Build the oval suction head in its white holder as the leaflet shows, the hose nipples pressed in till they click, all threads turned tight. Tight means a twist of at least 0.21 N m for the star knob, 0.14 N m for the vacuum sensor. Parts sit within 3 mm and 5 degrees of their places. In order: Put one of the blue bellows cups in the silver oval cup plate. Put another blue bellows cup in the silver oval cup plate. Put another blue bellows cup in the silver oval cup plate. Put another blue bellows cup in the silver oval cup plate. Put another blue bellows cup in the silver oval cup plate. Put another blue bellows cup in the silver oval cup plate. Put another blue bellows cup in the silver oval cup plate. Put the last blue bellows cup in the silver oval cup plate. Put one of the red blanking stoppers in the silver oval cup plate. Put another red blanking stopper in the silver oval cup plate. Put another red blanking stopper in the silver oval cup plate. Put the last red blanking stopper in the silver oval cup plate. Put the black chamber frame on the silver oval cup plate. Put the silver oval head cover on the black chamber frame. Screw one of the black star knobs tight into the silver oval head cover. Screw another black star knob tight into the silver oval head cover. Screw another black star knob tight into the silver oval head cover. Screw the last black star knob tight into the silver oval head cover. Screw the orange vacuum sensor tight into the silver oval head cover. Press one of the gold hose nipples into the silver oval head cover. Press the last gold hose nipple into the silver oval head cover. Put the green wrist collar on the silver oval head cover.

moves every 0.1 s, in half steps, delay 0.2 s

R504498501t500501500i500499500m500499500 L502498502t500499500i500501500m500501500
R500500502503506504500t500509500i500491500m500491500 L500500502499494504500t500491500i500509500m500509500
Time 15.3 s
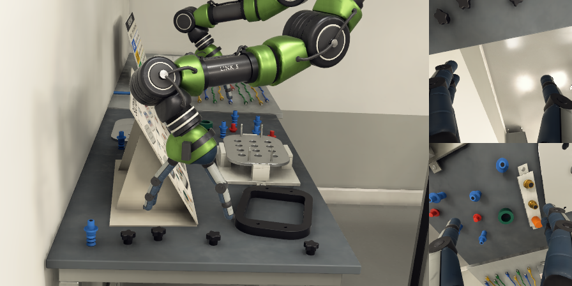C518 R504610737500600500403500523126t500425646i512574647m488574647e563524714 L495610513500600500597500477126t500575645i512426647m488426647e554537556

R496502503506516507500t500512500i500488500m500488500 L499504504498486509500t500488500i500512500m500512500
R495506503511530512500t500511500i500489500m500489500 L495510507497470515500t500489500i500511500m500511500
R498508502513546514500t500510499i500490499m500490499 L491516508497454523500t500489500i500511500m500511500
R507506505515564515500t500511500i500489500m500489500 L490518510494438528500t500489500i500511500m500511500
R518504508515580515500t500511500i500489500m500489500 L492518512494422532500t500489500i500511500m500511500
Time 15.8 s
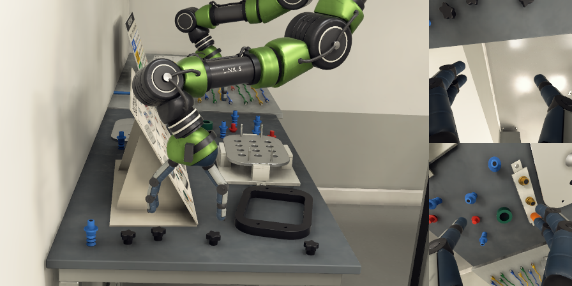C518 R502611738497600503405496531108t500436646i512562647m488562647e565526714 L494611514496600499599504485109t500564646i512438647m488438647e555538557

R531500512515590513500t500512500i500488500m500488500 L501512514496412529500t500489500i500511500m500511500
R542496516511594512500t500511500i500489500m500489500 L512506518499406525500t500489500i500511500m500511500
R553492519506596511500t500511500i500489500m500489500 L523500520500404518500t500489500i500511500m500511500
R566488523502596510500t500511500i500488500m500488500 L527496523501402516500t500489500i500511500m500511500
R577484525500598508500t500512500i500488500m500488500 L534492526505402513500t500489500i500512500m500512500
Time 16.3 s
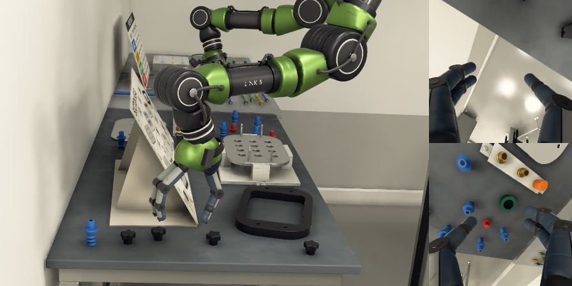C518 R506612740494598519441481578075t500453646i512545647m488545647e579539711 L493615516478597487587525542077t500547646i512454647m488454647e564544559

R587480527495598507500t500512500i500488500m500488500 L539486529506402511500t500488500i500512500m500512500
R596476527491596506500t500512500i500488500m500488500 L544480534508402509500t500488500i500512500m500512500
R604470529489596506500t500513500i500487500m500487500 L548474541511402506500t500487500i500513500m500513500
R611466530487596507500t500505499i500496499m500496499 L552468550515402505500t500497499i500502499m500502499
R615462533487596507500t500516494i500488496m500488496 L554460560519404504500t500489497i500509498m500509498
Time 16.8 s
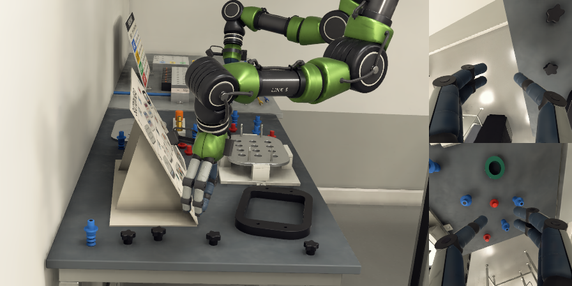C518 R523608745503598519512480597041t500471646i512528647m488528647e599550709 L500613522485595474531529590043t500530646i512471647m488471647e577551565

R620460536488596509500t500503499i500497499m500497499 L556452570521404504500t500495500i500505500m500505500
R625456539488596511500t500514495i500489497m500489497 L555444578526404505500t500490497i500508498m500508498
R622456538490588510500t500497503i500501502m500501502 L551440579528412504500t500480492i500516495m500516495
R614458535492578510500t500506498i500495499m500495499 L544440574528422504500t500496499i500503499m500503499
R592466530496562509500t500515494i500488496m500488496 L536446562524440505500t500491497i500508498m500508498
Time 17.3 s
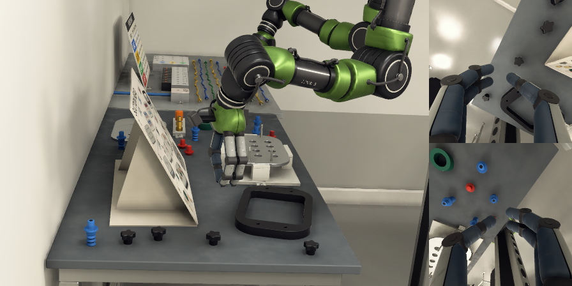C518 R549600752506600505577492564015t500484643i512517645m488517645e620556701 L511604536499598482459516590020t500518645i512481646m488481646e592556575

R570476522499546506500t500495502i500503501m500503501 L524458548519456504500t500512505i500492503m500492503
R544486513500530502500 L514472530513472503500
R522492506 L507486515i500493503m500493503
hold
hold
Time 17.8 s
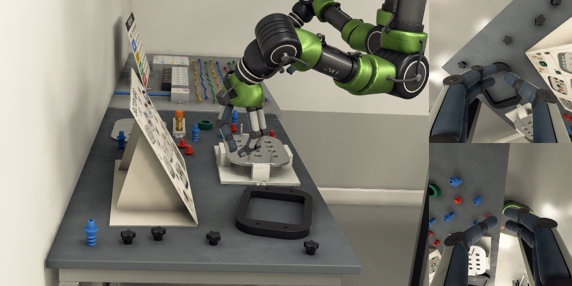C518 R568592759500600500598500521015t500484645i512516646m488516646e630557692 L519592549500600500422500563016t500516645i512484646m488484646e604557582

R502500500
hold
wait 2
R506498499 L505500497
hold
hold
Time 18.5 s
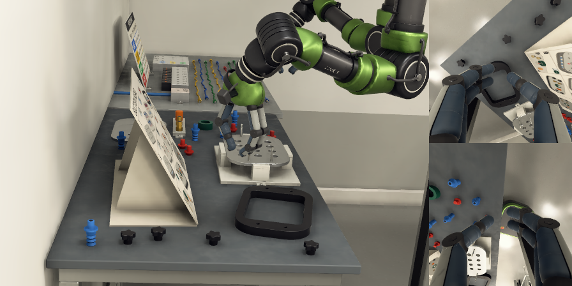C518 R569592759500600500598500521020t500481645i512518646m488518646e630557691 L519592550500600500422500562020t500519645i512482647m488482647e604557583

L502498500
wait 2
B501499501
B505492510
B511479525
B519466540
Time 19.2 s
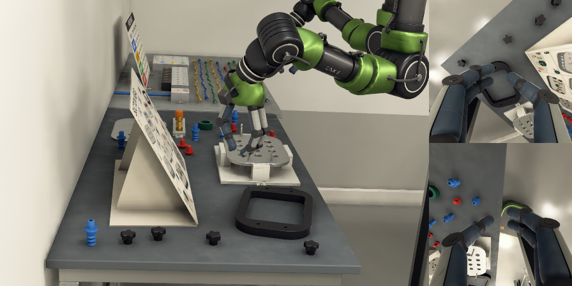C518 R569592759500600500598500521020t500481645i512518646m488518646e630557691 L519592550500600500422500562020t500519645i512482647m488482647e605557583

B525457550
B529452556
B530451557
B527456553
B521465544
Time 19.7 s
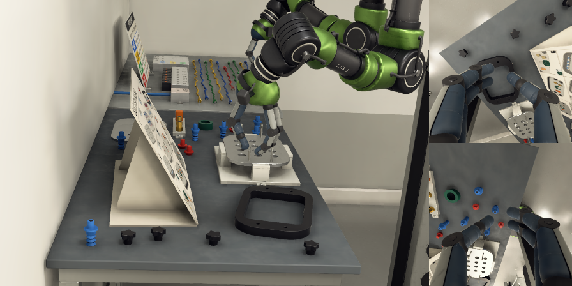C518 R545592767500600500594500535020t500481645i512518646m488518646e614557710 L527592553499600500413499550020t500519645i512482647m488482647e606557598

B514476530
R509492486502500502500 B506489514
hold
L508498497500500500500
hold
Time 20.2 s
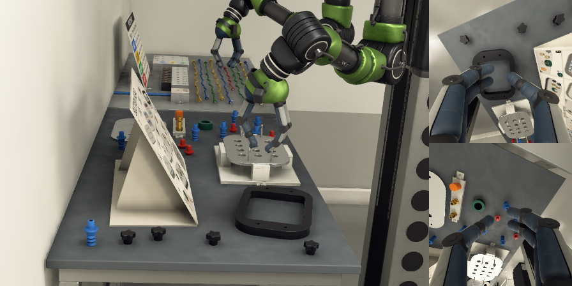C518 R519593772501600500588500548020t500481645i512518646m488518646e598557723 L531592557500600500407500538020t500519645i512482647m488482647e604557612

hold
hold
hold
hold
hold
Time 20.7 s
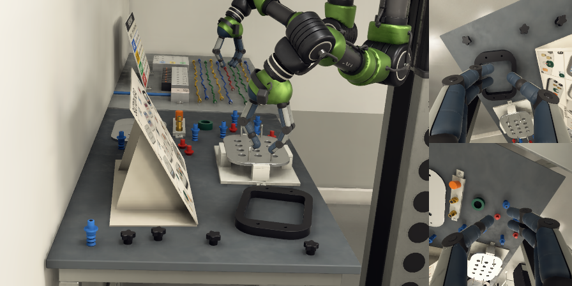C518 R520592771500600500588500548020t500481645i512518646m488518646e598557723 L532592556500600500407500538020t500519645i512482647m488482647e604557612

hold
L504500498
hold
hold
R500506502e500506500 L500504502e500506500
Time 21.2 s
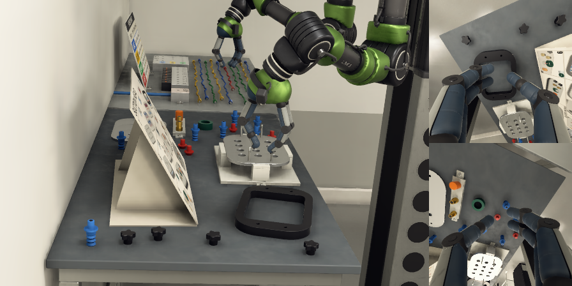C518 R520592771500600500588500548020t500481645i512518646m488518646e598557724 L532592556500600500407500538020t500519645i512482647m488482647e604557612

R502518500e500520500 L502518500e500520500
R504534500e500536500 L504534500e500536500
R504550498e502546498 L504550498e500546500
R502560500e502550498 L502558500e502550502
R502560500e502550498 L502560500e502550502
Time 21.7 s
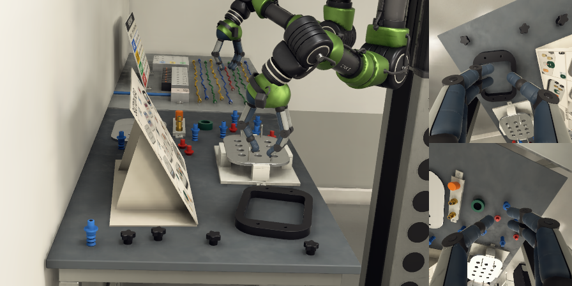C518 R520595771500600500588500548020t500481645i512518646m488518646e598560724 L532595556500600500407500538020t500519645i512482647m488482647e604560612

R502554500e500550500 L502554500e500550500
R502548500e500550500 L502548500e500550500
R502548500e500550500 L502548500e500550500
R502548500e500550500 L502548500e500550500
R502548500e500550500 L502548500e500550500
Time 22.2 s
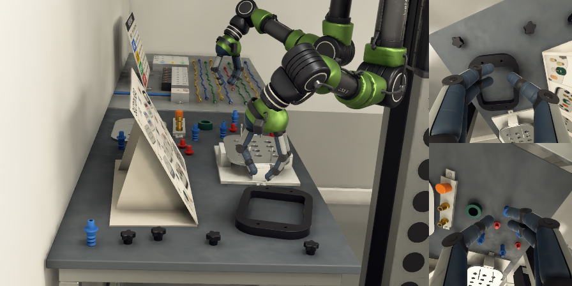C518 R520608771500600500588500548020t500481645i512518646m488518646e599571723 L532608556500600500407500538020t500519645i512482647m488482647e605571613

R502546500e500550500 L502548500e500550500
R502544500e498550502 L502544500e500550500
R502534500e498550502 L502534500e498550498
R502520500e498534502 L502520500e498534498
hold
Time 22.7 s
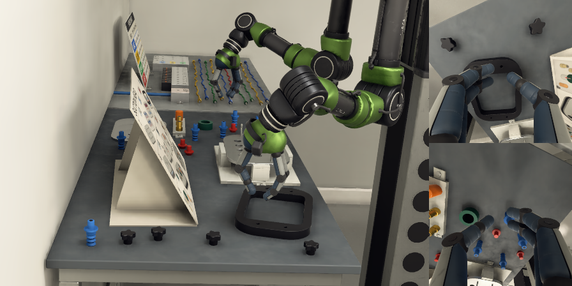C518 R520619771500600500588500548020t500481645i512518646m488518646e598582723 L532619556500600500407500538020t500519645i512482647m488482647e605582613

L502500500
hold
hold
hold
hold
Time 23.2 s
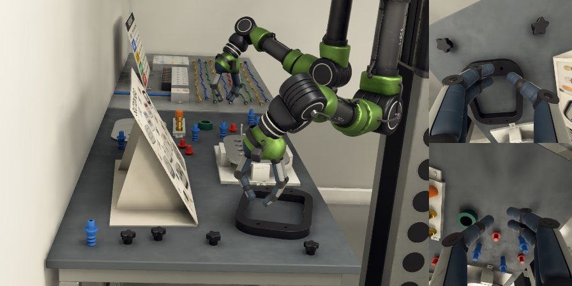C518 R520622771500600500588500548020t500481645i512518646m488518646e598587724 L532621556500600500407500538020t500519645i512482647m488482647e604587612

R493500481500494500500t500501500
R483500459500484500500t500506498i500496499m500496499
R468498425500472500500t500501500i500498500m500498500
R456498398500462500500t500507498i500495499m500495499
R444498375500454500500t500498501i500501501m500501501
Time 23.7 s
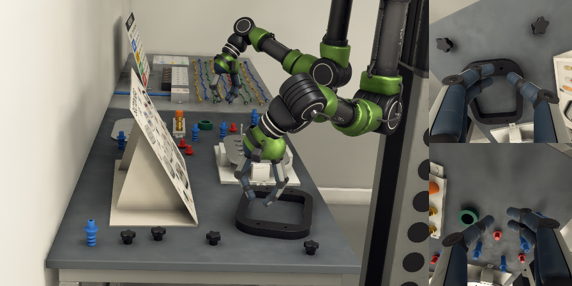C518 R519622768500600500586500551018t500482645i512518646m488518646e598587723 L532622556500600500407500538020t500519645i512482647m488482647e604587612

R439498363498450500500i500501501m500501501
R435498358498448502500
R437498358498448502500
R441502367498450502500
R447504381498456500500
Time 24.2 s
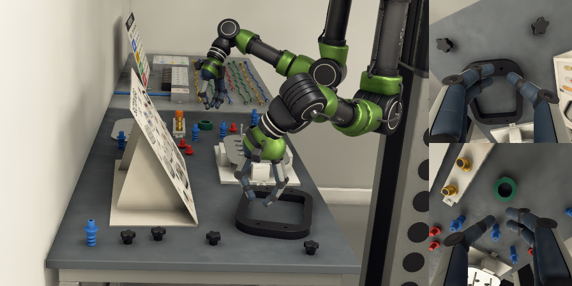C518 R506622741500600501564499577016t500483645i512516647m488516647e596587724 L532622556500600500407500538020t500519645i512482647m488482647e604587612

R465514417498470500500
R482522452498484500500
R493520481498494502500
hold
hold
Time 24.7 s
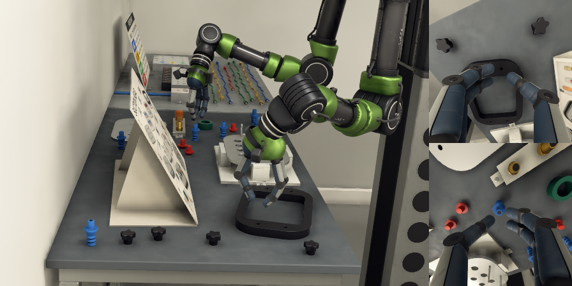C518 R496623719501600501540499592017t500482645i512516647m488516647e587586724 L532622556500600500407500538020t500519645i512482647m488482647e604587612

hold
hold
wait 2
R500498502
hold
hold
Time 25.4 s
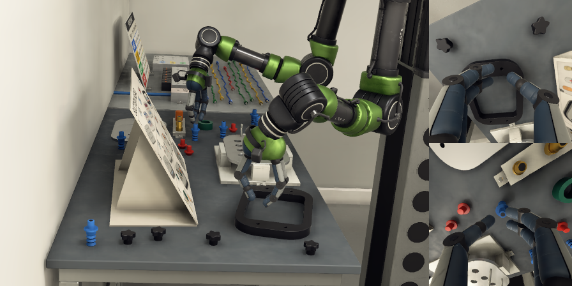C518 R496625717500600500538500592017t500482645i512516647m488516647e587586724 L532622556500600500407500538020t500519645i512482647m488482647e604587612

hold
R504510498498498500500
R506522498
R506530498
R504530500t500504500i500496500m500496500
R502522500t500505500i500495500m500495500
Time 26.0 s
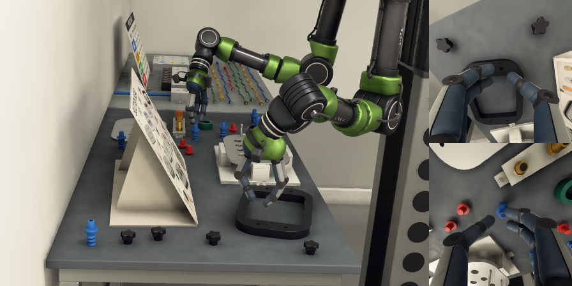C518 R495626717500600500538500593017t500482645i512516647m488516647e587586724 L532622556500600500407500538020t500519645i512482647m488482647e604587612

R502514500t500505500i500495500m500495500
Rt500505500i500494500m500494500
Rt500505500i500495500m500495500
Rt500500499i500495500m500495500
Rt500503499i500498499m500498499
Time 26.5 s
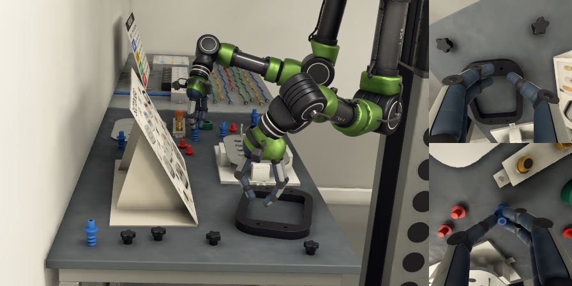C518 R496631717500600499538501593006t500487646i512511647m488511647e588586724 L532622556500600500407500538020t500519645i512482647m488482647e604587612

Rt500506497i500496498m500497498
R500498500t500510496i500496497m500496497
R502482500i500495498m500496498
R502462500i500494498
R506434496t500507497m500495498
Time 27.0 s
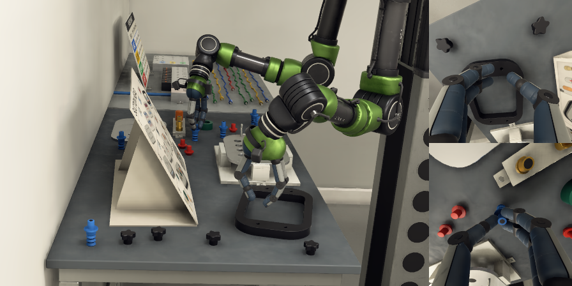C518 R496631717500600499538500593003t500489645i512510647m488509646e588586724 L532622556500600500407500538020t500519645i512482647m488482647e604587612

R513418487500498500500
R531414462500496500500
R553426438500494498500
R573452414500492498500
R586476399500490498500
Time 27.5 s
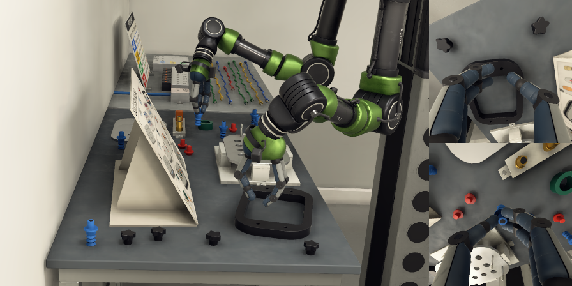C518 R499616713500600500536501593003t500489645i512510647m488509646e587586724 L532622556500600500407500538020t500519645i512482647m488482647e604587612

R593492389500488500500
R593498389498488500500
R586502399498490500500
R573506414498492500500
R551516442
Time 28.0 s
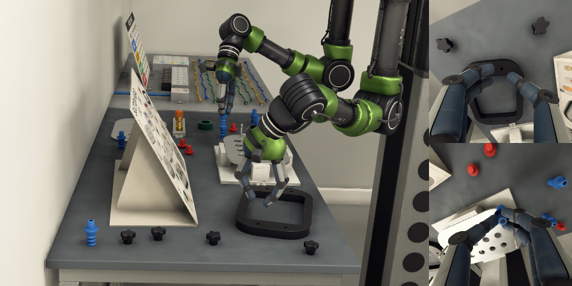C518 R518612690500600500529500596003t500489645i512510647m488509646e601587723 L532622556500600500407500538020t500519645i512482647m488482647e604587612

R529524468
R511520489
R504510498498498500500
hold
R502500502t500507498i500493497
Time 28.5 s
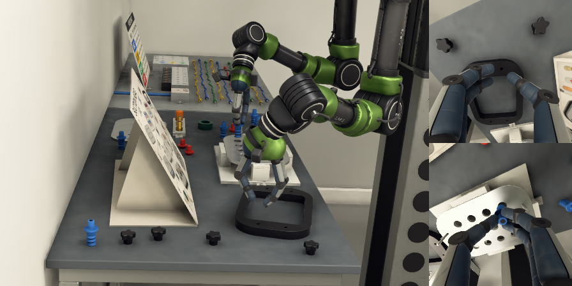C518 R526615679500600500526500597003t500489645i512510647m488509646e607586726 L532622556500600500407500538020t500519645i512482647m488482647e604587612

hold
hold
R502504500502500500500
R504508500504500502500
R506512500506500502500
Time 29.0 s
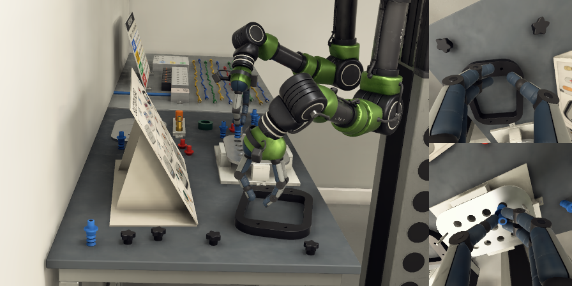C518 R527615679500600500525500597002t500490645i512510647m488509646e608586726 L532622556500600500407500538020t500519645i512482647m488482647e604587612

R506512502506500502500
R506512502
R504512502
R502512500
R502512500
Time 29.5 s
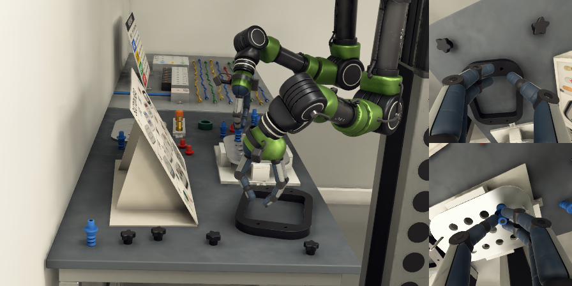C518 R527618680499600503525497597002t500490645i512510647m488509646e608586727 L532622556500600500407500538020t500519645i512482647m488482647e604587612

R502512500
R502512502
R502512502
R502514502
R502514500
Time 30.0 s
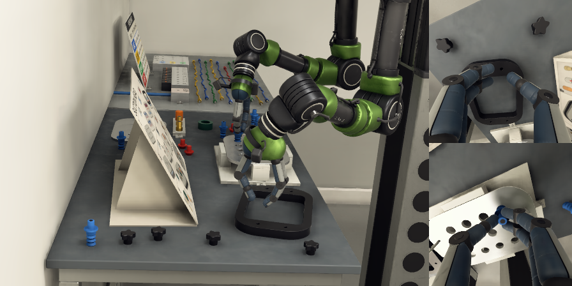C518 R527621680499600503525497597002t500490645i512510647m488509646e609586727 L532622556500600500407500538020t500519645i512482647m488482647e604587612

R502512500
R502512500
R502512502
R502512502
R502512502t500506497m500497499
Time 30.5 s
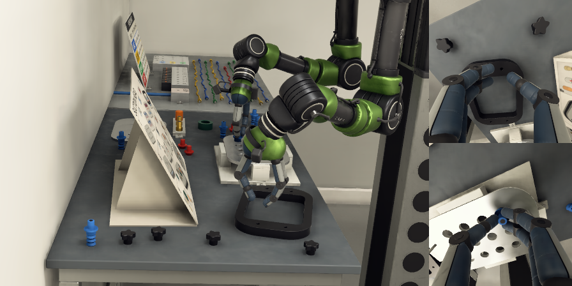C518 R527624680499600503525497597002t500490645i512510647m488509646e610586728 L532622556500600500407500538020t500519645i512482647m488482647e604587612

R502510500t500502499i500497499m500499500
R502508500t500499500i500501500m500501500
Rt500498500i500502500m500502500
Rt500497500i500503500m500503500
Rt500496500i500504500m500504500
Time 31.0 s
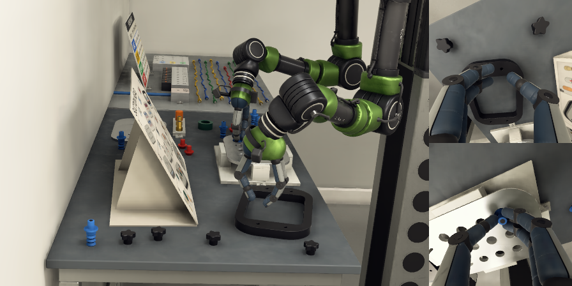C518 R527627680499600503525497597005t500488645i512511647m488510646e610586728 L532622556500600500407500538020t500519645i512482647m488482647e604587612

Rt500495500i500506500m500507500
Ri500506500m500507500
Ri500505500m500507500
R504484502i500504500m500503500
R502466502i500501500m500500501
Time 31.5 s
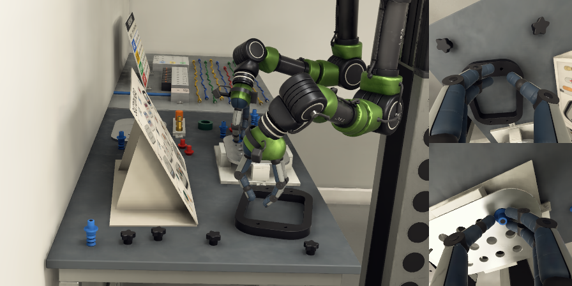C518 R527627679499600503525497597015t500483645i512516646m488515646e610586728 L532622556500600500407500538020t500519645i512482647m488482647e604587612

R486448503500502502500i500499500
R466442503500504500500i500498500m500498500
R427454508500506500500
R391474513500510500500m500499500
R364490517498512500500
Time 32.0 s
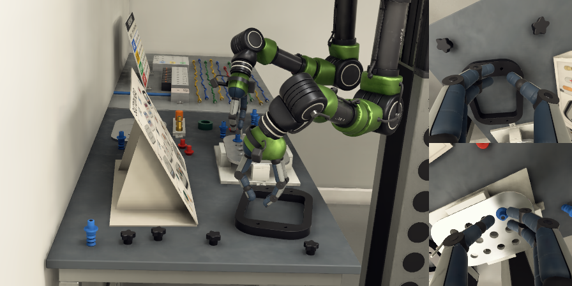C518 R523618680498600503527497596018t500482645i512517646m488517647e607586726 L532622556500600500407500538020t500519645i512482647m488482647e604587612

R354496518498512500500
R354498518498512500500
R356498518498512500500
R356498518498512502500
R358498519498512502500
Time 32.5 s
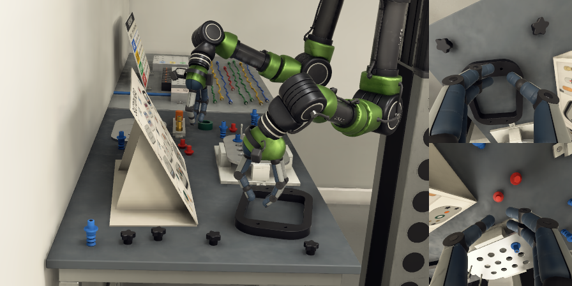C518 R492617683500600502535498594017t500482645i512517646m488517647e582585719 L532622556500600500407500538020t500519645i512482647m488482647e604587612

R380512516498512502500
R411530513
R449542506500504502500
R478544502
R496532502
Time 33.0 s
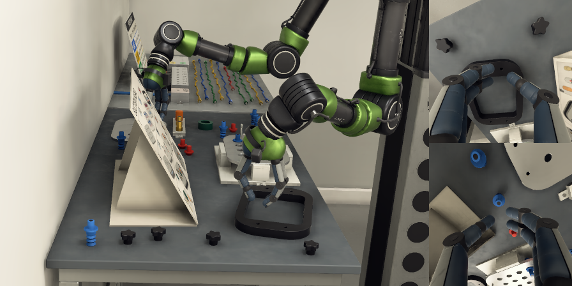C518 R466619686501600501542499591017t500482645i512517646m488517647e558577716 L532622556500600500407500538020t500519645i512482647m488482647e605587612

hold
hold
hold
hold
R500512498
R500522496498502500500
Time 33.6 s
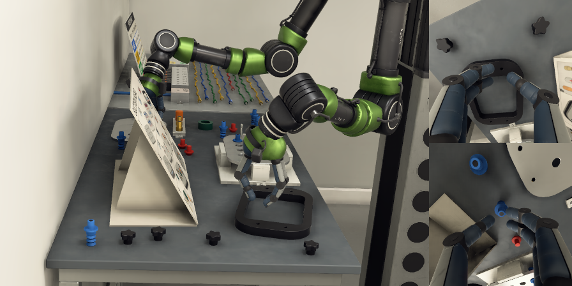C518 R463625687500600501543499590017t500482645i512517646m488517647e556576716 L532622556500600500407500538020t500519645i512482647m488482647e605587612

R500532496
R502532498t500504500i500496500m500495500
R502524500t500505500
R502514502t500505500i500496500m500494500
R502504502t500505500i500495500m500494500
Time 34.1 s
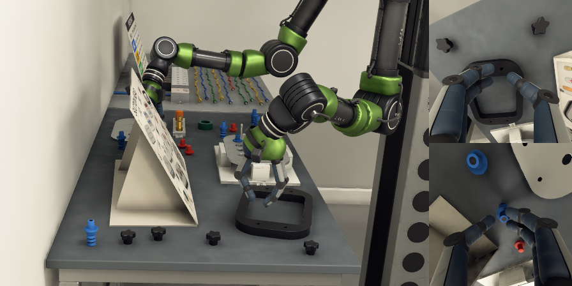C518 R463630686500600500543500590016t500483645i512516646m488516647e556576716 L532622556500600500407500538020t500519645i512482647m488482647e605587612

Rt500505500m500495500
Rt500499500i500495500m500495500
Rt500502499i500499499m500499499
Rt500506497i500497498m500497498
R502498500t500510496i500496498m500496498
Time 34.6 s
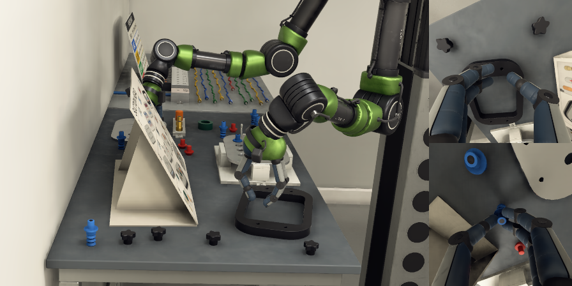C518 R463631686500600500543500590005t500487646i512510647m488508647e556576716 L532622556500600500407500538020t500519645i512482647m488482647e605587612

R502480502
R504456500i500495498
R512428497t500506498i500494498m500495498
R527410490
R560414477500498500500
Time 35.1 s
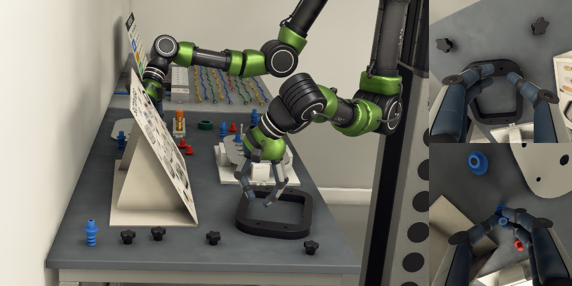C518 R463627686500600500543500590003t500490645i512511646m488508646e556576716 L532622556500600500407500538020t500519645i512482647m488482647e605587612

R593430463
R624460450500496500500
R641482445
R649496442
R649500440500498498500
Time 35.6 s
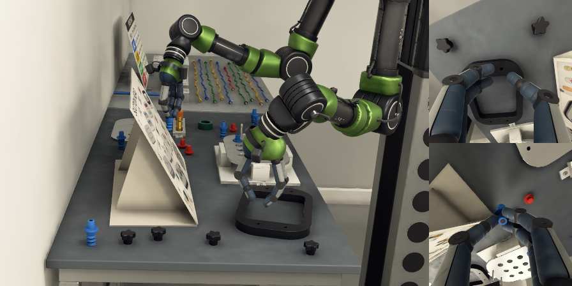C518 R481612679499600500542501591003t500490645i512511646m488508646e566581715 L532622556500600500407500538020t500519645i512482647m488482647e605587612

R649500440
R645500442498496498500
R637502447
R620506454
R585516467
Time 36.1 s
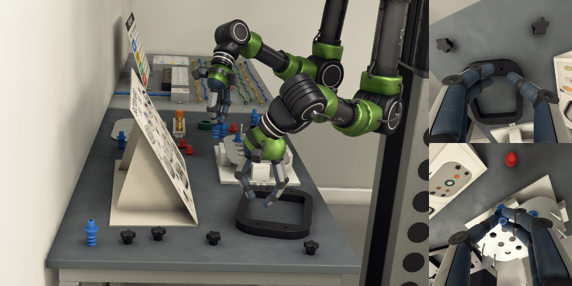C518 R514612665499600500540500591003t500490645i512511646m488508646e591586719 L532622556500600500407500538020t500519645i512482647m488482647e604587612

R548524482
R519520493
hold
R504504502
hold
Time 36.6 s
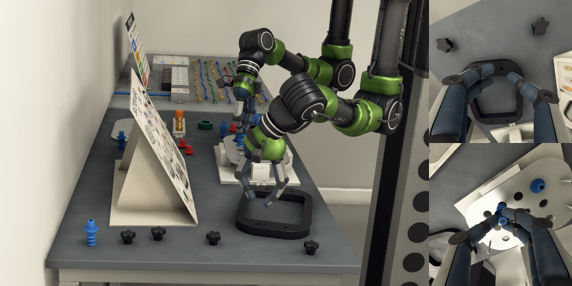C518 R528616659500600500540501592003t500490645i512511646m488508646e601587725 L532622556500600500407500538020t500519645i512482647m488482647e604587612

hold
R502498500
hold
R500502500502500500500
R500506502504500500500
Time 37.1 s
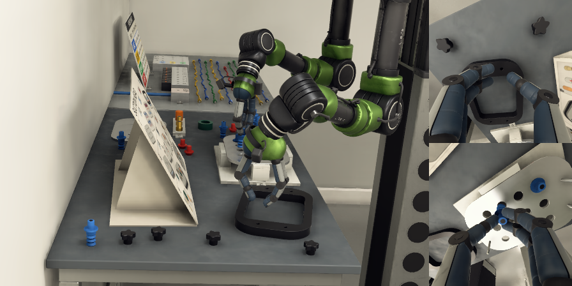C518 R528616659500600499540501592003t500490645i512511646m488508646e601587725 L532622556500600500407500538020t500519645i512482647m488482647e604587612

R502510500506500498500
R502512500506500498500
R502512500
R502512502
R502512502
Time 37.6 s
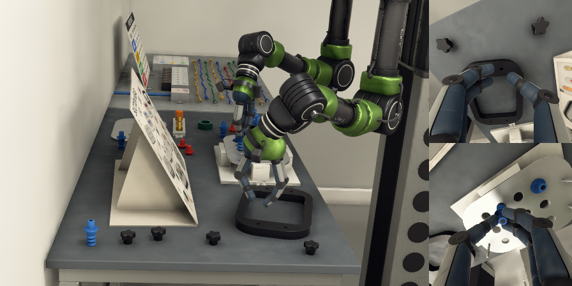C518 R528618659501600503540497592003t500490645i512511646m488508646e600587724 L532622556500600500407500538020t500519645i512482647m488482647e604587612

R502512502
R502512502
R502512502
R502512502
R502512502
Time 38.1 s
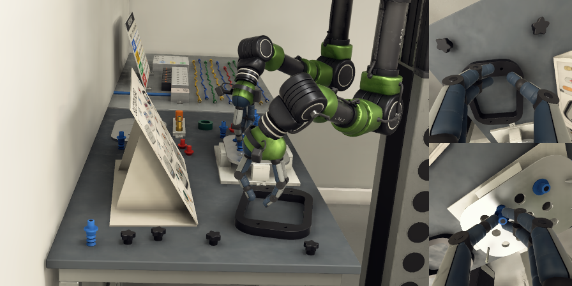C518 R528621659501600503540497592003t500490645i512511646m488508646e601587724 L532622556500600500407500538020t500519645i512482647m488482647e604587612

R502512502
R502512502
R502512500
R502512500
R502512502
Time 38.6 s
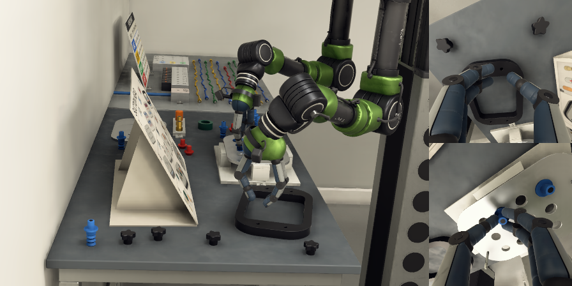C518 R528624659501600503540497592003t500490645i512511646m488508646e601587725 L532622556500600500407500538020t500519645i512482647m488482647e604587612

R502510502t500504498i500495498m500497499
R500508502t500501500i500499500m500499500
R500506500t500499500i500501500m500501500
Rt500498500i500503500m500502500
Rt500497500i500504500m500504500
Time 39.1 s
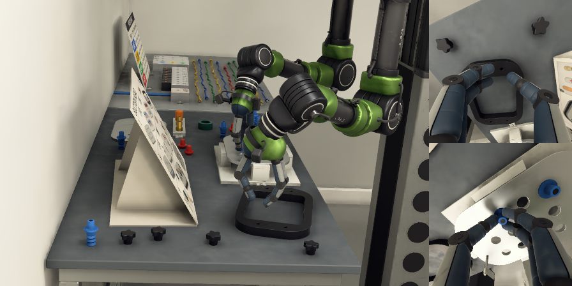C518 R528627659501600503540497592004t500489645i512511647m488509646e602587725 L532622556500600500407500538020t500519645i512482647m488482647e604587612

Rt500495500i500505500m500506500
R502500502i500505500m500507500
Rt500497500i500502500
hold
Rt500499500i500499500m500501500
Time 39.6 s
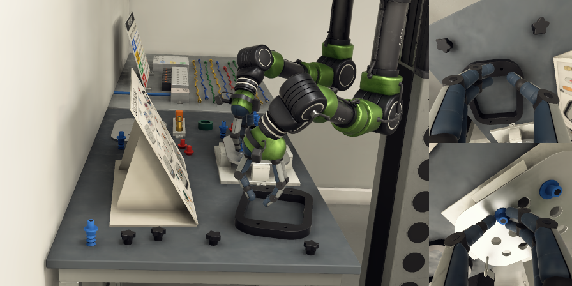C518 R528627659500600503540497592014t500484645i512516647m488514646e602587725 L532622556500600500407500538020t500519645i512482647m488482647e604587612

R502486502
R502464502
R501442514
R497428536
R492440574
R484464617
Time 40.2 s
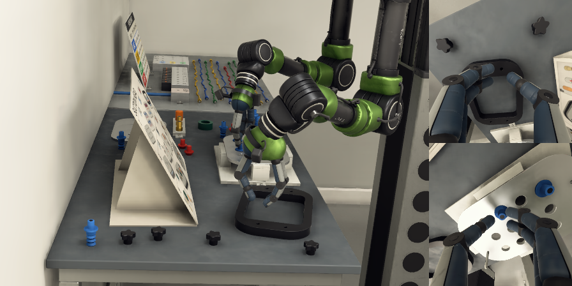C518 R528622660500600503540497592017t500483645i512516646m488517646e601587725 L532622556500600500407500538020t500519645i512482647m488482647e604587612

R480486647498500500500
R479496661
R479498663
R479500663500500500500
R479500663
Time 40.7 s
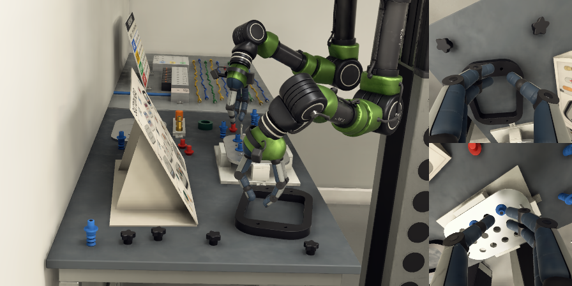C518 R524614685500600501540499592017t500483645i512516646m488517646e608586726 L532622556500600500407500538020t500519645i512482647m488482647e604587612

R479502661500500500500
R483518639
R487540605
R493554564502500500500
R497556532
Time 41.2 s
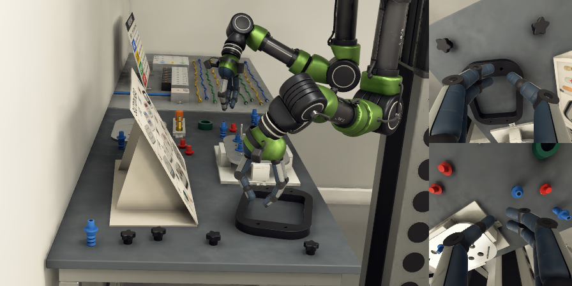C518 R519614720500600500540500592017t500483645i512516646m488517646e606586722 L532622556500600500407500538020t500519645i512482647m488482647e604587612

R499544510
hold
hold
hold
R502502500
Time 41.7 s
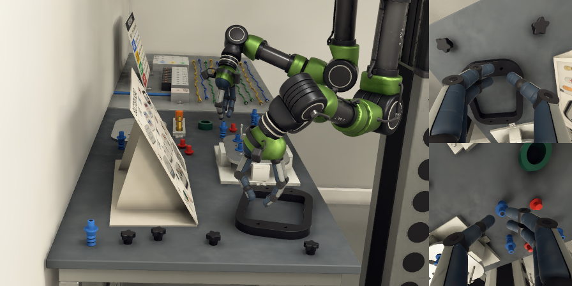C518 R518625728500600500540500592017t500483645i512516646m488517646e606586721 L532622556500600500407500538020t500519645i512482647m488482647e604587612

R504512500500502500500
R504522498498504500500
R504530498
R502532498t500504500i500496500m500497500
R502524500500500502500t500505500i500495500m500496500
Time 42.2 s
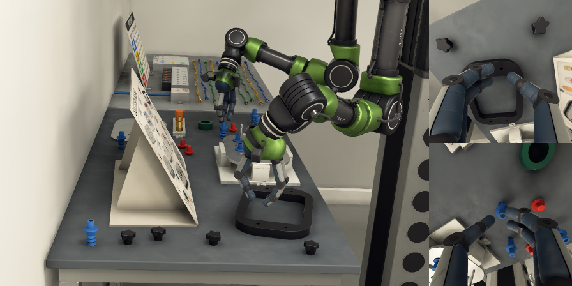C518 R518628728500600500541500591017t500483645i512516646m488517646e607586721 L532622556500600500407500538020t500519645i512482647m488482647e604587612

R502514500t500505500i500495500m500496500
Rt500505500i500495500m500496500
Rt500505500i500495500m500496500
Rt500501500i500495500m500496500
Rt500499500i500501500m500498500
Rt500505498i500498499
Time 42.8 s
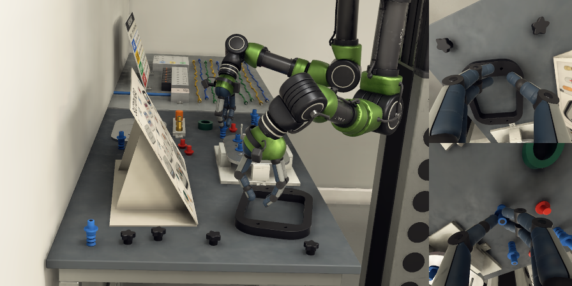C518 R518631728500600500542500591005t500489646i512510647m488511647e608586720 L532622556500600500407500538020t500519645i512482647m488482647e604587612

R502498500t500509496i500496498m500497498
R502480502t500510496i500494498m500496498
R502452500m500495498
R502414498
R507386491
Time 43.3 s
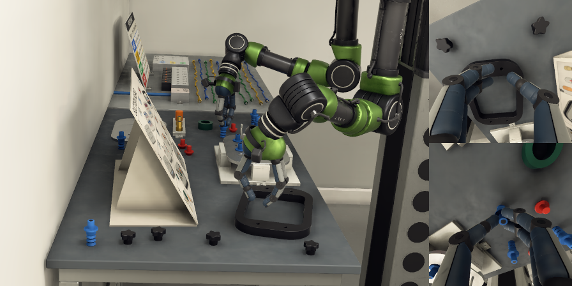C518 R518630728500600500541500591003t500490645i512510647m488511646e608586720 L532622556500600500407500538020t500519645i512482647m488482647e604587612

R521382462500498500500
R538396425500496498500
R555432388500494498500
R565466365500494498500
R572490353498494500500
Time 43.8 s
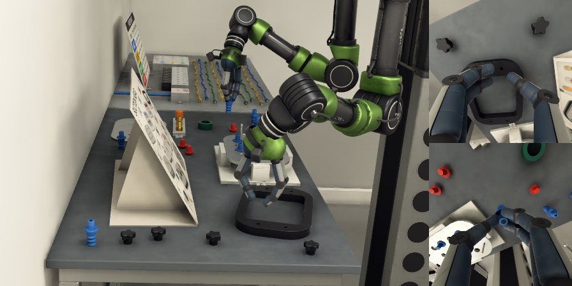C518 R521609721499600500541500591003t500490645i512510647m488511646e606586721 L532622556500600500407500538020t500519645i512482647m488482647e604587612

R574498350498492500500
R576500350498492500500
R574502350498492500500
R572504353496494500500
R567510361496494500500
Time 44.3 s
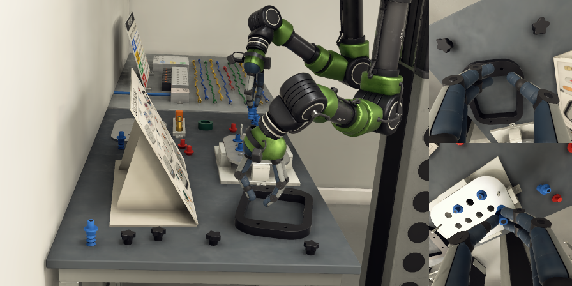C518 R536604690500600501536499593003t500490645i512510647m488511646e617585729 L532622556500600500407500538020t500519645i512482647m488482647e604587612

R553526390
R538544425
R521556462498498500500
R511556485
R504538498
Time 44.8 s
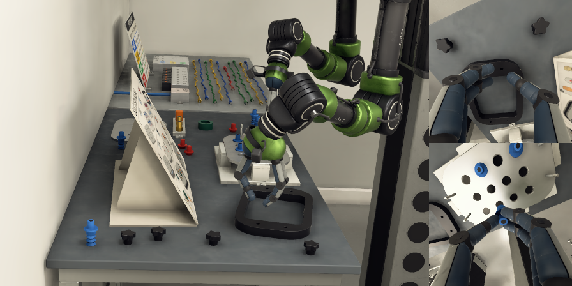C518 R549609661500600501532499595003t500490645i512510647m488511646e611585735 L532622556500600500407500538020t500519645i512482647m488482647e604587612

hold
R502504500
hold
hold
R502500502
R500504502502500500500
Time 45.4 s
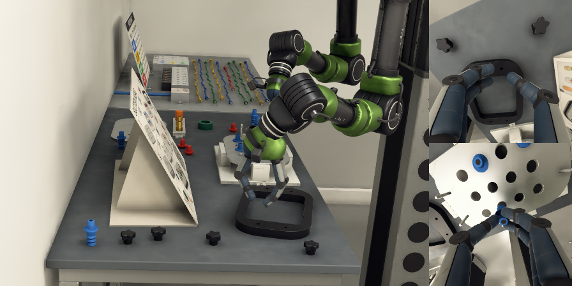C518 R550616660500600500532500595003t500490645i512510647m488511646e612585737 L532622556500600500407500538020t500519645i512482647m488482647e604587612

R500508502504500502500
R500512500506500502500
R500512500506500502500
R500512500504500500500
R502512500
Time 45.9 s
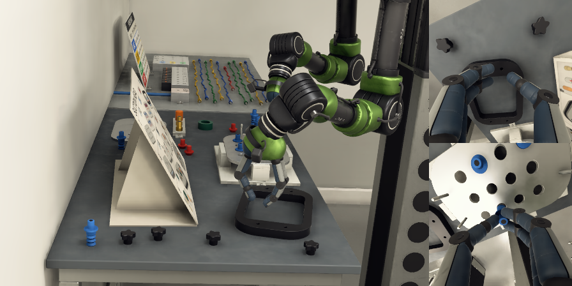C518 R550617660499600503532498595003t500490645i512510647m488511646e611585737 L532622556500600500407500538020t500519645i512482647m488482647e604587612

R502512500
R502512502
R502512502
R502512502
R502512500
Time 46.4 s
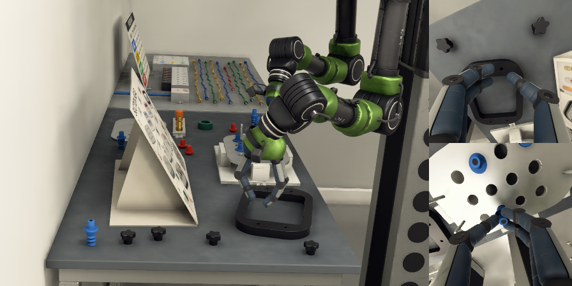C518 R550620660499600504532496595003t500490645i512510647m488511646e611585737 L532622556500600500407500538020t500519645i512482647m488482647e604587612

R502512500
R502512500
R502512502
R502512502
R502514502
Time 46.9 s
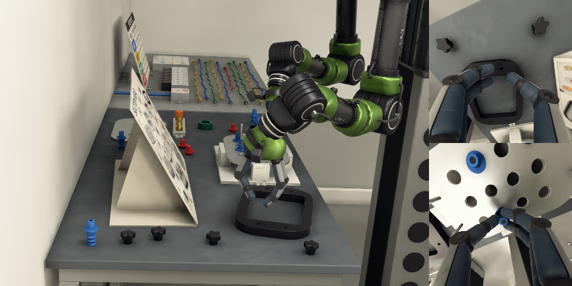C518 R550623660499600504532496595003t500490645i512510647m488511646e611585737 L532622556500600500407500538020t500519645i512482647m488482647e604587612

R502514500
R502512500t500506497i500495498
R502508502t500502499i500499499m500499499
R502506502t500495500i500504500m500503500
Rt500492500i500507500m500506500
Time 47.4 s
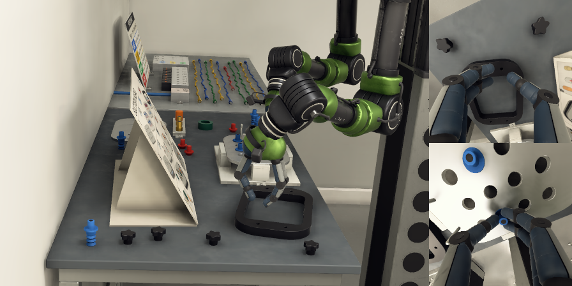C518 R550626660499600504532496595003t500490645i512510647m488511646e612585738 L532622556500600500407500538020t500519645i512482647m488482647e604587612

Rt500492500i500507500
Rt500495500m500505500
Rt500499500i500502500m500502500
hold
R502492500m500499500
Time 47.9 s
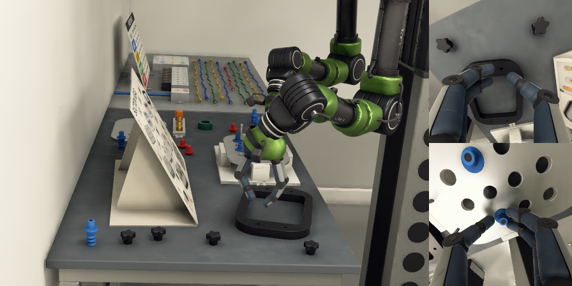C518 R550627660499600504532496595017t500482645i512517646m488516646e612585738 L532622556500600500407500538020t500519645i512482647m488482647e604587612

R502472500
R500444502
R492412503
R469402510500504500500
R430414518500510500500
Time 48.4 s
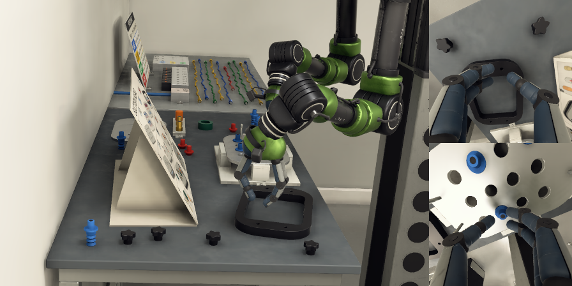C518 R549621660499600504532496595017t500483645i512517646m488516646e612585738 L532622556500600500407500538020t500519645i512482647m488482647e604587612

R391444531500516500500
R360470539500520500500
R346488542500520500500
R342496543498522500500
R344500544498522502500
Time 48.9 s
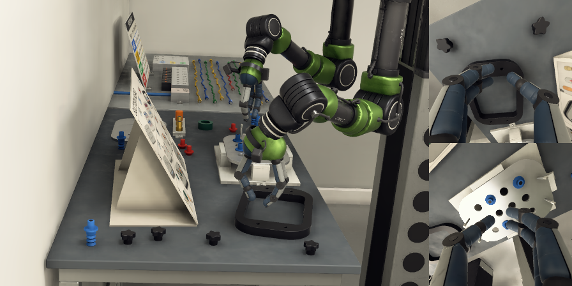C518 R529606665500600503541497591017t500483645i512517646m488516646e602587726 L532622556500600500407500538020t500519645i512482647m488482647e604587612

R344500546500522502500
R344500544500522502500
R342498543500522502500
R342498543498522502500
R342498543498522504500
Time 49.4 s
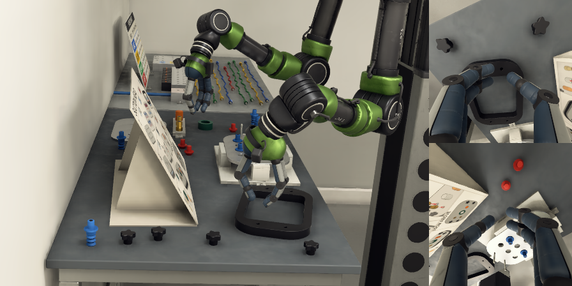C518 R493606675501600502556498583017t500483645i512517646m488516646e580584716 L532622556500600500407500538020t500519645i512482647m488482647e604587612

R344500544498522504500
R346502542500522504500
R356510539500520502500
R383530531500516502500
R416550523500512502500
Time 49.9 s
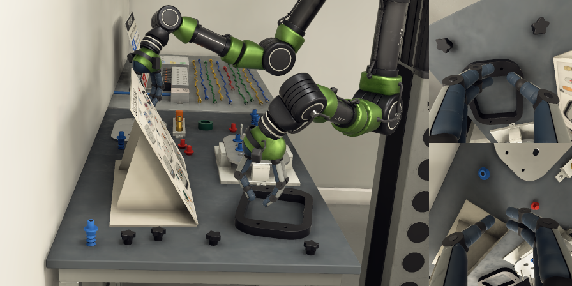C518 R461607684501600501568499573017t500483645i512517646m488516646e553575713 L532622556500600500407500538020t500519645i512482647m488482647e605587612

R453570512
R477576506500504504500
R494572502
R500556500
R502532498
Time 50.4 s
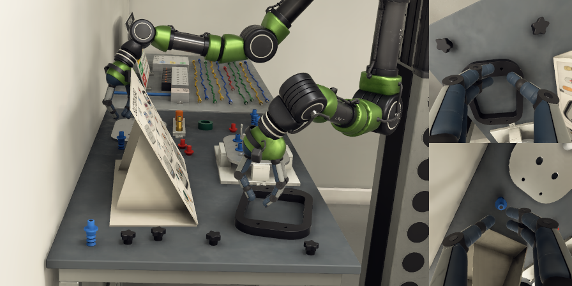C518 R442618689501600500574499567017t500483645i512517646m488516646e540566714 L532622556500600500407500538020t500519645i512482647m488482647e605587612

hold
hold
hold
hold
R502510502
R502522502
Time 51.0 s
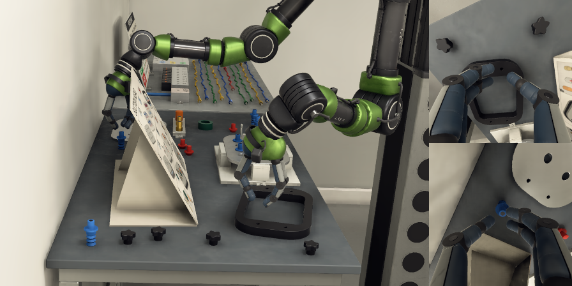C518 R442625688500600500574500567017t500483645i512517646m488516646e540566714 L532622556500600500407500538020t500519645i512482647m488482647e605587612

R502530502
R502530502t500503500i500496500m500497500
R502522502i500495500m500496500
R502512500t500504500
Rt500504500i500495500m500496500
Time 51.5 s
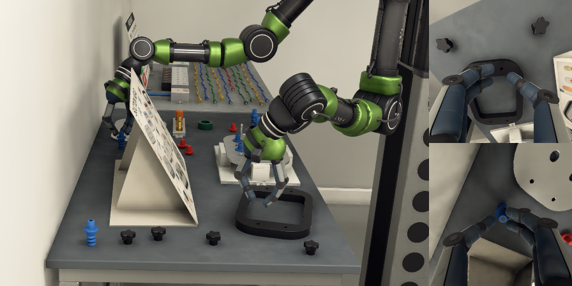C518 R442630688500600500574500567016t500483645i512516646m488516646e540566714 L532622556500600500407500538020t500519645i512482647m488482647e605587612

Ri500495500m500496500
Rt500504500i500495500m500496500
Rt500499500i500499500m500496500
Rt500501500i500499500m500499500
R502496502t500504498i500497498m500498498
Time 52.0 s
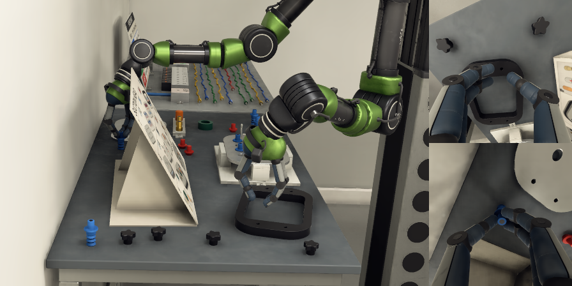C518 R442631688500600500574500567005t500488645i512510647m488511646e540565714 L532622556500600500407500538020t500519645i512482647m488482647e605587612

R502478502t500508497i500495498m500496498
R502456502
R508424501498498500500
R520402500i500495498m500495498
R555402492500494500500
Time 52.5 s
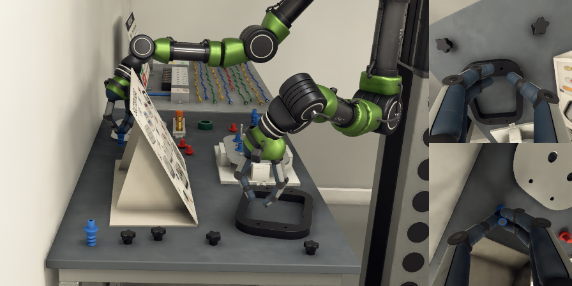C518 R442627688500600500574500567003t500489645i512509646m488510646e540566714 L532622556500600500407500538020t500519645i512482647m488482647e605587612

R593418486500490500500
R628450480500486500500
R648476478500484498500
R659494475500482498500
R661500475500482498500
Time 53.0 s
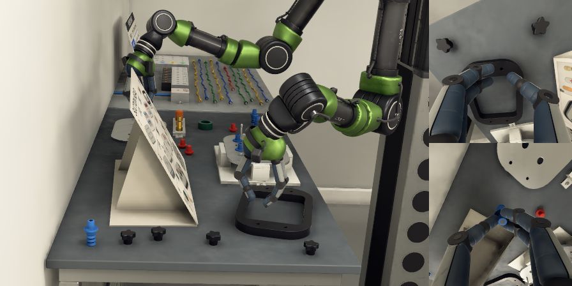C518 R455610686499600500570501571003t500489645i512509646m488510646e551574714 L532622556500600500407500538020t500519645i512482647m488482647e605587612

R661502475500482498500
R661502475500482498500
R661500475500482498500
R661500475500482498500
R661502475500482498500
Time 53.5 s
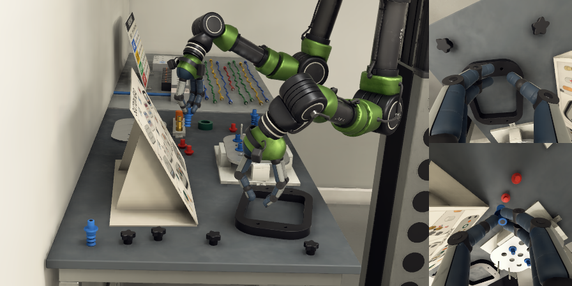C518 R494609680499600500559501581003t500489645i512509646m488510646e579584717 L532622556500600500407500538020t500519645i512482647m488482647e604587612

R661502475500482498500
R661502475500482498500
R659502475498482498500
R642510477498484498500
R618520481498486498500
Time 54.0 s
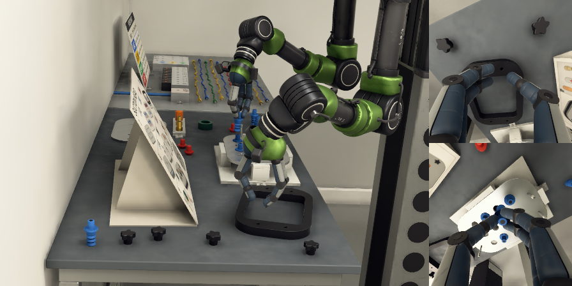C518 R529609674499600500548500588003t500489645i512509646m488510646e606586727 L532622556500600500407500538020t500519645i512482647m488482647e604587612

R577532488
R543536495
R516528499500498498500
hold
hold
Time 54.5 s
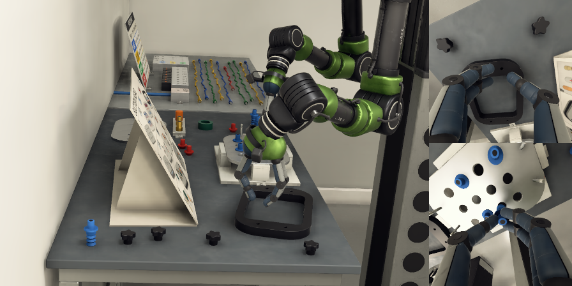C518 R549615671499600500541500591003t500489645i512509646m488510646e619583741 L532622556500600500407500538020t500519645i512482647m488482647e604587612

hold
hold
R502504500
R502508500502500500500
R502512500504500500500
R502512500
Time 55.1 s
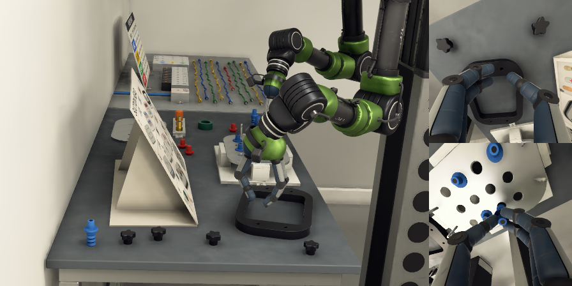C518 R549616671500600500540500591003t500489645i512509646m488510646e620583741 L532622556500600500407500538020t500519645i512482647m488482647e604587612

R502512500502500500500
R500512500
R500514500
R500514500
R502512502
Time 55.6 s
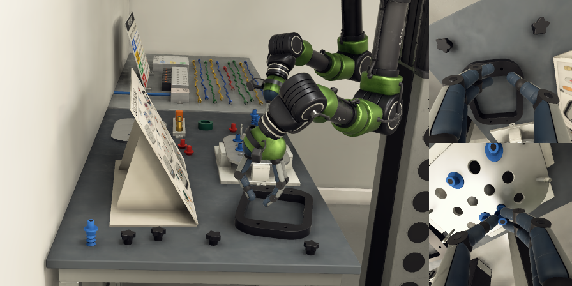C518 R549619671500600502540498591003t500489645i512509646m488510646e619583741 L532622556500600500407500538020t500519645i512482647m488482647e604587612

R502512502
R502512502
R502512500
R502512500
R502512500
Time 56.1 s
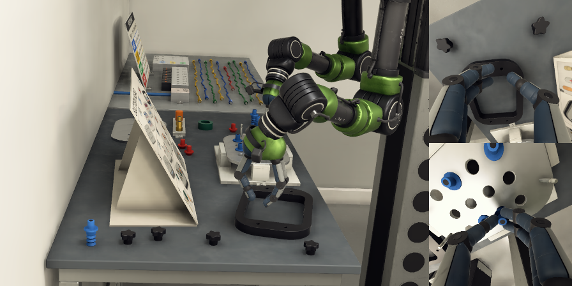C518 R549622671500600502540498591003t500489645i512509646m488510646e620582742 L532622556500600500407500538020t500519645i512482647m488482647e604587612

R502512502
R502512502
R502514502
R502514500t500504499i500497499m500496499
R502510500t500501500i500499500m500499500
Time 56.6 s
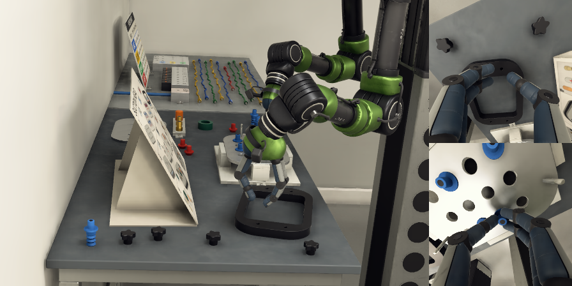C518 R549625671500600502540498591003t500489645i512509646m488510646e620582742 L532622556500600500407500538020t500519645i512482647m488482647e604587612

R502506500t500499500i500501500m500501500
R502504502500500500500t500498500i500502500m500502500
Rt500497500i500504500m500504500
Rt500496500i500504500m500504500
R502500500t500497500i500504500m500504500
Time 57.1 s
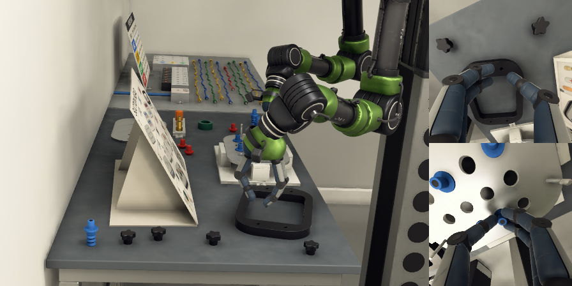C518 R549627670500600502540498591006t500488645i512510646m488511646e620582742 L532622556500600500407500538020t500519645i512482647m488482647e604587612

Rt500499500i500504500m500504500
hold
R502496502
R502480502m500502500
R502460504500502500500t500499500i500501500m500501500
R499440516500508500500m500500501
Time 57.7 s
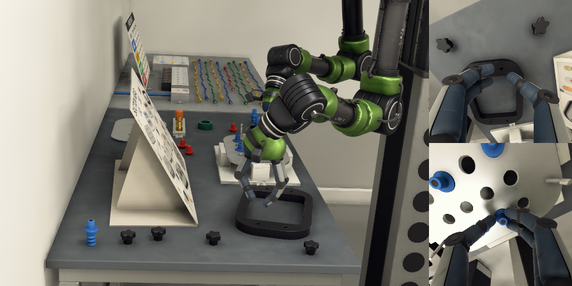C518 R549627671500600502540498591014t500484645i512515646m488516646e620582742 L532622556500600500407500538020t500519645i512482647m488482647e604587612

R497432538500520500500
R492446580500542500500t500499500
R488468619500564500500
R484488645500578500500
R483496655500582502500
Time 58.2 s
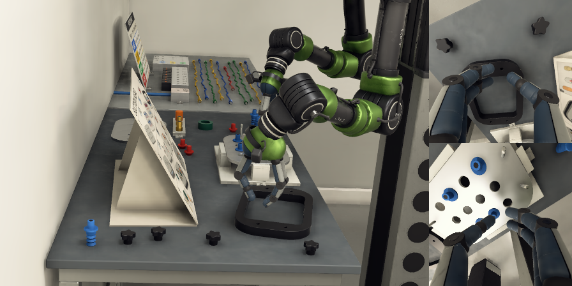C518 R548615679501600502555498583016t500483645i512516646m488517647e623581742 L532622556500600500407500538020t500519645i512482647m488482647e604587612

R483502655500584502500
R484508647500580502500
R488528617502564502500
R491546584502544502500
R496558548502524500500
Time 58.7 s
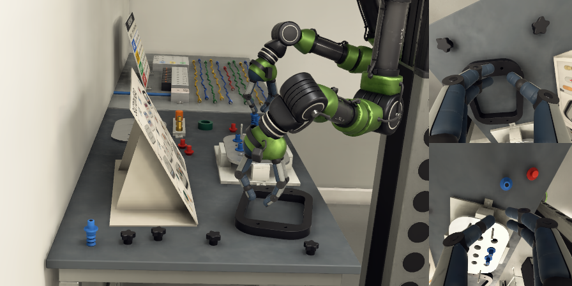C518 R544615713501600499594500535016t500483645i512516646m488517647e643575730 L532622556500600500407500538020t500519645i512482647m488482647e604587612

R498554524502512500500
R501538508
hold
hold
hold
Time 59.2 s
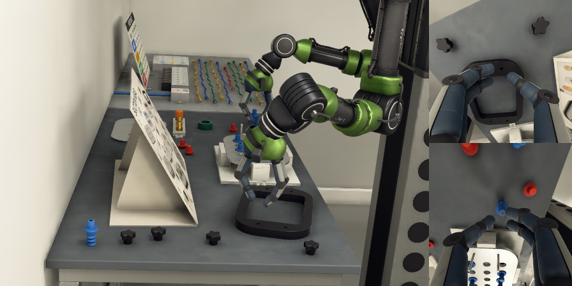C518 R543625721501600500598499520016t500483645i512516646m488517647e646574721 L532622556500600500407500538020t500519645i512482647m488482647e604587612

R500510500500500502500
R498522502
R500530502
R500530502t500503500i500497500m500495499
R500522500t500504500i500496500m500494499
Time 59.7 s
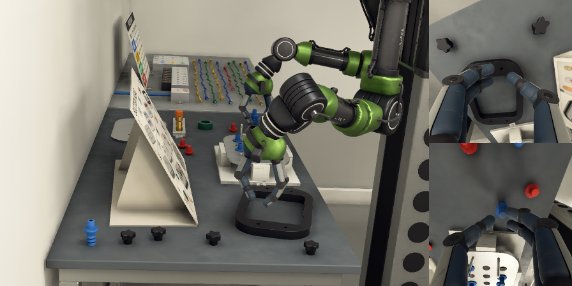C518 R543627721500600500598500520016t500483645i512516646m488517647e646574721 L532622556500600500407500538020t500519645i512482647m488482647e604587612

R500514500m500495500
Rt500504500i500496500m500495500
Rt500504500i500496500m500496500
Rt500504500i500496500m500495500
Rt500501500i500500499m500499500
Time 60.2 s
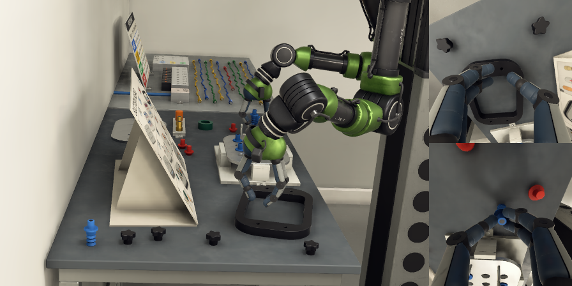C518 R543631721500600500598500520006t500487645i512512646m488510647e646574721 L532622556500600500407500538020t500519645i512482647m488482647e604587612

Rt500504498i500498499m500497499
R502498500t500507497i500495498m500496498
R502478500m500495497
R502450500t500507497i500494498m500494497
R502412500502498500500i500494498m500495498
R505388490502494500500
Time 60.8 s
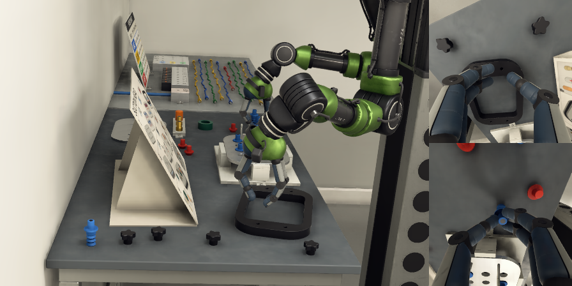C518 R543629721500600500598500520003t500490645i512511646m488508646e646574721 L532622556500600500407500538020t500519645i512482647m488482647e604587612

R518408445500470500500
R536448397500444500500
R557484362500424500500
R562498355500418500500
R534502358498422498500
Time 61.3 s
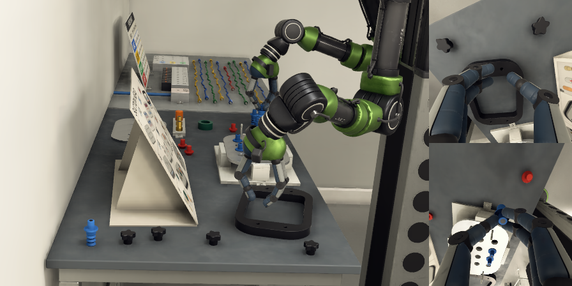C518 R547612709499600501591500541002t500490645i512511646m488508646e646574729 L532622556500600500407500538020t500519645i512482647m488482647e604587612

R494506371498432498500
R476516406498454498500
R478526446498474498500
R490522479
R498512494
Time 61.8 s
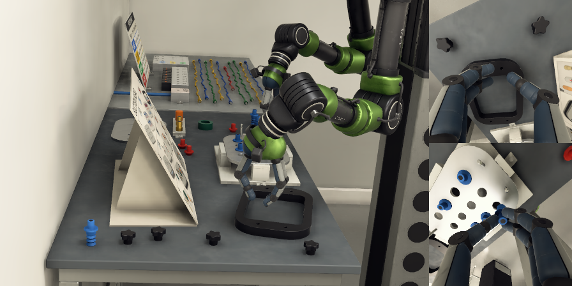C518 R550613683499600501561500579002t500490645i512511646m488508646e629579745 L532621556500600500407500538020t500519645i512482647m488482647e604587612

hold
hold
hold
hold
R500504502
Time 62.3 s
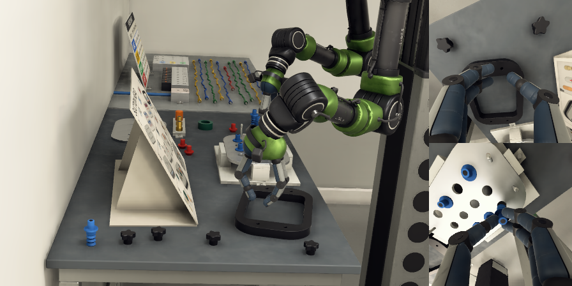C518 R549616681500600500558500582002t500490645i512511646m488508646e627580744 L532622556500600500407500538020t500519645i512482647m488482647e604587612

R500508502502500500500
R500512502504500500500
R500512502506500500500
R500514502
R500514502t500506498i500493498
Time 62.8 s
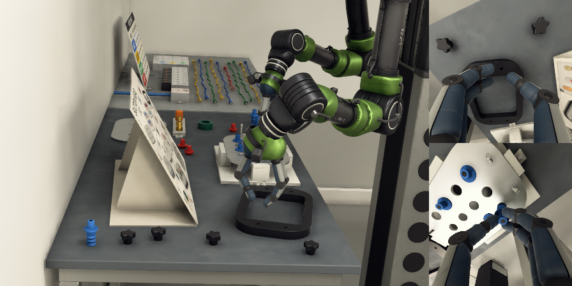C518 R549617681500600502558499582002t500490645i512511646m488508646e627580744 L532622556500600500407500538020t500519645i512482647m488482647e604587612

R502512500
R502512500
R502512500
R502512500
R502512500
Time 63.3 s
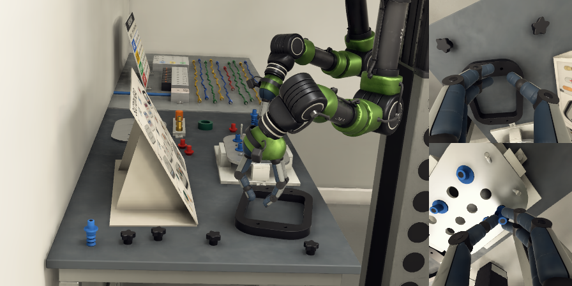C518 R548620681500600503558497581002t500490645i512510647m488508646e627580744 L532622556500600500407500538020t500519645i512482647m488482647e604587612

R502512502
R502512502
R502512500
R502514500
R500514500
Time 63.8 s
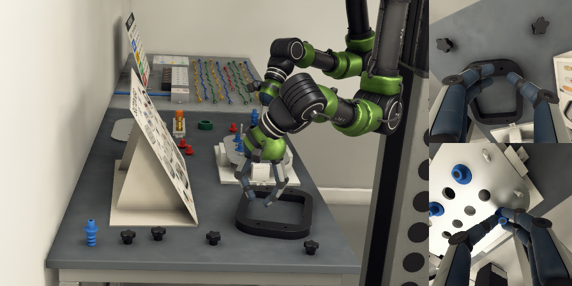C518 R549623681500600503558497581002t500490645i512510647m488508646e627580744 L532622556500600500407500538020t500519645i512482647m488482647e604587612

R500512502
R500510500t500504498i500496498m500498499
R502510500t500501500i500499500m500499500
R502508500t500499500i500501500m500501500
Rt500497500i500502500m500503500
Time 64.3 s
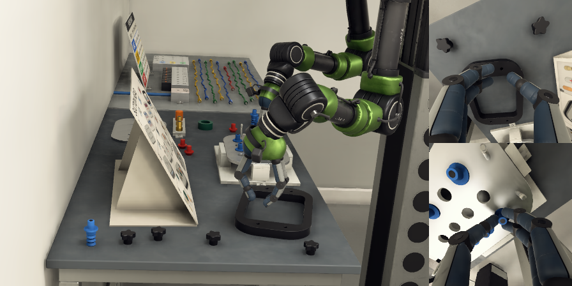C518 R548626681500600503558497581003t500489645i512511647m488508646e627580744 L532622556500600500407500538020t500519645i512482647m488482647e604587612

Rt500496500i500504500m500504500
Rt500495500i500505500m500506500
Ri500506500m500507500
Ri500505500m500507500
R502496502i500504500m500506501
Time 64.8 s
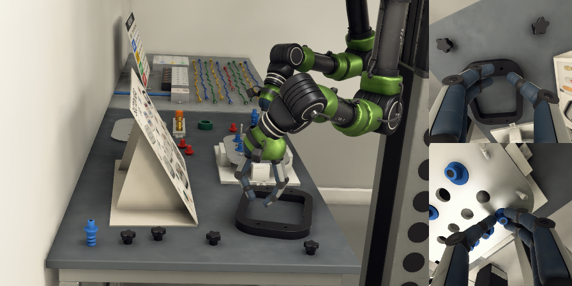C518 R549627681500600503558497581012t500484645i512514646m488513646e627580745 L532622556500600500407500538020t500519645i512482647m488482647e604587612

R502478502t500499500m500502501
R500452502i500500501m500499500
R495422508i500499500m500498500
R486408521500502500500i500498500
R463428559498506500500
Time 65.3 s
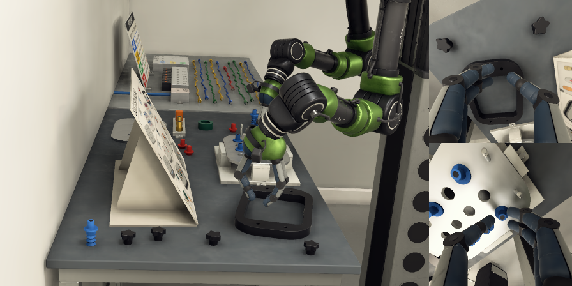C518 R548622681500600503558497581018t500483645i512518647m488518646e627580744 L532622556500600500407500538020t500519645i512482647m488482647e604587612

R442460598498510500500
R430486627500512500500
R430496641500512500500
R440502648500512500500
R451502653500514500500
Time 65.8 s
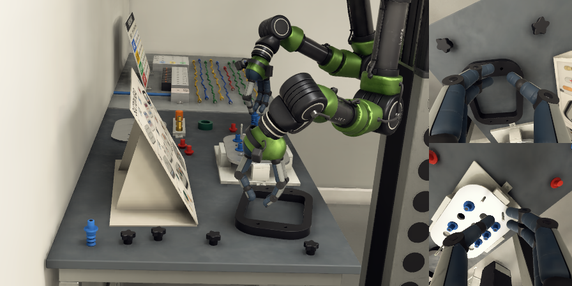C518 R538610698500600502563499578017t500482645i512517647m488517647e629581732 L532622556500600500407500538020t500519645i512482647m488482647e604587612

R473502658500514500500
R493500660500514500500
R517500660502514502500
R535502657502514502500
R554502653502514502500
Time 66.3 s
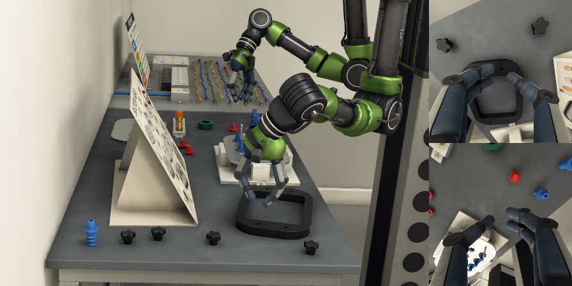C518 R530610733500600500570500571017t500482645i512517646m488517647e619584716 L532622556500600500407500538020t500519645i512482647m488482647e604587612

R563504644502514502500
R564512628504512500500
R556526605504510498500
R537548567502506496500
R520566532500502496500
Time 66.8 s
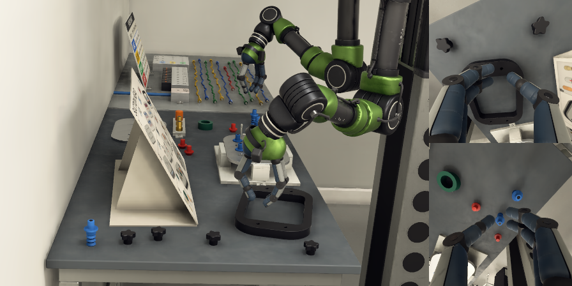C518 R540611762497600500577502564017t500482645i512517646m488517647e608586712 L532622556500600500407500538020t500519645i512482647m488482647e604587612

R507570509498500496500
R504558500
R500536500500500498500
hold
hold
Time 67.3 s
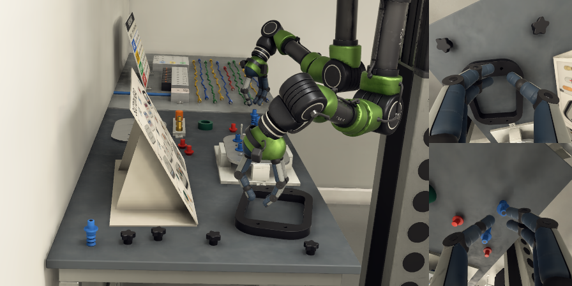C518 R545625771500600499578501562017t500482645i512517646m488517647e606586712 L532622556500600500407500538020t500519645i512482647m488482647e604587612

hold
R504500500
R506508498
R508518499
R506526498
R504528498t500504500i500496500m500496500
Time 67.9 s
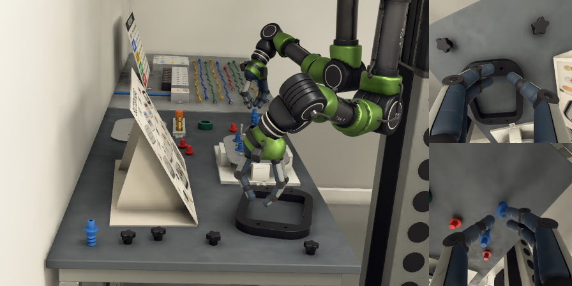C518 R545627771500600500578500562017t500482645i512517646m488517647e606586712 L532622556500600500407500538020t500519645i512482647m488482647e604587612

R502522500t500505500i500495500m500495500
R502512500i500495500m500495500
Rt500505500i500495500m500495500
R502502500t500505500i500495500m500495500
Rt500500501i500495500m500495500
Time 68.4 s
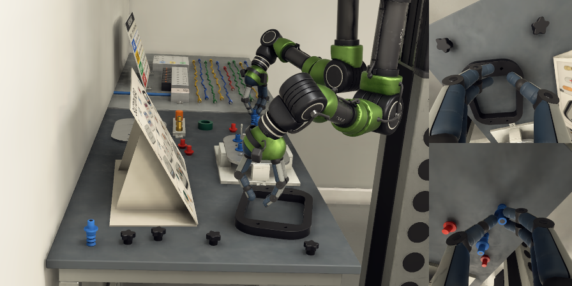C518 R545631771500600500578500562009t500487645i512513647m488513647e607586711 L532622556500600500407500538020t500519645i512482647m488482647e604587612

Rt500502499i500499499m500499499
Rt500505497i500497498m500497498
R502498500t500509496i500496498m500496498
R502478500502500504500i500495498m500495498
R502452500505500506500
R502412498511500511500m500494498
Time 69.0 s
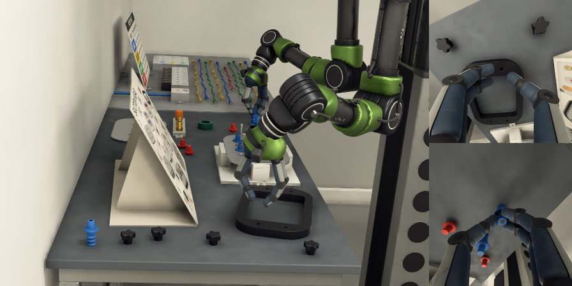C518 R545632771500600500578500562004t500489645i512510646m488510646e607586711 L532622556500600500407500538020t500519645i512482647m488482647e604587612

R504380498515500515500t500506498
R504358496516500519500
R503356484514500519500
R493390443505496510500
R480436396496490502500
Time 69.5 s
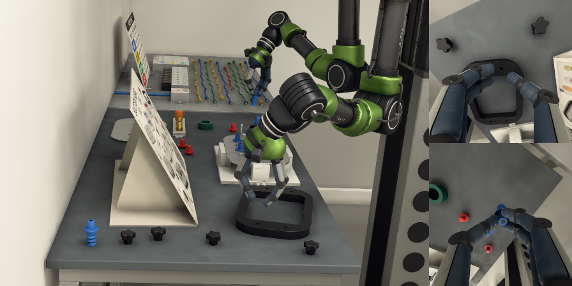C518 R545612770491599508578502562003t500490645i512510646m488510647e608585708 L532622556500600500407500538020t500519645i512482647m488482647e604587612

R467474361487486493500
R460490346485486489500
R456498344485486487500
R452500344489486487500
R449500343491484487500
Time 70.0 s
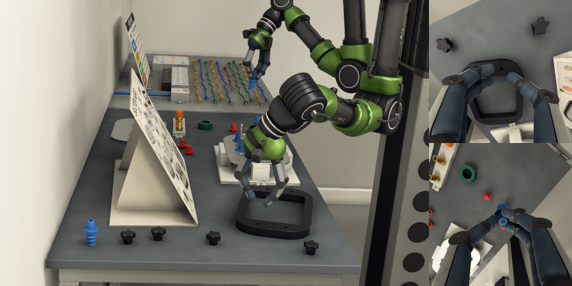C518 R541597752488599507575504566003t500490645i512510646m488510647e616584708 L532622556500600500407500538020t500519645i512482647m488482647e604587612

R447500343495484490500
R449500341496484494500
R453500340496486496500
R465500335496486498500
R479500334498486500500
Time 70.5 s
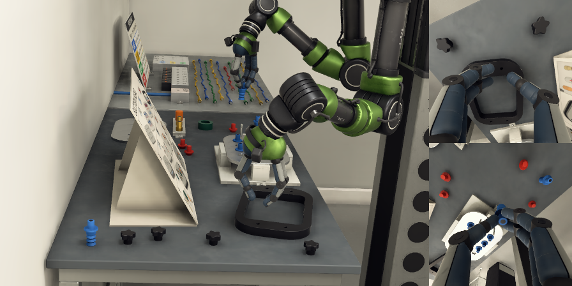C518 R529597713499600501566500575003t500490645i512510646m488510647e615585722 L532622556500600500407500538020t500519645i512482647m488482647e604587612

R501502340498486502500
R516508353498488502500
R519528393496492500500
R513548435496494500500
R506566474
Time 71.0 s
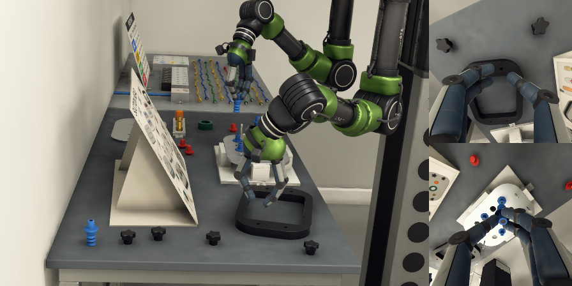C518 R525597681500600501558499581003t500490645i512510646m488510647e601587724 L532622556500600500407500538020t500519645i512482647m488482647e604587612

R503574492
R502570500
R502558502
R502536502
hold
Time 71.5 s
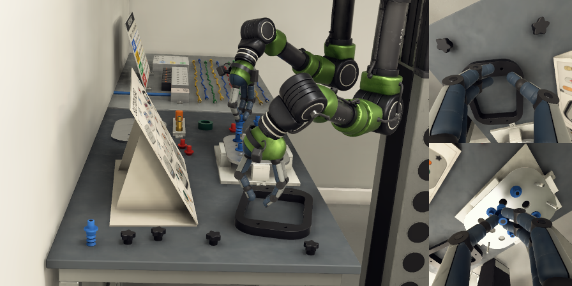C518 R527609669500600500556500583003t500490645i512510646m488510647e604587726 L532622556500600500407500538020t500519645i512482647m488482647e604587612

hold
hold
R504500500
R504504502502500500500
R504508502
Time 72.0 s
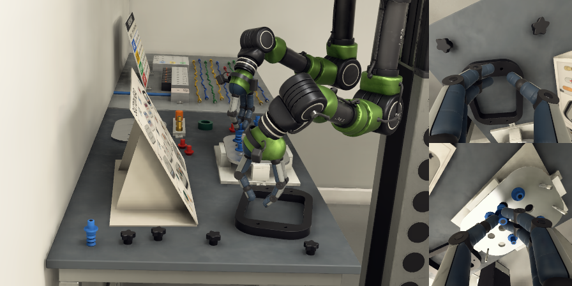C518 R527615669500600500556500583003t500490645i512510646m488510647e606586728 L532622556500600500407500538020t500519645i512482647m488482647e604587612

R504512502504500498500
R506512502
R504512502502500498500
R504512502
R502512502
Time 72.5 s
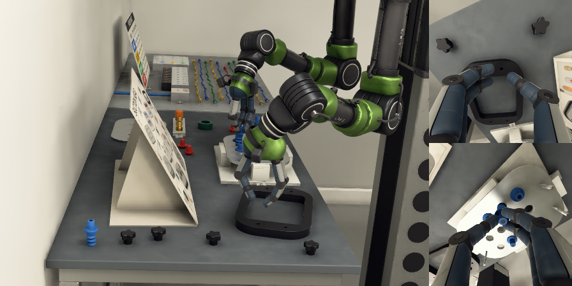C518 R527618669501600502555498583003t500490645i512510646m488510647e606586728 L532622556500600500407500538020t500519645i512482647m488482647e604587612

R502512502
R502512502
R502512502
R502512502
R502512502
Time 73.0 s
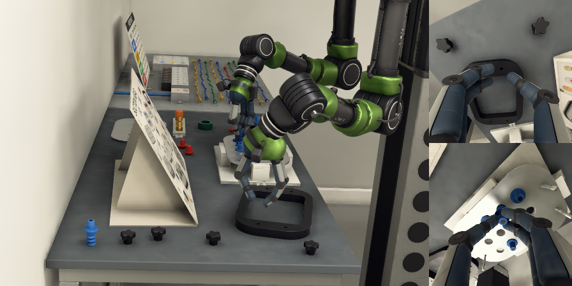C518 R527620669501600502555498583003t500490645i512510646m488510647e607586728 L532622556500600500407500538020t500519645i512482647m488482647e604587612

R502514500
R502514500
R502512500
R502512502
R502512502
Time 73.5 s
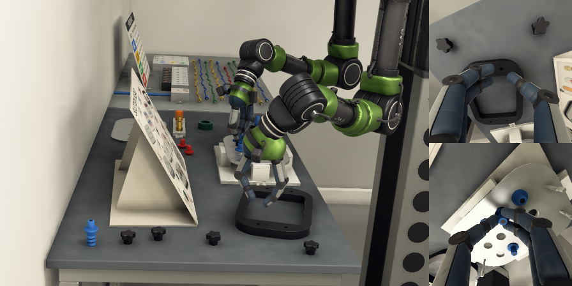C518 R527624669501600502556498583003t500490645i512510646m488510647e607586729 L532622556500600500407500538020t500519645i512482647m488482647e604587612

R502512502t500506497i500495498
R502510502t500504498i500497499m500497499
R502508502t500498499i500502499m500502499
Rt500494500i500506500m500506500
R502502500t500493500i500506500m500507500
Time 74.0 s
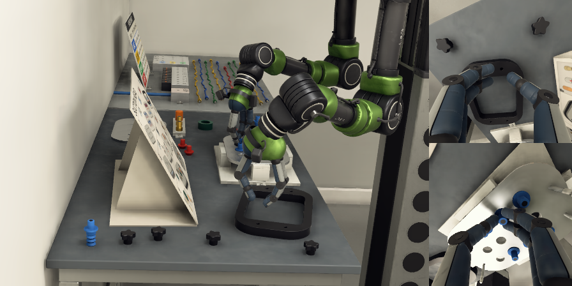C518 R527626670501600502555498583003t500490645i512510646m488510647e608586729 L532622556500600500407500538020t500519645i512482647m488482647e604587612

Rt500494501i500506501m500507501
Rt500497501i500505501m500506501
hold
R504500502i500504501m500504501 L500498500t500499501i500502500m500502500
R504486502 L486496497500498500500t500497499i500503499m500503499
R504468504i500503501 L464496493500496502500t500499500i500501500m500501500
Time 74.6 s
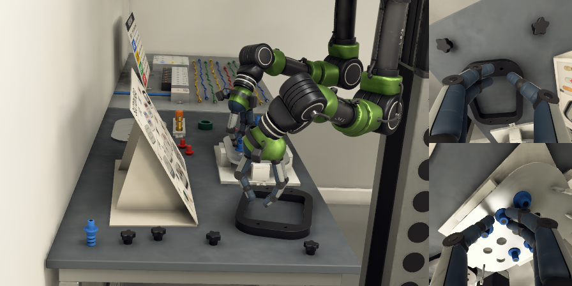C518 R527627669501600502555498583017t500482646i512516646m488516646e608586729 L532622556500600500407500538020t500519645i512482647m488482647e604587612

R501446516500502500500i500500501m500499500 L431496484500492504500
R499434536500506500500i500498500m500498500 L398498474498490504500
R496444572500510500500 L371498463498488506500
R493466610500516500500m500498500 L355498456498486506500
R493486638500518500500 L350496450498484506500
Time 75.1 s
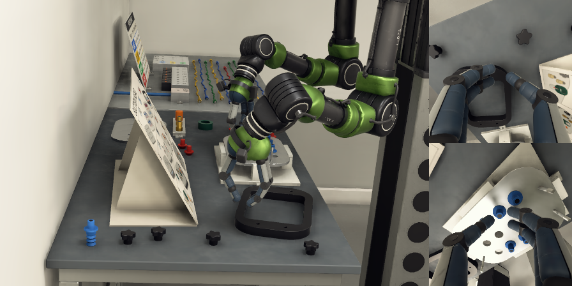C518 R527621671501600502556498583020t500482646i512519647m488519647e608586728 L524621554499600500406499535017t500517645i512483647m488483647e598586606

R494494650500520502500 L350496444497484508500
R494498654502520502500 L350496444497484508500
R494500654502522500500 L350496446497484508500
R494500652502522500500 L347496457495484508500
R492500652502520500500 L344496471495484508500
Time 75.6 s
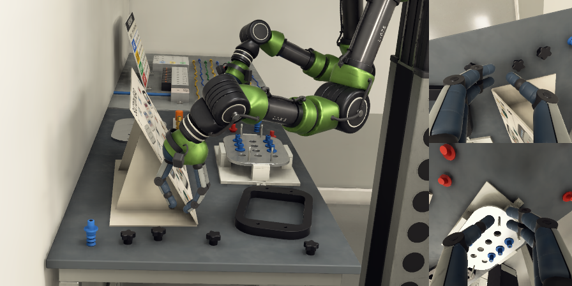C518 R525615697501600501566499575018t500482646i512517647m488516647e618585726 L491622543496600498403496524017t500517645i512483647m488483647e576579590

R492500654502520502500 L350498494495484508500
R491500656502520502500 L363498513495486508500
R493500658502522500500 L402510520
R493500656502522500500 L443520515498494504500
R494498646500520500500 L479520508
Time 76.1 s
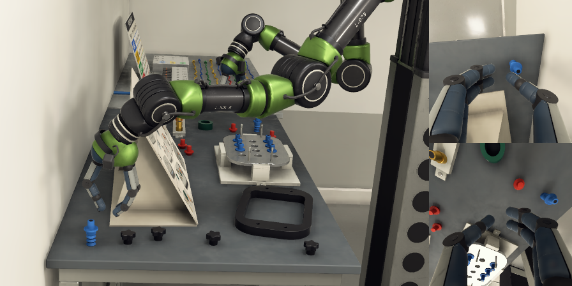C518 R523615734500600500578500562018t500482646i512517647m488516647e614585717 L453622536492600496401493511017t500517645i512483647m488483647e550562581

R493498632502518500500 L496510504
R495498606502514500500
R498500578502510500500
R498500546
hold
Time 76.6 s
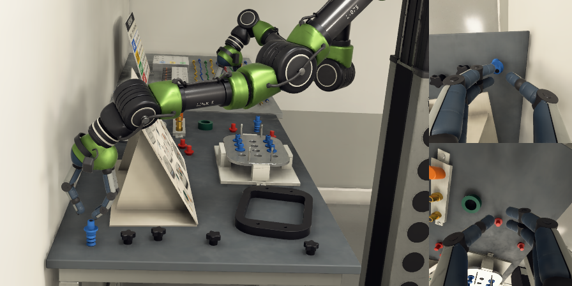C518 R521614765500600500587500550018t500482646i512517647m488516647e600587722 L446625538491599494401491509017t500517645i512483647m488483647e544556580

R500498506
hold
hold
hold
hold
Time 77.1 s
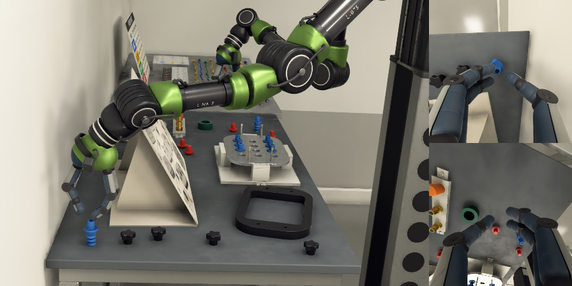C518 R521615771500600500588500548018t500482646i512517647m488516647e597587725 L446625538491599494401491509017t500517645i512483647m488483647e544556580

L502498502
L500496502
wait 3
L502510502
L502524502500502500500
L504534502
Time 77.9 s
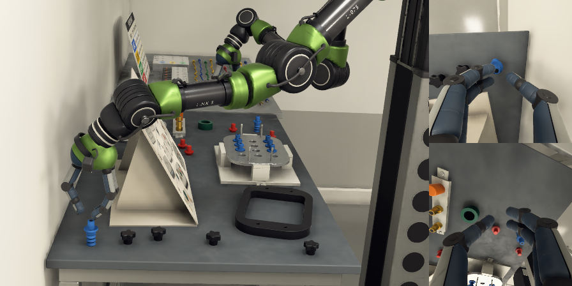C518 R521614771500600500588500548018t500482646i512517647m488516647e597587725 L445625538491599494401491509017t500517645i512483647m488483647e544556580

L502532500t500496500i500505500m500505500
L502522500
L502512500t500495500i500506500m500505500
L504504502t500495500i500505500m500505500
Lt500495500i500505500m500504500
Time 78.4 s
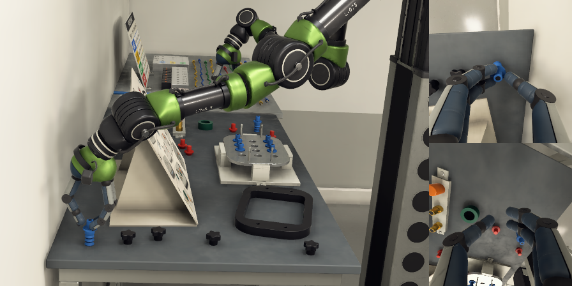C518 R521614771500600500588500548018t500482646i512517647m488516647e597587725 L445631538491599494401491509010t500514645i512487647m488488646e542554579

Lt500501500i500505500m500504500
Lt500497499i500502499m500501500
Lt500493497i500503498m500502499
L504500502t500490496i500503498m500502499
L506480500500502502500i500504498
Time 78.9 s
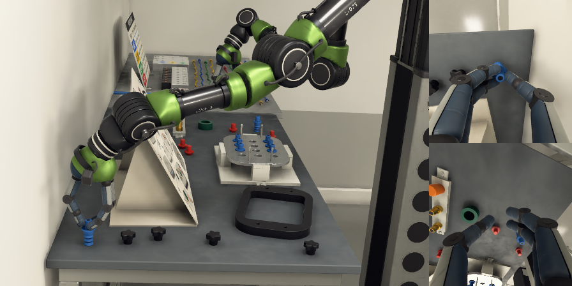C518 R521615771500600500588500548018t500482646i512517647m488516647e597587725 L445631538491599494401491509005t500513646i512491647m488492646e541553579

L512454499502504504500i500506498m500504499
L531424492505508512500m500505498
L553408488506514523500t500494498m500506498
L573402488508518527500
L581404491510520527500
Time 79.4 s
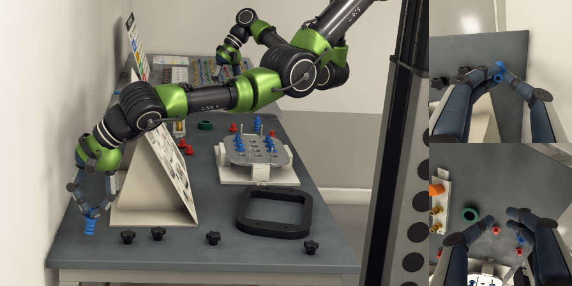C518 R521615771500600500588500548018t500482646i512517647m488516647e597587725 L447625538488599496401488511003t500510645i512490647m488491646e546559580

L590414503511522519500
L595430518509522509500
L601454536504522494500
L602474550501522484500
L603492563500520474500
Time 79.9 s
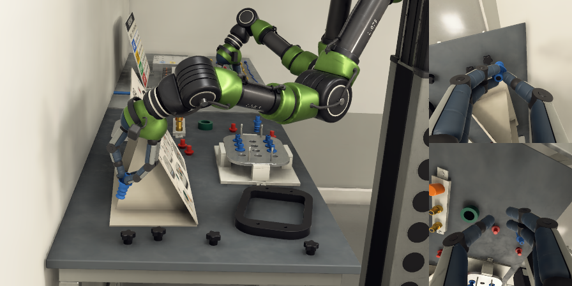C518 R521614771500600500588500548018t500482646i512517647m488516647e597587725 L466604538471596506408471526003t500511645i512491647m488491646e565572582

L603500567500520470500
L601504568499520468500
L599502570499520468500
L592500580498518470500
L585498589498516474500
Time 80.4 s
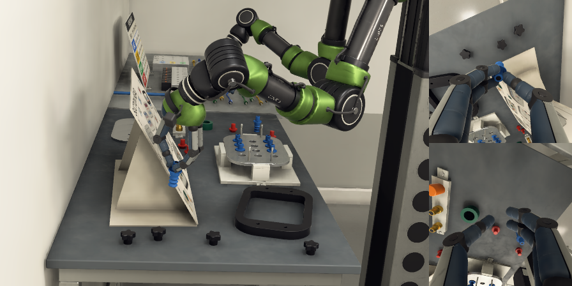C518 R521614771500600500588500548018t500482646i512517647m488516647e597587725 L489603552491599507409489541003t500511645i512491647m488491646e574578589

L570494600496516478500
L555490609495514484500
L541486616495512488500
L530484621495510492500
L524482620495510494500
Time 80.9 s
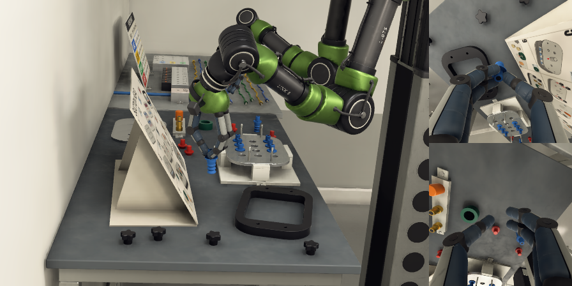C518 R521614771500600500588500548018t500482646i512517647m488516647e597587725 L506602573508600504414505551003t500511645i512491647m488491646e583583599

L522480620494510496500
L522480620494510496500
L524482620496508496500
L525482618496508496500
L525482618496508496500
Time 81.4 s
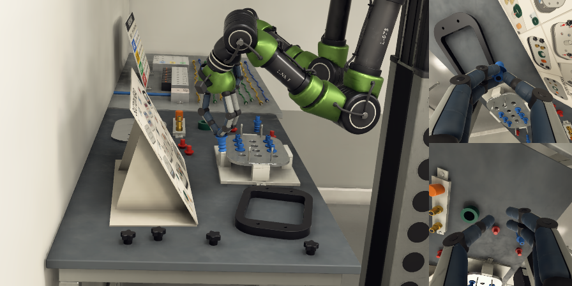C518 R521615771500600500588500548018t500482646i512517647m488516647e597587725 L511598600513599498419512557003t500511645i512491647m488491646e589585608

L525482618496510498500
L531486617496510500500
L545498610498512502500
L560512601502512506500
L578528583505514512500
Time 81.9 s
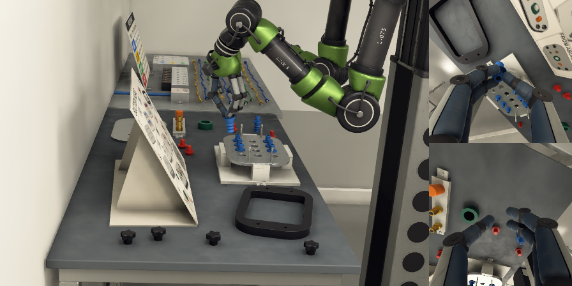C518 R521615771500600500588500548018t500482646i512517647m488516647e597587725 L517594627514599492423516562003t500511645i512491647m488491646e592586613

L591540566509514519500
L600550552510514521500
L603554544512514521500
L601556540512516521500
L593556536512514521500
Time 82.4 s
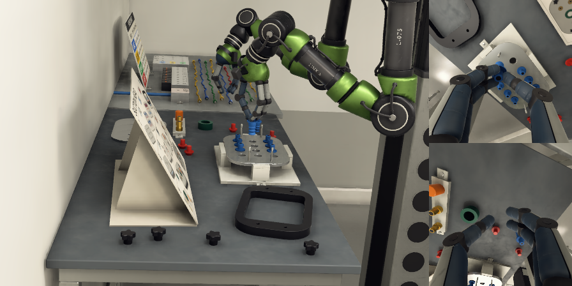C518 R521615771500600500588500548018t500482646i512517647m488516647e597587725 L535602644502600495429505571003t500511645i512491647m488491646e614586610

L570554528509510517500
L543548516507506511500
L517532507
hold
hold
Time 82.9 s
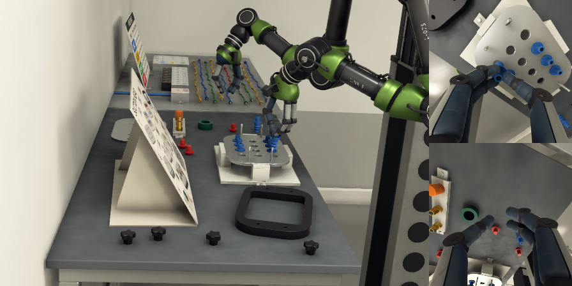C518 R521614771500600500588500548018t500482646i512517647m488516647e597587725 L550614651490599502436492576003t500511645i512491647m488491646e638578592

L502500500
hold
hold
L500504500496500496500
L498508502495500492500
L496512504491500487500
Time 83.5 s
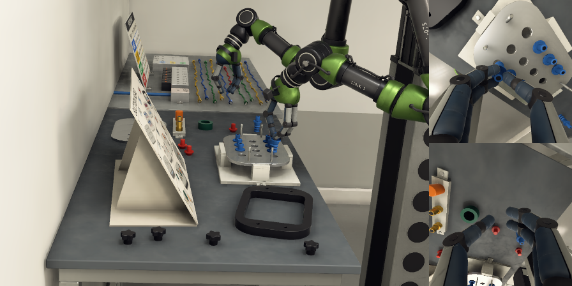C518 R521614771500600500588500548018t500482646i512517647m488516647e597587725 L551615651489599503436491576003t500511645i512491647m488491646e640577591

L496512504491500485500
L498512502493500489500
L500512500
L502512498
L502512498
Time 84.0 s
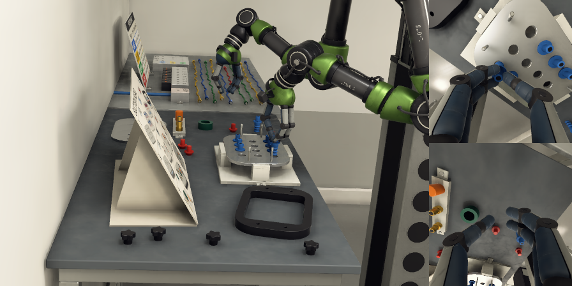C518 R521615771500600500588500548018t500482646i512517647m488516647e597587725 L550617652498600497435501576003t500511645i512491647m488491646e634580594

L502512498t500494498i500507497m500506497
L502512500
L502512500
L502512500
L502512500
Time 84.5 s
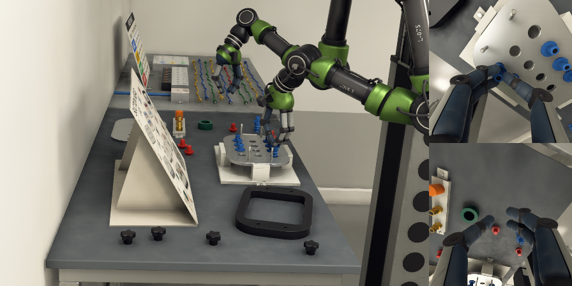C518 R521614771500600500588500548018t500482646i512517647m488516647e597587725 L550620652498600497435502576003t500511645i512491646m488492646e634580594

L502512500
L502514498
L502514498
L502512498
L502512500t500495498i500505498m500504498
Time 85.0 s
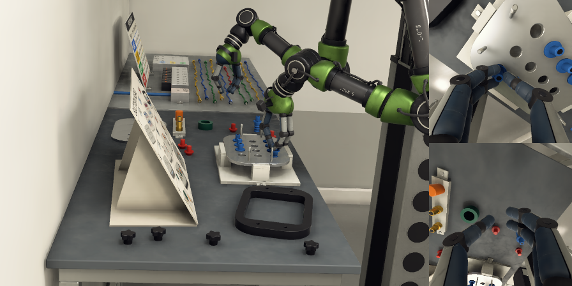C518 R521615771500600500588500548018t500482646i512517647m488516647e597587725 L550623652498600496435502576003t500511645i512491646m488492646e634580594

L502510500t500498499i500502499m500502499
L502508500t500501500i500499500m500499500
Lt500502500i500498500m500498500
Lt500503500i500497500m500497500
Lt500504500i500496500m500496500
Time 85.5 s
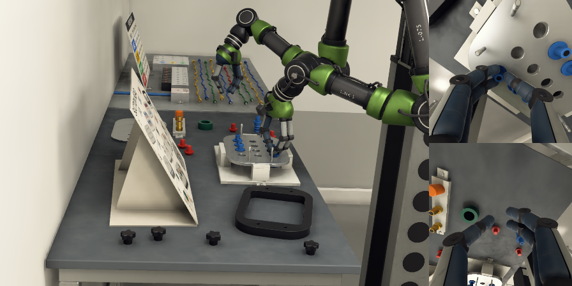C518 R521615771500600500588500548018t500482646i512517647m488516647e597587725 L550626652498600496435502576005t500512645i512490647m488491646e635580594

Lt500504500i500494500m500494500
L500500498i500496500
hold
hold
L502500500
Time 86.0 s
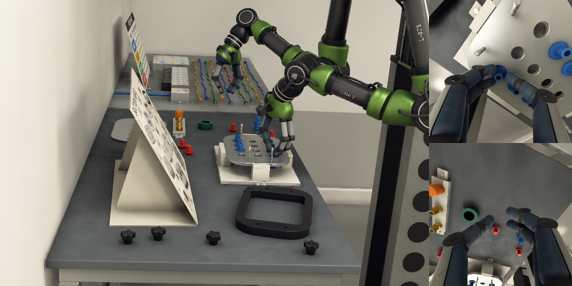C518 R521615771500600500588500548018t500482646i512517647m488516647e597587725 L550626652498600497435502576015t500517645i512484647m488485646e635580594

hold
R508500495500500498500 L502492500
R524506480498494494500 L502474500
R547512460495488490500 L500450496
R573520436493478483500 L495426486500498500500
R595524419492474477500 L483422464500494500500
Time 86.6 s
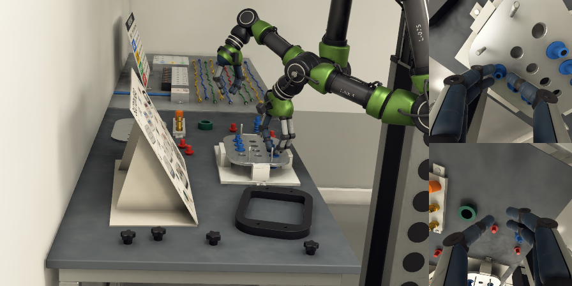C518 R523615769502600500587498550018t500482646i512517647m488516647e598587724 L550624652498600497436502576017t500517646i512484647m488484646e634580594

R604528410490470475500 L462446425500490498500
R595532419490474477500 L445474389500486498500
R565536443493482483500 L434492368502482498500
R536534471495490490500 L433498360502480500500
R513522489 L437502356500480500500
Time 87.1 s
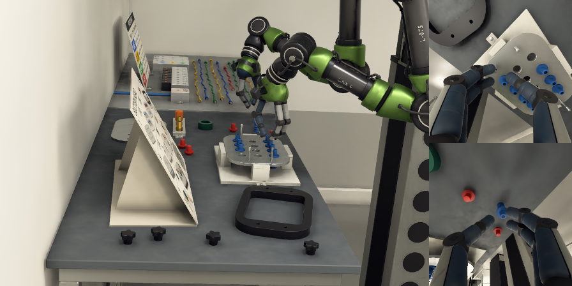C518 R543621752518598495574489566018t500482646i512517647m488516647e610586714 L542612637499600497431501572017t500517646i512484647m488484646e635581603

L446502353498478500500
L456502352498478500500
L468500347500478500500
L483500344500478500500
L495500343500476500500
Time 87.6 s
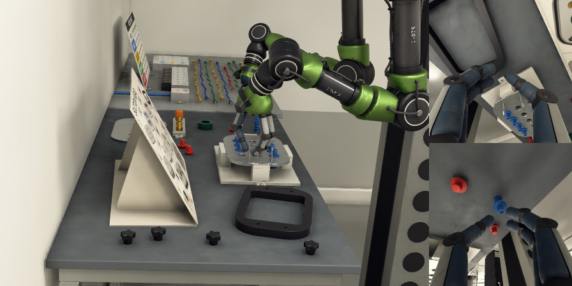C518 R546625750522597494572488568018t500482646i512517647m488516647e613585712 L530612605500600499420500560017t500517646i512484647m488484646e624585618

L507500344500476500500
R502500500 L516500351500478498500
L525500362500478498500
L525504384498482498500
L518514421498488500500
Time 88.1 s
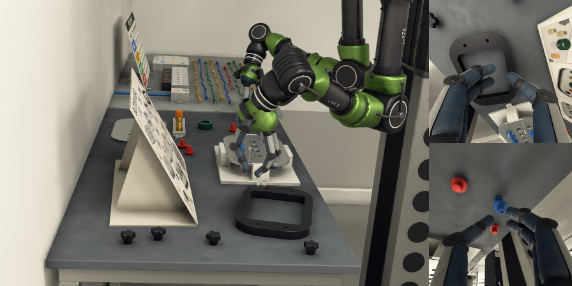C518 R546625749522597494572488568018t500482646i512517647m488516647e613585712 L530612571500600501411499545017t500517646i512484647m488484646e608587616

L512518457498494500500
hold
hold
L502500500
hold
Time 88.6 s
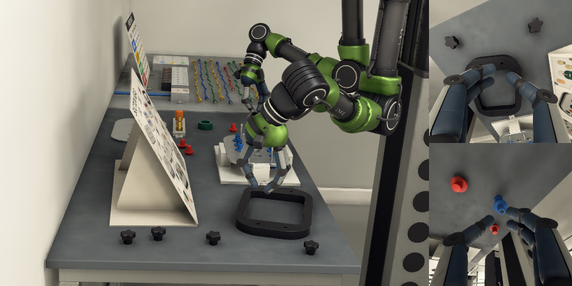C518 R546625749522597494572488568018t500482646i512517647m488516647e613585712 L533615557500600501407500538017t500517646i512484647m488484646e603587611

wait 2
R502510500
R504522500502498502500
R504532500
R504532500t500505500i500495500m500496500
R502524500i500494500m500495500
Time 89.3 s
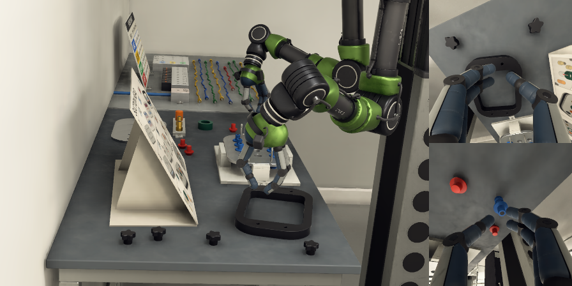C518 R546626749522598495572488568018t500482646i512517647m488516647e613585711 L533615556500600500407500538017t500517646i512484647m488484646e603587611

R502514500t500506500i500494500m500495500
Rt500506500i500494500m500494500
Rt500506500i500494500m500495500
Rt500501500m500494500
Rt500500499i500492499m500499499
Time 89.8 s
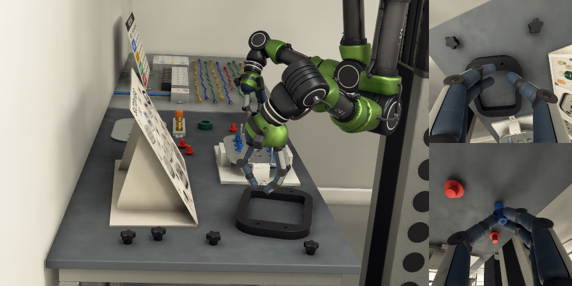C518 R546631749521598495572488569008t500487646i512512647m488512647e614585711 L533615557500600500407500538017t500517646i512484647m488484646e603587611

R502504500498500500500t500505498i500495498m500497498
Rt500509497i500494497m500495498
R502500500t500512495i500493496m500493497
R504482500502500504500t500511496
R504454502505500508500i500492497
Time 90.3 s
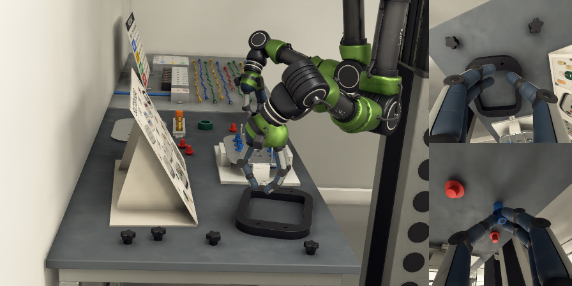C518 R546631749521598496572488569005t500488646i512510648m488509647e614585711 L533615556500600500407500538017t500517646i512484647m488484646e603587611

R504418500509500515500m500495498
R504392496509500517500 L502498500
R501378484509496519500
R497384464507492517500
R488422423502484506500
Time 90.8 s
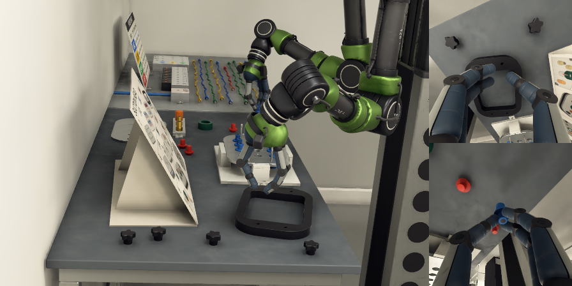C518 R546619749513599499573491568002t500490646i512511647m488507646e616584709 L533615557500600500407500538017t500517646i512484647m488484646e603587611

R481462384494476496500
R475490358491470487500
R472498349491466485500
R472502345495466486500
R472502345497466488500
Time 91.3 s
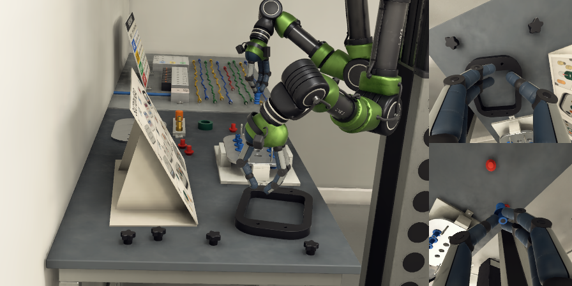C518 R543603731510599502563492577002t500490646i512511647m488507646e620584714 L533615556500600500407500538017t500517646i512484647m488484646e603587611

R472500345497468490500
R472500345497468492500
R473500343498468496500
R475500343498468498500
R475500343498468498500
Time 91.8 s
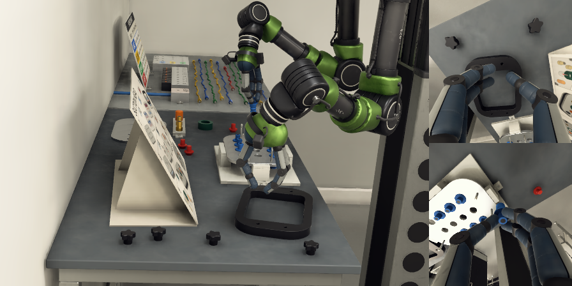C518 R537604700518598504542488590002t500490646i512511647m488507646e608586725 L533615557500600500407500538017t500517646i512484647m488484646e603587611

R476500346498468498500
R476502352498468498500
R479508366498472500500
R486526405498480500500
R492546445498488500500
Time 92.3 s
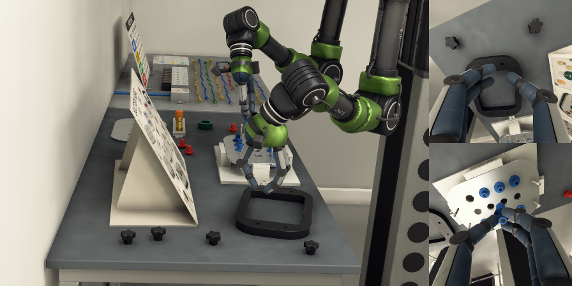C518 R531604666519598510518486597002t500490646i512511647m488507646e588586716 L533615556500600500407500538017t500517646i512484647m488484646e603587611

R498556478
R500552494
R500534502498500502500
hold
hold
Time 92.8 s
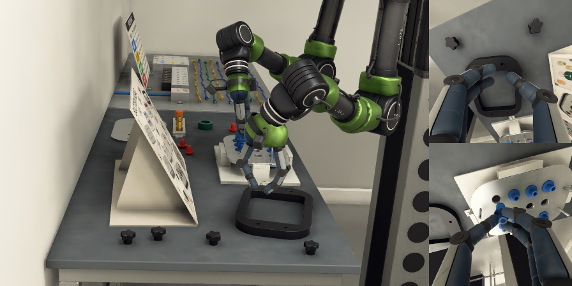C518 R528613649519598512506486599002t500490646i512511647m488507646e583585711 L533615556500600500407500538017t500517646i512484647m488484646e603587611

R502500500
hold
R504500502498500502500
R504502502495500508500
R504508500493500515500
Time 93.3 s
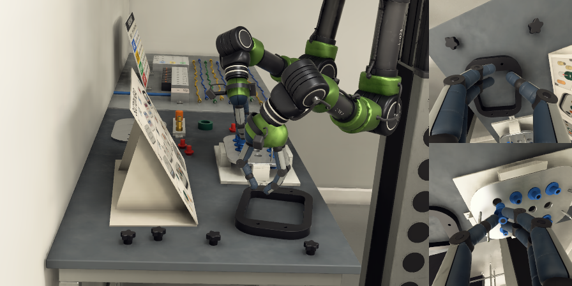C518 R528615649518598512506487599002t500490646i512511647m488507646e584585711 L533615556500600500407500538017t500517646i512484647m488484646e603587611

R506512500490500519500
R506512500491500517500
R504512502495500512500
R502510502
R500512500
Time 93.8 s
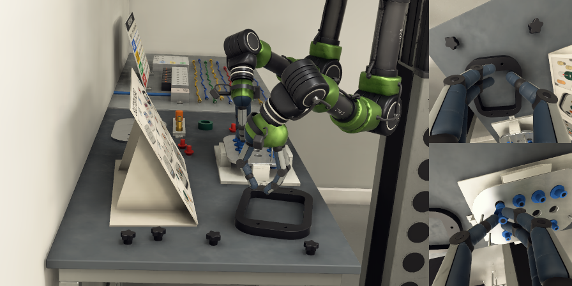C518 R528617649508599506507493599002t500490646i512511647m488507646e589586715 L533615556500600500407500538017t500517646i512484647m488484646e603587611

R502512500
R502512502
R502512502
R502512502
R502512502
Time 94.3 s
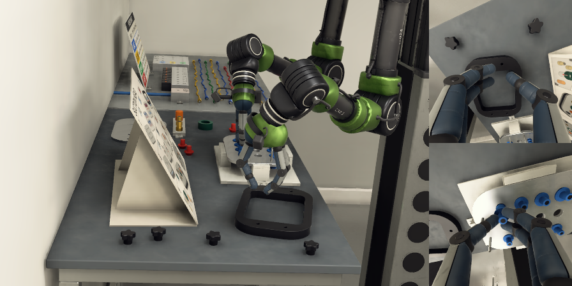C518 R528620649506600506508494600002t500490646i512511647m488507646e591586716 L533615556500600500407500538017t500517646i512484647m488484646e603587611

R502512502
R502512502
R502512502
R502512502
R502512502
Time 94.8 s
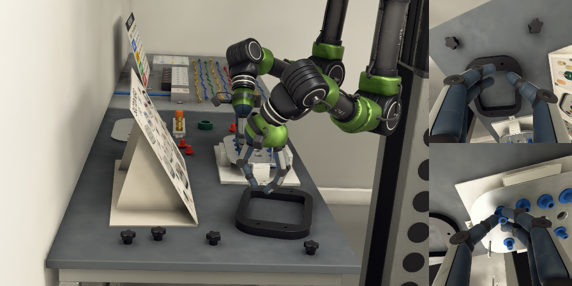C518 R528623649506600506508494600002t500490646i512511647m488507646e591586717 L533615556500600500407500538017t500517646i512484647m488484646e603587611

R502512502t500505498i500495499m500498500
R502510502t500501500i500499500m500499500
R502506500t500499500i500501500m500501500
Rt500497500i500502500m500502500
Rt500496499i500504499m500504499
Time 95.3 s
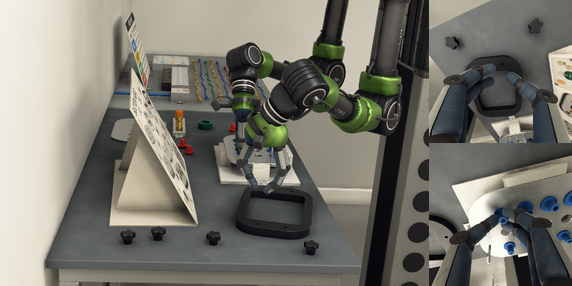C518 R528626649506600506508494600003t500490646i512511647m488508647e592586717 L533615556500600500407500538017t500517646i512484647m488484646e603587611

Rt500493499i500506499m500508499
Rt500495500m500508500
Rt500497500i500502500m500505501
R502494502
R500478504i500499500
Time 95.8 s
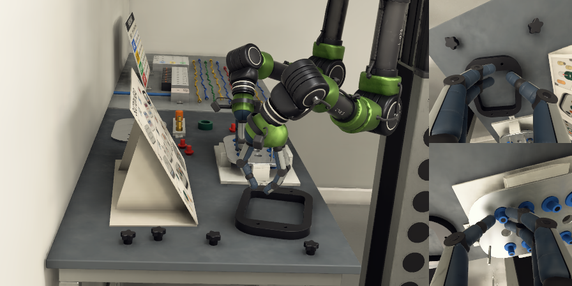C518 R528626649506600506508494600016t500483645i512517647m488514646e592586717 L533615556500600500407500538017t500517646i512484647m488484646e603587611

R491464511500502500500
R474456528498508502500
R450462550498516502500
R422476576498522504500
R402490594498528506500
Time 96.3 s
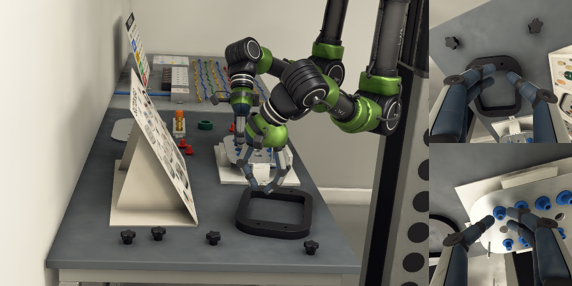C518 R527622650506600506508494599017t500482646i512517647m488517647e591586717 L533615556500600500407500538017t500517646i512484647m488484646e603587611

R393498604498530506500
R395502604496530506500
R402514596498528506500
R417528582497524508500
R441546559500518506500
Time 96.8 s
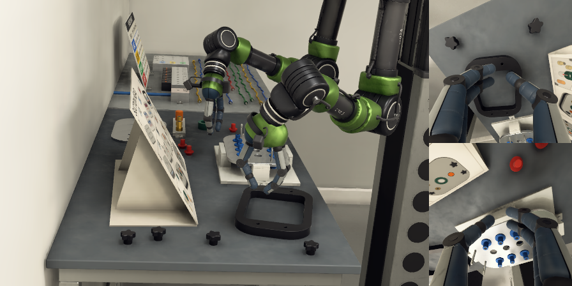C518 R506618670504600501529498596017t500482646i512517647m488517647e586586718 L533615556500600500407500538017t500517646i512484647m488484646e603587611

R463558537500510504500
R482558519
R493546509500502502500
R500526504
R502510502
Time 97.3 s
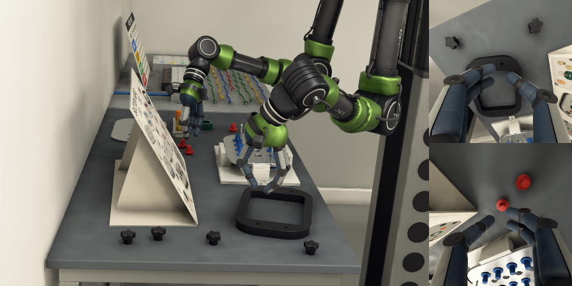C518 R492628682501600500541500591017t500482646i512517647m488517647e582585719 L533615556500600500407500538017t500517646i512484647m488484646e603587611

hold
hold
R502510500
R502522498502502500500
R502530498
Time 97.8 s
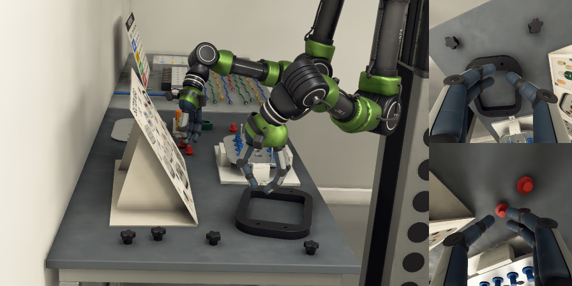C518 R492632683500600500542500591017t500482646i512517647m488517647e583585719 L533615556500600500407500538017t500517646i512484647m488484646e603587611

R502530500t500504500i500495500m500495500
R502522500t500505500
R502512500t500505500i500495500m500495500
Rt500505500i500494500m500494500
Rt500505500i500495500m500495500
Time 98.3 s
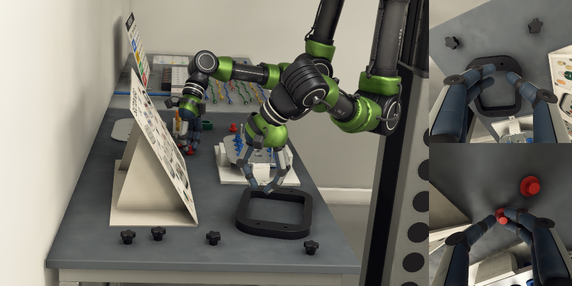C518 R492638682500600501542499591011t500485646i512514647m488514647e583585719 L533615556500600500407500538017t500517646i512484647m488484646e603587611

Rt500501500i500494500m500494500
R502502502t500503499i500498499m500498499
Rt500506497i500496498m500497498
R502498502t500510495i500495497m500496497
R502480502t500509496
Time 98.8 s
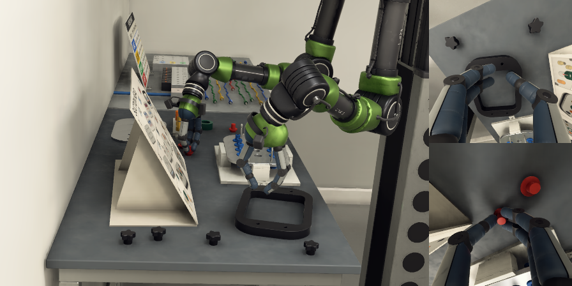C518 R492638682500600501542499591004t500487646i512509647m488508647e583585719 L533615556500600500407500538017t500517646i512484647m488484646e603587611

R502454502i500494498m500494498
R506418500
R514392497
R547386488
R582400479500498500500
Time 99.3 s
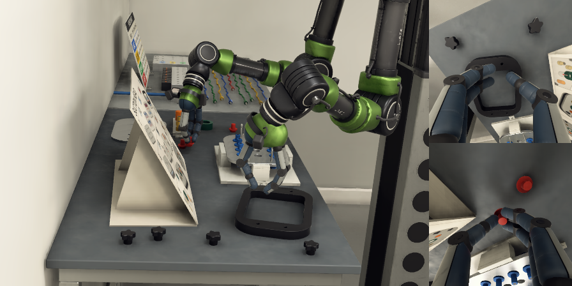C518 R492629682500600500542500591003t500489645i512510647m488509647e583585719 L533615556500600500407500538017t500517646i512484647m488484646e603587611

R621436470
R643470463
R658492461
R656502462
R631516468
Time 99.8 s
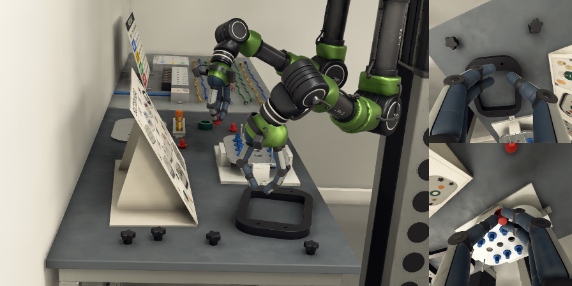C518 R514612676499600501542500591003t500489645i512510647m488509647e594587721 L533615556500600500407500538017t500517646i512484647m488484646e603587611

R598532478
R557544487
R529546494
R510532499
hold
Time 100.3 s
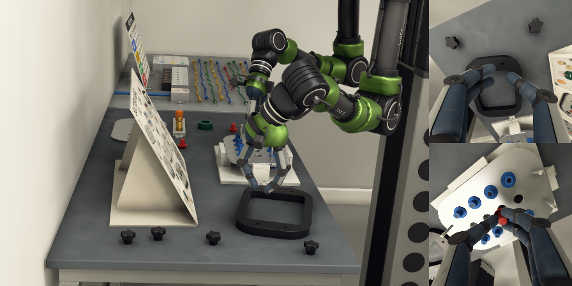C518 R538618670500600501542499591003t500489645i512510647m488509647e613585733 L533615556500600500407500538017t500517646i512484647m488484646e603587611

R502504502
hold
hold
R502500500500498500500
R502504500
R502508500502500498500
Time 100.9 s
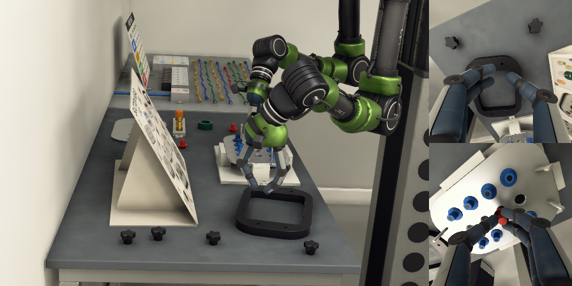C518 R538621670500600501542500591003t500489645i512510647m488509647e615585734 L533615556500600500407500538017t500517646i512484647m488484646e603587611

R502510500504500498500i500493497
R502512500504500498500
R502512500
R502512500502500498500
R502512500
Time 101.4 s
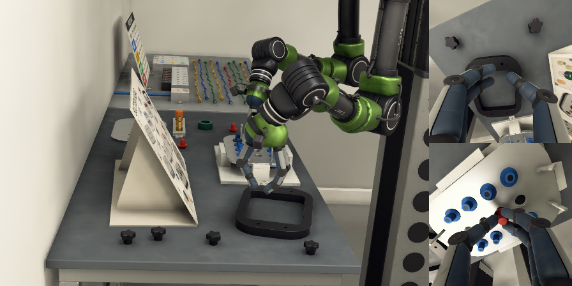C518 R538623670501600502541497591003t500489645i512509647m488509647e614585734 L533615556500600500407500538017t500517646i512484647m488484646e603587611

R502512500
R502510502
R502508502
R502506502
hold
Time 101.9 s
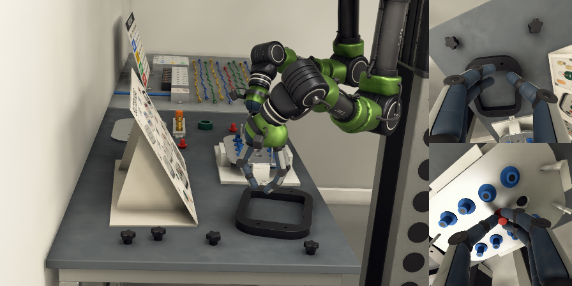C518 R538626670502600503541496591003t500489645i512509647m488509647e613585734 L533615556500600500407500538017t500517646i512484647m488484646e603587611

hold
hold
Rt500505498i500496498m500496498
Rt500501500i500499500m500499500
Rt500499500i500501500m500501500
Rt500498500i500503500m500503500
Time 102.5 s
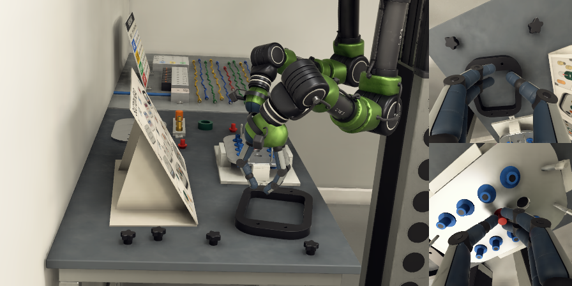C518 R538627670502600503541496591003t500489645i512509647m488509646e614585734 L533615556500600500407500538017t500517646i512484647m488484646e603587611

Rt500496500i500504500m500504500
Rt500495500i500506500m500507500
Ri500506500m500507500
Rm500504500
R502500500i500502500
hold
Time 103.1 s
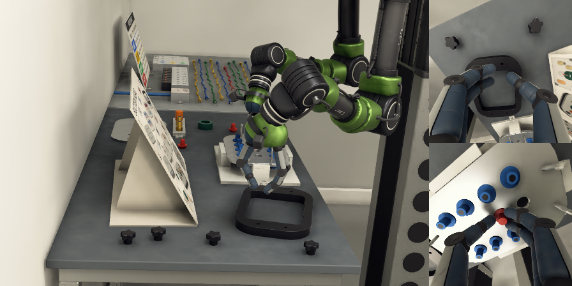C518 R538627670502600503541496591015t500483645i512515647m488515647e614585734 L533615556500600500407500538017t500517646i512484647m488484646e603587611

Ri500499500
hold
R502492502
R502474502
R496456506
R477444514500504500500
R452446528498510500500
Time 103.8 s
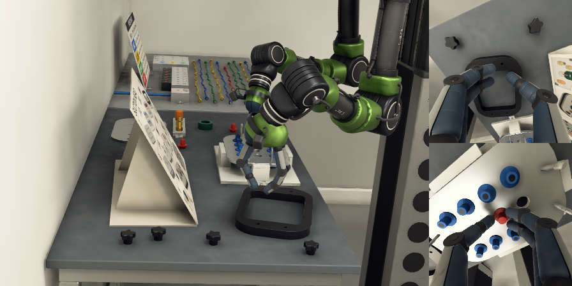C518 R538626670502600503541496591017t500482645i512516647m488517647e613585734 L533615556500600500407500538017t500517646i512484647m488484646e603587611

R414464545498516502500
R387484561498520502500
R370496570500522502500
R366498573500524502500
R366500573500524504500
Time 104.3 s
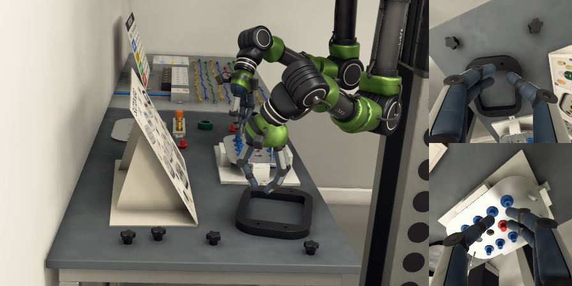C518 R528616675502600502547497588017t500482645i512516647m488517647e607586727 L533615556500600500407500538017t500517646i512484647m488484646e603587611

R372504570498524504500
R387518561500520504500
R410534551500516502500
R441554533500512502500
R466564519
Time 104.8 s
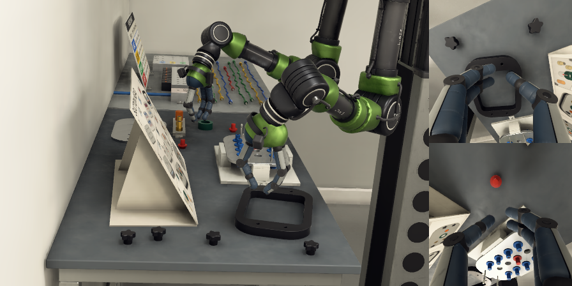C518 R495617692501600500563499577017t500482645i512516647m488517647e587586721 L533615556500600500407500538017t500517646i512484647m488484646e603587611

R487564507
R498550504
R502530502
hold
hold
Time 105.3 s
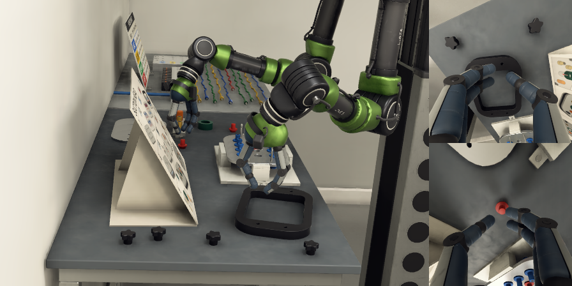C518 R487630697501600500567500574017t500482645i512516647m488517647e583585721 L533615556500600500407500538017t500517646i512484647m488484646e603587611

R502500500
hold
R502502500
R502512498
R502522498
R502530498
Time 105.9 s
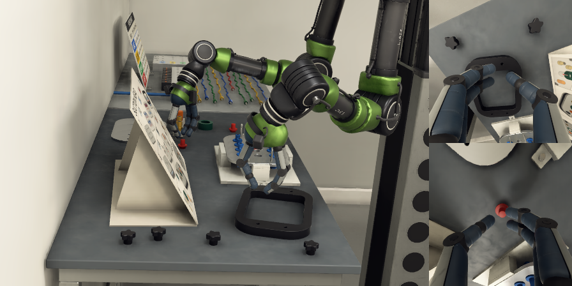C518 R487632697500600500567500574017t500482645i512516647m488517647e584585721 L533615556500600500407500538017t500517646i512484647m488484646e603587611

R502530500t500505500i500495500m500495500
R502522500
Rt500505500i500495500m500495500
R500502500500500502500t500505500i500495500m500495500
Rt500505500i500495500m500495500
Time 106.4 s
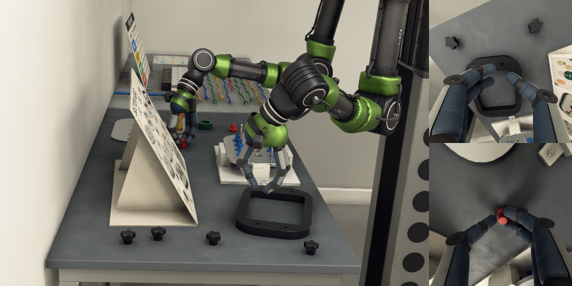C518 R487638697500600500567500574009t500486645i512512647m488513647e584586721 L533615556500600500407500538017t500517646i512484647m488484646e603587611

Rt500500499i500498500m500498500
Rt500503498i500498499m500498499
R502502502t500507497i500496498m500496498
R502496502t500509497i500495498m500496498
R502478502i500495498m500495498
R502452500
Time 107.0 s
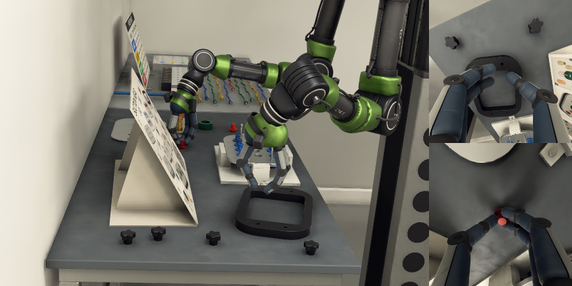C518 R486638696500600500567500574004t500488645i512510647m488510647e584586721 L533615556500600500407500538017t500517646i512484647m488484646e603587611

R504420500i500494498
R514400497
R537392489500498500500
R568404479500496500500
R603434468500494498500
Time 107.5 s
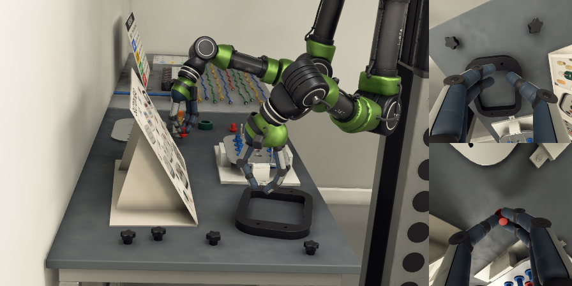C518 R487626696499600500567501574003t500490645i512510647m488510646e584585721 L533615556500600500407500538017t500517646i512484647m488484646e603587611

R628464460500492498500
R642486455500490498500
R646496456500490500500
R646500456500490500500
R636508459498492498500
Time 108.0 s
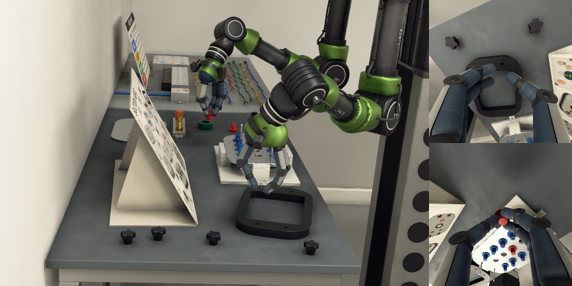C518 R509612689499600500564500577003t500490645i512509647m488510646e599587723 L533615556500600500407500538017t500517646i512484647m488484646e603587611

R605522468498492498500
R572536480
R539546489
R516542495
R504528498
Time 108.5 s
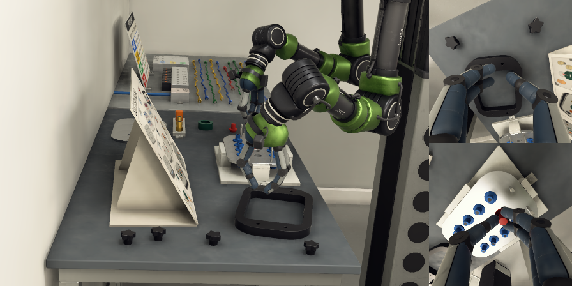C518 R536615681499600500559500581003t500490645i512509647m488510646e619584734 L533615556500600500407500538017t500517646i512484647m488484646e603587611

hold
hold
hold
hold
R502502502
R502506502
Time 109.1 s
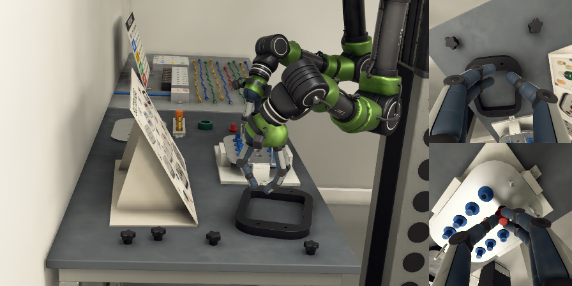C518 R537621680500600500558500581003t500490645i512509647m488510646e622583736 L533615556500600500407500538017t500517646i512484647m488484646e603587611

R502510502502500498500
R502512502
R502514500502500498500
R502514500
R502512500
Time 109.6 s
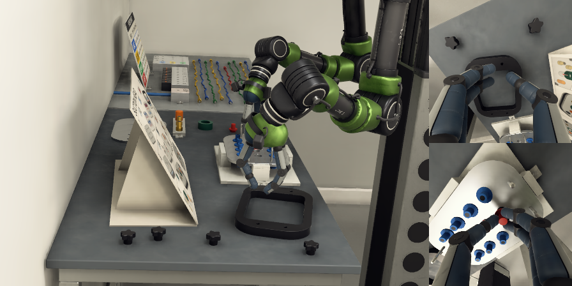C518 R537623680500600501558499581003t500490645i512509647m488510646e621583736 L533615556500600500407500538017t500517646i512484647m488484646e603587611

R502512502
R502510502
R502510502
hold
hold
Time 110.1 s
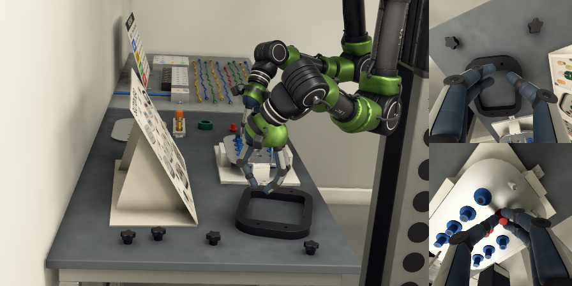C518 R538626680501600501558499581003t500490645i512509647m488510646e622583736 L533615556500600500407500538017t500517646i512484647m488484646e603587611

R502500500
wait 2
Rt500506497i500496498
Rt500501499i500500499m500499499
Rt500495500i500505500m500504500
Rt500493500i500507500m500506500
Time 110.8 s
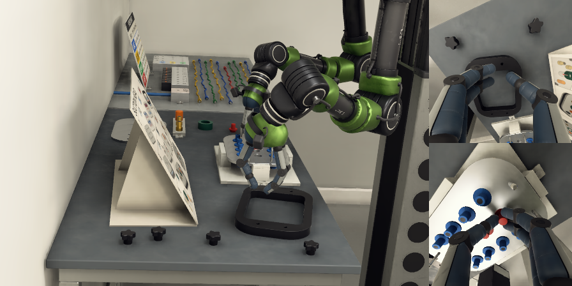C518 R538627680501600501558498581003t500490645i512509647m488510646e622583736 L533615556500600500407500538017t500517646i512484647m488484646e603587611

R502500502t500493500i500507500m500506500
Ri500504500
Rt500499500i500501500m500502500
R502500500
hold
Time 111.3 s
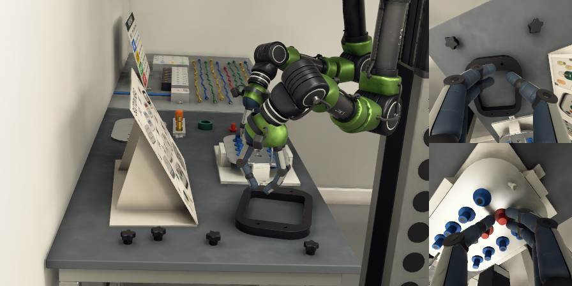C518 R538627680501600501558499581017t500482645i512517646m488516646e622583736 L533615556500600500407500538017t500517646i512484647m488484646e603587611

R502498500
R502488500
R502470500
R502444502
R502414506
R495410532500498500500
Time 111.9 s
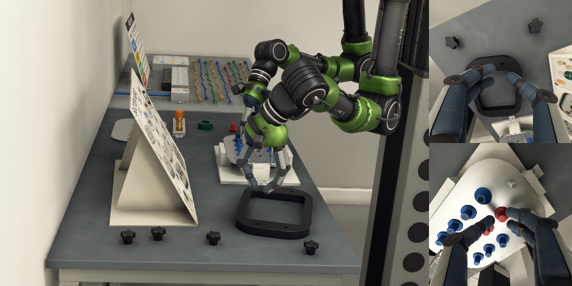C518 R538625680501600501558499581017t500483645i512517646m488517646e622583736 L533615556500600500407500538017t500517646i512484647m488484646e603587611

R488436577500496500500
R482470621500492500500
R478492645500490500500
R478498653500490500500
R475500655500490500500
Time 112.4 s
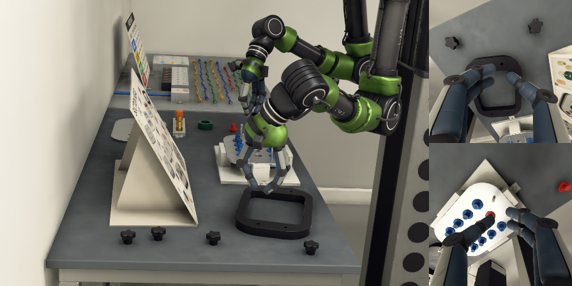C518 R536610691501600501557499582017t500483645i512517646m488517646e623583731 L533615556500600500407500538017t500517646i512484647m488484646e603587611

R475500657502490502500
R475500657502490504500
R478504649504490504500
R481512633504492502500
R486530601
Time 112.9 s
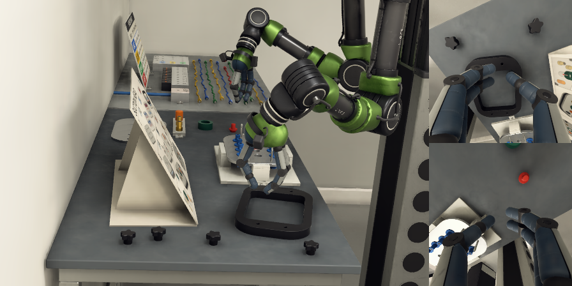C518 R529610729499600499549501587017t500483645i512517646m488517646e616585718 L533615556500600500407500538017t500517646i512484647m488484646e603587611

R491552557502496498500
R498572524
R502580506500500498500
R502576500500500498500
R502566500500500498500
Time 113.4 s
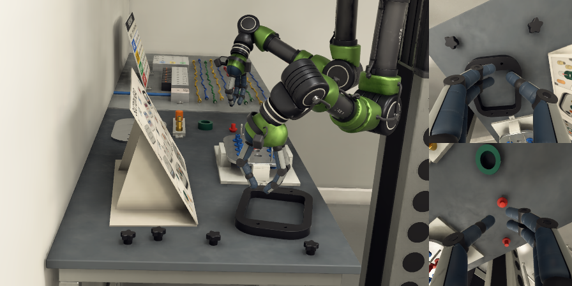C518 R527620745499600500546501589017t500483645i512517646m488517646e607586718 L533615557500600500407500538017t500517646i512484647m488484646e603587611

R502550500500500498500
R502528500
hold
hold
hold
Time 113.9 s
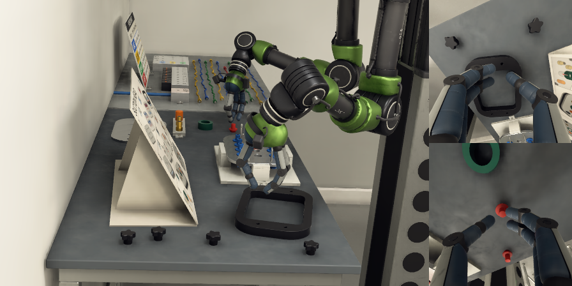C518 R527632745500600500546500589017t500483645i512517646m488517646e608586717 L533615557500600500407500538017t500517646i512484647m488484646e603587611

R502508498
R502520498
R502530498
R502530500t500503500i500496500m500496500
R502522500
R502512500t500504500i500496500m500496500
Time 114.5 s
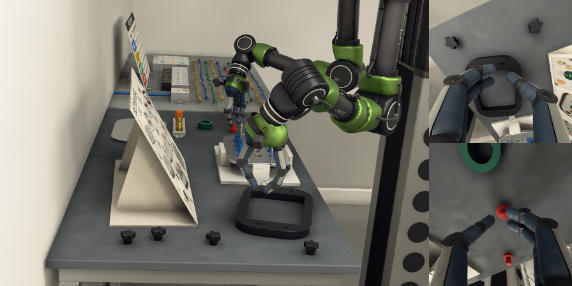C518 R527634745500600500546500589017t500483645i512517646m488517646e609586717 L533615557500600500407500538017t500517646i512484647m488484646e603587611

Rt500504500i500495500m500495500
hold
R502500502t500504500i500495500m500495500
Rt500499500i500499500m500495500
Rt500502499i500498499m500498499
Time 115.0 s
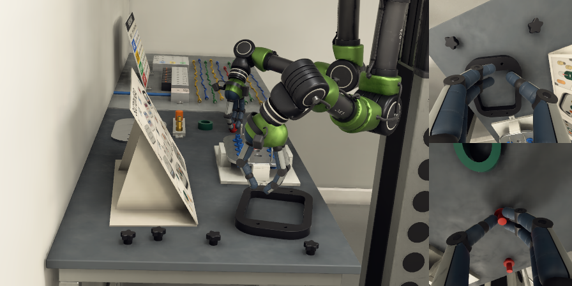C518 R527638745500600500546500589007t500487645i512511647m488512647e609586717 L533615557500600500407500538017t500517646i512484647m488484646e603587611

R502496500t500506497i500496498m500497498
R502478500502500502500t500507497
R504454500502500504500t500505498i500498499m500498499
R504416500501500508500i500497499m500497499
R504386498501500510500
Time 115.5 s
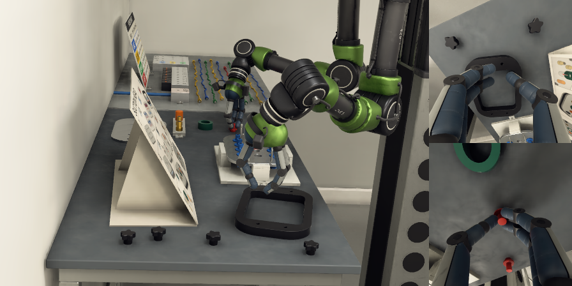C518 R527638745500600500546500589004t500488645i512509646m488509646e609586717 L533615557500600500407500538017t500517646i512484647m488484646e603587611

R503364492503500510500i500496499
R506364478503498508500t500505498i500495498m500496498
R511402435500494502500t500506498m500495498
R517448387496488496500
R522484353497486492500
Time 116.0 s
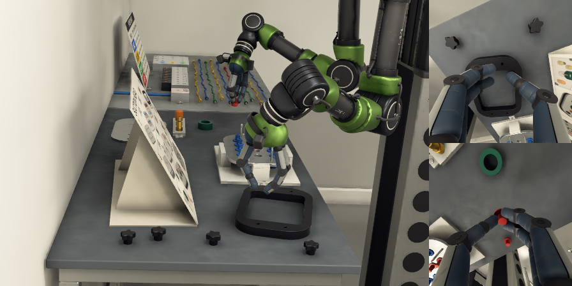C518 R527616744494600502546501589004t500489644i512510646m488510646e609586717 L533615557500600500407500538017t500517646i512484647m488484646e603587611

R523496341497484492500
R523500339497484492500
R523500337496484494500
R521500337496484496500
R523500337498484498500
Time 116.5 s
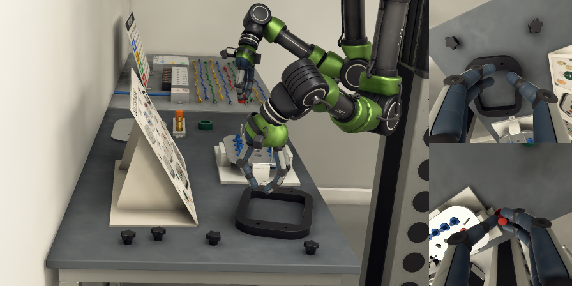C518 R531606714498600501537500593003t500489644i512509646m488509646e617585721 L533615556500600500407500538017t500517646i512484647m488484646e603587611

R523502337498486498500
R523500337498486500500
R523500337496484500500
R523502341496484500500
R521514363496486500500
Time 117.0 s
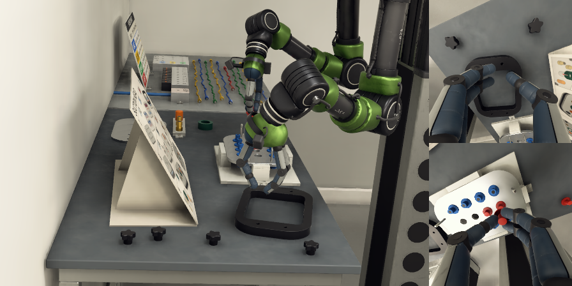C518 R536606678500600502526498597003t500489644i512509646m488509646e610586729 L533615557500600500407500538017t500517646i512484647m488484646e603587611

R517528393496490500500
R511548437
R506562472498498500500
R504566494
R502556502
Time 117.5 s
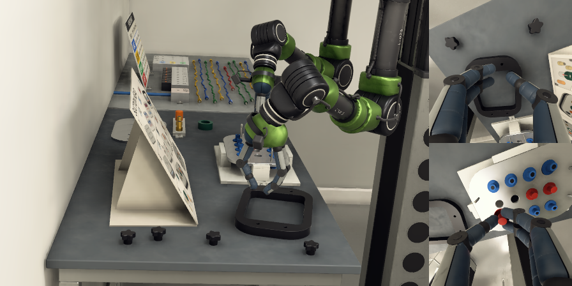C518 R539610650500600501517499599003t500489644i512509646m488509646e599587723 L533615556500600500407500538017t500517646i512484647m488484646e603587611

R502536502
hold
hold
hold
R502500502
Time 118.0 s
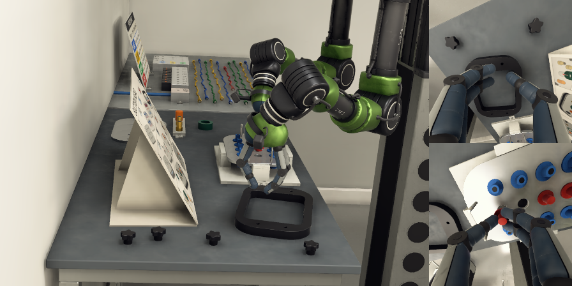C518 R539621649500600501517499599003t500489644i512509646m488509646e601587726 L533615556500600500407500538017t500517646i512484647m488484646e603587611

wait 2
R502502502
R502506502
R502510504502500500500
R502512504504500500500
R502512504
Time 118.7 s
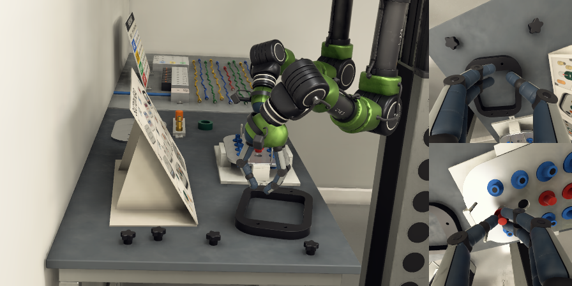C518 R539622649500600500517500599003t500489644i512509646m488509646e601587726 L533615556500600500407500538017t500517646i512484647m488484646e603587611

R502512502
R502510502
R502510502
R502510502
R502510502
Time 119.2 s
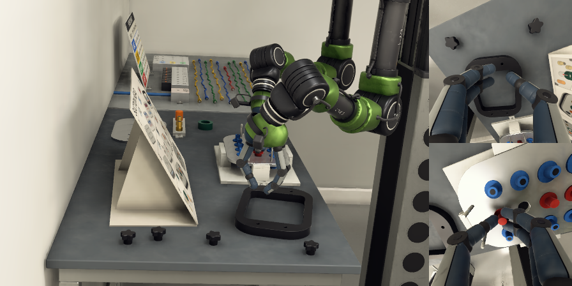C518 R539625650500600502517498599003t500489644i512509646m488509646e602587726 L533615556500600500407500538017t500517646i512484647m488484646e603587611

hold
hold
hold
Rt500504499m500497499
R502500500t500501500i500499500m500499500
Rt500499500i500501500m500501500
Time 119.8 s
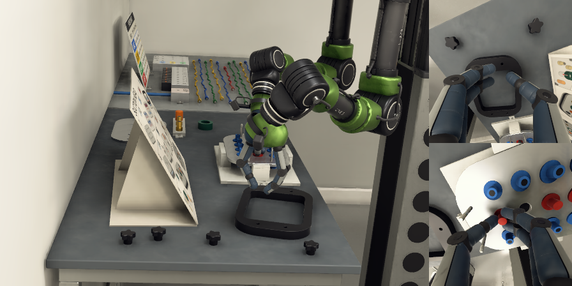C518 R539627650500600502517498599003t500489644i512509646m488509646e602587726 L533615556500600500407500538017t500517646i512484647m488484646e603587611

Rt500498500i500502500m500502500
R502500502t500497500i500504500m500503500
Rt500496500i500504500m500504500
Rt500498500
hold
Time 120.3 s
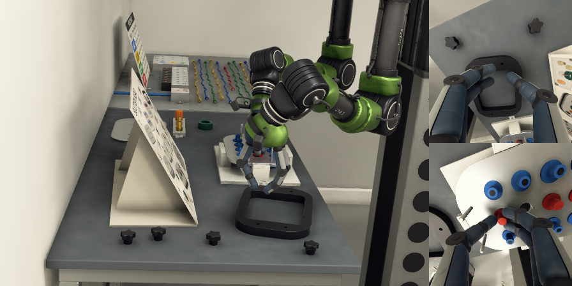C518 R539627650500600502517498599009t500486645i512512646m488512646e602587726 L533615556500600500407500538017t500517646i512484647m488484646e603587611

Ri500502500
hold
R502494502
R502478502
R502456504i500501500m500501500
R505438518502506500500t500499500i500501500m500502500
R509430541504516500500
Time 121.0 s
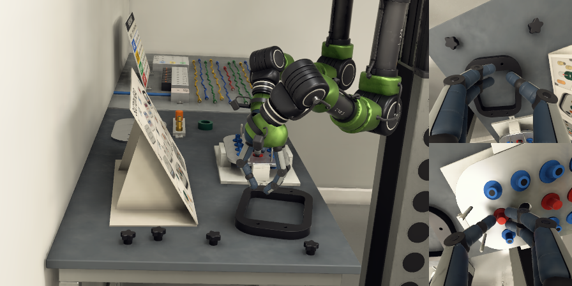C518 R539626650500600502517498599013t500484645i512515646m488514646e602587726 L533615556500600500407500538017t500517646i512484647m488484646e603587611

R519448582506534502500t500498500i500501500
R528470619508548503500
R535490643510558505500
R536496651512562505500
R536500655514564505500
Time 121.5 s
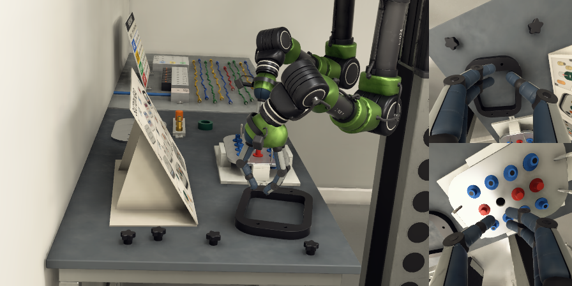C518 R542614662500600505534495594016t500483645i512516646m488516646e608586732 L533615556500600500407500538017t500517646i512484647m488484646e603587611

R534500653514564505500
R534500653514564505500
R534500653514562505500
R534504653514562505500
R534510647514560505500
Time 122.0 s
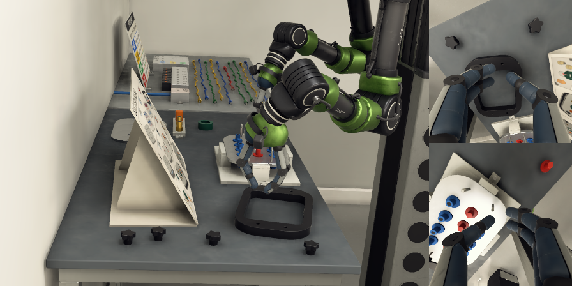C518 R549613696501599513574491567017t500482645i512516646m488516646e633578744 L533615557500600500407500538017t500517646i512484647m488484646e603587611

R530528623512550505500
R522546594510538505500
R513564561508524503500
R507574537506514500500
R505570518
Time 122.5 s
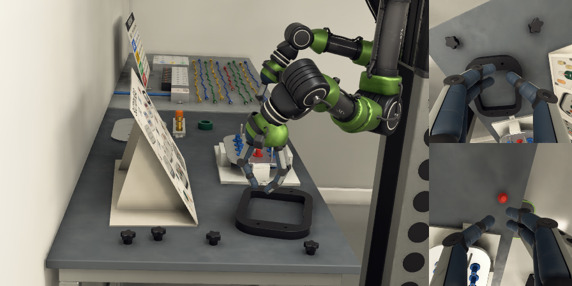C518 R556616724504598519594490532017t500482645i512516646m488516646e655568729 L533615557500600500407500538017t500517646i512484647m488484646e603587611

R501558510
R502536504
R502518502500500502500
R502504500
hold
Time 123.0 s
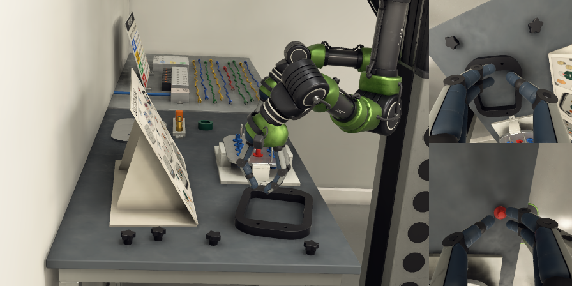C518 R557631730506598521597489524017t500482645i512516646m488516646e656567724 L533615557500600500407500538017t500517646i512484647m488484646e603587611

hold
R498512500
R498522500
R498532500500502500500
R500530500t500503500i500496500m500496500
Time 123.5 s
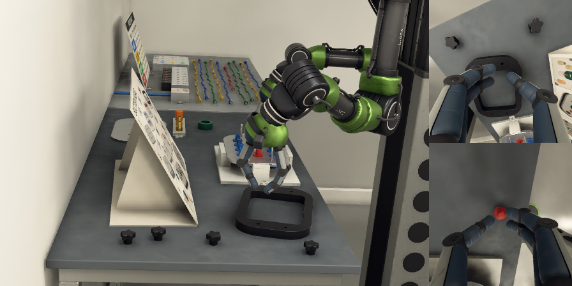C518 R557632730505598521597490524017t500482645i512516646m488516646e657567724 L533615556500600500407500538017t500517646i512484647m488484646e603587611

R502524500t500504500
R500514500i500495500m500496500
Rt500504500i500495500m500496500
Rt500504500i500495500m500496500
Ri500495500m500496500
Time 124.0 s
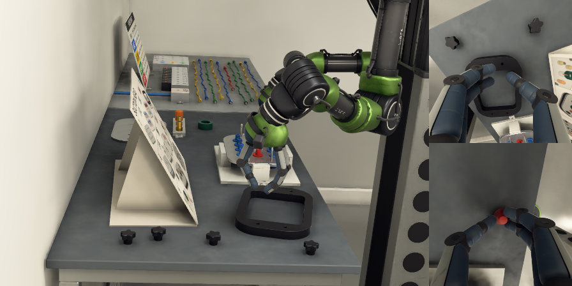C518 R557638730506598521597490523011t500485645i512514646m488513646e656568724 L533615557500600500407500538017t500517646i512484647m488484646e603587611

Rt500499500i500499500m500499500
Rt500502499i500498499m500497499
R500500502t500506498i500496498m500495498
R500480502t500507497i500495497m500494497
R500454500i500495498m500494498
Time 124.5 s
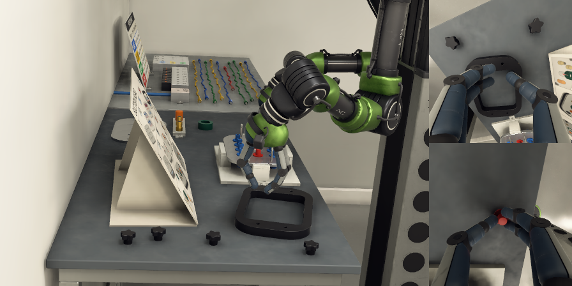C518 R557638730505598521597490523006t500487645i512510647m488512647e655568724 L533615556500600500407500538017t500517646i512484647m488484646e603587611

R500416500
R498390498t500506498
R477386490500496500500
R449400480500490500500
R413436459500480498500
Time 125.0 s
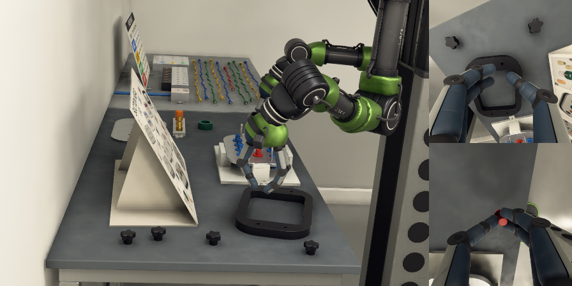C518 R556628730505598521597490523003t500489645i512508646m488511646e657567724 L533615557500600500407500538017t500517646i512484647m488484646e603587611

R391470433500470498500
R404492400500460498500
R438498373500454500500
R484498354500452500500
R517500345498454500500
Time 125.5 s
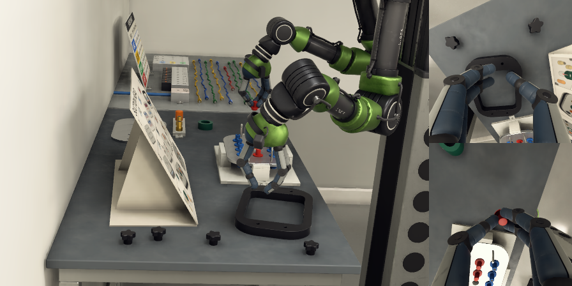C518 R538612719502597522591489539003t500489645i512508646m488511646e635579731 L533615557500600500407500538017t500517646i512484647m488484646e603587611

R533500344498454500500
R533502344496454500500
R521500345496452500500
R506502350498452500500
R498516377498460500500
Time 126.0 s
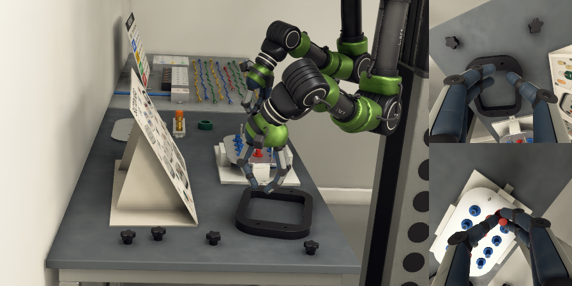C518 R539612685494597522571489569003t500489645i512508646m488511646e616584738 L533615557500600500407500538017t500517646i512484647m488484646e603587611

R493532413498472498500
R496544455496484498500
R499546484
R502534500
hold
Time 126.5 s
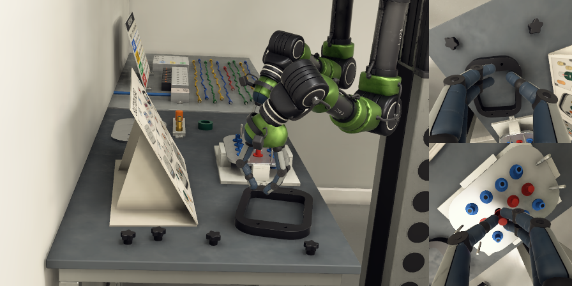C518 R538616659488597520550489586003t500489645i512508646m488511646e603586729 L533615556500600500407500538017t500517646i512484647m488484646e603587611

hold
hold
hold
R502498502496512498500
R500498506492520495500
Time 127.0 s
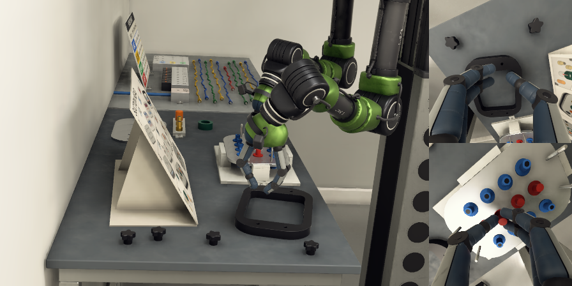C518 R538621659489598518549490586003t500489645i512508646m488511646e604586730 L533615556500600500407500538017t500517646i512484647m488484646e603587611

R498498506492518495500
hold
hold
hold
R504498502496490498500
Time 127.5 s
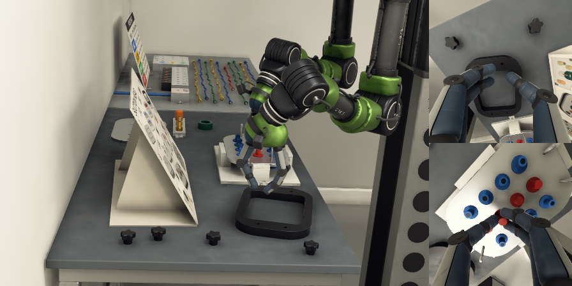C518 R538621660493599515557491582003t500489645i512508646m488511646e605586730 L533615556500600500407500538017t500517646i512484647m488484646e603587611

R504498502493478491500
R504500504491470487500
R502500504489468487500
R502500502489468487500i500497499
R504498502489470487500
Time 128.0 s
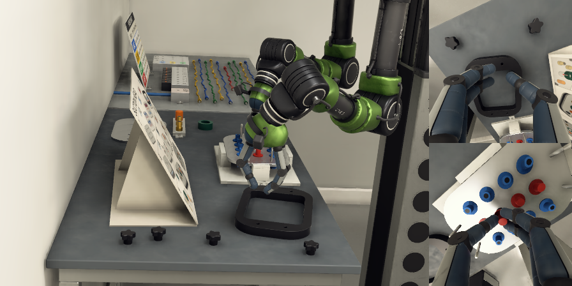C518 R538621660496599511545492589003t500489645i512508646m488511646e605586730 L533615556500600500407500538017t500517646i512484647m488484646e603587611

R504498502493480491500
R502498502496490496500
hold
hold
hold
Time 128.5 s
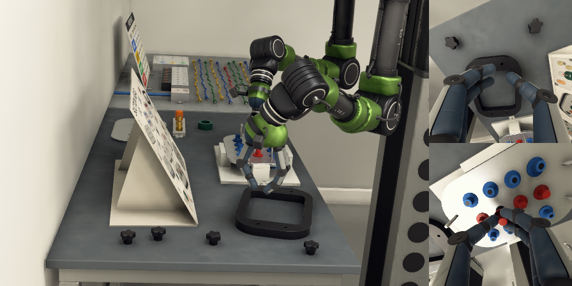C518 R538621660502600505530495595003t500489645i512508646m488511646e606586729 L533615556500600500407500538017t500517646i512484647m488484646e603587611

R502502502
R502506502m500493497
R502510500500500498500
R502512500
R502514500500500496500
R502514502
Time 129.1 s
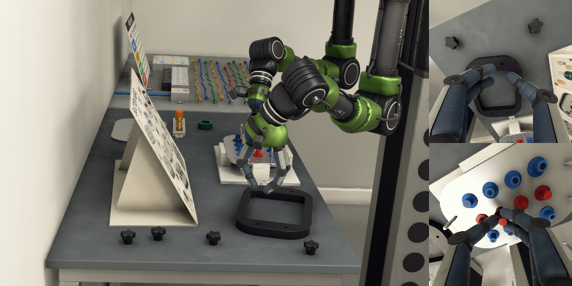C518 R538622660503600505530495595003t500489645i512508646m488510646e605586729 L533615556500600500407500538017t500517646i512484647m488484646e603587611

R502512502
R504512502
R504512502
R502510500
R502508500
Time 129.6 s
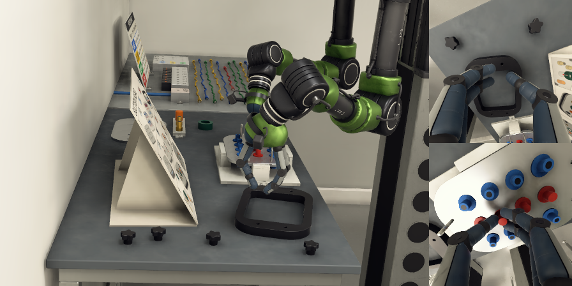C518 R538625660504600505529494595003t500489645i512508646m488510646e605586729 L533615556500600500407500538017t500517646i512484647m488484646e603587611

hold
hold
hold
R502500502t500505498i500498500m500496499 L513496491500494500500
Rt500502500i500499500m500499500 L526494478500488500500
Rt500499500i500501500m500501500 L550494456500480500500
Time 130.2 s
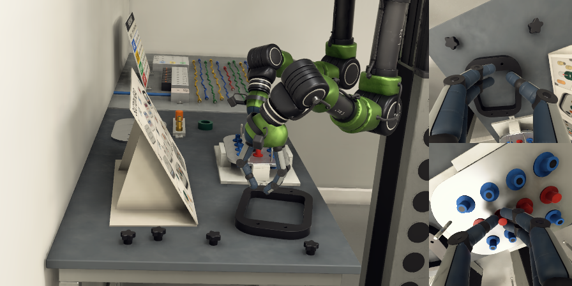C518 R539627660504600505529494595003t500489645i512508646m488510646e606586729 L533615556500600500407500538017t500517646i512484647m488484646e603587611

R502496500t500498500i500502500m500502500 L567496439500472500500
R502480500t500496500i500504500m500503500 L578498428498468500500
R502458498t500501500i500500499m500499500 L576500430498466500500
R503438486498498500500t500496500i500505500m500504500 L563500443498472500500
R507432466t500488500i500514500m500512500 L546498458500480500500
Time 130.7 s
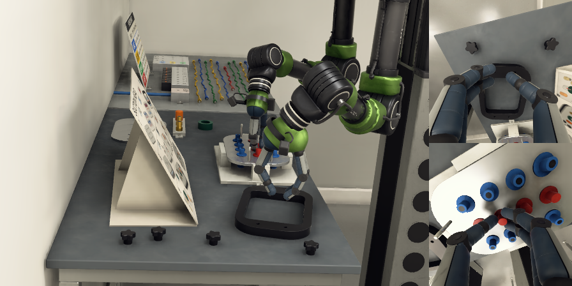C518 R539626660504600505529494595007t500487645i512510646m488513647e606586729 L543614546500600501403500522017t500517646i512484647m488484646e604587611

R510446427498494502500t500479500i500523501m500521500 L526498476
R515468389496492504500t500481500i500520500m500518500 L513498491498496498500
R519486363496490504500i500513500m500512500
R522496355494490504500
R521506359494490504500 L502498502500500500500
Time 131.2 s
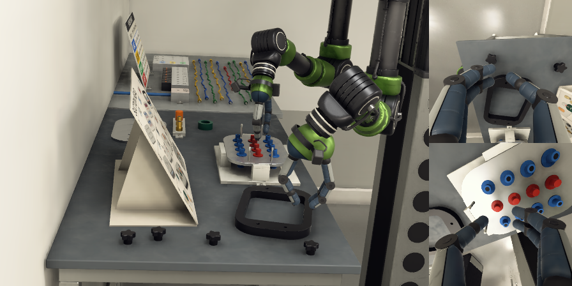C518 R540614648503600504527496596043t500469645i512529647m488530647e598587723 L553614537500600500400500508017t500517646i512484647m488484646e604587610

R519516369494492504500
R516534397496494502500 L502498502
R512550429496496502500
R507566460
R504574480
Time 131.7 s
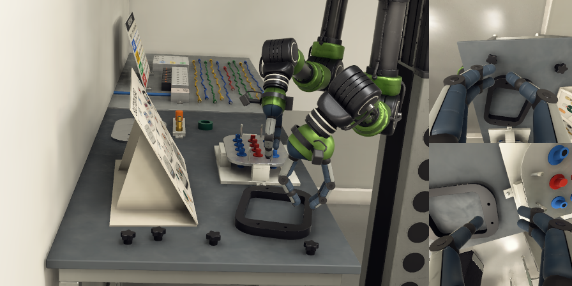C518 R543615620500600501520499598053t500464645i512535647m488535647e589585706 L553614537500600500400500508017t500517646i512484647m488484646e604587610

R502570494
R502556500
R502534502
hold
hold
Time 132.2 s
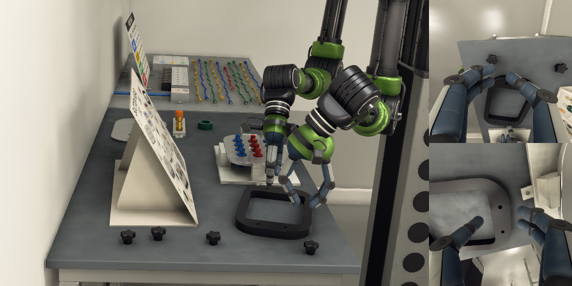C518 R545631612500600500519500598053t500464645i512535647m488535647e589584705 L552614537500600500400500508017t500517646i512484647m488484646e604587610

hold
hold
hold
R502512500500498500500
R502524500500496500500
R502534500
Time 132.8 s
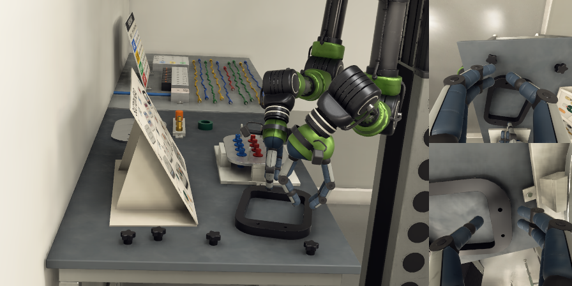C518 R545633612500600500519500598053t500464645i512535647m488535647e589584705 L552614537500600500400500508017t500517646i512484647m488484646e604587610

R500534500t500504500i500496500m500496500
R500526502t500505500i500495500m500495500
R502514502t500505500i500495500m500495500
Rt500505500i500495500m500495500
Rt500505500i500495500m500495500
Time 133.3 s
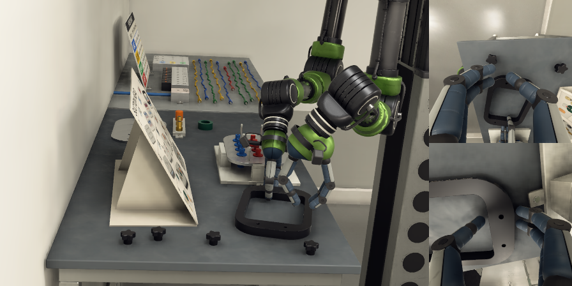C518 R544640611500600500517500598047t500468645i512531647m488531647e589584705 L552614537500600500400500508017t500517646i512484647m488484646e604587610

R502500502t500505500i500495500m500495500
Rt500505500i500499500m500499500
Rt500502500i500501500m500501500
R502496500t500511497i500491498m500490498
R502478502t500522491i500480494m500480494
R502452502t500530486i500473491m500473490
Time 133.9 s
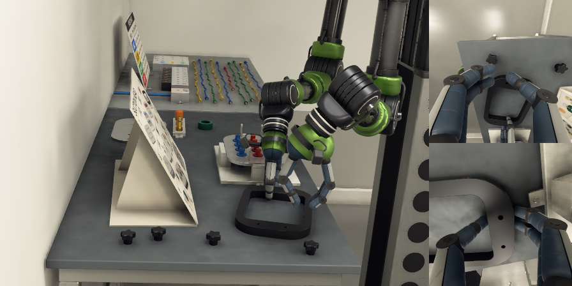C518 R545640611500600500517500598037t500473646i512528647m488528647e589584705 L553614537500600500400500508017t500517646i512484647m488484646e604587610

R500418502i500475491
R500392502t500530486i500475491
R499378512i500476493m500476492
R498380528496498500500i500477493
R493400558496496498500
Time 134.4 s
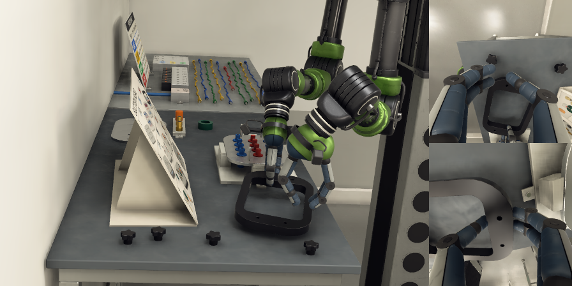C518 R544629612500600501517499598033t500474645i512525645m488525646e588584704 L552614537500600500400500508017t500517646i512484647m488484646e604587610

R489426585494492498500
R485458607494490498500
R484480619494490498500
R484492623494490498500
R482496623494490498500
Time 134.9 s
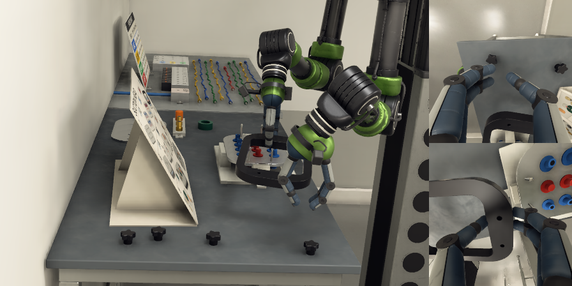C518 R542610625501600500513500599033t500474645i512525645m488525646e589585709 L552614537500600500400500508017t500517646i512484647m488484646e604587610

R482496621494490498500
R482496621496490498500
R484496621496490498500
R484498621494490498500
R484498621494490498500
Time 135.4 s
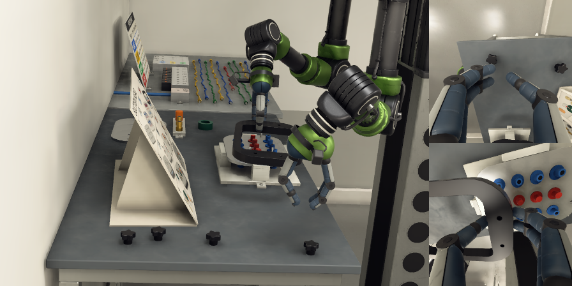C518 R538609652503600498506502600033t500474645i512525645m488525646e598587723 L552614537500600500400500508017t500517646i512484647m488484646e604587610

R482498621494490498500
R482496621496490498500
R483498615496490498500
R489506587
R495516558496496498500
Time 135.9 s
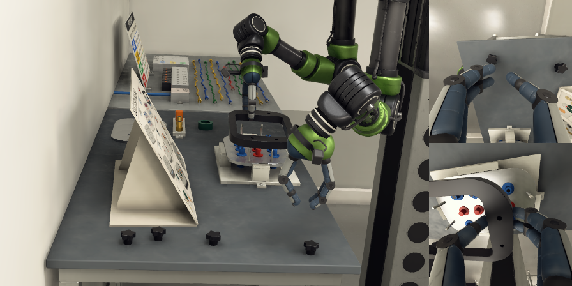C518 R534609676505600496499504600033t500474645i512525645m488525646e606586726 L553614537500600500400500508017t500517646i512484647m488484646e604587610

R500514528
hold
hold
hold
R502506500494498500500
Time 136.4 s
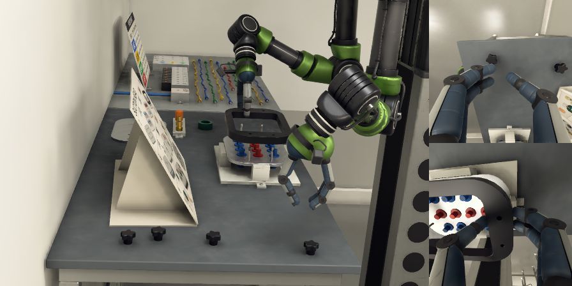C518 R532612692506600495495505600033t500474645i512525645m488525646e608586724 L552614537500600500400500508017t500517646i512484647m488484646e604587610

R502514502490498499500
R502520502488498499500
R502518502488498499500t500532485
R502512502
hold
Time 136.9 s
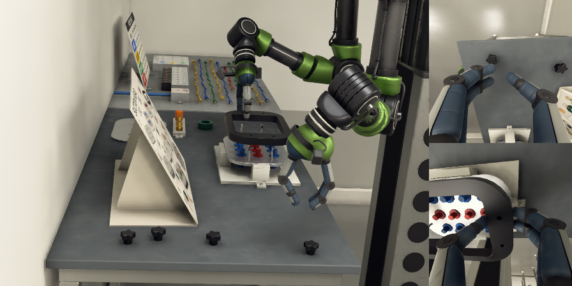C518 R532614692506600492494508599033t500474645i512525645m488525646e609586724 L552614537500600500400500508017t500517646i512484647m488484646e604587610

hold
hold
hold
R504500502
R504504502498502498500
R504508502
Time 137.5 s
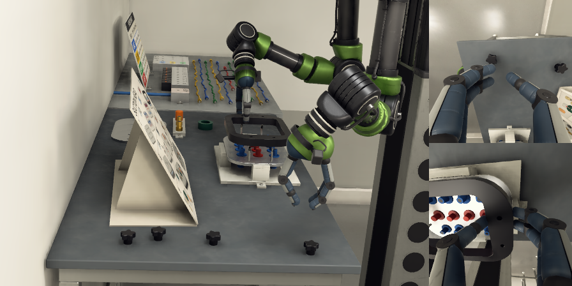C518 R532616692506599490493510599033t500474645i512525645m488525646e610586724 L552614537500600500400500508017t500517646i512484647m488484646e604587610

R502510500
R502510500
R502508500
R502508500
R502508502
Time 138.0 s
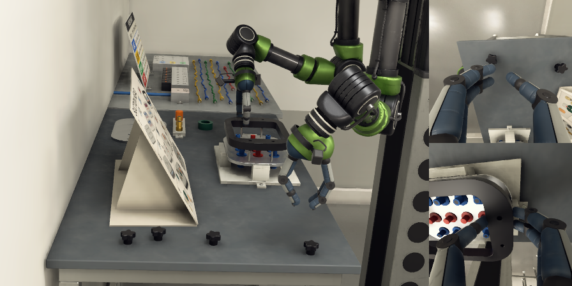C518 R532618692507599491494510599033t500474645i512525645m488525646e610586724 L552614537500600500400500508017t500517646i512484647m488484646e604587610

R502508502
R502508502i500478494
R502508500
R502510500
R502510500
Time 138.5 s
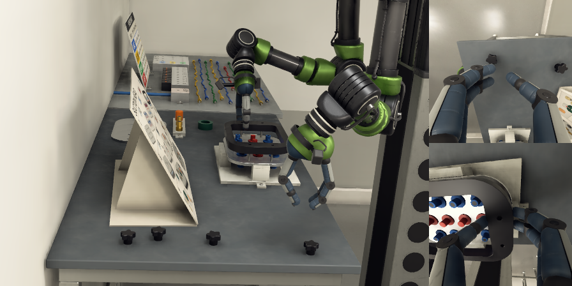C518 R532621692507599491494510599033t500474645i512525645m488525646e611586725 L552614537500600500400500508017t500517646i512484647m488484646e604587610

R502508500
R504508500
R504508502
R502508502
R502508502
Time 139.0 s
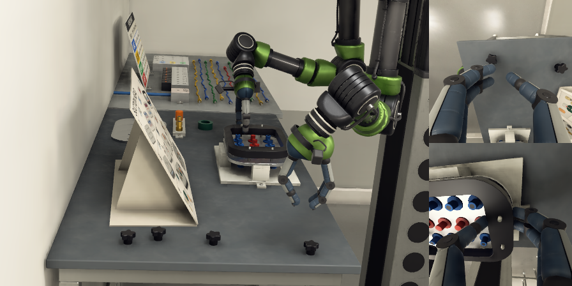C518 R532624692507599491494510599033t500474645i512525645m488525646e612586725 L552614537500600500400500508017t500517646i512484647m488484646e604587610

R502508500
R502508500
R502504500
hold
hold
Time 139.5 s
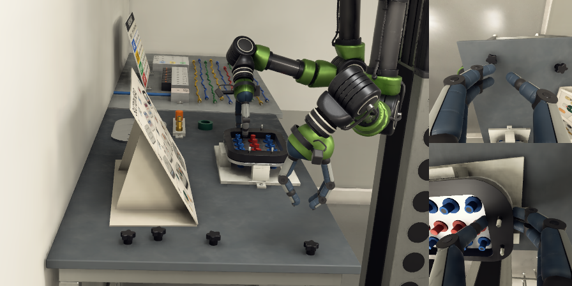C518 R532627692507599491494510599033t500474645i512525645m488525646e612586725 L552614537500600500400500508017t500517646i512484647m488484646e604587610

R502500500500500500500t500525489i500483496m500482495
Rt500509497i500494499m500494499
Rt500499500i500501500m500501500
Rt500498500i500502500m500502500
R502498500t500497500i500503500m500503500
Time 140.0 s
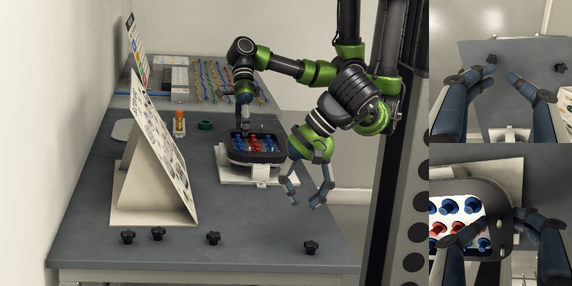C518 R532627692506599492494508599035t500474645i512526646m488526646e612586725 L552614537500600500400500508017t500517646i512484647m488484646e604587610

R502494500t500496500i500503500m500503500
R500480502t500495500i500505500m500505500
R494464505t500501500i500498501m500498500
R466458519500504500500t500508499i500495500m500494500
R435462537502506500500t500503500i500498500m500498500
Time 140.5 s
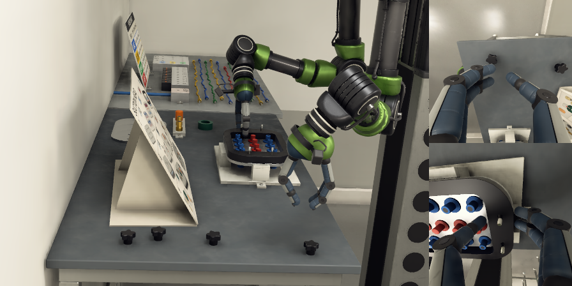C518 R532626691507599491494509599044t500469645i512530646m488530646e612586725 L552614537500600500400500508017t500517646i512484647m488484646e604587610

R399476556504510502500t500507498i500494499m500495499
R374488568504512502500t500498501i500500501m500501501
R362496573506514502500t500498501i500500501
R357498575506514502500
R359498575506514504500
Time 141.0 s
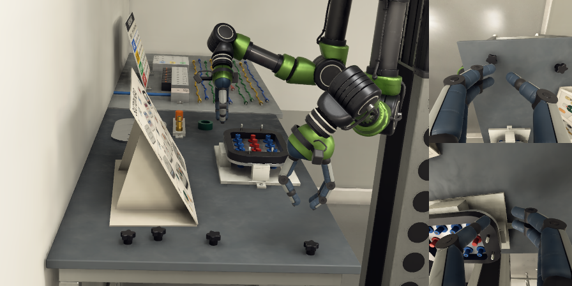C518 R516619700506600492500508600033t500475644i512525646m488526646e596587723 L553614537500600500400500508017t500517646i512484647m488484646e604587610

R359498575506514504500
R359498575508514505500
R359498577508514505500
R359500575506514504500
R364502573505514506500
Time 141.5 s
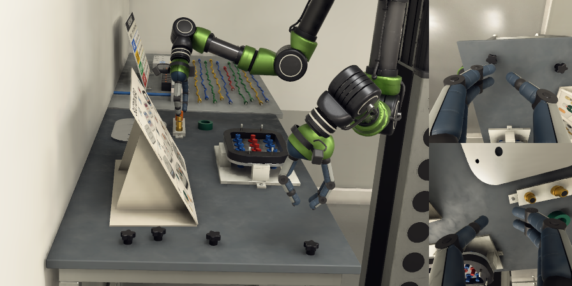C518 R480619718504600496511504599038t500472646i512527647m488528647e567581727 L552614537500600500400500508017t500517646i512484647m488484646e604587610

R385518561505512506500
R414534547506510504500
R450546528
R477544514
R494532504
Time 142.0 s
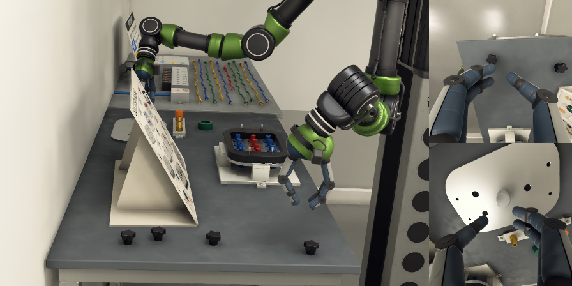C518 R454623732501600499521501598038t500472646i512527647m488528647e543568734 L552614537500600500400500508017t500517646i512484647m488484646e604587610

hold
hold
hold
hold
R500514498500500502500
R498530498
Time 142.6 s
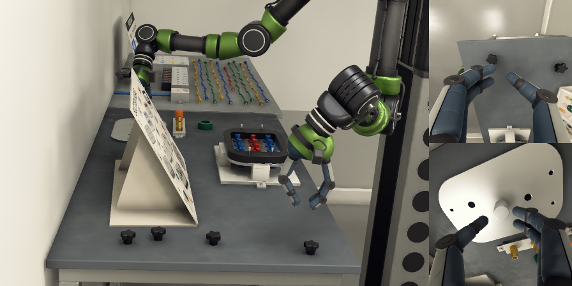C518 R452629733501600500521500598038t500472646i512527647m488528647e540565735 L553614537500600500400500508017t500517646i512484647m488484646e604587610

R500542498
R500542500t500504500i500495500m500495500
R502532500t500505500m500494500
R502516502t500505500i500494500m500494500
Rt500505500i500494500m500494500
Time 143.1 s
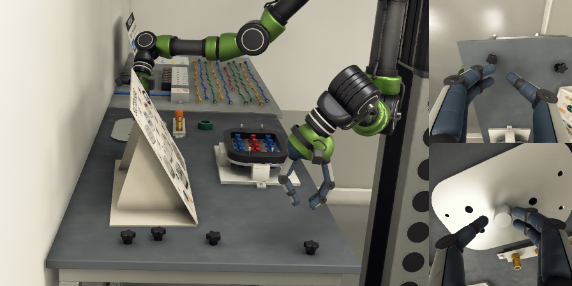C518 R451635733500600500521500598036t500473646i512526647m488527647e539564735 L552614537500600500400500508017t500517646i512484647m488484646e604587610

R502500500t500505500i500499500m500497500
Rt500505500m500500499
Rt500501500i500498499m500498499
Rt500511495i500488496m500488496
R502494500t500521490i500479493m500479493
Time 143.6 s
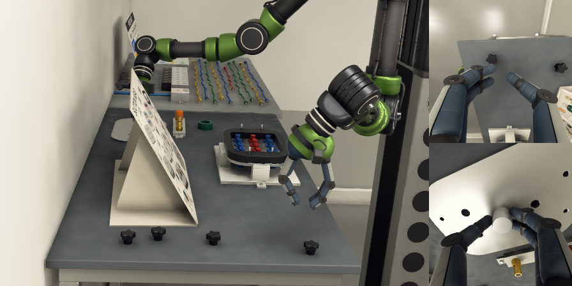C518 R451638733500600500521500598024t500480646i512522647m488521647e538564735 L553614537500600500400500508017t500517646i512484647m488484646e604587610

R502476500t500529484i500473489m500473489
R502452500t500528485
R500416500
R504386498
R515376491
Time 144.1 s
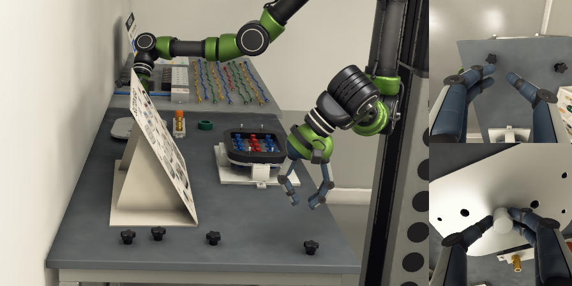C518 R451634733500600500521500598019t500483644i512519646m488519647e539565735 L552614537500600500400500508017t500517646i512484647m488484646e604587610

R528380480502500500500
R549404462
R568430447
R586460435
R592478429502500500500
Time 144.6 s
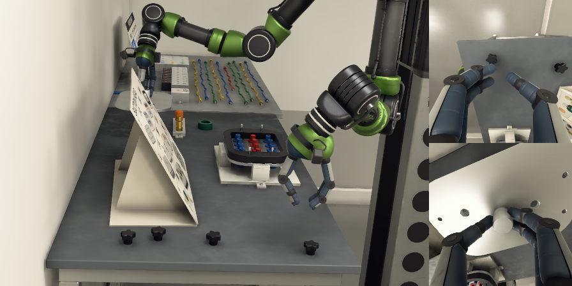C518 R455612730499600500521500598019t500483644i512519646m488519647e544568733 L552614537500600500400500508017t500517646i512484647m488484646e604587610

R596490426502500498500
R596494426
R596496426502500498500
R594496427
R594496427
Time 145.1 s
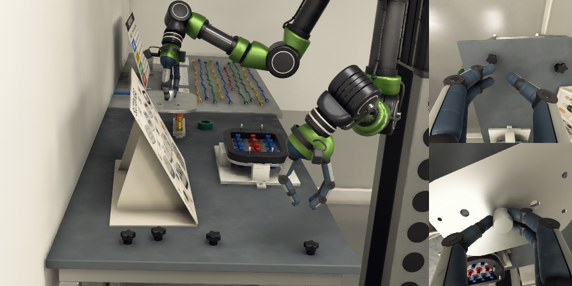C518 R477607713500600502521498598019t500483644i512519646m488519647e561579726 L552614537500600500400500508017t500517646i512484647m488484646e604587610

R594496427
R596494428502500498500
R594494427
R594494427
R594496427
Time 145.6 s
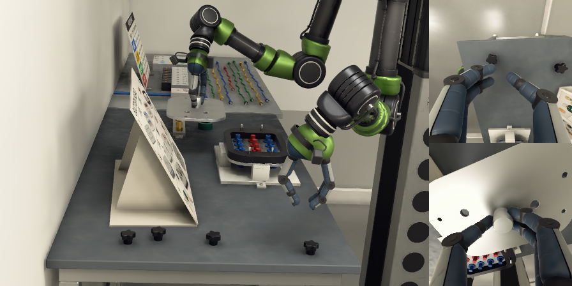C518 R498608697500600504521497598019t500483644i512519646m488519647e579585721 L552614537500600500400500508017t500517646i512484647m488484646e604587610

R596496428500500500500
R596494430
R596494430502500500500
R594494429
R594496429502500498500
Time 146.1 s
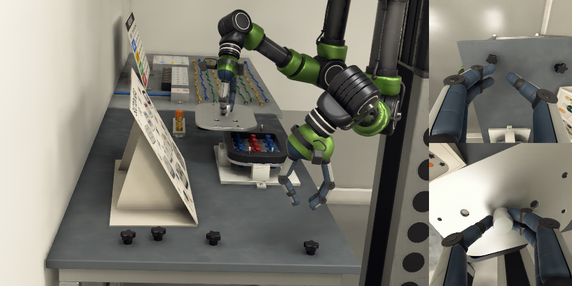C518 R517608682500600504521496598019t500483644i512519646m488519647e595587722 L552614537500600500400500508017t500517646i512484647m488484646e604587610

R588496433
R568504449
R543512469
R521510488
hold
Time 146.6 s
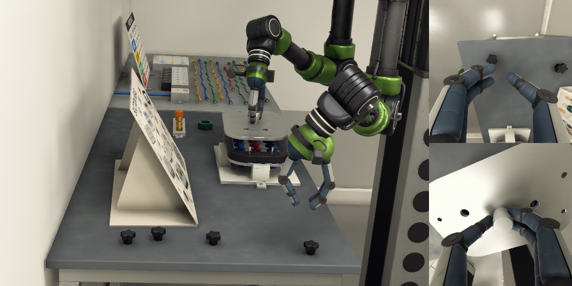C518 R537609666501600506521494597019t500483644i512519646m488519647e604587727 L552614537500600500400500508017t500517646i512484647m488484646e604587610

hold
hold
R504504504496498500500t500526487m500474489
R504514504494496502500
R504514504494496502500
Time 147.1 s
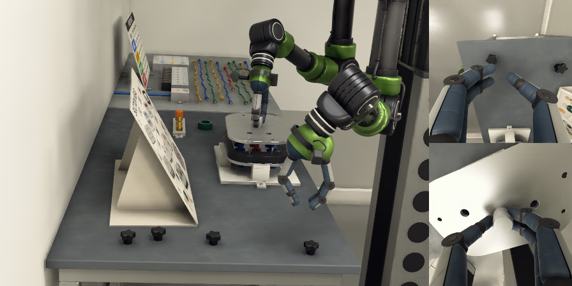C518 R539611665501600506521494597019t500483644i512519646m488519647e605586728 L552614537500600500400500508017t500517646i512484647m488484646e604587610

hold
hold
hold
R502494502
R502498502
R502502502
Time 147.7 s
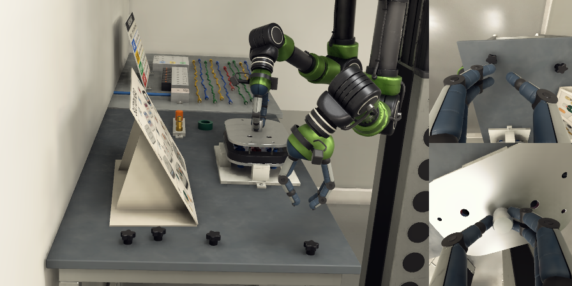C518 R539613665500600502519498598019t500482644i512519646m488519647e607586729 L552614537500600500400500508017t500517646i512484647m488484646e604587610

R502506502
R502506502
R502506502
R502506502
R502506502
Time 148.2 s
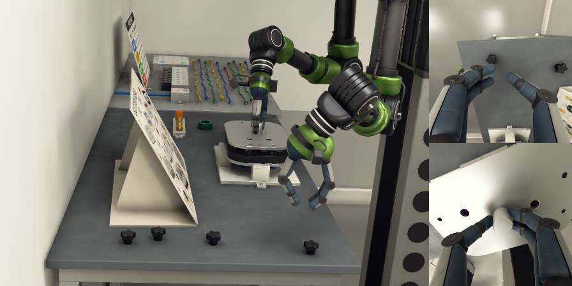C518 R539615665500600503519497598019t500482644i512519646m488519647e608586730 L552614537500600500400500508017t500517646i512484647m488484646e604587610

R502506502
R502506500
R502506500
R502506502
R502504502
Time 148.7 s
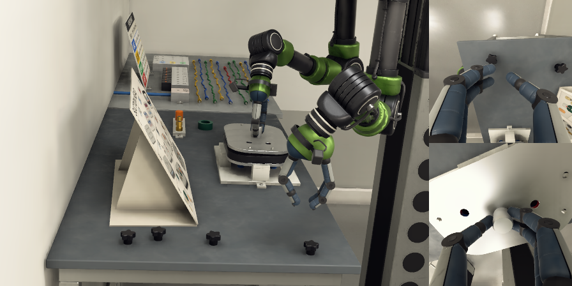C518 R539618665500600503519497598019t500482644i512519647m488519647e608586730 L552614537500600500400500508017t500517646i512484647m488484646e604587610

hold
hold
hold
R502494502
hold
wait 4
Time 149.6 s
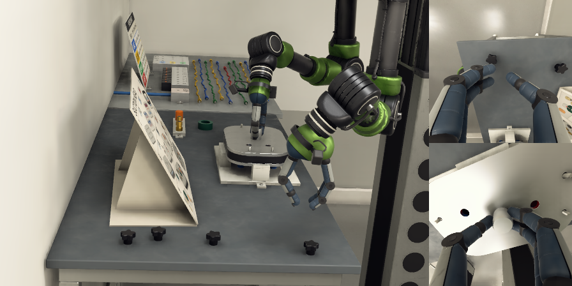C518 R539619665500600503519497598019t500482644i512519646m488519647e609586730 L552614537500600500400500508017t500517646i512484647m488484646e604587610

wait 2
Rt500525488m500475489 L500500502t500501500i500499500m500499501
R502502502t500513495i500488496m500488496 L482506505500506500500t500506500i500494500m500494501
R502504502500500500500t500499500i500500501m500500501 L457512511500512500500
Rt500498500i500502500m500502500 L420524516500522500500i500495500
Rt500498500i500503500m500503500 L390536521500530500500
Rt500497500i500503499m500503499 L366544525500538502500
R502498500t500498500 L355548526500540502500
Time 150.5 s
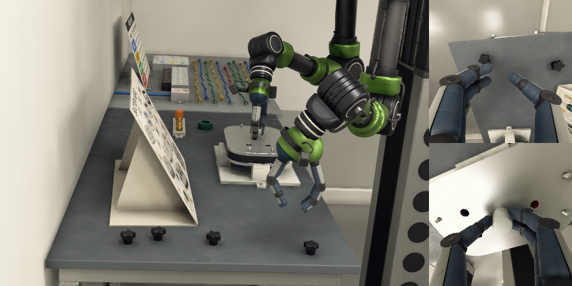C518 R539619665500600503519497598023t500480645i512521647m488521647e609586730 L545616538500600500401500515027t500523646i512479647m488478647e602586608

R502478500 L357546527500540502500
R502454504t500499500i500501500m500501500 L371544526500536502500
R501428514500502500500t500498500 L410542519500524504500
R498414530500506500500 L449538512500514504500
R490428571500516500500t500498501 L481526507
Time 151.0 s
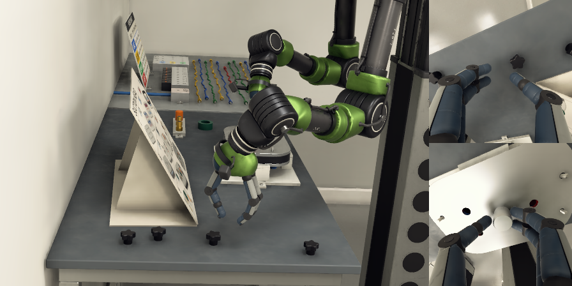C518 R538618665500600503519497598029t500477645i512523646m488523647e608586730 L517626543501600500409501540029t500523646i512477647m488478647e590584597

R483452613500526500500 L496510504500502502500
R478478645500534500500
R477492657500538500500
R475498661500538500500
R475500661502538500500
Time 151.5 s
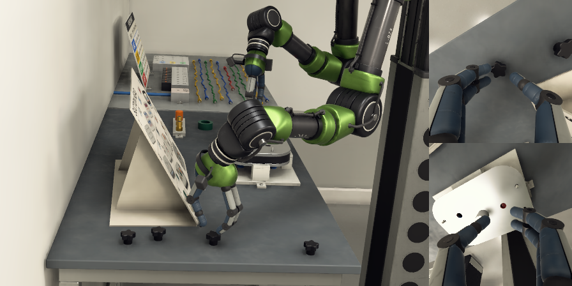C518 R535603682501600502533498594031t500475646i512523646m488524647e612586729 L508633545500600500412500548029t500523646i512477647m488478647e586583596

R475500661502538500500
R475502661502538500500
R475502662502538500500
R475502662502538500500
R473500662502538502500
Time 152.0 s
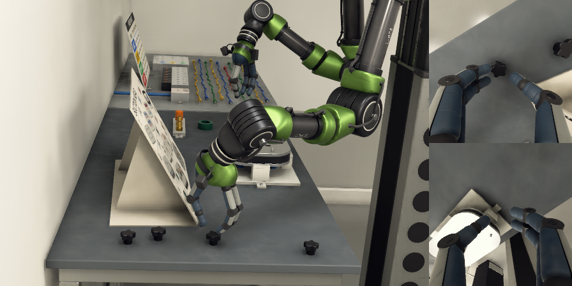C518 R529603718501600500559499581031t500475646i512523646m488524647e616585720 L508633545500600500412500548029t500523646i512477647m488478647e586583595

R473500662504538502500
R475502660504538500500
R478506653502536500500
R482526621502528500500
R487548583502520500500
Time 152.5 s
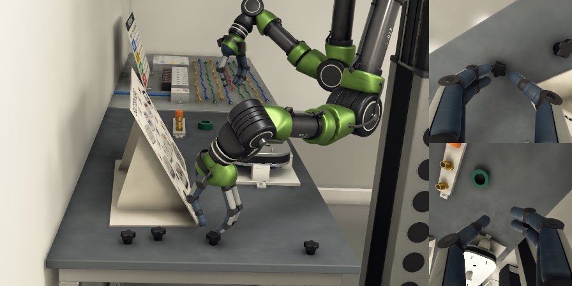C518 R524603750500600500578500562031t500475646i512523646m488524647e601587722 L508633545500600500412500548029t500523646i512477647m488478647e586583595

R495560542
R499554518
R502536504
hold
hold
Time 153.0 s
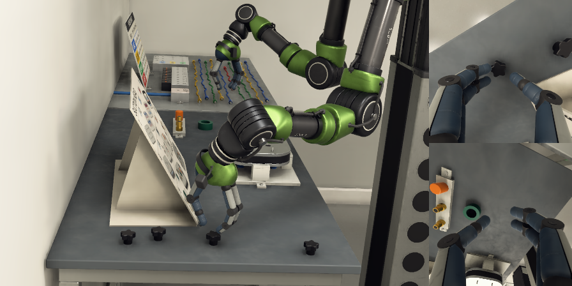C518 R520612771501600500588499548031t500475646i512523646m488524647e596587726 L508633545500600500412500548029t500523646i512477647m488478647e587583596

hold
hold
L502512500500502500500
L504524498
L504532498
L502532500t500496500i500504500m500505500
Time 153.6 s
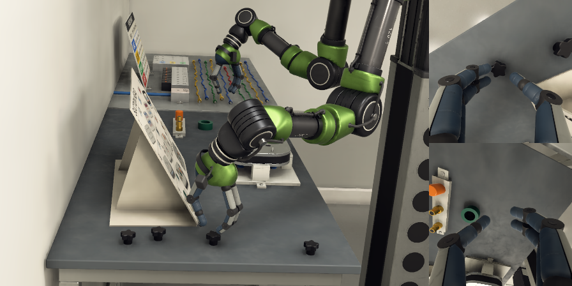C518 R520614771500600500588499548031t500475646i512523646m488524647e596587725 L508633545500600500413500549029t500523646i512477647m488478647e586583596

L502524500t500495500i500505500m500506500
L502514502t500495500i500505500m500506500
L502504500t500495500i500505500m500506499
Lt500498499i500502499m500503499
Lt500494498i500504498m500505498
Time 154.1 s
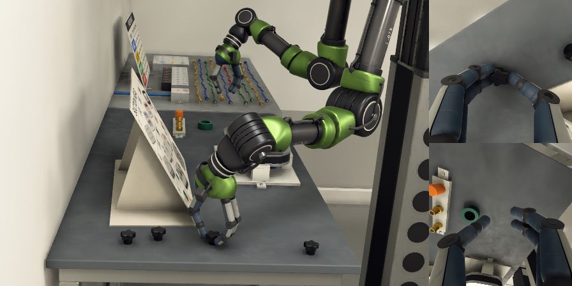C518 R520614771500600501588499548031t500475646i512523646m488524647e596587725 L508639545500600500413500549021t500520646i512481647m488482647e587583595

Lt500491496i500507497m500508497
Lt500490496
L502496500i500507498m500508497
L502480502
L502456500m500509497
L502422500
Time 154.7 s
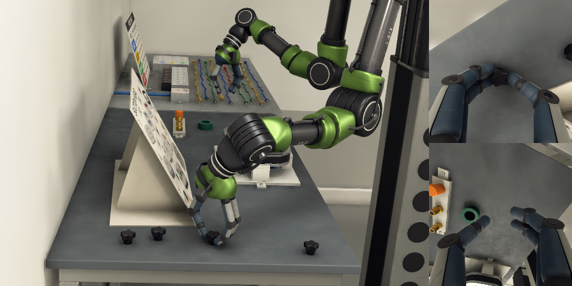C518 R520614771500600500588499548031t500475646i512523646m488524647e596587725 L508639545500600500413500549019t500518645i512482646m488483647e587583595

L502394502
L505372514500502500500
L509368533500504498500
L518394570500508498500
L528428605502510498500
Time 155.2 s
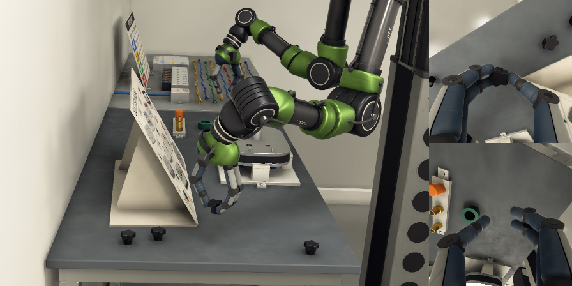C518 R520614771500600501588499548031t500475646i512523646m488524647e596587725 L508622546499600500413500549019t500518645i512482646m488483647e586583595

L537464633502514500500
L540484646502516500500
L542496650502516500500
L542500650502516498500
L542500650502516498500
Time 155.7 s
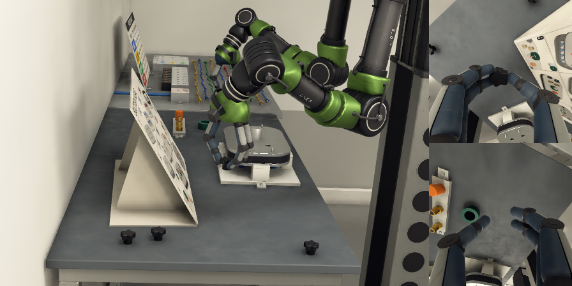C518 R520614771500600501588499548031t500475646i512523646m488524647e596587725 L515606572500600499418500558019t500518645i512482646m488483647e593586604

L540500650502516500500
L540500650502516500500
L542502650502518500500
L542502648502518500500
L542502646502516500500
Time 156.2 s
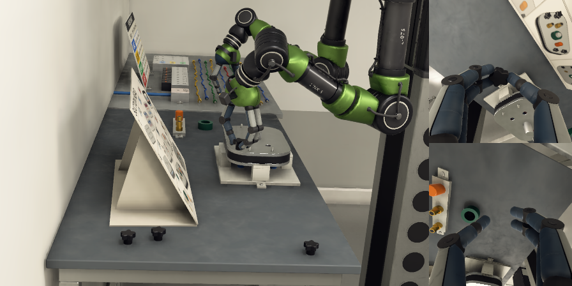C518 R520614771501600500588499548031t500475646i512523646m488524647e596587725 L523606605500600499426501567019t500518645i512482646m488483647e610587615

L537502635502514500500
L532506619502512500500
L523516582502510500500
L514524545
L507522517
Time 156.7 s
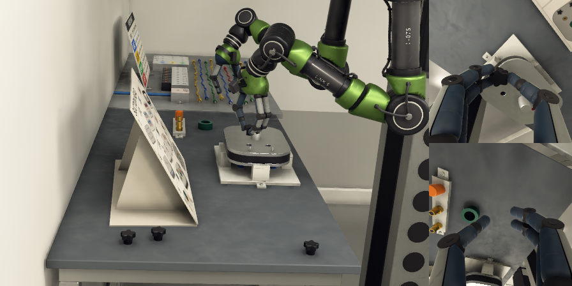C518 R520615771500600500588499548031t500475646i512523646m488524647e596587725 L531607635500600499434501575019t500518645i512482646m488483647e621585611

L504512504
hold
L502500500
hold
hold
hold
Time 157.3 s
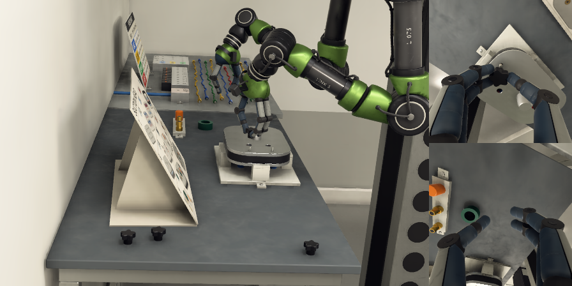C518 R520614771500600500588499548031t500475646i512523646m488524647e596587725 L532610639500600500435501576019t500518645i512482646m488483647e623585609

L502500498
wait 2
L502502498
L502506500
L500510500
L500512500
L500512500
L502514500
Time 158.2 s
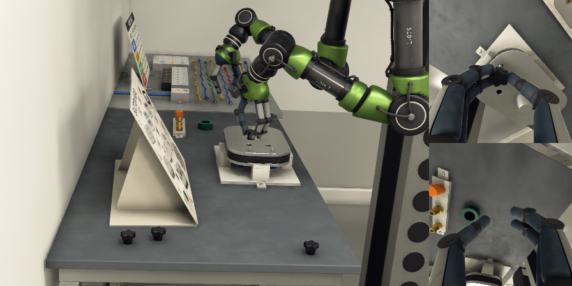C518 R520615771500600500588499548031t500475646i512523646m488524647e596587725 L532612639500600500435500576019t500518645i512482646m488483647e623585609

L502514502
L502514502
L502512502498500500500
L500512500
L500512500
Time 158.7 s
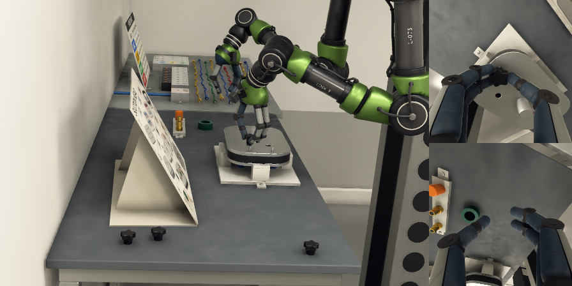C518 R520615771500600500588499548031t500475646i512523646m488524647e596587725 L532615640500600500435501576019t500518645i512482646m488483647e624585609

L502510498
L502510498
L504510498
hold
L502500498
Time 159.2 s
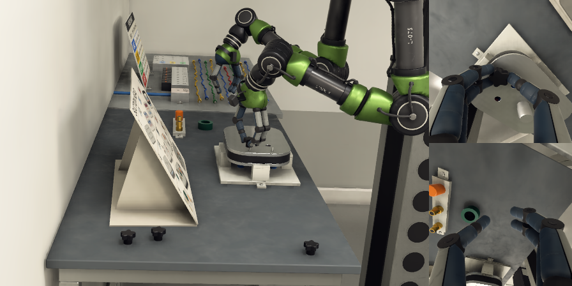C518 R520614771500600500588499548031t500475646i512523646m488524647e596587725 L532617640500600499435501576019t500518645i512482646m488483647e624585609

hold
hold
L502500500
hold
hold
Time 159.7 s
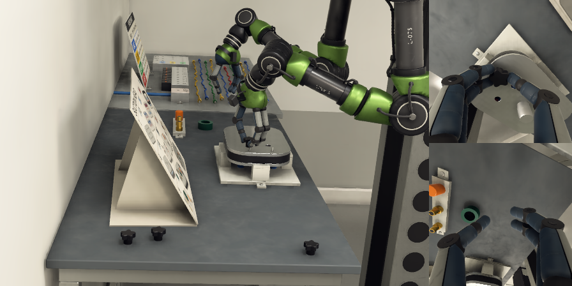C518 R520615771500600500588499548031t500475646i512523646m488524647e596587725 L532617640501600499435501576019t500518645i512482646m488483646e624585609

hold
L504502498
L504506500502500498500
L504508500
L504510500500500498500
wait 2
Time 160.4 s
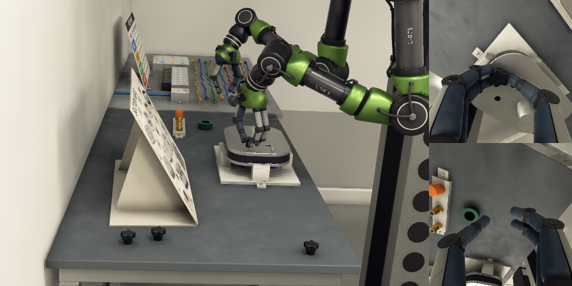C518 R520614771500600500588499548031t500475646i512523646m488524647e596587725 L532617640501600499435501576019t500518644i512482646m488483647e624585609

L504494498
L504482498498500498500t500492498i500508498
L504470498498500498500
L502464500498500498500
L502472500
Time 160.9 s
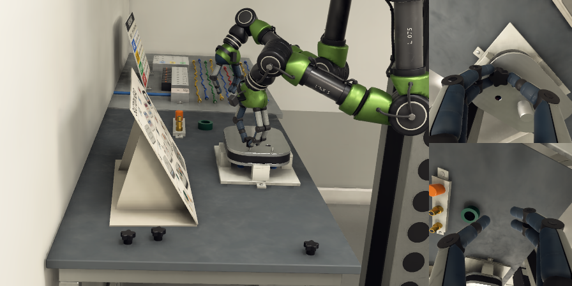C518 R520615771500600500588499548031t500475646i512523646m488524647e596587725 L532616640502600499435502576019t500518645i512482646m488483647e623585609

hold
hold
hold
L502500498
L502504498
L502510498500500502500
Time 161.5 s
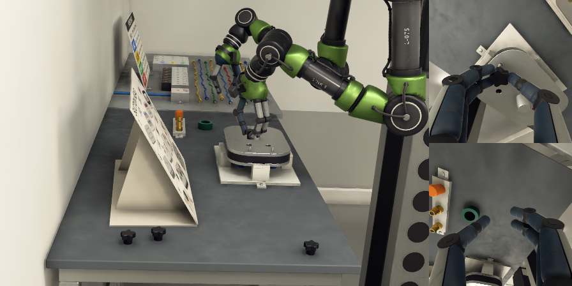C518 R520614771500600500588499548031t500475646i512523646m488524647e596587725 L532611640503600498435504576019t500519645i512483646m488483647e620585609

L504512498
L504512498500500504500
L502512498
L502514498
L502512500500500502500
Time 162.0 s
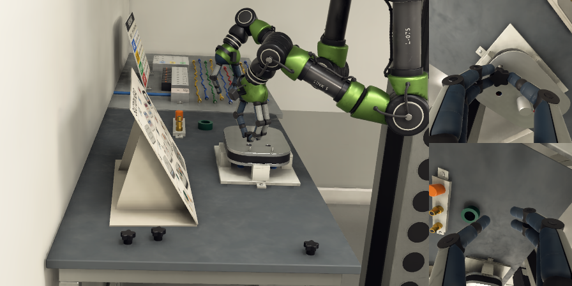C518 R520615771500600500588499548031t500475646i512523646m488524647e596587725 L532613640502600498435503576019t500519645i512483646m488483647e622585609

L502512500
L502510500
L502510498
L502510498
L502508498
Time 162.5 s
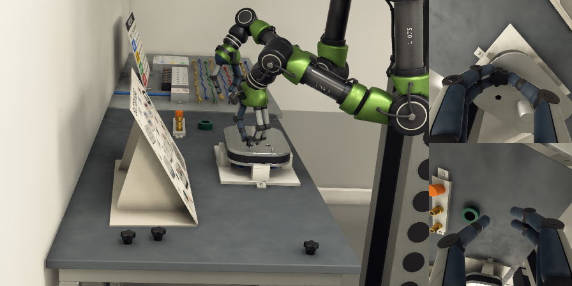C518 R520615771500600500588499548031t500475646i512523646m488524647e596587725 L532616640501600497435502576019t500519645i512483646m488483647e624585608

L502506500
hold
hold
L502500498
hold
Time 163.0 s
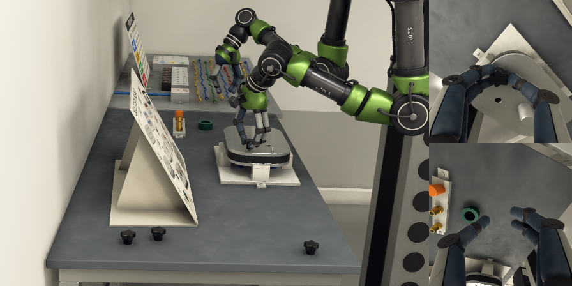C518 R520614771500600500588499548031t500475646i512523646m488524647e596587725 L532618640501600497435502576019t500519645i512483646m488483647e624585608

hold
L502498500504500502500t500494498i500505498m500505498
L502498498506500502500t500499500i500501500m500501500
L502498498506500502500t500501500i500499500m500499500
L502496498t500503500i500498500m500498500
L506494495t500503500i500497500m500497500
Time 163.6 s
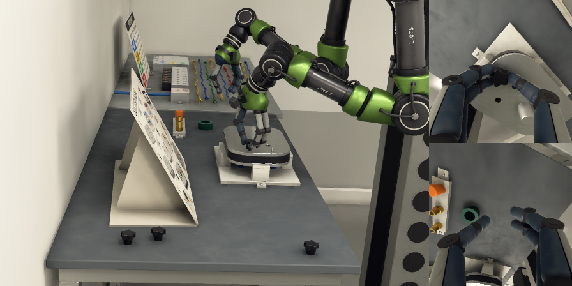C518 R520614771500600500588499548031t500475646i512523646m488524647e596587725 L532618640500600500435500576020t500520645i512482647m488482647e625584608

L515494493
L527496514t500501500m500497500
L529498538
L497498534
L457498507t500499500
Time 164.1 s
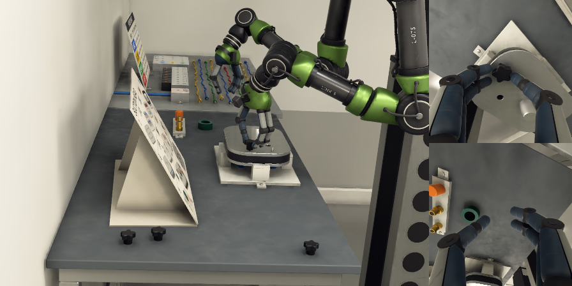C518 R520615771501600500588499548031t500475646i512523646m488524647e596587725 L535617641500600500435499576028t500524646i512479647m488479647e627584608

L440500467
L453500442i500508498
L498500454i500511498
L541500485i500504499m500507499
L562500529i500501500m500504499
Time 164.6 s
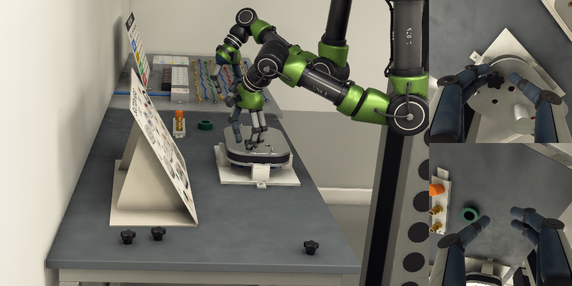C518 R520614771500600500588500548031t500475646i512523646m488524647e596587725 L528617638500600501435499576030t500523645i512477647m488473648e622585610

L548498556i500499500
L502500544
L455498512
L438500467m500499500
L451500442i500507499
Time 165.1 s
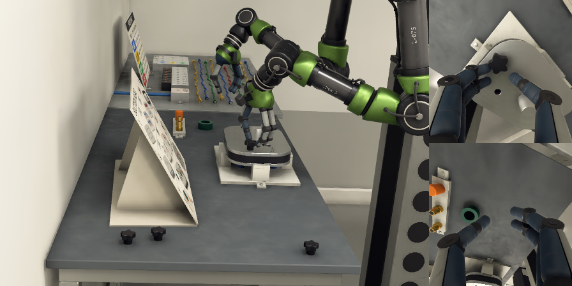C518 R521614771500600500588500548031t500475646i512523646m488524647e596587725 L535617644500600500435500576029t500523646i512474647m488479647e627584606

L498502454i500511498
L541502485i500504500m500506499
L562500529i500501500m500505499
L548498556i500499500m500502500
L500500544
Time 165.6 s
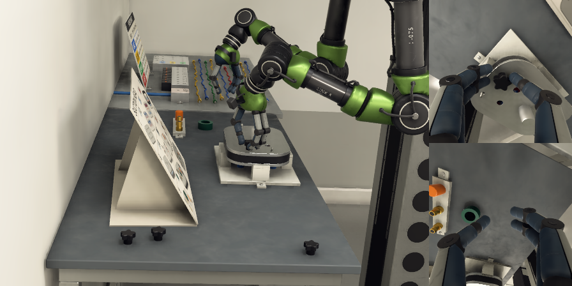C518 R520615771501600500588499548031t500475646i512523646m488524647e596587725 L532617637500600501435499576029t500525646i512479646m488477647e625585610

L455498512
L438500467
L451500442i500507499
L498500452i500511498m500501500
L541500485i500504500
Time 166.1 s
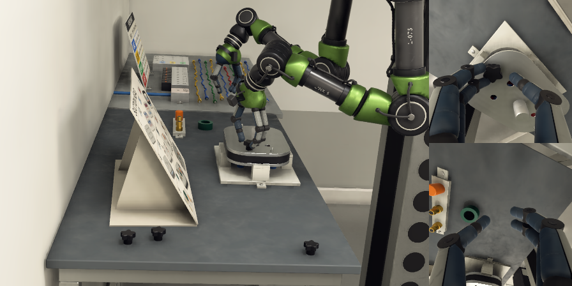C518 R521614771500600500588500548031t500475646i512523646m488524647e596587725 L530617641500600500435500576032t500523646i512473647m488474647e623585608

L562500529i500501500m500504499
L548500556i500499500
L500500544
L455498512m500499500
L438500467m500499500
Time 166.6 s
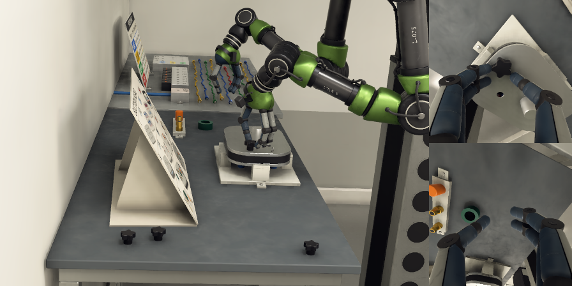C518 R520614771500600500588499548031t500475646i512523646m488524647e596587725 L536618643499600500435500576028t500523646i512478647m488478647e628584607

L451500442i500508499
L498500454i500511498m500501500
L541500485i500504499m500507499
L562500529i500501500m500505499
L548500554m500502500
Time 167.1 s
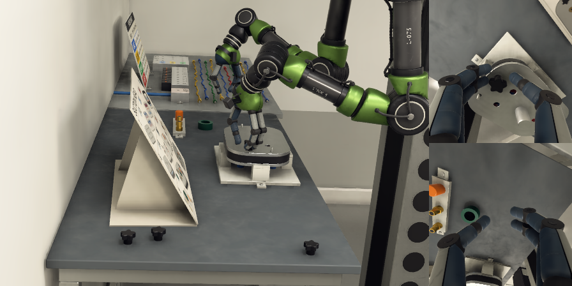C518 R520615771501600500588499548031t500475646i512523646m488524647e596587725 L529618637500600501435499576029t500523646i512479646m488476647e622585610

L503500542i500499500
L455498510
L438498469
L450500444i500507499
L498500454i500510498m500501499
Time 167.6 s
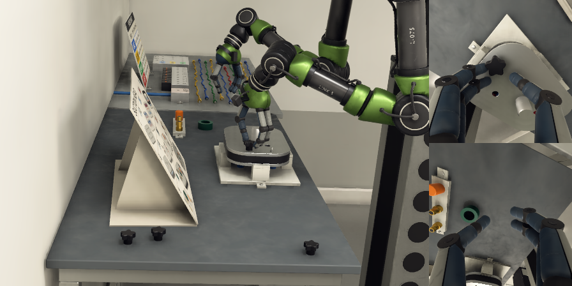C518 R521614771500600500588500548031t500475646i512523646m488524647e596587725 L532617643500600500435500576032t500523646i512470648m488478647e625584607

L539500483i500504500m500506498
L554500522i500501500m500505498
L540500545m500501500
L521500540i500499500
hold
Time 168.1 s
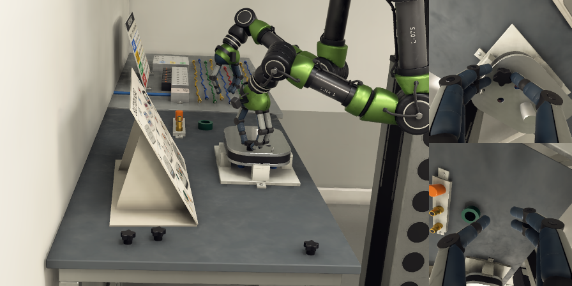C518 R520615771501600500588499548031t500475646i512523646m488524647e596587725 L534618639499600501435499576029t500525646i512479646m488479646e627584609

hold
L500500502
Li500504499
L498500500
L476500500i500505499
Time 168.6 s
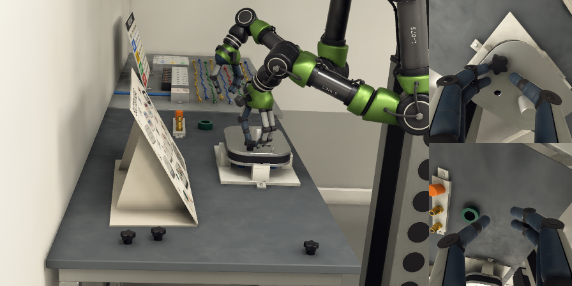C518 R520614771500600500588499548031t500475646i512523646m488524647e596587725 L535618643500600500435499576029t500523646i512475647m488478647e628584606

L454500494i500506499
L446500470i500508499
L460500449i500512498
L502500456i500513497
L543500487i500502500m500507499
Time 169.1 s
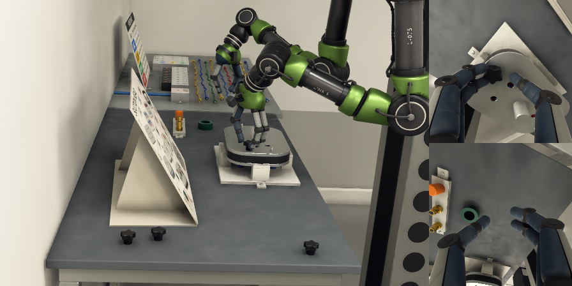C518 R521614771500600500588500548031t500475646i512523646m488524647e596587725 L530618640500600500435500576032t500523646i512475647m488473648e622585609

L562500531i500497501
L548498556i500496501m500501500
L503500542
L455498510
L438500469
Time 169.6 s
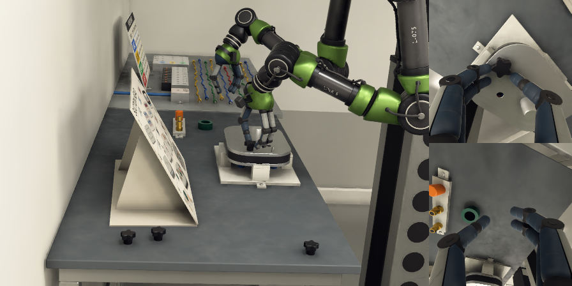C518 R520614771500600500588499548031t500475646i512523646m488524647e596587725 L536618643499600500435500576028t500523646i512478647m488478647e628584607

L450500444
L498502454i500510498
L541500485i500504499m500506498
L562500529i500501500m500505499
L548498556m500501500
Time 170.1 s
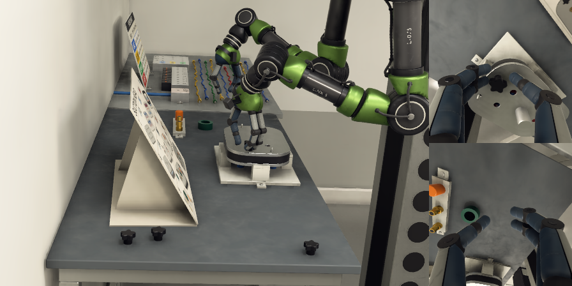C518 R520615771501600500588499548031t500475646i512523646m488524647e596587725 L529618637500600501435499576029t500523646i512478646m488476647e622585610

L502500544t500498499
L455498512
L438500467
L451500442
L498502454i500511498
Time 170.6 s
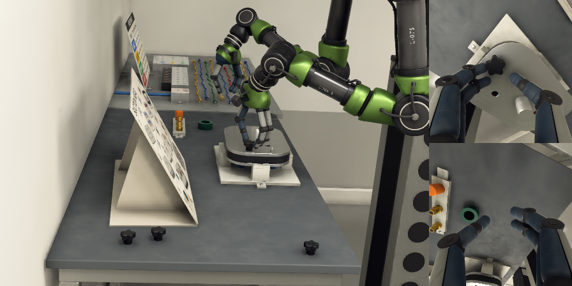C518 R521614771500600500588500548031t500475646i512523646m488524647e596587725 L532618643500600500435500576032t500523645i512469648m488478647e625584607

L541500485i500504499m500506498
L562500529i500501500m500505499
L548498554i500499500m500502499
L503500542
L455500512m500499500
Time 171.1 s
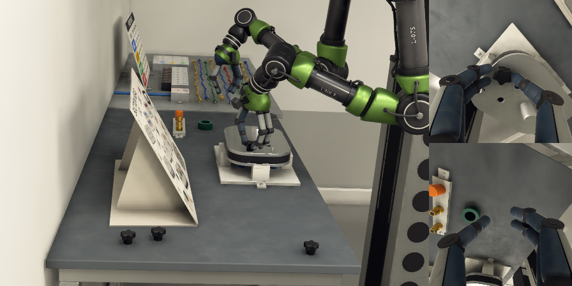C518 R520615771501600500588499548031t500475646i512523646m488524647e596587725 L535618640500600500435499576029t500525646i512479647m488478646e628584608

L438500469
L451500442i500506499
L498500452i500511498m500501500
L541500485i500504499m500506499
L562500529i500501500m500504499
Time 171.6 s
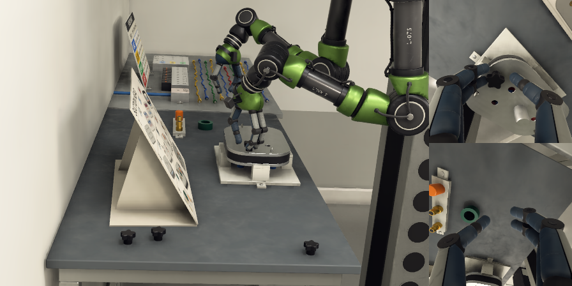C518 R520614771500600500588499548031t500475646i512523646m488524647e596587725 L528618638500600501435499576032t500523645i512476647m488473647e622585610

L548500556
L502500544
L455500512
L438500467
L451500442
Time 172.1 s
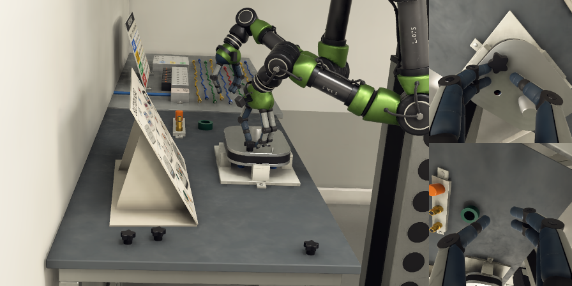C518 R521614771500600500588500548031t500475646i512523646m488524647e596587725 L536618643499600500435499576029t500523645i512477647m488478646e628584606

L498500454i500510498m500501500
L541500485i500504499
L562500529i500501500m500505500
L548498556m500501500
L503500542
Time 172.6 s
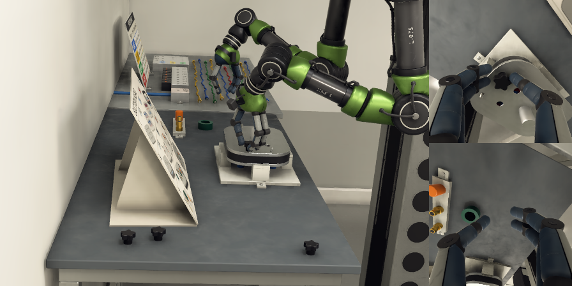C518 R520615771501600500588499548031t500475646i512523646m488524647e596587725 L531618637500600501435499576029t500523645i512479646m488477647e625584610

L455500510
L438500467
L451500442
L498500454i500510498
L539500483i500504499m500506499
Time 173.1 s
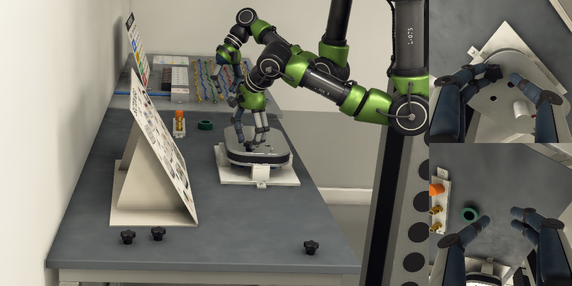C518 R521614771500600500588500548031t500475646i512523646m488524647e596587725 L530618641500600501435500576033t500523645i512473648m488474647e623585608

L554500522i500501500m500505499
L540500545t500499500m500502500
L521500540i500499500
hold
Lm500499500
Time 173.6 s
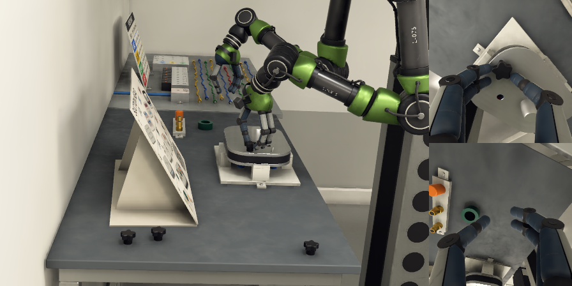C518 R520614771500600500588499548031t500475646i512523646m488524647e596587725 L535618642499600500435499576029t500524645i512478647m488479647e628584607

hold
Li500502500
L498498500
L478498500
L454498494i500503499
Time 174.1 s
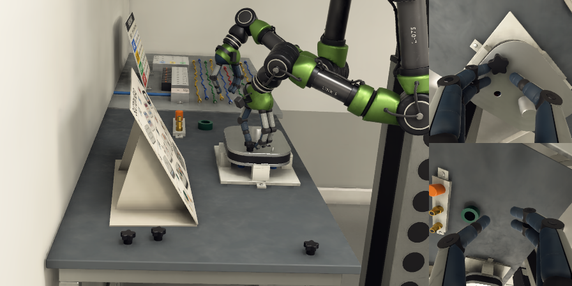C518 R520615771500600500588499548031t500475646i512523646m488524647e596587725 L535618643500600500435499576029t500523645i512476647m488478647e628584606

L446500470i500505499
L456500446i500510498
L496500454i500514497m500502500
L538500483i500506498
L560500529i500499500
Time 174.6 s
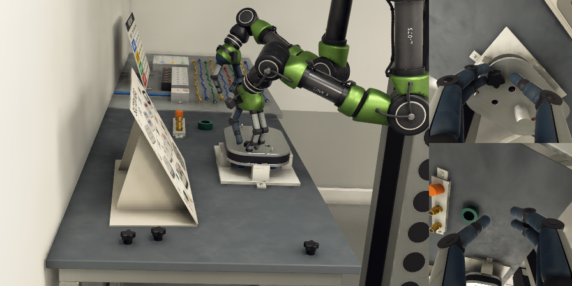C518 R521614771500600500588500548031t500475646i512523646m488524647e596587725 L529618638500600501435499576031t500523645i512477647m488474647e622585610

L548498556
L504500545
L459498513
L446500476
L460500455i500508499
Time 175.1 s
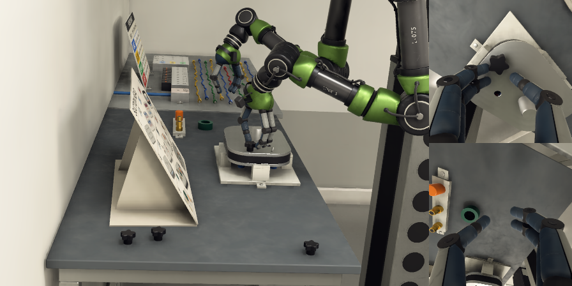C518 R521614771500600500588500548031t500475646i512523646m488524647e596587725 L535618643500600500435500576031t500523645i512473647m488478647e628584606

L479500458i500511498
Li500509498
Li500503499
Li500499500m500504498
Li500498501
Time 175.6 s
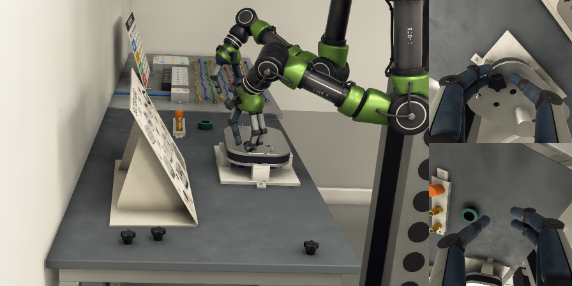C518 R520615771500600500588499548031t500475646i512523646m488524647e596587725 L528618637500600501435499576028t500523645i512480646m488476647e622585610

Li500498501m500503499
hold
hold
L504498500
Lm500503499
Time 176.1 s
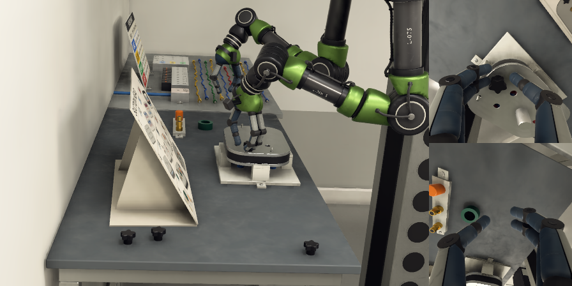C518 R520614771500600500588499548031t500475646i512523646m488524647e596587725 L528618637499600500435499576028t500523645i512478647m488477646e622585610

hold
hold
L515498511500472500500m500503500
L526498520500448500500t500496500i500504500m500501500
L524498520500452500500t500495500i500505500m500501500
L515500513i500505500m500502499
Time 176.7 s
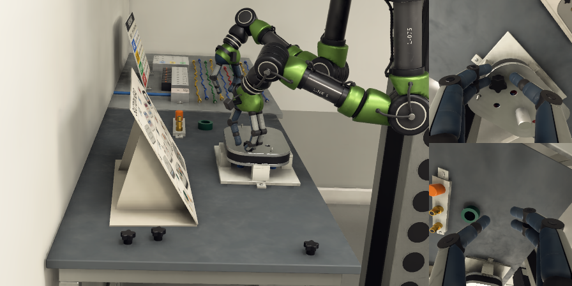C518 R520614771500600500588499548031t500475646i512523646m488524647e596587725 L529618637500600500435499576028t500523645i512478647m488478646e623585610

Li500501500
L504502500500498500500t500492497i500509497m500507498
Lt500483493i500516494m500514496
Lt500476488i500522491m500519493
L504500500
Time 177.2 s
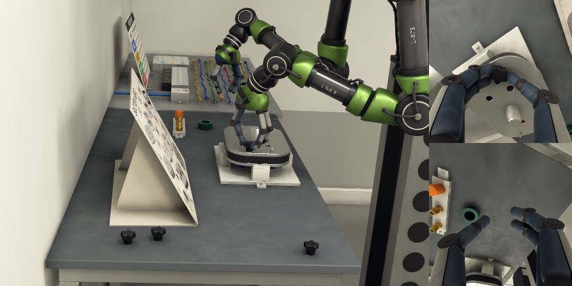C518 R520614771500600500588499548031t500475646i512523646m488524647e596587725 L532618640500600500418500558022t500519645i512480647m488479646e627584607

L504500500i500522491m500515495
hold
L504502500500502500500
L504502500502516500500
L504502500502532500500
L504500500500542500500
L504500500500546500500
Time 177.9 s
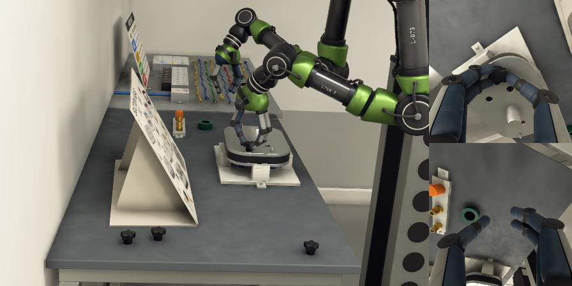C518 R520614771500600500588499548031t500475646i512523646m488524647e596587725 L532618640500600500420500559018t500517644i512481647m488483645e627584607

L504502500500546500500
L504502500500548500500
L504500500500548500500
L504500500502548500500
L504502500502548500500
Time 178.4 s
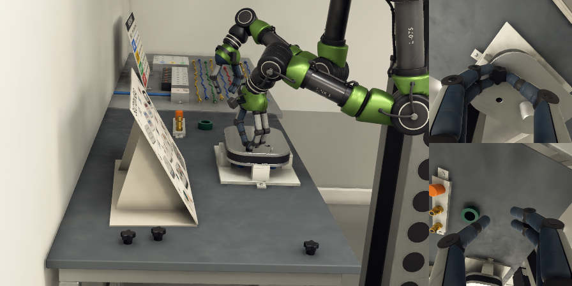C518 R520615771500600500588499548031t500475646i512523646m488524647e596587725 L532618640500600500443500582018t500517644i512481647m488483645e624585609

L502502500502546500500
L502500500500532500500
hold
Lt500478490i500524490
hold
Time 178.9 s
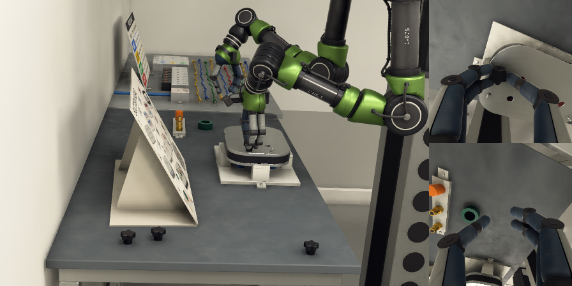C518 R520614771500600500588499548031t500475646i512523646m488524647e596587725 L532618640500600500471500596018t500517644i512480647m488483645e620586611

hold
L502502500t500489496i500512496m500507498
L504500500502500502500t500499500i500501500m500501500
Lt500501500i500499500m500499500
Lt500503500i500498500m500497500
L502500500500502500500i500498500m500497500
L502496500t500502500
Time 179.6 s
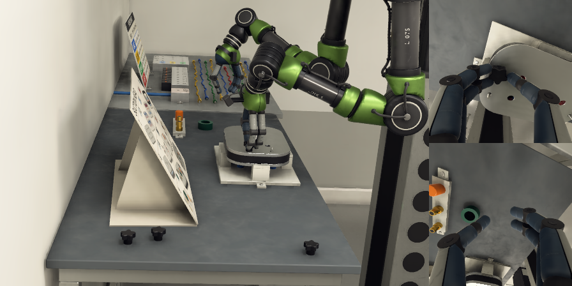C518 R520614771500600500588499548031t500475646i512523646m488524647e596587725 L532618640499600501472499596022t500519645i512478647m488482646e620585611

L502476500m500498500
L502454496500498500500t500500499m500500499
L508436477500492500500t500499500i500501500m500501500
L514432449500480500500t500501500m500500501
L526450404500464500500t500502501m500499501
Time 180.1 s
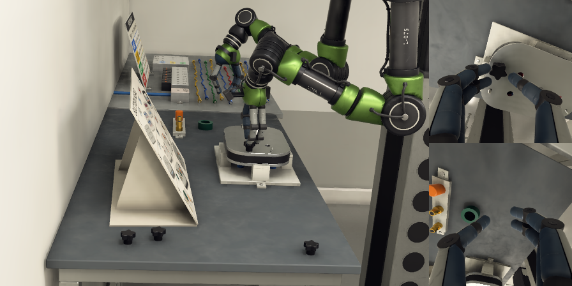C518 R520615771500600500588499548031t500475646i512523646m488524647e596587725 L532615640499600501472499596026t500521644i512476647m488479645e619586611

L537474369500448500500m500498501
L543492345500440498500t500502501
L543500339498436498500
L543502339498436498500
L543502339498436500500
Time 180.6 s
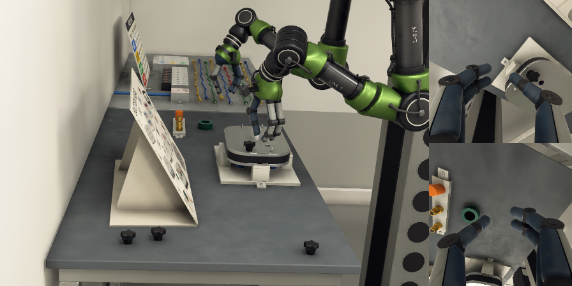C518 R520614771500600500588499548031t500475646i512523646m488524647e596587725 L539605615499600502442498581028t500523645i512477647m488478646e626584617

L543502337496436500500
L541502337496436498500
L541502335496436498500
L543502335498436498500
L543506337498436498500
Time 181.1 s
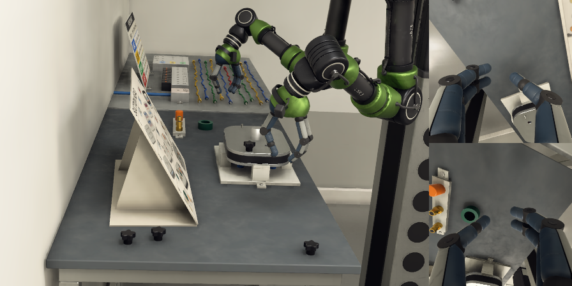C518 R520615771500600500588499548031t500475646i512523646m488524647e596587725 L548606579499600502410498544029t500523646i512477647m488478647e620584628

L541512343498438498500
L535528368498448498500
L528546400496460498500
L519566437496474498500
L511578463496484500500
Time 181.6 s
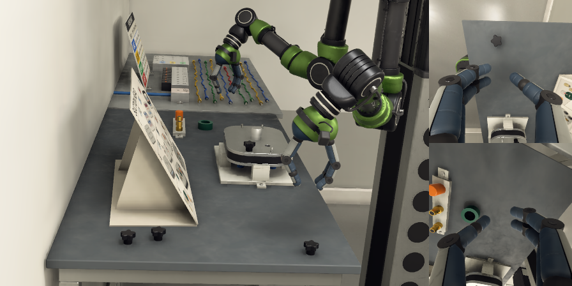C518 R520614771500600500588499548031t500475646i512523646m488524647e596587725 L556609546499600502400499500029t500523646i512477647m488478647e607587618

L505586482
L502586494498498500500
L502578500
L502564500
L502540500
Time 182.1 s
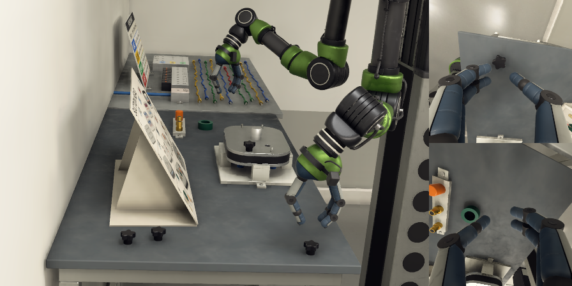C518 R520614771500600500588499548031t500475646i512523646m488524647e596587725 L558627539500600501400500490029t500523646i512477647m488478647e607587618

hold
hold
hold
hold
hold
L500500500
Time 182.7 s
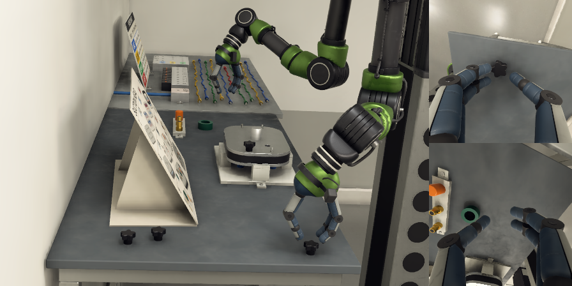C518 R520614771500600500588499548031t500475646i512523646m488524647e596587725 L558633539500600500400500490029t500523646i512477647m488478647e608586620

L500500498
hold
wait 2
L502508500
L502520498
L502528500
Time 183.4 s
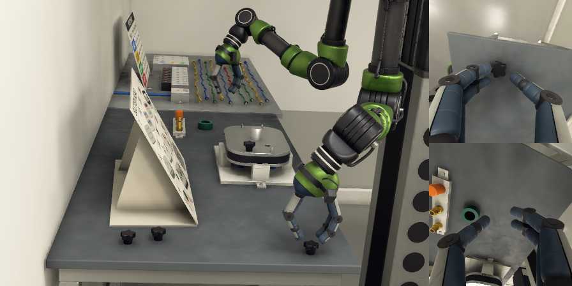C518 R520614771500600500588499548031t500475646i512523646m488524647e596587725 L557634539500600500400500490029t500523646i512477647m488478647e608586620

L502528500t500496500i500505500m500504500
L502522500t500495500i500506500m500505500
Lt500495500i500506500m500505500
Lt500495500i500506499m500505500
L502502500t500498499i500503499m500501499
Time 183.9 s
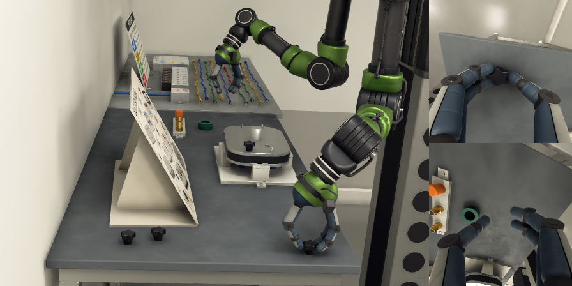C518 R520614771500600500588499548031t500475646i512523646m488524647e596587725 L557639539500600500400500490022t500520646i512481647m488481647e608586620

Lt500494498i500505498m500504499
Lt500490496i500508497m500506497
Lm500507498
L502498500m500507498
L502480500i500508497
L502454500
L502416500
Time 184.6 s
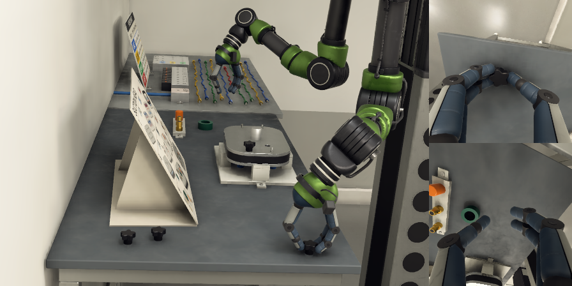C518 R520614771500600500588499548031t500475646i512523646m488524647e596587725 L557639539500600500400500490019t500518645i512483647m488482646e608586620

L502386500
L498364506
L492362519500504500500
L475396560500514500500
L460438601502524500500
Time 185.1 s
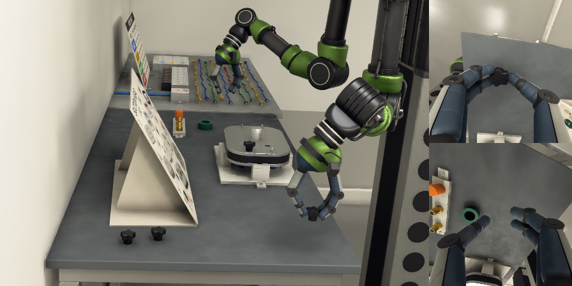C518 R520614771500600500588499548031t500475646i512523646m488524647e596587725 L557617539499600500400499490019t500518645i512483647m488482646e607587618

L447474632502530500500
L444490646502534500500
L444498650502534500500
L446500652502536500500
L448500652502536500500
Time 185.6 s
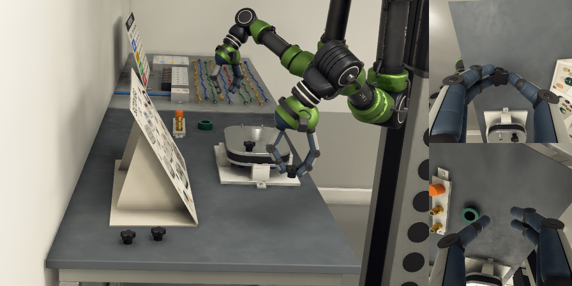C518 R520614771501600501588499548031t500475646i512523646m488524647e596587725 L548606560500600499400500507019t500518645i512483647m488482646e612586623

L450502652502536502500
L454500653502536502500
L459502655504536502500
L463500658504538502500
L469502660504538502500
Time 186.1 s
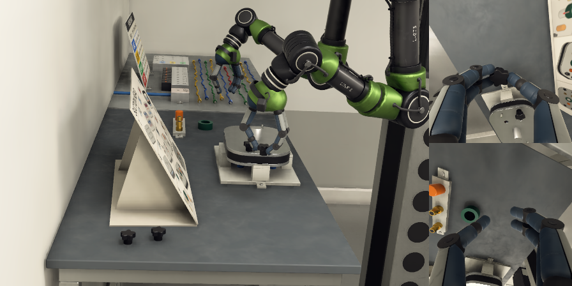C518 R520614771500600501588499548031t500475646i512523646m488524647e596587725 L535606598501600499407501536019t500518645i512483647m488482646e624584622

L473500660502538500500
L479500661502538500500
L485500661502538500500
L491502664504538500500
L497500664504538500500
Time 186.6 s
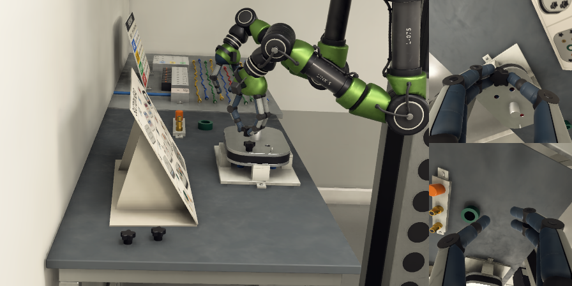C518 R520614771500600501588499548031t500475646i512523646m488524647e596587725 L528606633500600499421501562019t500518645i512483647m488482646e621585611

L501500663504538500500
L505500663504540500500
L507500661504538500500
L508502651502536500500
L509504633502532500500
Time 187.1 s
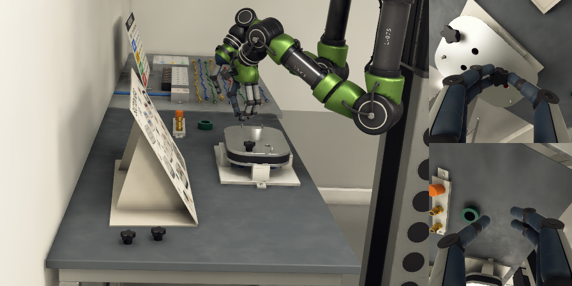C518 R520614771500600501588499548031t500475646i512523646m488524647e596587725 L528606666500600499440501580019t500518645i512483647m488482646e606587612

L509516593502522500500
L506524553502514500500
L504522520
hold
hold
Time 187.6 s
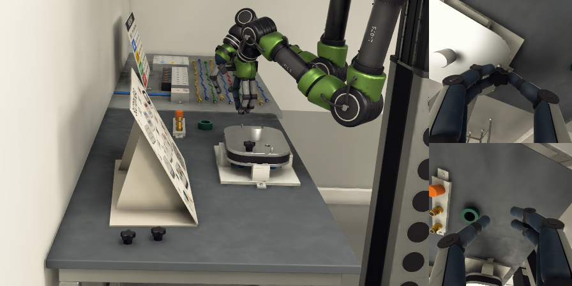C518 R520615771500600500588499548031t500475646i512523646m488524647e596587725 L529609692500600499459501591019t500518645i512483647m488482646e595586622

L502500500502500500500
hold
L502500498
L502504496
L504508496
L504512496
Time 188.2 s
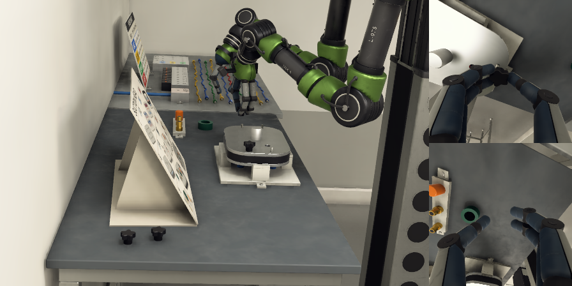C518 R520615771500600500588499548031t500475646i512523646m488524647e596587725 L529610693500600500459500591019t500518645i512483647m488482646e595586622

L504512498500500498500
L504512498
L504512498
L504512498
L504512498
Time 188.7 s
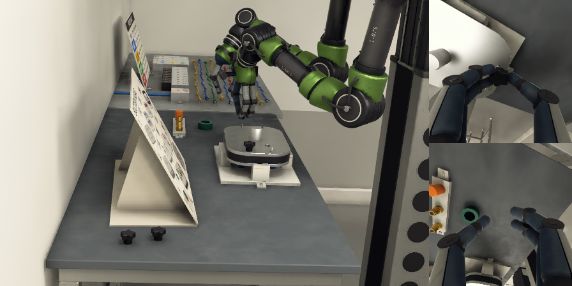C518 R520615771500600500588499548031t500475646i512523646m488524647e596587725 L529613693501600500459500591019t500518645i512483647m488482646e596586621

L502512496
L502512496
L502512498
L502512498
L502510498
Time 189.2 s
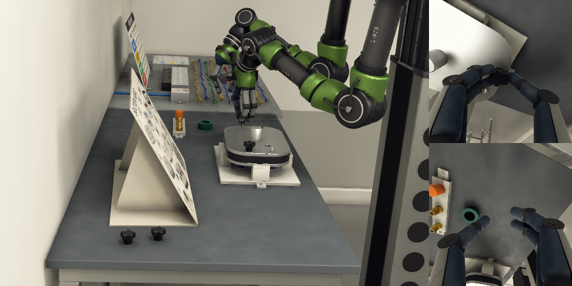C518 R520615771500600500588499548031t500475646i512523646m488524647e596587725 L530616692501600500459500591019t500518645i512483647m488482646e597586620

L502512498
L502498498
L502498498
hold
hold
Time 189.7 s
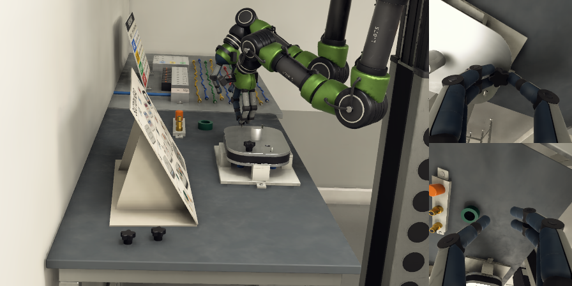C518 R520614771500600500588499548031t500475646i512523646m488524647e596587725 L530617693501600501459500591019t500518645i512483646m488483646e597586620

hold
hold
Li500508498m500508497
L502502496
L504506496500500498500
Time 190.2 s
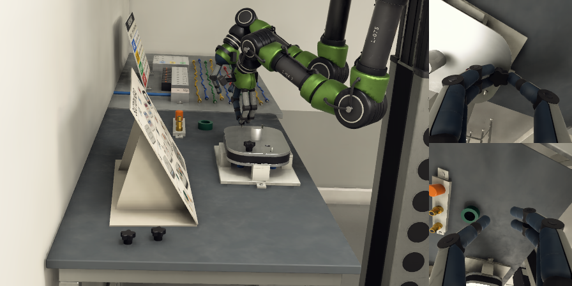C518 R520615771500600500588499548031t500475646i512523646m488524647e596587725 L530617693501600500459500591019t500518645i512483646m488482646e597586620

L504510496
L504510496
L504512496
L504510496498500500500
hold
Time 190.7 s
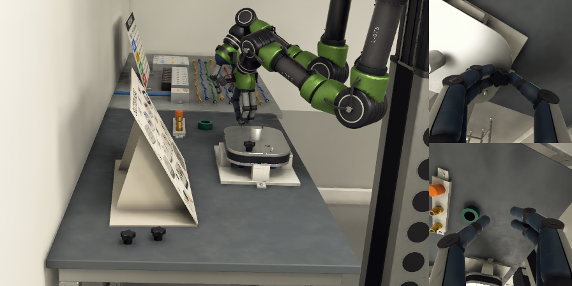C518 R520615771500600500588499548031t500475646i512523646m488524647e596587725 L530617692502600501459500591019t500519645i512483646m488483646e597586620

L502498498500500500500
hold
hold
hold
hold
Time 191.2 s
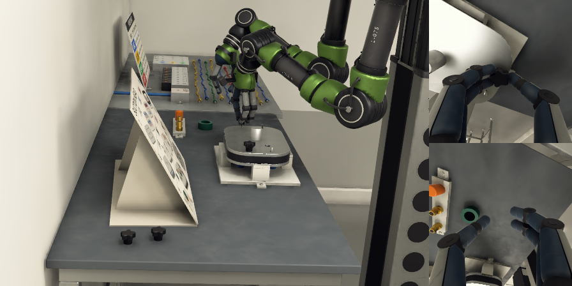C518 R520615771501600500588499548031t500475646i512523646m488524647e596587725 L530617692502600500459501591019t500519645i512483646m488483646e597586620

hold
L504488496
L504474494502500502500
L504464496504500502500
L504464496504500504500
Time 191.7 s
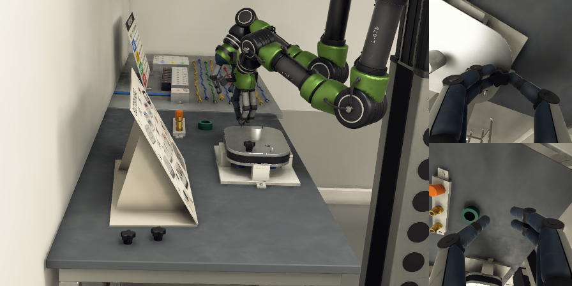C518 R520615771500600500588499548031t500475646i512523646m488524647e596587725 L530616692502600500459501591019t500519645i512483646m488483646e597586620

L502476498
L502488498
hold
L502498498
hold
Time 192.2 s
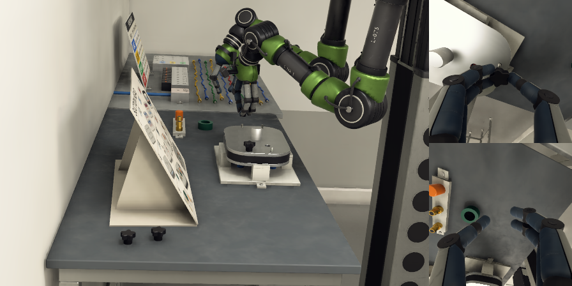C518 R520614771500600500588499548031t500475646i512523646m488524647e596587725 L530611692500600502459498591019t500519645i512483647m488483646e597586620

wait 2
L502502498
L502506498502500500500
L502510498
L502512498i500507498m500506498
L502514498
L502514498500500502500
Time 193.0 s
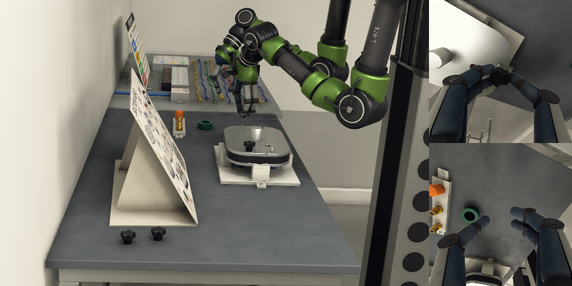C518 R520615771500600500588499548031t500475646i512523646m488524647e596587725 L530611692500600502459498591019t500519645i512483647m488483646e597586620

L502512498
L502512498
L502512496
L502512498
L502512498
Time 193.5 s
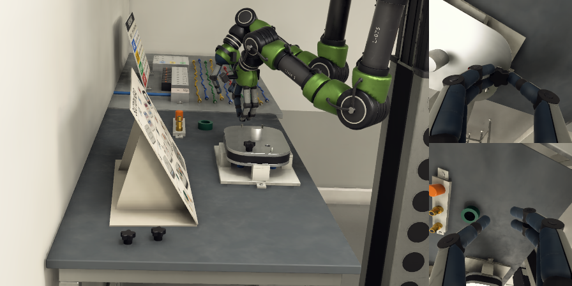C518 R520615771500600500588499548031t500475646i512523646m488524647e596587725 L530614692499600503459497591019t500519645i512483647m488483646e598586619

L502512498
L502510498
L502508498
L502506498
hold
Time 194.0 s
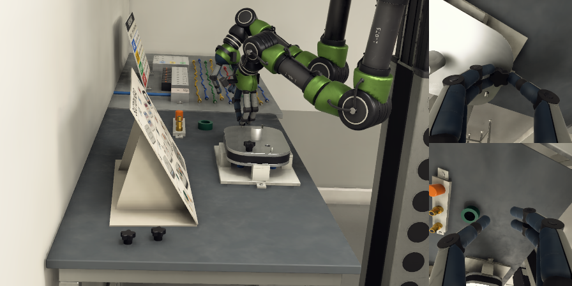C518 R520615771500600500588499548031t500475646i512523646m488524647e596587725 L530617692499600502459497591019t500519645i512483647m488483646e599586618

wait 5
L502500496
hold
hold
L502500498498500500500t500494498i500505499m500504499
L502498498496500500500t500498500i500501500m500501500
Lt500501500i500499500m500499500
L502498496t500502500i500498500m500498500
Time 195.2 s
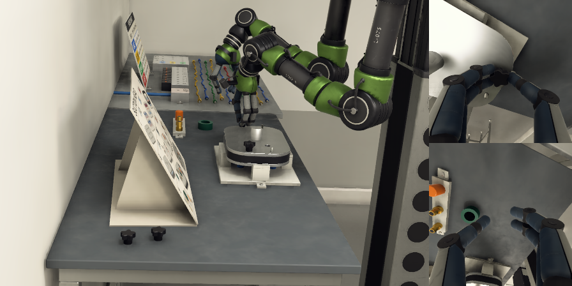C518 R520615771500600500588499548031t500475646i512523646m488524647e596587725 L530618692499600502459497591019t500519645i512483647m488483646e599586618

L507496489t500502500i500497500m500497500
L515496487
L532496505m500499500
L542498527t500498499
L509498533
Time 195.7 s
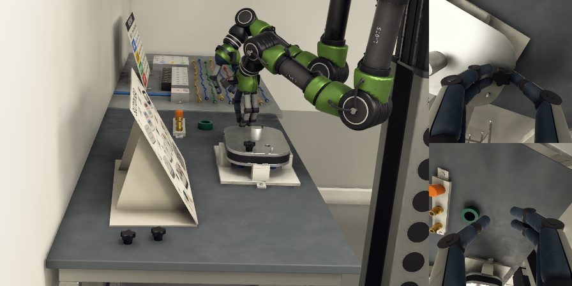C518 R520615771500600500588499548031t500475646i512523646m488524647e596587725 L531618691499600501459499591028t500524646i512480647m488480646e600586618

L462498519t500498499i500499500
L435498485500500498500t500499500m500499500
L439500457t500500501i500505498
L488500455t500501500i500508498
L536500473i500502499m500505499
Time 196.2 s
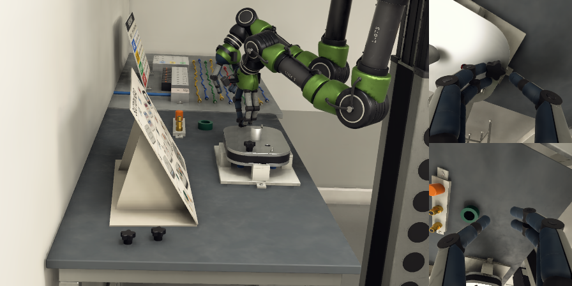C518 R521614771500600500588500548031t500475646i512523646m488524647e596587725 L530618694500600500459500591030t500522645i512472648m488479646e597586621

L567498511m500503500
L563498541m500501500
L517500541t500494499
L462498523
L433500485t500499500m500499500
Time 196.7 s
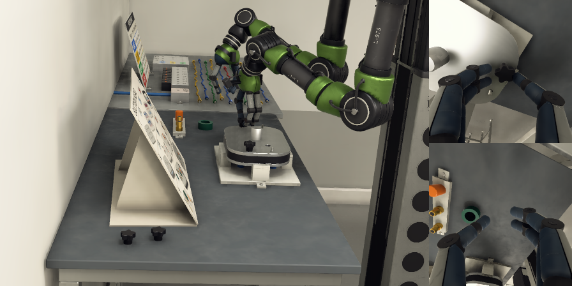C518 R520615771501600500588499548031t500475646i512523646m488524647e596587725 L534618692500600501459499591030t500526646i512478646m488479646e600587617

L437500455
L488500455i500508499
L538500473i500503500m500504499
L569498512i500501500
L565498541m500501500
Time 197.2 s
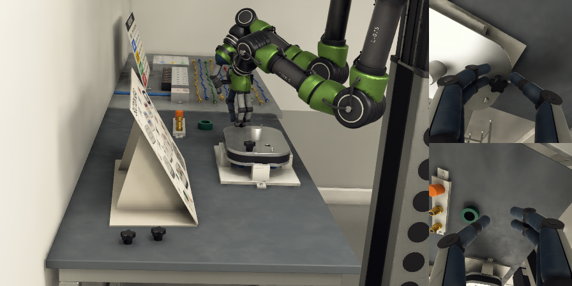C518 R520615771500600500588499548031t500475646i512523646m488524647e596587725 L526618691500600500459500591030t500523645i512477647m488475647e597586620

L517500541
L462500523
L433500485
L437500455
L488500453i500508498
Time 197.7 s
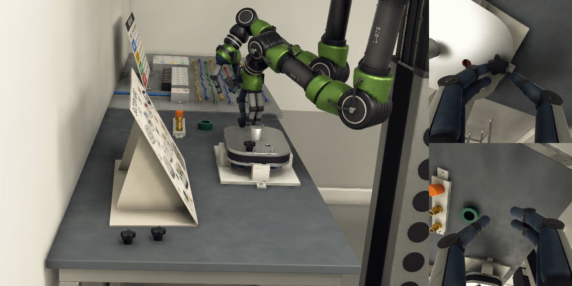C518 R521614771500600500588500548031t500475646i512523646m488524647e597587725 L533618695500600500459500591030t500523645i512473647m488478646e598586620

L538500473i500503499
L569498512i500501500
L563498541
L517500541
L462498523
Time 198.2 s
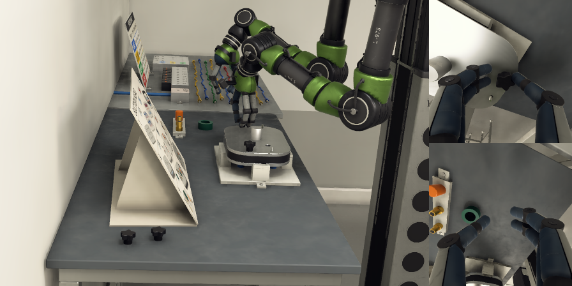C518 R520615771501600500588499548031t500475646i512523646m488524647e596587725 L529618689500600501459499591032t500527646i512479646m488478647e600587617

L433500485
L437500455
L488500455i500508498
L538500473i500503499
L569498512i500501500
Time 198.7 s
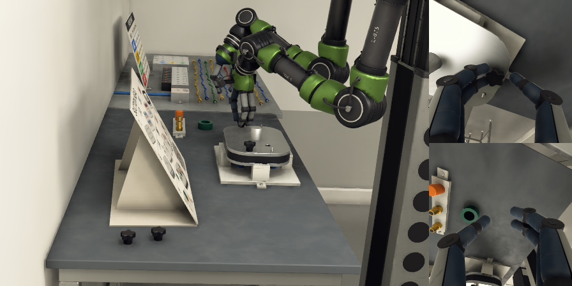C518 R520614771500600500588499548031t500475646i512523646m488524647e596587725 L527618692500600500459500591031t500523645i512476647m488474647e596586621

L563498539i500499500
L517500541
L462500523
L433500485
L437500455i500505500
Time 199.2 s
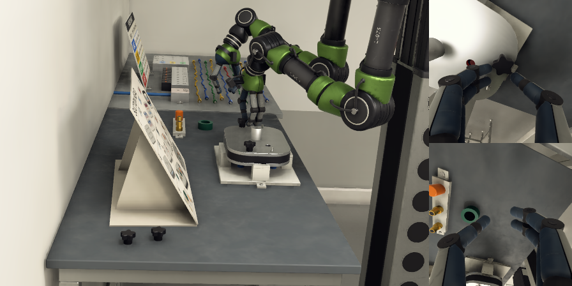C518 R520614771500600500588500548031t500475646i512523646m488524647e596587725 L535618694500600500459500591029t500524645i512478646m488478647e600586618

L488500455i500508499
L538498473i500503500
L560498507
L554498532
L534500531
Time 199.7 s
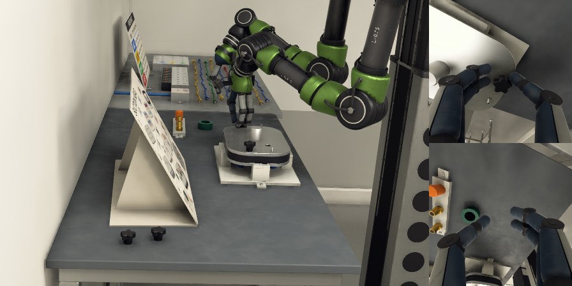C518 R520615771501600500588499548031t500475646i512523646m488524647e596587725 L528618689500600501459499591029t500524646i512478647m488477647e599586618

L517500517t500495499
L504500504t500499500
hold
hold
L478498504
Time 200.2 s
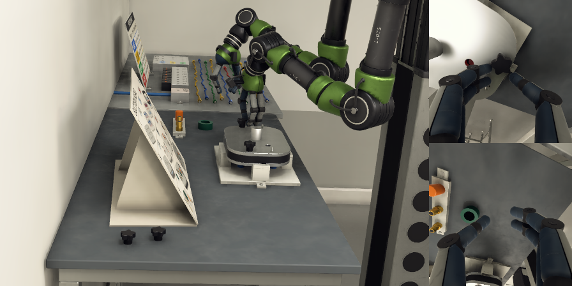C518 R520615771500600500588499548031t500475646i512523646m488524647e596587725 L535618694500600500459500591027t500522645i512478647m488478647e600586618

L457498507
L441498485
L449500462
L489500457i500507498
L540500473i500502499
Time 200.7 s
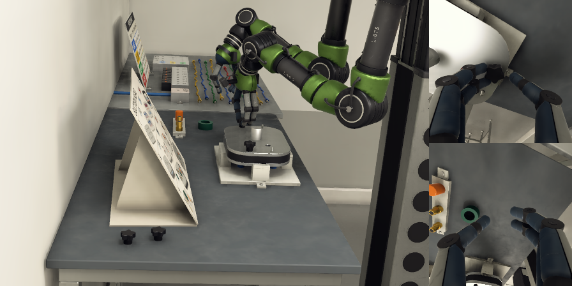C518 R520614771500600500588499548031t500475646i512523646m488524647e596587725 L529618694500600500459500591031t500523645i512473648m488476647e597586621

L567498511
L563498541
L517500541t500494499
L464500523
L435500485t500499500
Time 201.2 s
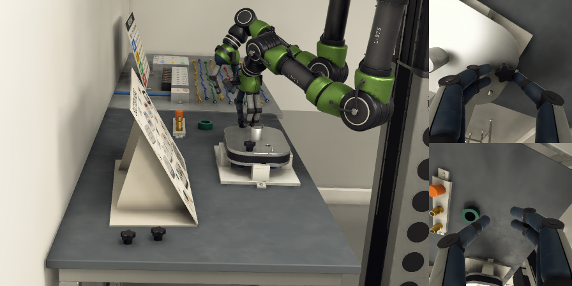C518 R520615771501600500588499548031t500475646i512523646m488524647e596587725 L534618692500600501459499591030t500526646i512479646m488478647e600587617

L437500457
L488500455i500508499
L538500473i500503500
L569498510i500501500
L563498539i500499500
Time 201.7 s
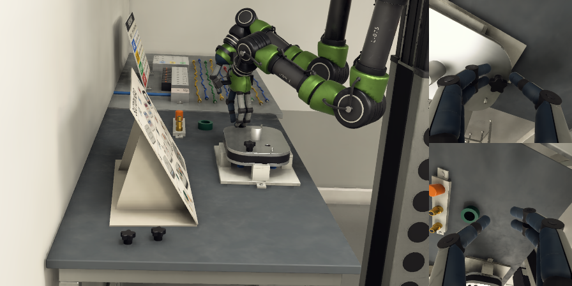C518 R520615771500600500588499548031t500475646i512523646m488524647e596587725 L526618691500600500459500591030t500523646i512477646m488475647e597586620

L517500541
L462500523t500496499
L433500485t500499499
L437500455i500505499
L488500455t500501500i500508499m500501500
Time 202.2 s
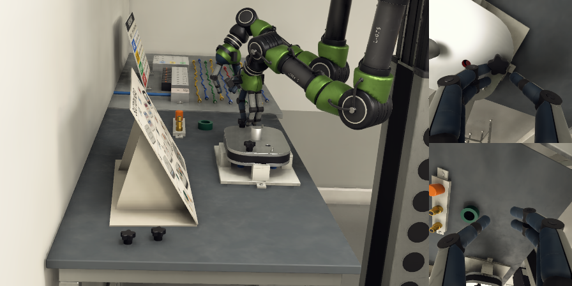C518 R521614771500600500588500548031t500475646i512523646m488524647e597587725 L533618695500600500459500591030t500523646i512474647m488478647e598586620

L538498473i500503499m500504499
L569498512i500501500
L563498541
L517500541t500494499
L462500523
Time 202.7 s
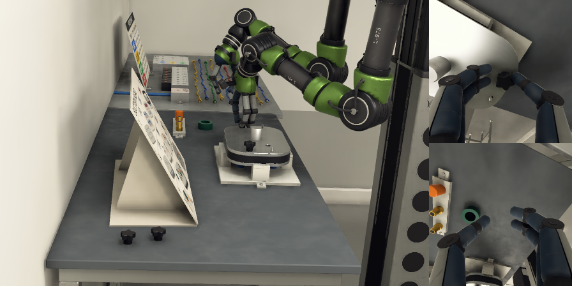C518 R520615771501600500588499548031t500475646i512523646m488524647e596587725 L531618690500600501459499591033t500528646i512479646m488478646e600587617

L433500485t500499500
L437500455
L488500455i500508498
L538500473i500503499
L569498512i500501500m500502500
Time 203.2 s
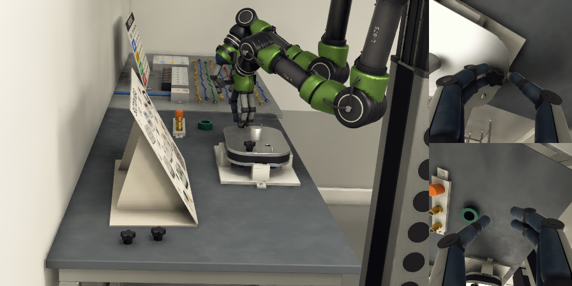C518 R520615771500600500588499548031t500475646i512523646m488524647e596587725 L527619692500600500459500591031t500523645i512476647m488474647e596586621

L565498541
L517500541i500499500
L462500523t500497499
L433500485
L437498455i500505500
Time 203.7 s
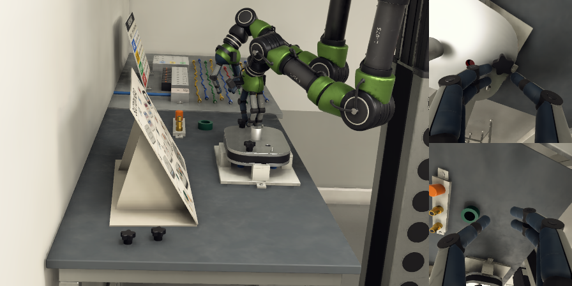C518 R520614771500600500588500548031t500475646i512523646m488524647e596587725 L535619694500600500459500591029t500524646i512478646m488478647e600586618

L488500453i500508499
L538500473i500503500
L569500512
L563498541t500499500
L517500541t500495499
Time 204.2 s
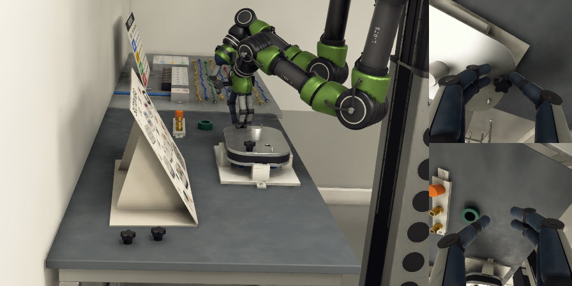C518 R520615771501600500588499548031t500475646i512523646m488524647e596587725 L528619689500600501459499591029t500524645i512478647m488478647e599586618

L462498523t500497500
L433500485t500499500
L437500455
L488500453i500508498
L536498471i500503499
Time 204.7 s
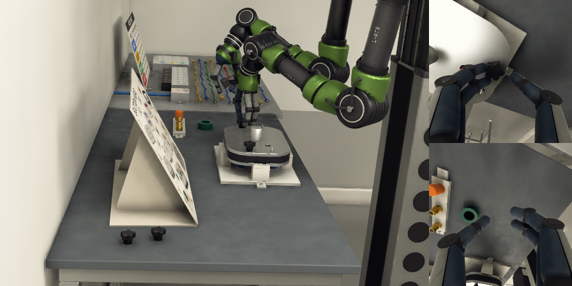C518 R521614771500600500588500548031t500475646i512523646m488524647e596587725 L530619694500600500459500591032t500523645i512471648m488478647e597586621

L560498507i500501500
L553500534
L539502533t500493499
hold
L504498504t500499500
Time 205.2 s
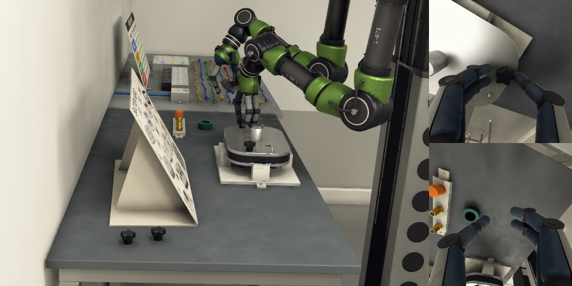C518 R520615771501600500588499548031t500475646i512523646m488524647e596587725 L531619691500600501459499591034t500529647i512479646m488478647e600587617

hold
hold
hold
hold
L480498504
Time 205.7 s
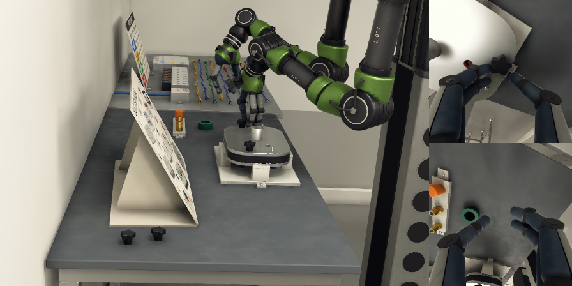C518 R520615771501600500588499548031t500475646i512523646m488524647e596587725 L535619694500600501459500591027t500523646i512478647m488478647e600586618

L457500507
L441500485
L447498460
L488498455i500509498
L534498473
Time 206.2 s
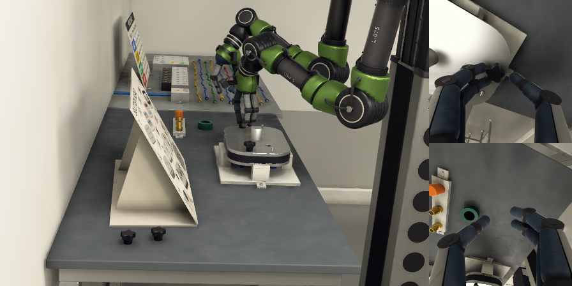C518 R521614771500600500588500548031t500475646i512523646m488524647e596587725 L530619694501600501459500591032t500523646i512471648m488477647e597586621

L567500511i500501500
L563498541
L523500544i500499500
L468498525t500496499
L445498489
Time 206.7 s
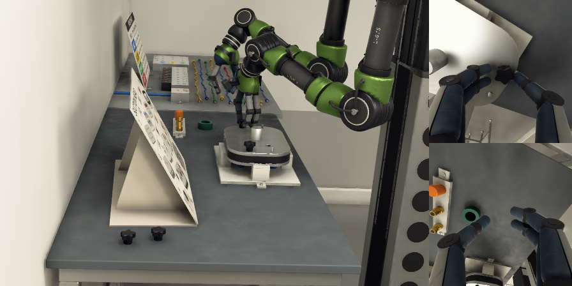C518 R520615771501600500588499548031t500475646i512523646m488524647e596587725 L534619692500600501459499591031t500526646i512479647m488478647e601587617

L449500464i500506499
L469500463i500509498
Li500507499
Li500502500
Li500499500
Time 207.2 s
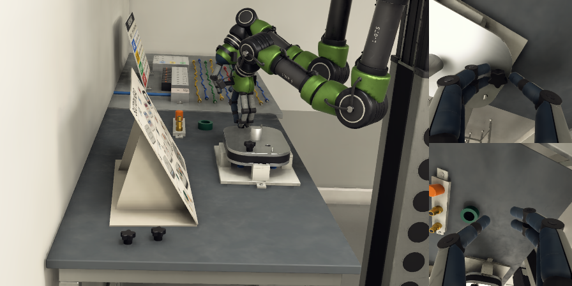C518 R521615771500600500588500548031t500475646i512523646m488524647e597587725 L527619691500600500459500591029t500523645i512477647m488476647e597586620

hold
hold
hold
hold
L502498498
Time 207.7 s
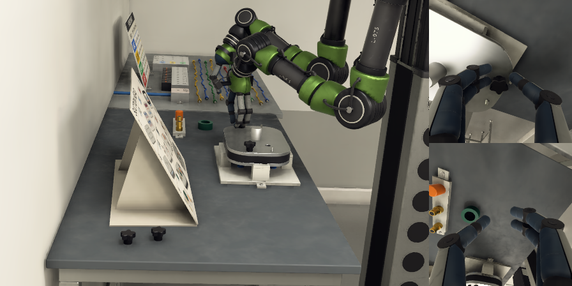C518 R520615771500600500588499548031t500475646i512523646m488524647e596587725 L526619690500600501459499591027t500523645i512478646m488478647e597586620

hold
hold
hold
L517498507500480500500
L529500514500464500500t500496500i500504500m500504500
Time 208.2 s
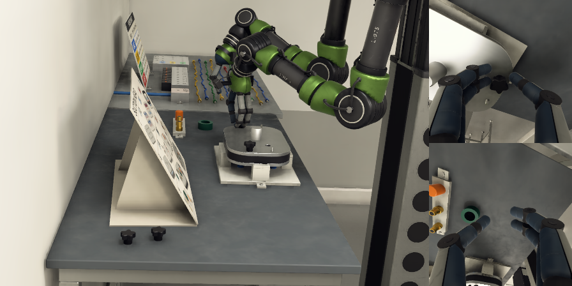C518 R520615771500600500588499548031t500475646i512523646m488524647e596587725 L526619690500600501459500591028t500523645i512478646m488478647e597586620

L527500512500466502500t500495500m500501500
Lt500495500i500504500m500502499
L506500500t500500499i500501500
Lt500491496i500506498m500508498
Lt500481492i500514495m500515495
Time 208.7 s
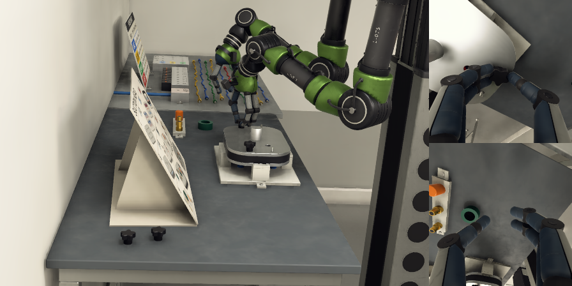C518 R520615771500600500588499548031t500475646i512523646m488524647e596587725 L530619692499600500444499583023t500520646i512481647m488479647e599586619

Lt500475488i500519492m500520493
Lm500517494
Li500519493
L504500498
L504500498500504500500
L504500498500516500500
L504500498500528500500
L504500498502538500500
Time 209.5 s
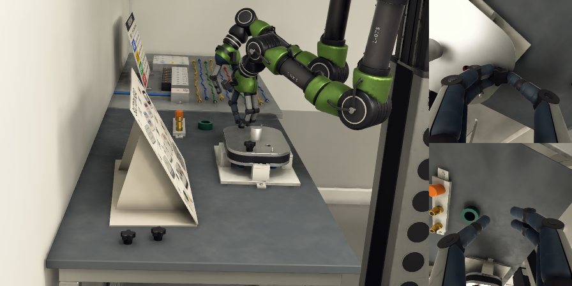C518 R520615771500600500588499548031t500475646i512523646m488524647e596587725 L530619692499600500443499582018t500518644i512482646m488483646e599586619

L504500498502542500500
L504500498500544500500
L504500498500544500500
L504500498500544500500
L504500498500544500500
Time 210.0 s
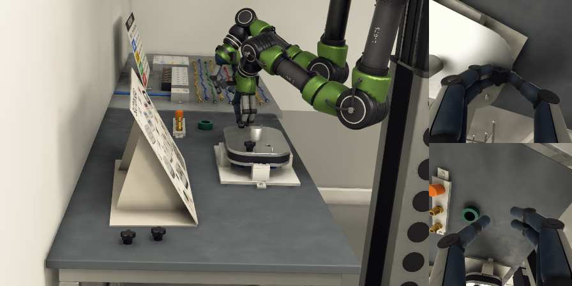C518 R520615771500600500588499548031t500475646i512523646m488524647e596587725 L530619693499600500466499594018t500518644i512481646m488483646e598586619

L504500498500546500500
L504500498502542500500
L502500498502530500500t500478490i500521492
hold
hold
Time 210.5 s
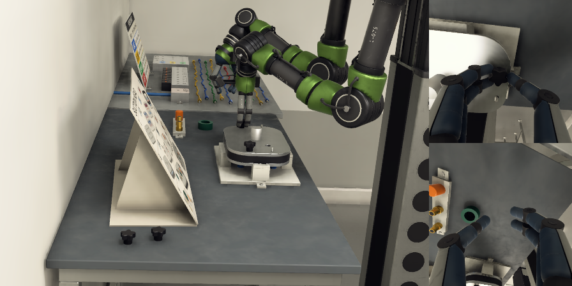C518 R520615771500600500588499548031t500475646i512523646m488524647e596587725 L530619693499600500498500600019t500518644i512481646m488483646e595586621

hold
L504500498t500483493i500516494m500512495
L504502498502500500500t500494498i500506499m500504499
L504500498t500501500i500499500m500499500
Lt500502500i500498500m500498500
Lt500503500i500497500m500497500
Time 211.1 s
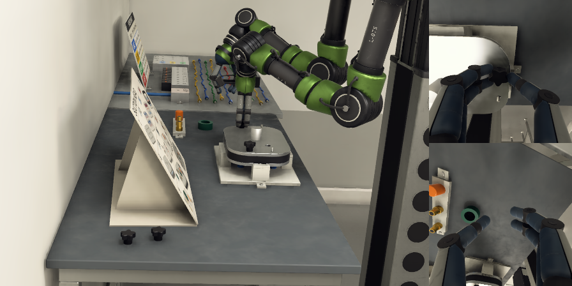C518 R520615771500600500588499548031t500475646i512523646m488524647e596587725 L530619692499600501502499600020t500518644i512480647m488482646e595586621

L502496498
L498480494m500498500
L493460487506498502500t500499500i500501500
L475448464520490504500t500499500i500501500
L457446436534482503500t500500501
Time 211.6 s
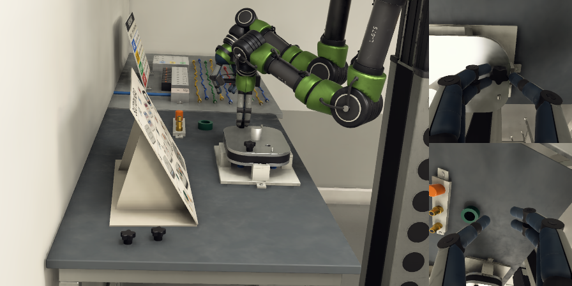C518 R520615771500600500588499548031t500475646i512523646m488524647e596587725 L530617692499600501503499600027t500522645i512477647m488479646e595586621

L441448417544476504500t500501501m500499501
L433450408548474504500t500502501
L431454408550474506500i500499500m500499501
L431454408548474506500m500499500
L433456408546472506500t500501500
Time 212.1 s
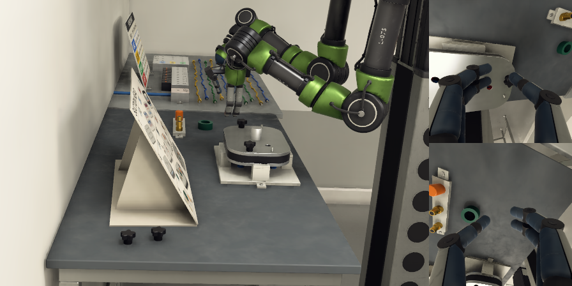C518 R520614771500600500588499548031t500475646i512523646m488524647e596587725 L518606678495595529488470595027t500522646i512478647m488478647e599586615

L436458404540472503500
L442466399528472500500
L448474395512470497500
L459484390493470493500
L467492387475470490500
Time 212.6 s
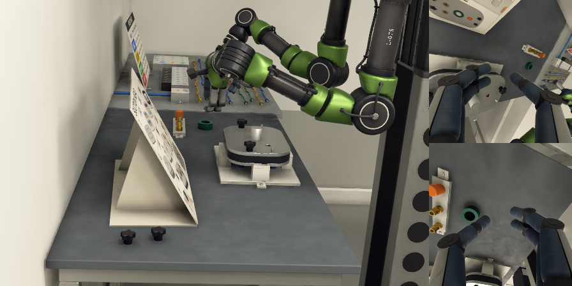C518 R520615771500600500588499548031t500475646i512523646m488524647e596587725 L505597659484583554473444578029t500523646i512477647m488478647e601587613

L475498386461472485500
L479502386455472482500
L481504384455472484500
L483508382459474487500
L489510383469476491500
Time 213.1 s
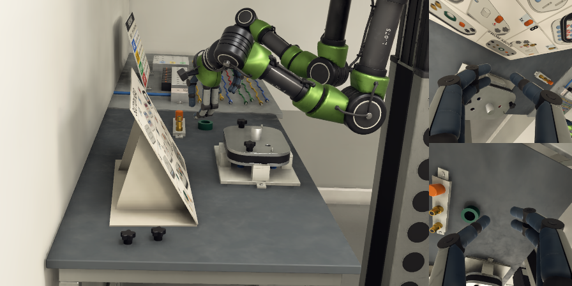C518 R520614771500600500588499548031t500475646i512523646m488524647e596587725 L497595634481592535451460578029t500524646i512477647m488477647e594586611

L494512381476480494500
L498514379486482501500
L500514380494484505500
L502516380499486510500
L504516380501486510500
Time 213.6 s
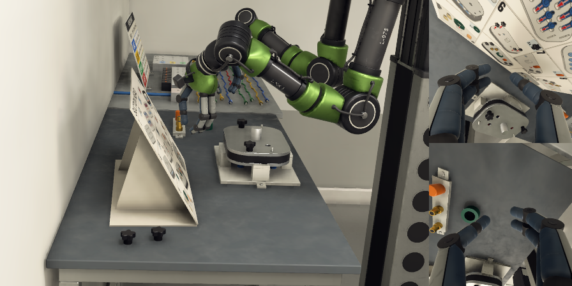C518 R520614771500600500588499548031t500475646i512523646m488524647e596587725 L494599604482598511435480573029t500524646i512477647m488477647e589585608

L504518380501486510500
L504518380501486510500
L504518380503488510500
L504518380503488510500
L502518380501488510500
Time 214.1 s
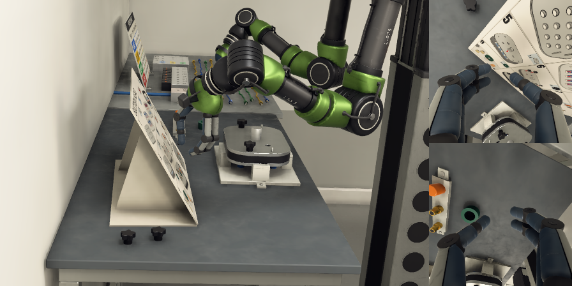C518 R520614771500600500588499548031t500475646i512523646m488524647e596587725 L494603576474596510429474566029t500524646i512477647m488477647e589585603

L499524384499490508500
L486540397496502498500
L471562417491516485500
L452580450486530473500
L443590479481540464500
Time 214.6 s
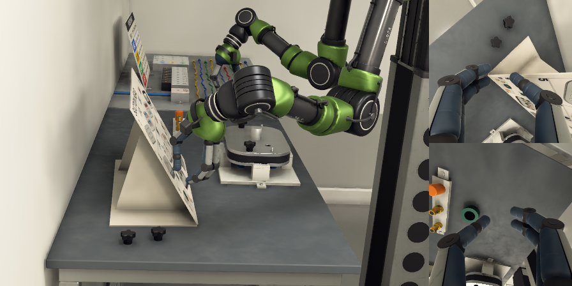C518 R520614771500600500588499548031t500475646i512523646m488524647e596587725 L493608553469594510427469561029t500524646i512477647m488477647e584582594

L444588499481542462500
L453578508482538468500
L471560510488524479500
L487544507493514489500
L498524504
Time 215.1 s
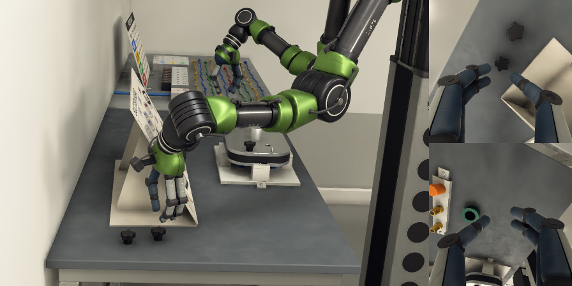C518 R520614771501600501588499548031t500475646i512523646m488524647e596587725 L481627546494600503442494582029t500524646i512477647m488477647e564572582

hold
L502500500500500500500
hold
hold
hold
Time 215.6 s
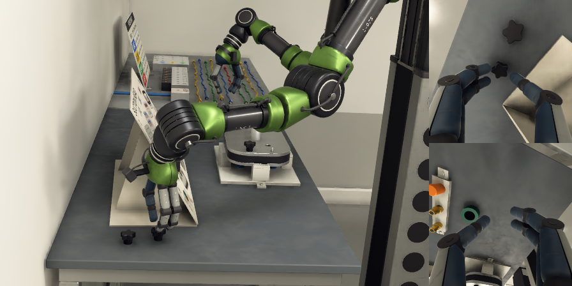C518 R520614771500600501588499548031t500475646i512523646m488524647e597587725 L480633547500600501448499585029t500524646i512477647m488477647e560569581

hold
L502498502
L500498502
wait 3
L502508502498496500500
L504518504498494500500
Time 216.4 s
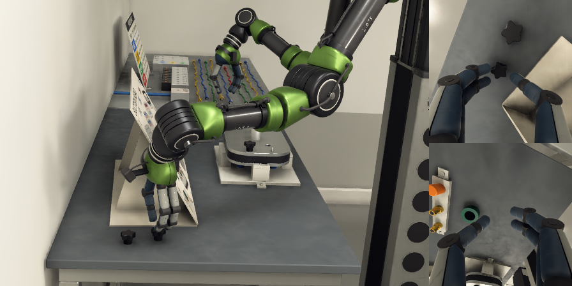C518 R520614771500600501588499548031t500475646i512523646m488524647e597587725 L479633547500600501448499585029t500524646i512477647m488477647e560569581

L504528504
L502528502t500495500i500505500m500504500
L502522500m500505500
L502512500t500495500i500505500m500505500
Li500505500m500505500
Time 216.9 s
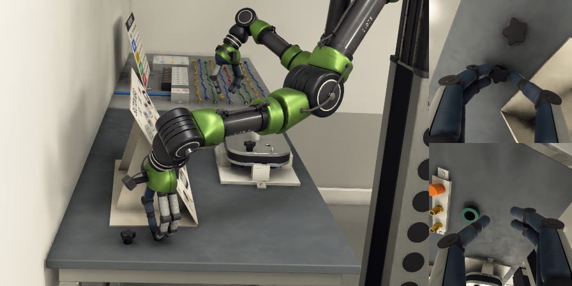C518 R520614771500600501588499548031t500475646i512523646m488524647e597587725 L480638548500600500445500584025t500521646i512479647m488479647e560569582

Li500501500m500501500
Lt500495498i500503499m500503499
Lt500491497i500506498m500505498
Lt500489496i500508497m500507497
hold
Li500508497
L504490498m500507498
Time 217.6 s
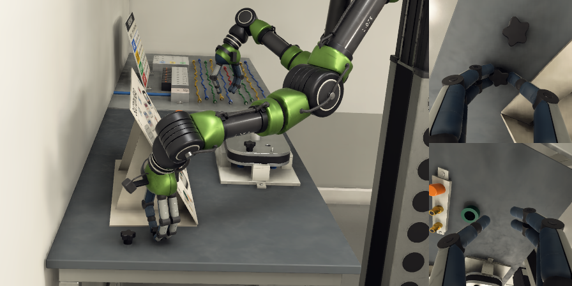C518 R520614771500600500588499548031t500475646i512523646m488524647e597587725 L480639548500600500445500584019t500518645i512482647m488482646e560569581

L508472497500504502500
L526460482498514504500
L553462462495528508500
L577468468493534507500
L586474501494528505500
L583476545494514500500
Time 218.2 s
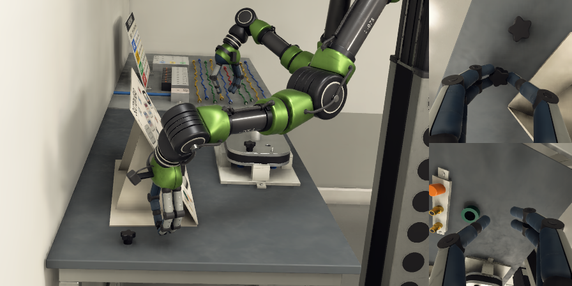C518 R520614771500600501588499548031t500475646i512523646m488524647e597587725 L482635546498600499450500586019t500518645i512482647m488482646e563571581

L576478580494502496500
L566476600496494494500
L564478605496490494500
L562478605496488494500
L562480603496488494500
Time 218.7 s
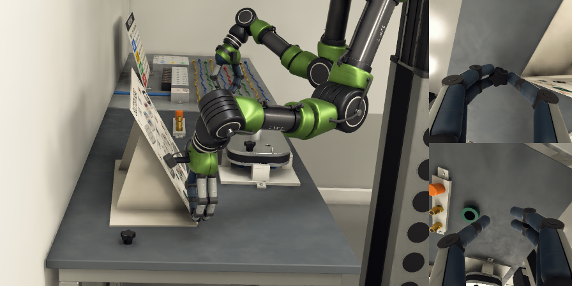C518 R520614771500600501588499548031t500475646i512523646m488524647e597587725 L501629554496600494462504592019t500518645i512482647m488482646e578581593

L562478603498490494500
L562478603497492492500
L562478603497496492500
L560478603495500492500
L560476603493506491500
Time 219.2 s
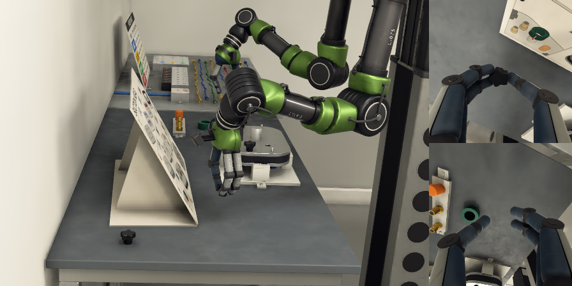C518 R520614771500600501588499548031t500475646i512523646m488524647e596587725 L514624577501600491454509589019t500518645i512482647m488482646e595586608

L558474603493510491500
L558474603493512491500
L558474605493514489500
L558474605491514489500
L558474605491514489500
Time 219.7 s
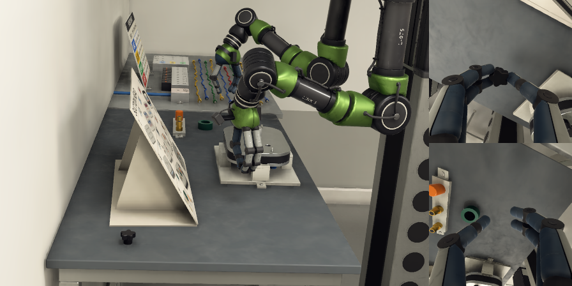C518 R520614771500600500588499548031t500475646i512523646m488524647e596587725 L528619600507598484459517590019t500518645i512482647m488482646e611587614

L558474603491514491500
L558474603493514491500
L558474605493514489500
L558474605493514489500
L556476607493514489500
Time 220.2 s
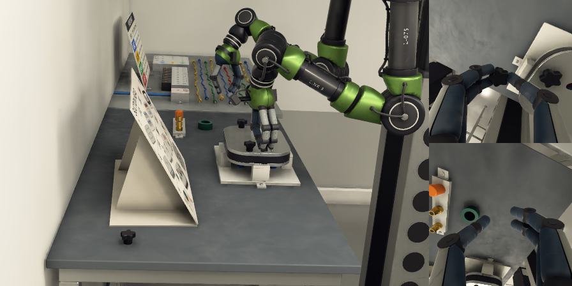C518 R520615771501600500588499548031t500475646i512523646m488524647e596587725 L540613624512596475471528592019t500518645i512482647m488482646e619586611

L552476607495514492500
L541478612498512494500
L529482615506508498500
L511488617514504503500
L494494618521500508500
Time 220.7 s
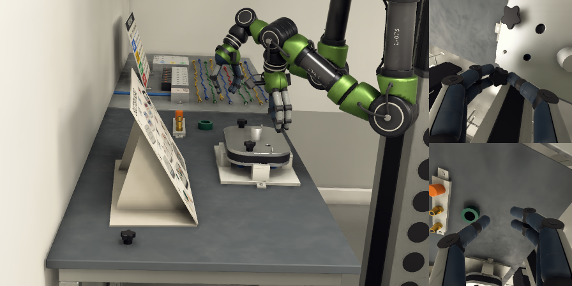C518 R520614771500600500588499548031t500475646i512523646m488524647e596587725 L551608645515593468482535592019t500518645i512482647m488482646e613586608

L480498617527498512500
L473500614531496515500
L469502612533496517500
L467504610533496517500
L470512592529496514500
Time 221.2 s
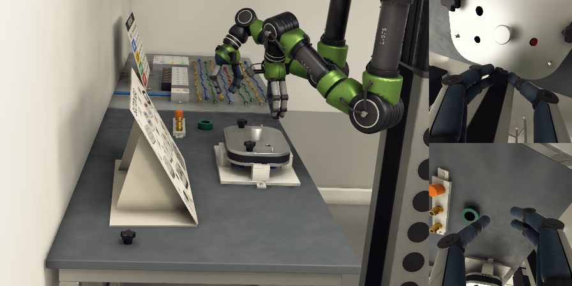C518 R520615771500600500588499548031t500475646i512523646m488524647e596587725 L552606672510597479483523596019t500518645i512482647m488482646e604587614

L479522561519498510500
L489524531512498505500
L495516512
hold
hold
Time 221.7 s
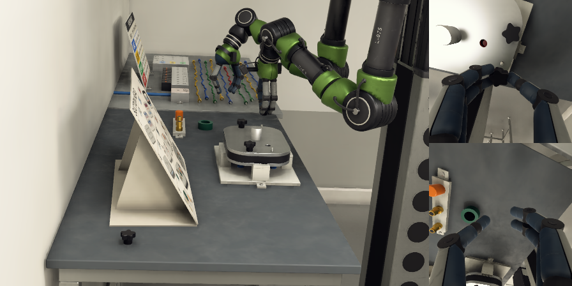C518 R520615771500600500588499548031t500475646i512523646m488524647e596587725 L545609693500600498479502598019t500518645i512482647m488482646e602587616

hold
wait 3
L502500496
hold
hold
hold
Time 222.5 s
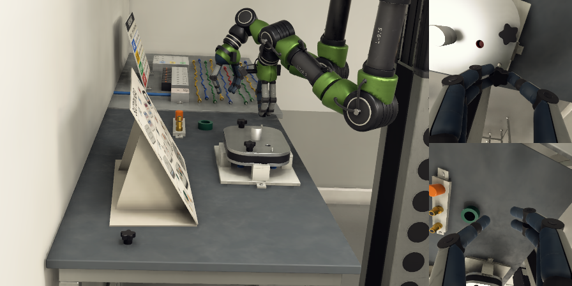C518 R520615771500600500588499548031t500475646i512523646m488524647e596587725 L545610693500600500479500598019t500518645i512482647m488482646e602587616

L502500498
L502504498
L502508498
L502512498
L502512498
L502514498
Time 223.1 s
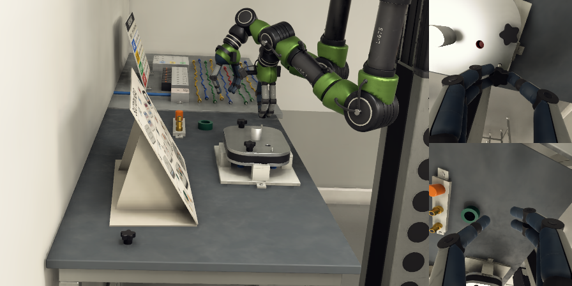C518 R520615771500600500588499548031t500475646i512523646m488524647e596587725 L545611693500600500479500598019t500518645i512482647m488482646e602587616

L502514498
L500514498
L500512498
L502512500
L502512500
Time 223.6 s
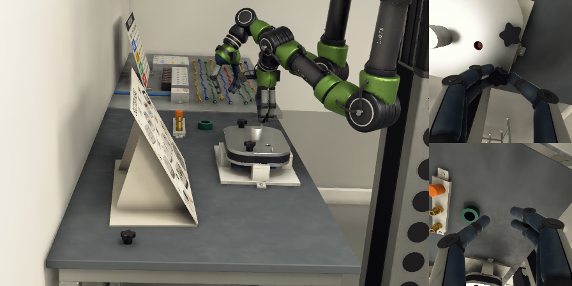C518 R520615771500600500588499548031t500475646i512523646m488524647e596587725 L545615693500600500479500598019t500518645i512482647m488482646e603587615

L502512500
L502510498
L502510498
L502508498
hold
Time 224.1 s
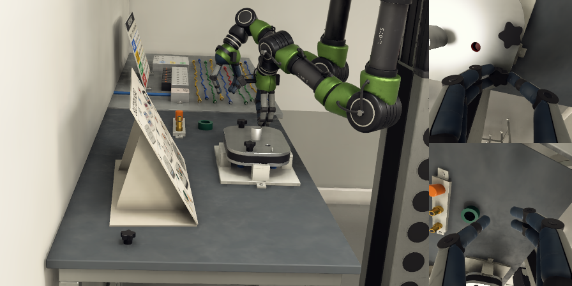C518 R520615771500600500588499548031t500475646i512523646m488524647e596587725 L545618693500600500479500598019t500518645i512482647m488482646e604587614

hold
Lt500494498i500506498m500505498
L502500498502500500500t500499500i500501500m500501500
L502498498t500501500i500499500m500499500
L502498496t500502500i500498500m500498500
L505498488t500503500i500497500m500497500
L511496483
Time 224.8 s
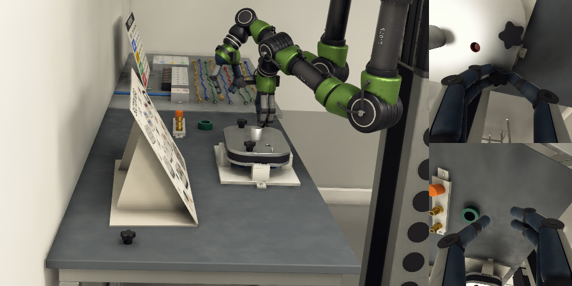C518 R520615771500600500588499548031t500475646i512523646m488524647e596587725 L545618693500600500479500598021t500519645i512481647m488481646e604587614

L532496497
L545498518
L516498531t500497499
L468498527
L434498499t500500499
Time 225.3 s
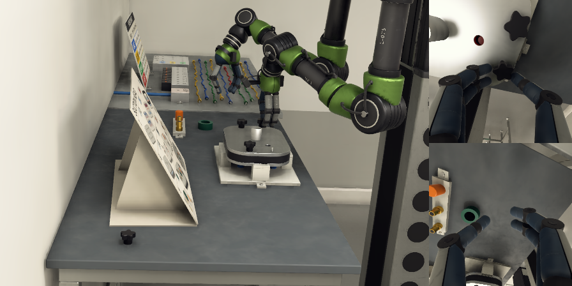C518 R520615771500600500588499548031t500475646i512523646m488524647e596587725 L548618692500600500478500598029t500524646i512478647m488479647e606587612

L432500468t500501500i500507499
L477500458i500510498
L531500466i500504499m500506499
L568500498i500500499
L570498528i500499500m500501500
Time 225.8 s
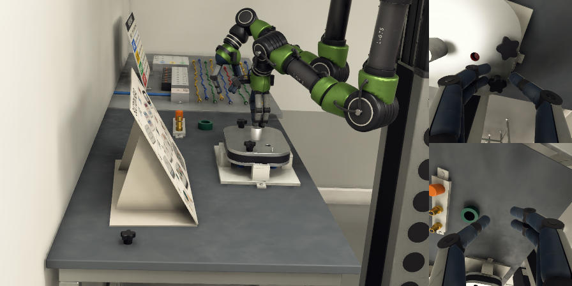C518 R520615771500600500588499548031t500475646i512523646m488524647e596587725 L541618692500600500478500598029t500523645i512478647m488476647e602587615

L525500538t500496499
L467500531t500497500
L432500500t500499500
L430500470
L477500458i500509499
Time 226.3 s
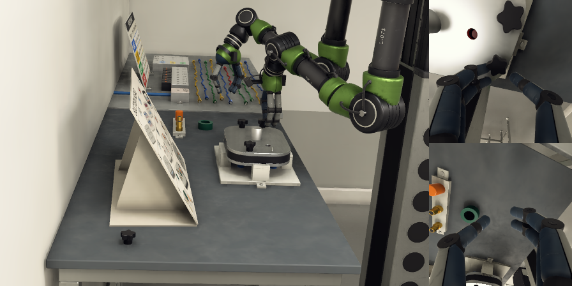C518 R521614771500600500588500548031t500475646i512523646m488524647e596587725 L549618695500600500479500598030t500523645i512475647m488478647e604587614

L531500466i500504500m500506499
L568500498i500501500
L570498528m500501500
L525500538
L467498531
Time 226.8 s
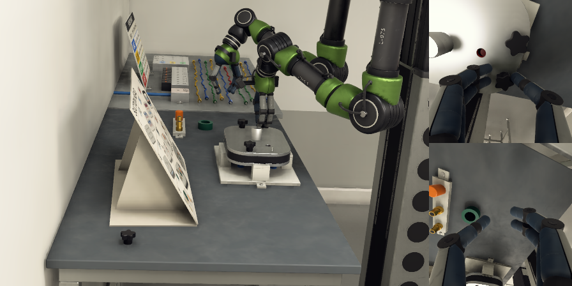C518 R520615771501600500588499548031t500475646i512523646m488524647e596587725 L545618691500600501478499598031t500527646i512479647m488478647e606587612

L430498500
L430500470
L477500458i500509498
L531500466i500503499m500506498
L568500498i500501500m500503499
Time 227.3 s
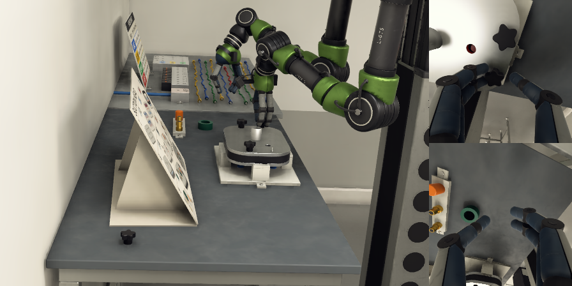C518 R521614771500600500588500548031t500475646i512523646m488524647e596587725 L544618695501600500478500598032t500523645i512473648m488474648e602587616

L570498528
L525500538
L467500531
L432500500
L430500470m500499500
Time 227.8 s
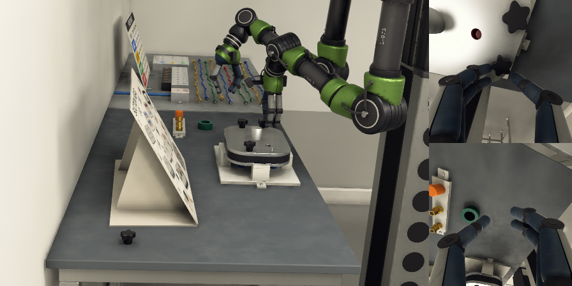C518 R520614771500600500588499548031t500475646i512523646m488524647e596587725 L550618693500600500479500598029t500524646i512478647m488478646e605587612

L477500458i500509498m500501500
L531500466i500503499m500505499
L568500498
L570498528
L525498538i500499500
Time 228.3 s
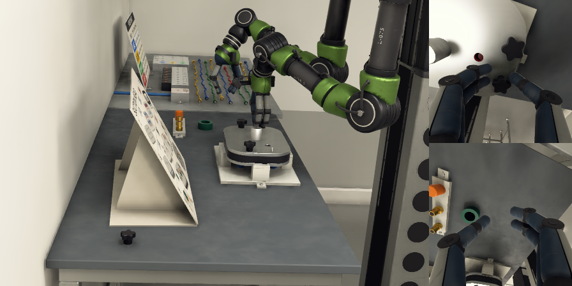C518 R520615771501600500588499548031t500475646i512523646m488524647e596587725 L542618691500600500478500598029t500524646i512479646m488477647e604587613

L467498531
L430500500
L430500470i500506499
L477500458i500509499
L531500466i500504500m500506499
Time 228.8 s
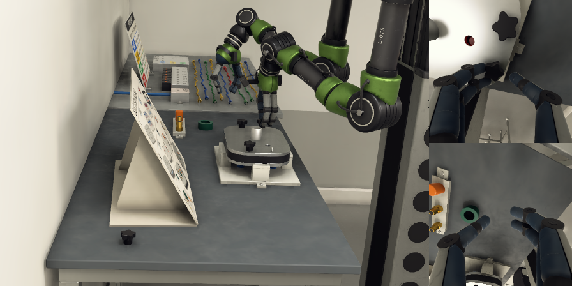C518 R521614771500600500588500548031t500475646i512523646m488524647e596587725 L545618695500600500478500598033t500523645i512471648m488477647e603587616

L560500497i500501500
L558498523m500501500
L538500525
L517498515t500497499
L504498504t500499500
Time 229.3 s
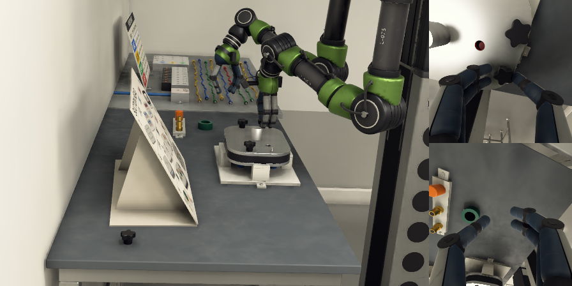C518 R520615771500600500588499548031t500475646i512523646m488524647e596587725 L548618692500600500478500598030t500525646i512479647m488478646e606587612

hold
hold
L479500510
L459500517
L440498499i500504499
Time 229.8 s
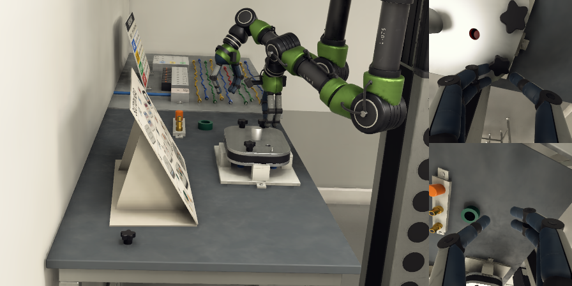C518 R520615771501600500588499548031t500475646i512523646m488524647e596587725 L550618694500600500479500598028t500523646i512477647m488478647e606587612

L442500473i500509498
L481500460i500509498
L533500467i500502500m500506499
L570500498
L570498528i500498501m500501500
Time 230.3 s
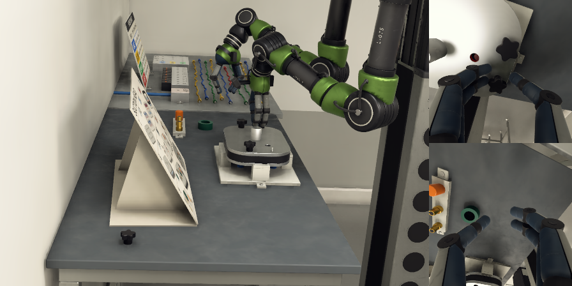C518 R520615771500600500588499548031t500475646i512523646m488524647e596587725 L540618692500600500478500598028t500523646i512479646m488476647e602587615

L525500538
L467500531
L432500500
L430500470i500507499
L477500458i500509498
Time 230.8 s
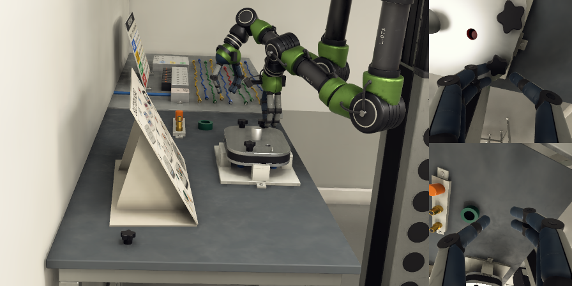C518 R521614771500600500588500548031t500475646i512523646m488524647e596587725 L548618695500600500478500598031t500523646i512472648m488478647e604587614

L531500466i500504499
L568500498i500501500m500503499
L570498528i500499500
L525500540
L467500531
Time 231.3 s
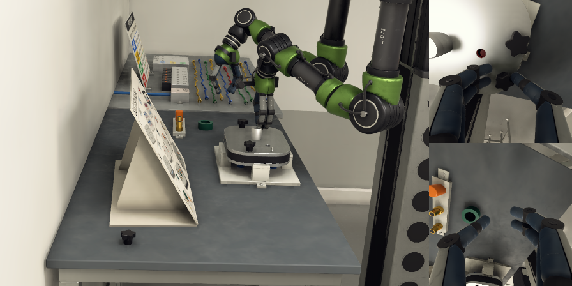C518 R520615771501600500588499548031t500475646i512523646m488524647e596587725 L544619690500600501478499598030t500525646i512479646m488478647e606587612

L432500500m500499500
L430500470i500507499
L477500458i500510499m500501500
L531500466i500504499m500506499
L568498498i500501500
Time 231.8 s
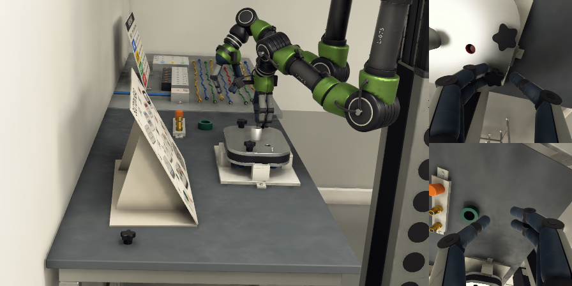C518 R521614771500600500588499548031t500475646i512523646m488524647e596587725 L542619694500600500478500598032t500523646i512475647m488473647e602587616

L570498528i500499500m500501500
L525500538
L467500531
L430498500
L430500470i500506499
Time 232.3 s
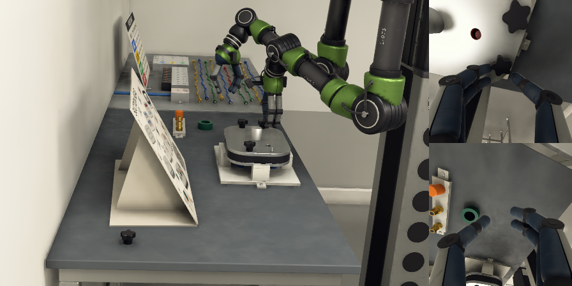C518 R520614771500600500588499548031t500475646i512523646m488524647e596587725 L550619693500600500479500598029t500524646i512479647m488478647e606587612

L477500458i500510498
L531500466i500504500m500506499
L568498498i500501500
L570498528i500499500m500501500
L525500538
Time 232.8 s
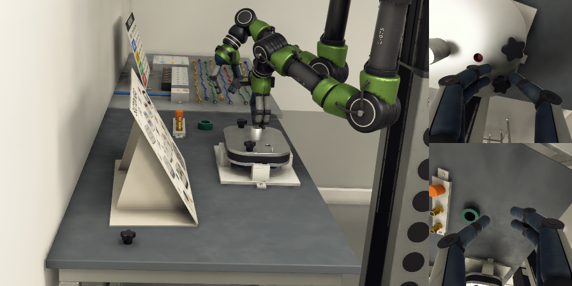C518 R520615771501600500588499548031t500475646i512523646m488524647e596587725 L542619691500600500478500598028t500523646i512479646m488477647e604587613

L467500531
L432500500
L430500470
L477500458i500510499
L531500466i500504500m500506499
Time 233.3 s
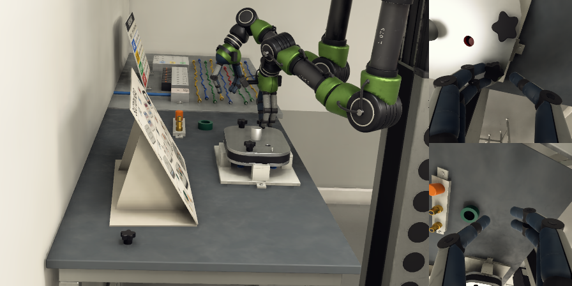C518 R521614771500600500588500548031t500475646i512523646m488524647e596587725 L545619695500600500478500598033t500523646i512471648m488477647e603587615

L568498498i500501500
L570498528
L525500538i500499500m500500499
L467500531
L432500500m500499500
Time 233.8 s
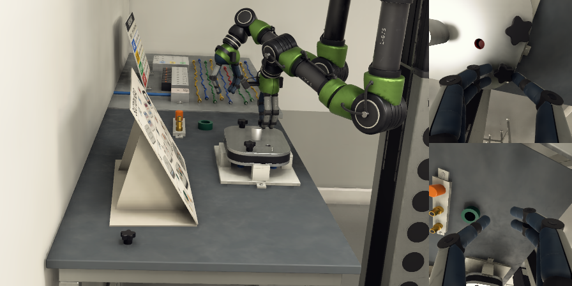C518 R520615771501600500588499548031t500475646i512523646m488524647e596587725 L547619692500600501478499598031t500526646i512479647m488478647e606587611

L430500470
L477500458i500510498
L529500466i500504499m500506499
L559498495i500501500
L558498523m500501500
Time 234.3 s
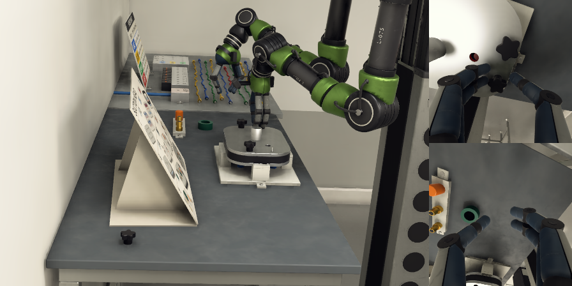C518 R520615771500600500588499548031t500475646i512523646m488524647e596587725 L541619692500600500478500598030t500523646i512477647m488475647e603587615

L542500525
Lt500496499
Lt500499500
hold
hold
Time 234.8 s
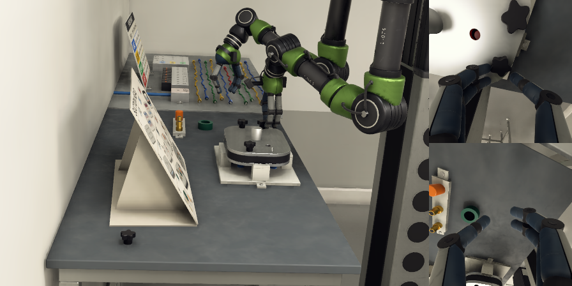C518 R520614771500600500588500548031t500475646i512523646m488524647e596587725 L550619694500600500479500598029t500523646i512477647m488478647e606587612

hold
L502498500i500502499
L491498507
L470498518
L449500510
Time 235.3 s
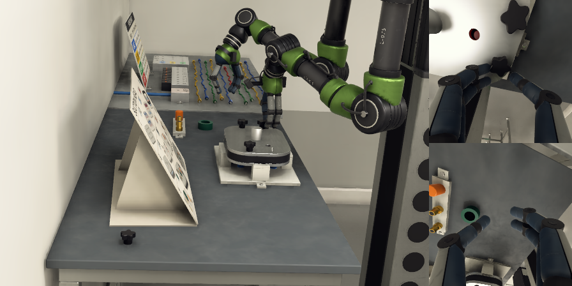C518 R520615771500600500588499548031t500475646i512523646m488524647e596587725 L550619694500600500479500598029t500523646i512477647m488478647e606587612

L435498485i500507499
L459498465i500511498
L501498458i500510498m500504499
L552502480i500502500
L573500514i500498501
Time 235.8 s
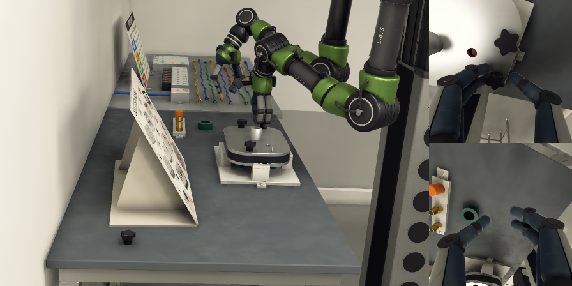C518 R521614771500600500588500548031t500475646i512523646m488524647e596587725 L541619693500600500478500598030t500523646i512478647m488473648e602587616

L549500534t500497499i500497501
L497498538
L454498518
L439498487
L452500472i500510497
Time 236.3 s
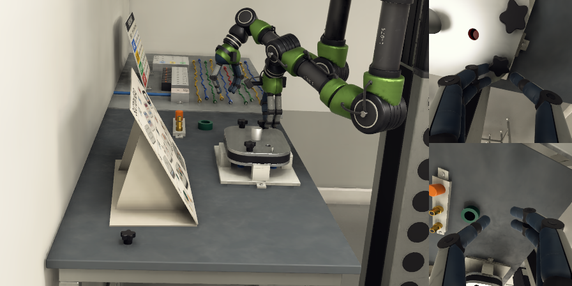C518 R520614771500600500588499548031t500475646i512523646m488524647e596587725 L549619695500600500478500598031t500523646i512473648m488478647e605587613

Li500509498m500502500
Li500503499m500505499
L498500496i500500501m500504499
hold
Li500498500
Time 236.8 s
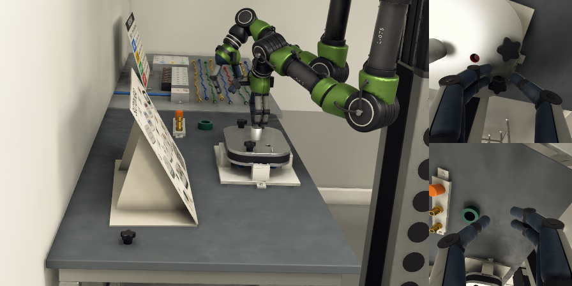C518 R520615771500600500588499548031t500475646i512523646m488524647e596587725 L541619692500600500478500598028t500523645i512480646m488476647e602587615

Li500499500
L504498498
L518498503500492500500
L534498507500484500500t500496500i500504500m500501500
L532500507500484500500t500495500i500505500m500501500
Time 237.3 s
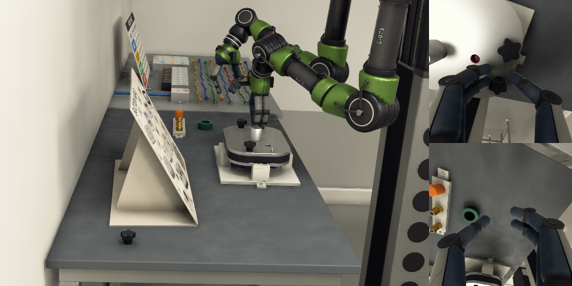C518 R520614771500600500588499548031t500475646i512523646m488524647e596587725 L540619692500600500479500598028t500523645i512478647m488478647e603587615

Lt500495500i500505500m500502500
Lt500495500i500505500
Lt500495498i500505498m500504499
Lt500486494i500512495m500512496
L504500498t500478489i500520492m500518493
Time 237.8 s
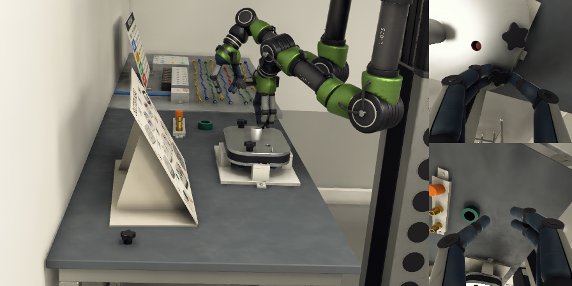C518 R520614771500600500588499548031t500475646i512523646m488524647e596587725 L545619693500600500471500596023t500519646i512481647m488478647e604587613

Lt500479490m500516494
Lt500479490i500520492
Lt500478489i500521491m500516494
L504500498
hold
L504500498500504500500
L504500498500516500500
L504500498500530500500
L506500498502542500500
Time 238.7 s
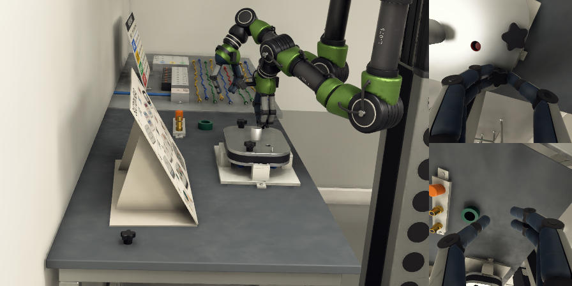C518 R520615771500600500588499548031t500475646i512523646m488524647e596587725 L544619693500600500471500596018t500516644i512482646m488481646e604587613

L504500498502546500500
L504500498500546500500
L504500498500546500500
L504500498500548500500
L504500498500548500500
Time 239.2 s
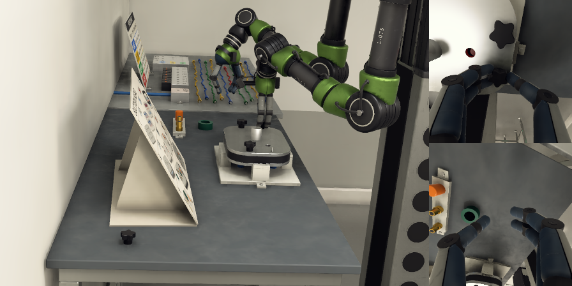C518 R520615771500600500588499548031t500475646i512523646m488524647e596587725 L545619693500600500498500600018t500517644i512482646m488481646e603587615

L502500498500548500500
L502500498500544500500
L502500498502532498500
hold
hold
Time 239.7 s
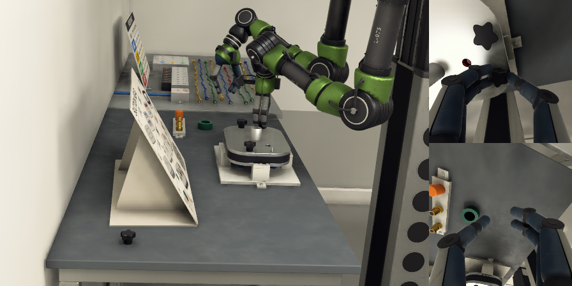C518 R520615771500600500588499548031t500475646i512523646m488524647e596587725 L545619693499600500532500595018t500517644i512481646m488481646e599586618

L502500498500504500500
hold
Lt500483493i500517494m500512496
L502502498t500494498i500506498m500504499
L502502498502500500500t500501500i500499500m500499500
Lt500502500i500498500m500498500
Lt500503500i500497500m500497500
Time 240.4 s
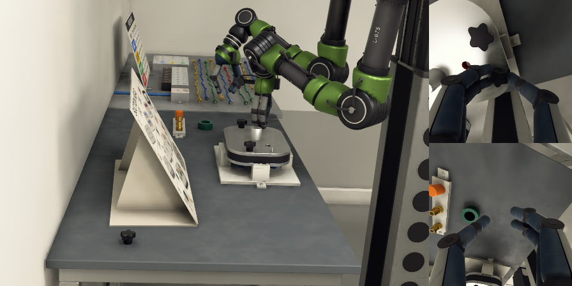C518 R520615771500600500588499548031t500475646i512523646m488524647e596587725 L545619693500600500538500593020t500517645i512480647m488481646e599586619

Lm500497500
L500496500
L502478498m500498500
L502452498t500499500i500501500m500499500
L502418498m500501500
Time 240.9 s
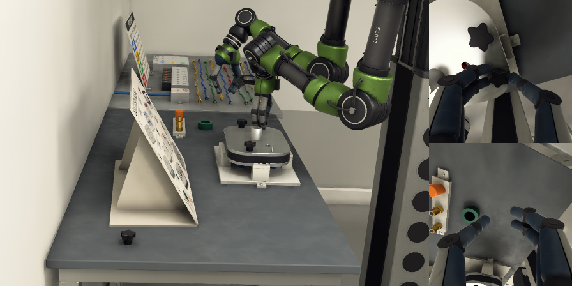C518 R520615771500600500588499548031t500475646i512523646m488524647e596587725 L545620693500600501537499593026t500521645i512477647m488478646e599586619

L498392494500498500500t500501500m500502500
L488388469500488500500t500502501
L473402440500476500500t500503501m500500501
L456438400498460498500
L442470373498448498500
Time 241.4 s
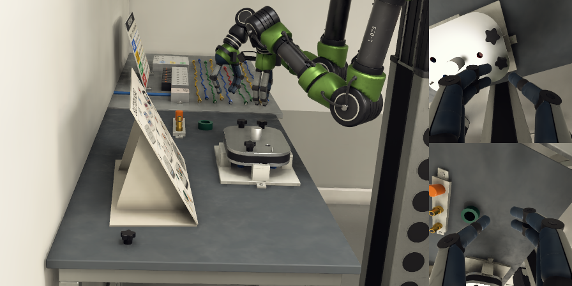C518 R520615771500600500588499548031t500475646i512523646m488524647e596587725 L544600691500600501534499594026t500522645i512478647m488478646e595586622

L437494356498442500500t500501500
L440500353498440500500
L444502351498440500500
L446502349498440500500
L448502347498440502500
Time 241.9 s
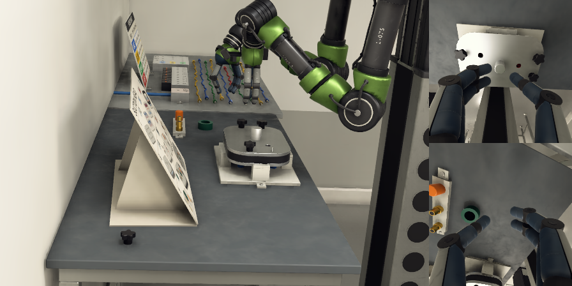C518 R520614771500600500588499548031t500475646i512523646m488524647e596587725 L532594665500600502498498600029t500523646i512478647m488477647e597586616

L452502348498440502500
L454502346498440502500
L458502344496440500500
L458502344496442500500
L458500344496442500500
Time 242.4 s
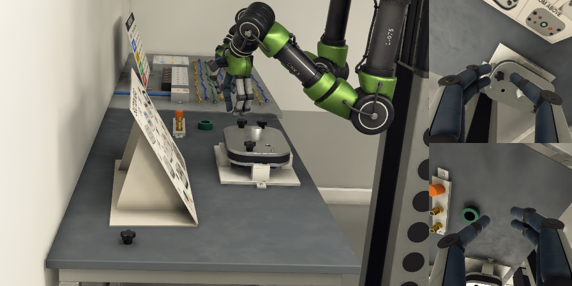C518 R520615771500600500588499548031t500475646i512523646m488524647e596587725 L519594628500600502450498586029t500524646i512478647m488477647e600587613

L458500344498440500500
L456502344498440500500
L450502345498440500500
L444502349496440500500
L434500354496440502500
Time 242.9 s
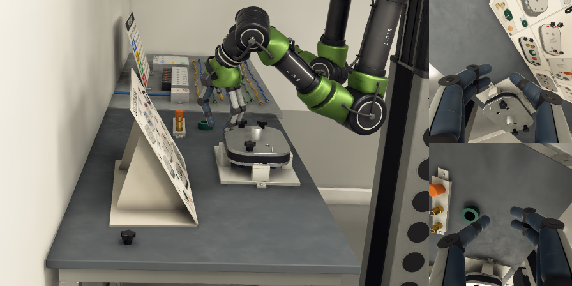C518 R520614771500600500588499548031t500475646i512523646m488524647e596587725 L509594594500600502417499555029t500524646i512478647m488477647e593586609

L425500359496440502500
L410500368498440502500
L398500377498442500500
L384500390498444500500
L380502402496446500500
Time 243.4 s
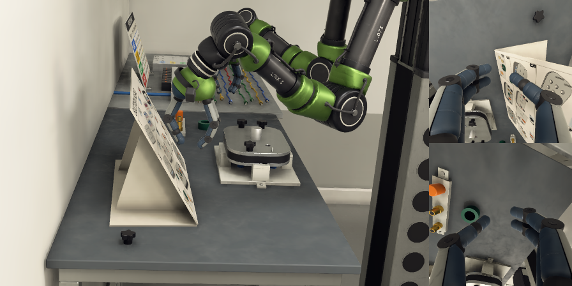C518 R520614771500600500588499548031t500475646i512523646m488524647e596587725 L492595562500600502401500512029t500524646i512478647m488477647e578581598

L386514421496452502500
L403530438496462502500
L435552461496474502500i500499500
L463568481498486502500
L484580495
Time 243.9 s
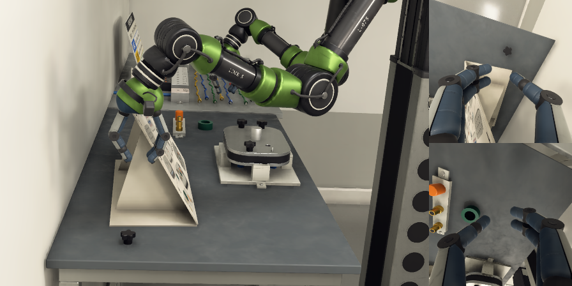C518 R520614771500600501588499548031t500475646i512523646m488524647e597587725 L468598543501600501403501475029t500524646i512478647m488477647e558570587

L496584500
L500586502498500502500
L502586502
L502584502
L502582500
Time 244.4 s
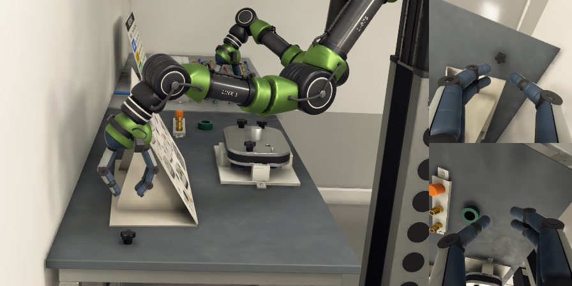C518 R520614771500600500588499548031t500475646i512523646m488524647e597587725 L465616541501600501404501471029t500524646i512477647m488477647e557569587

L502572500
L504558500
L502534502
hold
L502502502
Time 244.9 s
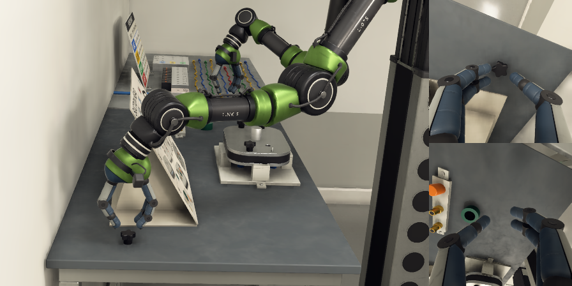C518 R520614771500600501588499548031t500475646i512523646m488524647e597587725 L465633541500600500404501471029t500524646i512477647m488477647e557570587

hold
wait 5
L500506502500498500500
L496516504
L496524504
L500528502t500496500i500504500m500504500
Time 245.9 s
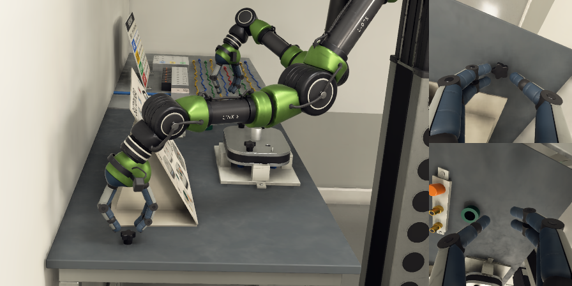C518 R520614771500600500588499548031t500475646i512523646m488524647e597587725 L465634541500600500404500471029t500524646i512477647m488477647e557570587

L502520500t500495500i500505500m500505500
L502512500t500495500i500505500m500505500
Lt500495500i500505500m500505500
Lt500501500i500500499m500505500
L502500500t500497499i500503499m500503499
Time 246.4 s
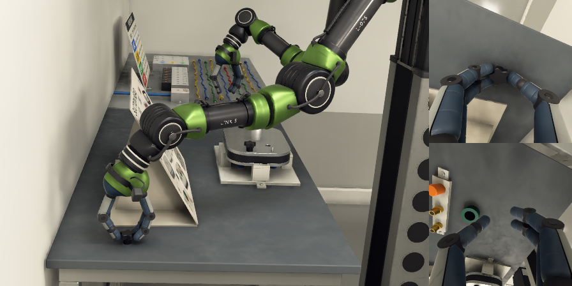C518 R520614771500600501588499548031t500475646i512523646m488524647e597587725 L464639542500600500404500470022t500520646i512480647m488481647e556569587

Lt500492497i500506498m500504498
hold
hold
Lm500505499
L504488500t500494498
L504466500
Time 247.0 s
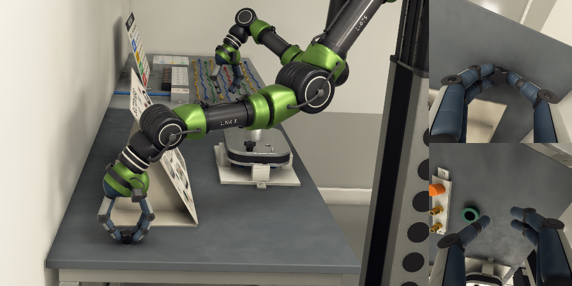C518 R520614771500600500588499548031t500475646i512523646m488524647e597587725 L464639542500600500404500470020t500518645i512481646m488483646e556569587

L502432500
L500396500
L502368502
L506350502t500493497i500506498m500506497
L530362506500504500500t500492497i500507498
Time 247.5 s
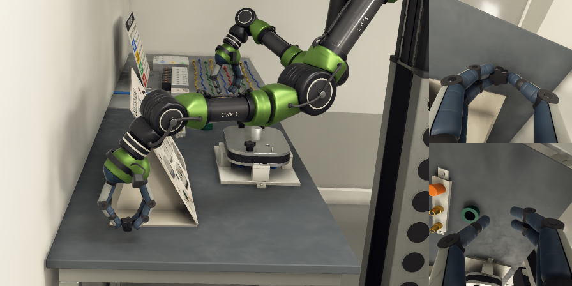C518 R520614771500600501588499548031t500475646i512523646m488524647e597587725 L464629541500600500404500470020t500518645i512481647m488483647e557570587

L569394514500512500500t500491497i500508498m500507497
L610436527500522500500
L637470541500530498500
L645490562500536498500
L640500584500540498500
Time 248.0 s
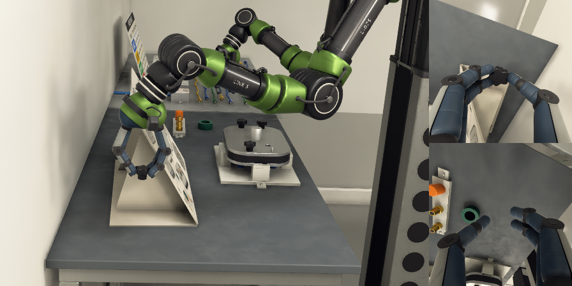C518 R520615771501600500588499548031t500475646i512523646m488524647e597587725 L471604543499600500403499474019t500518645i512481647m488483646e563574589

L626502605502542498500
L606502623502544498500
L591502636500544496500
L579502645500542496500
L572502648502542498500
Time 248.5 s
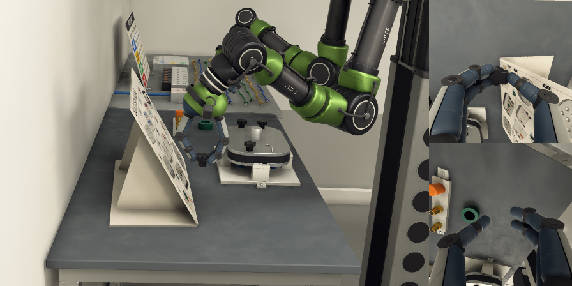C518 R520614771500600500588499548031t500475646i512523646m488524647e597587725 L503602563499600499400499506019t500518645i512481647m488483646e587584602

L570502650502542498500
L570502650502542498500
L572502648502542498500
L576502647502542498500
L581502643502542500500
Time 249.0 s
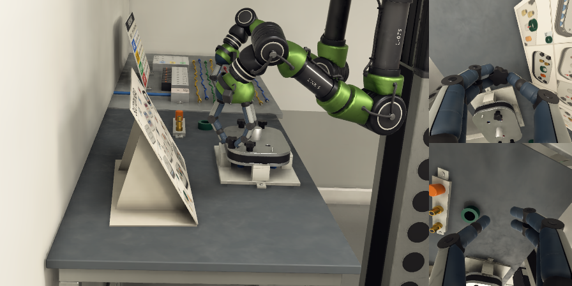C518 R520614771501600500588499548031t500475646i512523646m488524647e596587725 L517602592500600499406500535019t500518645i512481647m488483646e608587614

L587502639502542500500
L593502636502544498500
L587510619502540498500
L573526594504532498500
L549540562504520500500
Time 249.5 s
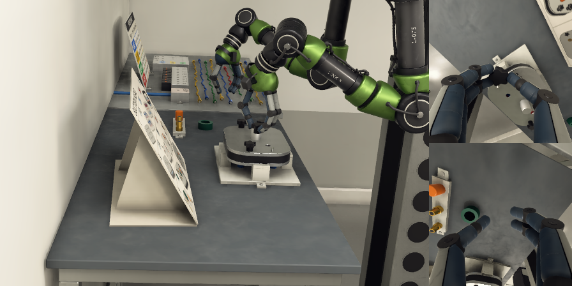C518 R520615771501600500588499548031t500475646i512523646m488524647e596587725 L535602624500600498422501563019t500518645i512481647m488483646e628584611

L527550534
L513544513502504500500
Lt500495499i500506498m500504499
hold
hold
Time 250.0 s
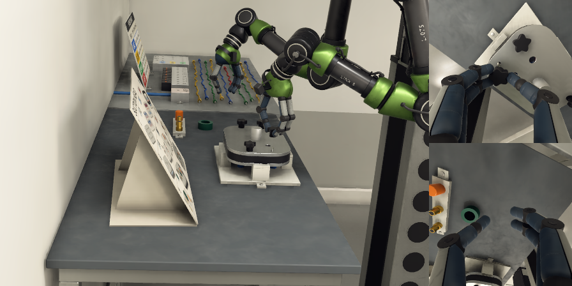C518 R520614771500600500588499548031t500475646i512523646m488524647e596587725 L547610641500600499435501576019t500518645i512481647m488483646e637581602

Lt500494498
hold
hold
hold
L502502500
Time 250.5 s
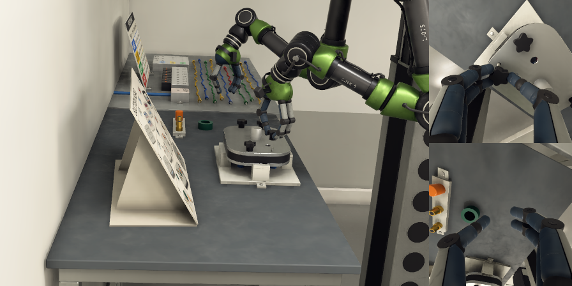C518 R520614771500600500588499548031t500475646i512523646m488524647e596587725 L547611641500600499435500576020t500519645i512481647m488483646e637580602

hold
hold
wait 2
L500504498
L500508496
L502512496502500500500
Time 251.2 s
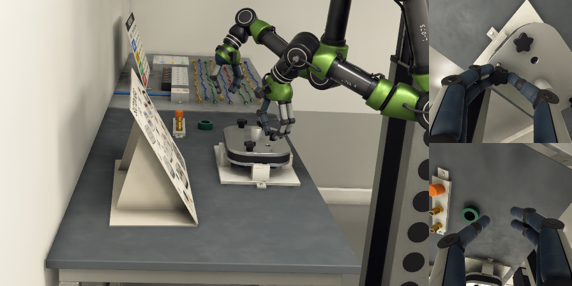C518 R520614771500600500588499548031t500475646i512523646m488524647e596587725 L547612641500600499435500576020t500519645i512481647m488483646e637580602

L502512496
L502512498
L500512498502500500500
L500514498
L500514498
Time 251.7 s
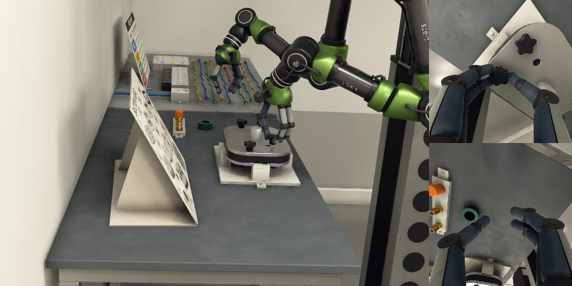C518 R520614771500600500588499548031t500475646i512523646m488524647e596587725 L547614641500600500435500576020t500519645i512481647m488483646e638580602

L502512498
L502510498
L502510498
L502510500t500492498i500507498m500505499
Lm500506498
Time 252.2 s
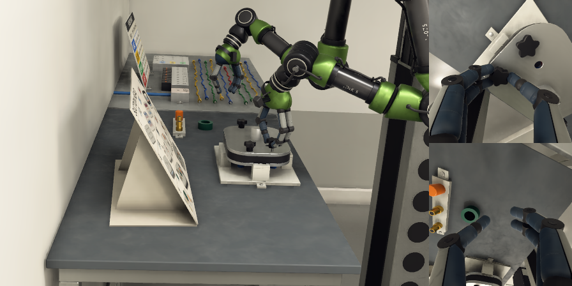C518 R520614771500600500588499548031t500475646i512523646m488524647e596587725 L547617641500600501435499576019t500518645i512481646m488483646e639580603

L502502500
hold
Lt500492497i500509497m500507498
Lt500495498i500506498m500505499
Lt500497499i500503499m500503499
L500498498t500499500i500501500m500501500
Lt500501500i500499500m500499500
L500496500t500502500i500497500m500497500
L502496496t500503500i500497500m500497500
L509494489
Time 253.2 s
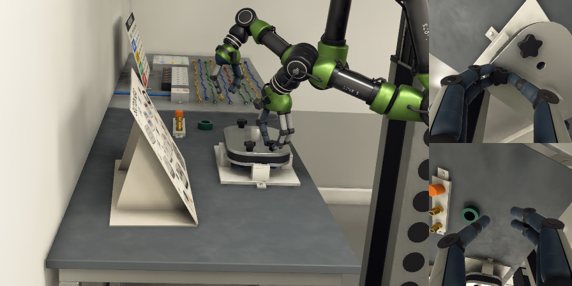C518 R520614771500600500588499548031t500475646i512523646m488524647e596587725 L547618641500600501435499576022t500520646i512480647m488481647e640579603

L518496495498500500500
L530496525t500501500
L519498540t500499499
L480498524i500501500
L447500490i500501500
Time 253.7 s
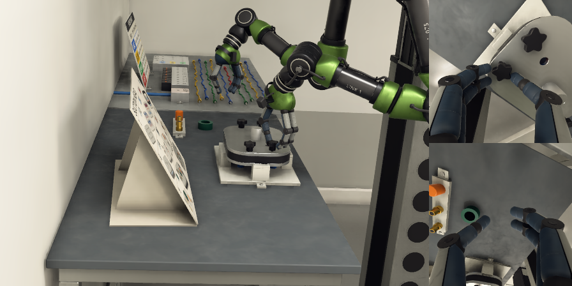C518 R520615771500600500588499548031t500475646i512523646m488524647e596587725 L550617642500600500435500576029t500524646i512477647m488479647e641579601

L442500453
L470500445i500509498
L517500465
L552500504500502502500i500502499m500506498
L559500545m500502499
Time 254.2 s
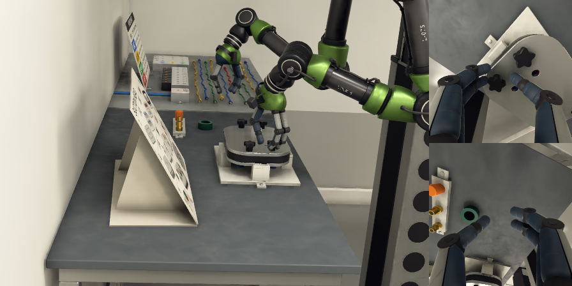C518 R520614771500600500588499548031t500475646i512523646m488524647e596587725 L543617638500600500435500576029t500523645i512478647m488475648e636581605

L530500553i500499501
L481500533
L446500494t500499500i500501500m500499500
L439500457
L468500445i500510498
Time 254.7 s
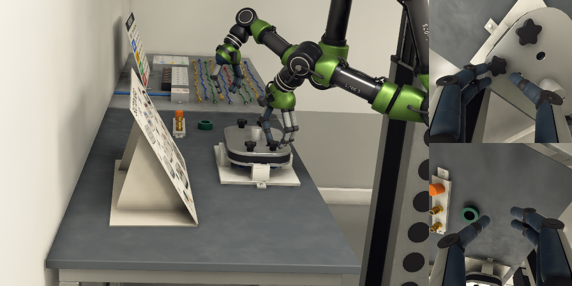C518 R521614771500600501588500548031t500475646i512523646m488524647e596587725 L549617644500600500436500577032t500523645i512471648m488479646e639579599

L517500465m500506499
L552500502i500502500m500507499
L561500543i500499500m500503500
L530500553i500499500m500501500
L481500533m500499500
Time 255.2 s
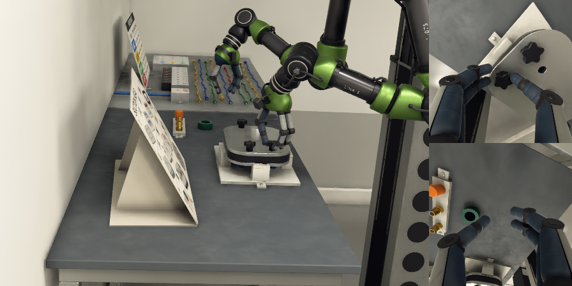C518 R520615771501600500588499548031t500475646i512523646m488524647e596587725 L548617639499600500436500577029t500525646i512479646m488479646e641579604

L444500495
L439498457
L468500445i500510498
L517500463m500506499
L552500502i500502500m500506499
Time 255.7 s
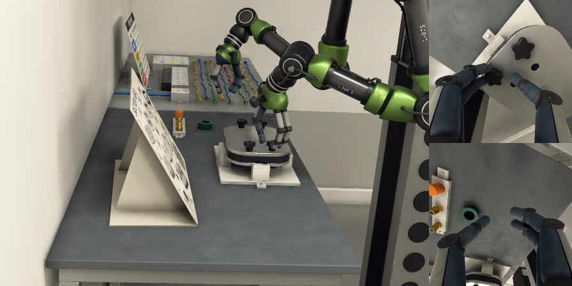C518 R521614771500600500588500548031t500475646i512523646m488524647e596587725 L544617640500600500436500576032t500523645i512475647m488472647e636581603

L561500543
L530500555i500499501m500501500
L481500533i500499500
L444500495m500499500
L439498455i500505499
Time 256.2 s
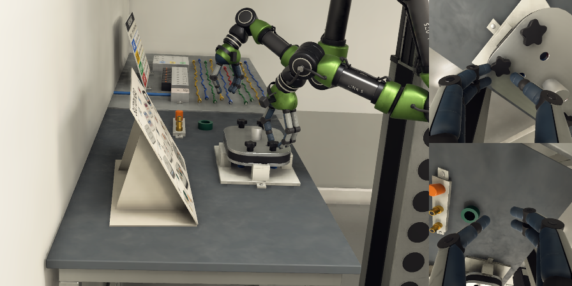C518 R520614771500600500588499548031t500475646i512523646m488524647e596587725 L551618643500600500436500577029t500524646i512478647m488479646e641578599

L468500445i500510498
L517500463m500506499
L552500504i500502500m500506499
L561500543i500499500
L530500553m500501500
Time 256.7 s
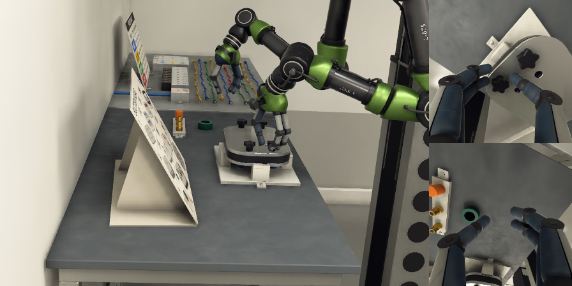C518 R520615771501600500588499548031t500475646i512523646m488524647e596587725 L545618637500600500436500577028t500523645i512479646m488477647e638580606

L481500533i500499500
L444498495
L439498457
L468500445i500510499
L517500463
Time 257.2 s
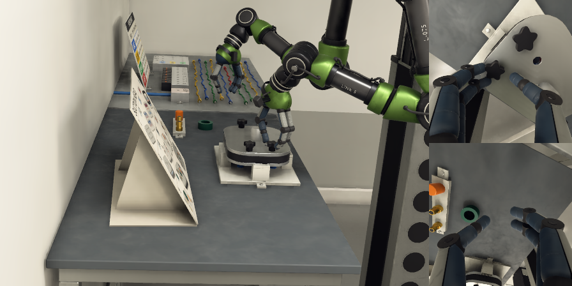C518 R521614771500600501588500548031t500475646i512523646m488524647e596587725 L546618643500600500436500576033t500523645i512470648m488476647e637580601

L550500500i500502500m500506499
L549500534m500502500
L530500545i500499500
L513500533
hold
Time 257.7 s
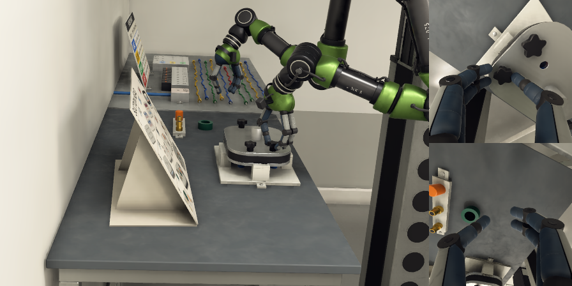C518 R520614771500600500588499548031t500475646i512523646m488524647e596587725 L549618641499600500436500577029t500525646i512479647m488478647e642578602

hold
Li500503499
Li500504499
L490500501i500505499
L468500501
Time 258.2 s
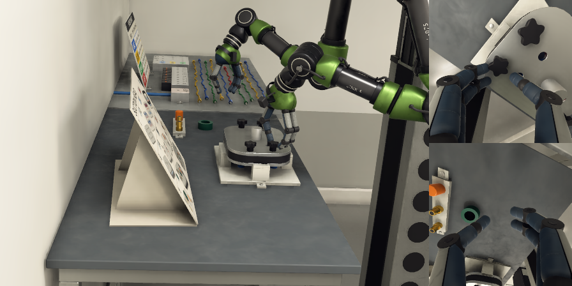C518 R520614771500600500588499548031t500475646i512523646m488524647e596587725 L550618644500600500436500577030t500523645i512475647m488478647e641579598

L451498488i500507499
L449500460
L474500448i500514497
L519502465i500507498
L554500504i500499500m500506498
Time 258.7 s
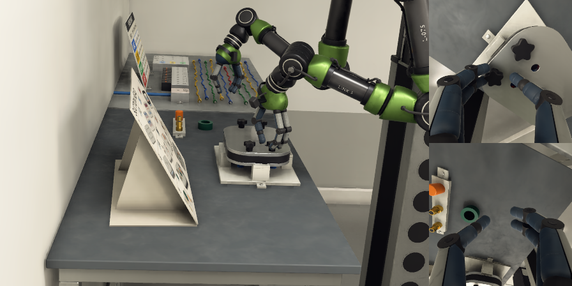C518 R521614771500600500588500548031t500475646i512523646m488524647e596587725 L544618640500600500436500576031t500523645i512478647m488472648e636581603

L561500545m500502499
L530500555i500496501
L481500533
L444500493
L439500455i500505499
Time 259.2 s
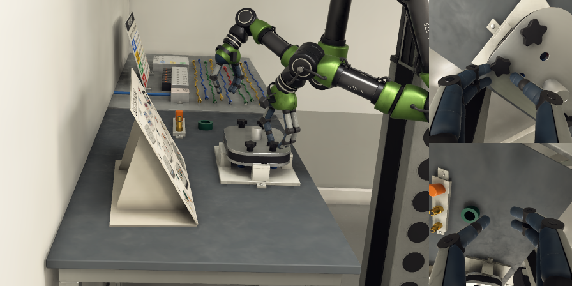C518 R520614771500600500588499548031t500475646i512523646m488524647e596587725 L551618644499600500436500577029t500524645i512476647m488479646e641578598

L470500445i500510498
L517500465
L552500504i500502500m500506499
L559500543m500502500
L530500553i500499500
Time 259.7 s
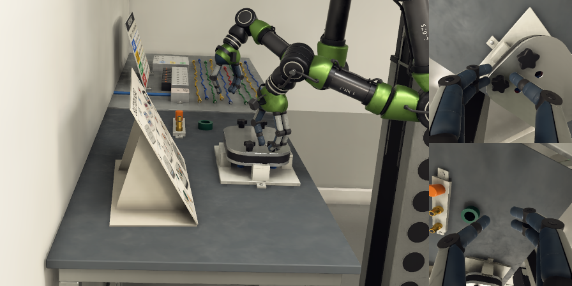C518 R520615771501600500588499548031t500475646i512523646m488524647e596587725 L545618637500600500436500577028t500523645i512479646m488477646e638580606

L481500533i500499500
L446500494
L439500455i500505499
L468500445i500510499
L517500465
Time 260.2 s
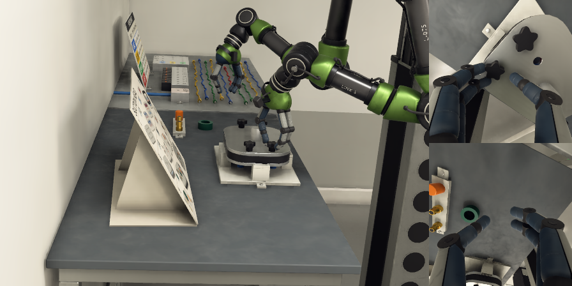C518 R521614771500600501588500548031t500475646i512523646m488524647e596587725 L546618643500600500436500576033t500523645i512471648m488476647e637580601

L554500504i500502500m500506499
L561500543m500502499
L530500553i500499500
L479500532
L444498493
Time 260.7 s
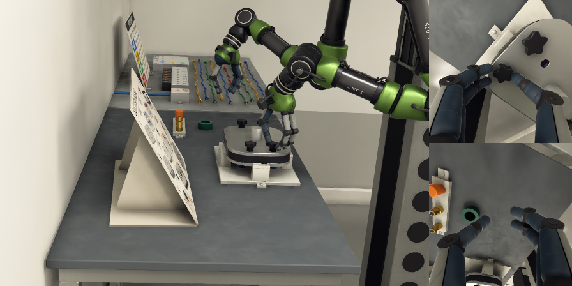C518 R520614771500600500588499548031t500475646i512523646m488524647e596587725 L550618642500600500436500577029t500525646i512479647m488479646e642578601

L439498455
L470500445i500510498
L517500465
L552502504i500502500m500506500
L559500543m500502500
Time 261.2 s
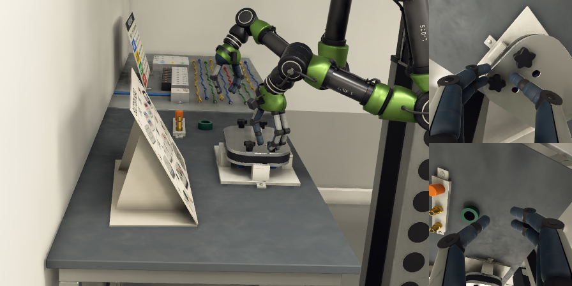C518 R520615771500600500588499548031t500475646i512523646m488524647e596587725 L543618638500600500436500576030t500523645i512478646m488475647e637581605

L530500553i500499500
L481498533i500499500
L444500493m500499500
L439500455i500505499
L470500445i500510498
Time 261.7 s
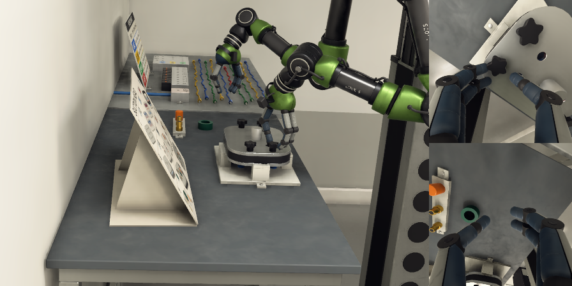C518 R521614771500600500588499548031t500475646i512523646m488524647e596587725 L550618644500600500436500577030t500523645i512473647m488479646e639579599

L517500465i500506499m500506499
L552500504i500502500m500506499
L559500543i500499500m500502500
L532500553i500499500
L481500533
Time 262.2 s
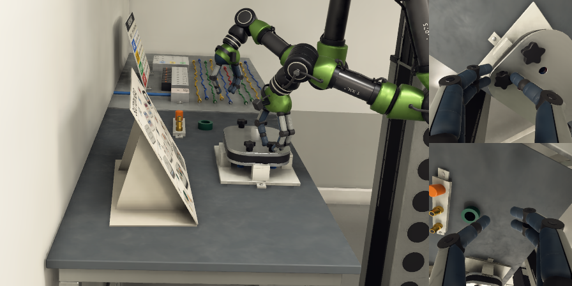C518 R520615771501600500588499548031t500475646i512523646m488524647e596587725 L548618639499600500436500577030t500525646i512479646m488478647e641579604

L444500493
L439500455
L468500445i500510499
L517500465
L548500500i500502500m500507498
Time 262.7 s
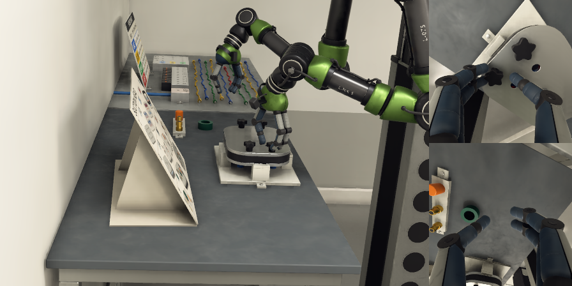C518 R521614771500600500588500548031t500475646i512523646m488524647e596587725 L545618641500600500436500576033t500523645i512474647m488473648e636581603

L549500534m500503499
L532500545i500499500m500501500
L517500534m500499500
hold
hold
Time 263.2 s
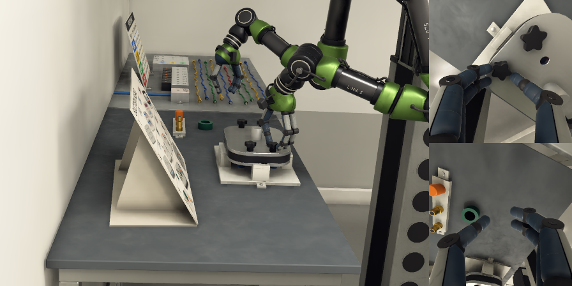C518 R520614771500600500588499548031t500475646i512523646m488524647e596587725 L550618643499600500436500577029t500524646i512478647m488479646e641578600

hold
hold
L478498502i500503499
L454498496i500504499
L446500472
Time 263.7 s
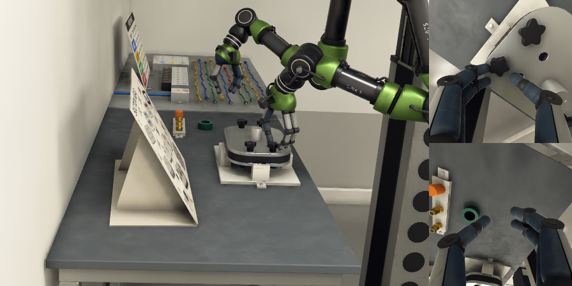C518 R520614771500600500588499548031t500475646i512523646m488524647e596587725 L550618643500600500436500577029t500523645i512476647m488478646e641578598

L458500448i500510498
L498498456500500502500i500512498m500502500
L536500483i500505499m500507499
L558502527i500499500
L546500554
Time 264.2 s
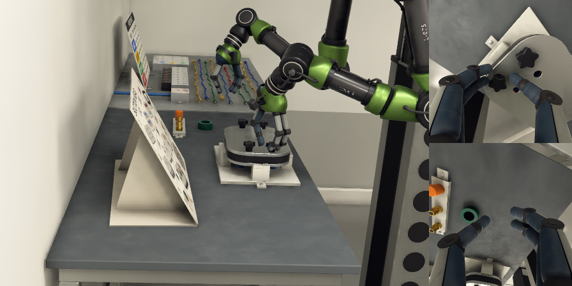C518 R521614771500600500588500548031t500475646i512523646m488524647e597587725 L544618638500600500435500576029t500523645i512479646m488475647e637581606

L503500542
L459498513
L448498476i500501500
L458498454i500508499
L479500460i500511498m500500501
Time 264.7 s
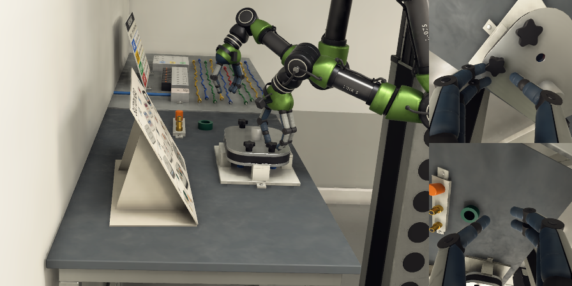C518 R521614771500600500588500548031t500475646i512523646m488524647e596587725 L547618643500600500435500576033t500523645i512469648m488478646e638580600

Lm500504499
L493500489i500501500
L498500496m500505498
Lm500505499
L504498502
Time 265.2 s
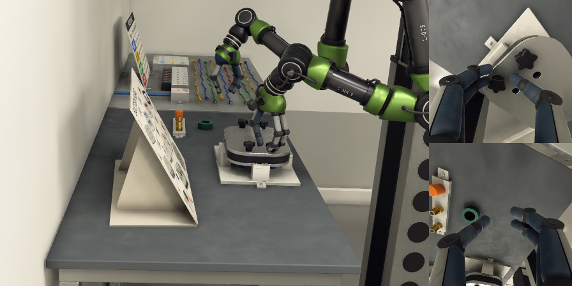C518 R520614771500600500588499548031t500475646i512523646m488524647e596587725 L543618638500600500436500576028t500523645i512479646m488476647e637581606

L515498509500492500500i500499500
L525498518500486500500t500496500i500504500m500502499
L523500516500486500500t500495500i500505500m500501499
L515500511t500495500m500502499
Lt500495500i500502500m500501500
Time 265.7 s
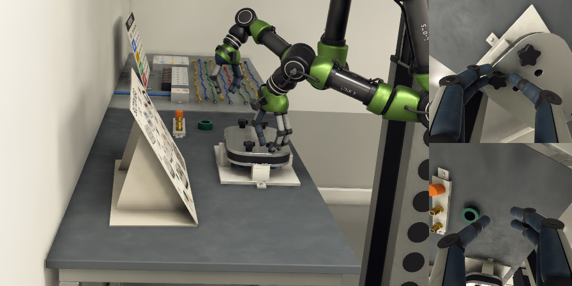C518 R520614771500600500588499548031t500475646i512523646m488524647e596587725 L545618639500600500432500573027t500521645i512480647m488475647e638580604

Lt500499500
L502502500t500491496i500509497m500507498
Lt500482492i500517494m500514496
Lt500477488i500522491m500519493
hold
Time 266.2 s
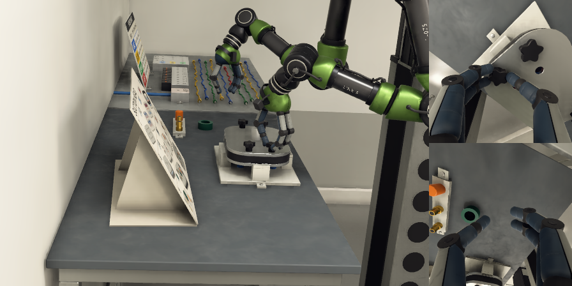C518 R520614771500600500588499548031t500475646i512523646m488524647e596587725 L546618640500600500430500572021t500518645i512481647m488478646e639579602

Lt500478489i500522491
Lm500517494
L504500500
L504502500500502500500
L504502500502516500500
L504502500502532500500
L504500500500542500500
L504500500500546500500
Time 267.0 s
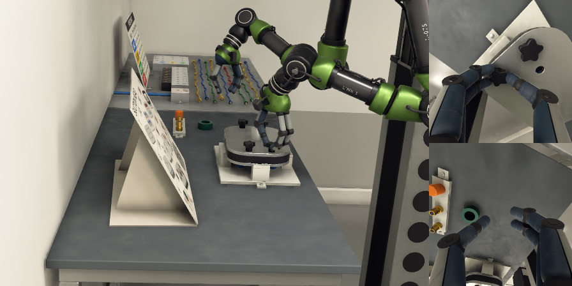C518 R520614771500600500588499548031t500475646i512523646m488524647e596587725 L546619640500600500434500575018t500516644i512482646m488480646e639580602

L504502500500546500500
L504502500502546500500
L504502500500548500500
L504502500500548500500
L502502500500548500500
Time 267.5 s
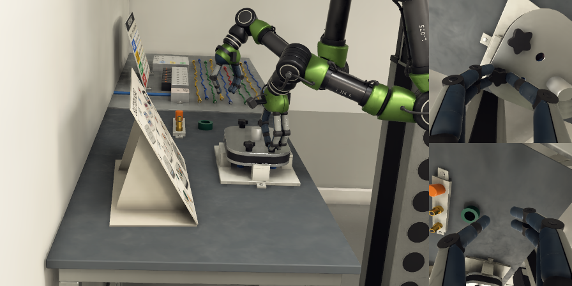C518 R520615771500600500588499548031t500475646i512523646m488524647e596587725 L546619640500600500462500592018t500516644i512482646m488480646e636581606

L502500500502546500500
L502500498502532500500
L502502498500518500500
hold
hold
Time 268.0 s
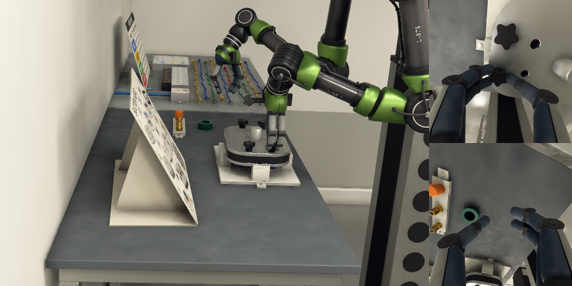C518 R520615771500600500588499548031t500475646i512523646m488524647e596587725 L547619640499600500489500599019t500517644i512482646m488480646e632583608

L502500498500500500500
hold
hold
hold
L502500498500500500500
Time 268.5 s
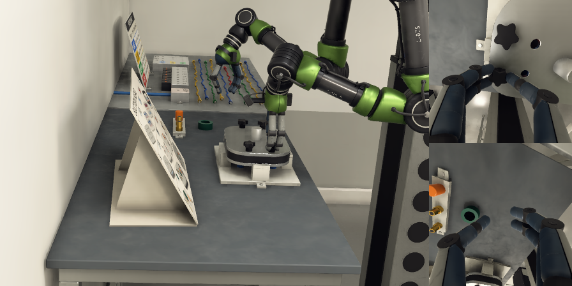C518 R520615771500600500588499548031t500475646i512523646m488524647e596587725 L547619640500600500490500599019t500517644i512482646m488480646e631583608

hold
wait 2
R498500498 Lt500479490m500515495
R484502495500496500500 L502500498502506500500t500489496i500511496m500507498
R463508489500490500500 L500502498t500501500i500500501m500500501
R433516485500484500500 L500500500502506502500t500501500i500498500m500498500
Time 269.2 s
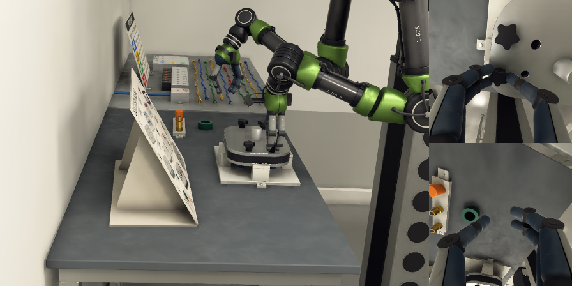C518 R520615771500600500588499548031t500475646i512523646m488524647e596587725 L546619640500600500488500599019t500517644i512482646m488480646e631583608

R403522478500478500500 L500500500t500502500i500497500m500497500
R380528472500472502500 Lt500502500m500496500
R368530469500470502500 L498496498500502500500i500498500
R374530470500472502500 L500480498
R390530473500474502500 L500462494500498500500
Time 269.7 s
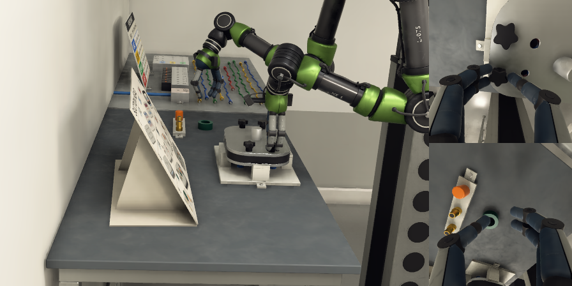C518 R501619767501600501579499561031t500475646i512523646m488524647e586586731 L546619640499600501491499600026t500520645i512479647m488476646e632583608

R427532482498482502500 L500448476500492500500
R461532491 L496444450500482500500t500502500i500499500m500501500
R488522497500496502500 L487460411500466500500t500503500m500502500
R498508498 L482480376500454500500i500499500
L478496356500446498500t500502501m500500501
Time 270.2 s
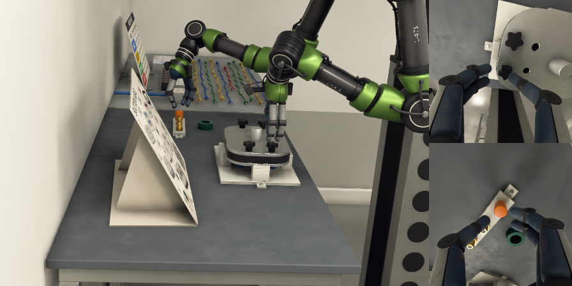C518 R482627762501600500569500572031t500475646i512523646m488524647e571581737 L545609635499600501484499599028t500522645i512478647m488476646e630583610

L476500348498442498500
L474500345498442500500
L476500346498442500500
L476500346498442500500
L476502346498442498500
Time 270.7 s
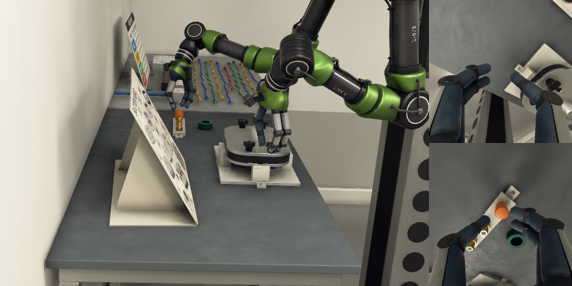C518 R481628762500600500569500573031t500475646i512523646m488524647e570581737 L540608603499600501445498584031t500524646i512477647m488476647e624584621

L476502346496442498500
L476502350496444500500
L479508366498450500500
L483516388498458500500
L490528429498472500500
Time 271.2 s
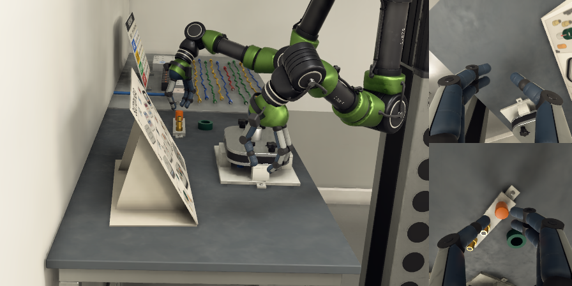C518 R481628762500600500569500573031t500475646i512523646m488524647e571581737 L534608569499600501415499552031t500524646i512477647m488476647e608587616

L495534463
L499528488
hold
hold
hold
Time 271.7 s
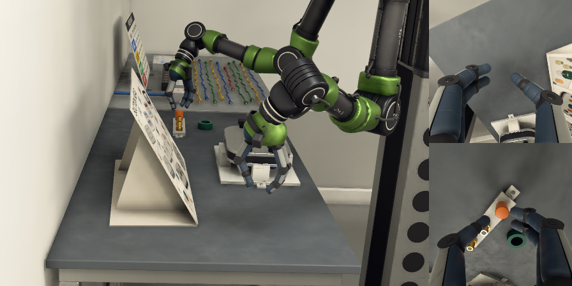C518 R481628762500600500569500573031t500475646i512523646m488524647e571581737 L532614556500600501408499538031t500524646i512477647m488476647e603587610

R500512500
R500526500
R500538500
R500538500t500505500i500496500m500496500
R502528500m500495500
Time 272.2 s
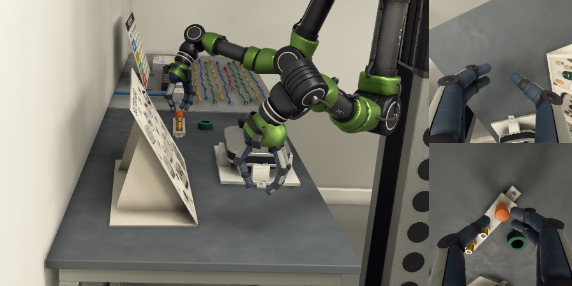C518 R481630762500600500569500573031t500475646i512523646m488524647e571581737 L532614556500600500408499538031t500524646i512477647m488476647e603587611

R502516500t500505500i500496500m500495500
Rt500505500i500496500m500495500
Rt500505500i500496500m500495500
Rt500505500i500496500m500495500
Rt500503499i500499500m500498500
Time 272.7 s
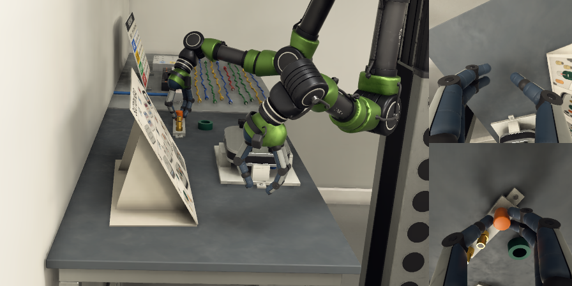C518 R481636762500600500569500573019t500481646i512519647m488518647e571581737 L532614557499600500408499538031t500524646i512477647m488476647e603587611

Rt500506497i500496498m500495498
R502496500t500510495i500493497m500492496
R502478500t500511495i500492497
R502452500m500491497
R502414500t500510497i500492498
R504386498
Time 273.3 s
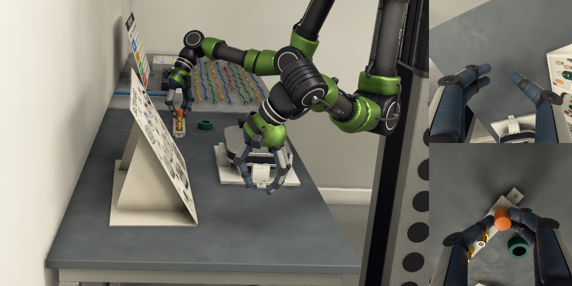C518 R481634762500600500569500573017t500484645i512518646m488517646e571581737 L532614557500600500408499538031t500524646i512477647m488476647e603587611

R513366483
R529368462498500500500
R552400426
R575440396
R588474375500498498500
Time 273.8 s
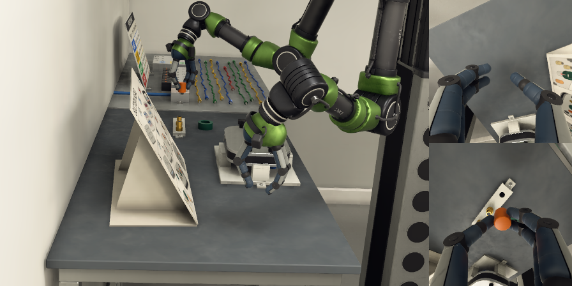C518 R484608758499600500569500573017t500484645i512518647m488517647e570581737 L532614557500600500408499538031t500524646i512477647m488476647e603587611

R593490367
R593498365498496500500
R593500365
R595502365
R595500365498498498500
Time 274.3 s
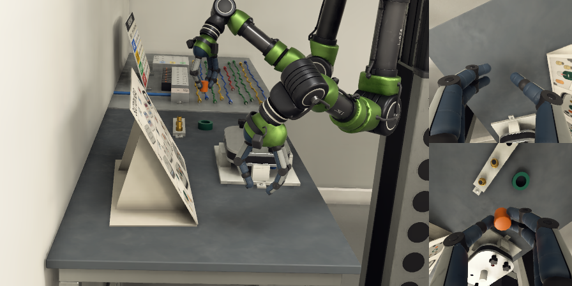C518 R503603730499600500568500574017t500484645i512518647m488517647e587586726 L532614556500600500408499538031t500524646i512477647m488476647e603587611

R595500367
R593500367498496500500
R593500367
R591502371
R577516394498498500500
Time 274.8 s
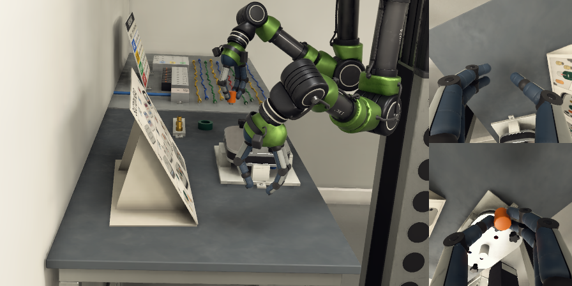C518 R524603700500600500566500575017t500484645i512518647m488517647e610586724 L532614556500600500408499538031t500524646i512477647m488476647e603587611

R559532420
R534546453
R516548477
R506532495
R504516500t500509497i500491497
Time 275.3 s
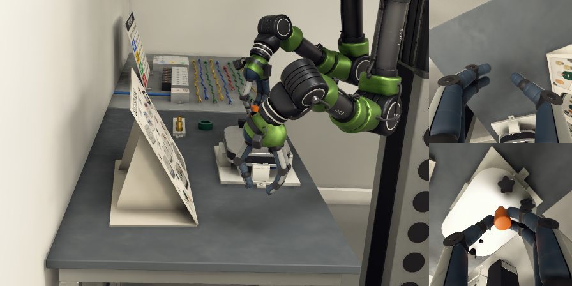C518 R537608681500600500565500576017t500484645i512518647m488517647e618584734 L532614556499600500408499538031t500524646i512477647m488476647e603587610

hold
hold
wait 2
R502502500
R502508498502500498500
R504512498504500498500
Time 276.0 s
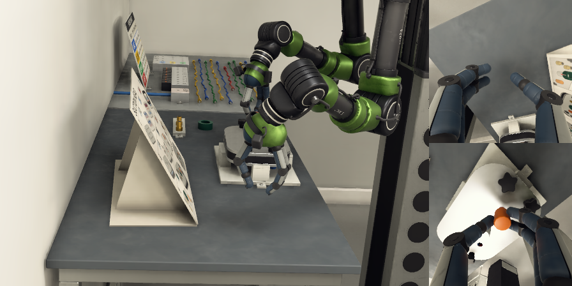C518 R537612680500600500565500576017t500483645i512518646m488517647e620584735 L532615556499600500408499538031t500524646i512477647m488476647e603587611

R504512498504500498500
R504512498
R504512498502500498500
R504512498502500498500
R502512500
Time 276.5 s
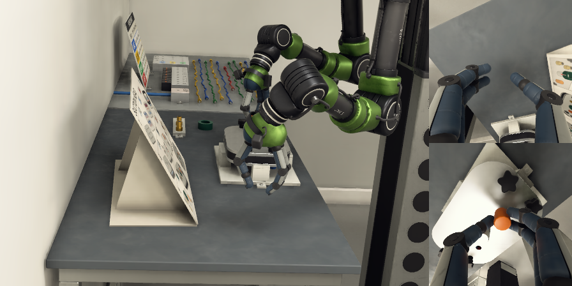C518 R538614680501600502565498576017t500483645i512518646m488517647e619584735 L532615556499600500408499538031t500524646i512477647m488476647e603587611

R502512500502500500500
R502510502
R502508500
R502506502
hold
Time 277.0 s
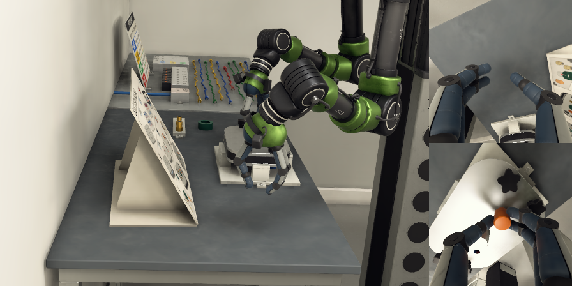C518 R538617680502600504565496576017t500483645i512518646m488517647e619584736 L532615556499600500408499538031t500524646i512477647m488476647e603587610

hold
R502500502496500502500t500506498i500494498m500494498
R502498502492500503500t500502499i500498499m500498499
Rt500499500i500501500m500501500
R502498502t500498500i500502500m500502500
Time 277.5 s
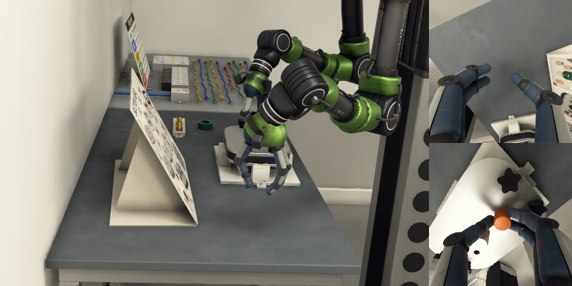C518 R538617680501600503565497576017t500483645i512518646m488517647e619584736 L532615556499600500408499538031t500524646i512477647m488476647e603587610

R509492509
R511486517
R488488523
R464492521
R471496492t500506498i500499500
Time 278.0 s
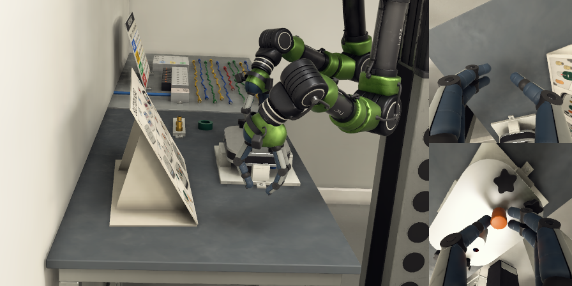C518 R539616681500600500565500576024t500478646i512520646m488519647e622583737 L532615556500600500408499538031t500524646i512477647m488476647e603587610

R499498458t500502499
R536500451
R559500469t500499500m500491498
R546500508m500489497
R513500539i500493498m500496499
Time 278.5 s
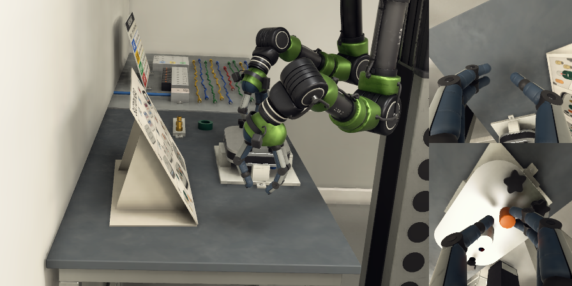C518 R537616678500600501565499576026t500481645i512525648m488524648e618584735 L532614557500600500408499538031t500524646i512477647m488476647e603587611

R468500548i500497499m500500501
R443500532i500499500m500501501
R458502495t500506499
R493500459
R536500453t500501500m500497499
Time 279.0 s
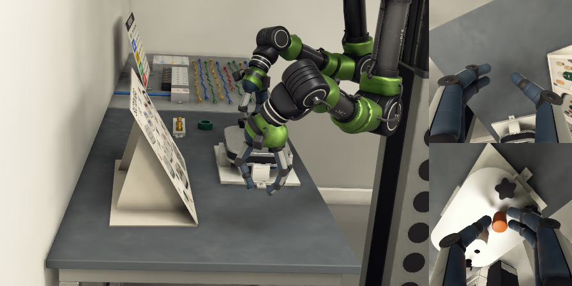C518 R535616683500600500565500576023t500479645i512519646m488520647e622583735 L532615556499600501408499538031t500524646i512477647m488476647e603587610

R559500469m500491498
R546500506t500499500m500489497
R513500539m500496499
R468500546m500499500
R443500532m500501501
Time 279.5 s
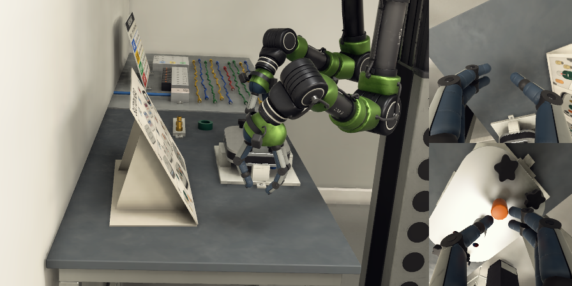C518 R541616678500600500565500576023t500480645i512521647m488519646e621583739 L532614557500600500408499538031t500524646i512477647m488476647e603587611

R458502495t500506499
R493500459m500501500
R536500451t500501500
R559500467m500491498
R546500506i500498499m500489497
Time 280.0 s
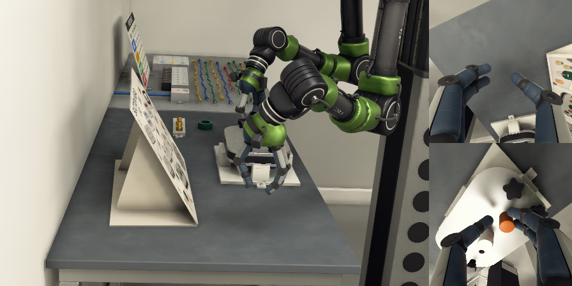C518 R535616679501600500565499576027t500480645i512519647m488529648e618584734 L532614557500600500408499538031t500524646i512477647m488476647e603587610

R513500539i500494498m500496499
R468500548i500497499m500499500
R443500532i500499500m500501501
R458502495
R493500457t500503499
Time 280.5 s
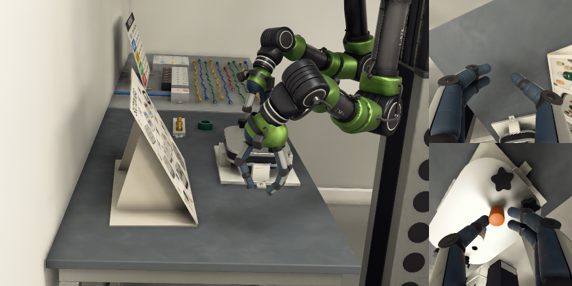C518 R538616682500600500565500576026t500475646i512519646m488519646e623582737 L532615556499600501408499538031t500524646i512477647m488476647e603587610

R536498451t500501500
R559500469m500491498
R546500506m500489497
R513500539i500493499m500496499
R468500548i500497500m500499500
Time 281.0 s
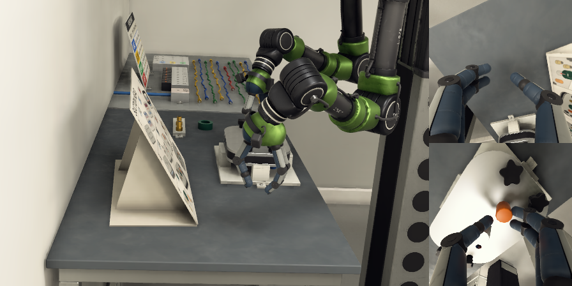C518 R540616677500600500565500576025t500480645i512523647m488521647e619583737 L532614557500600500408500538031t500524646i512477647m488476647e603587611

R443500532i500499500m500501501
R458502495
R493500457t500503499i500501500m500501500
R536500451t500501500
R559500469m500491498
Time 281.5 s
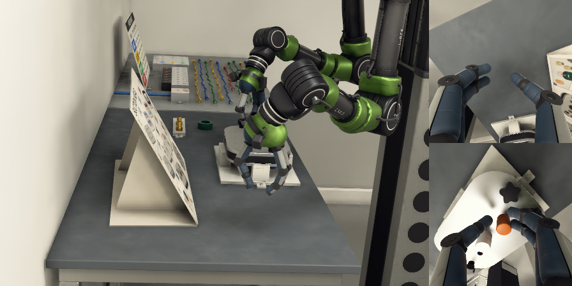C518 R534616681500600500565500576025t500479646i512519647m488525648e620584734 L532614556499600500408499538031t500524646i512477647m488476647e603587610

R546500508m500489497
R513500539i500493498m500496499
R475498540i500497499m500499500
R454500526m500501501
R461502513
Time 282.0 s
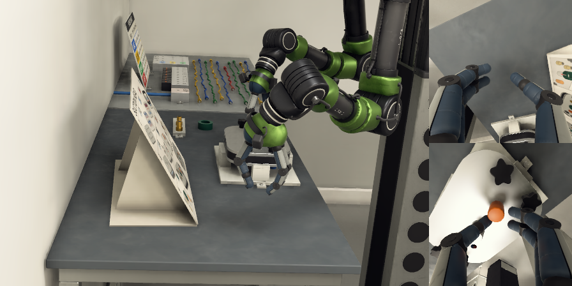C518 R541616680500600500565500576026t500476647i512520646m488518646e623582739 L532615556499600500408499538031t500524646i512477647m488476647e603587611

R479500506
hold
Rm500498499
hold
Rm500498499
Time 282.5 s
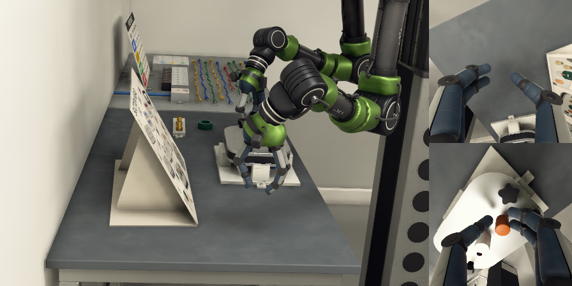C518 R535616683500600500565500576023t500480646i512519646m488521647e620584734 L532614557500600500408499538031t500524646i512477647m488476647e603587611

Rm500497499
R501500488
R505500466
R522498456m500496499
R547498462m500491498
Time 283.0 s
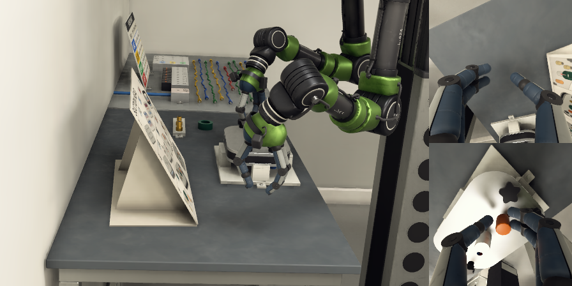C518 R535616682500600500565500576024t500480646i512519646m488523647e620584734 L532614556499600500408499538031t500524646i512477647m488476647e603587611

R551500490m500488497
R528500528i500493499
R488500549i500494499m500500501
R450500542i500498500m500503501
R449502512
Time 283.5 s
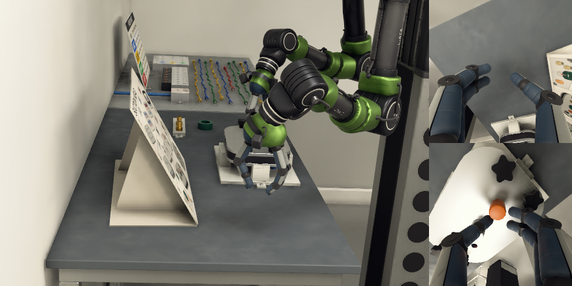C518 R541616679500600500565500576023t500478646i512520647m488516645e622582739 L532615556499600500408499538031t500524646i512477647m488476647e603587611

R474502472t500505498i500501500
R516500453t500501499
R552498456m500494499
R555500488m500488498
R532500527i500494499
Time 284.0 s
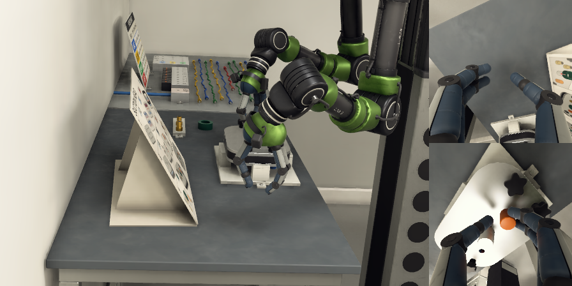C518 R536616678500600501565499576028t500480645i512522647m488527648e618584735 L532614557500600500408499538031t500524646i512477647m488476647e603587611

R490500547i500494499m500498500
R450500542i500498499m500501500
R447502512i500499500
R472500474t500506499
R516498451t500502500
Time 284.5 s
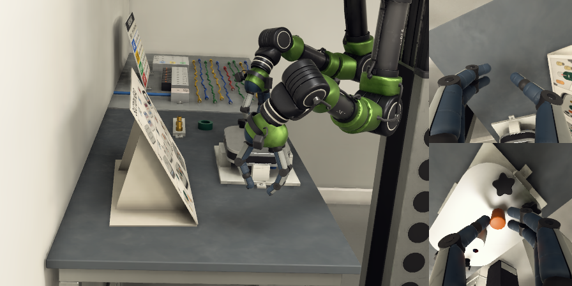C518 R537616683500600500565500576025t500477646i512519646m488519646e623583736 L532615556499600501408499538031t500524646i512477647m488476647e603587610

R554498456m500494499
R555500486m500488498
R536500525m500491498
R490498545i500495498m500498499
R450500542i500499499m500501500
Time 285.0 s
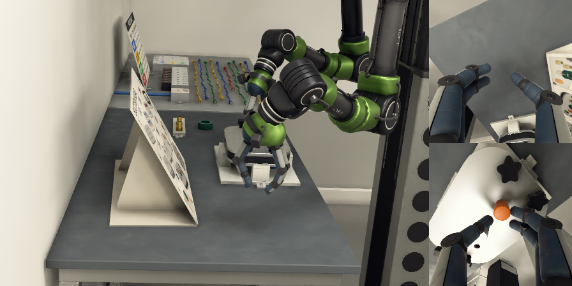C518 R540616677500600500565500576025t500480645i512523648m488521647e620583738 L532614557500600500408500538031t500524646i512477647m488476647e603587611

R445502514
R472502476t500505499i500501501 L498498506
R514500453
R552500456m500494499
R555498486m500488498
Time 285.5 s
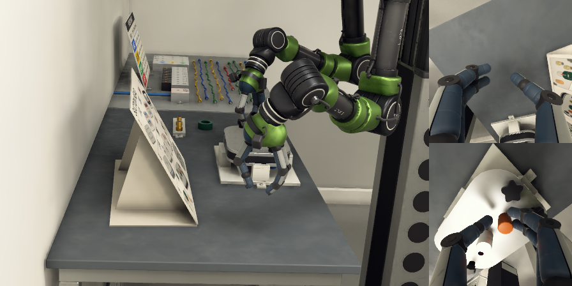C518 R535616681500600500565500576026t500479646i512519646m488525647e619584734 L532615556499600500408499538031t500524646i512477647m488476647e603587610

R536498523i500496499m500490498
R495498542t500499500i500494498m500498500
R461500533i500498499
R452502520t500503499
Rt500505499
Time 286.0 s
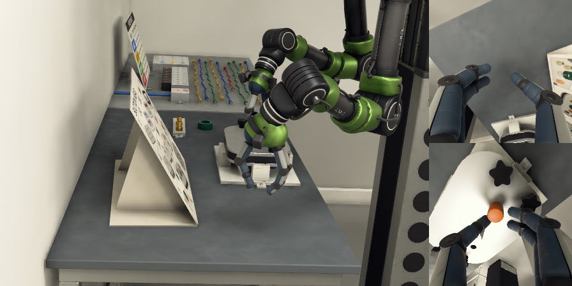C518 R540616681500600500565500576026t500475646i512519646m488518646e623582738 L532615556499600501408499538031t500524646i512477647m488476647e603587611

R488500505
R498498500t500501500
hold
Rm500498499
hold
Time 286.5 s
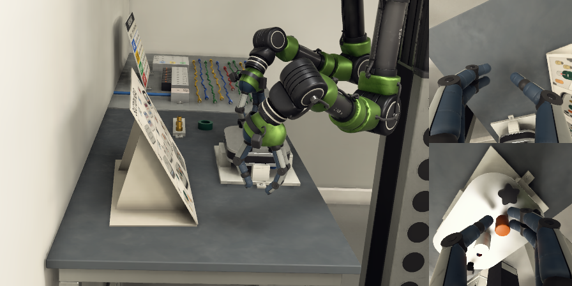C518 R535617683500600500565500576023t500480645i512519646m488521647e620584734 L532614557500600500408499538031t500524646i512477647m488476647e603587611

R504500498500494500500
R515500489500460500500m500497499
R526500480500422500500m500496499
R524498480500396500500
R513498489498388500500
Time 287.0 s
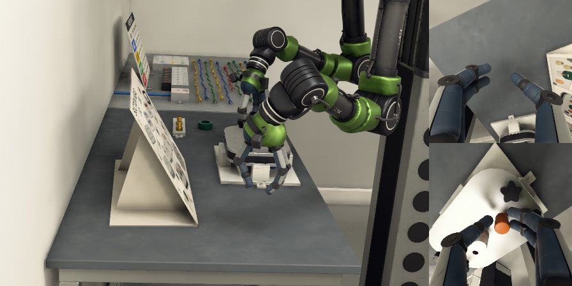C518 R536617682500600500554500584023t500480645i512519646m488521647e620584734 L532614557500600500408499538031t500524646i512477647m488476647e603587611

R504498496498386500500
R502498500498392498500t500504500i500500501m500499500
R502498500500424498500t500505500i500499500m500501500
R500500500500462498500t500505500i500499500
hold
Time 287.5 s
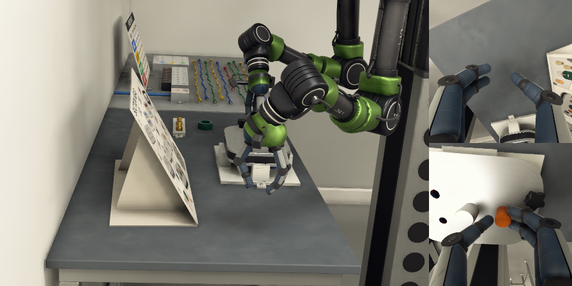C518 R539616679500600500474500597021t500482646i512521647m488519647e612586728 L532614556499600500408499538031t500524646i512477647m488476647e603587611

R502500500500498500500t500508496i500492497m500491497
R502500502t500517492i500484495m500483495
Rt500520490i500482494m500480493
Rt500515493i500487495m500484494
Ri500488496m500485495
R502500500
R502502500500502500500
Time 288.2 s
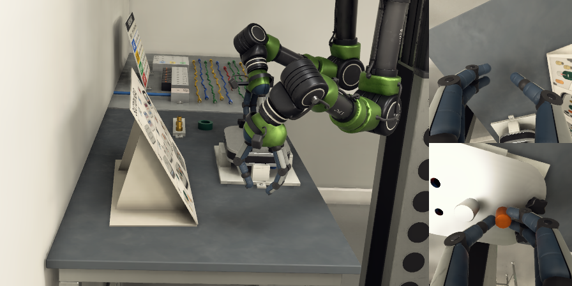C518 R538617679500600500465500594016t500485645i512518646m488519646e609586727 L532615556499600500408499538031t500524646i512477647m488476647e603587611

R502502500500516500500
R502500500500532500500t500516492i500487495m500484494
R502500500498542500500t500519491i500485494m500482493
R502500500498546500500t500521490i500484494m500480492
R502500500500546500500t500522489i500483493m500479491
R502500500500548500500
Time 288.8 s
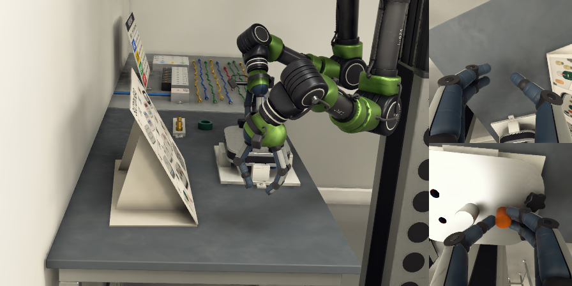C518 R538617679500600500483500598015t500485644i512517646m488519646e611586728 L532615556500600500408499538031t500524646i512477647m488476647e603587611

R502500500500548500500
R502500500498548502500
R504500500498548502500
R504500500500548500500
R504500500500548500500t500521490i500485495m500477491
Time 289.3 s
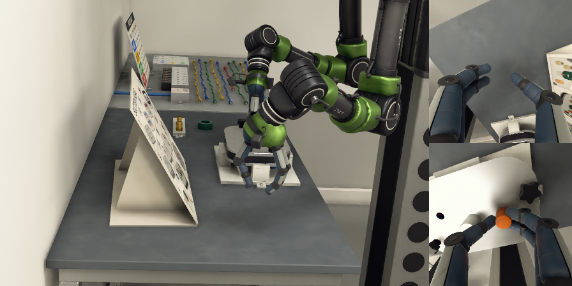C518 R538617679500600500518500598015t500486644i512516646m488519646e616585731 L532615556500600500408499538031t500524646i512477647m488476647e603587611

R506500500500548500500
R508500499498550500500i500488495m500476490
R508500499498550500500
R508500497498548500500
R510498497500546500500i500492497m500474490
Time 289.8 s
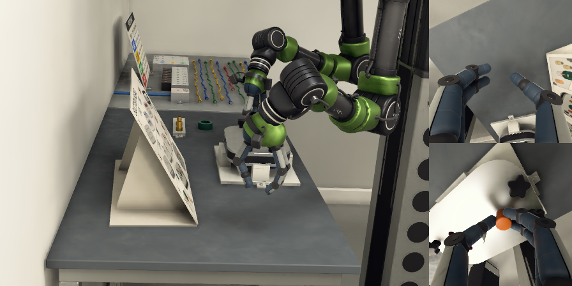C518 R537617680500600500551500586013t500486644i512512645m488521646e619584734 L532614557500600500408499538031t500524646i512477647m488476647e603587611

R510498495500532500500
hold
Rt500521489i500489494m500477492
hold
hold
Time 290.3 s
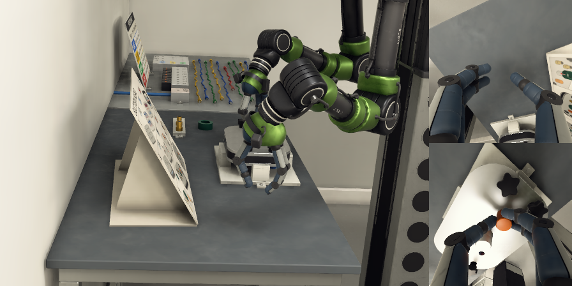C518 R537617680500600501570500571012t500487644i512510645m488521647e620583737 L532614557500600500408500538031t500524646i512477647m488476647e603587611

R506500496t500511496i500495498m500488497
R502500500500500500500t500500501i500501500m500499500
R502500502t500498500i500502500m500501500
Rt500497500i500503500m500502500
R502500500i500504500m500502500
R502496500t500498500
R502482502
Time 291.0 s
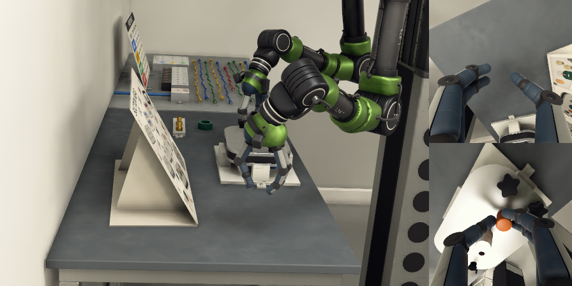C518 R536617681499600501570500572015t500485644i512510645m488524647e620583736 L532614556499600500408499538031t500524646i512477647m488476647e603587611

R495470510500498500500t500498501i500506502m500495499
R471468530500492500500m500494499
R443476556500486500500
R417488582500480500500t500501500i500500501m500499500
R402494596500478500500t500506498i500496499m500497499
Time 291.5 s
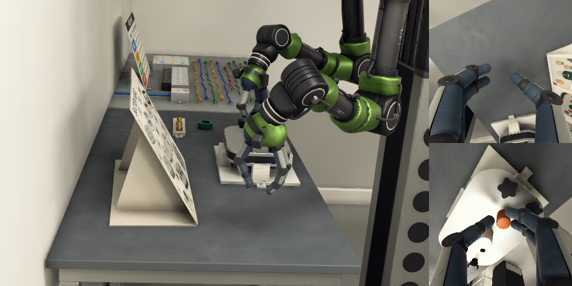C518 R535613682500600501569500573020t500482645i512517646m488522647e619584734 L532614556499600500408499538031t500524646i512477647m488476647e603587611

R393498604500476500500t500501500i500499500m500499500
R391498606500474500500t500498501i500501500m500498500
R393498608500474500500
R393498608502474500500
R393500608502476500500
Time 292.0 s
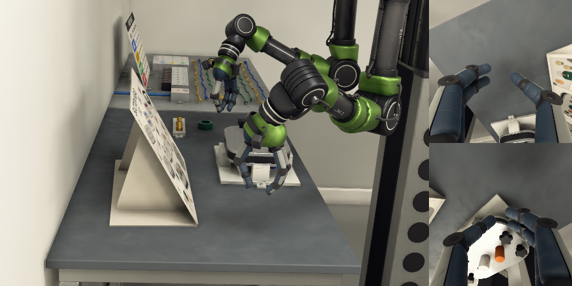C518 R513612703500600500555500583017t500483645i512516646m488519646e603587723 L532615556499600500408499538031t500524646i512477647m488476647e603587611

R397506602502476500500
R413520587500480500500
R432538569500484502500
R456556547500490502500
R474564528502494502500
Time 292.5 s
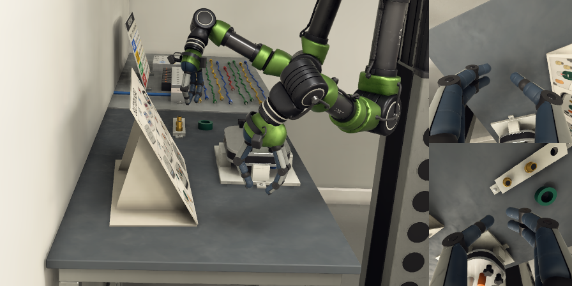C518 R489613726501600500539500592019t500481646i512517646m488518646e577584727 L532614557499600500408499538031t500524646i512477647m488476647e603587611

R489562513502496500500
R496552506
R500532502
hold
hold
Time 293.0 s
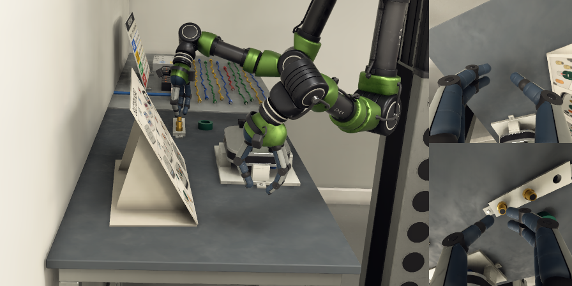C518 R483626732501600500533500594019t500481646i512517646m488518646e571582730 L532614557499600500408499538031t500524646i512477647m488476647e603587611

hold
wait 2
R504512498500500502500
R504524498
R504534498
R502534500t500504500i500496500m500497500
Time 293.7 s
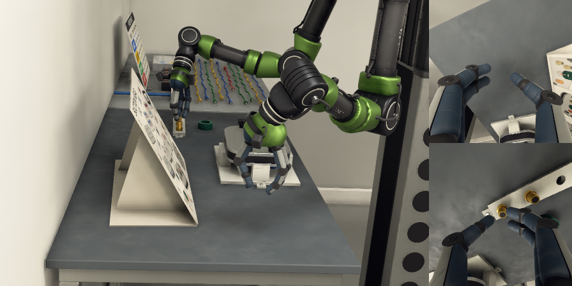C518 R483629732500600500533500594019t500481646i512517646m488518646e572583729 L532614557499600500408499538031t500524646i512477647m488476647e603587611

R502524500t500505500m500496500
R502514500t500505500i500495500
Rt500505500i500495500m500496500
Rt500505500i500495500m500496500
Rt500501500i500501500m500496500
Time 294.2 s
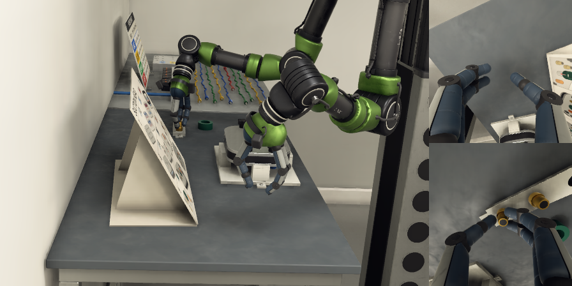C518 R483635732500600500533500594012t500486646i512514646m488515646e573583729 L532614557499600500408499538031t500524646i512477647m488476647e603587611

Rt500504498i500496498m500498499
Rt500509496i500493497m500495498
R502496500t500509496i500492497
R502478500i500491497m500493497
R502452500
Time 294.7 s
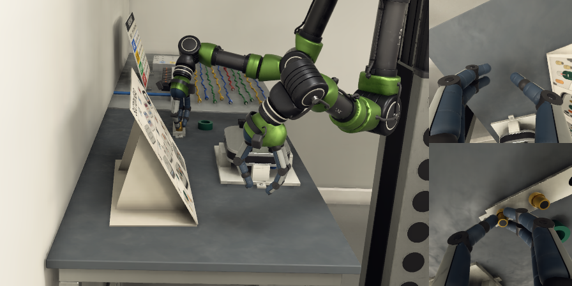C518 R483635732500600500533500594008t500489645i512513647m488514647e573583729 L532614557499600500408499538031t500524646i512477647m488476647e603587611

R502416496
R507390491500498500500
R523384466500490500500t500508497
R541396435500480500500t500509496i500490496m500492497
R562432401500468500500t500510495i500489495m500490496
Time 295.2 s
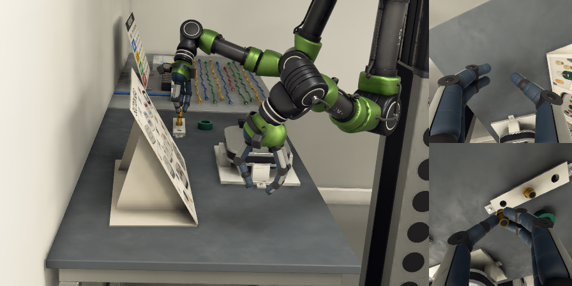C518 R483620731499600500533500595006t500489645i512513647m488513646e572583729 L532614557499600500408499538031t500524646i512477647m488476647e603587611

R576464378500460498500t500511495i500488495
R585488366500456498500t500510496
R587498363498456498500
R587500363498456500500
R587500363498456500500
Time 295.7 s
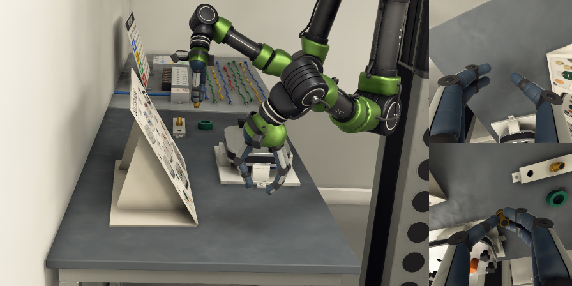C518 R496608710499600501510499600006t500490644i512512647m488514646e578584724 L532614556500600500408499538031t500524646i512477647m488476647e603587611

R585500362498456500500
R588502361498456498500
R586500360498456498500
R585502362498456498500
R581502372498458500500
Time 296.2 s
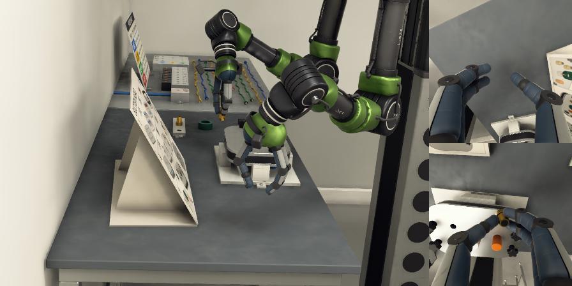C518 R515608679499600500476499597006t500490644i512512647m488513646e587586720 L532614556500600500408499538031t500524646i512477647m488476647e603587611

R573506388498464500500
R553516420498474500500
R530524454498486498500
R512522481498494498500
Rt500507497i500489495m500491496
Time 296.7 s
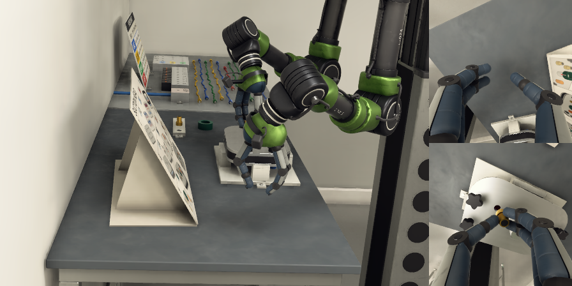C518 R531609652499600501449499586006t500490644i512512647m488513646e588586715 L532615556500600500408499538031t500524646i512477647m488476647e603587611

Rt500505499i500491496m500492497
hold
hold
R504500502500500502500m500493497
R504506504506500504500
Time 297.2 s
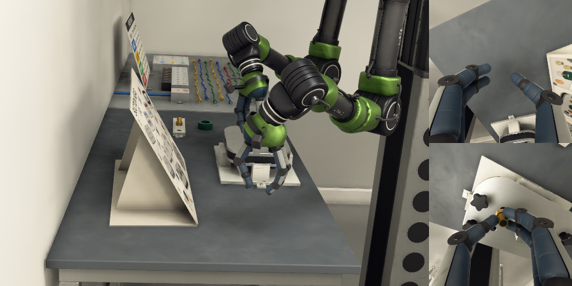C518 R533612650500600500446500584007t500489645i512512647m488513646e588586714 L532615556499600500408499538031t500524646i512477647m488476647e603587611

R504510504509500509500
R504512502511500509500
R506512502509500509500
R506512502507500507500
R504512502
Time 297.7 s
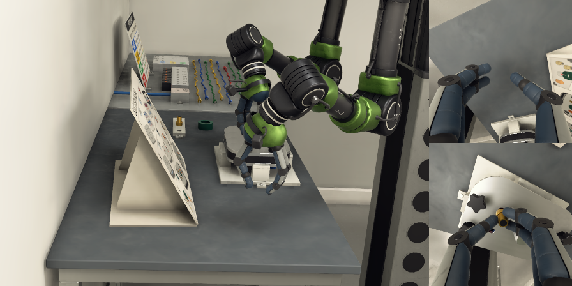C518 R533614650496600504447494584007t500489645i512512647m488513646e588586715 L532615556499600500408499538031t500524646i512477647m488476647e603587611

R504512502
R502512502
R502512502
R502510502
R502510502
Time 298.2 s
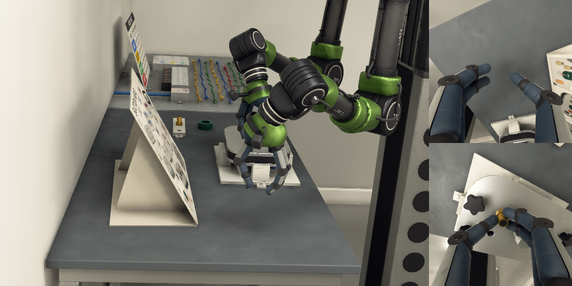C518 R533617650493599508447490584007t500488645i512512647m488513646e590586715 L532615556499600500408499538031t500524646i512477647m488476647e603587611

R502510502
R502514502t500507497i500490496m500492497
R502518502t500509497i500489496m500491497
R502522502t500509496i500488495m500489496
R502524502t500511495i500489496m500491497
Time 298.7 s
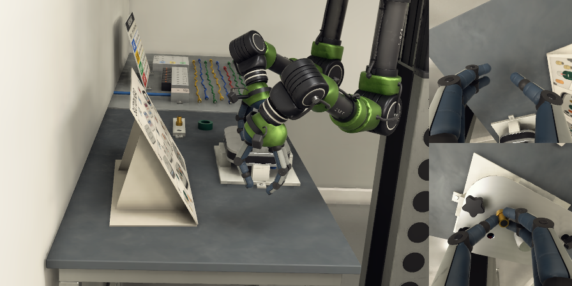C518 R533618650493599508447490584006t500489645i512512646m488514646e590586715 L532614556499600500408499538031t500524646i512477647m488476647e603587611

R502528502
R502530504m500490497
R502534504
R500500502
R500500502500500498500
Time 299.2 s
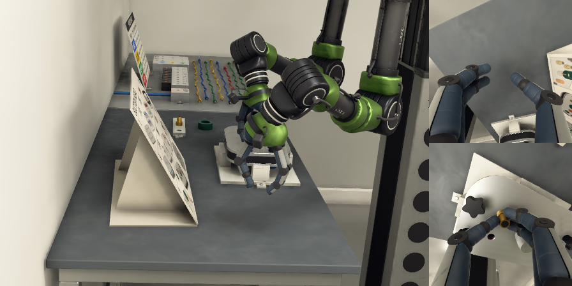C518 R533619650492599508447489584006t500491643i512513646m488515646e590586715 L532614557499600500408499538031t500524646i512477647m488476647e603587611

hold
hold
hold
R500502502
R502498504
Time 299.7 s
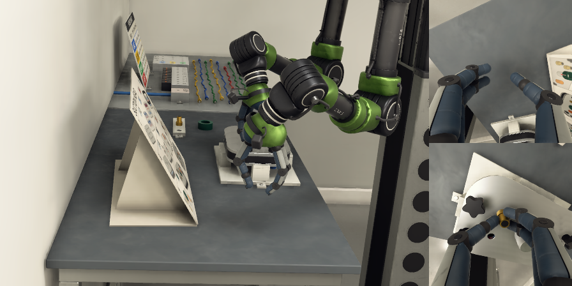C518 R533619650492599508447489584006t500490644i512513647m488514646e590586715 L532615556499600500408499538031t500524646i512477647m488476647e603587611

R502492504
R502490504
hold
hold
hold
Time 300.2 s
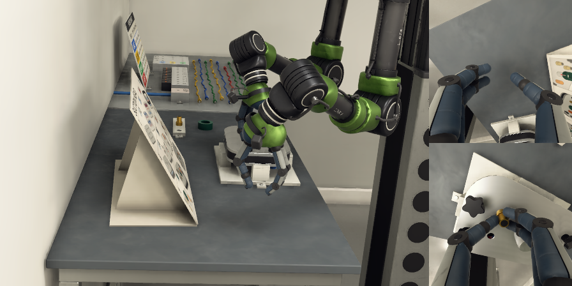C518 R533618650493599508447489584006t500490644i512512647m488513647e590586715 L532615556500600500408499538031t500524646i512477647m488476647e603587610

R504498502t500512495i500491496m500492497
hold
hold
hold
R502498502
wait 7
Rt500510496i500492497m500493497
R502496502t500504499i500497499m500497499
R502494502t500499500i500501500m500501500
Rt500498500i500502500m500502500
Rt500497500i500504500m500504500
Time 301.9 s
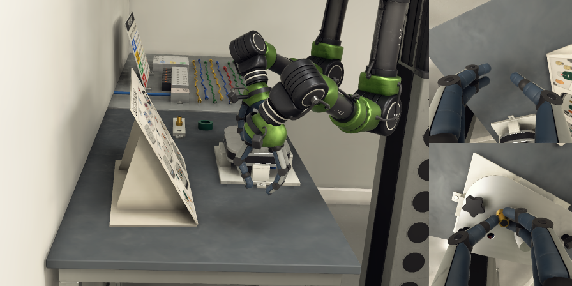C518 R533618650492599508447489584006t500489645i512512647m488514647e590586715 L532615556499600500408499538031t500524646i512477647m488476647e603587611

Rt500496500i500505500m500504500
Rt500495500m500504500
Rm500501499
Rt500497500i500501499
Rm500499500
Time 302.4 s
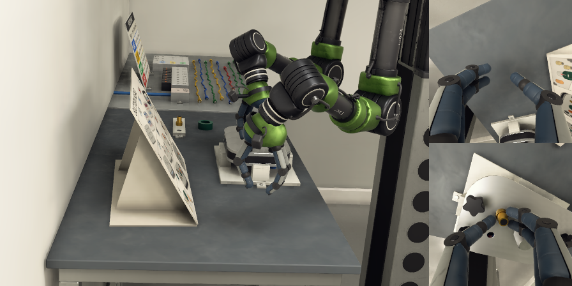C518 R533618650492599508447489584017t500484645i512518647m488519647e590586715 L532615556499600500408499538031t500524646i512477647m488476647e603587611

hold
R502498502
hold
R502496502
R502494502
R502480502
R500462506
R490448523500506500500
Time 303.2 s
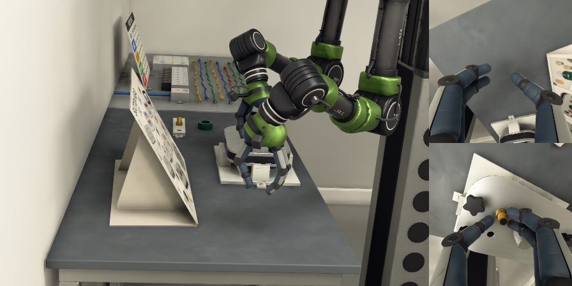C518 R533617650492599508447489584019t500481645i512518646m488518647e590586715 L532615556499600500408499538031t500524646i512477647m488476647e603587611

R478444546500514500500
R459460583498524498500
R443478614496534498500
R433494635496540498500
R428498641496542500500
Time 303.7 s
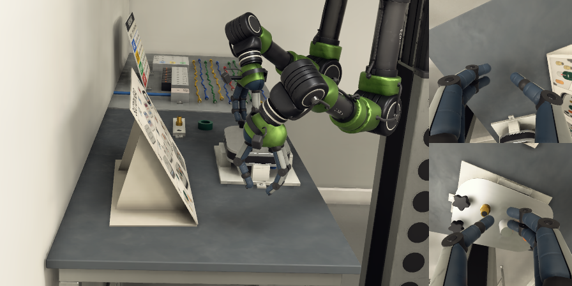C518 R529608657493599508453490588019t500481645i512518646m488518647e588586715 L532615556499600501408499538031t500524646i512477647m488476647e603587611

R428500641498542500500
R428500641498544500500
R428500641498544500500
R426500641498542502500
R426500641498542502500
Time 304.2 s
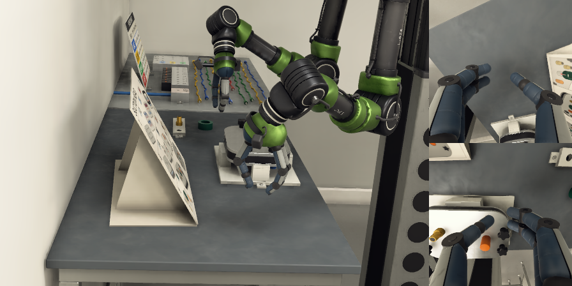C518 R512607691498600505487495599019t500481645i512518646m488518647e588586721 L532614556499600500408499538031t500524646i512477647m488476647e603587611

R426500641498542500500
R426498642498544500500
R428500641498544500500
R431506637498542500500
R435516627498538500500
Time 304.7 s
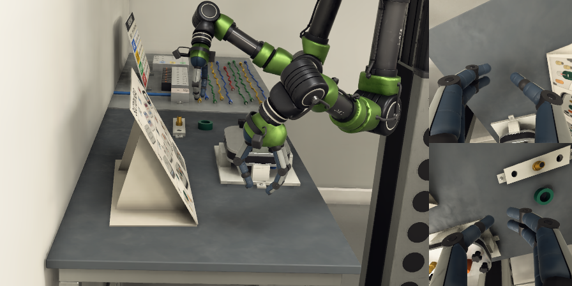C518 R495607722500600502520498598019t500481645i512518646m488518647e579585725 L532614556499600500408499538031t500524646i512477647m488476647e603587611

R448532602498530500500
R462550573500522502500
R479566542500514502500
R488574523
R497572510
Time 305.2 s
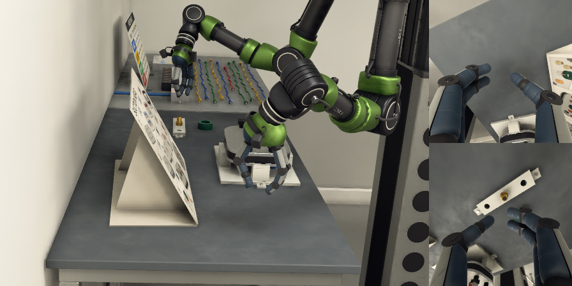C518 R483612744501600500542500591019t500481645i512518646m488518647e569581734 L532614557499600500408499538031t500524646i512477647m488476647e603587611

R500560504
R502538500
hold
hold
hold
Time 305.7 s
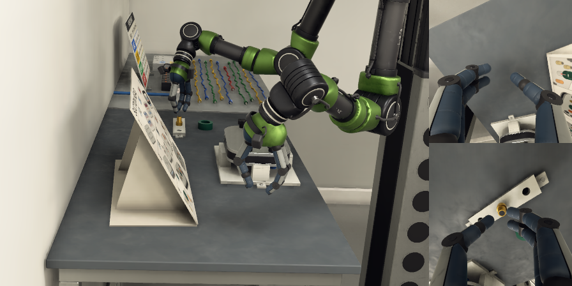C518 R482627748500600500545500589019t500481645i512518646m488518647e570582734 L532614557499600500408499538031t500524646i512477647m488476647e603587611

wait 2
R502514498500502500500
R502530498
R502540498502502500500
R502540498t500503500i500497500m500496500
R502528498t500504500i500496500m500495500
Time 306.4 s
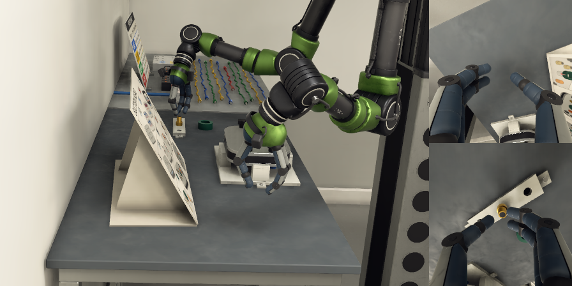C518 R482629747500600500545500589019t500481645i512518646m488518647e571582733 L532614557499600500408499538031t500524646i512477647m488476647e603587611

R502516500m500495500
Rt500504501i500496501m500495500
Rt500504501i500496501m500494500
Rt500504500i500495500m500499500
Rt500500499i500493499m500500499
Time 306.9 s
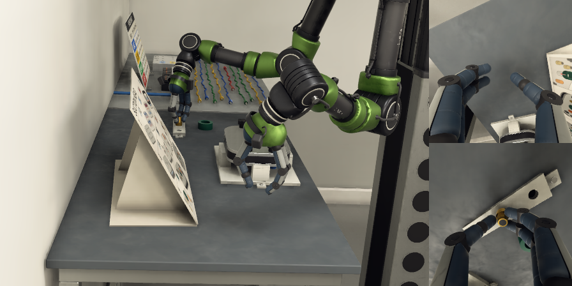C518 R482635747500600501546499589011t500485645i512514647m488513647e571582733 L532614557499600500408499538031t500524646i512477647m488476647e603587611

Rt500506498i500495498m500495498
R502496498t500509496i500493497m500491497
R502480498t500512496i500493497m500490497
R502456500t500510496
R500420500t500510496i500491496m500489496
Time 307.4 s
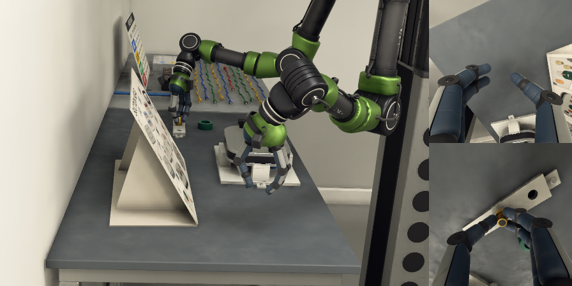C518 R482635747500600501546499589007t500488646i512512647m488512647e571582733 L532614557500600500408499538031t500524646i512477647m488476647e603587611

R502390498t500508497m500490496
R509368491
R518364475t500510496i500490496m500489495
R539388445t500511495i500489495m500488495
R559422413498498498500m500487495
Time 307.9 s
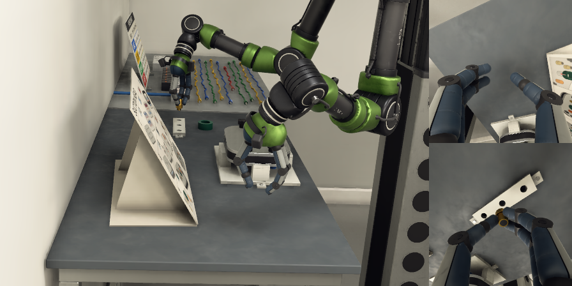C518 R482617747500600501546499589006t500489645i512512647m488512647e570581734 L532614557499600500408499538031t500524646i512477647m488476647e603587611

R577458386498496498500
R586482375
R589494369500496500500
R589500369
R587500369498496500500
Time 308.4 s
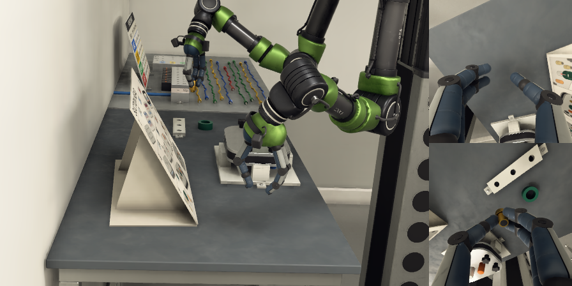C518 R493601730500600501545500590006t500489645i512512647m488512647e578584727 L532614557500600500408499538031t500524646i512477647m488476647e603587611

R587500371
R589500371498496498500
R589500371498496498500
R589500371498496500500
R587498371498496500500
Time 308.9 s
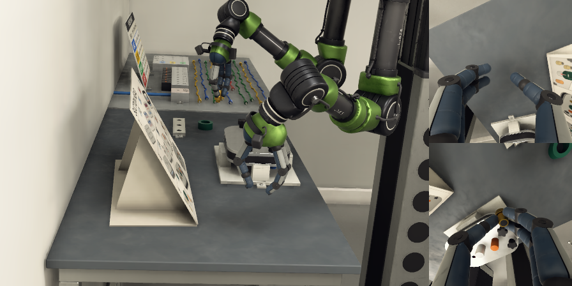C518 R514601698500600501542499591006t500489645i512512647m488512647e596587723 L532614556500600500408499538031t500524646i512477647m488476647e603587611

R587498371498496500500
R587500371498496500500
R584506376
R577512388498496500500
R559528414
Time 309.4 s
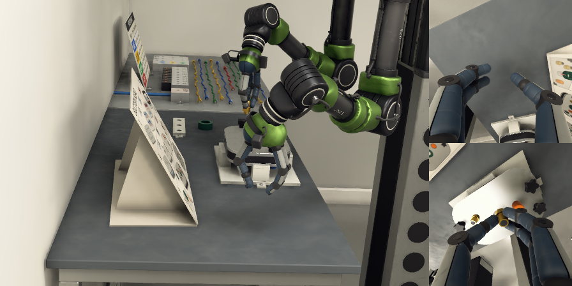C518 R533600669500600501539499592006t500489645i512512647m488512647e603587726 L532614556500600500408499538031t500524646i512477647m488476647e603587611

R539544443
R520554472
R509550491
R504534498
Rt500506498i500491496m500490495
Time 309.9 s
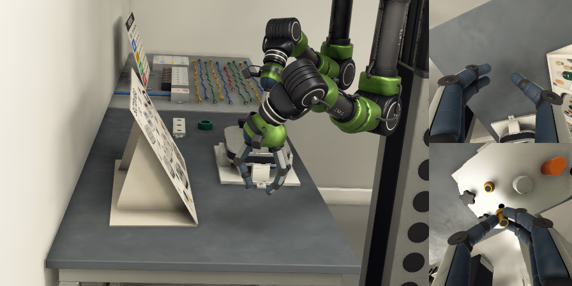C518 R545607651500600501538499593006t500489645i512512647m488512647e602587727 L532615556500600500408499538031t500524646i512477647m488476647e603587611

hold
hold
Rm500490496
hold
R502504502502500498500
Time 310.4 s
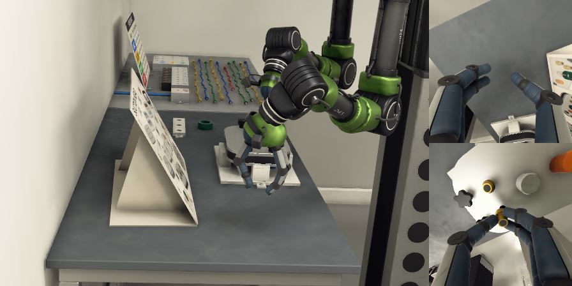C518 R545612650500600501538499593006t500488645i512512647m488512647e603586729 L532615556499600500408499538031t500524646i512477647m488476647e603587611

R504508502504500496500
R504512502506500495500
R504512502508500495500
R502512502
R502512502506500496500
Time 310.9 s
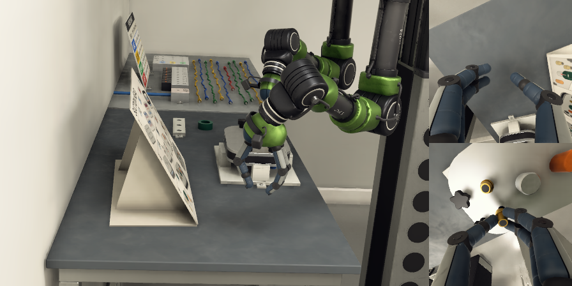C518 R545613651502600504538496593006t500488645i512512647m488512647e603587728 L532615556499600500408499538031t500524646i512477647m488476647e603587611

R502512502
R504510502
R504512502
R502512502
R502512502
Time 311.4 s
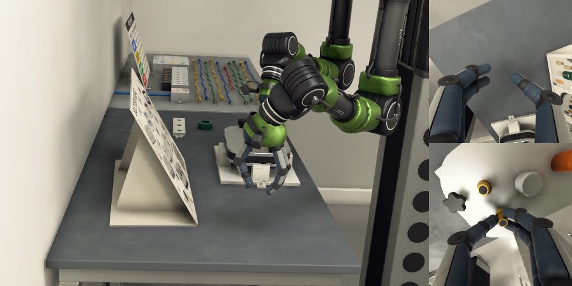C518 R546616651504600507538492592006t500488645i512512647m488512647e601587726 L532615556499600500408499538031t500524646i512477647m488476647e603587611

R502510502
R502510500
R502514500t500508497m500489495
R502518502t500509496i500490496m500488495
R502522502t500510496i500488495m500487494
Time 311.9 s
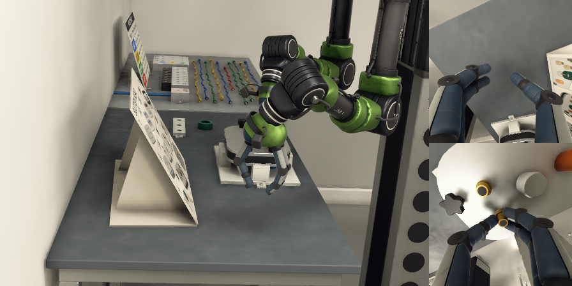C518 R545618651504600507538492592006t500488645i512512647m488512647e602587727 L532614556499600500408499538031t500524646i512477647m488476647e603587611

R502526502t500512495i500489496m500488496
R502528502
R504532502
R500500500500500500500
R502500502
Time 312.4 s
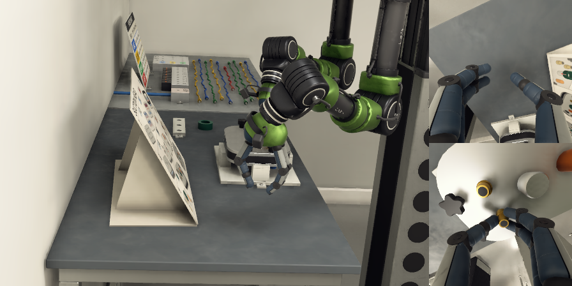C518 R545619651504600507538492592006t500490644i512513646m488513647e602586727 L532614557499600500408499538031t500524646i512477647m488476647e603587611

R502500502
hold
hold
hold
R504496504500500500500
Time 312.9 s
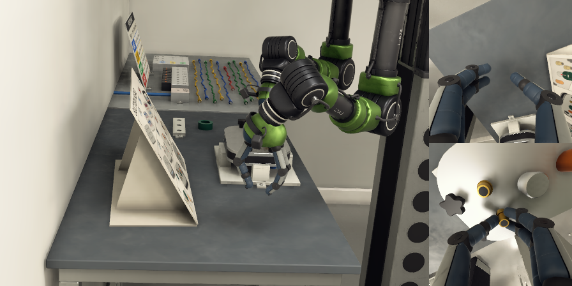C518 R545619650504600507538492592006t500490644i512513647m488513648e602587727 L532615556500600500408499538031t500524646i512477647m488476647e603587611

R504490504
Rt500510496i500490496m500489495
Rt500511495i500490496
Rt500512495i500489496m500489495
hold
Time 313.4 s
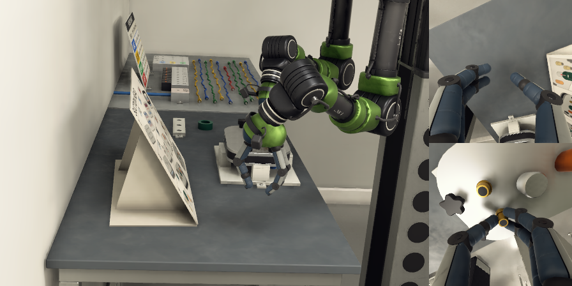C518 R545618651504600507538491592006t500489645i512512647m488512648e602587727 L532615556500600500408499538031t500524646i512477647m488476647e603587610

R502492502
R502498502
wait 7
Ri500491496m500490496
Rt500506497i500495498m500495498
R502494502t500499500i500501500m500501500
Rt500498500i500502500m500502500
Rt500497500i500503500m500503500
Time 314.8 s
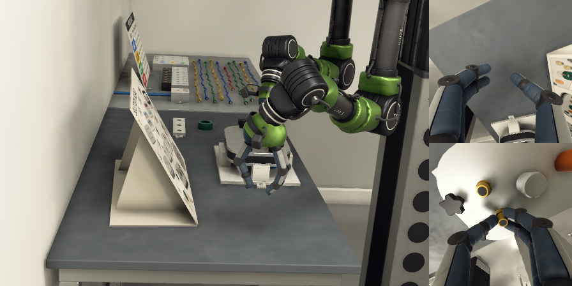C518 R545618651504600507538491592006t500488645i512512647m488511647e602587727 L532615556499600500408499538031t500524646i512477647m488476647e603587611

Rt500497500i500504500m500504500
Rt500495500i500505500m500506500
Rm500504499
Ri500502499
hold
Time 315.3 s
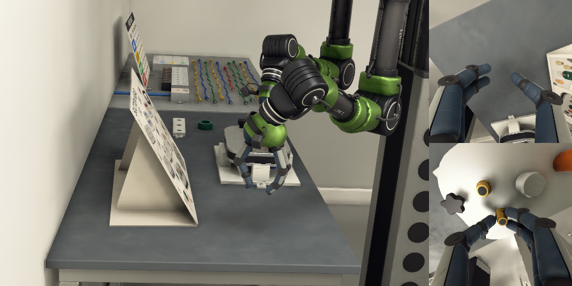C518 R545617651504600507538492592015t500484645i512517647m488516648e602587727 L532615556499600500408499538031t500524646i512477647m488476647e603587611

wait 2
R504498502
hold
R502496502
R502484502
R502464502t500499500i500501500m500501500
R494450520500502500500t500490500i500509500m500509500
R482444547500508500500t500482500i500517500m500518500
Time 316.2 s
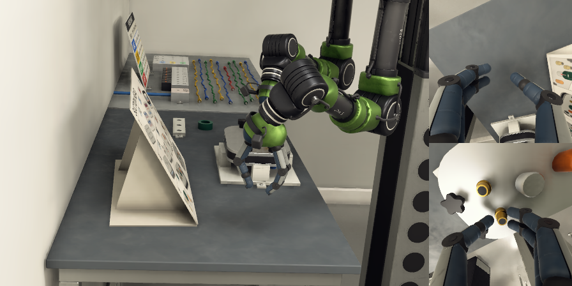C518 R545617651504600507538492592020t500481645i512518646m488518647e602587727 L532615556499600500408499538031t500524646i512477647m488476647e603587611

R467456586498514502500t500483500i500517500m500517500
R454474623498520502500
R444492646498524504500i500505500
R441498656500526504500
R439500656500528504500
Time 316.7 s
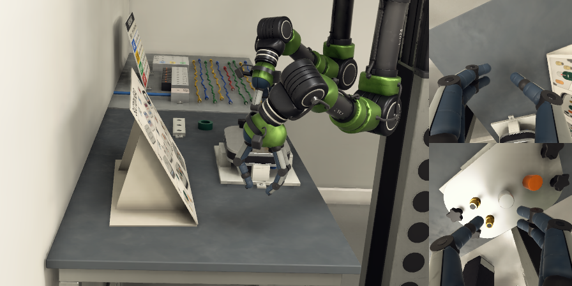C518 R540607664504600506544493589055t500463645i512535647m488535647e604586728 L532615556499600501408499538031t500524646i512477647m488476647e603587611

R439500656500528502500
R439500654500526504500
R439500656500526504500
R439500656500526504500
R439502658500526502500
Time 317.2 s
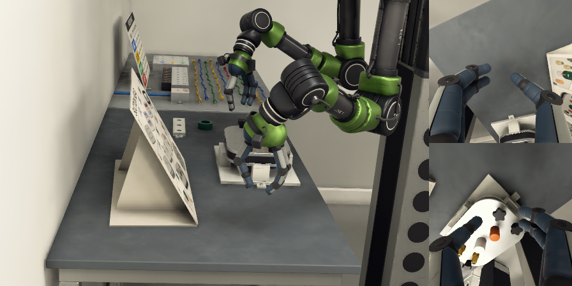C518 R526607698503600502562496578057t500462645i512537647m488537647e612586726 L532614556499600500408499538031t500524646i512477647m488476647e603587611

R437502657502526502500
R437502655502526504500
R444512642502524504500
R454528623500522502500
R466550592500516502500
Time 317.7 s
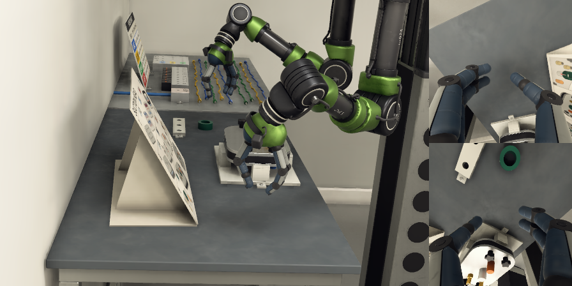C518 R513607729502600500575498566057t500462645i512537647m488537647e600587723 L532614556499600500408499538031t500524646i512477647m488476647e603587611

R477568560502510502500
R487580531502506502500
R495584514
R500580504
R502570500
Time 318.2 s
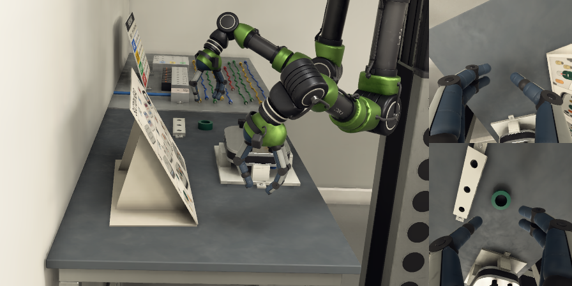C518 R504618752500600499584500555057t500462645i512537647m488537647e593587726 L532614557499600500408499538031t500524646i512477647m488476647e603587611

R502550500
hold
hold
hold
R502502498
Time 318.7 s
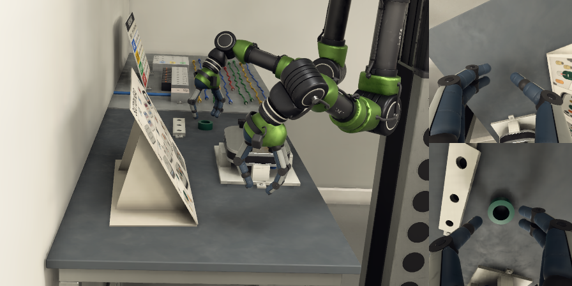C518 R504632752500600500584500554057t500462645i512537647m488537647e596587725 L532614557499600500408499538031t500524646i512477647m488476647e603587611

R500514498
R500526496
R500536498
R500538498t500504500i500496500m500496500
R500528500t500505500i500495500m500495500
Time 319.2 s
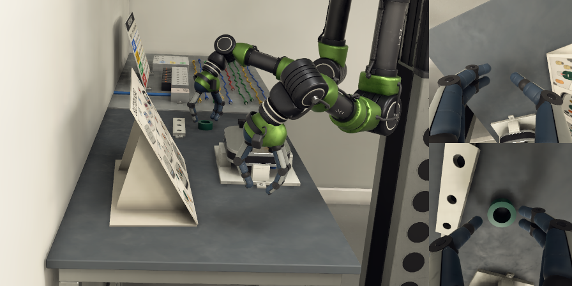C518 R504635752500600500584500554057t500462645i512537647m488537647e596587724 L532614557499600500408499538031t500524646i512477647m488476647e603587611

R502514500t500505500i500495500m500495500
R502504500t500505500i500495500m500495500
Rt500505500i500495500m500495500
Rt500505500i500495500m500495500
Rt500501500i500499500m500499500
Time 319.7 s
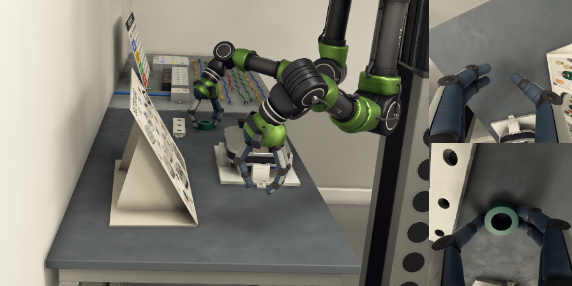C518 R504640752500600500584500554046t500468646i512531647m488531647e596587724 L532614557499600500408499538031t500524646i512477647m488476647e603587611

Rt500506499i500496499m500496499
R502496500t500511497i500492498m500492498
R502478500t500514496i500490497m500490497
R502450500m500490498
R502410500t500513497i500489498m500489498
R502380498
R507360483500498500500
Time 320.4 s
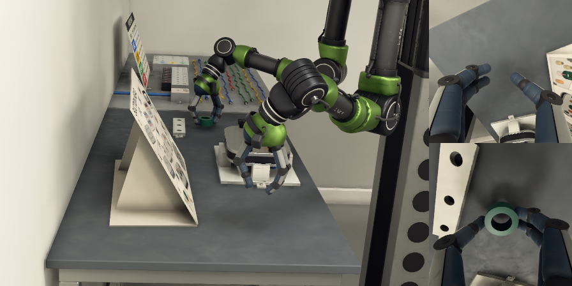C518 R504635752500600500584500554042t500471645i512529646m488530646e596587724 L532614557500600500408499538031t500524646i512477647m488476647e603587611

R517362461500494500500
R535394421500488498500
R550434384500482498500
R562470359500478498500
R566488349498478500500
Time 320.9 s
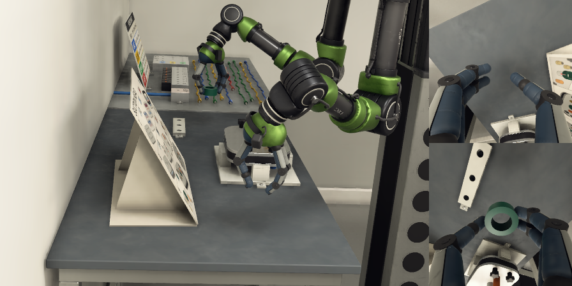C518 R506609745499600500582500557041t500471645i512529647m488530647e595587725 L532614557500600500408499538031t500524646i512477647m488476647e603587611

R567498345498476500500
R565502345498476500500
R565502345498476500500
R567502347498478500500
R567500345498478500500
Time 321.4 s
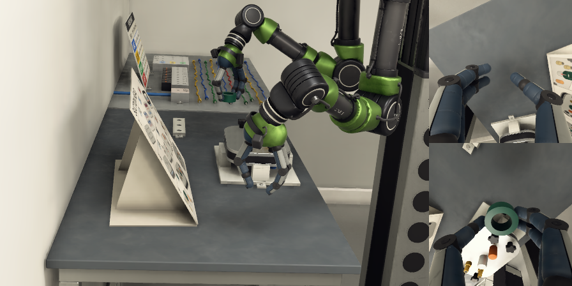C518 R521605708500600501570499572041t500471645i512529647m488530647e610586723 L532614556499600500408499538031t500524646i512477647m488476647e603587611

R567502347498476500500
R562502355496478500500
R555506370496480500500
R540516407496486498500
R524526446
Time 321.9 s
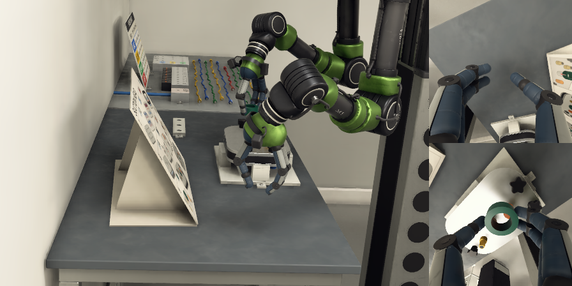C518 R535606675499600501557499582041t500471645i512529647m488530647e612585731 L532614556500600500408499538031t500524646i512477647m488476647e603587611

R512524479498496500500
hold
hold
hold
hold
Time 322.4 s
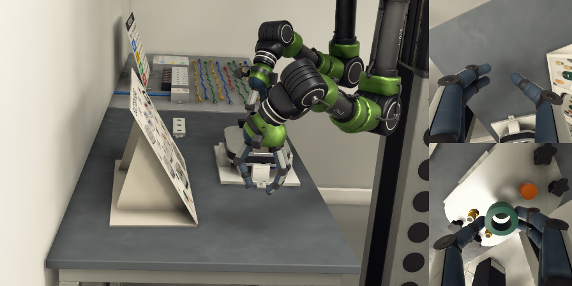C518 R539610665500600500552500585041t500471645i512529647m488530647e609586732 L532615556500600500408499538031t500524646i512477647m488476647e603587611

R502502500
R502506502
R502510504498500500500
R502510504
R502512504
R502512502
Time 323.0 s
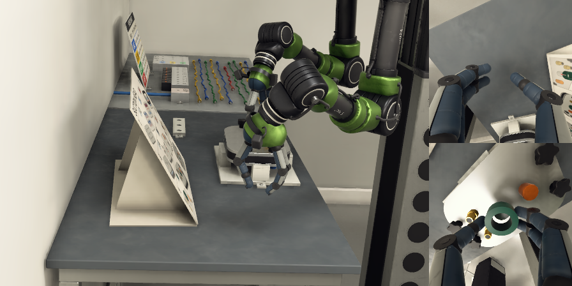C518 R539610665500600500552500585041t500471645i512529647m488530647e610586732 L532615556500600500408499538031t500524646i512477647m488476647e603587611

R502512502
R502510500
R502512500
R502512500
R502512502
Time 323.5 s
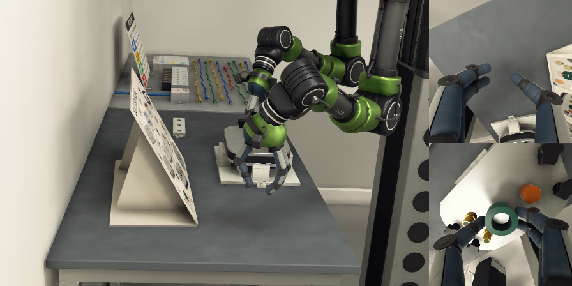C518 R539614666500600499552500585041t500471645i512529647m488530647e611585733 L532615556499600500408499538031t500524646i512477647m488476647e603587611

R502510502
R502510502
R504512502
R504512502
R502512500
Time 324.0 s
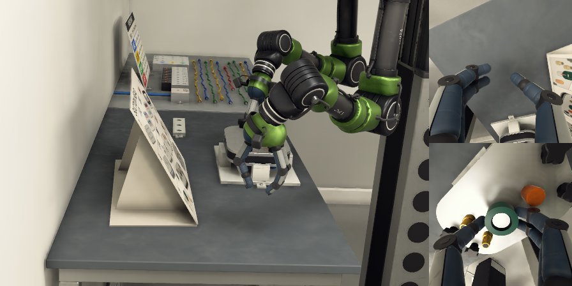C518 R539616666500600499552501585041t500471645i512529647m488530647e612585734 L532615556499600500408499538031t500524646i512477647m488476647e603587611

R502512500
R502512500t500509498i500492498m500492498
R502510502t500502500i500498500m500498500
R502506502t500499500i500501500m500501500
Rt500498500i500502500m500502500
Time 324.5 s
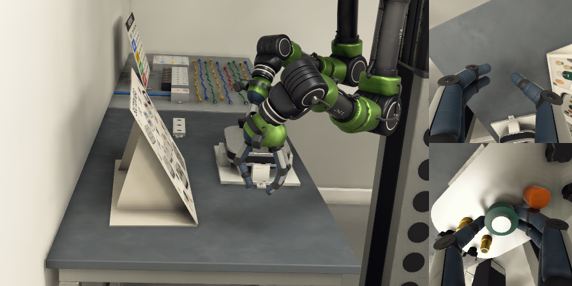C518 R539619665500600499552500585042t500471645i512529647m488530647e612585734 L532615556499600500408499538031t500524646i512477647m488476647e603587611

Rt500497500i500504500m500503500
Ri500503500m500503500
Rm500502500
Ri500502500
R502494502
R502476502i500502500
R502452506500502500500
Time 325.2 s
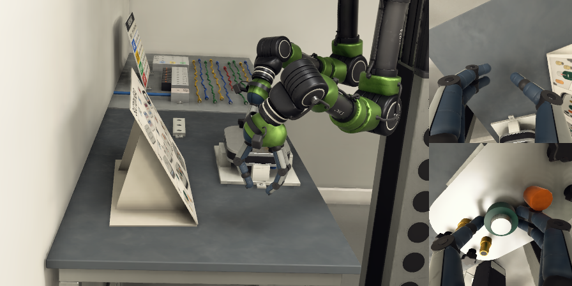C518 R539620665500600499552500585049t500466645i512533647m488533647e613585735 L532615556499600500408499538031t500524646i512477647m488476647e603587611

R498432526500504500500
R492428554500508500500
R484448599500514500500i500499500
R479474637502518500500t500499500
R477492659502522498500
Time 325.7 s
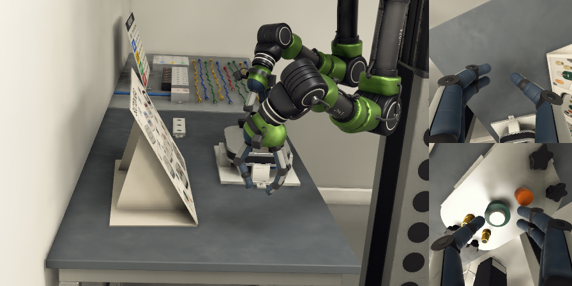C518 R538610669500600499554501584050t500466645i512534647m488533647e612585733 L532615556500600500408499538031t500524646i512477647m488476647e603587611

R476498667502524500500
R474500666502524500500
R474500666502524500500
R472500666502524500500
R472500668504524500500
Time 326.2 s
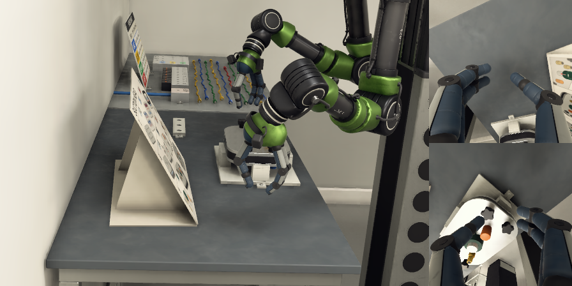C518 R533607699500600499566501575050t500466645i512533647m488533647e623583726 L532614557499600500408499538031t500524646i512477647m488476647e603587611

R472500668504524500500
R472500668504524500500
R472500668502524500500
R475502664502524500500
R478512647502520498500
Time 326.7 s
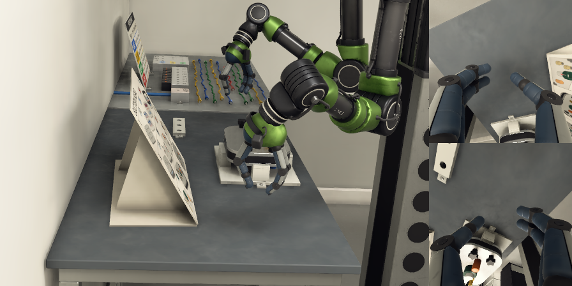C518 R526607740500600499580501560051t500466645i512533647m488533647e611586717 L532615556499600500408499538031t500524646i512477647m488476647e603587611

R482524621504516498500
R488536575504510498500
R495540538502506500500
R499530512
hold
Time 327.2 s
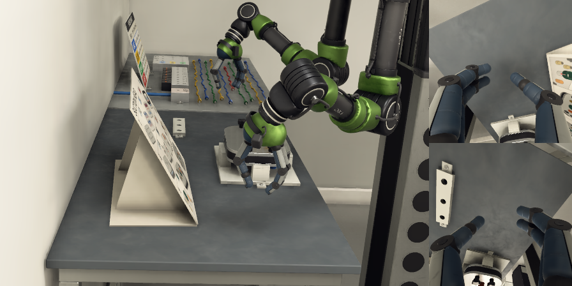C518 R521610770500600499588500548050t500466645i512533647m488533647e596587725 L532614557499600500408499538031t500524646i512477647m488476647e603587611

R502504500502500500500
hold
hold
hold
hold
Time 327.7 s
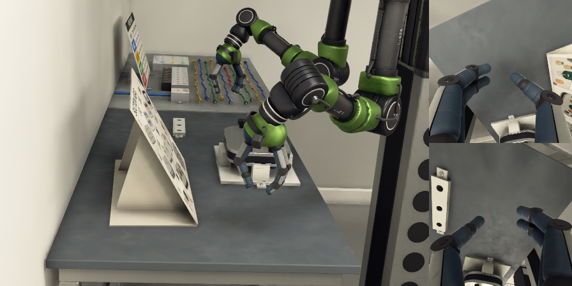C518 R521614771500600500588500547050t500466645i512533647m488533647e597587725 L532614557499600500408499538031t500524646i512477647m488476647e603587611

hold
hold
hold
hold
hold
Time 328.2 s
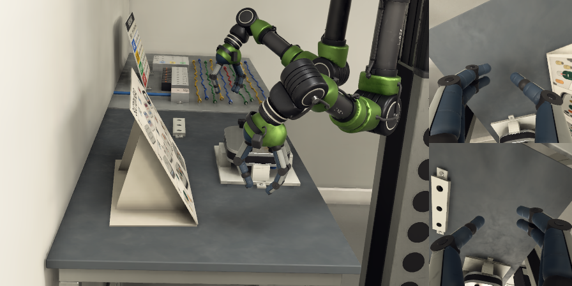C518 R521614771500600500588500547050t500466645i512533647m488533647e597587725 L532614557499600500408499538031t500524646i512477647m488476647e603587611

hold
hold
hold
hold
hold
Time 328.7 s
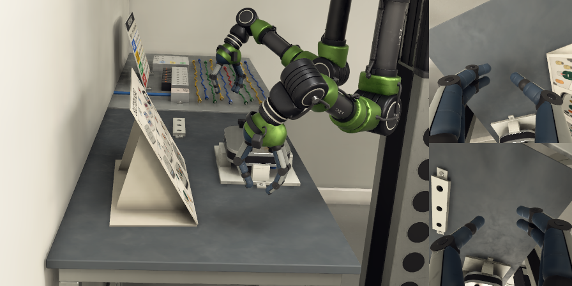C518 R521614771500600500588500547050t500466645i512533647m488533647e597587725 L532614557499600500408499538031t500524646i512477647m488476647e603587611

done
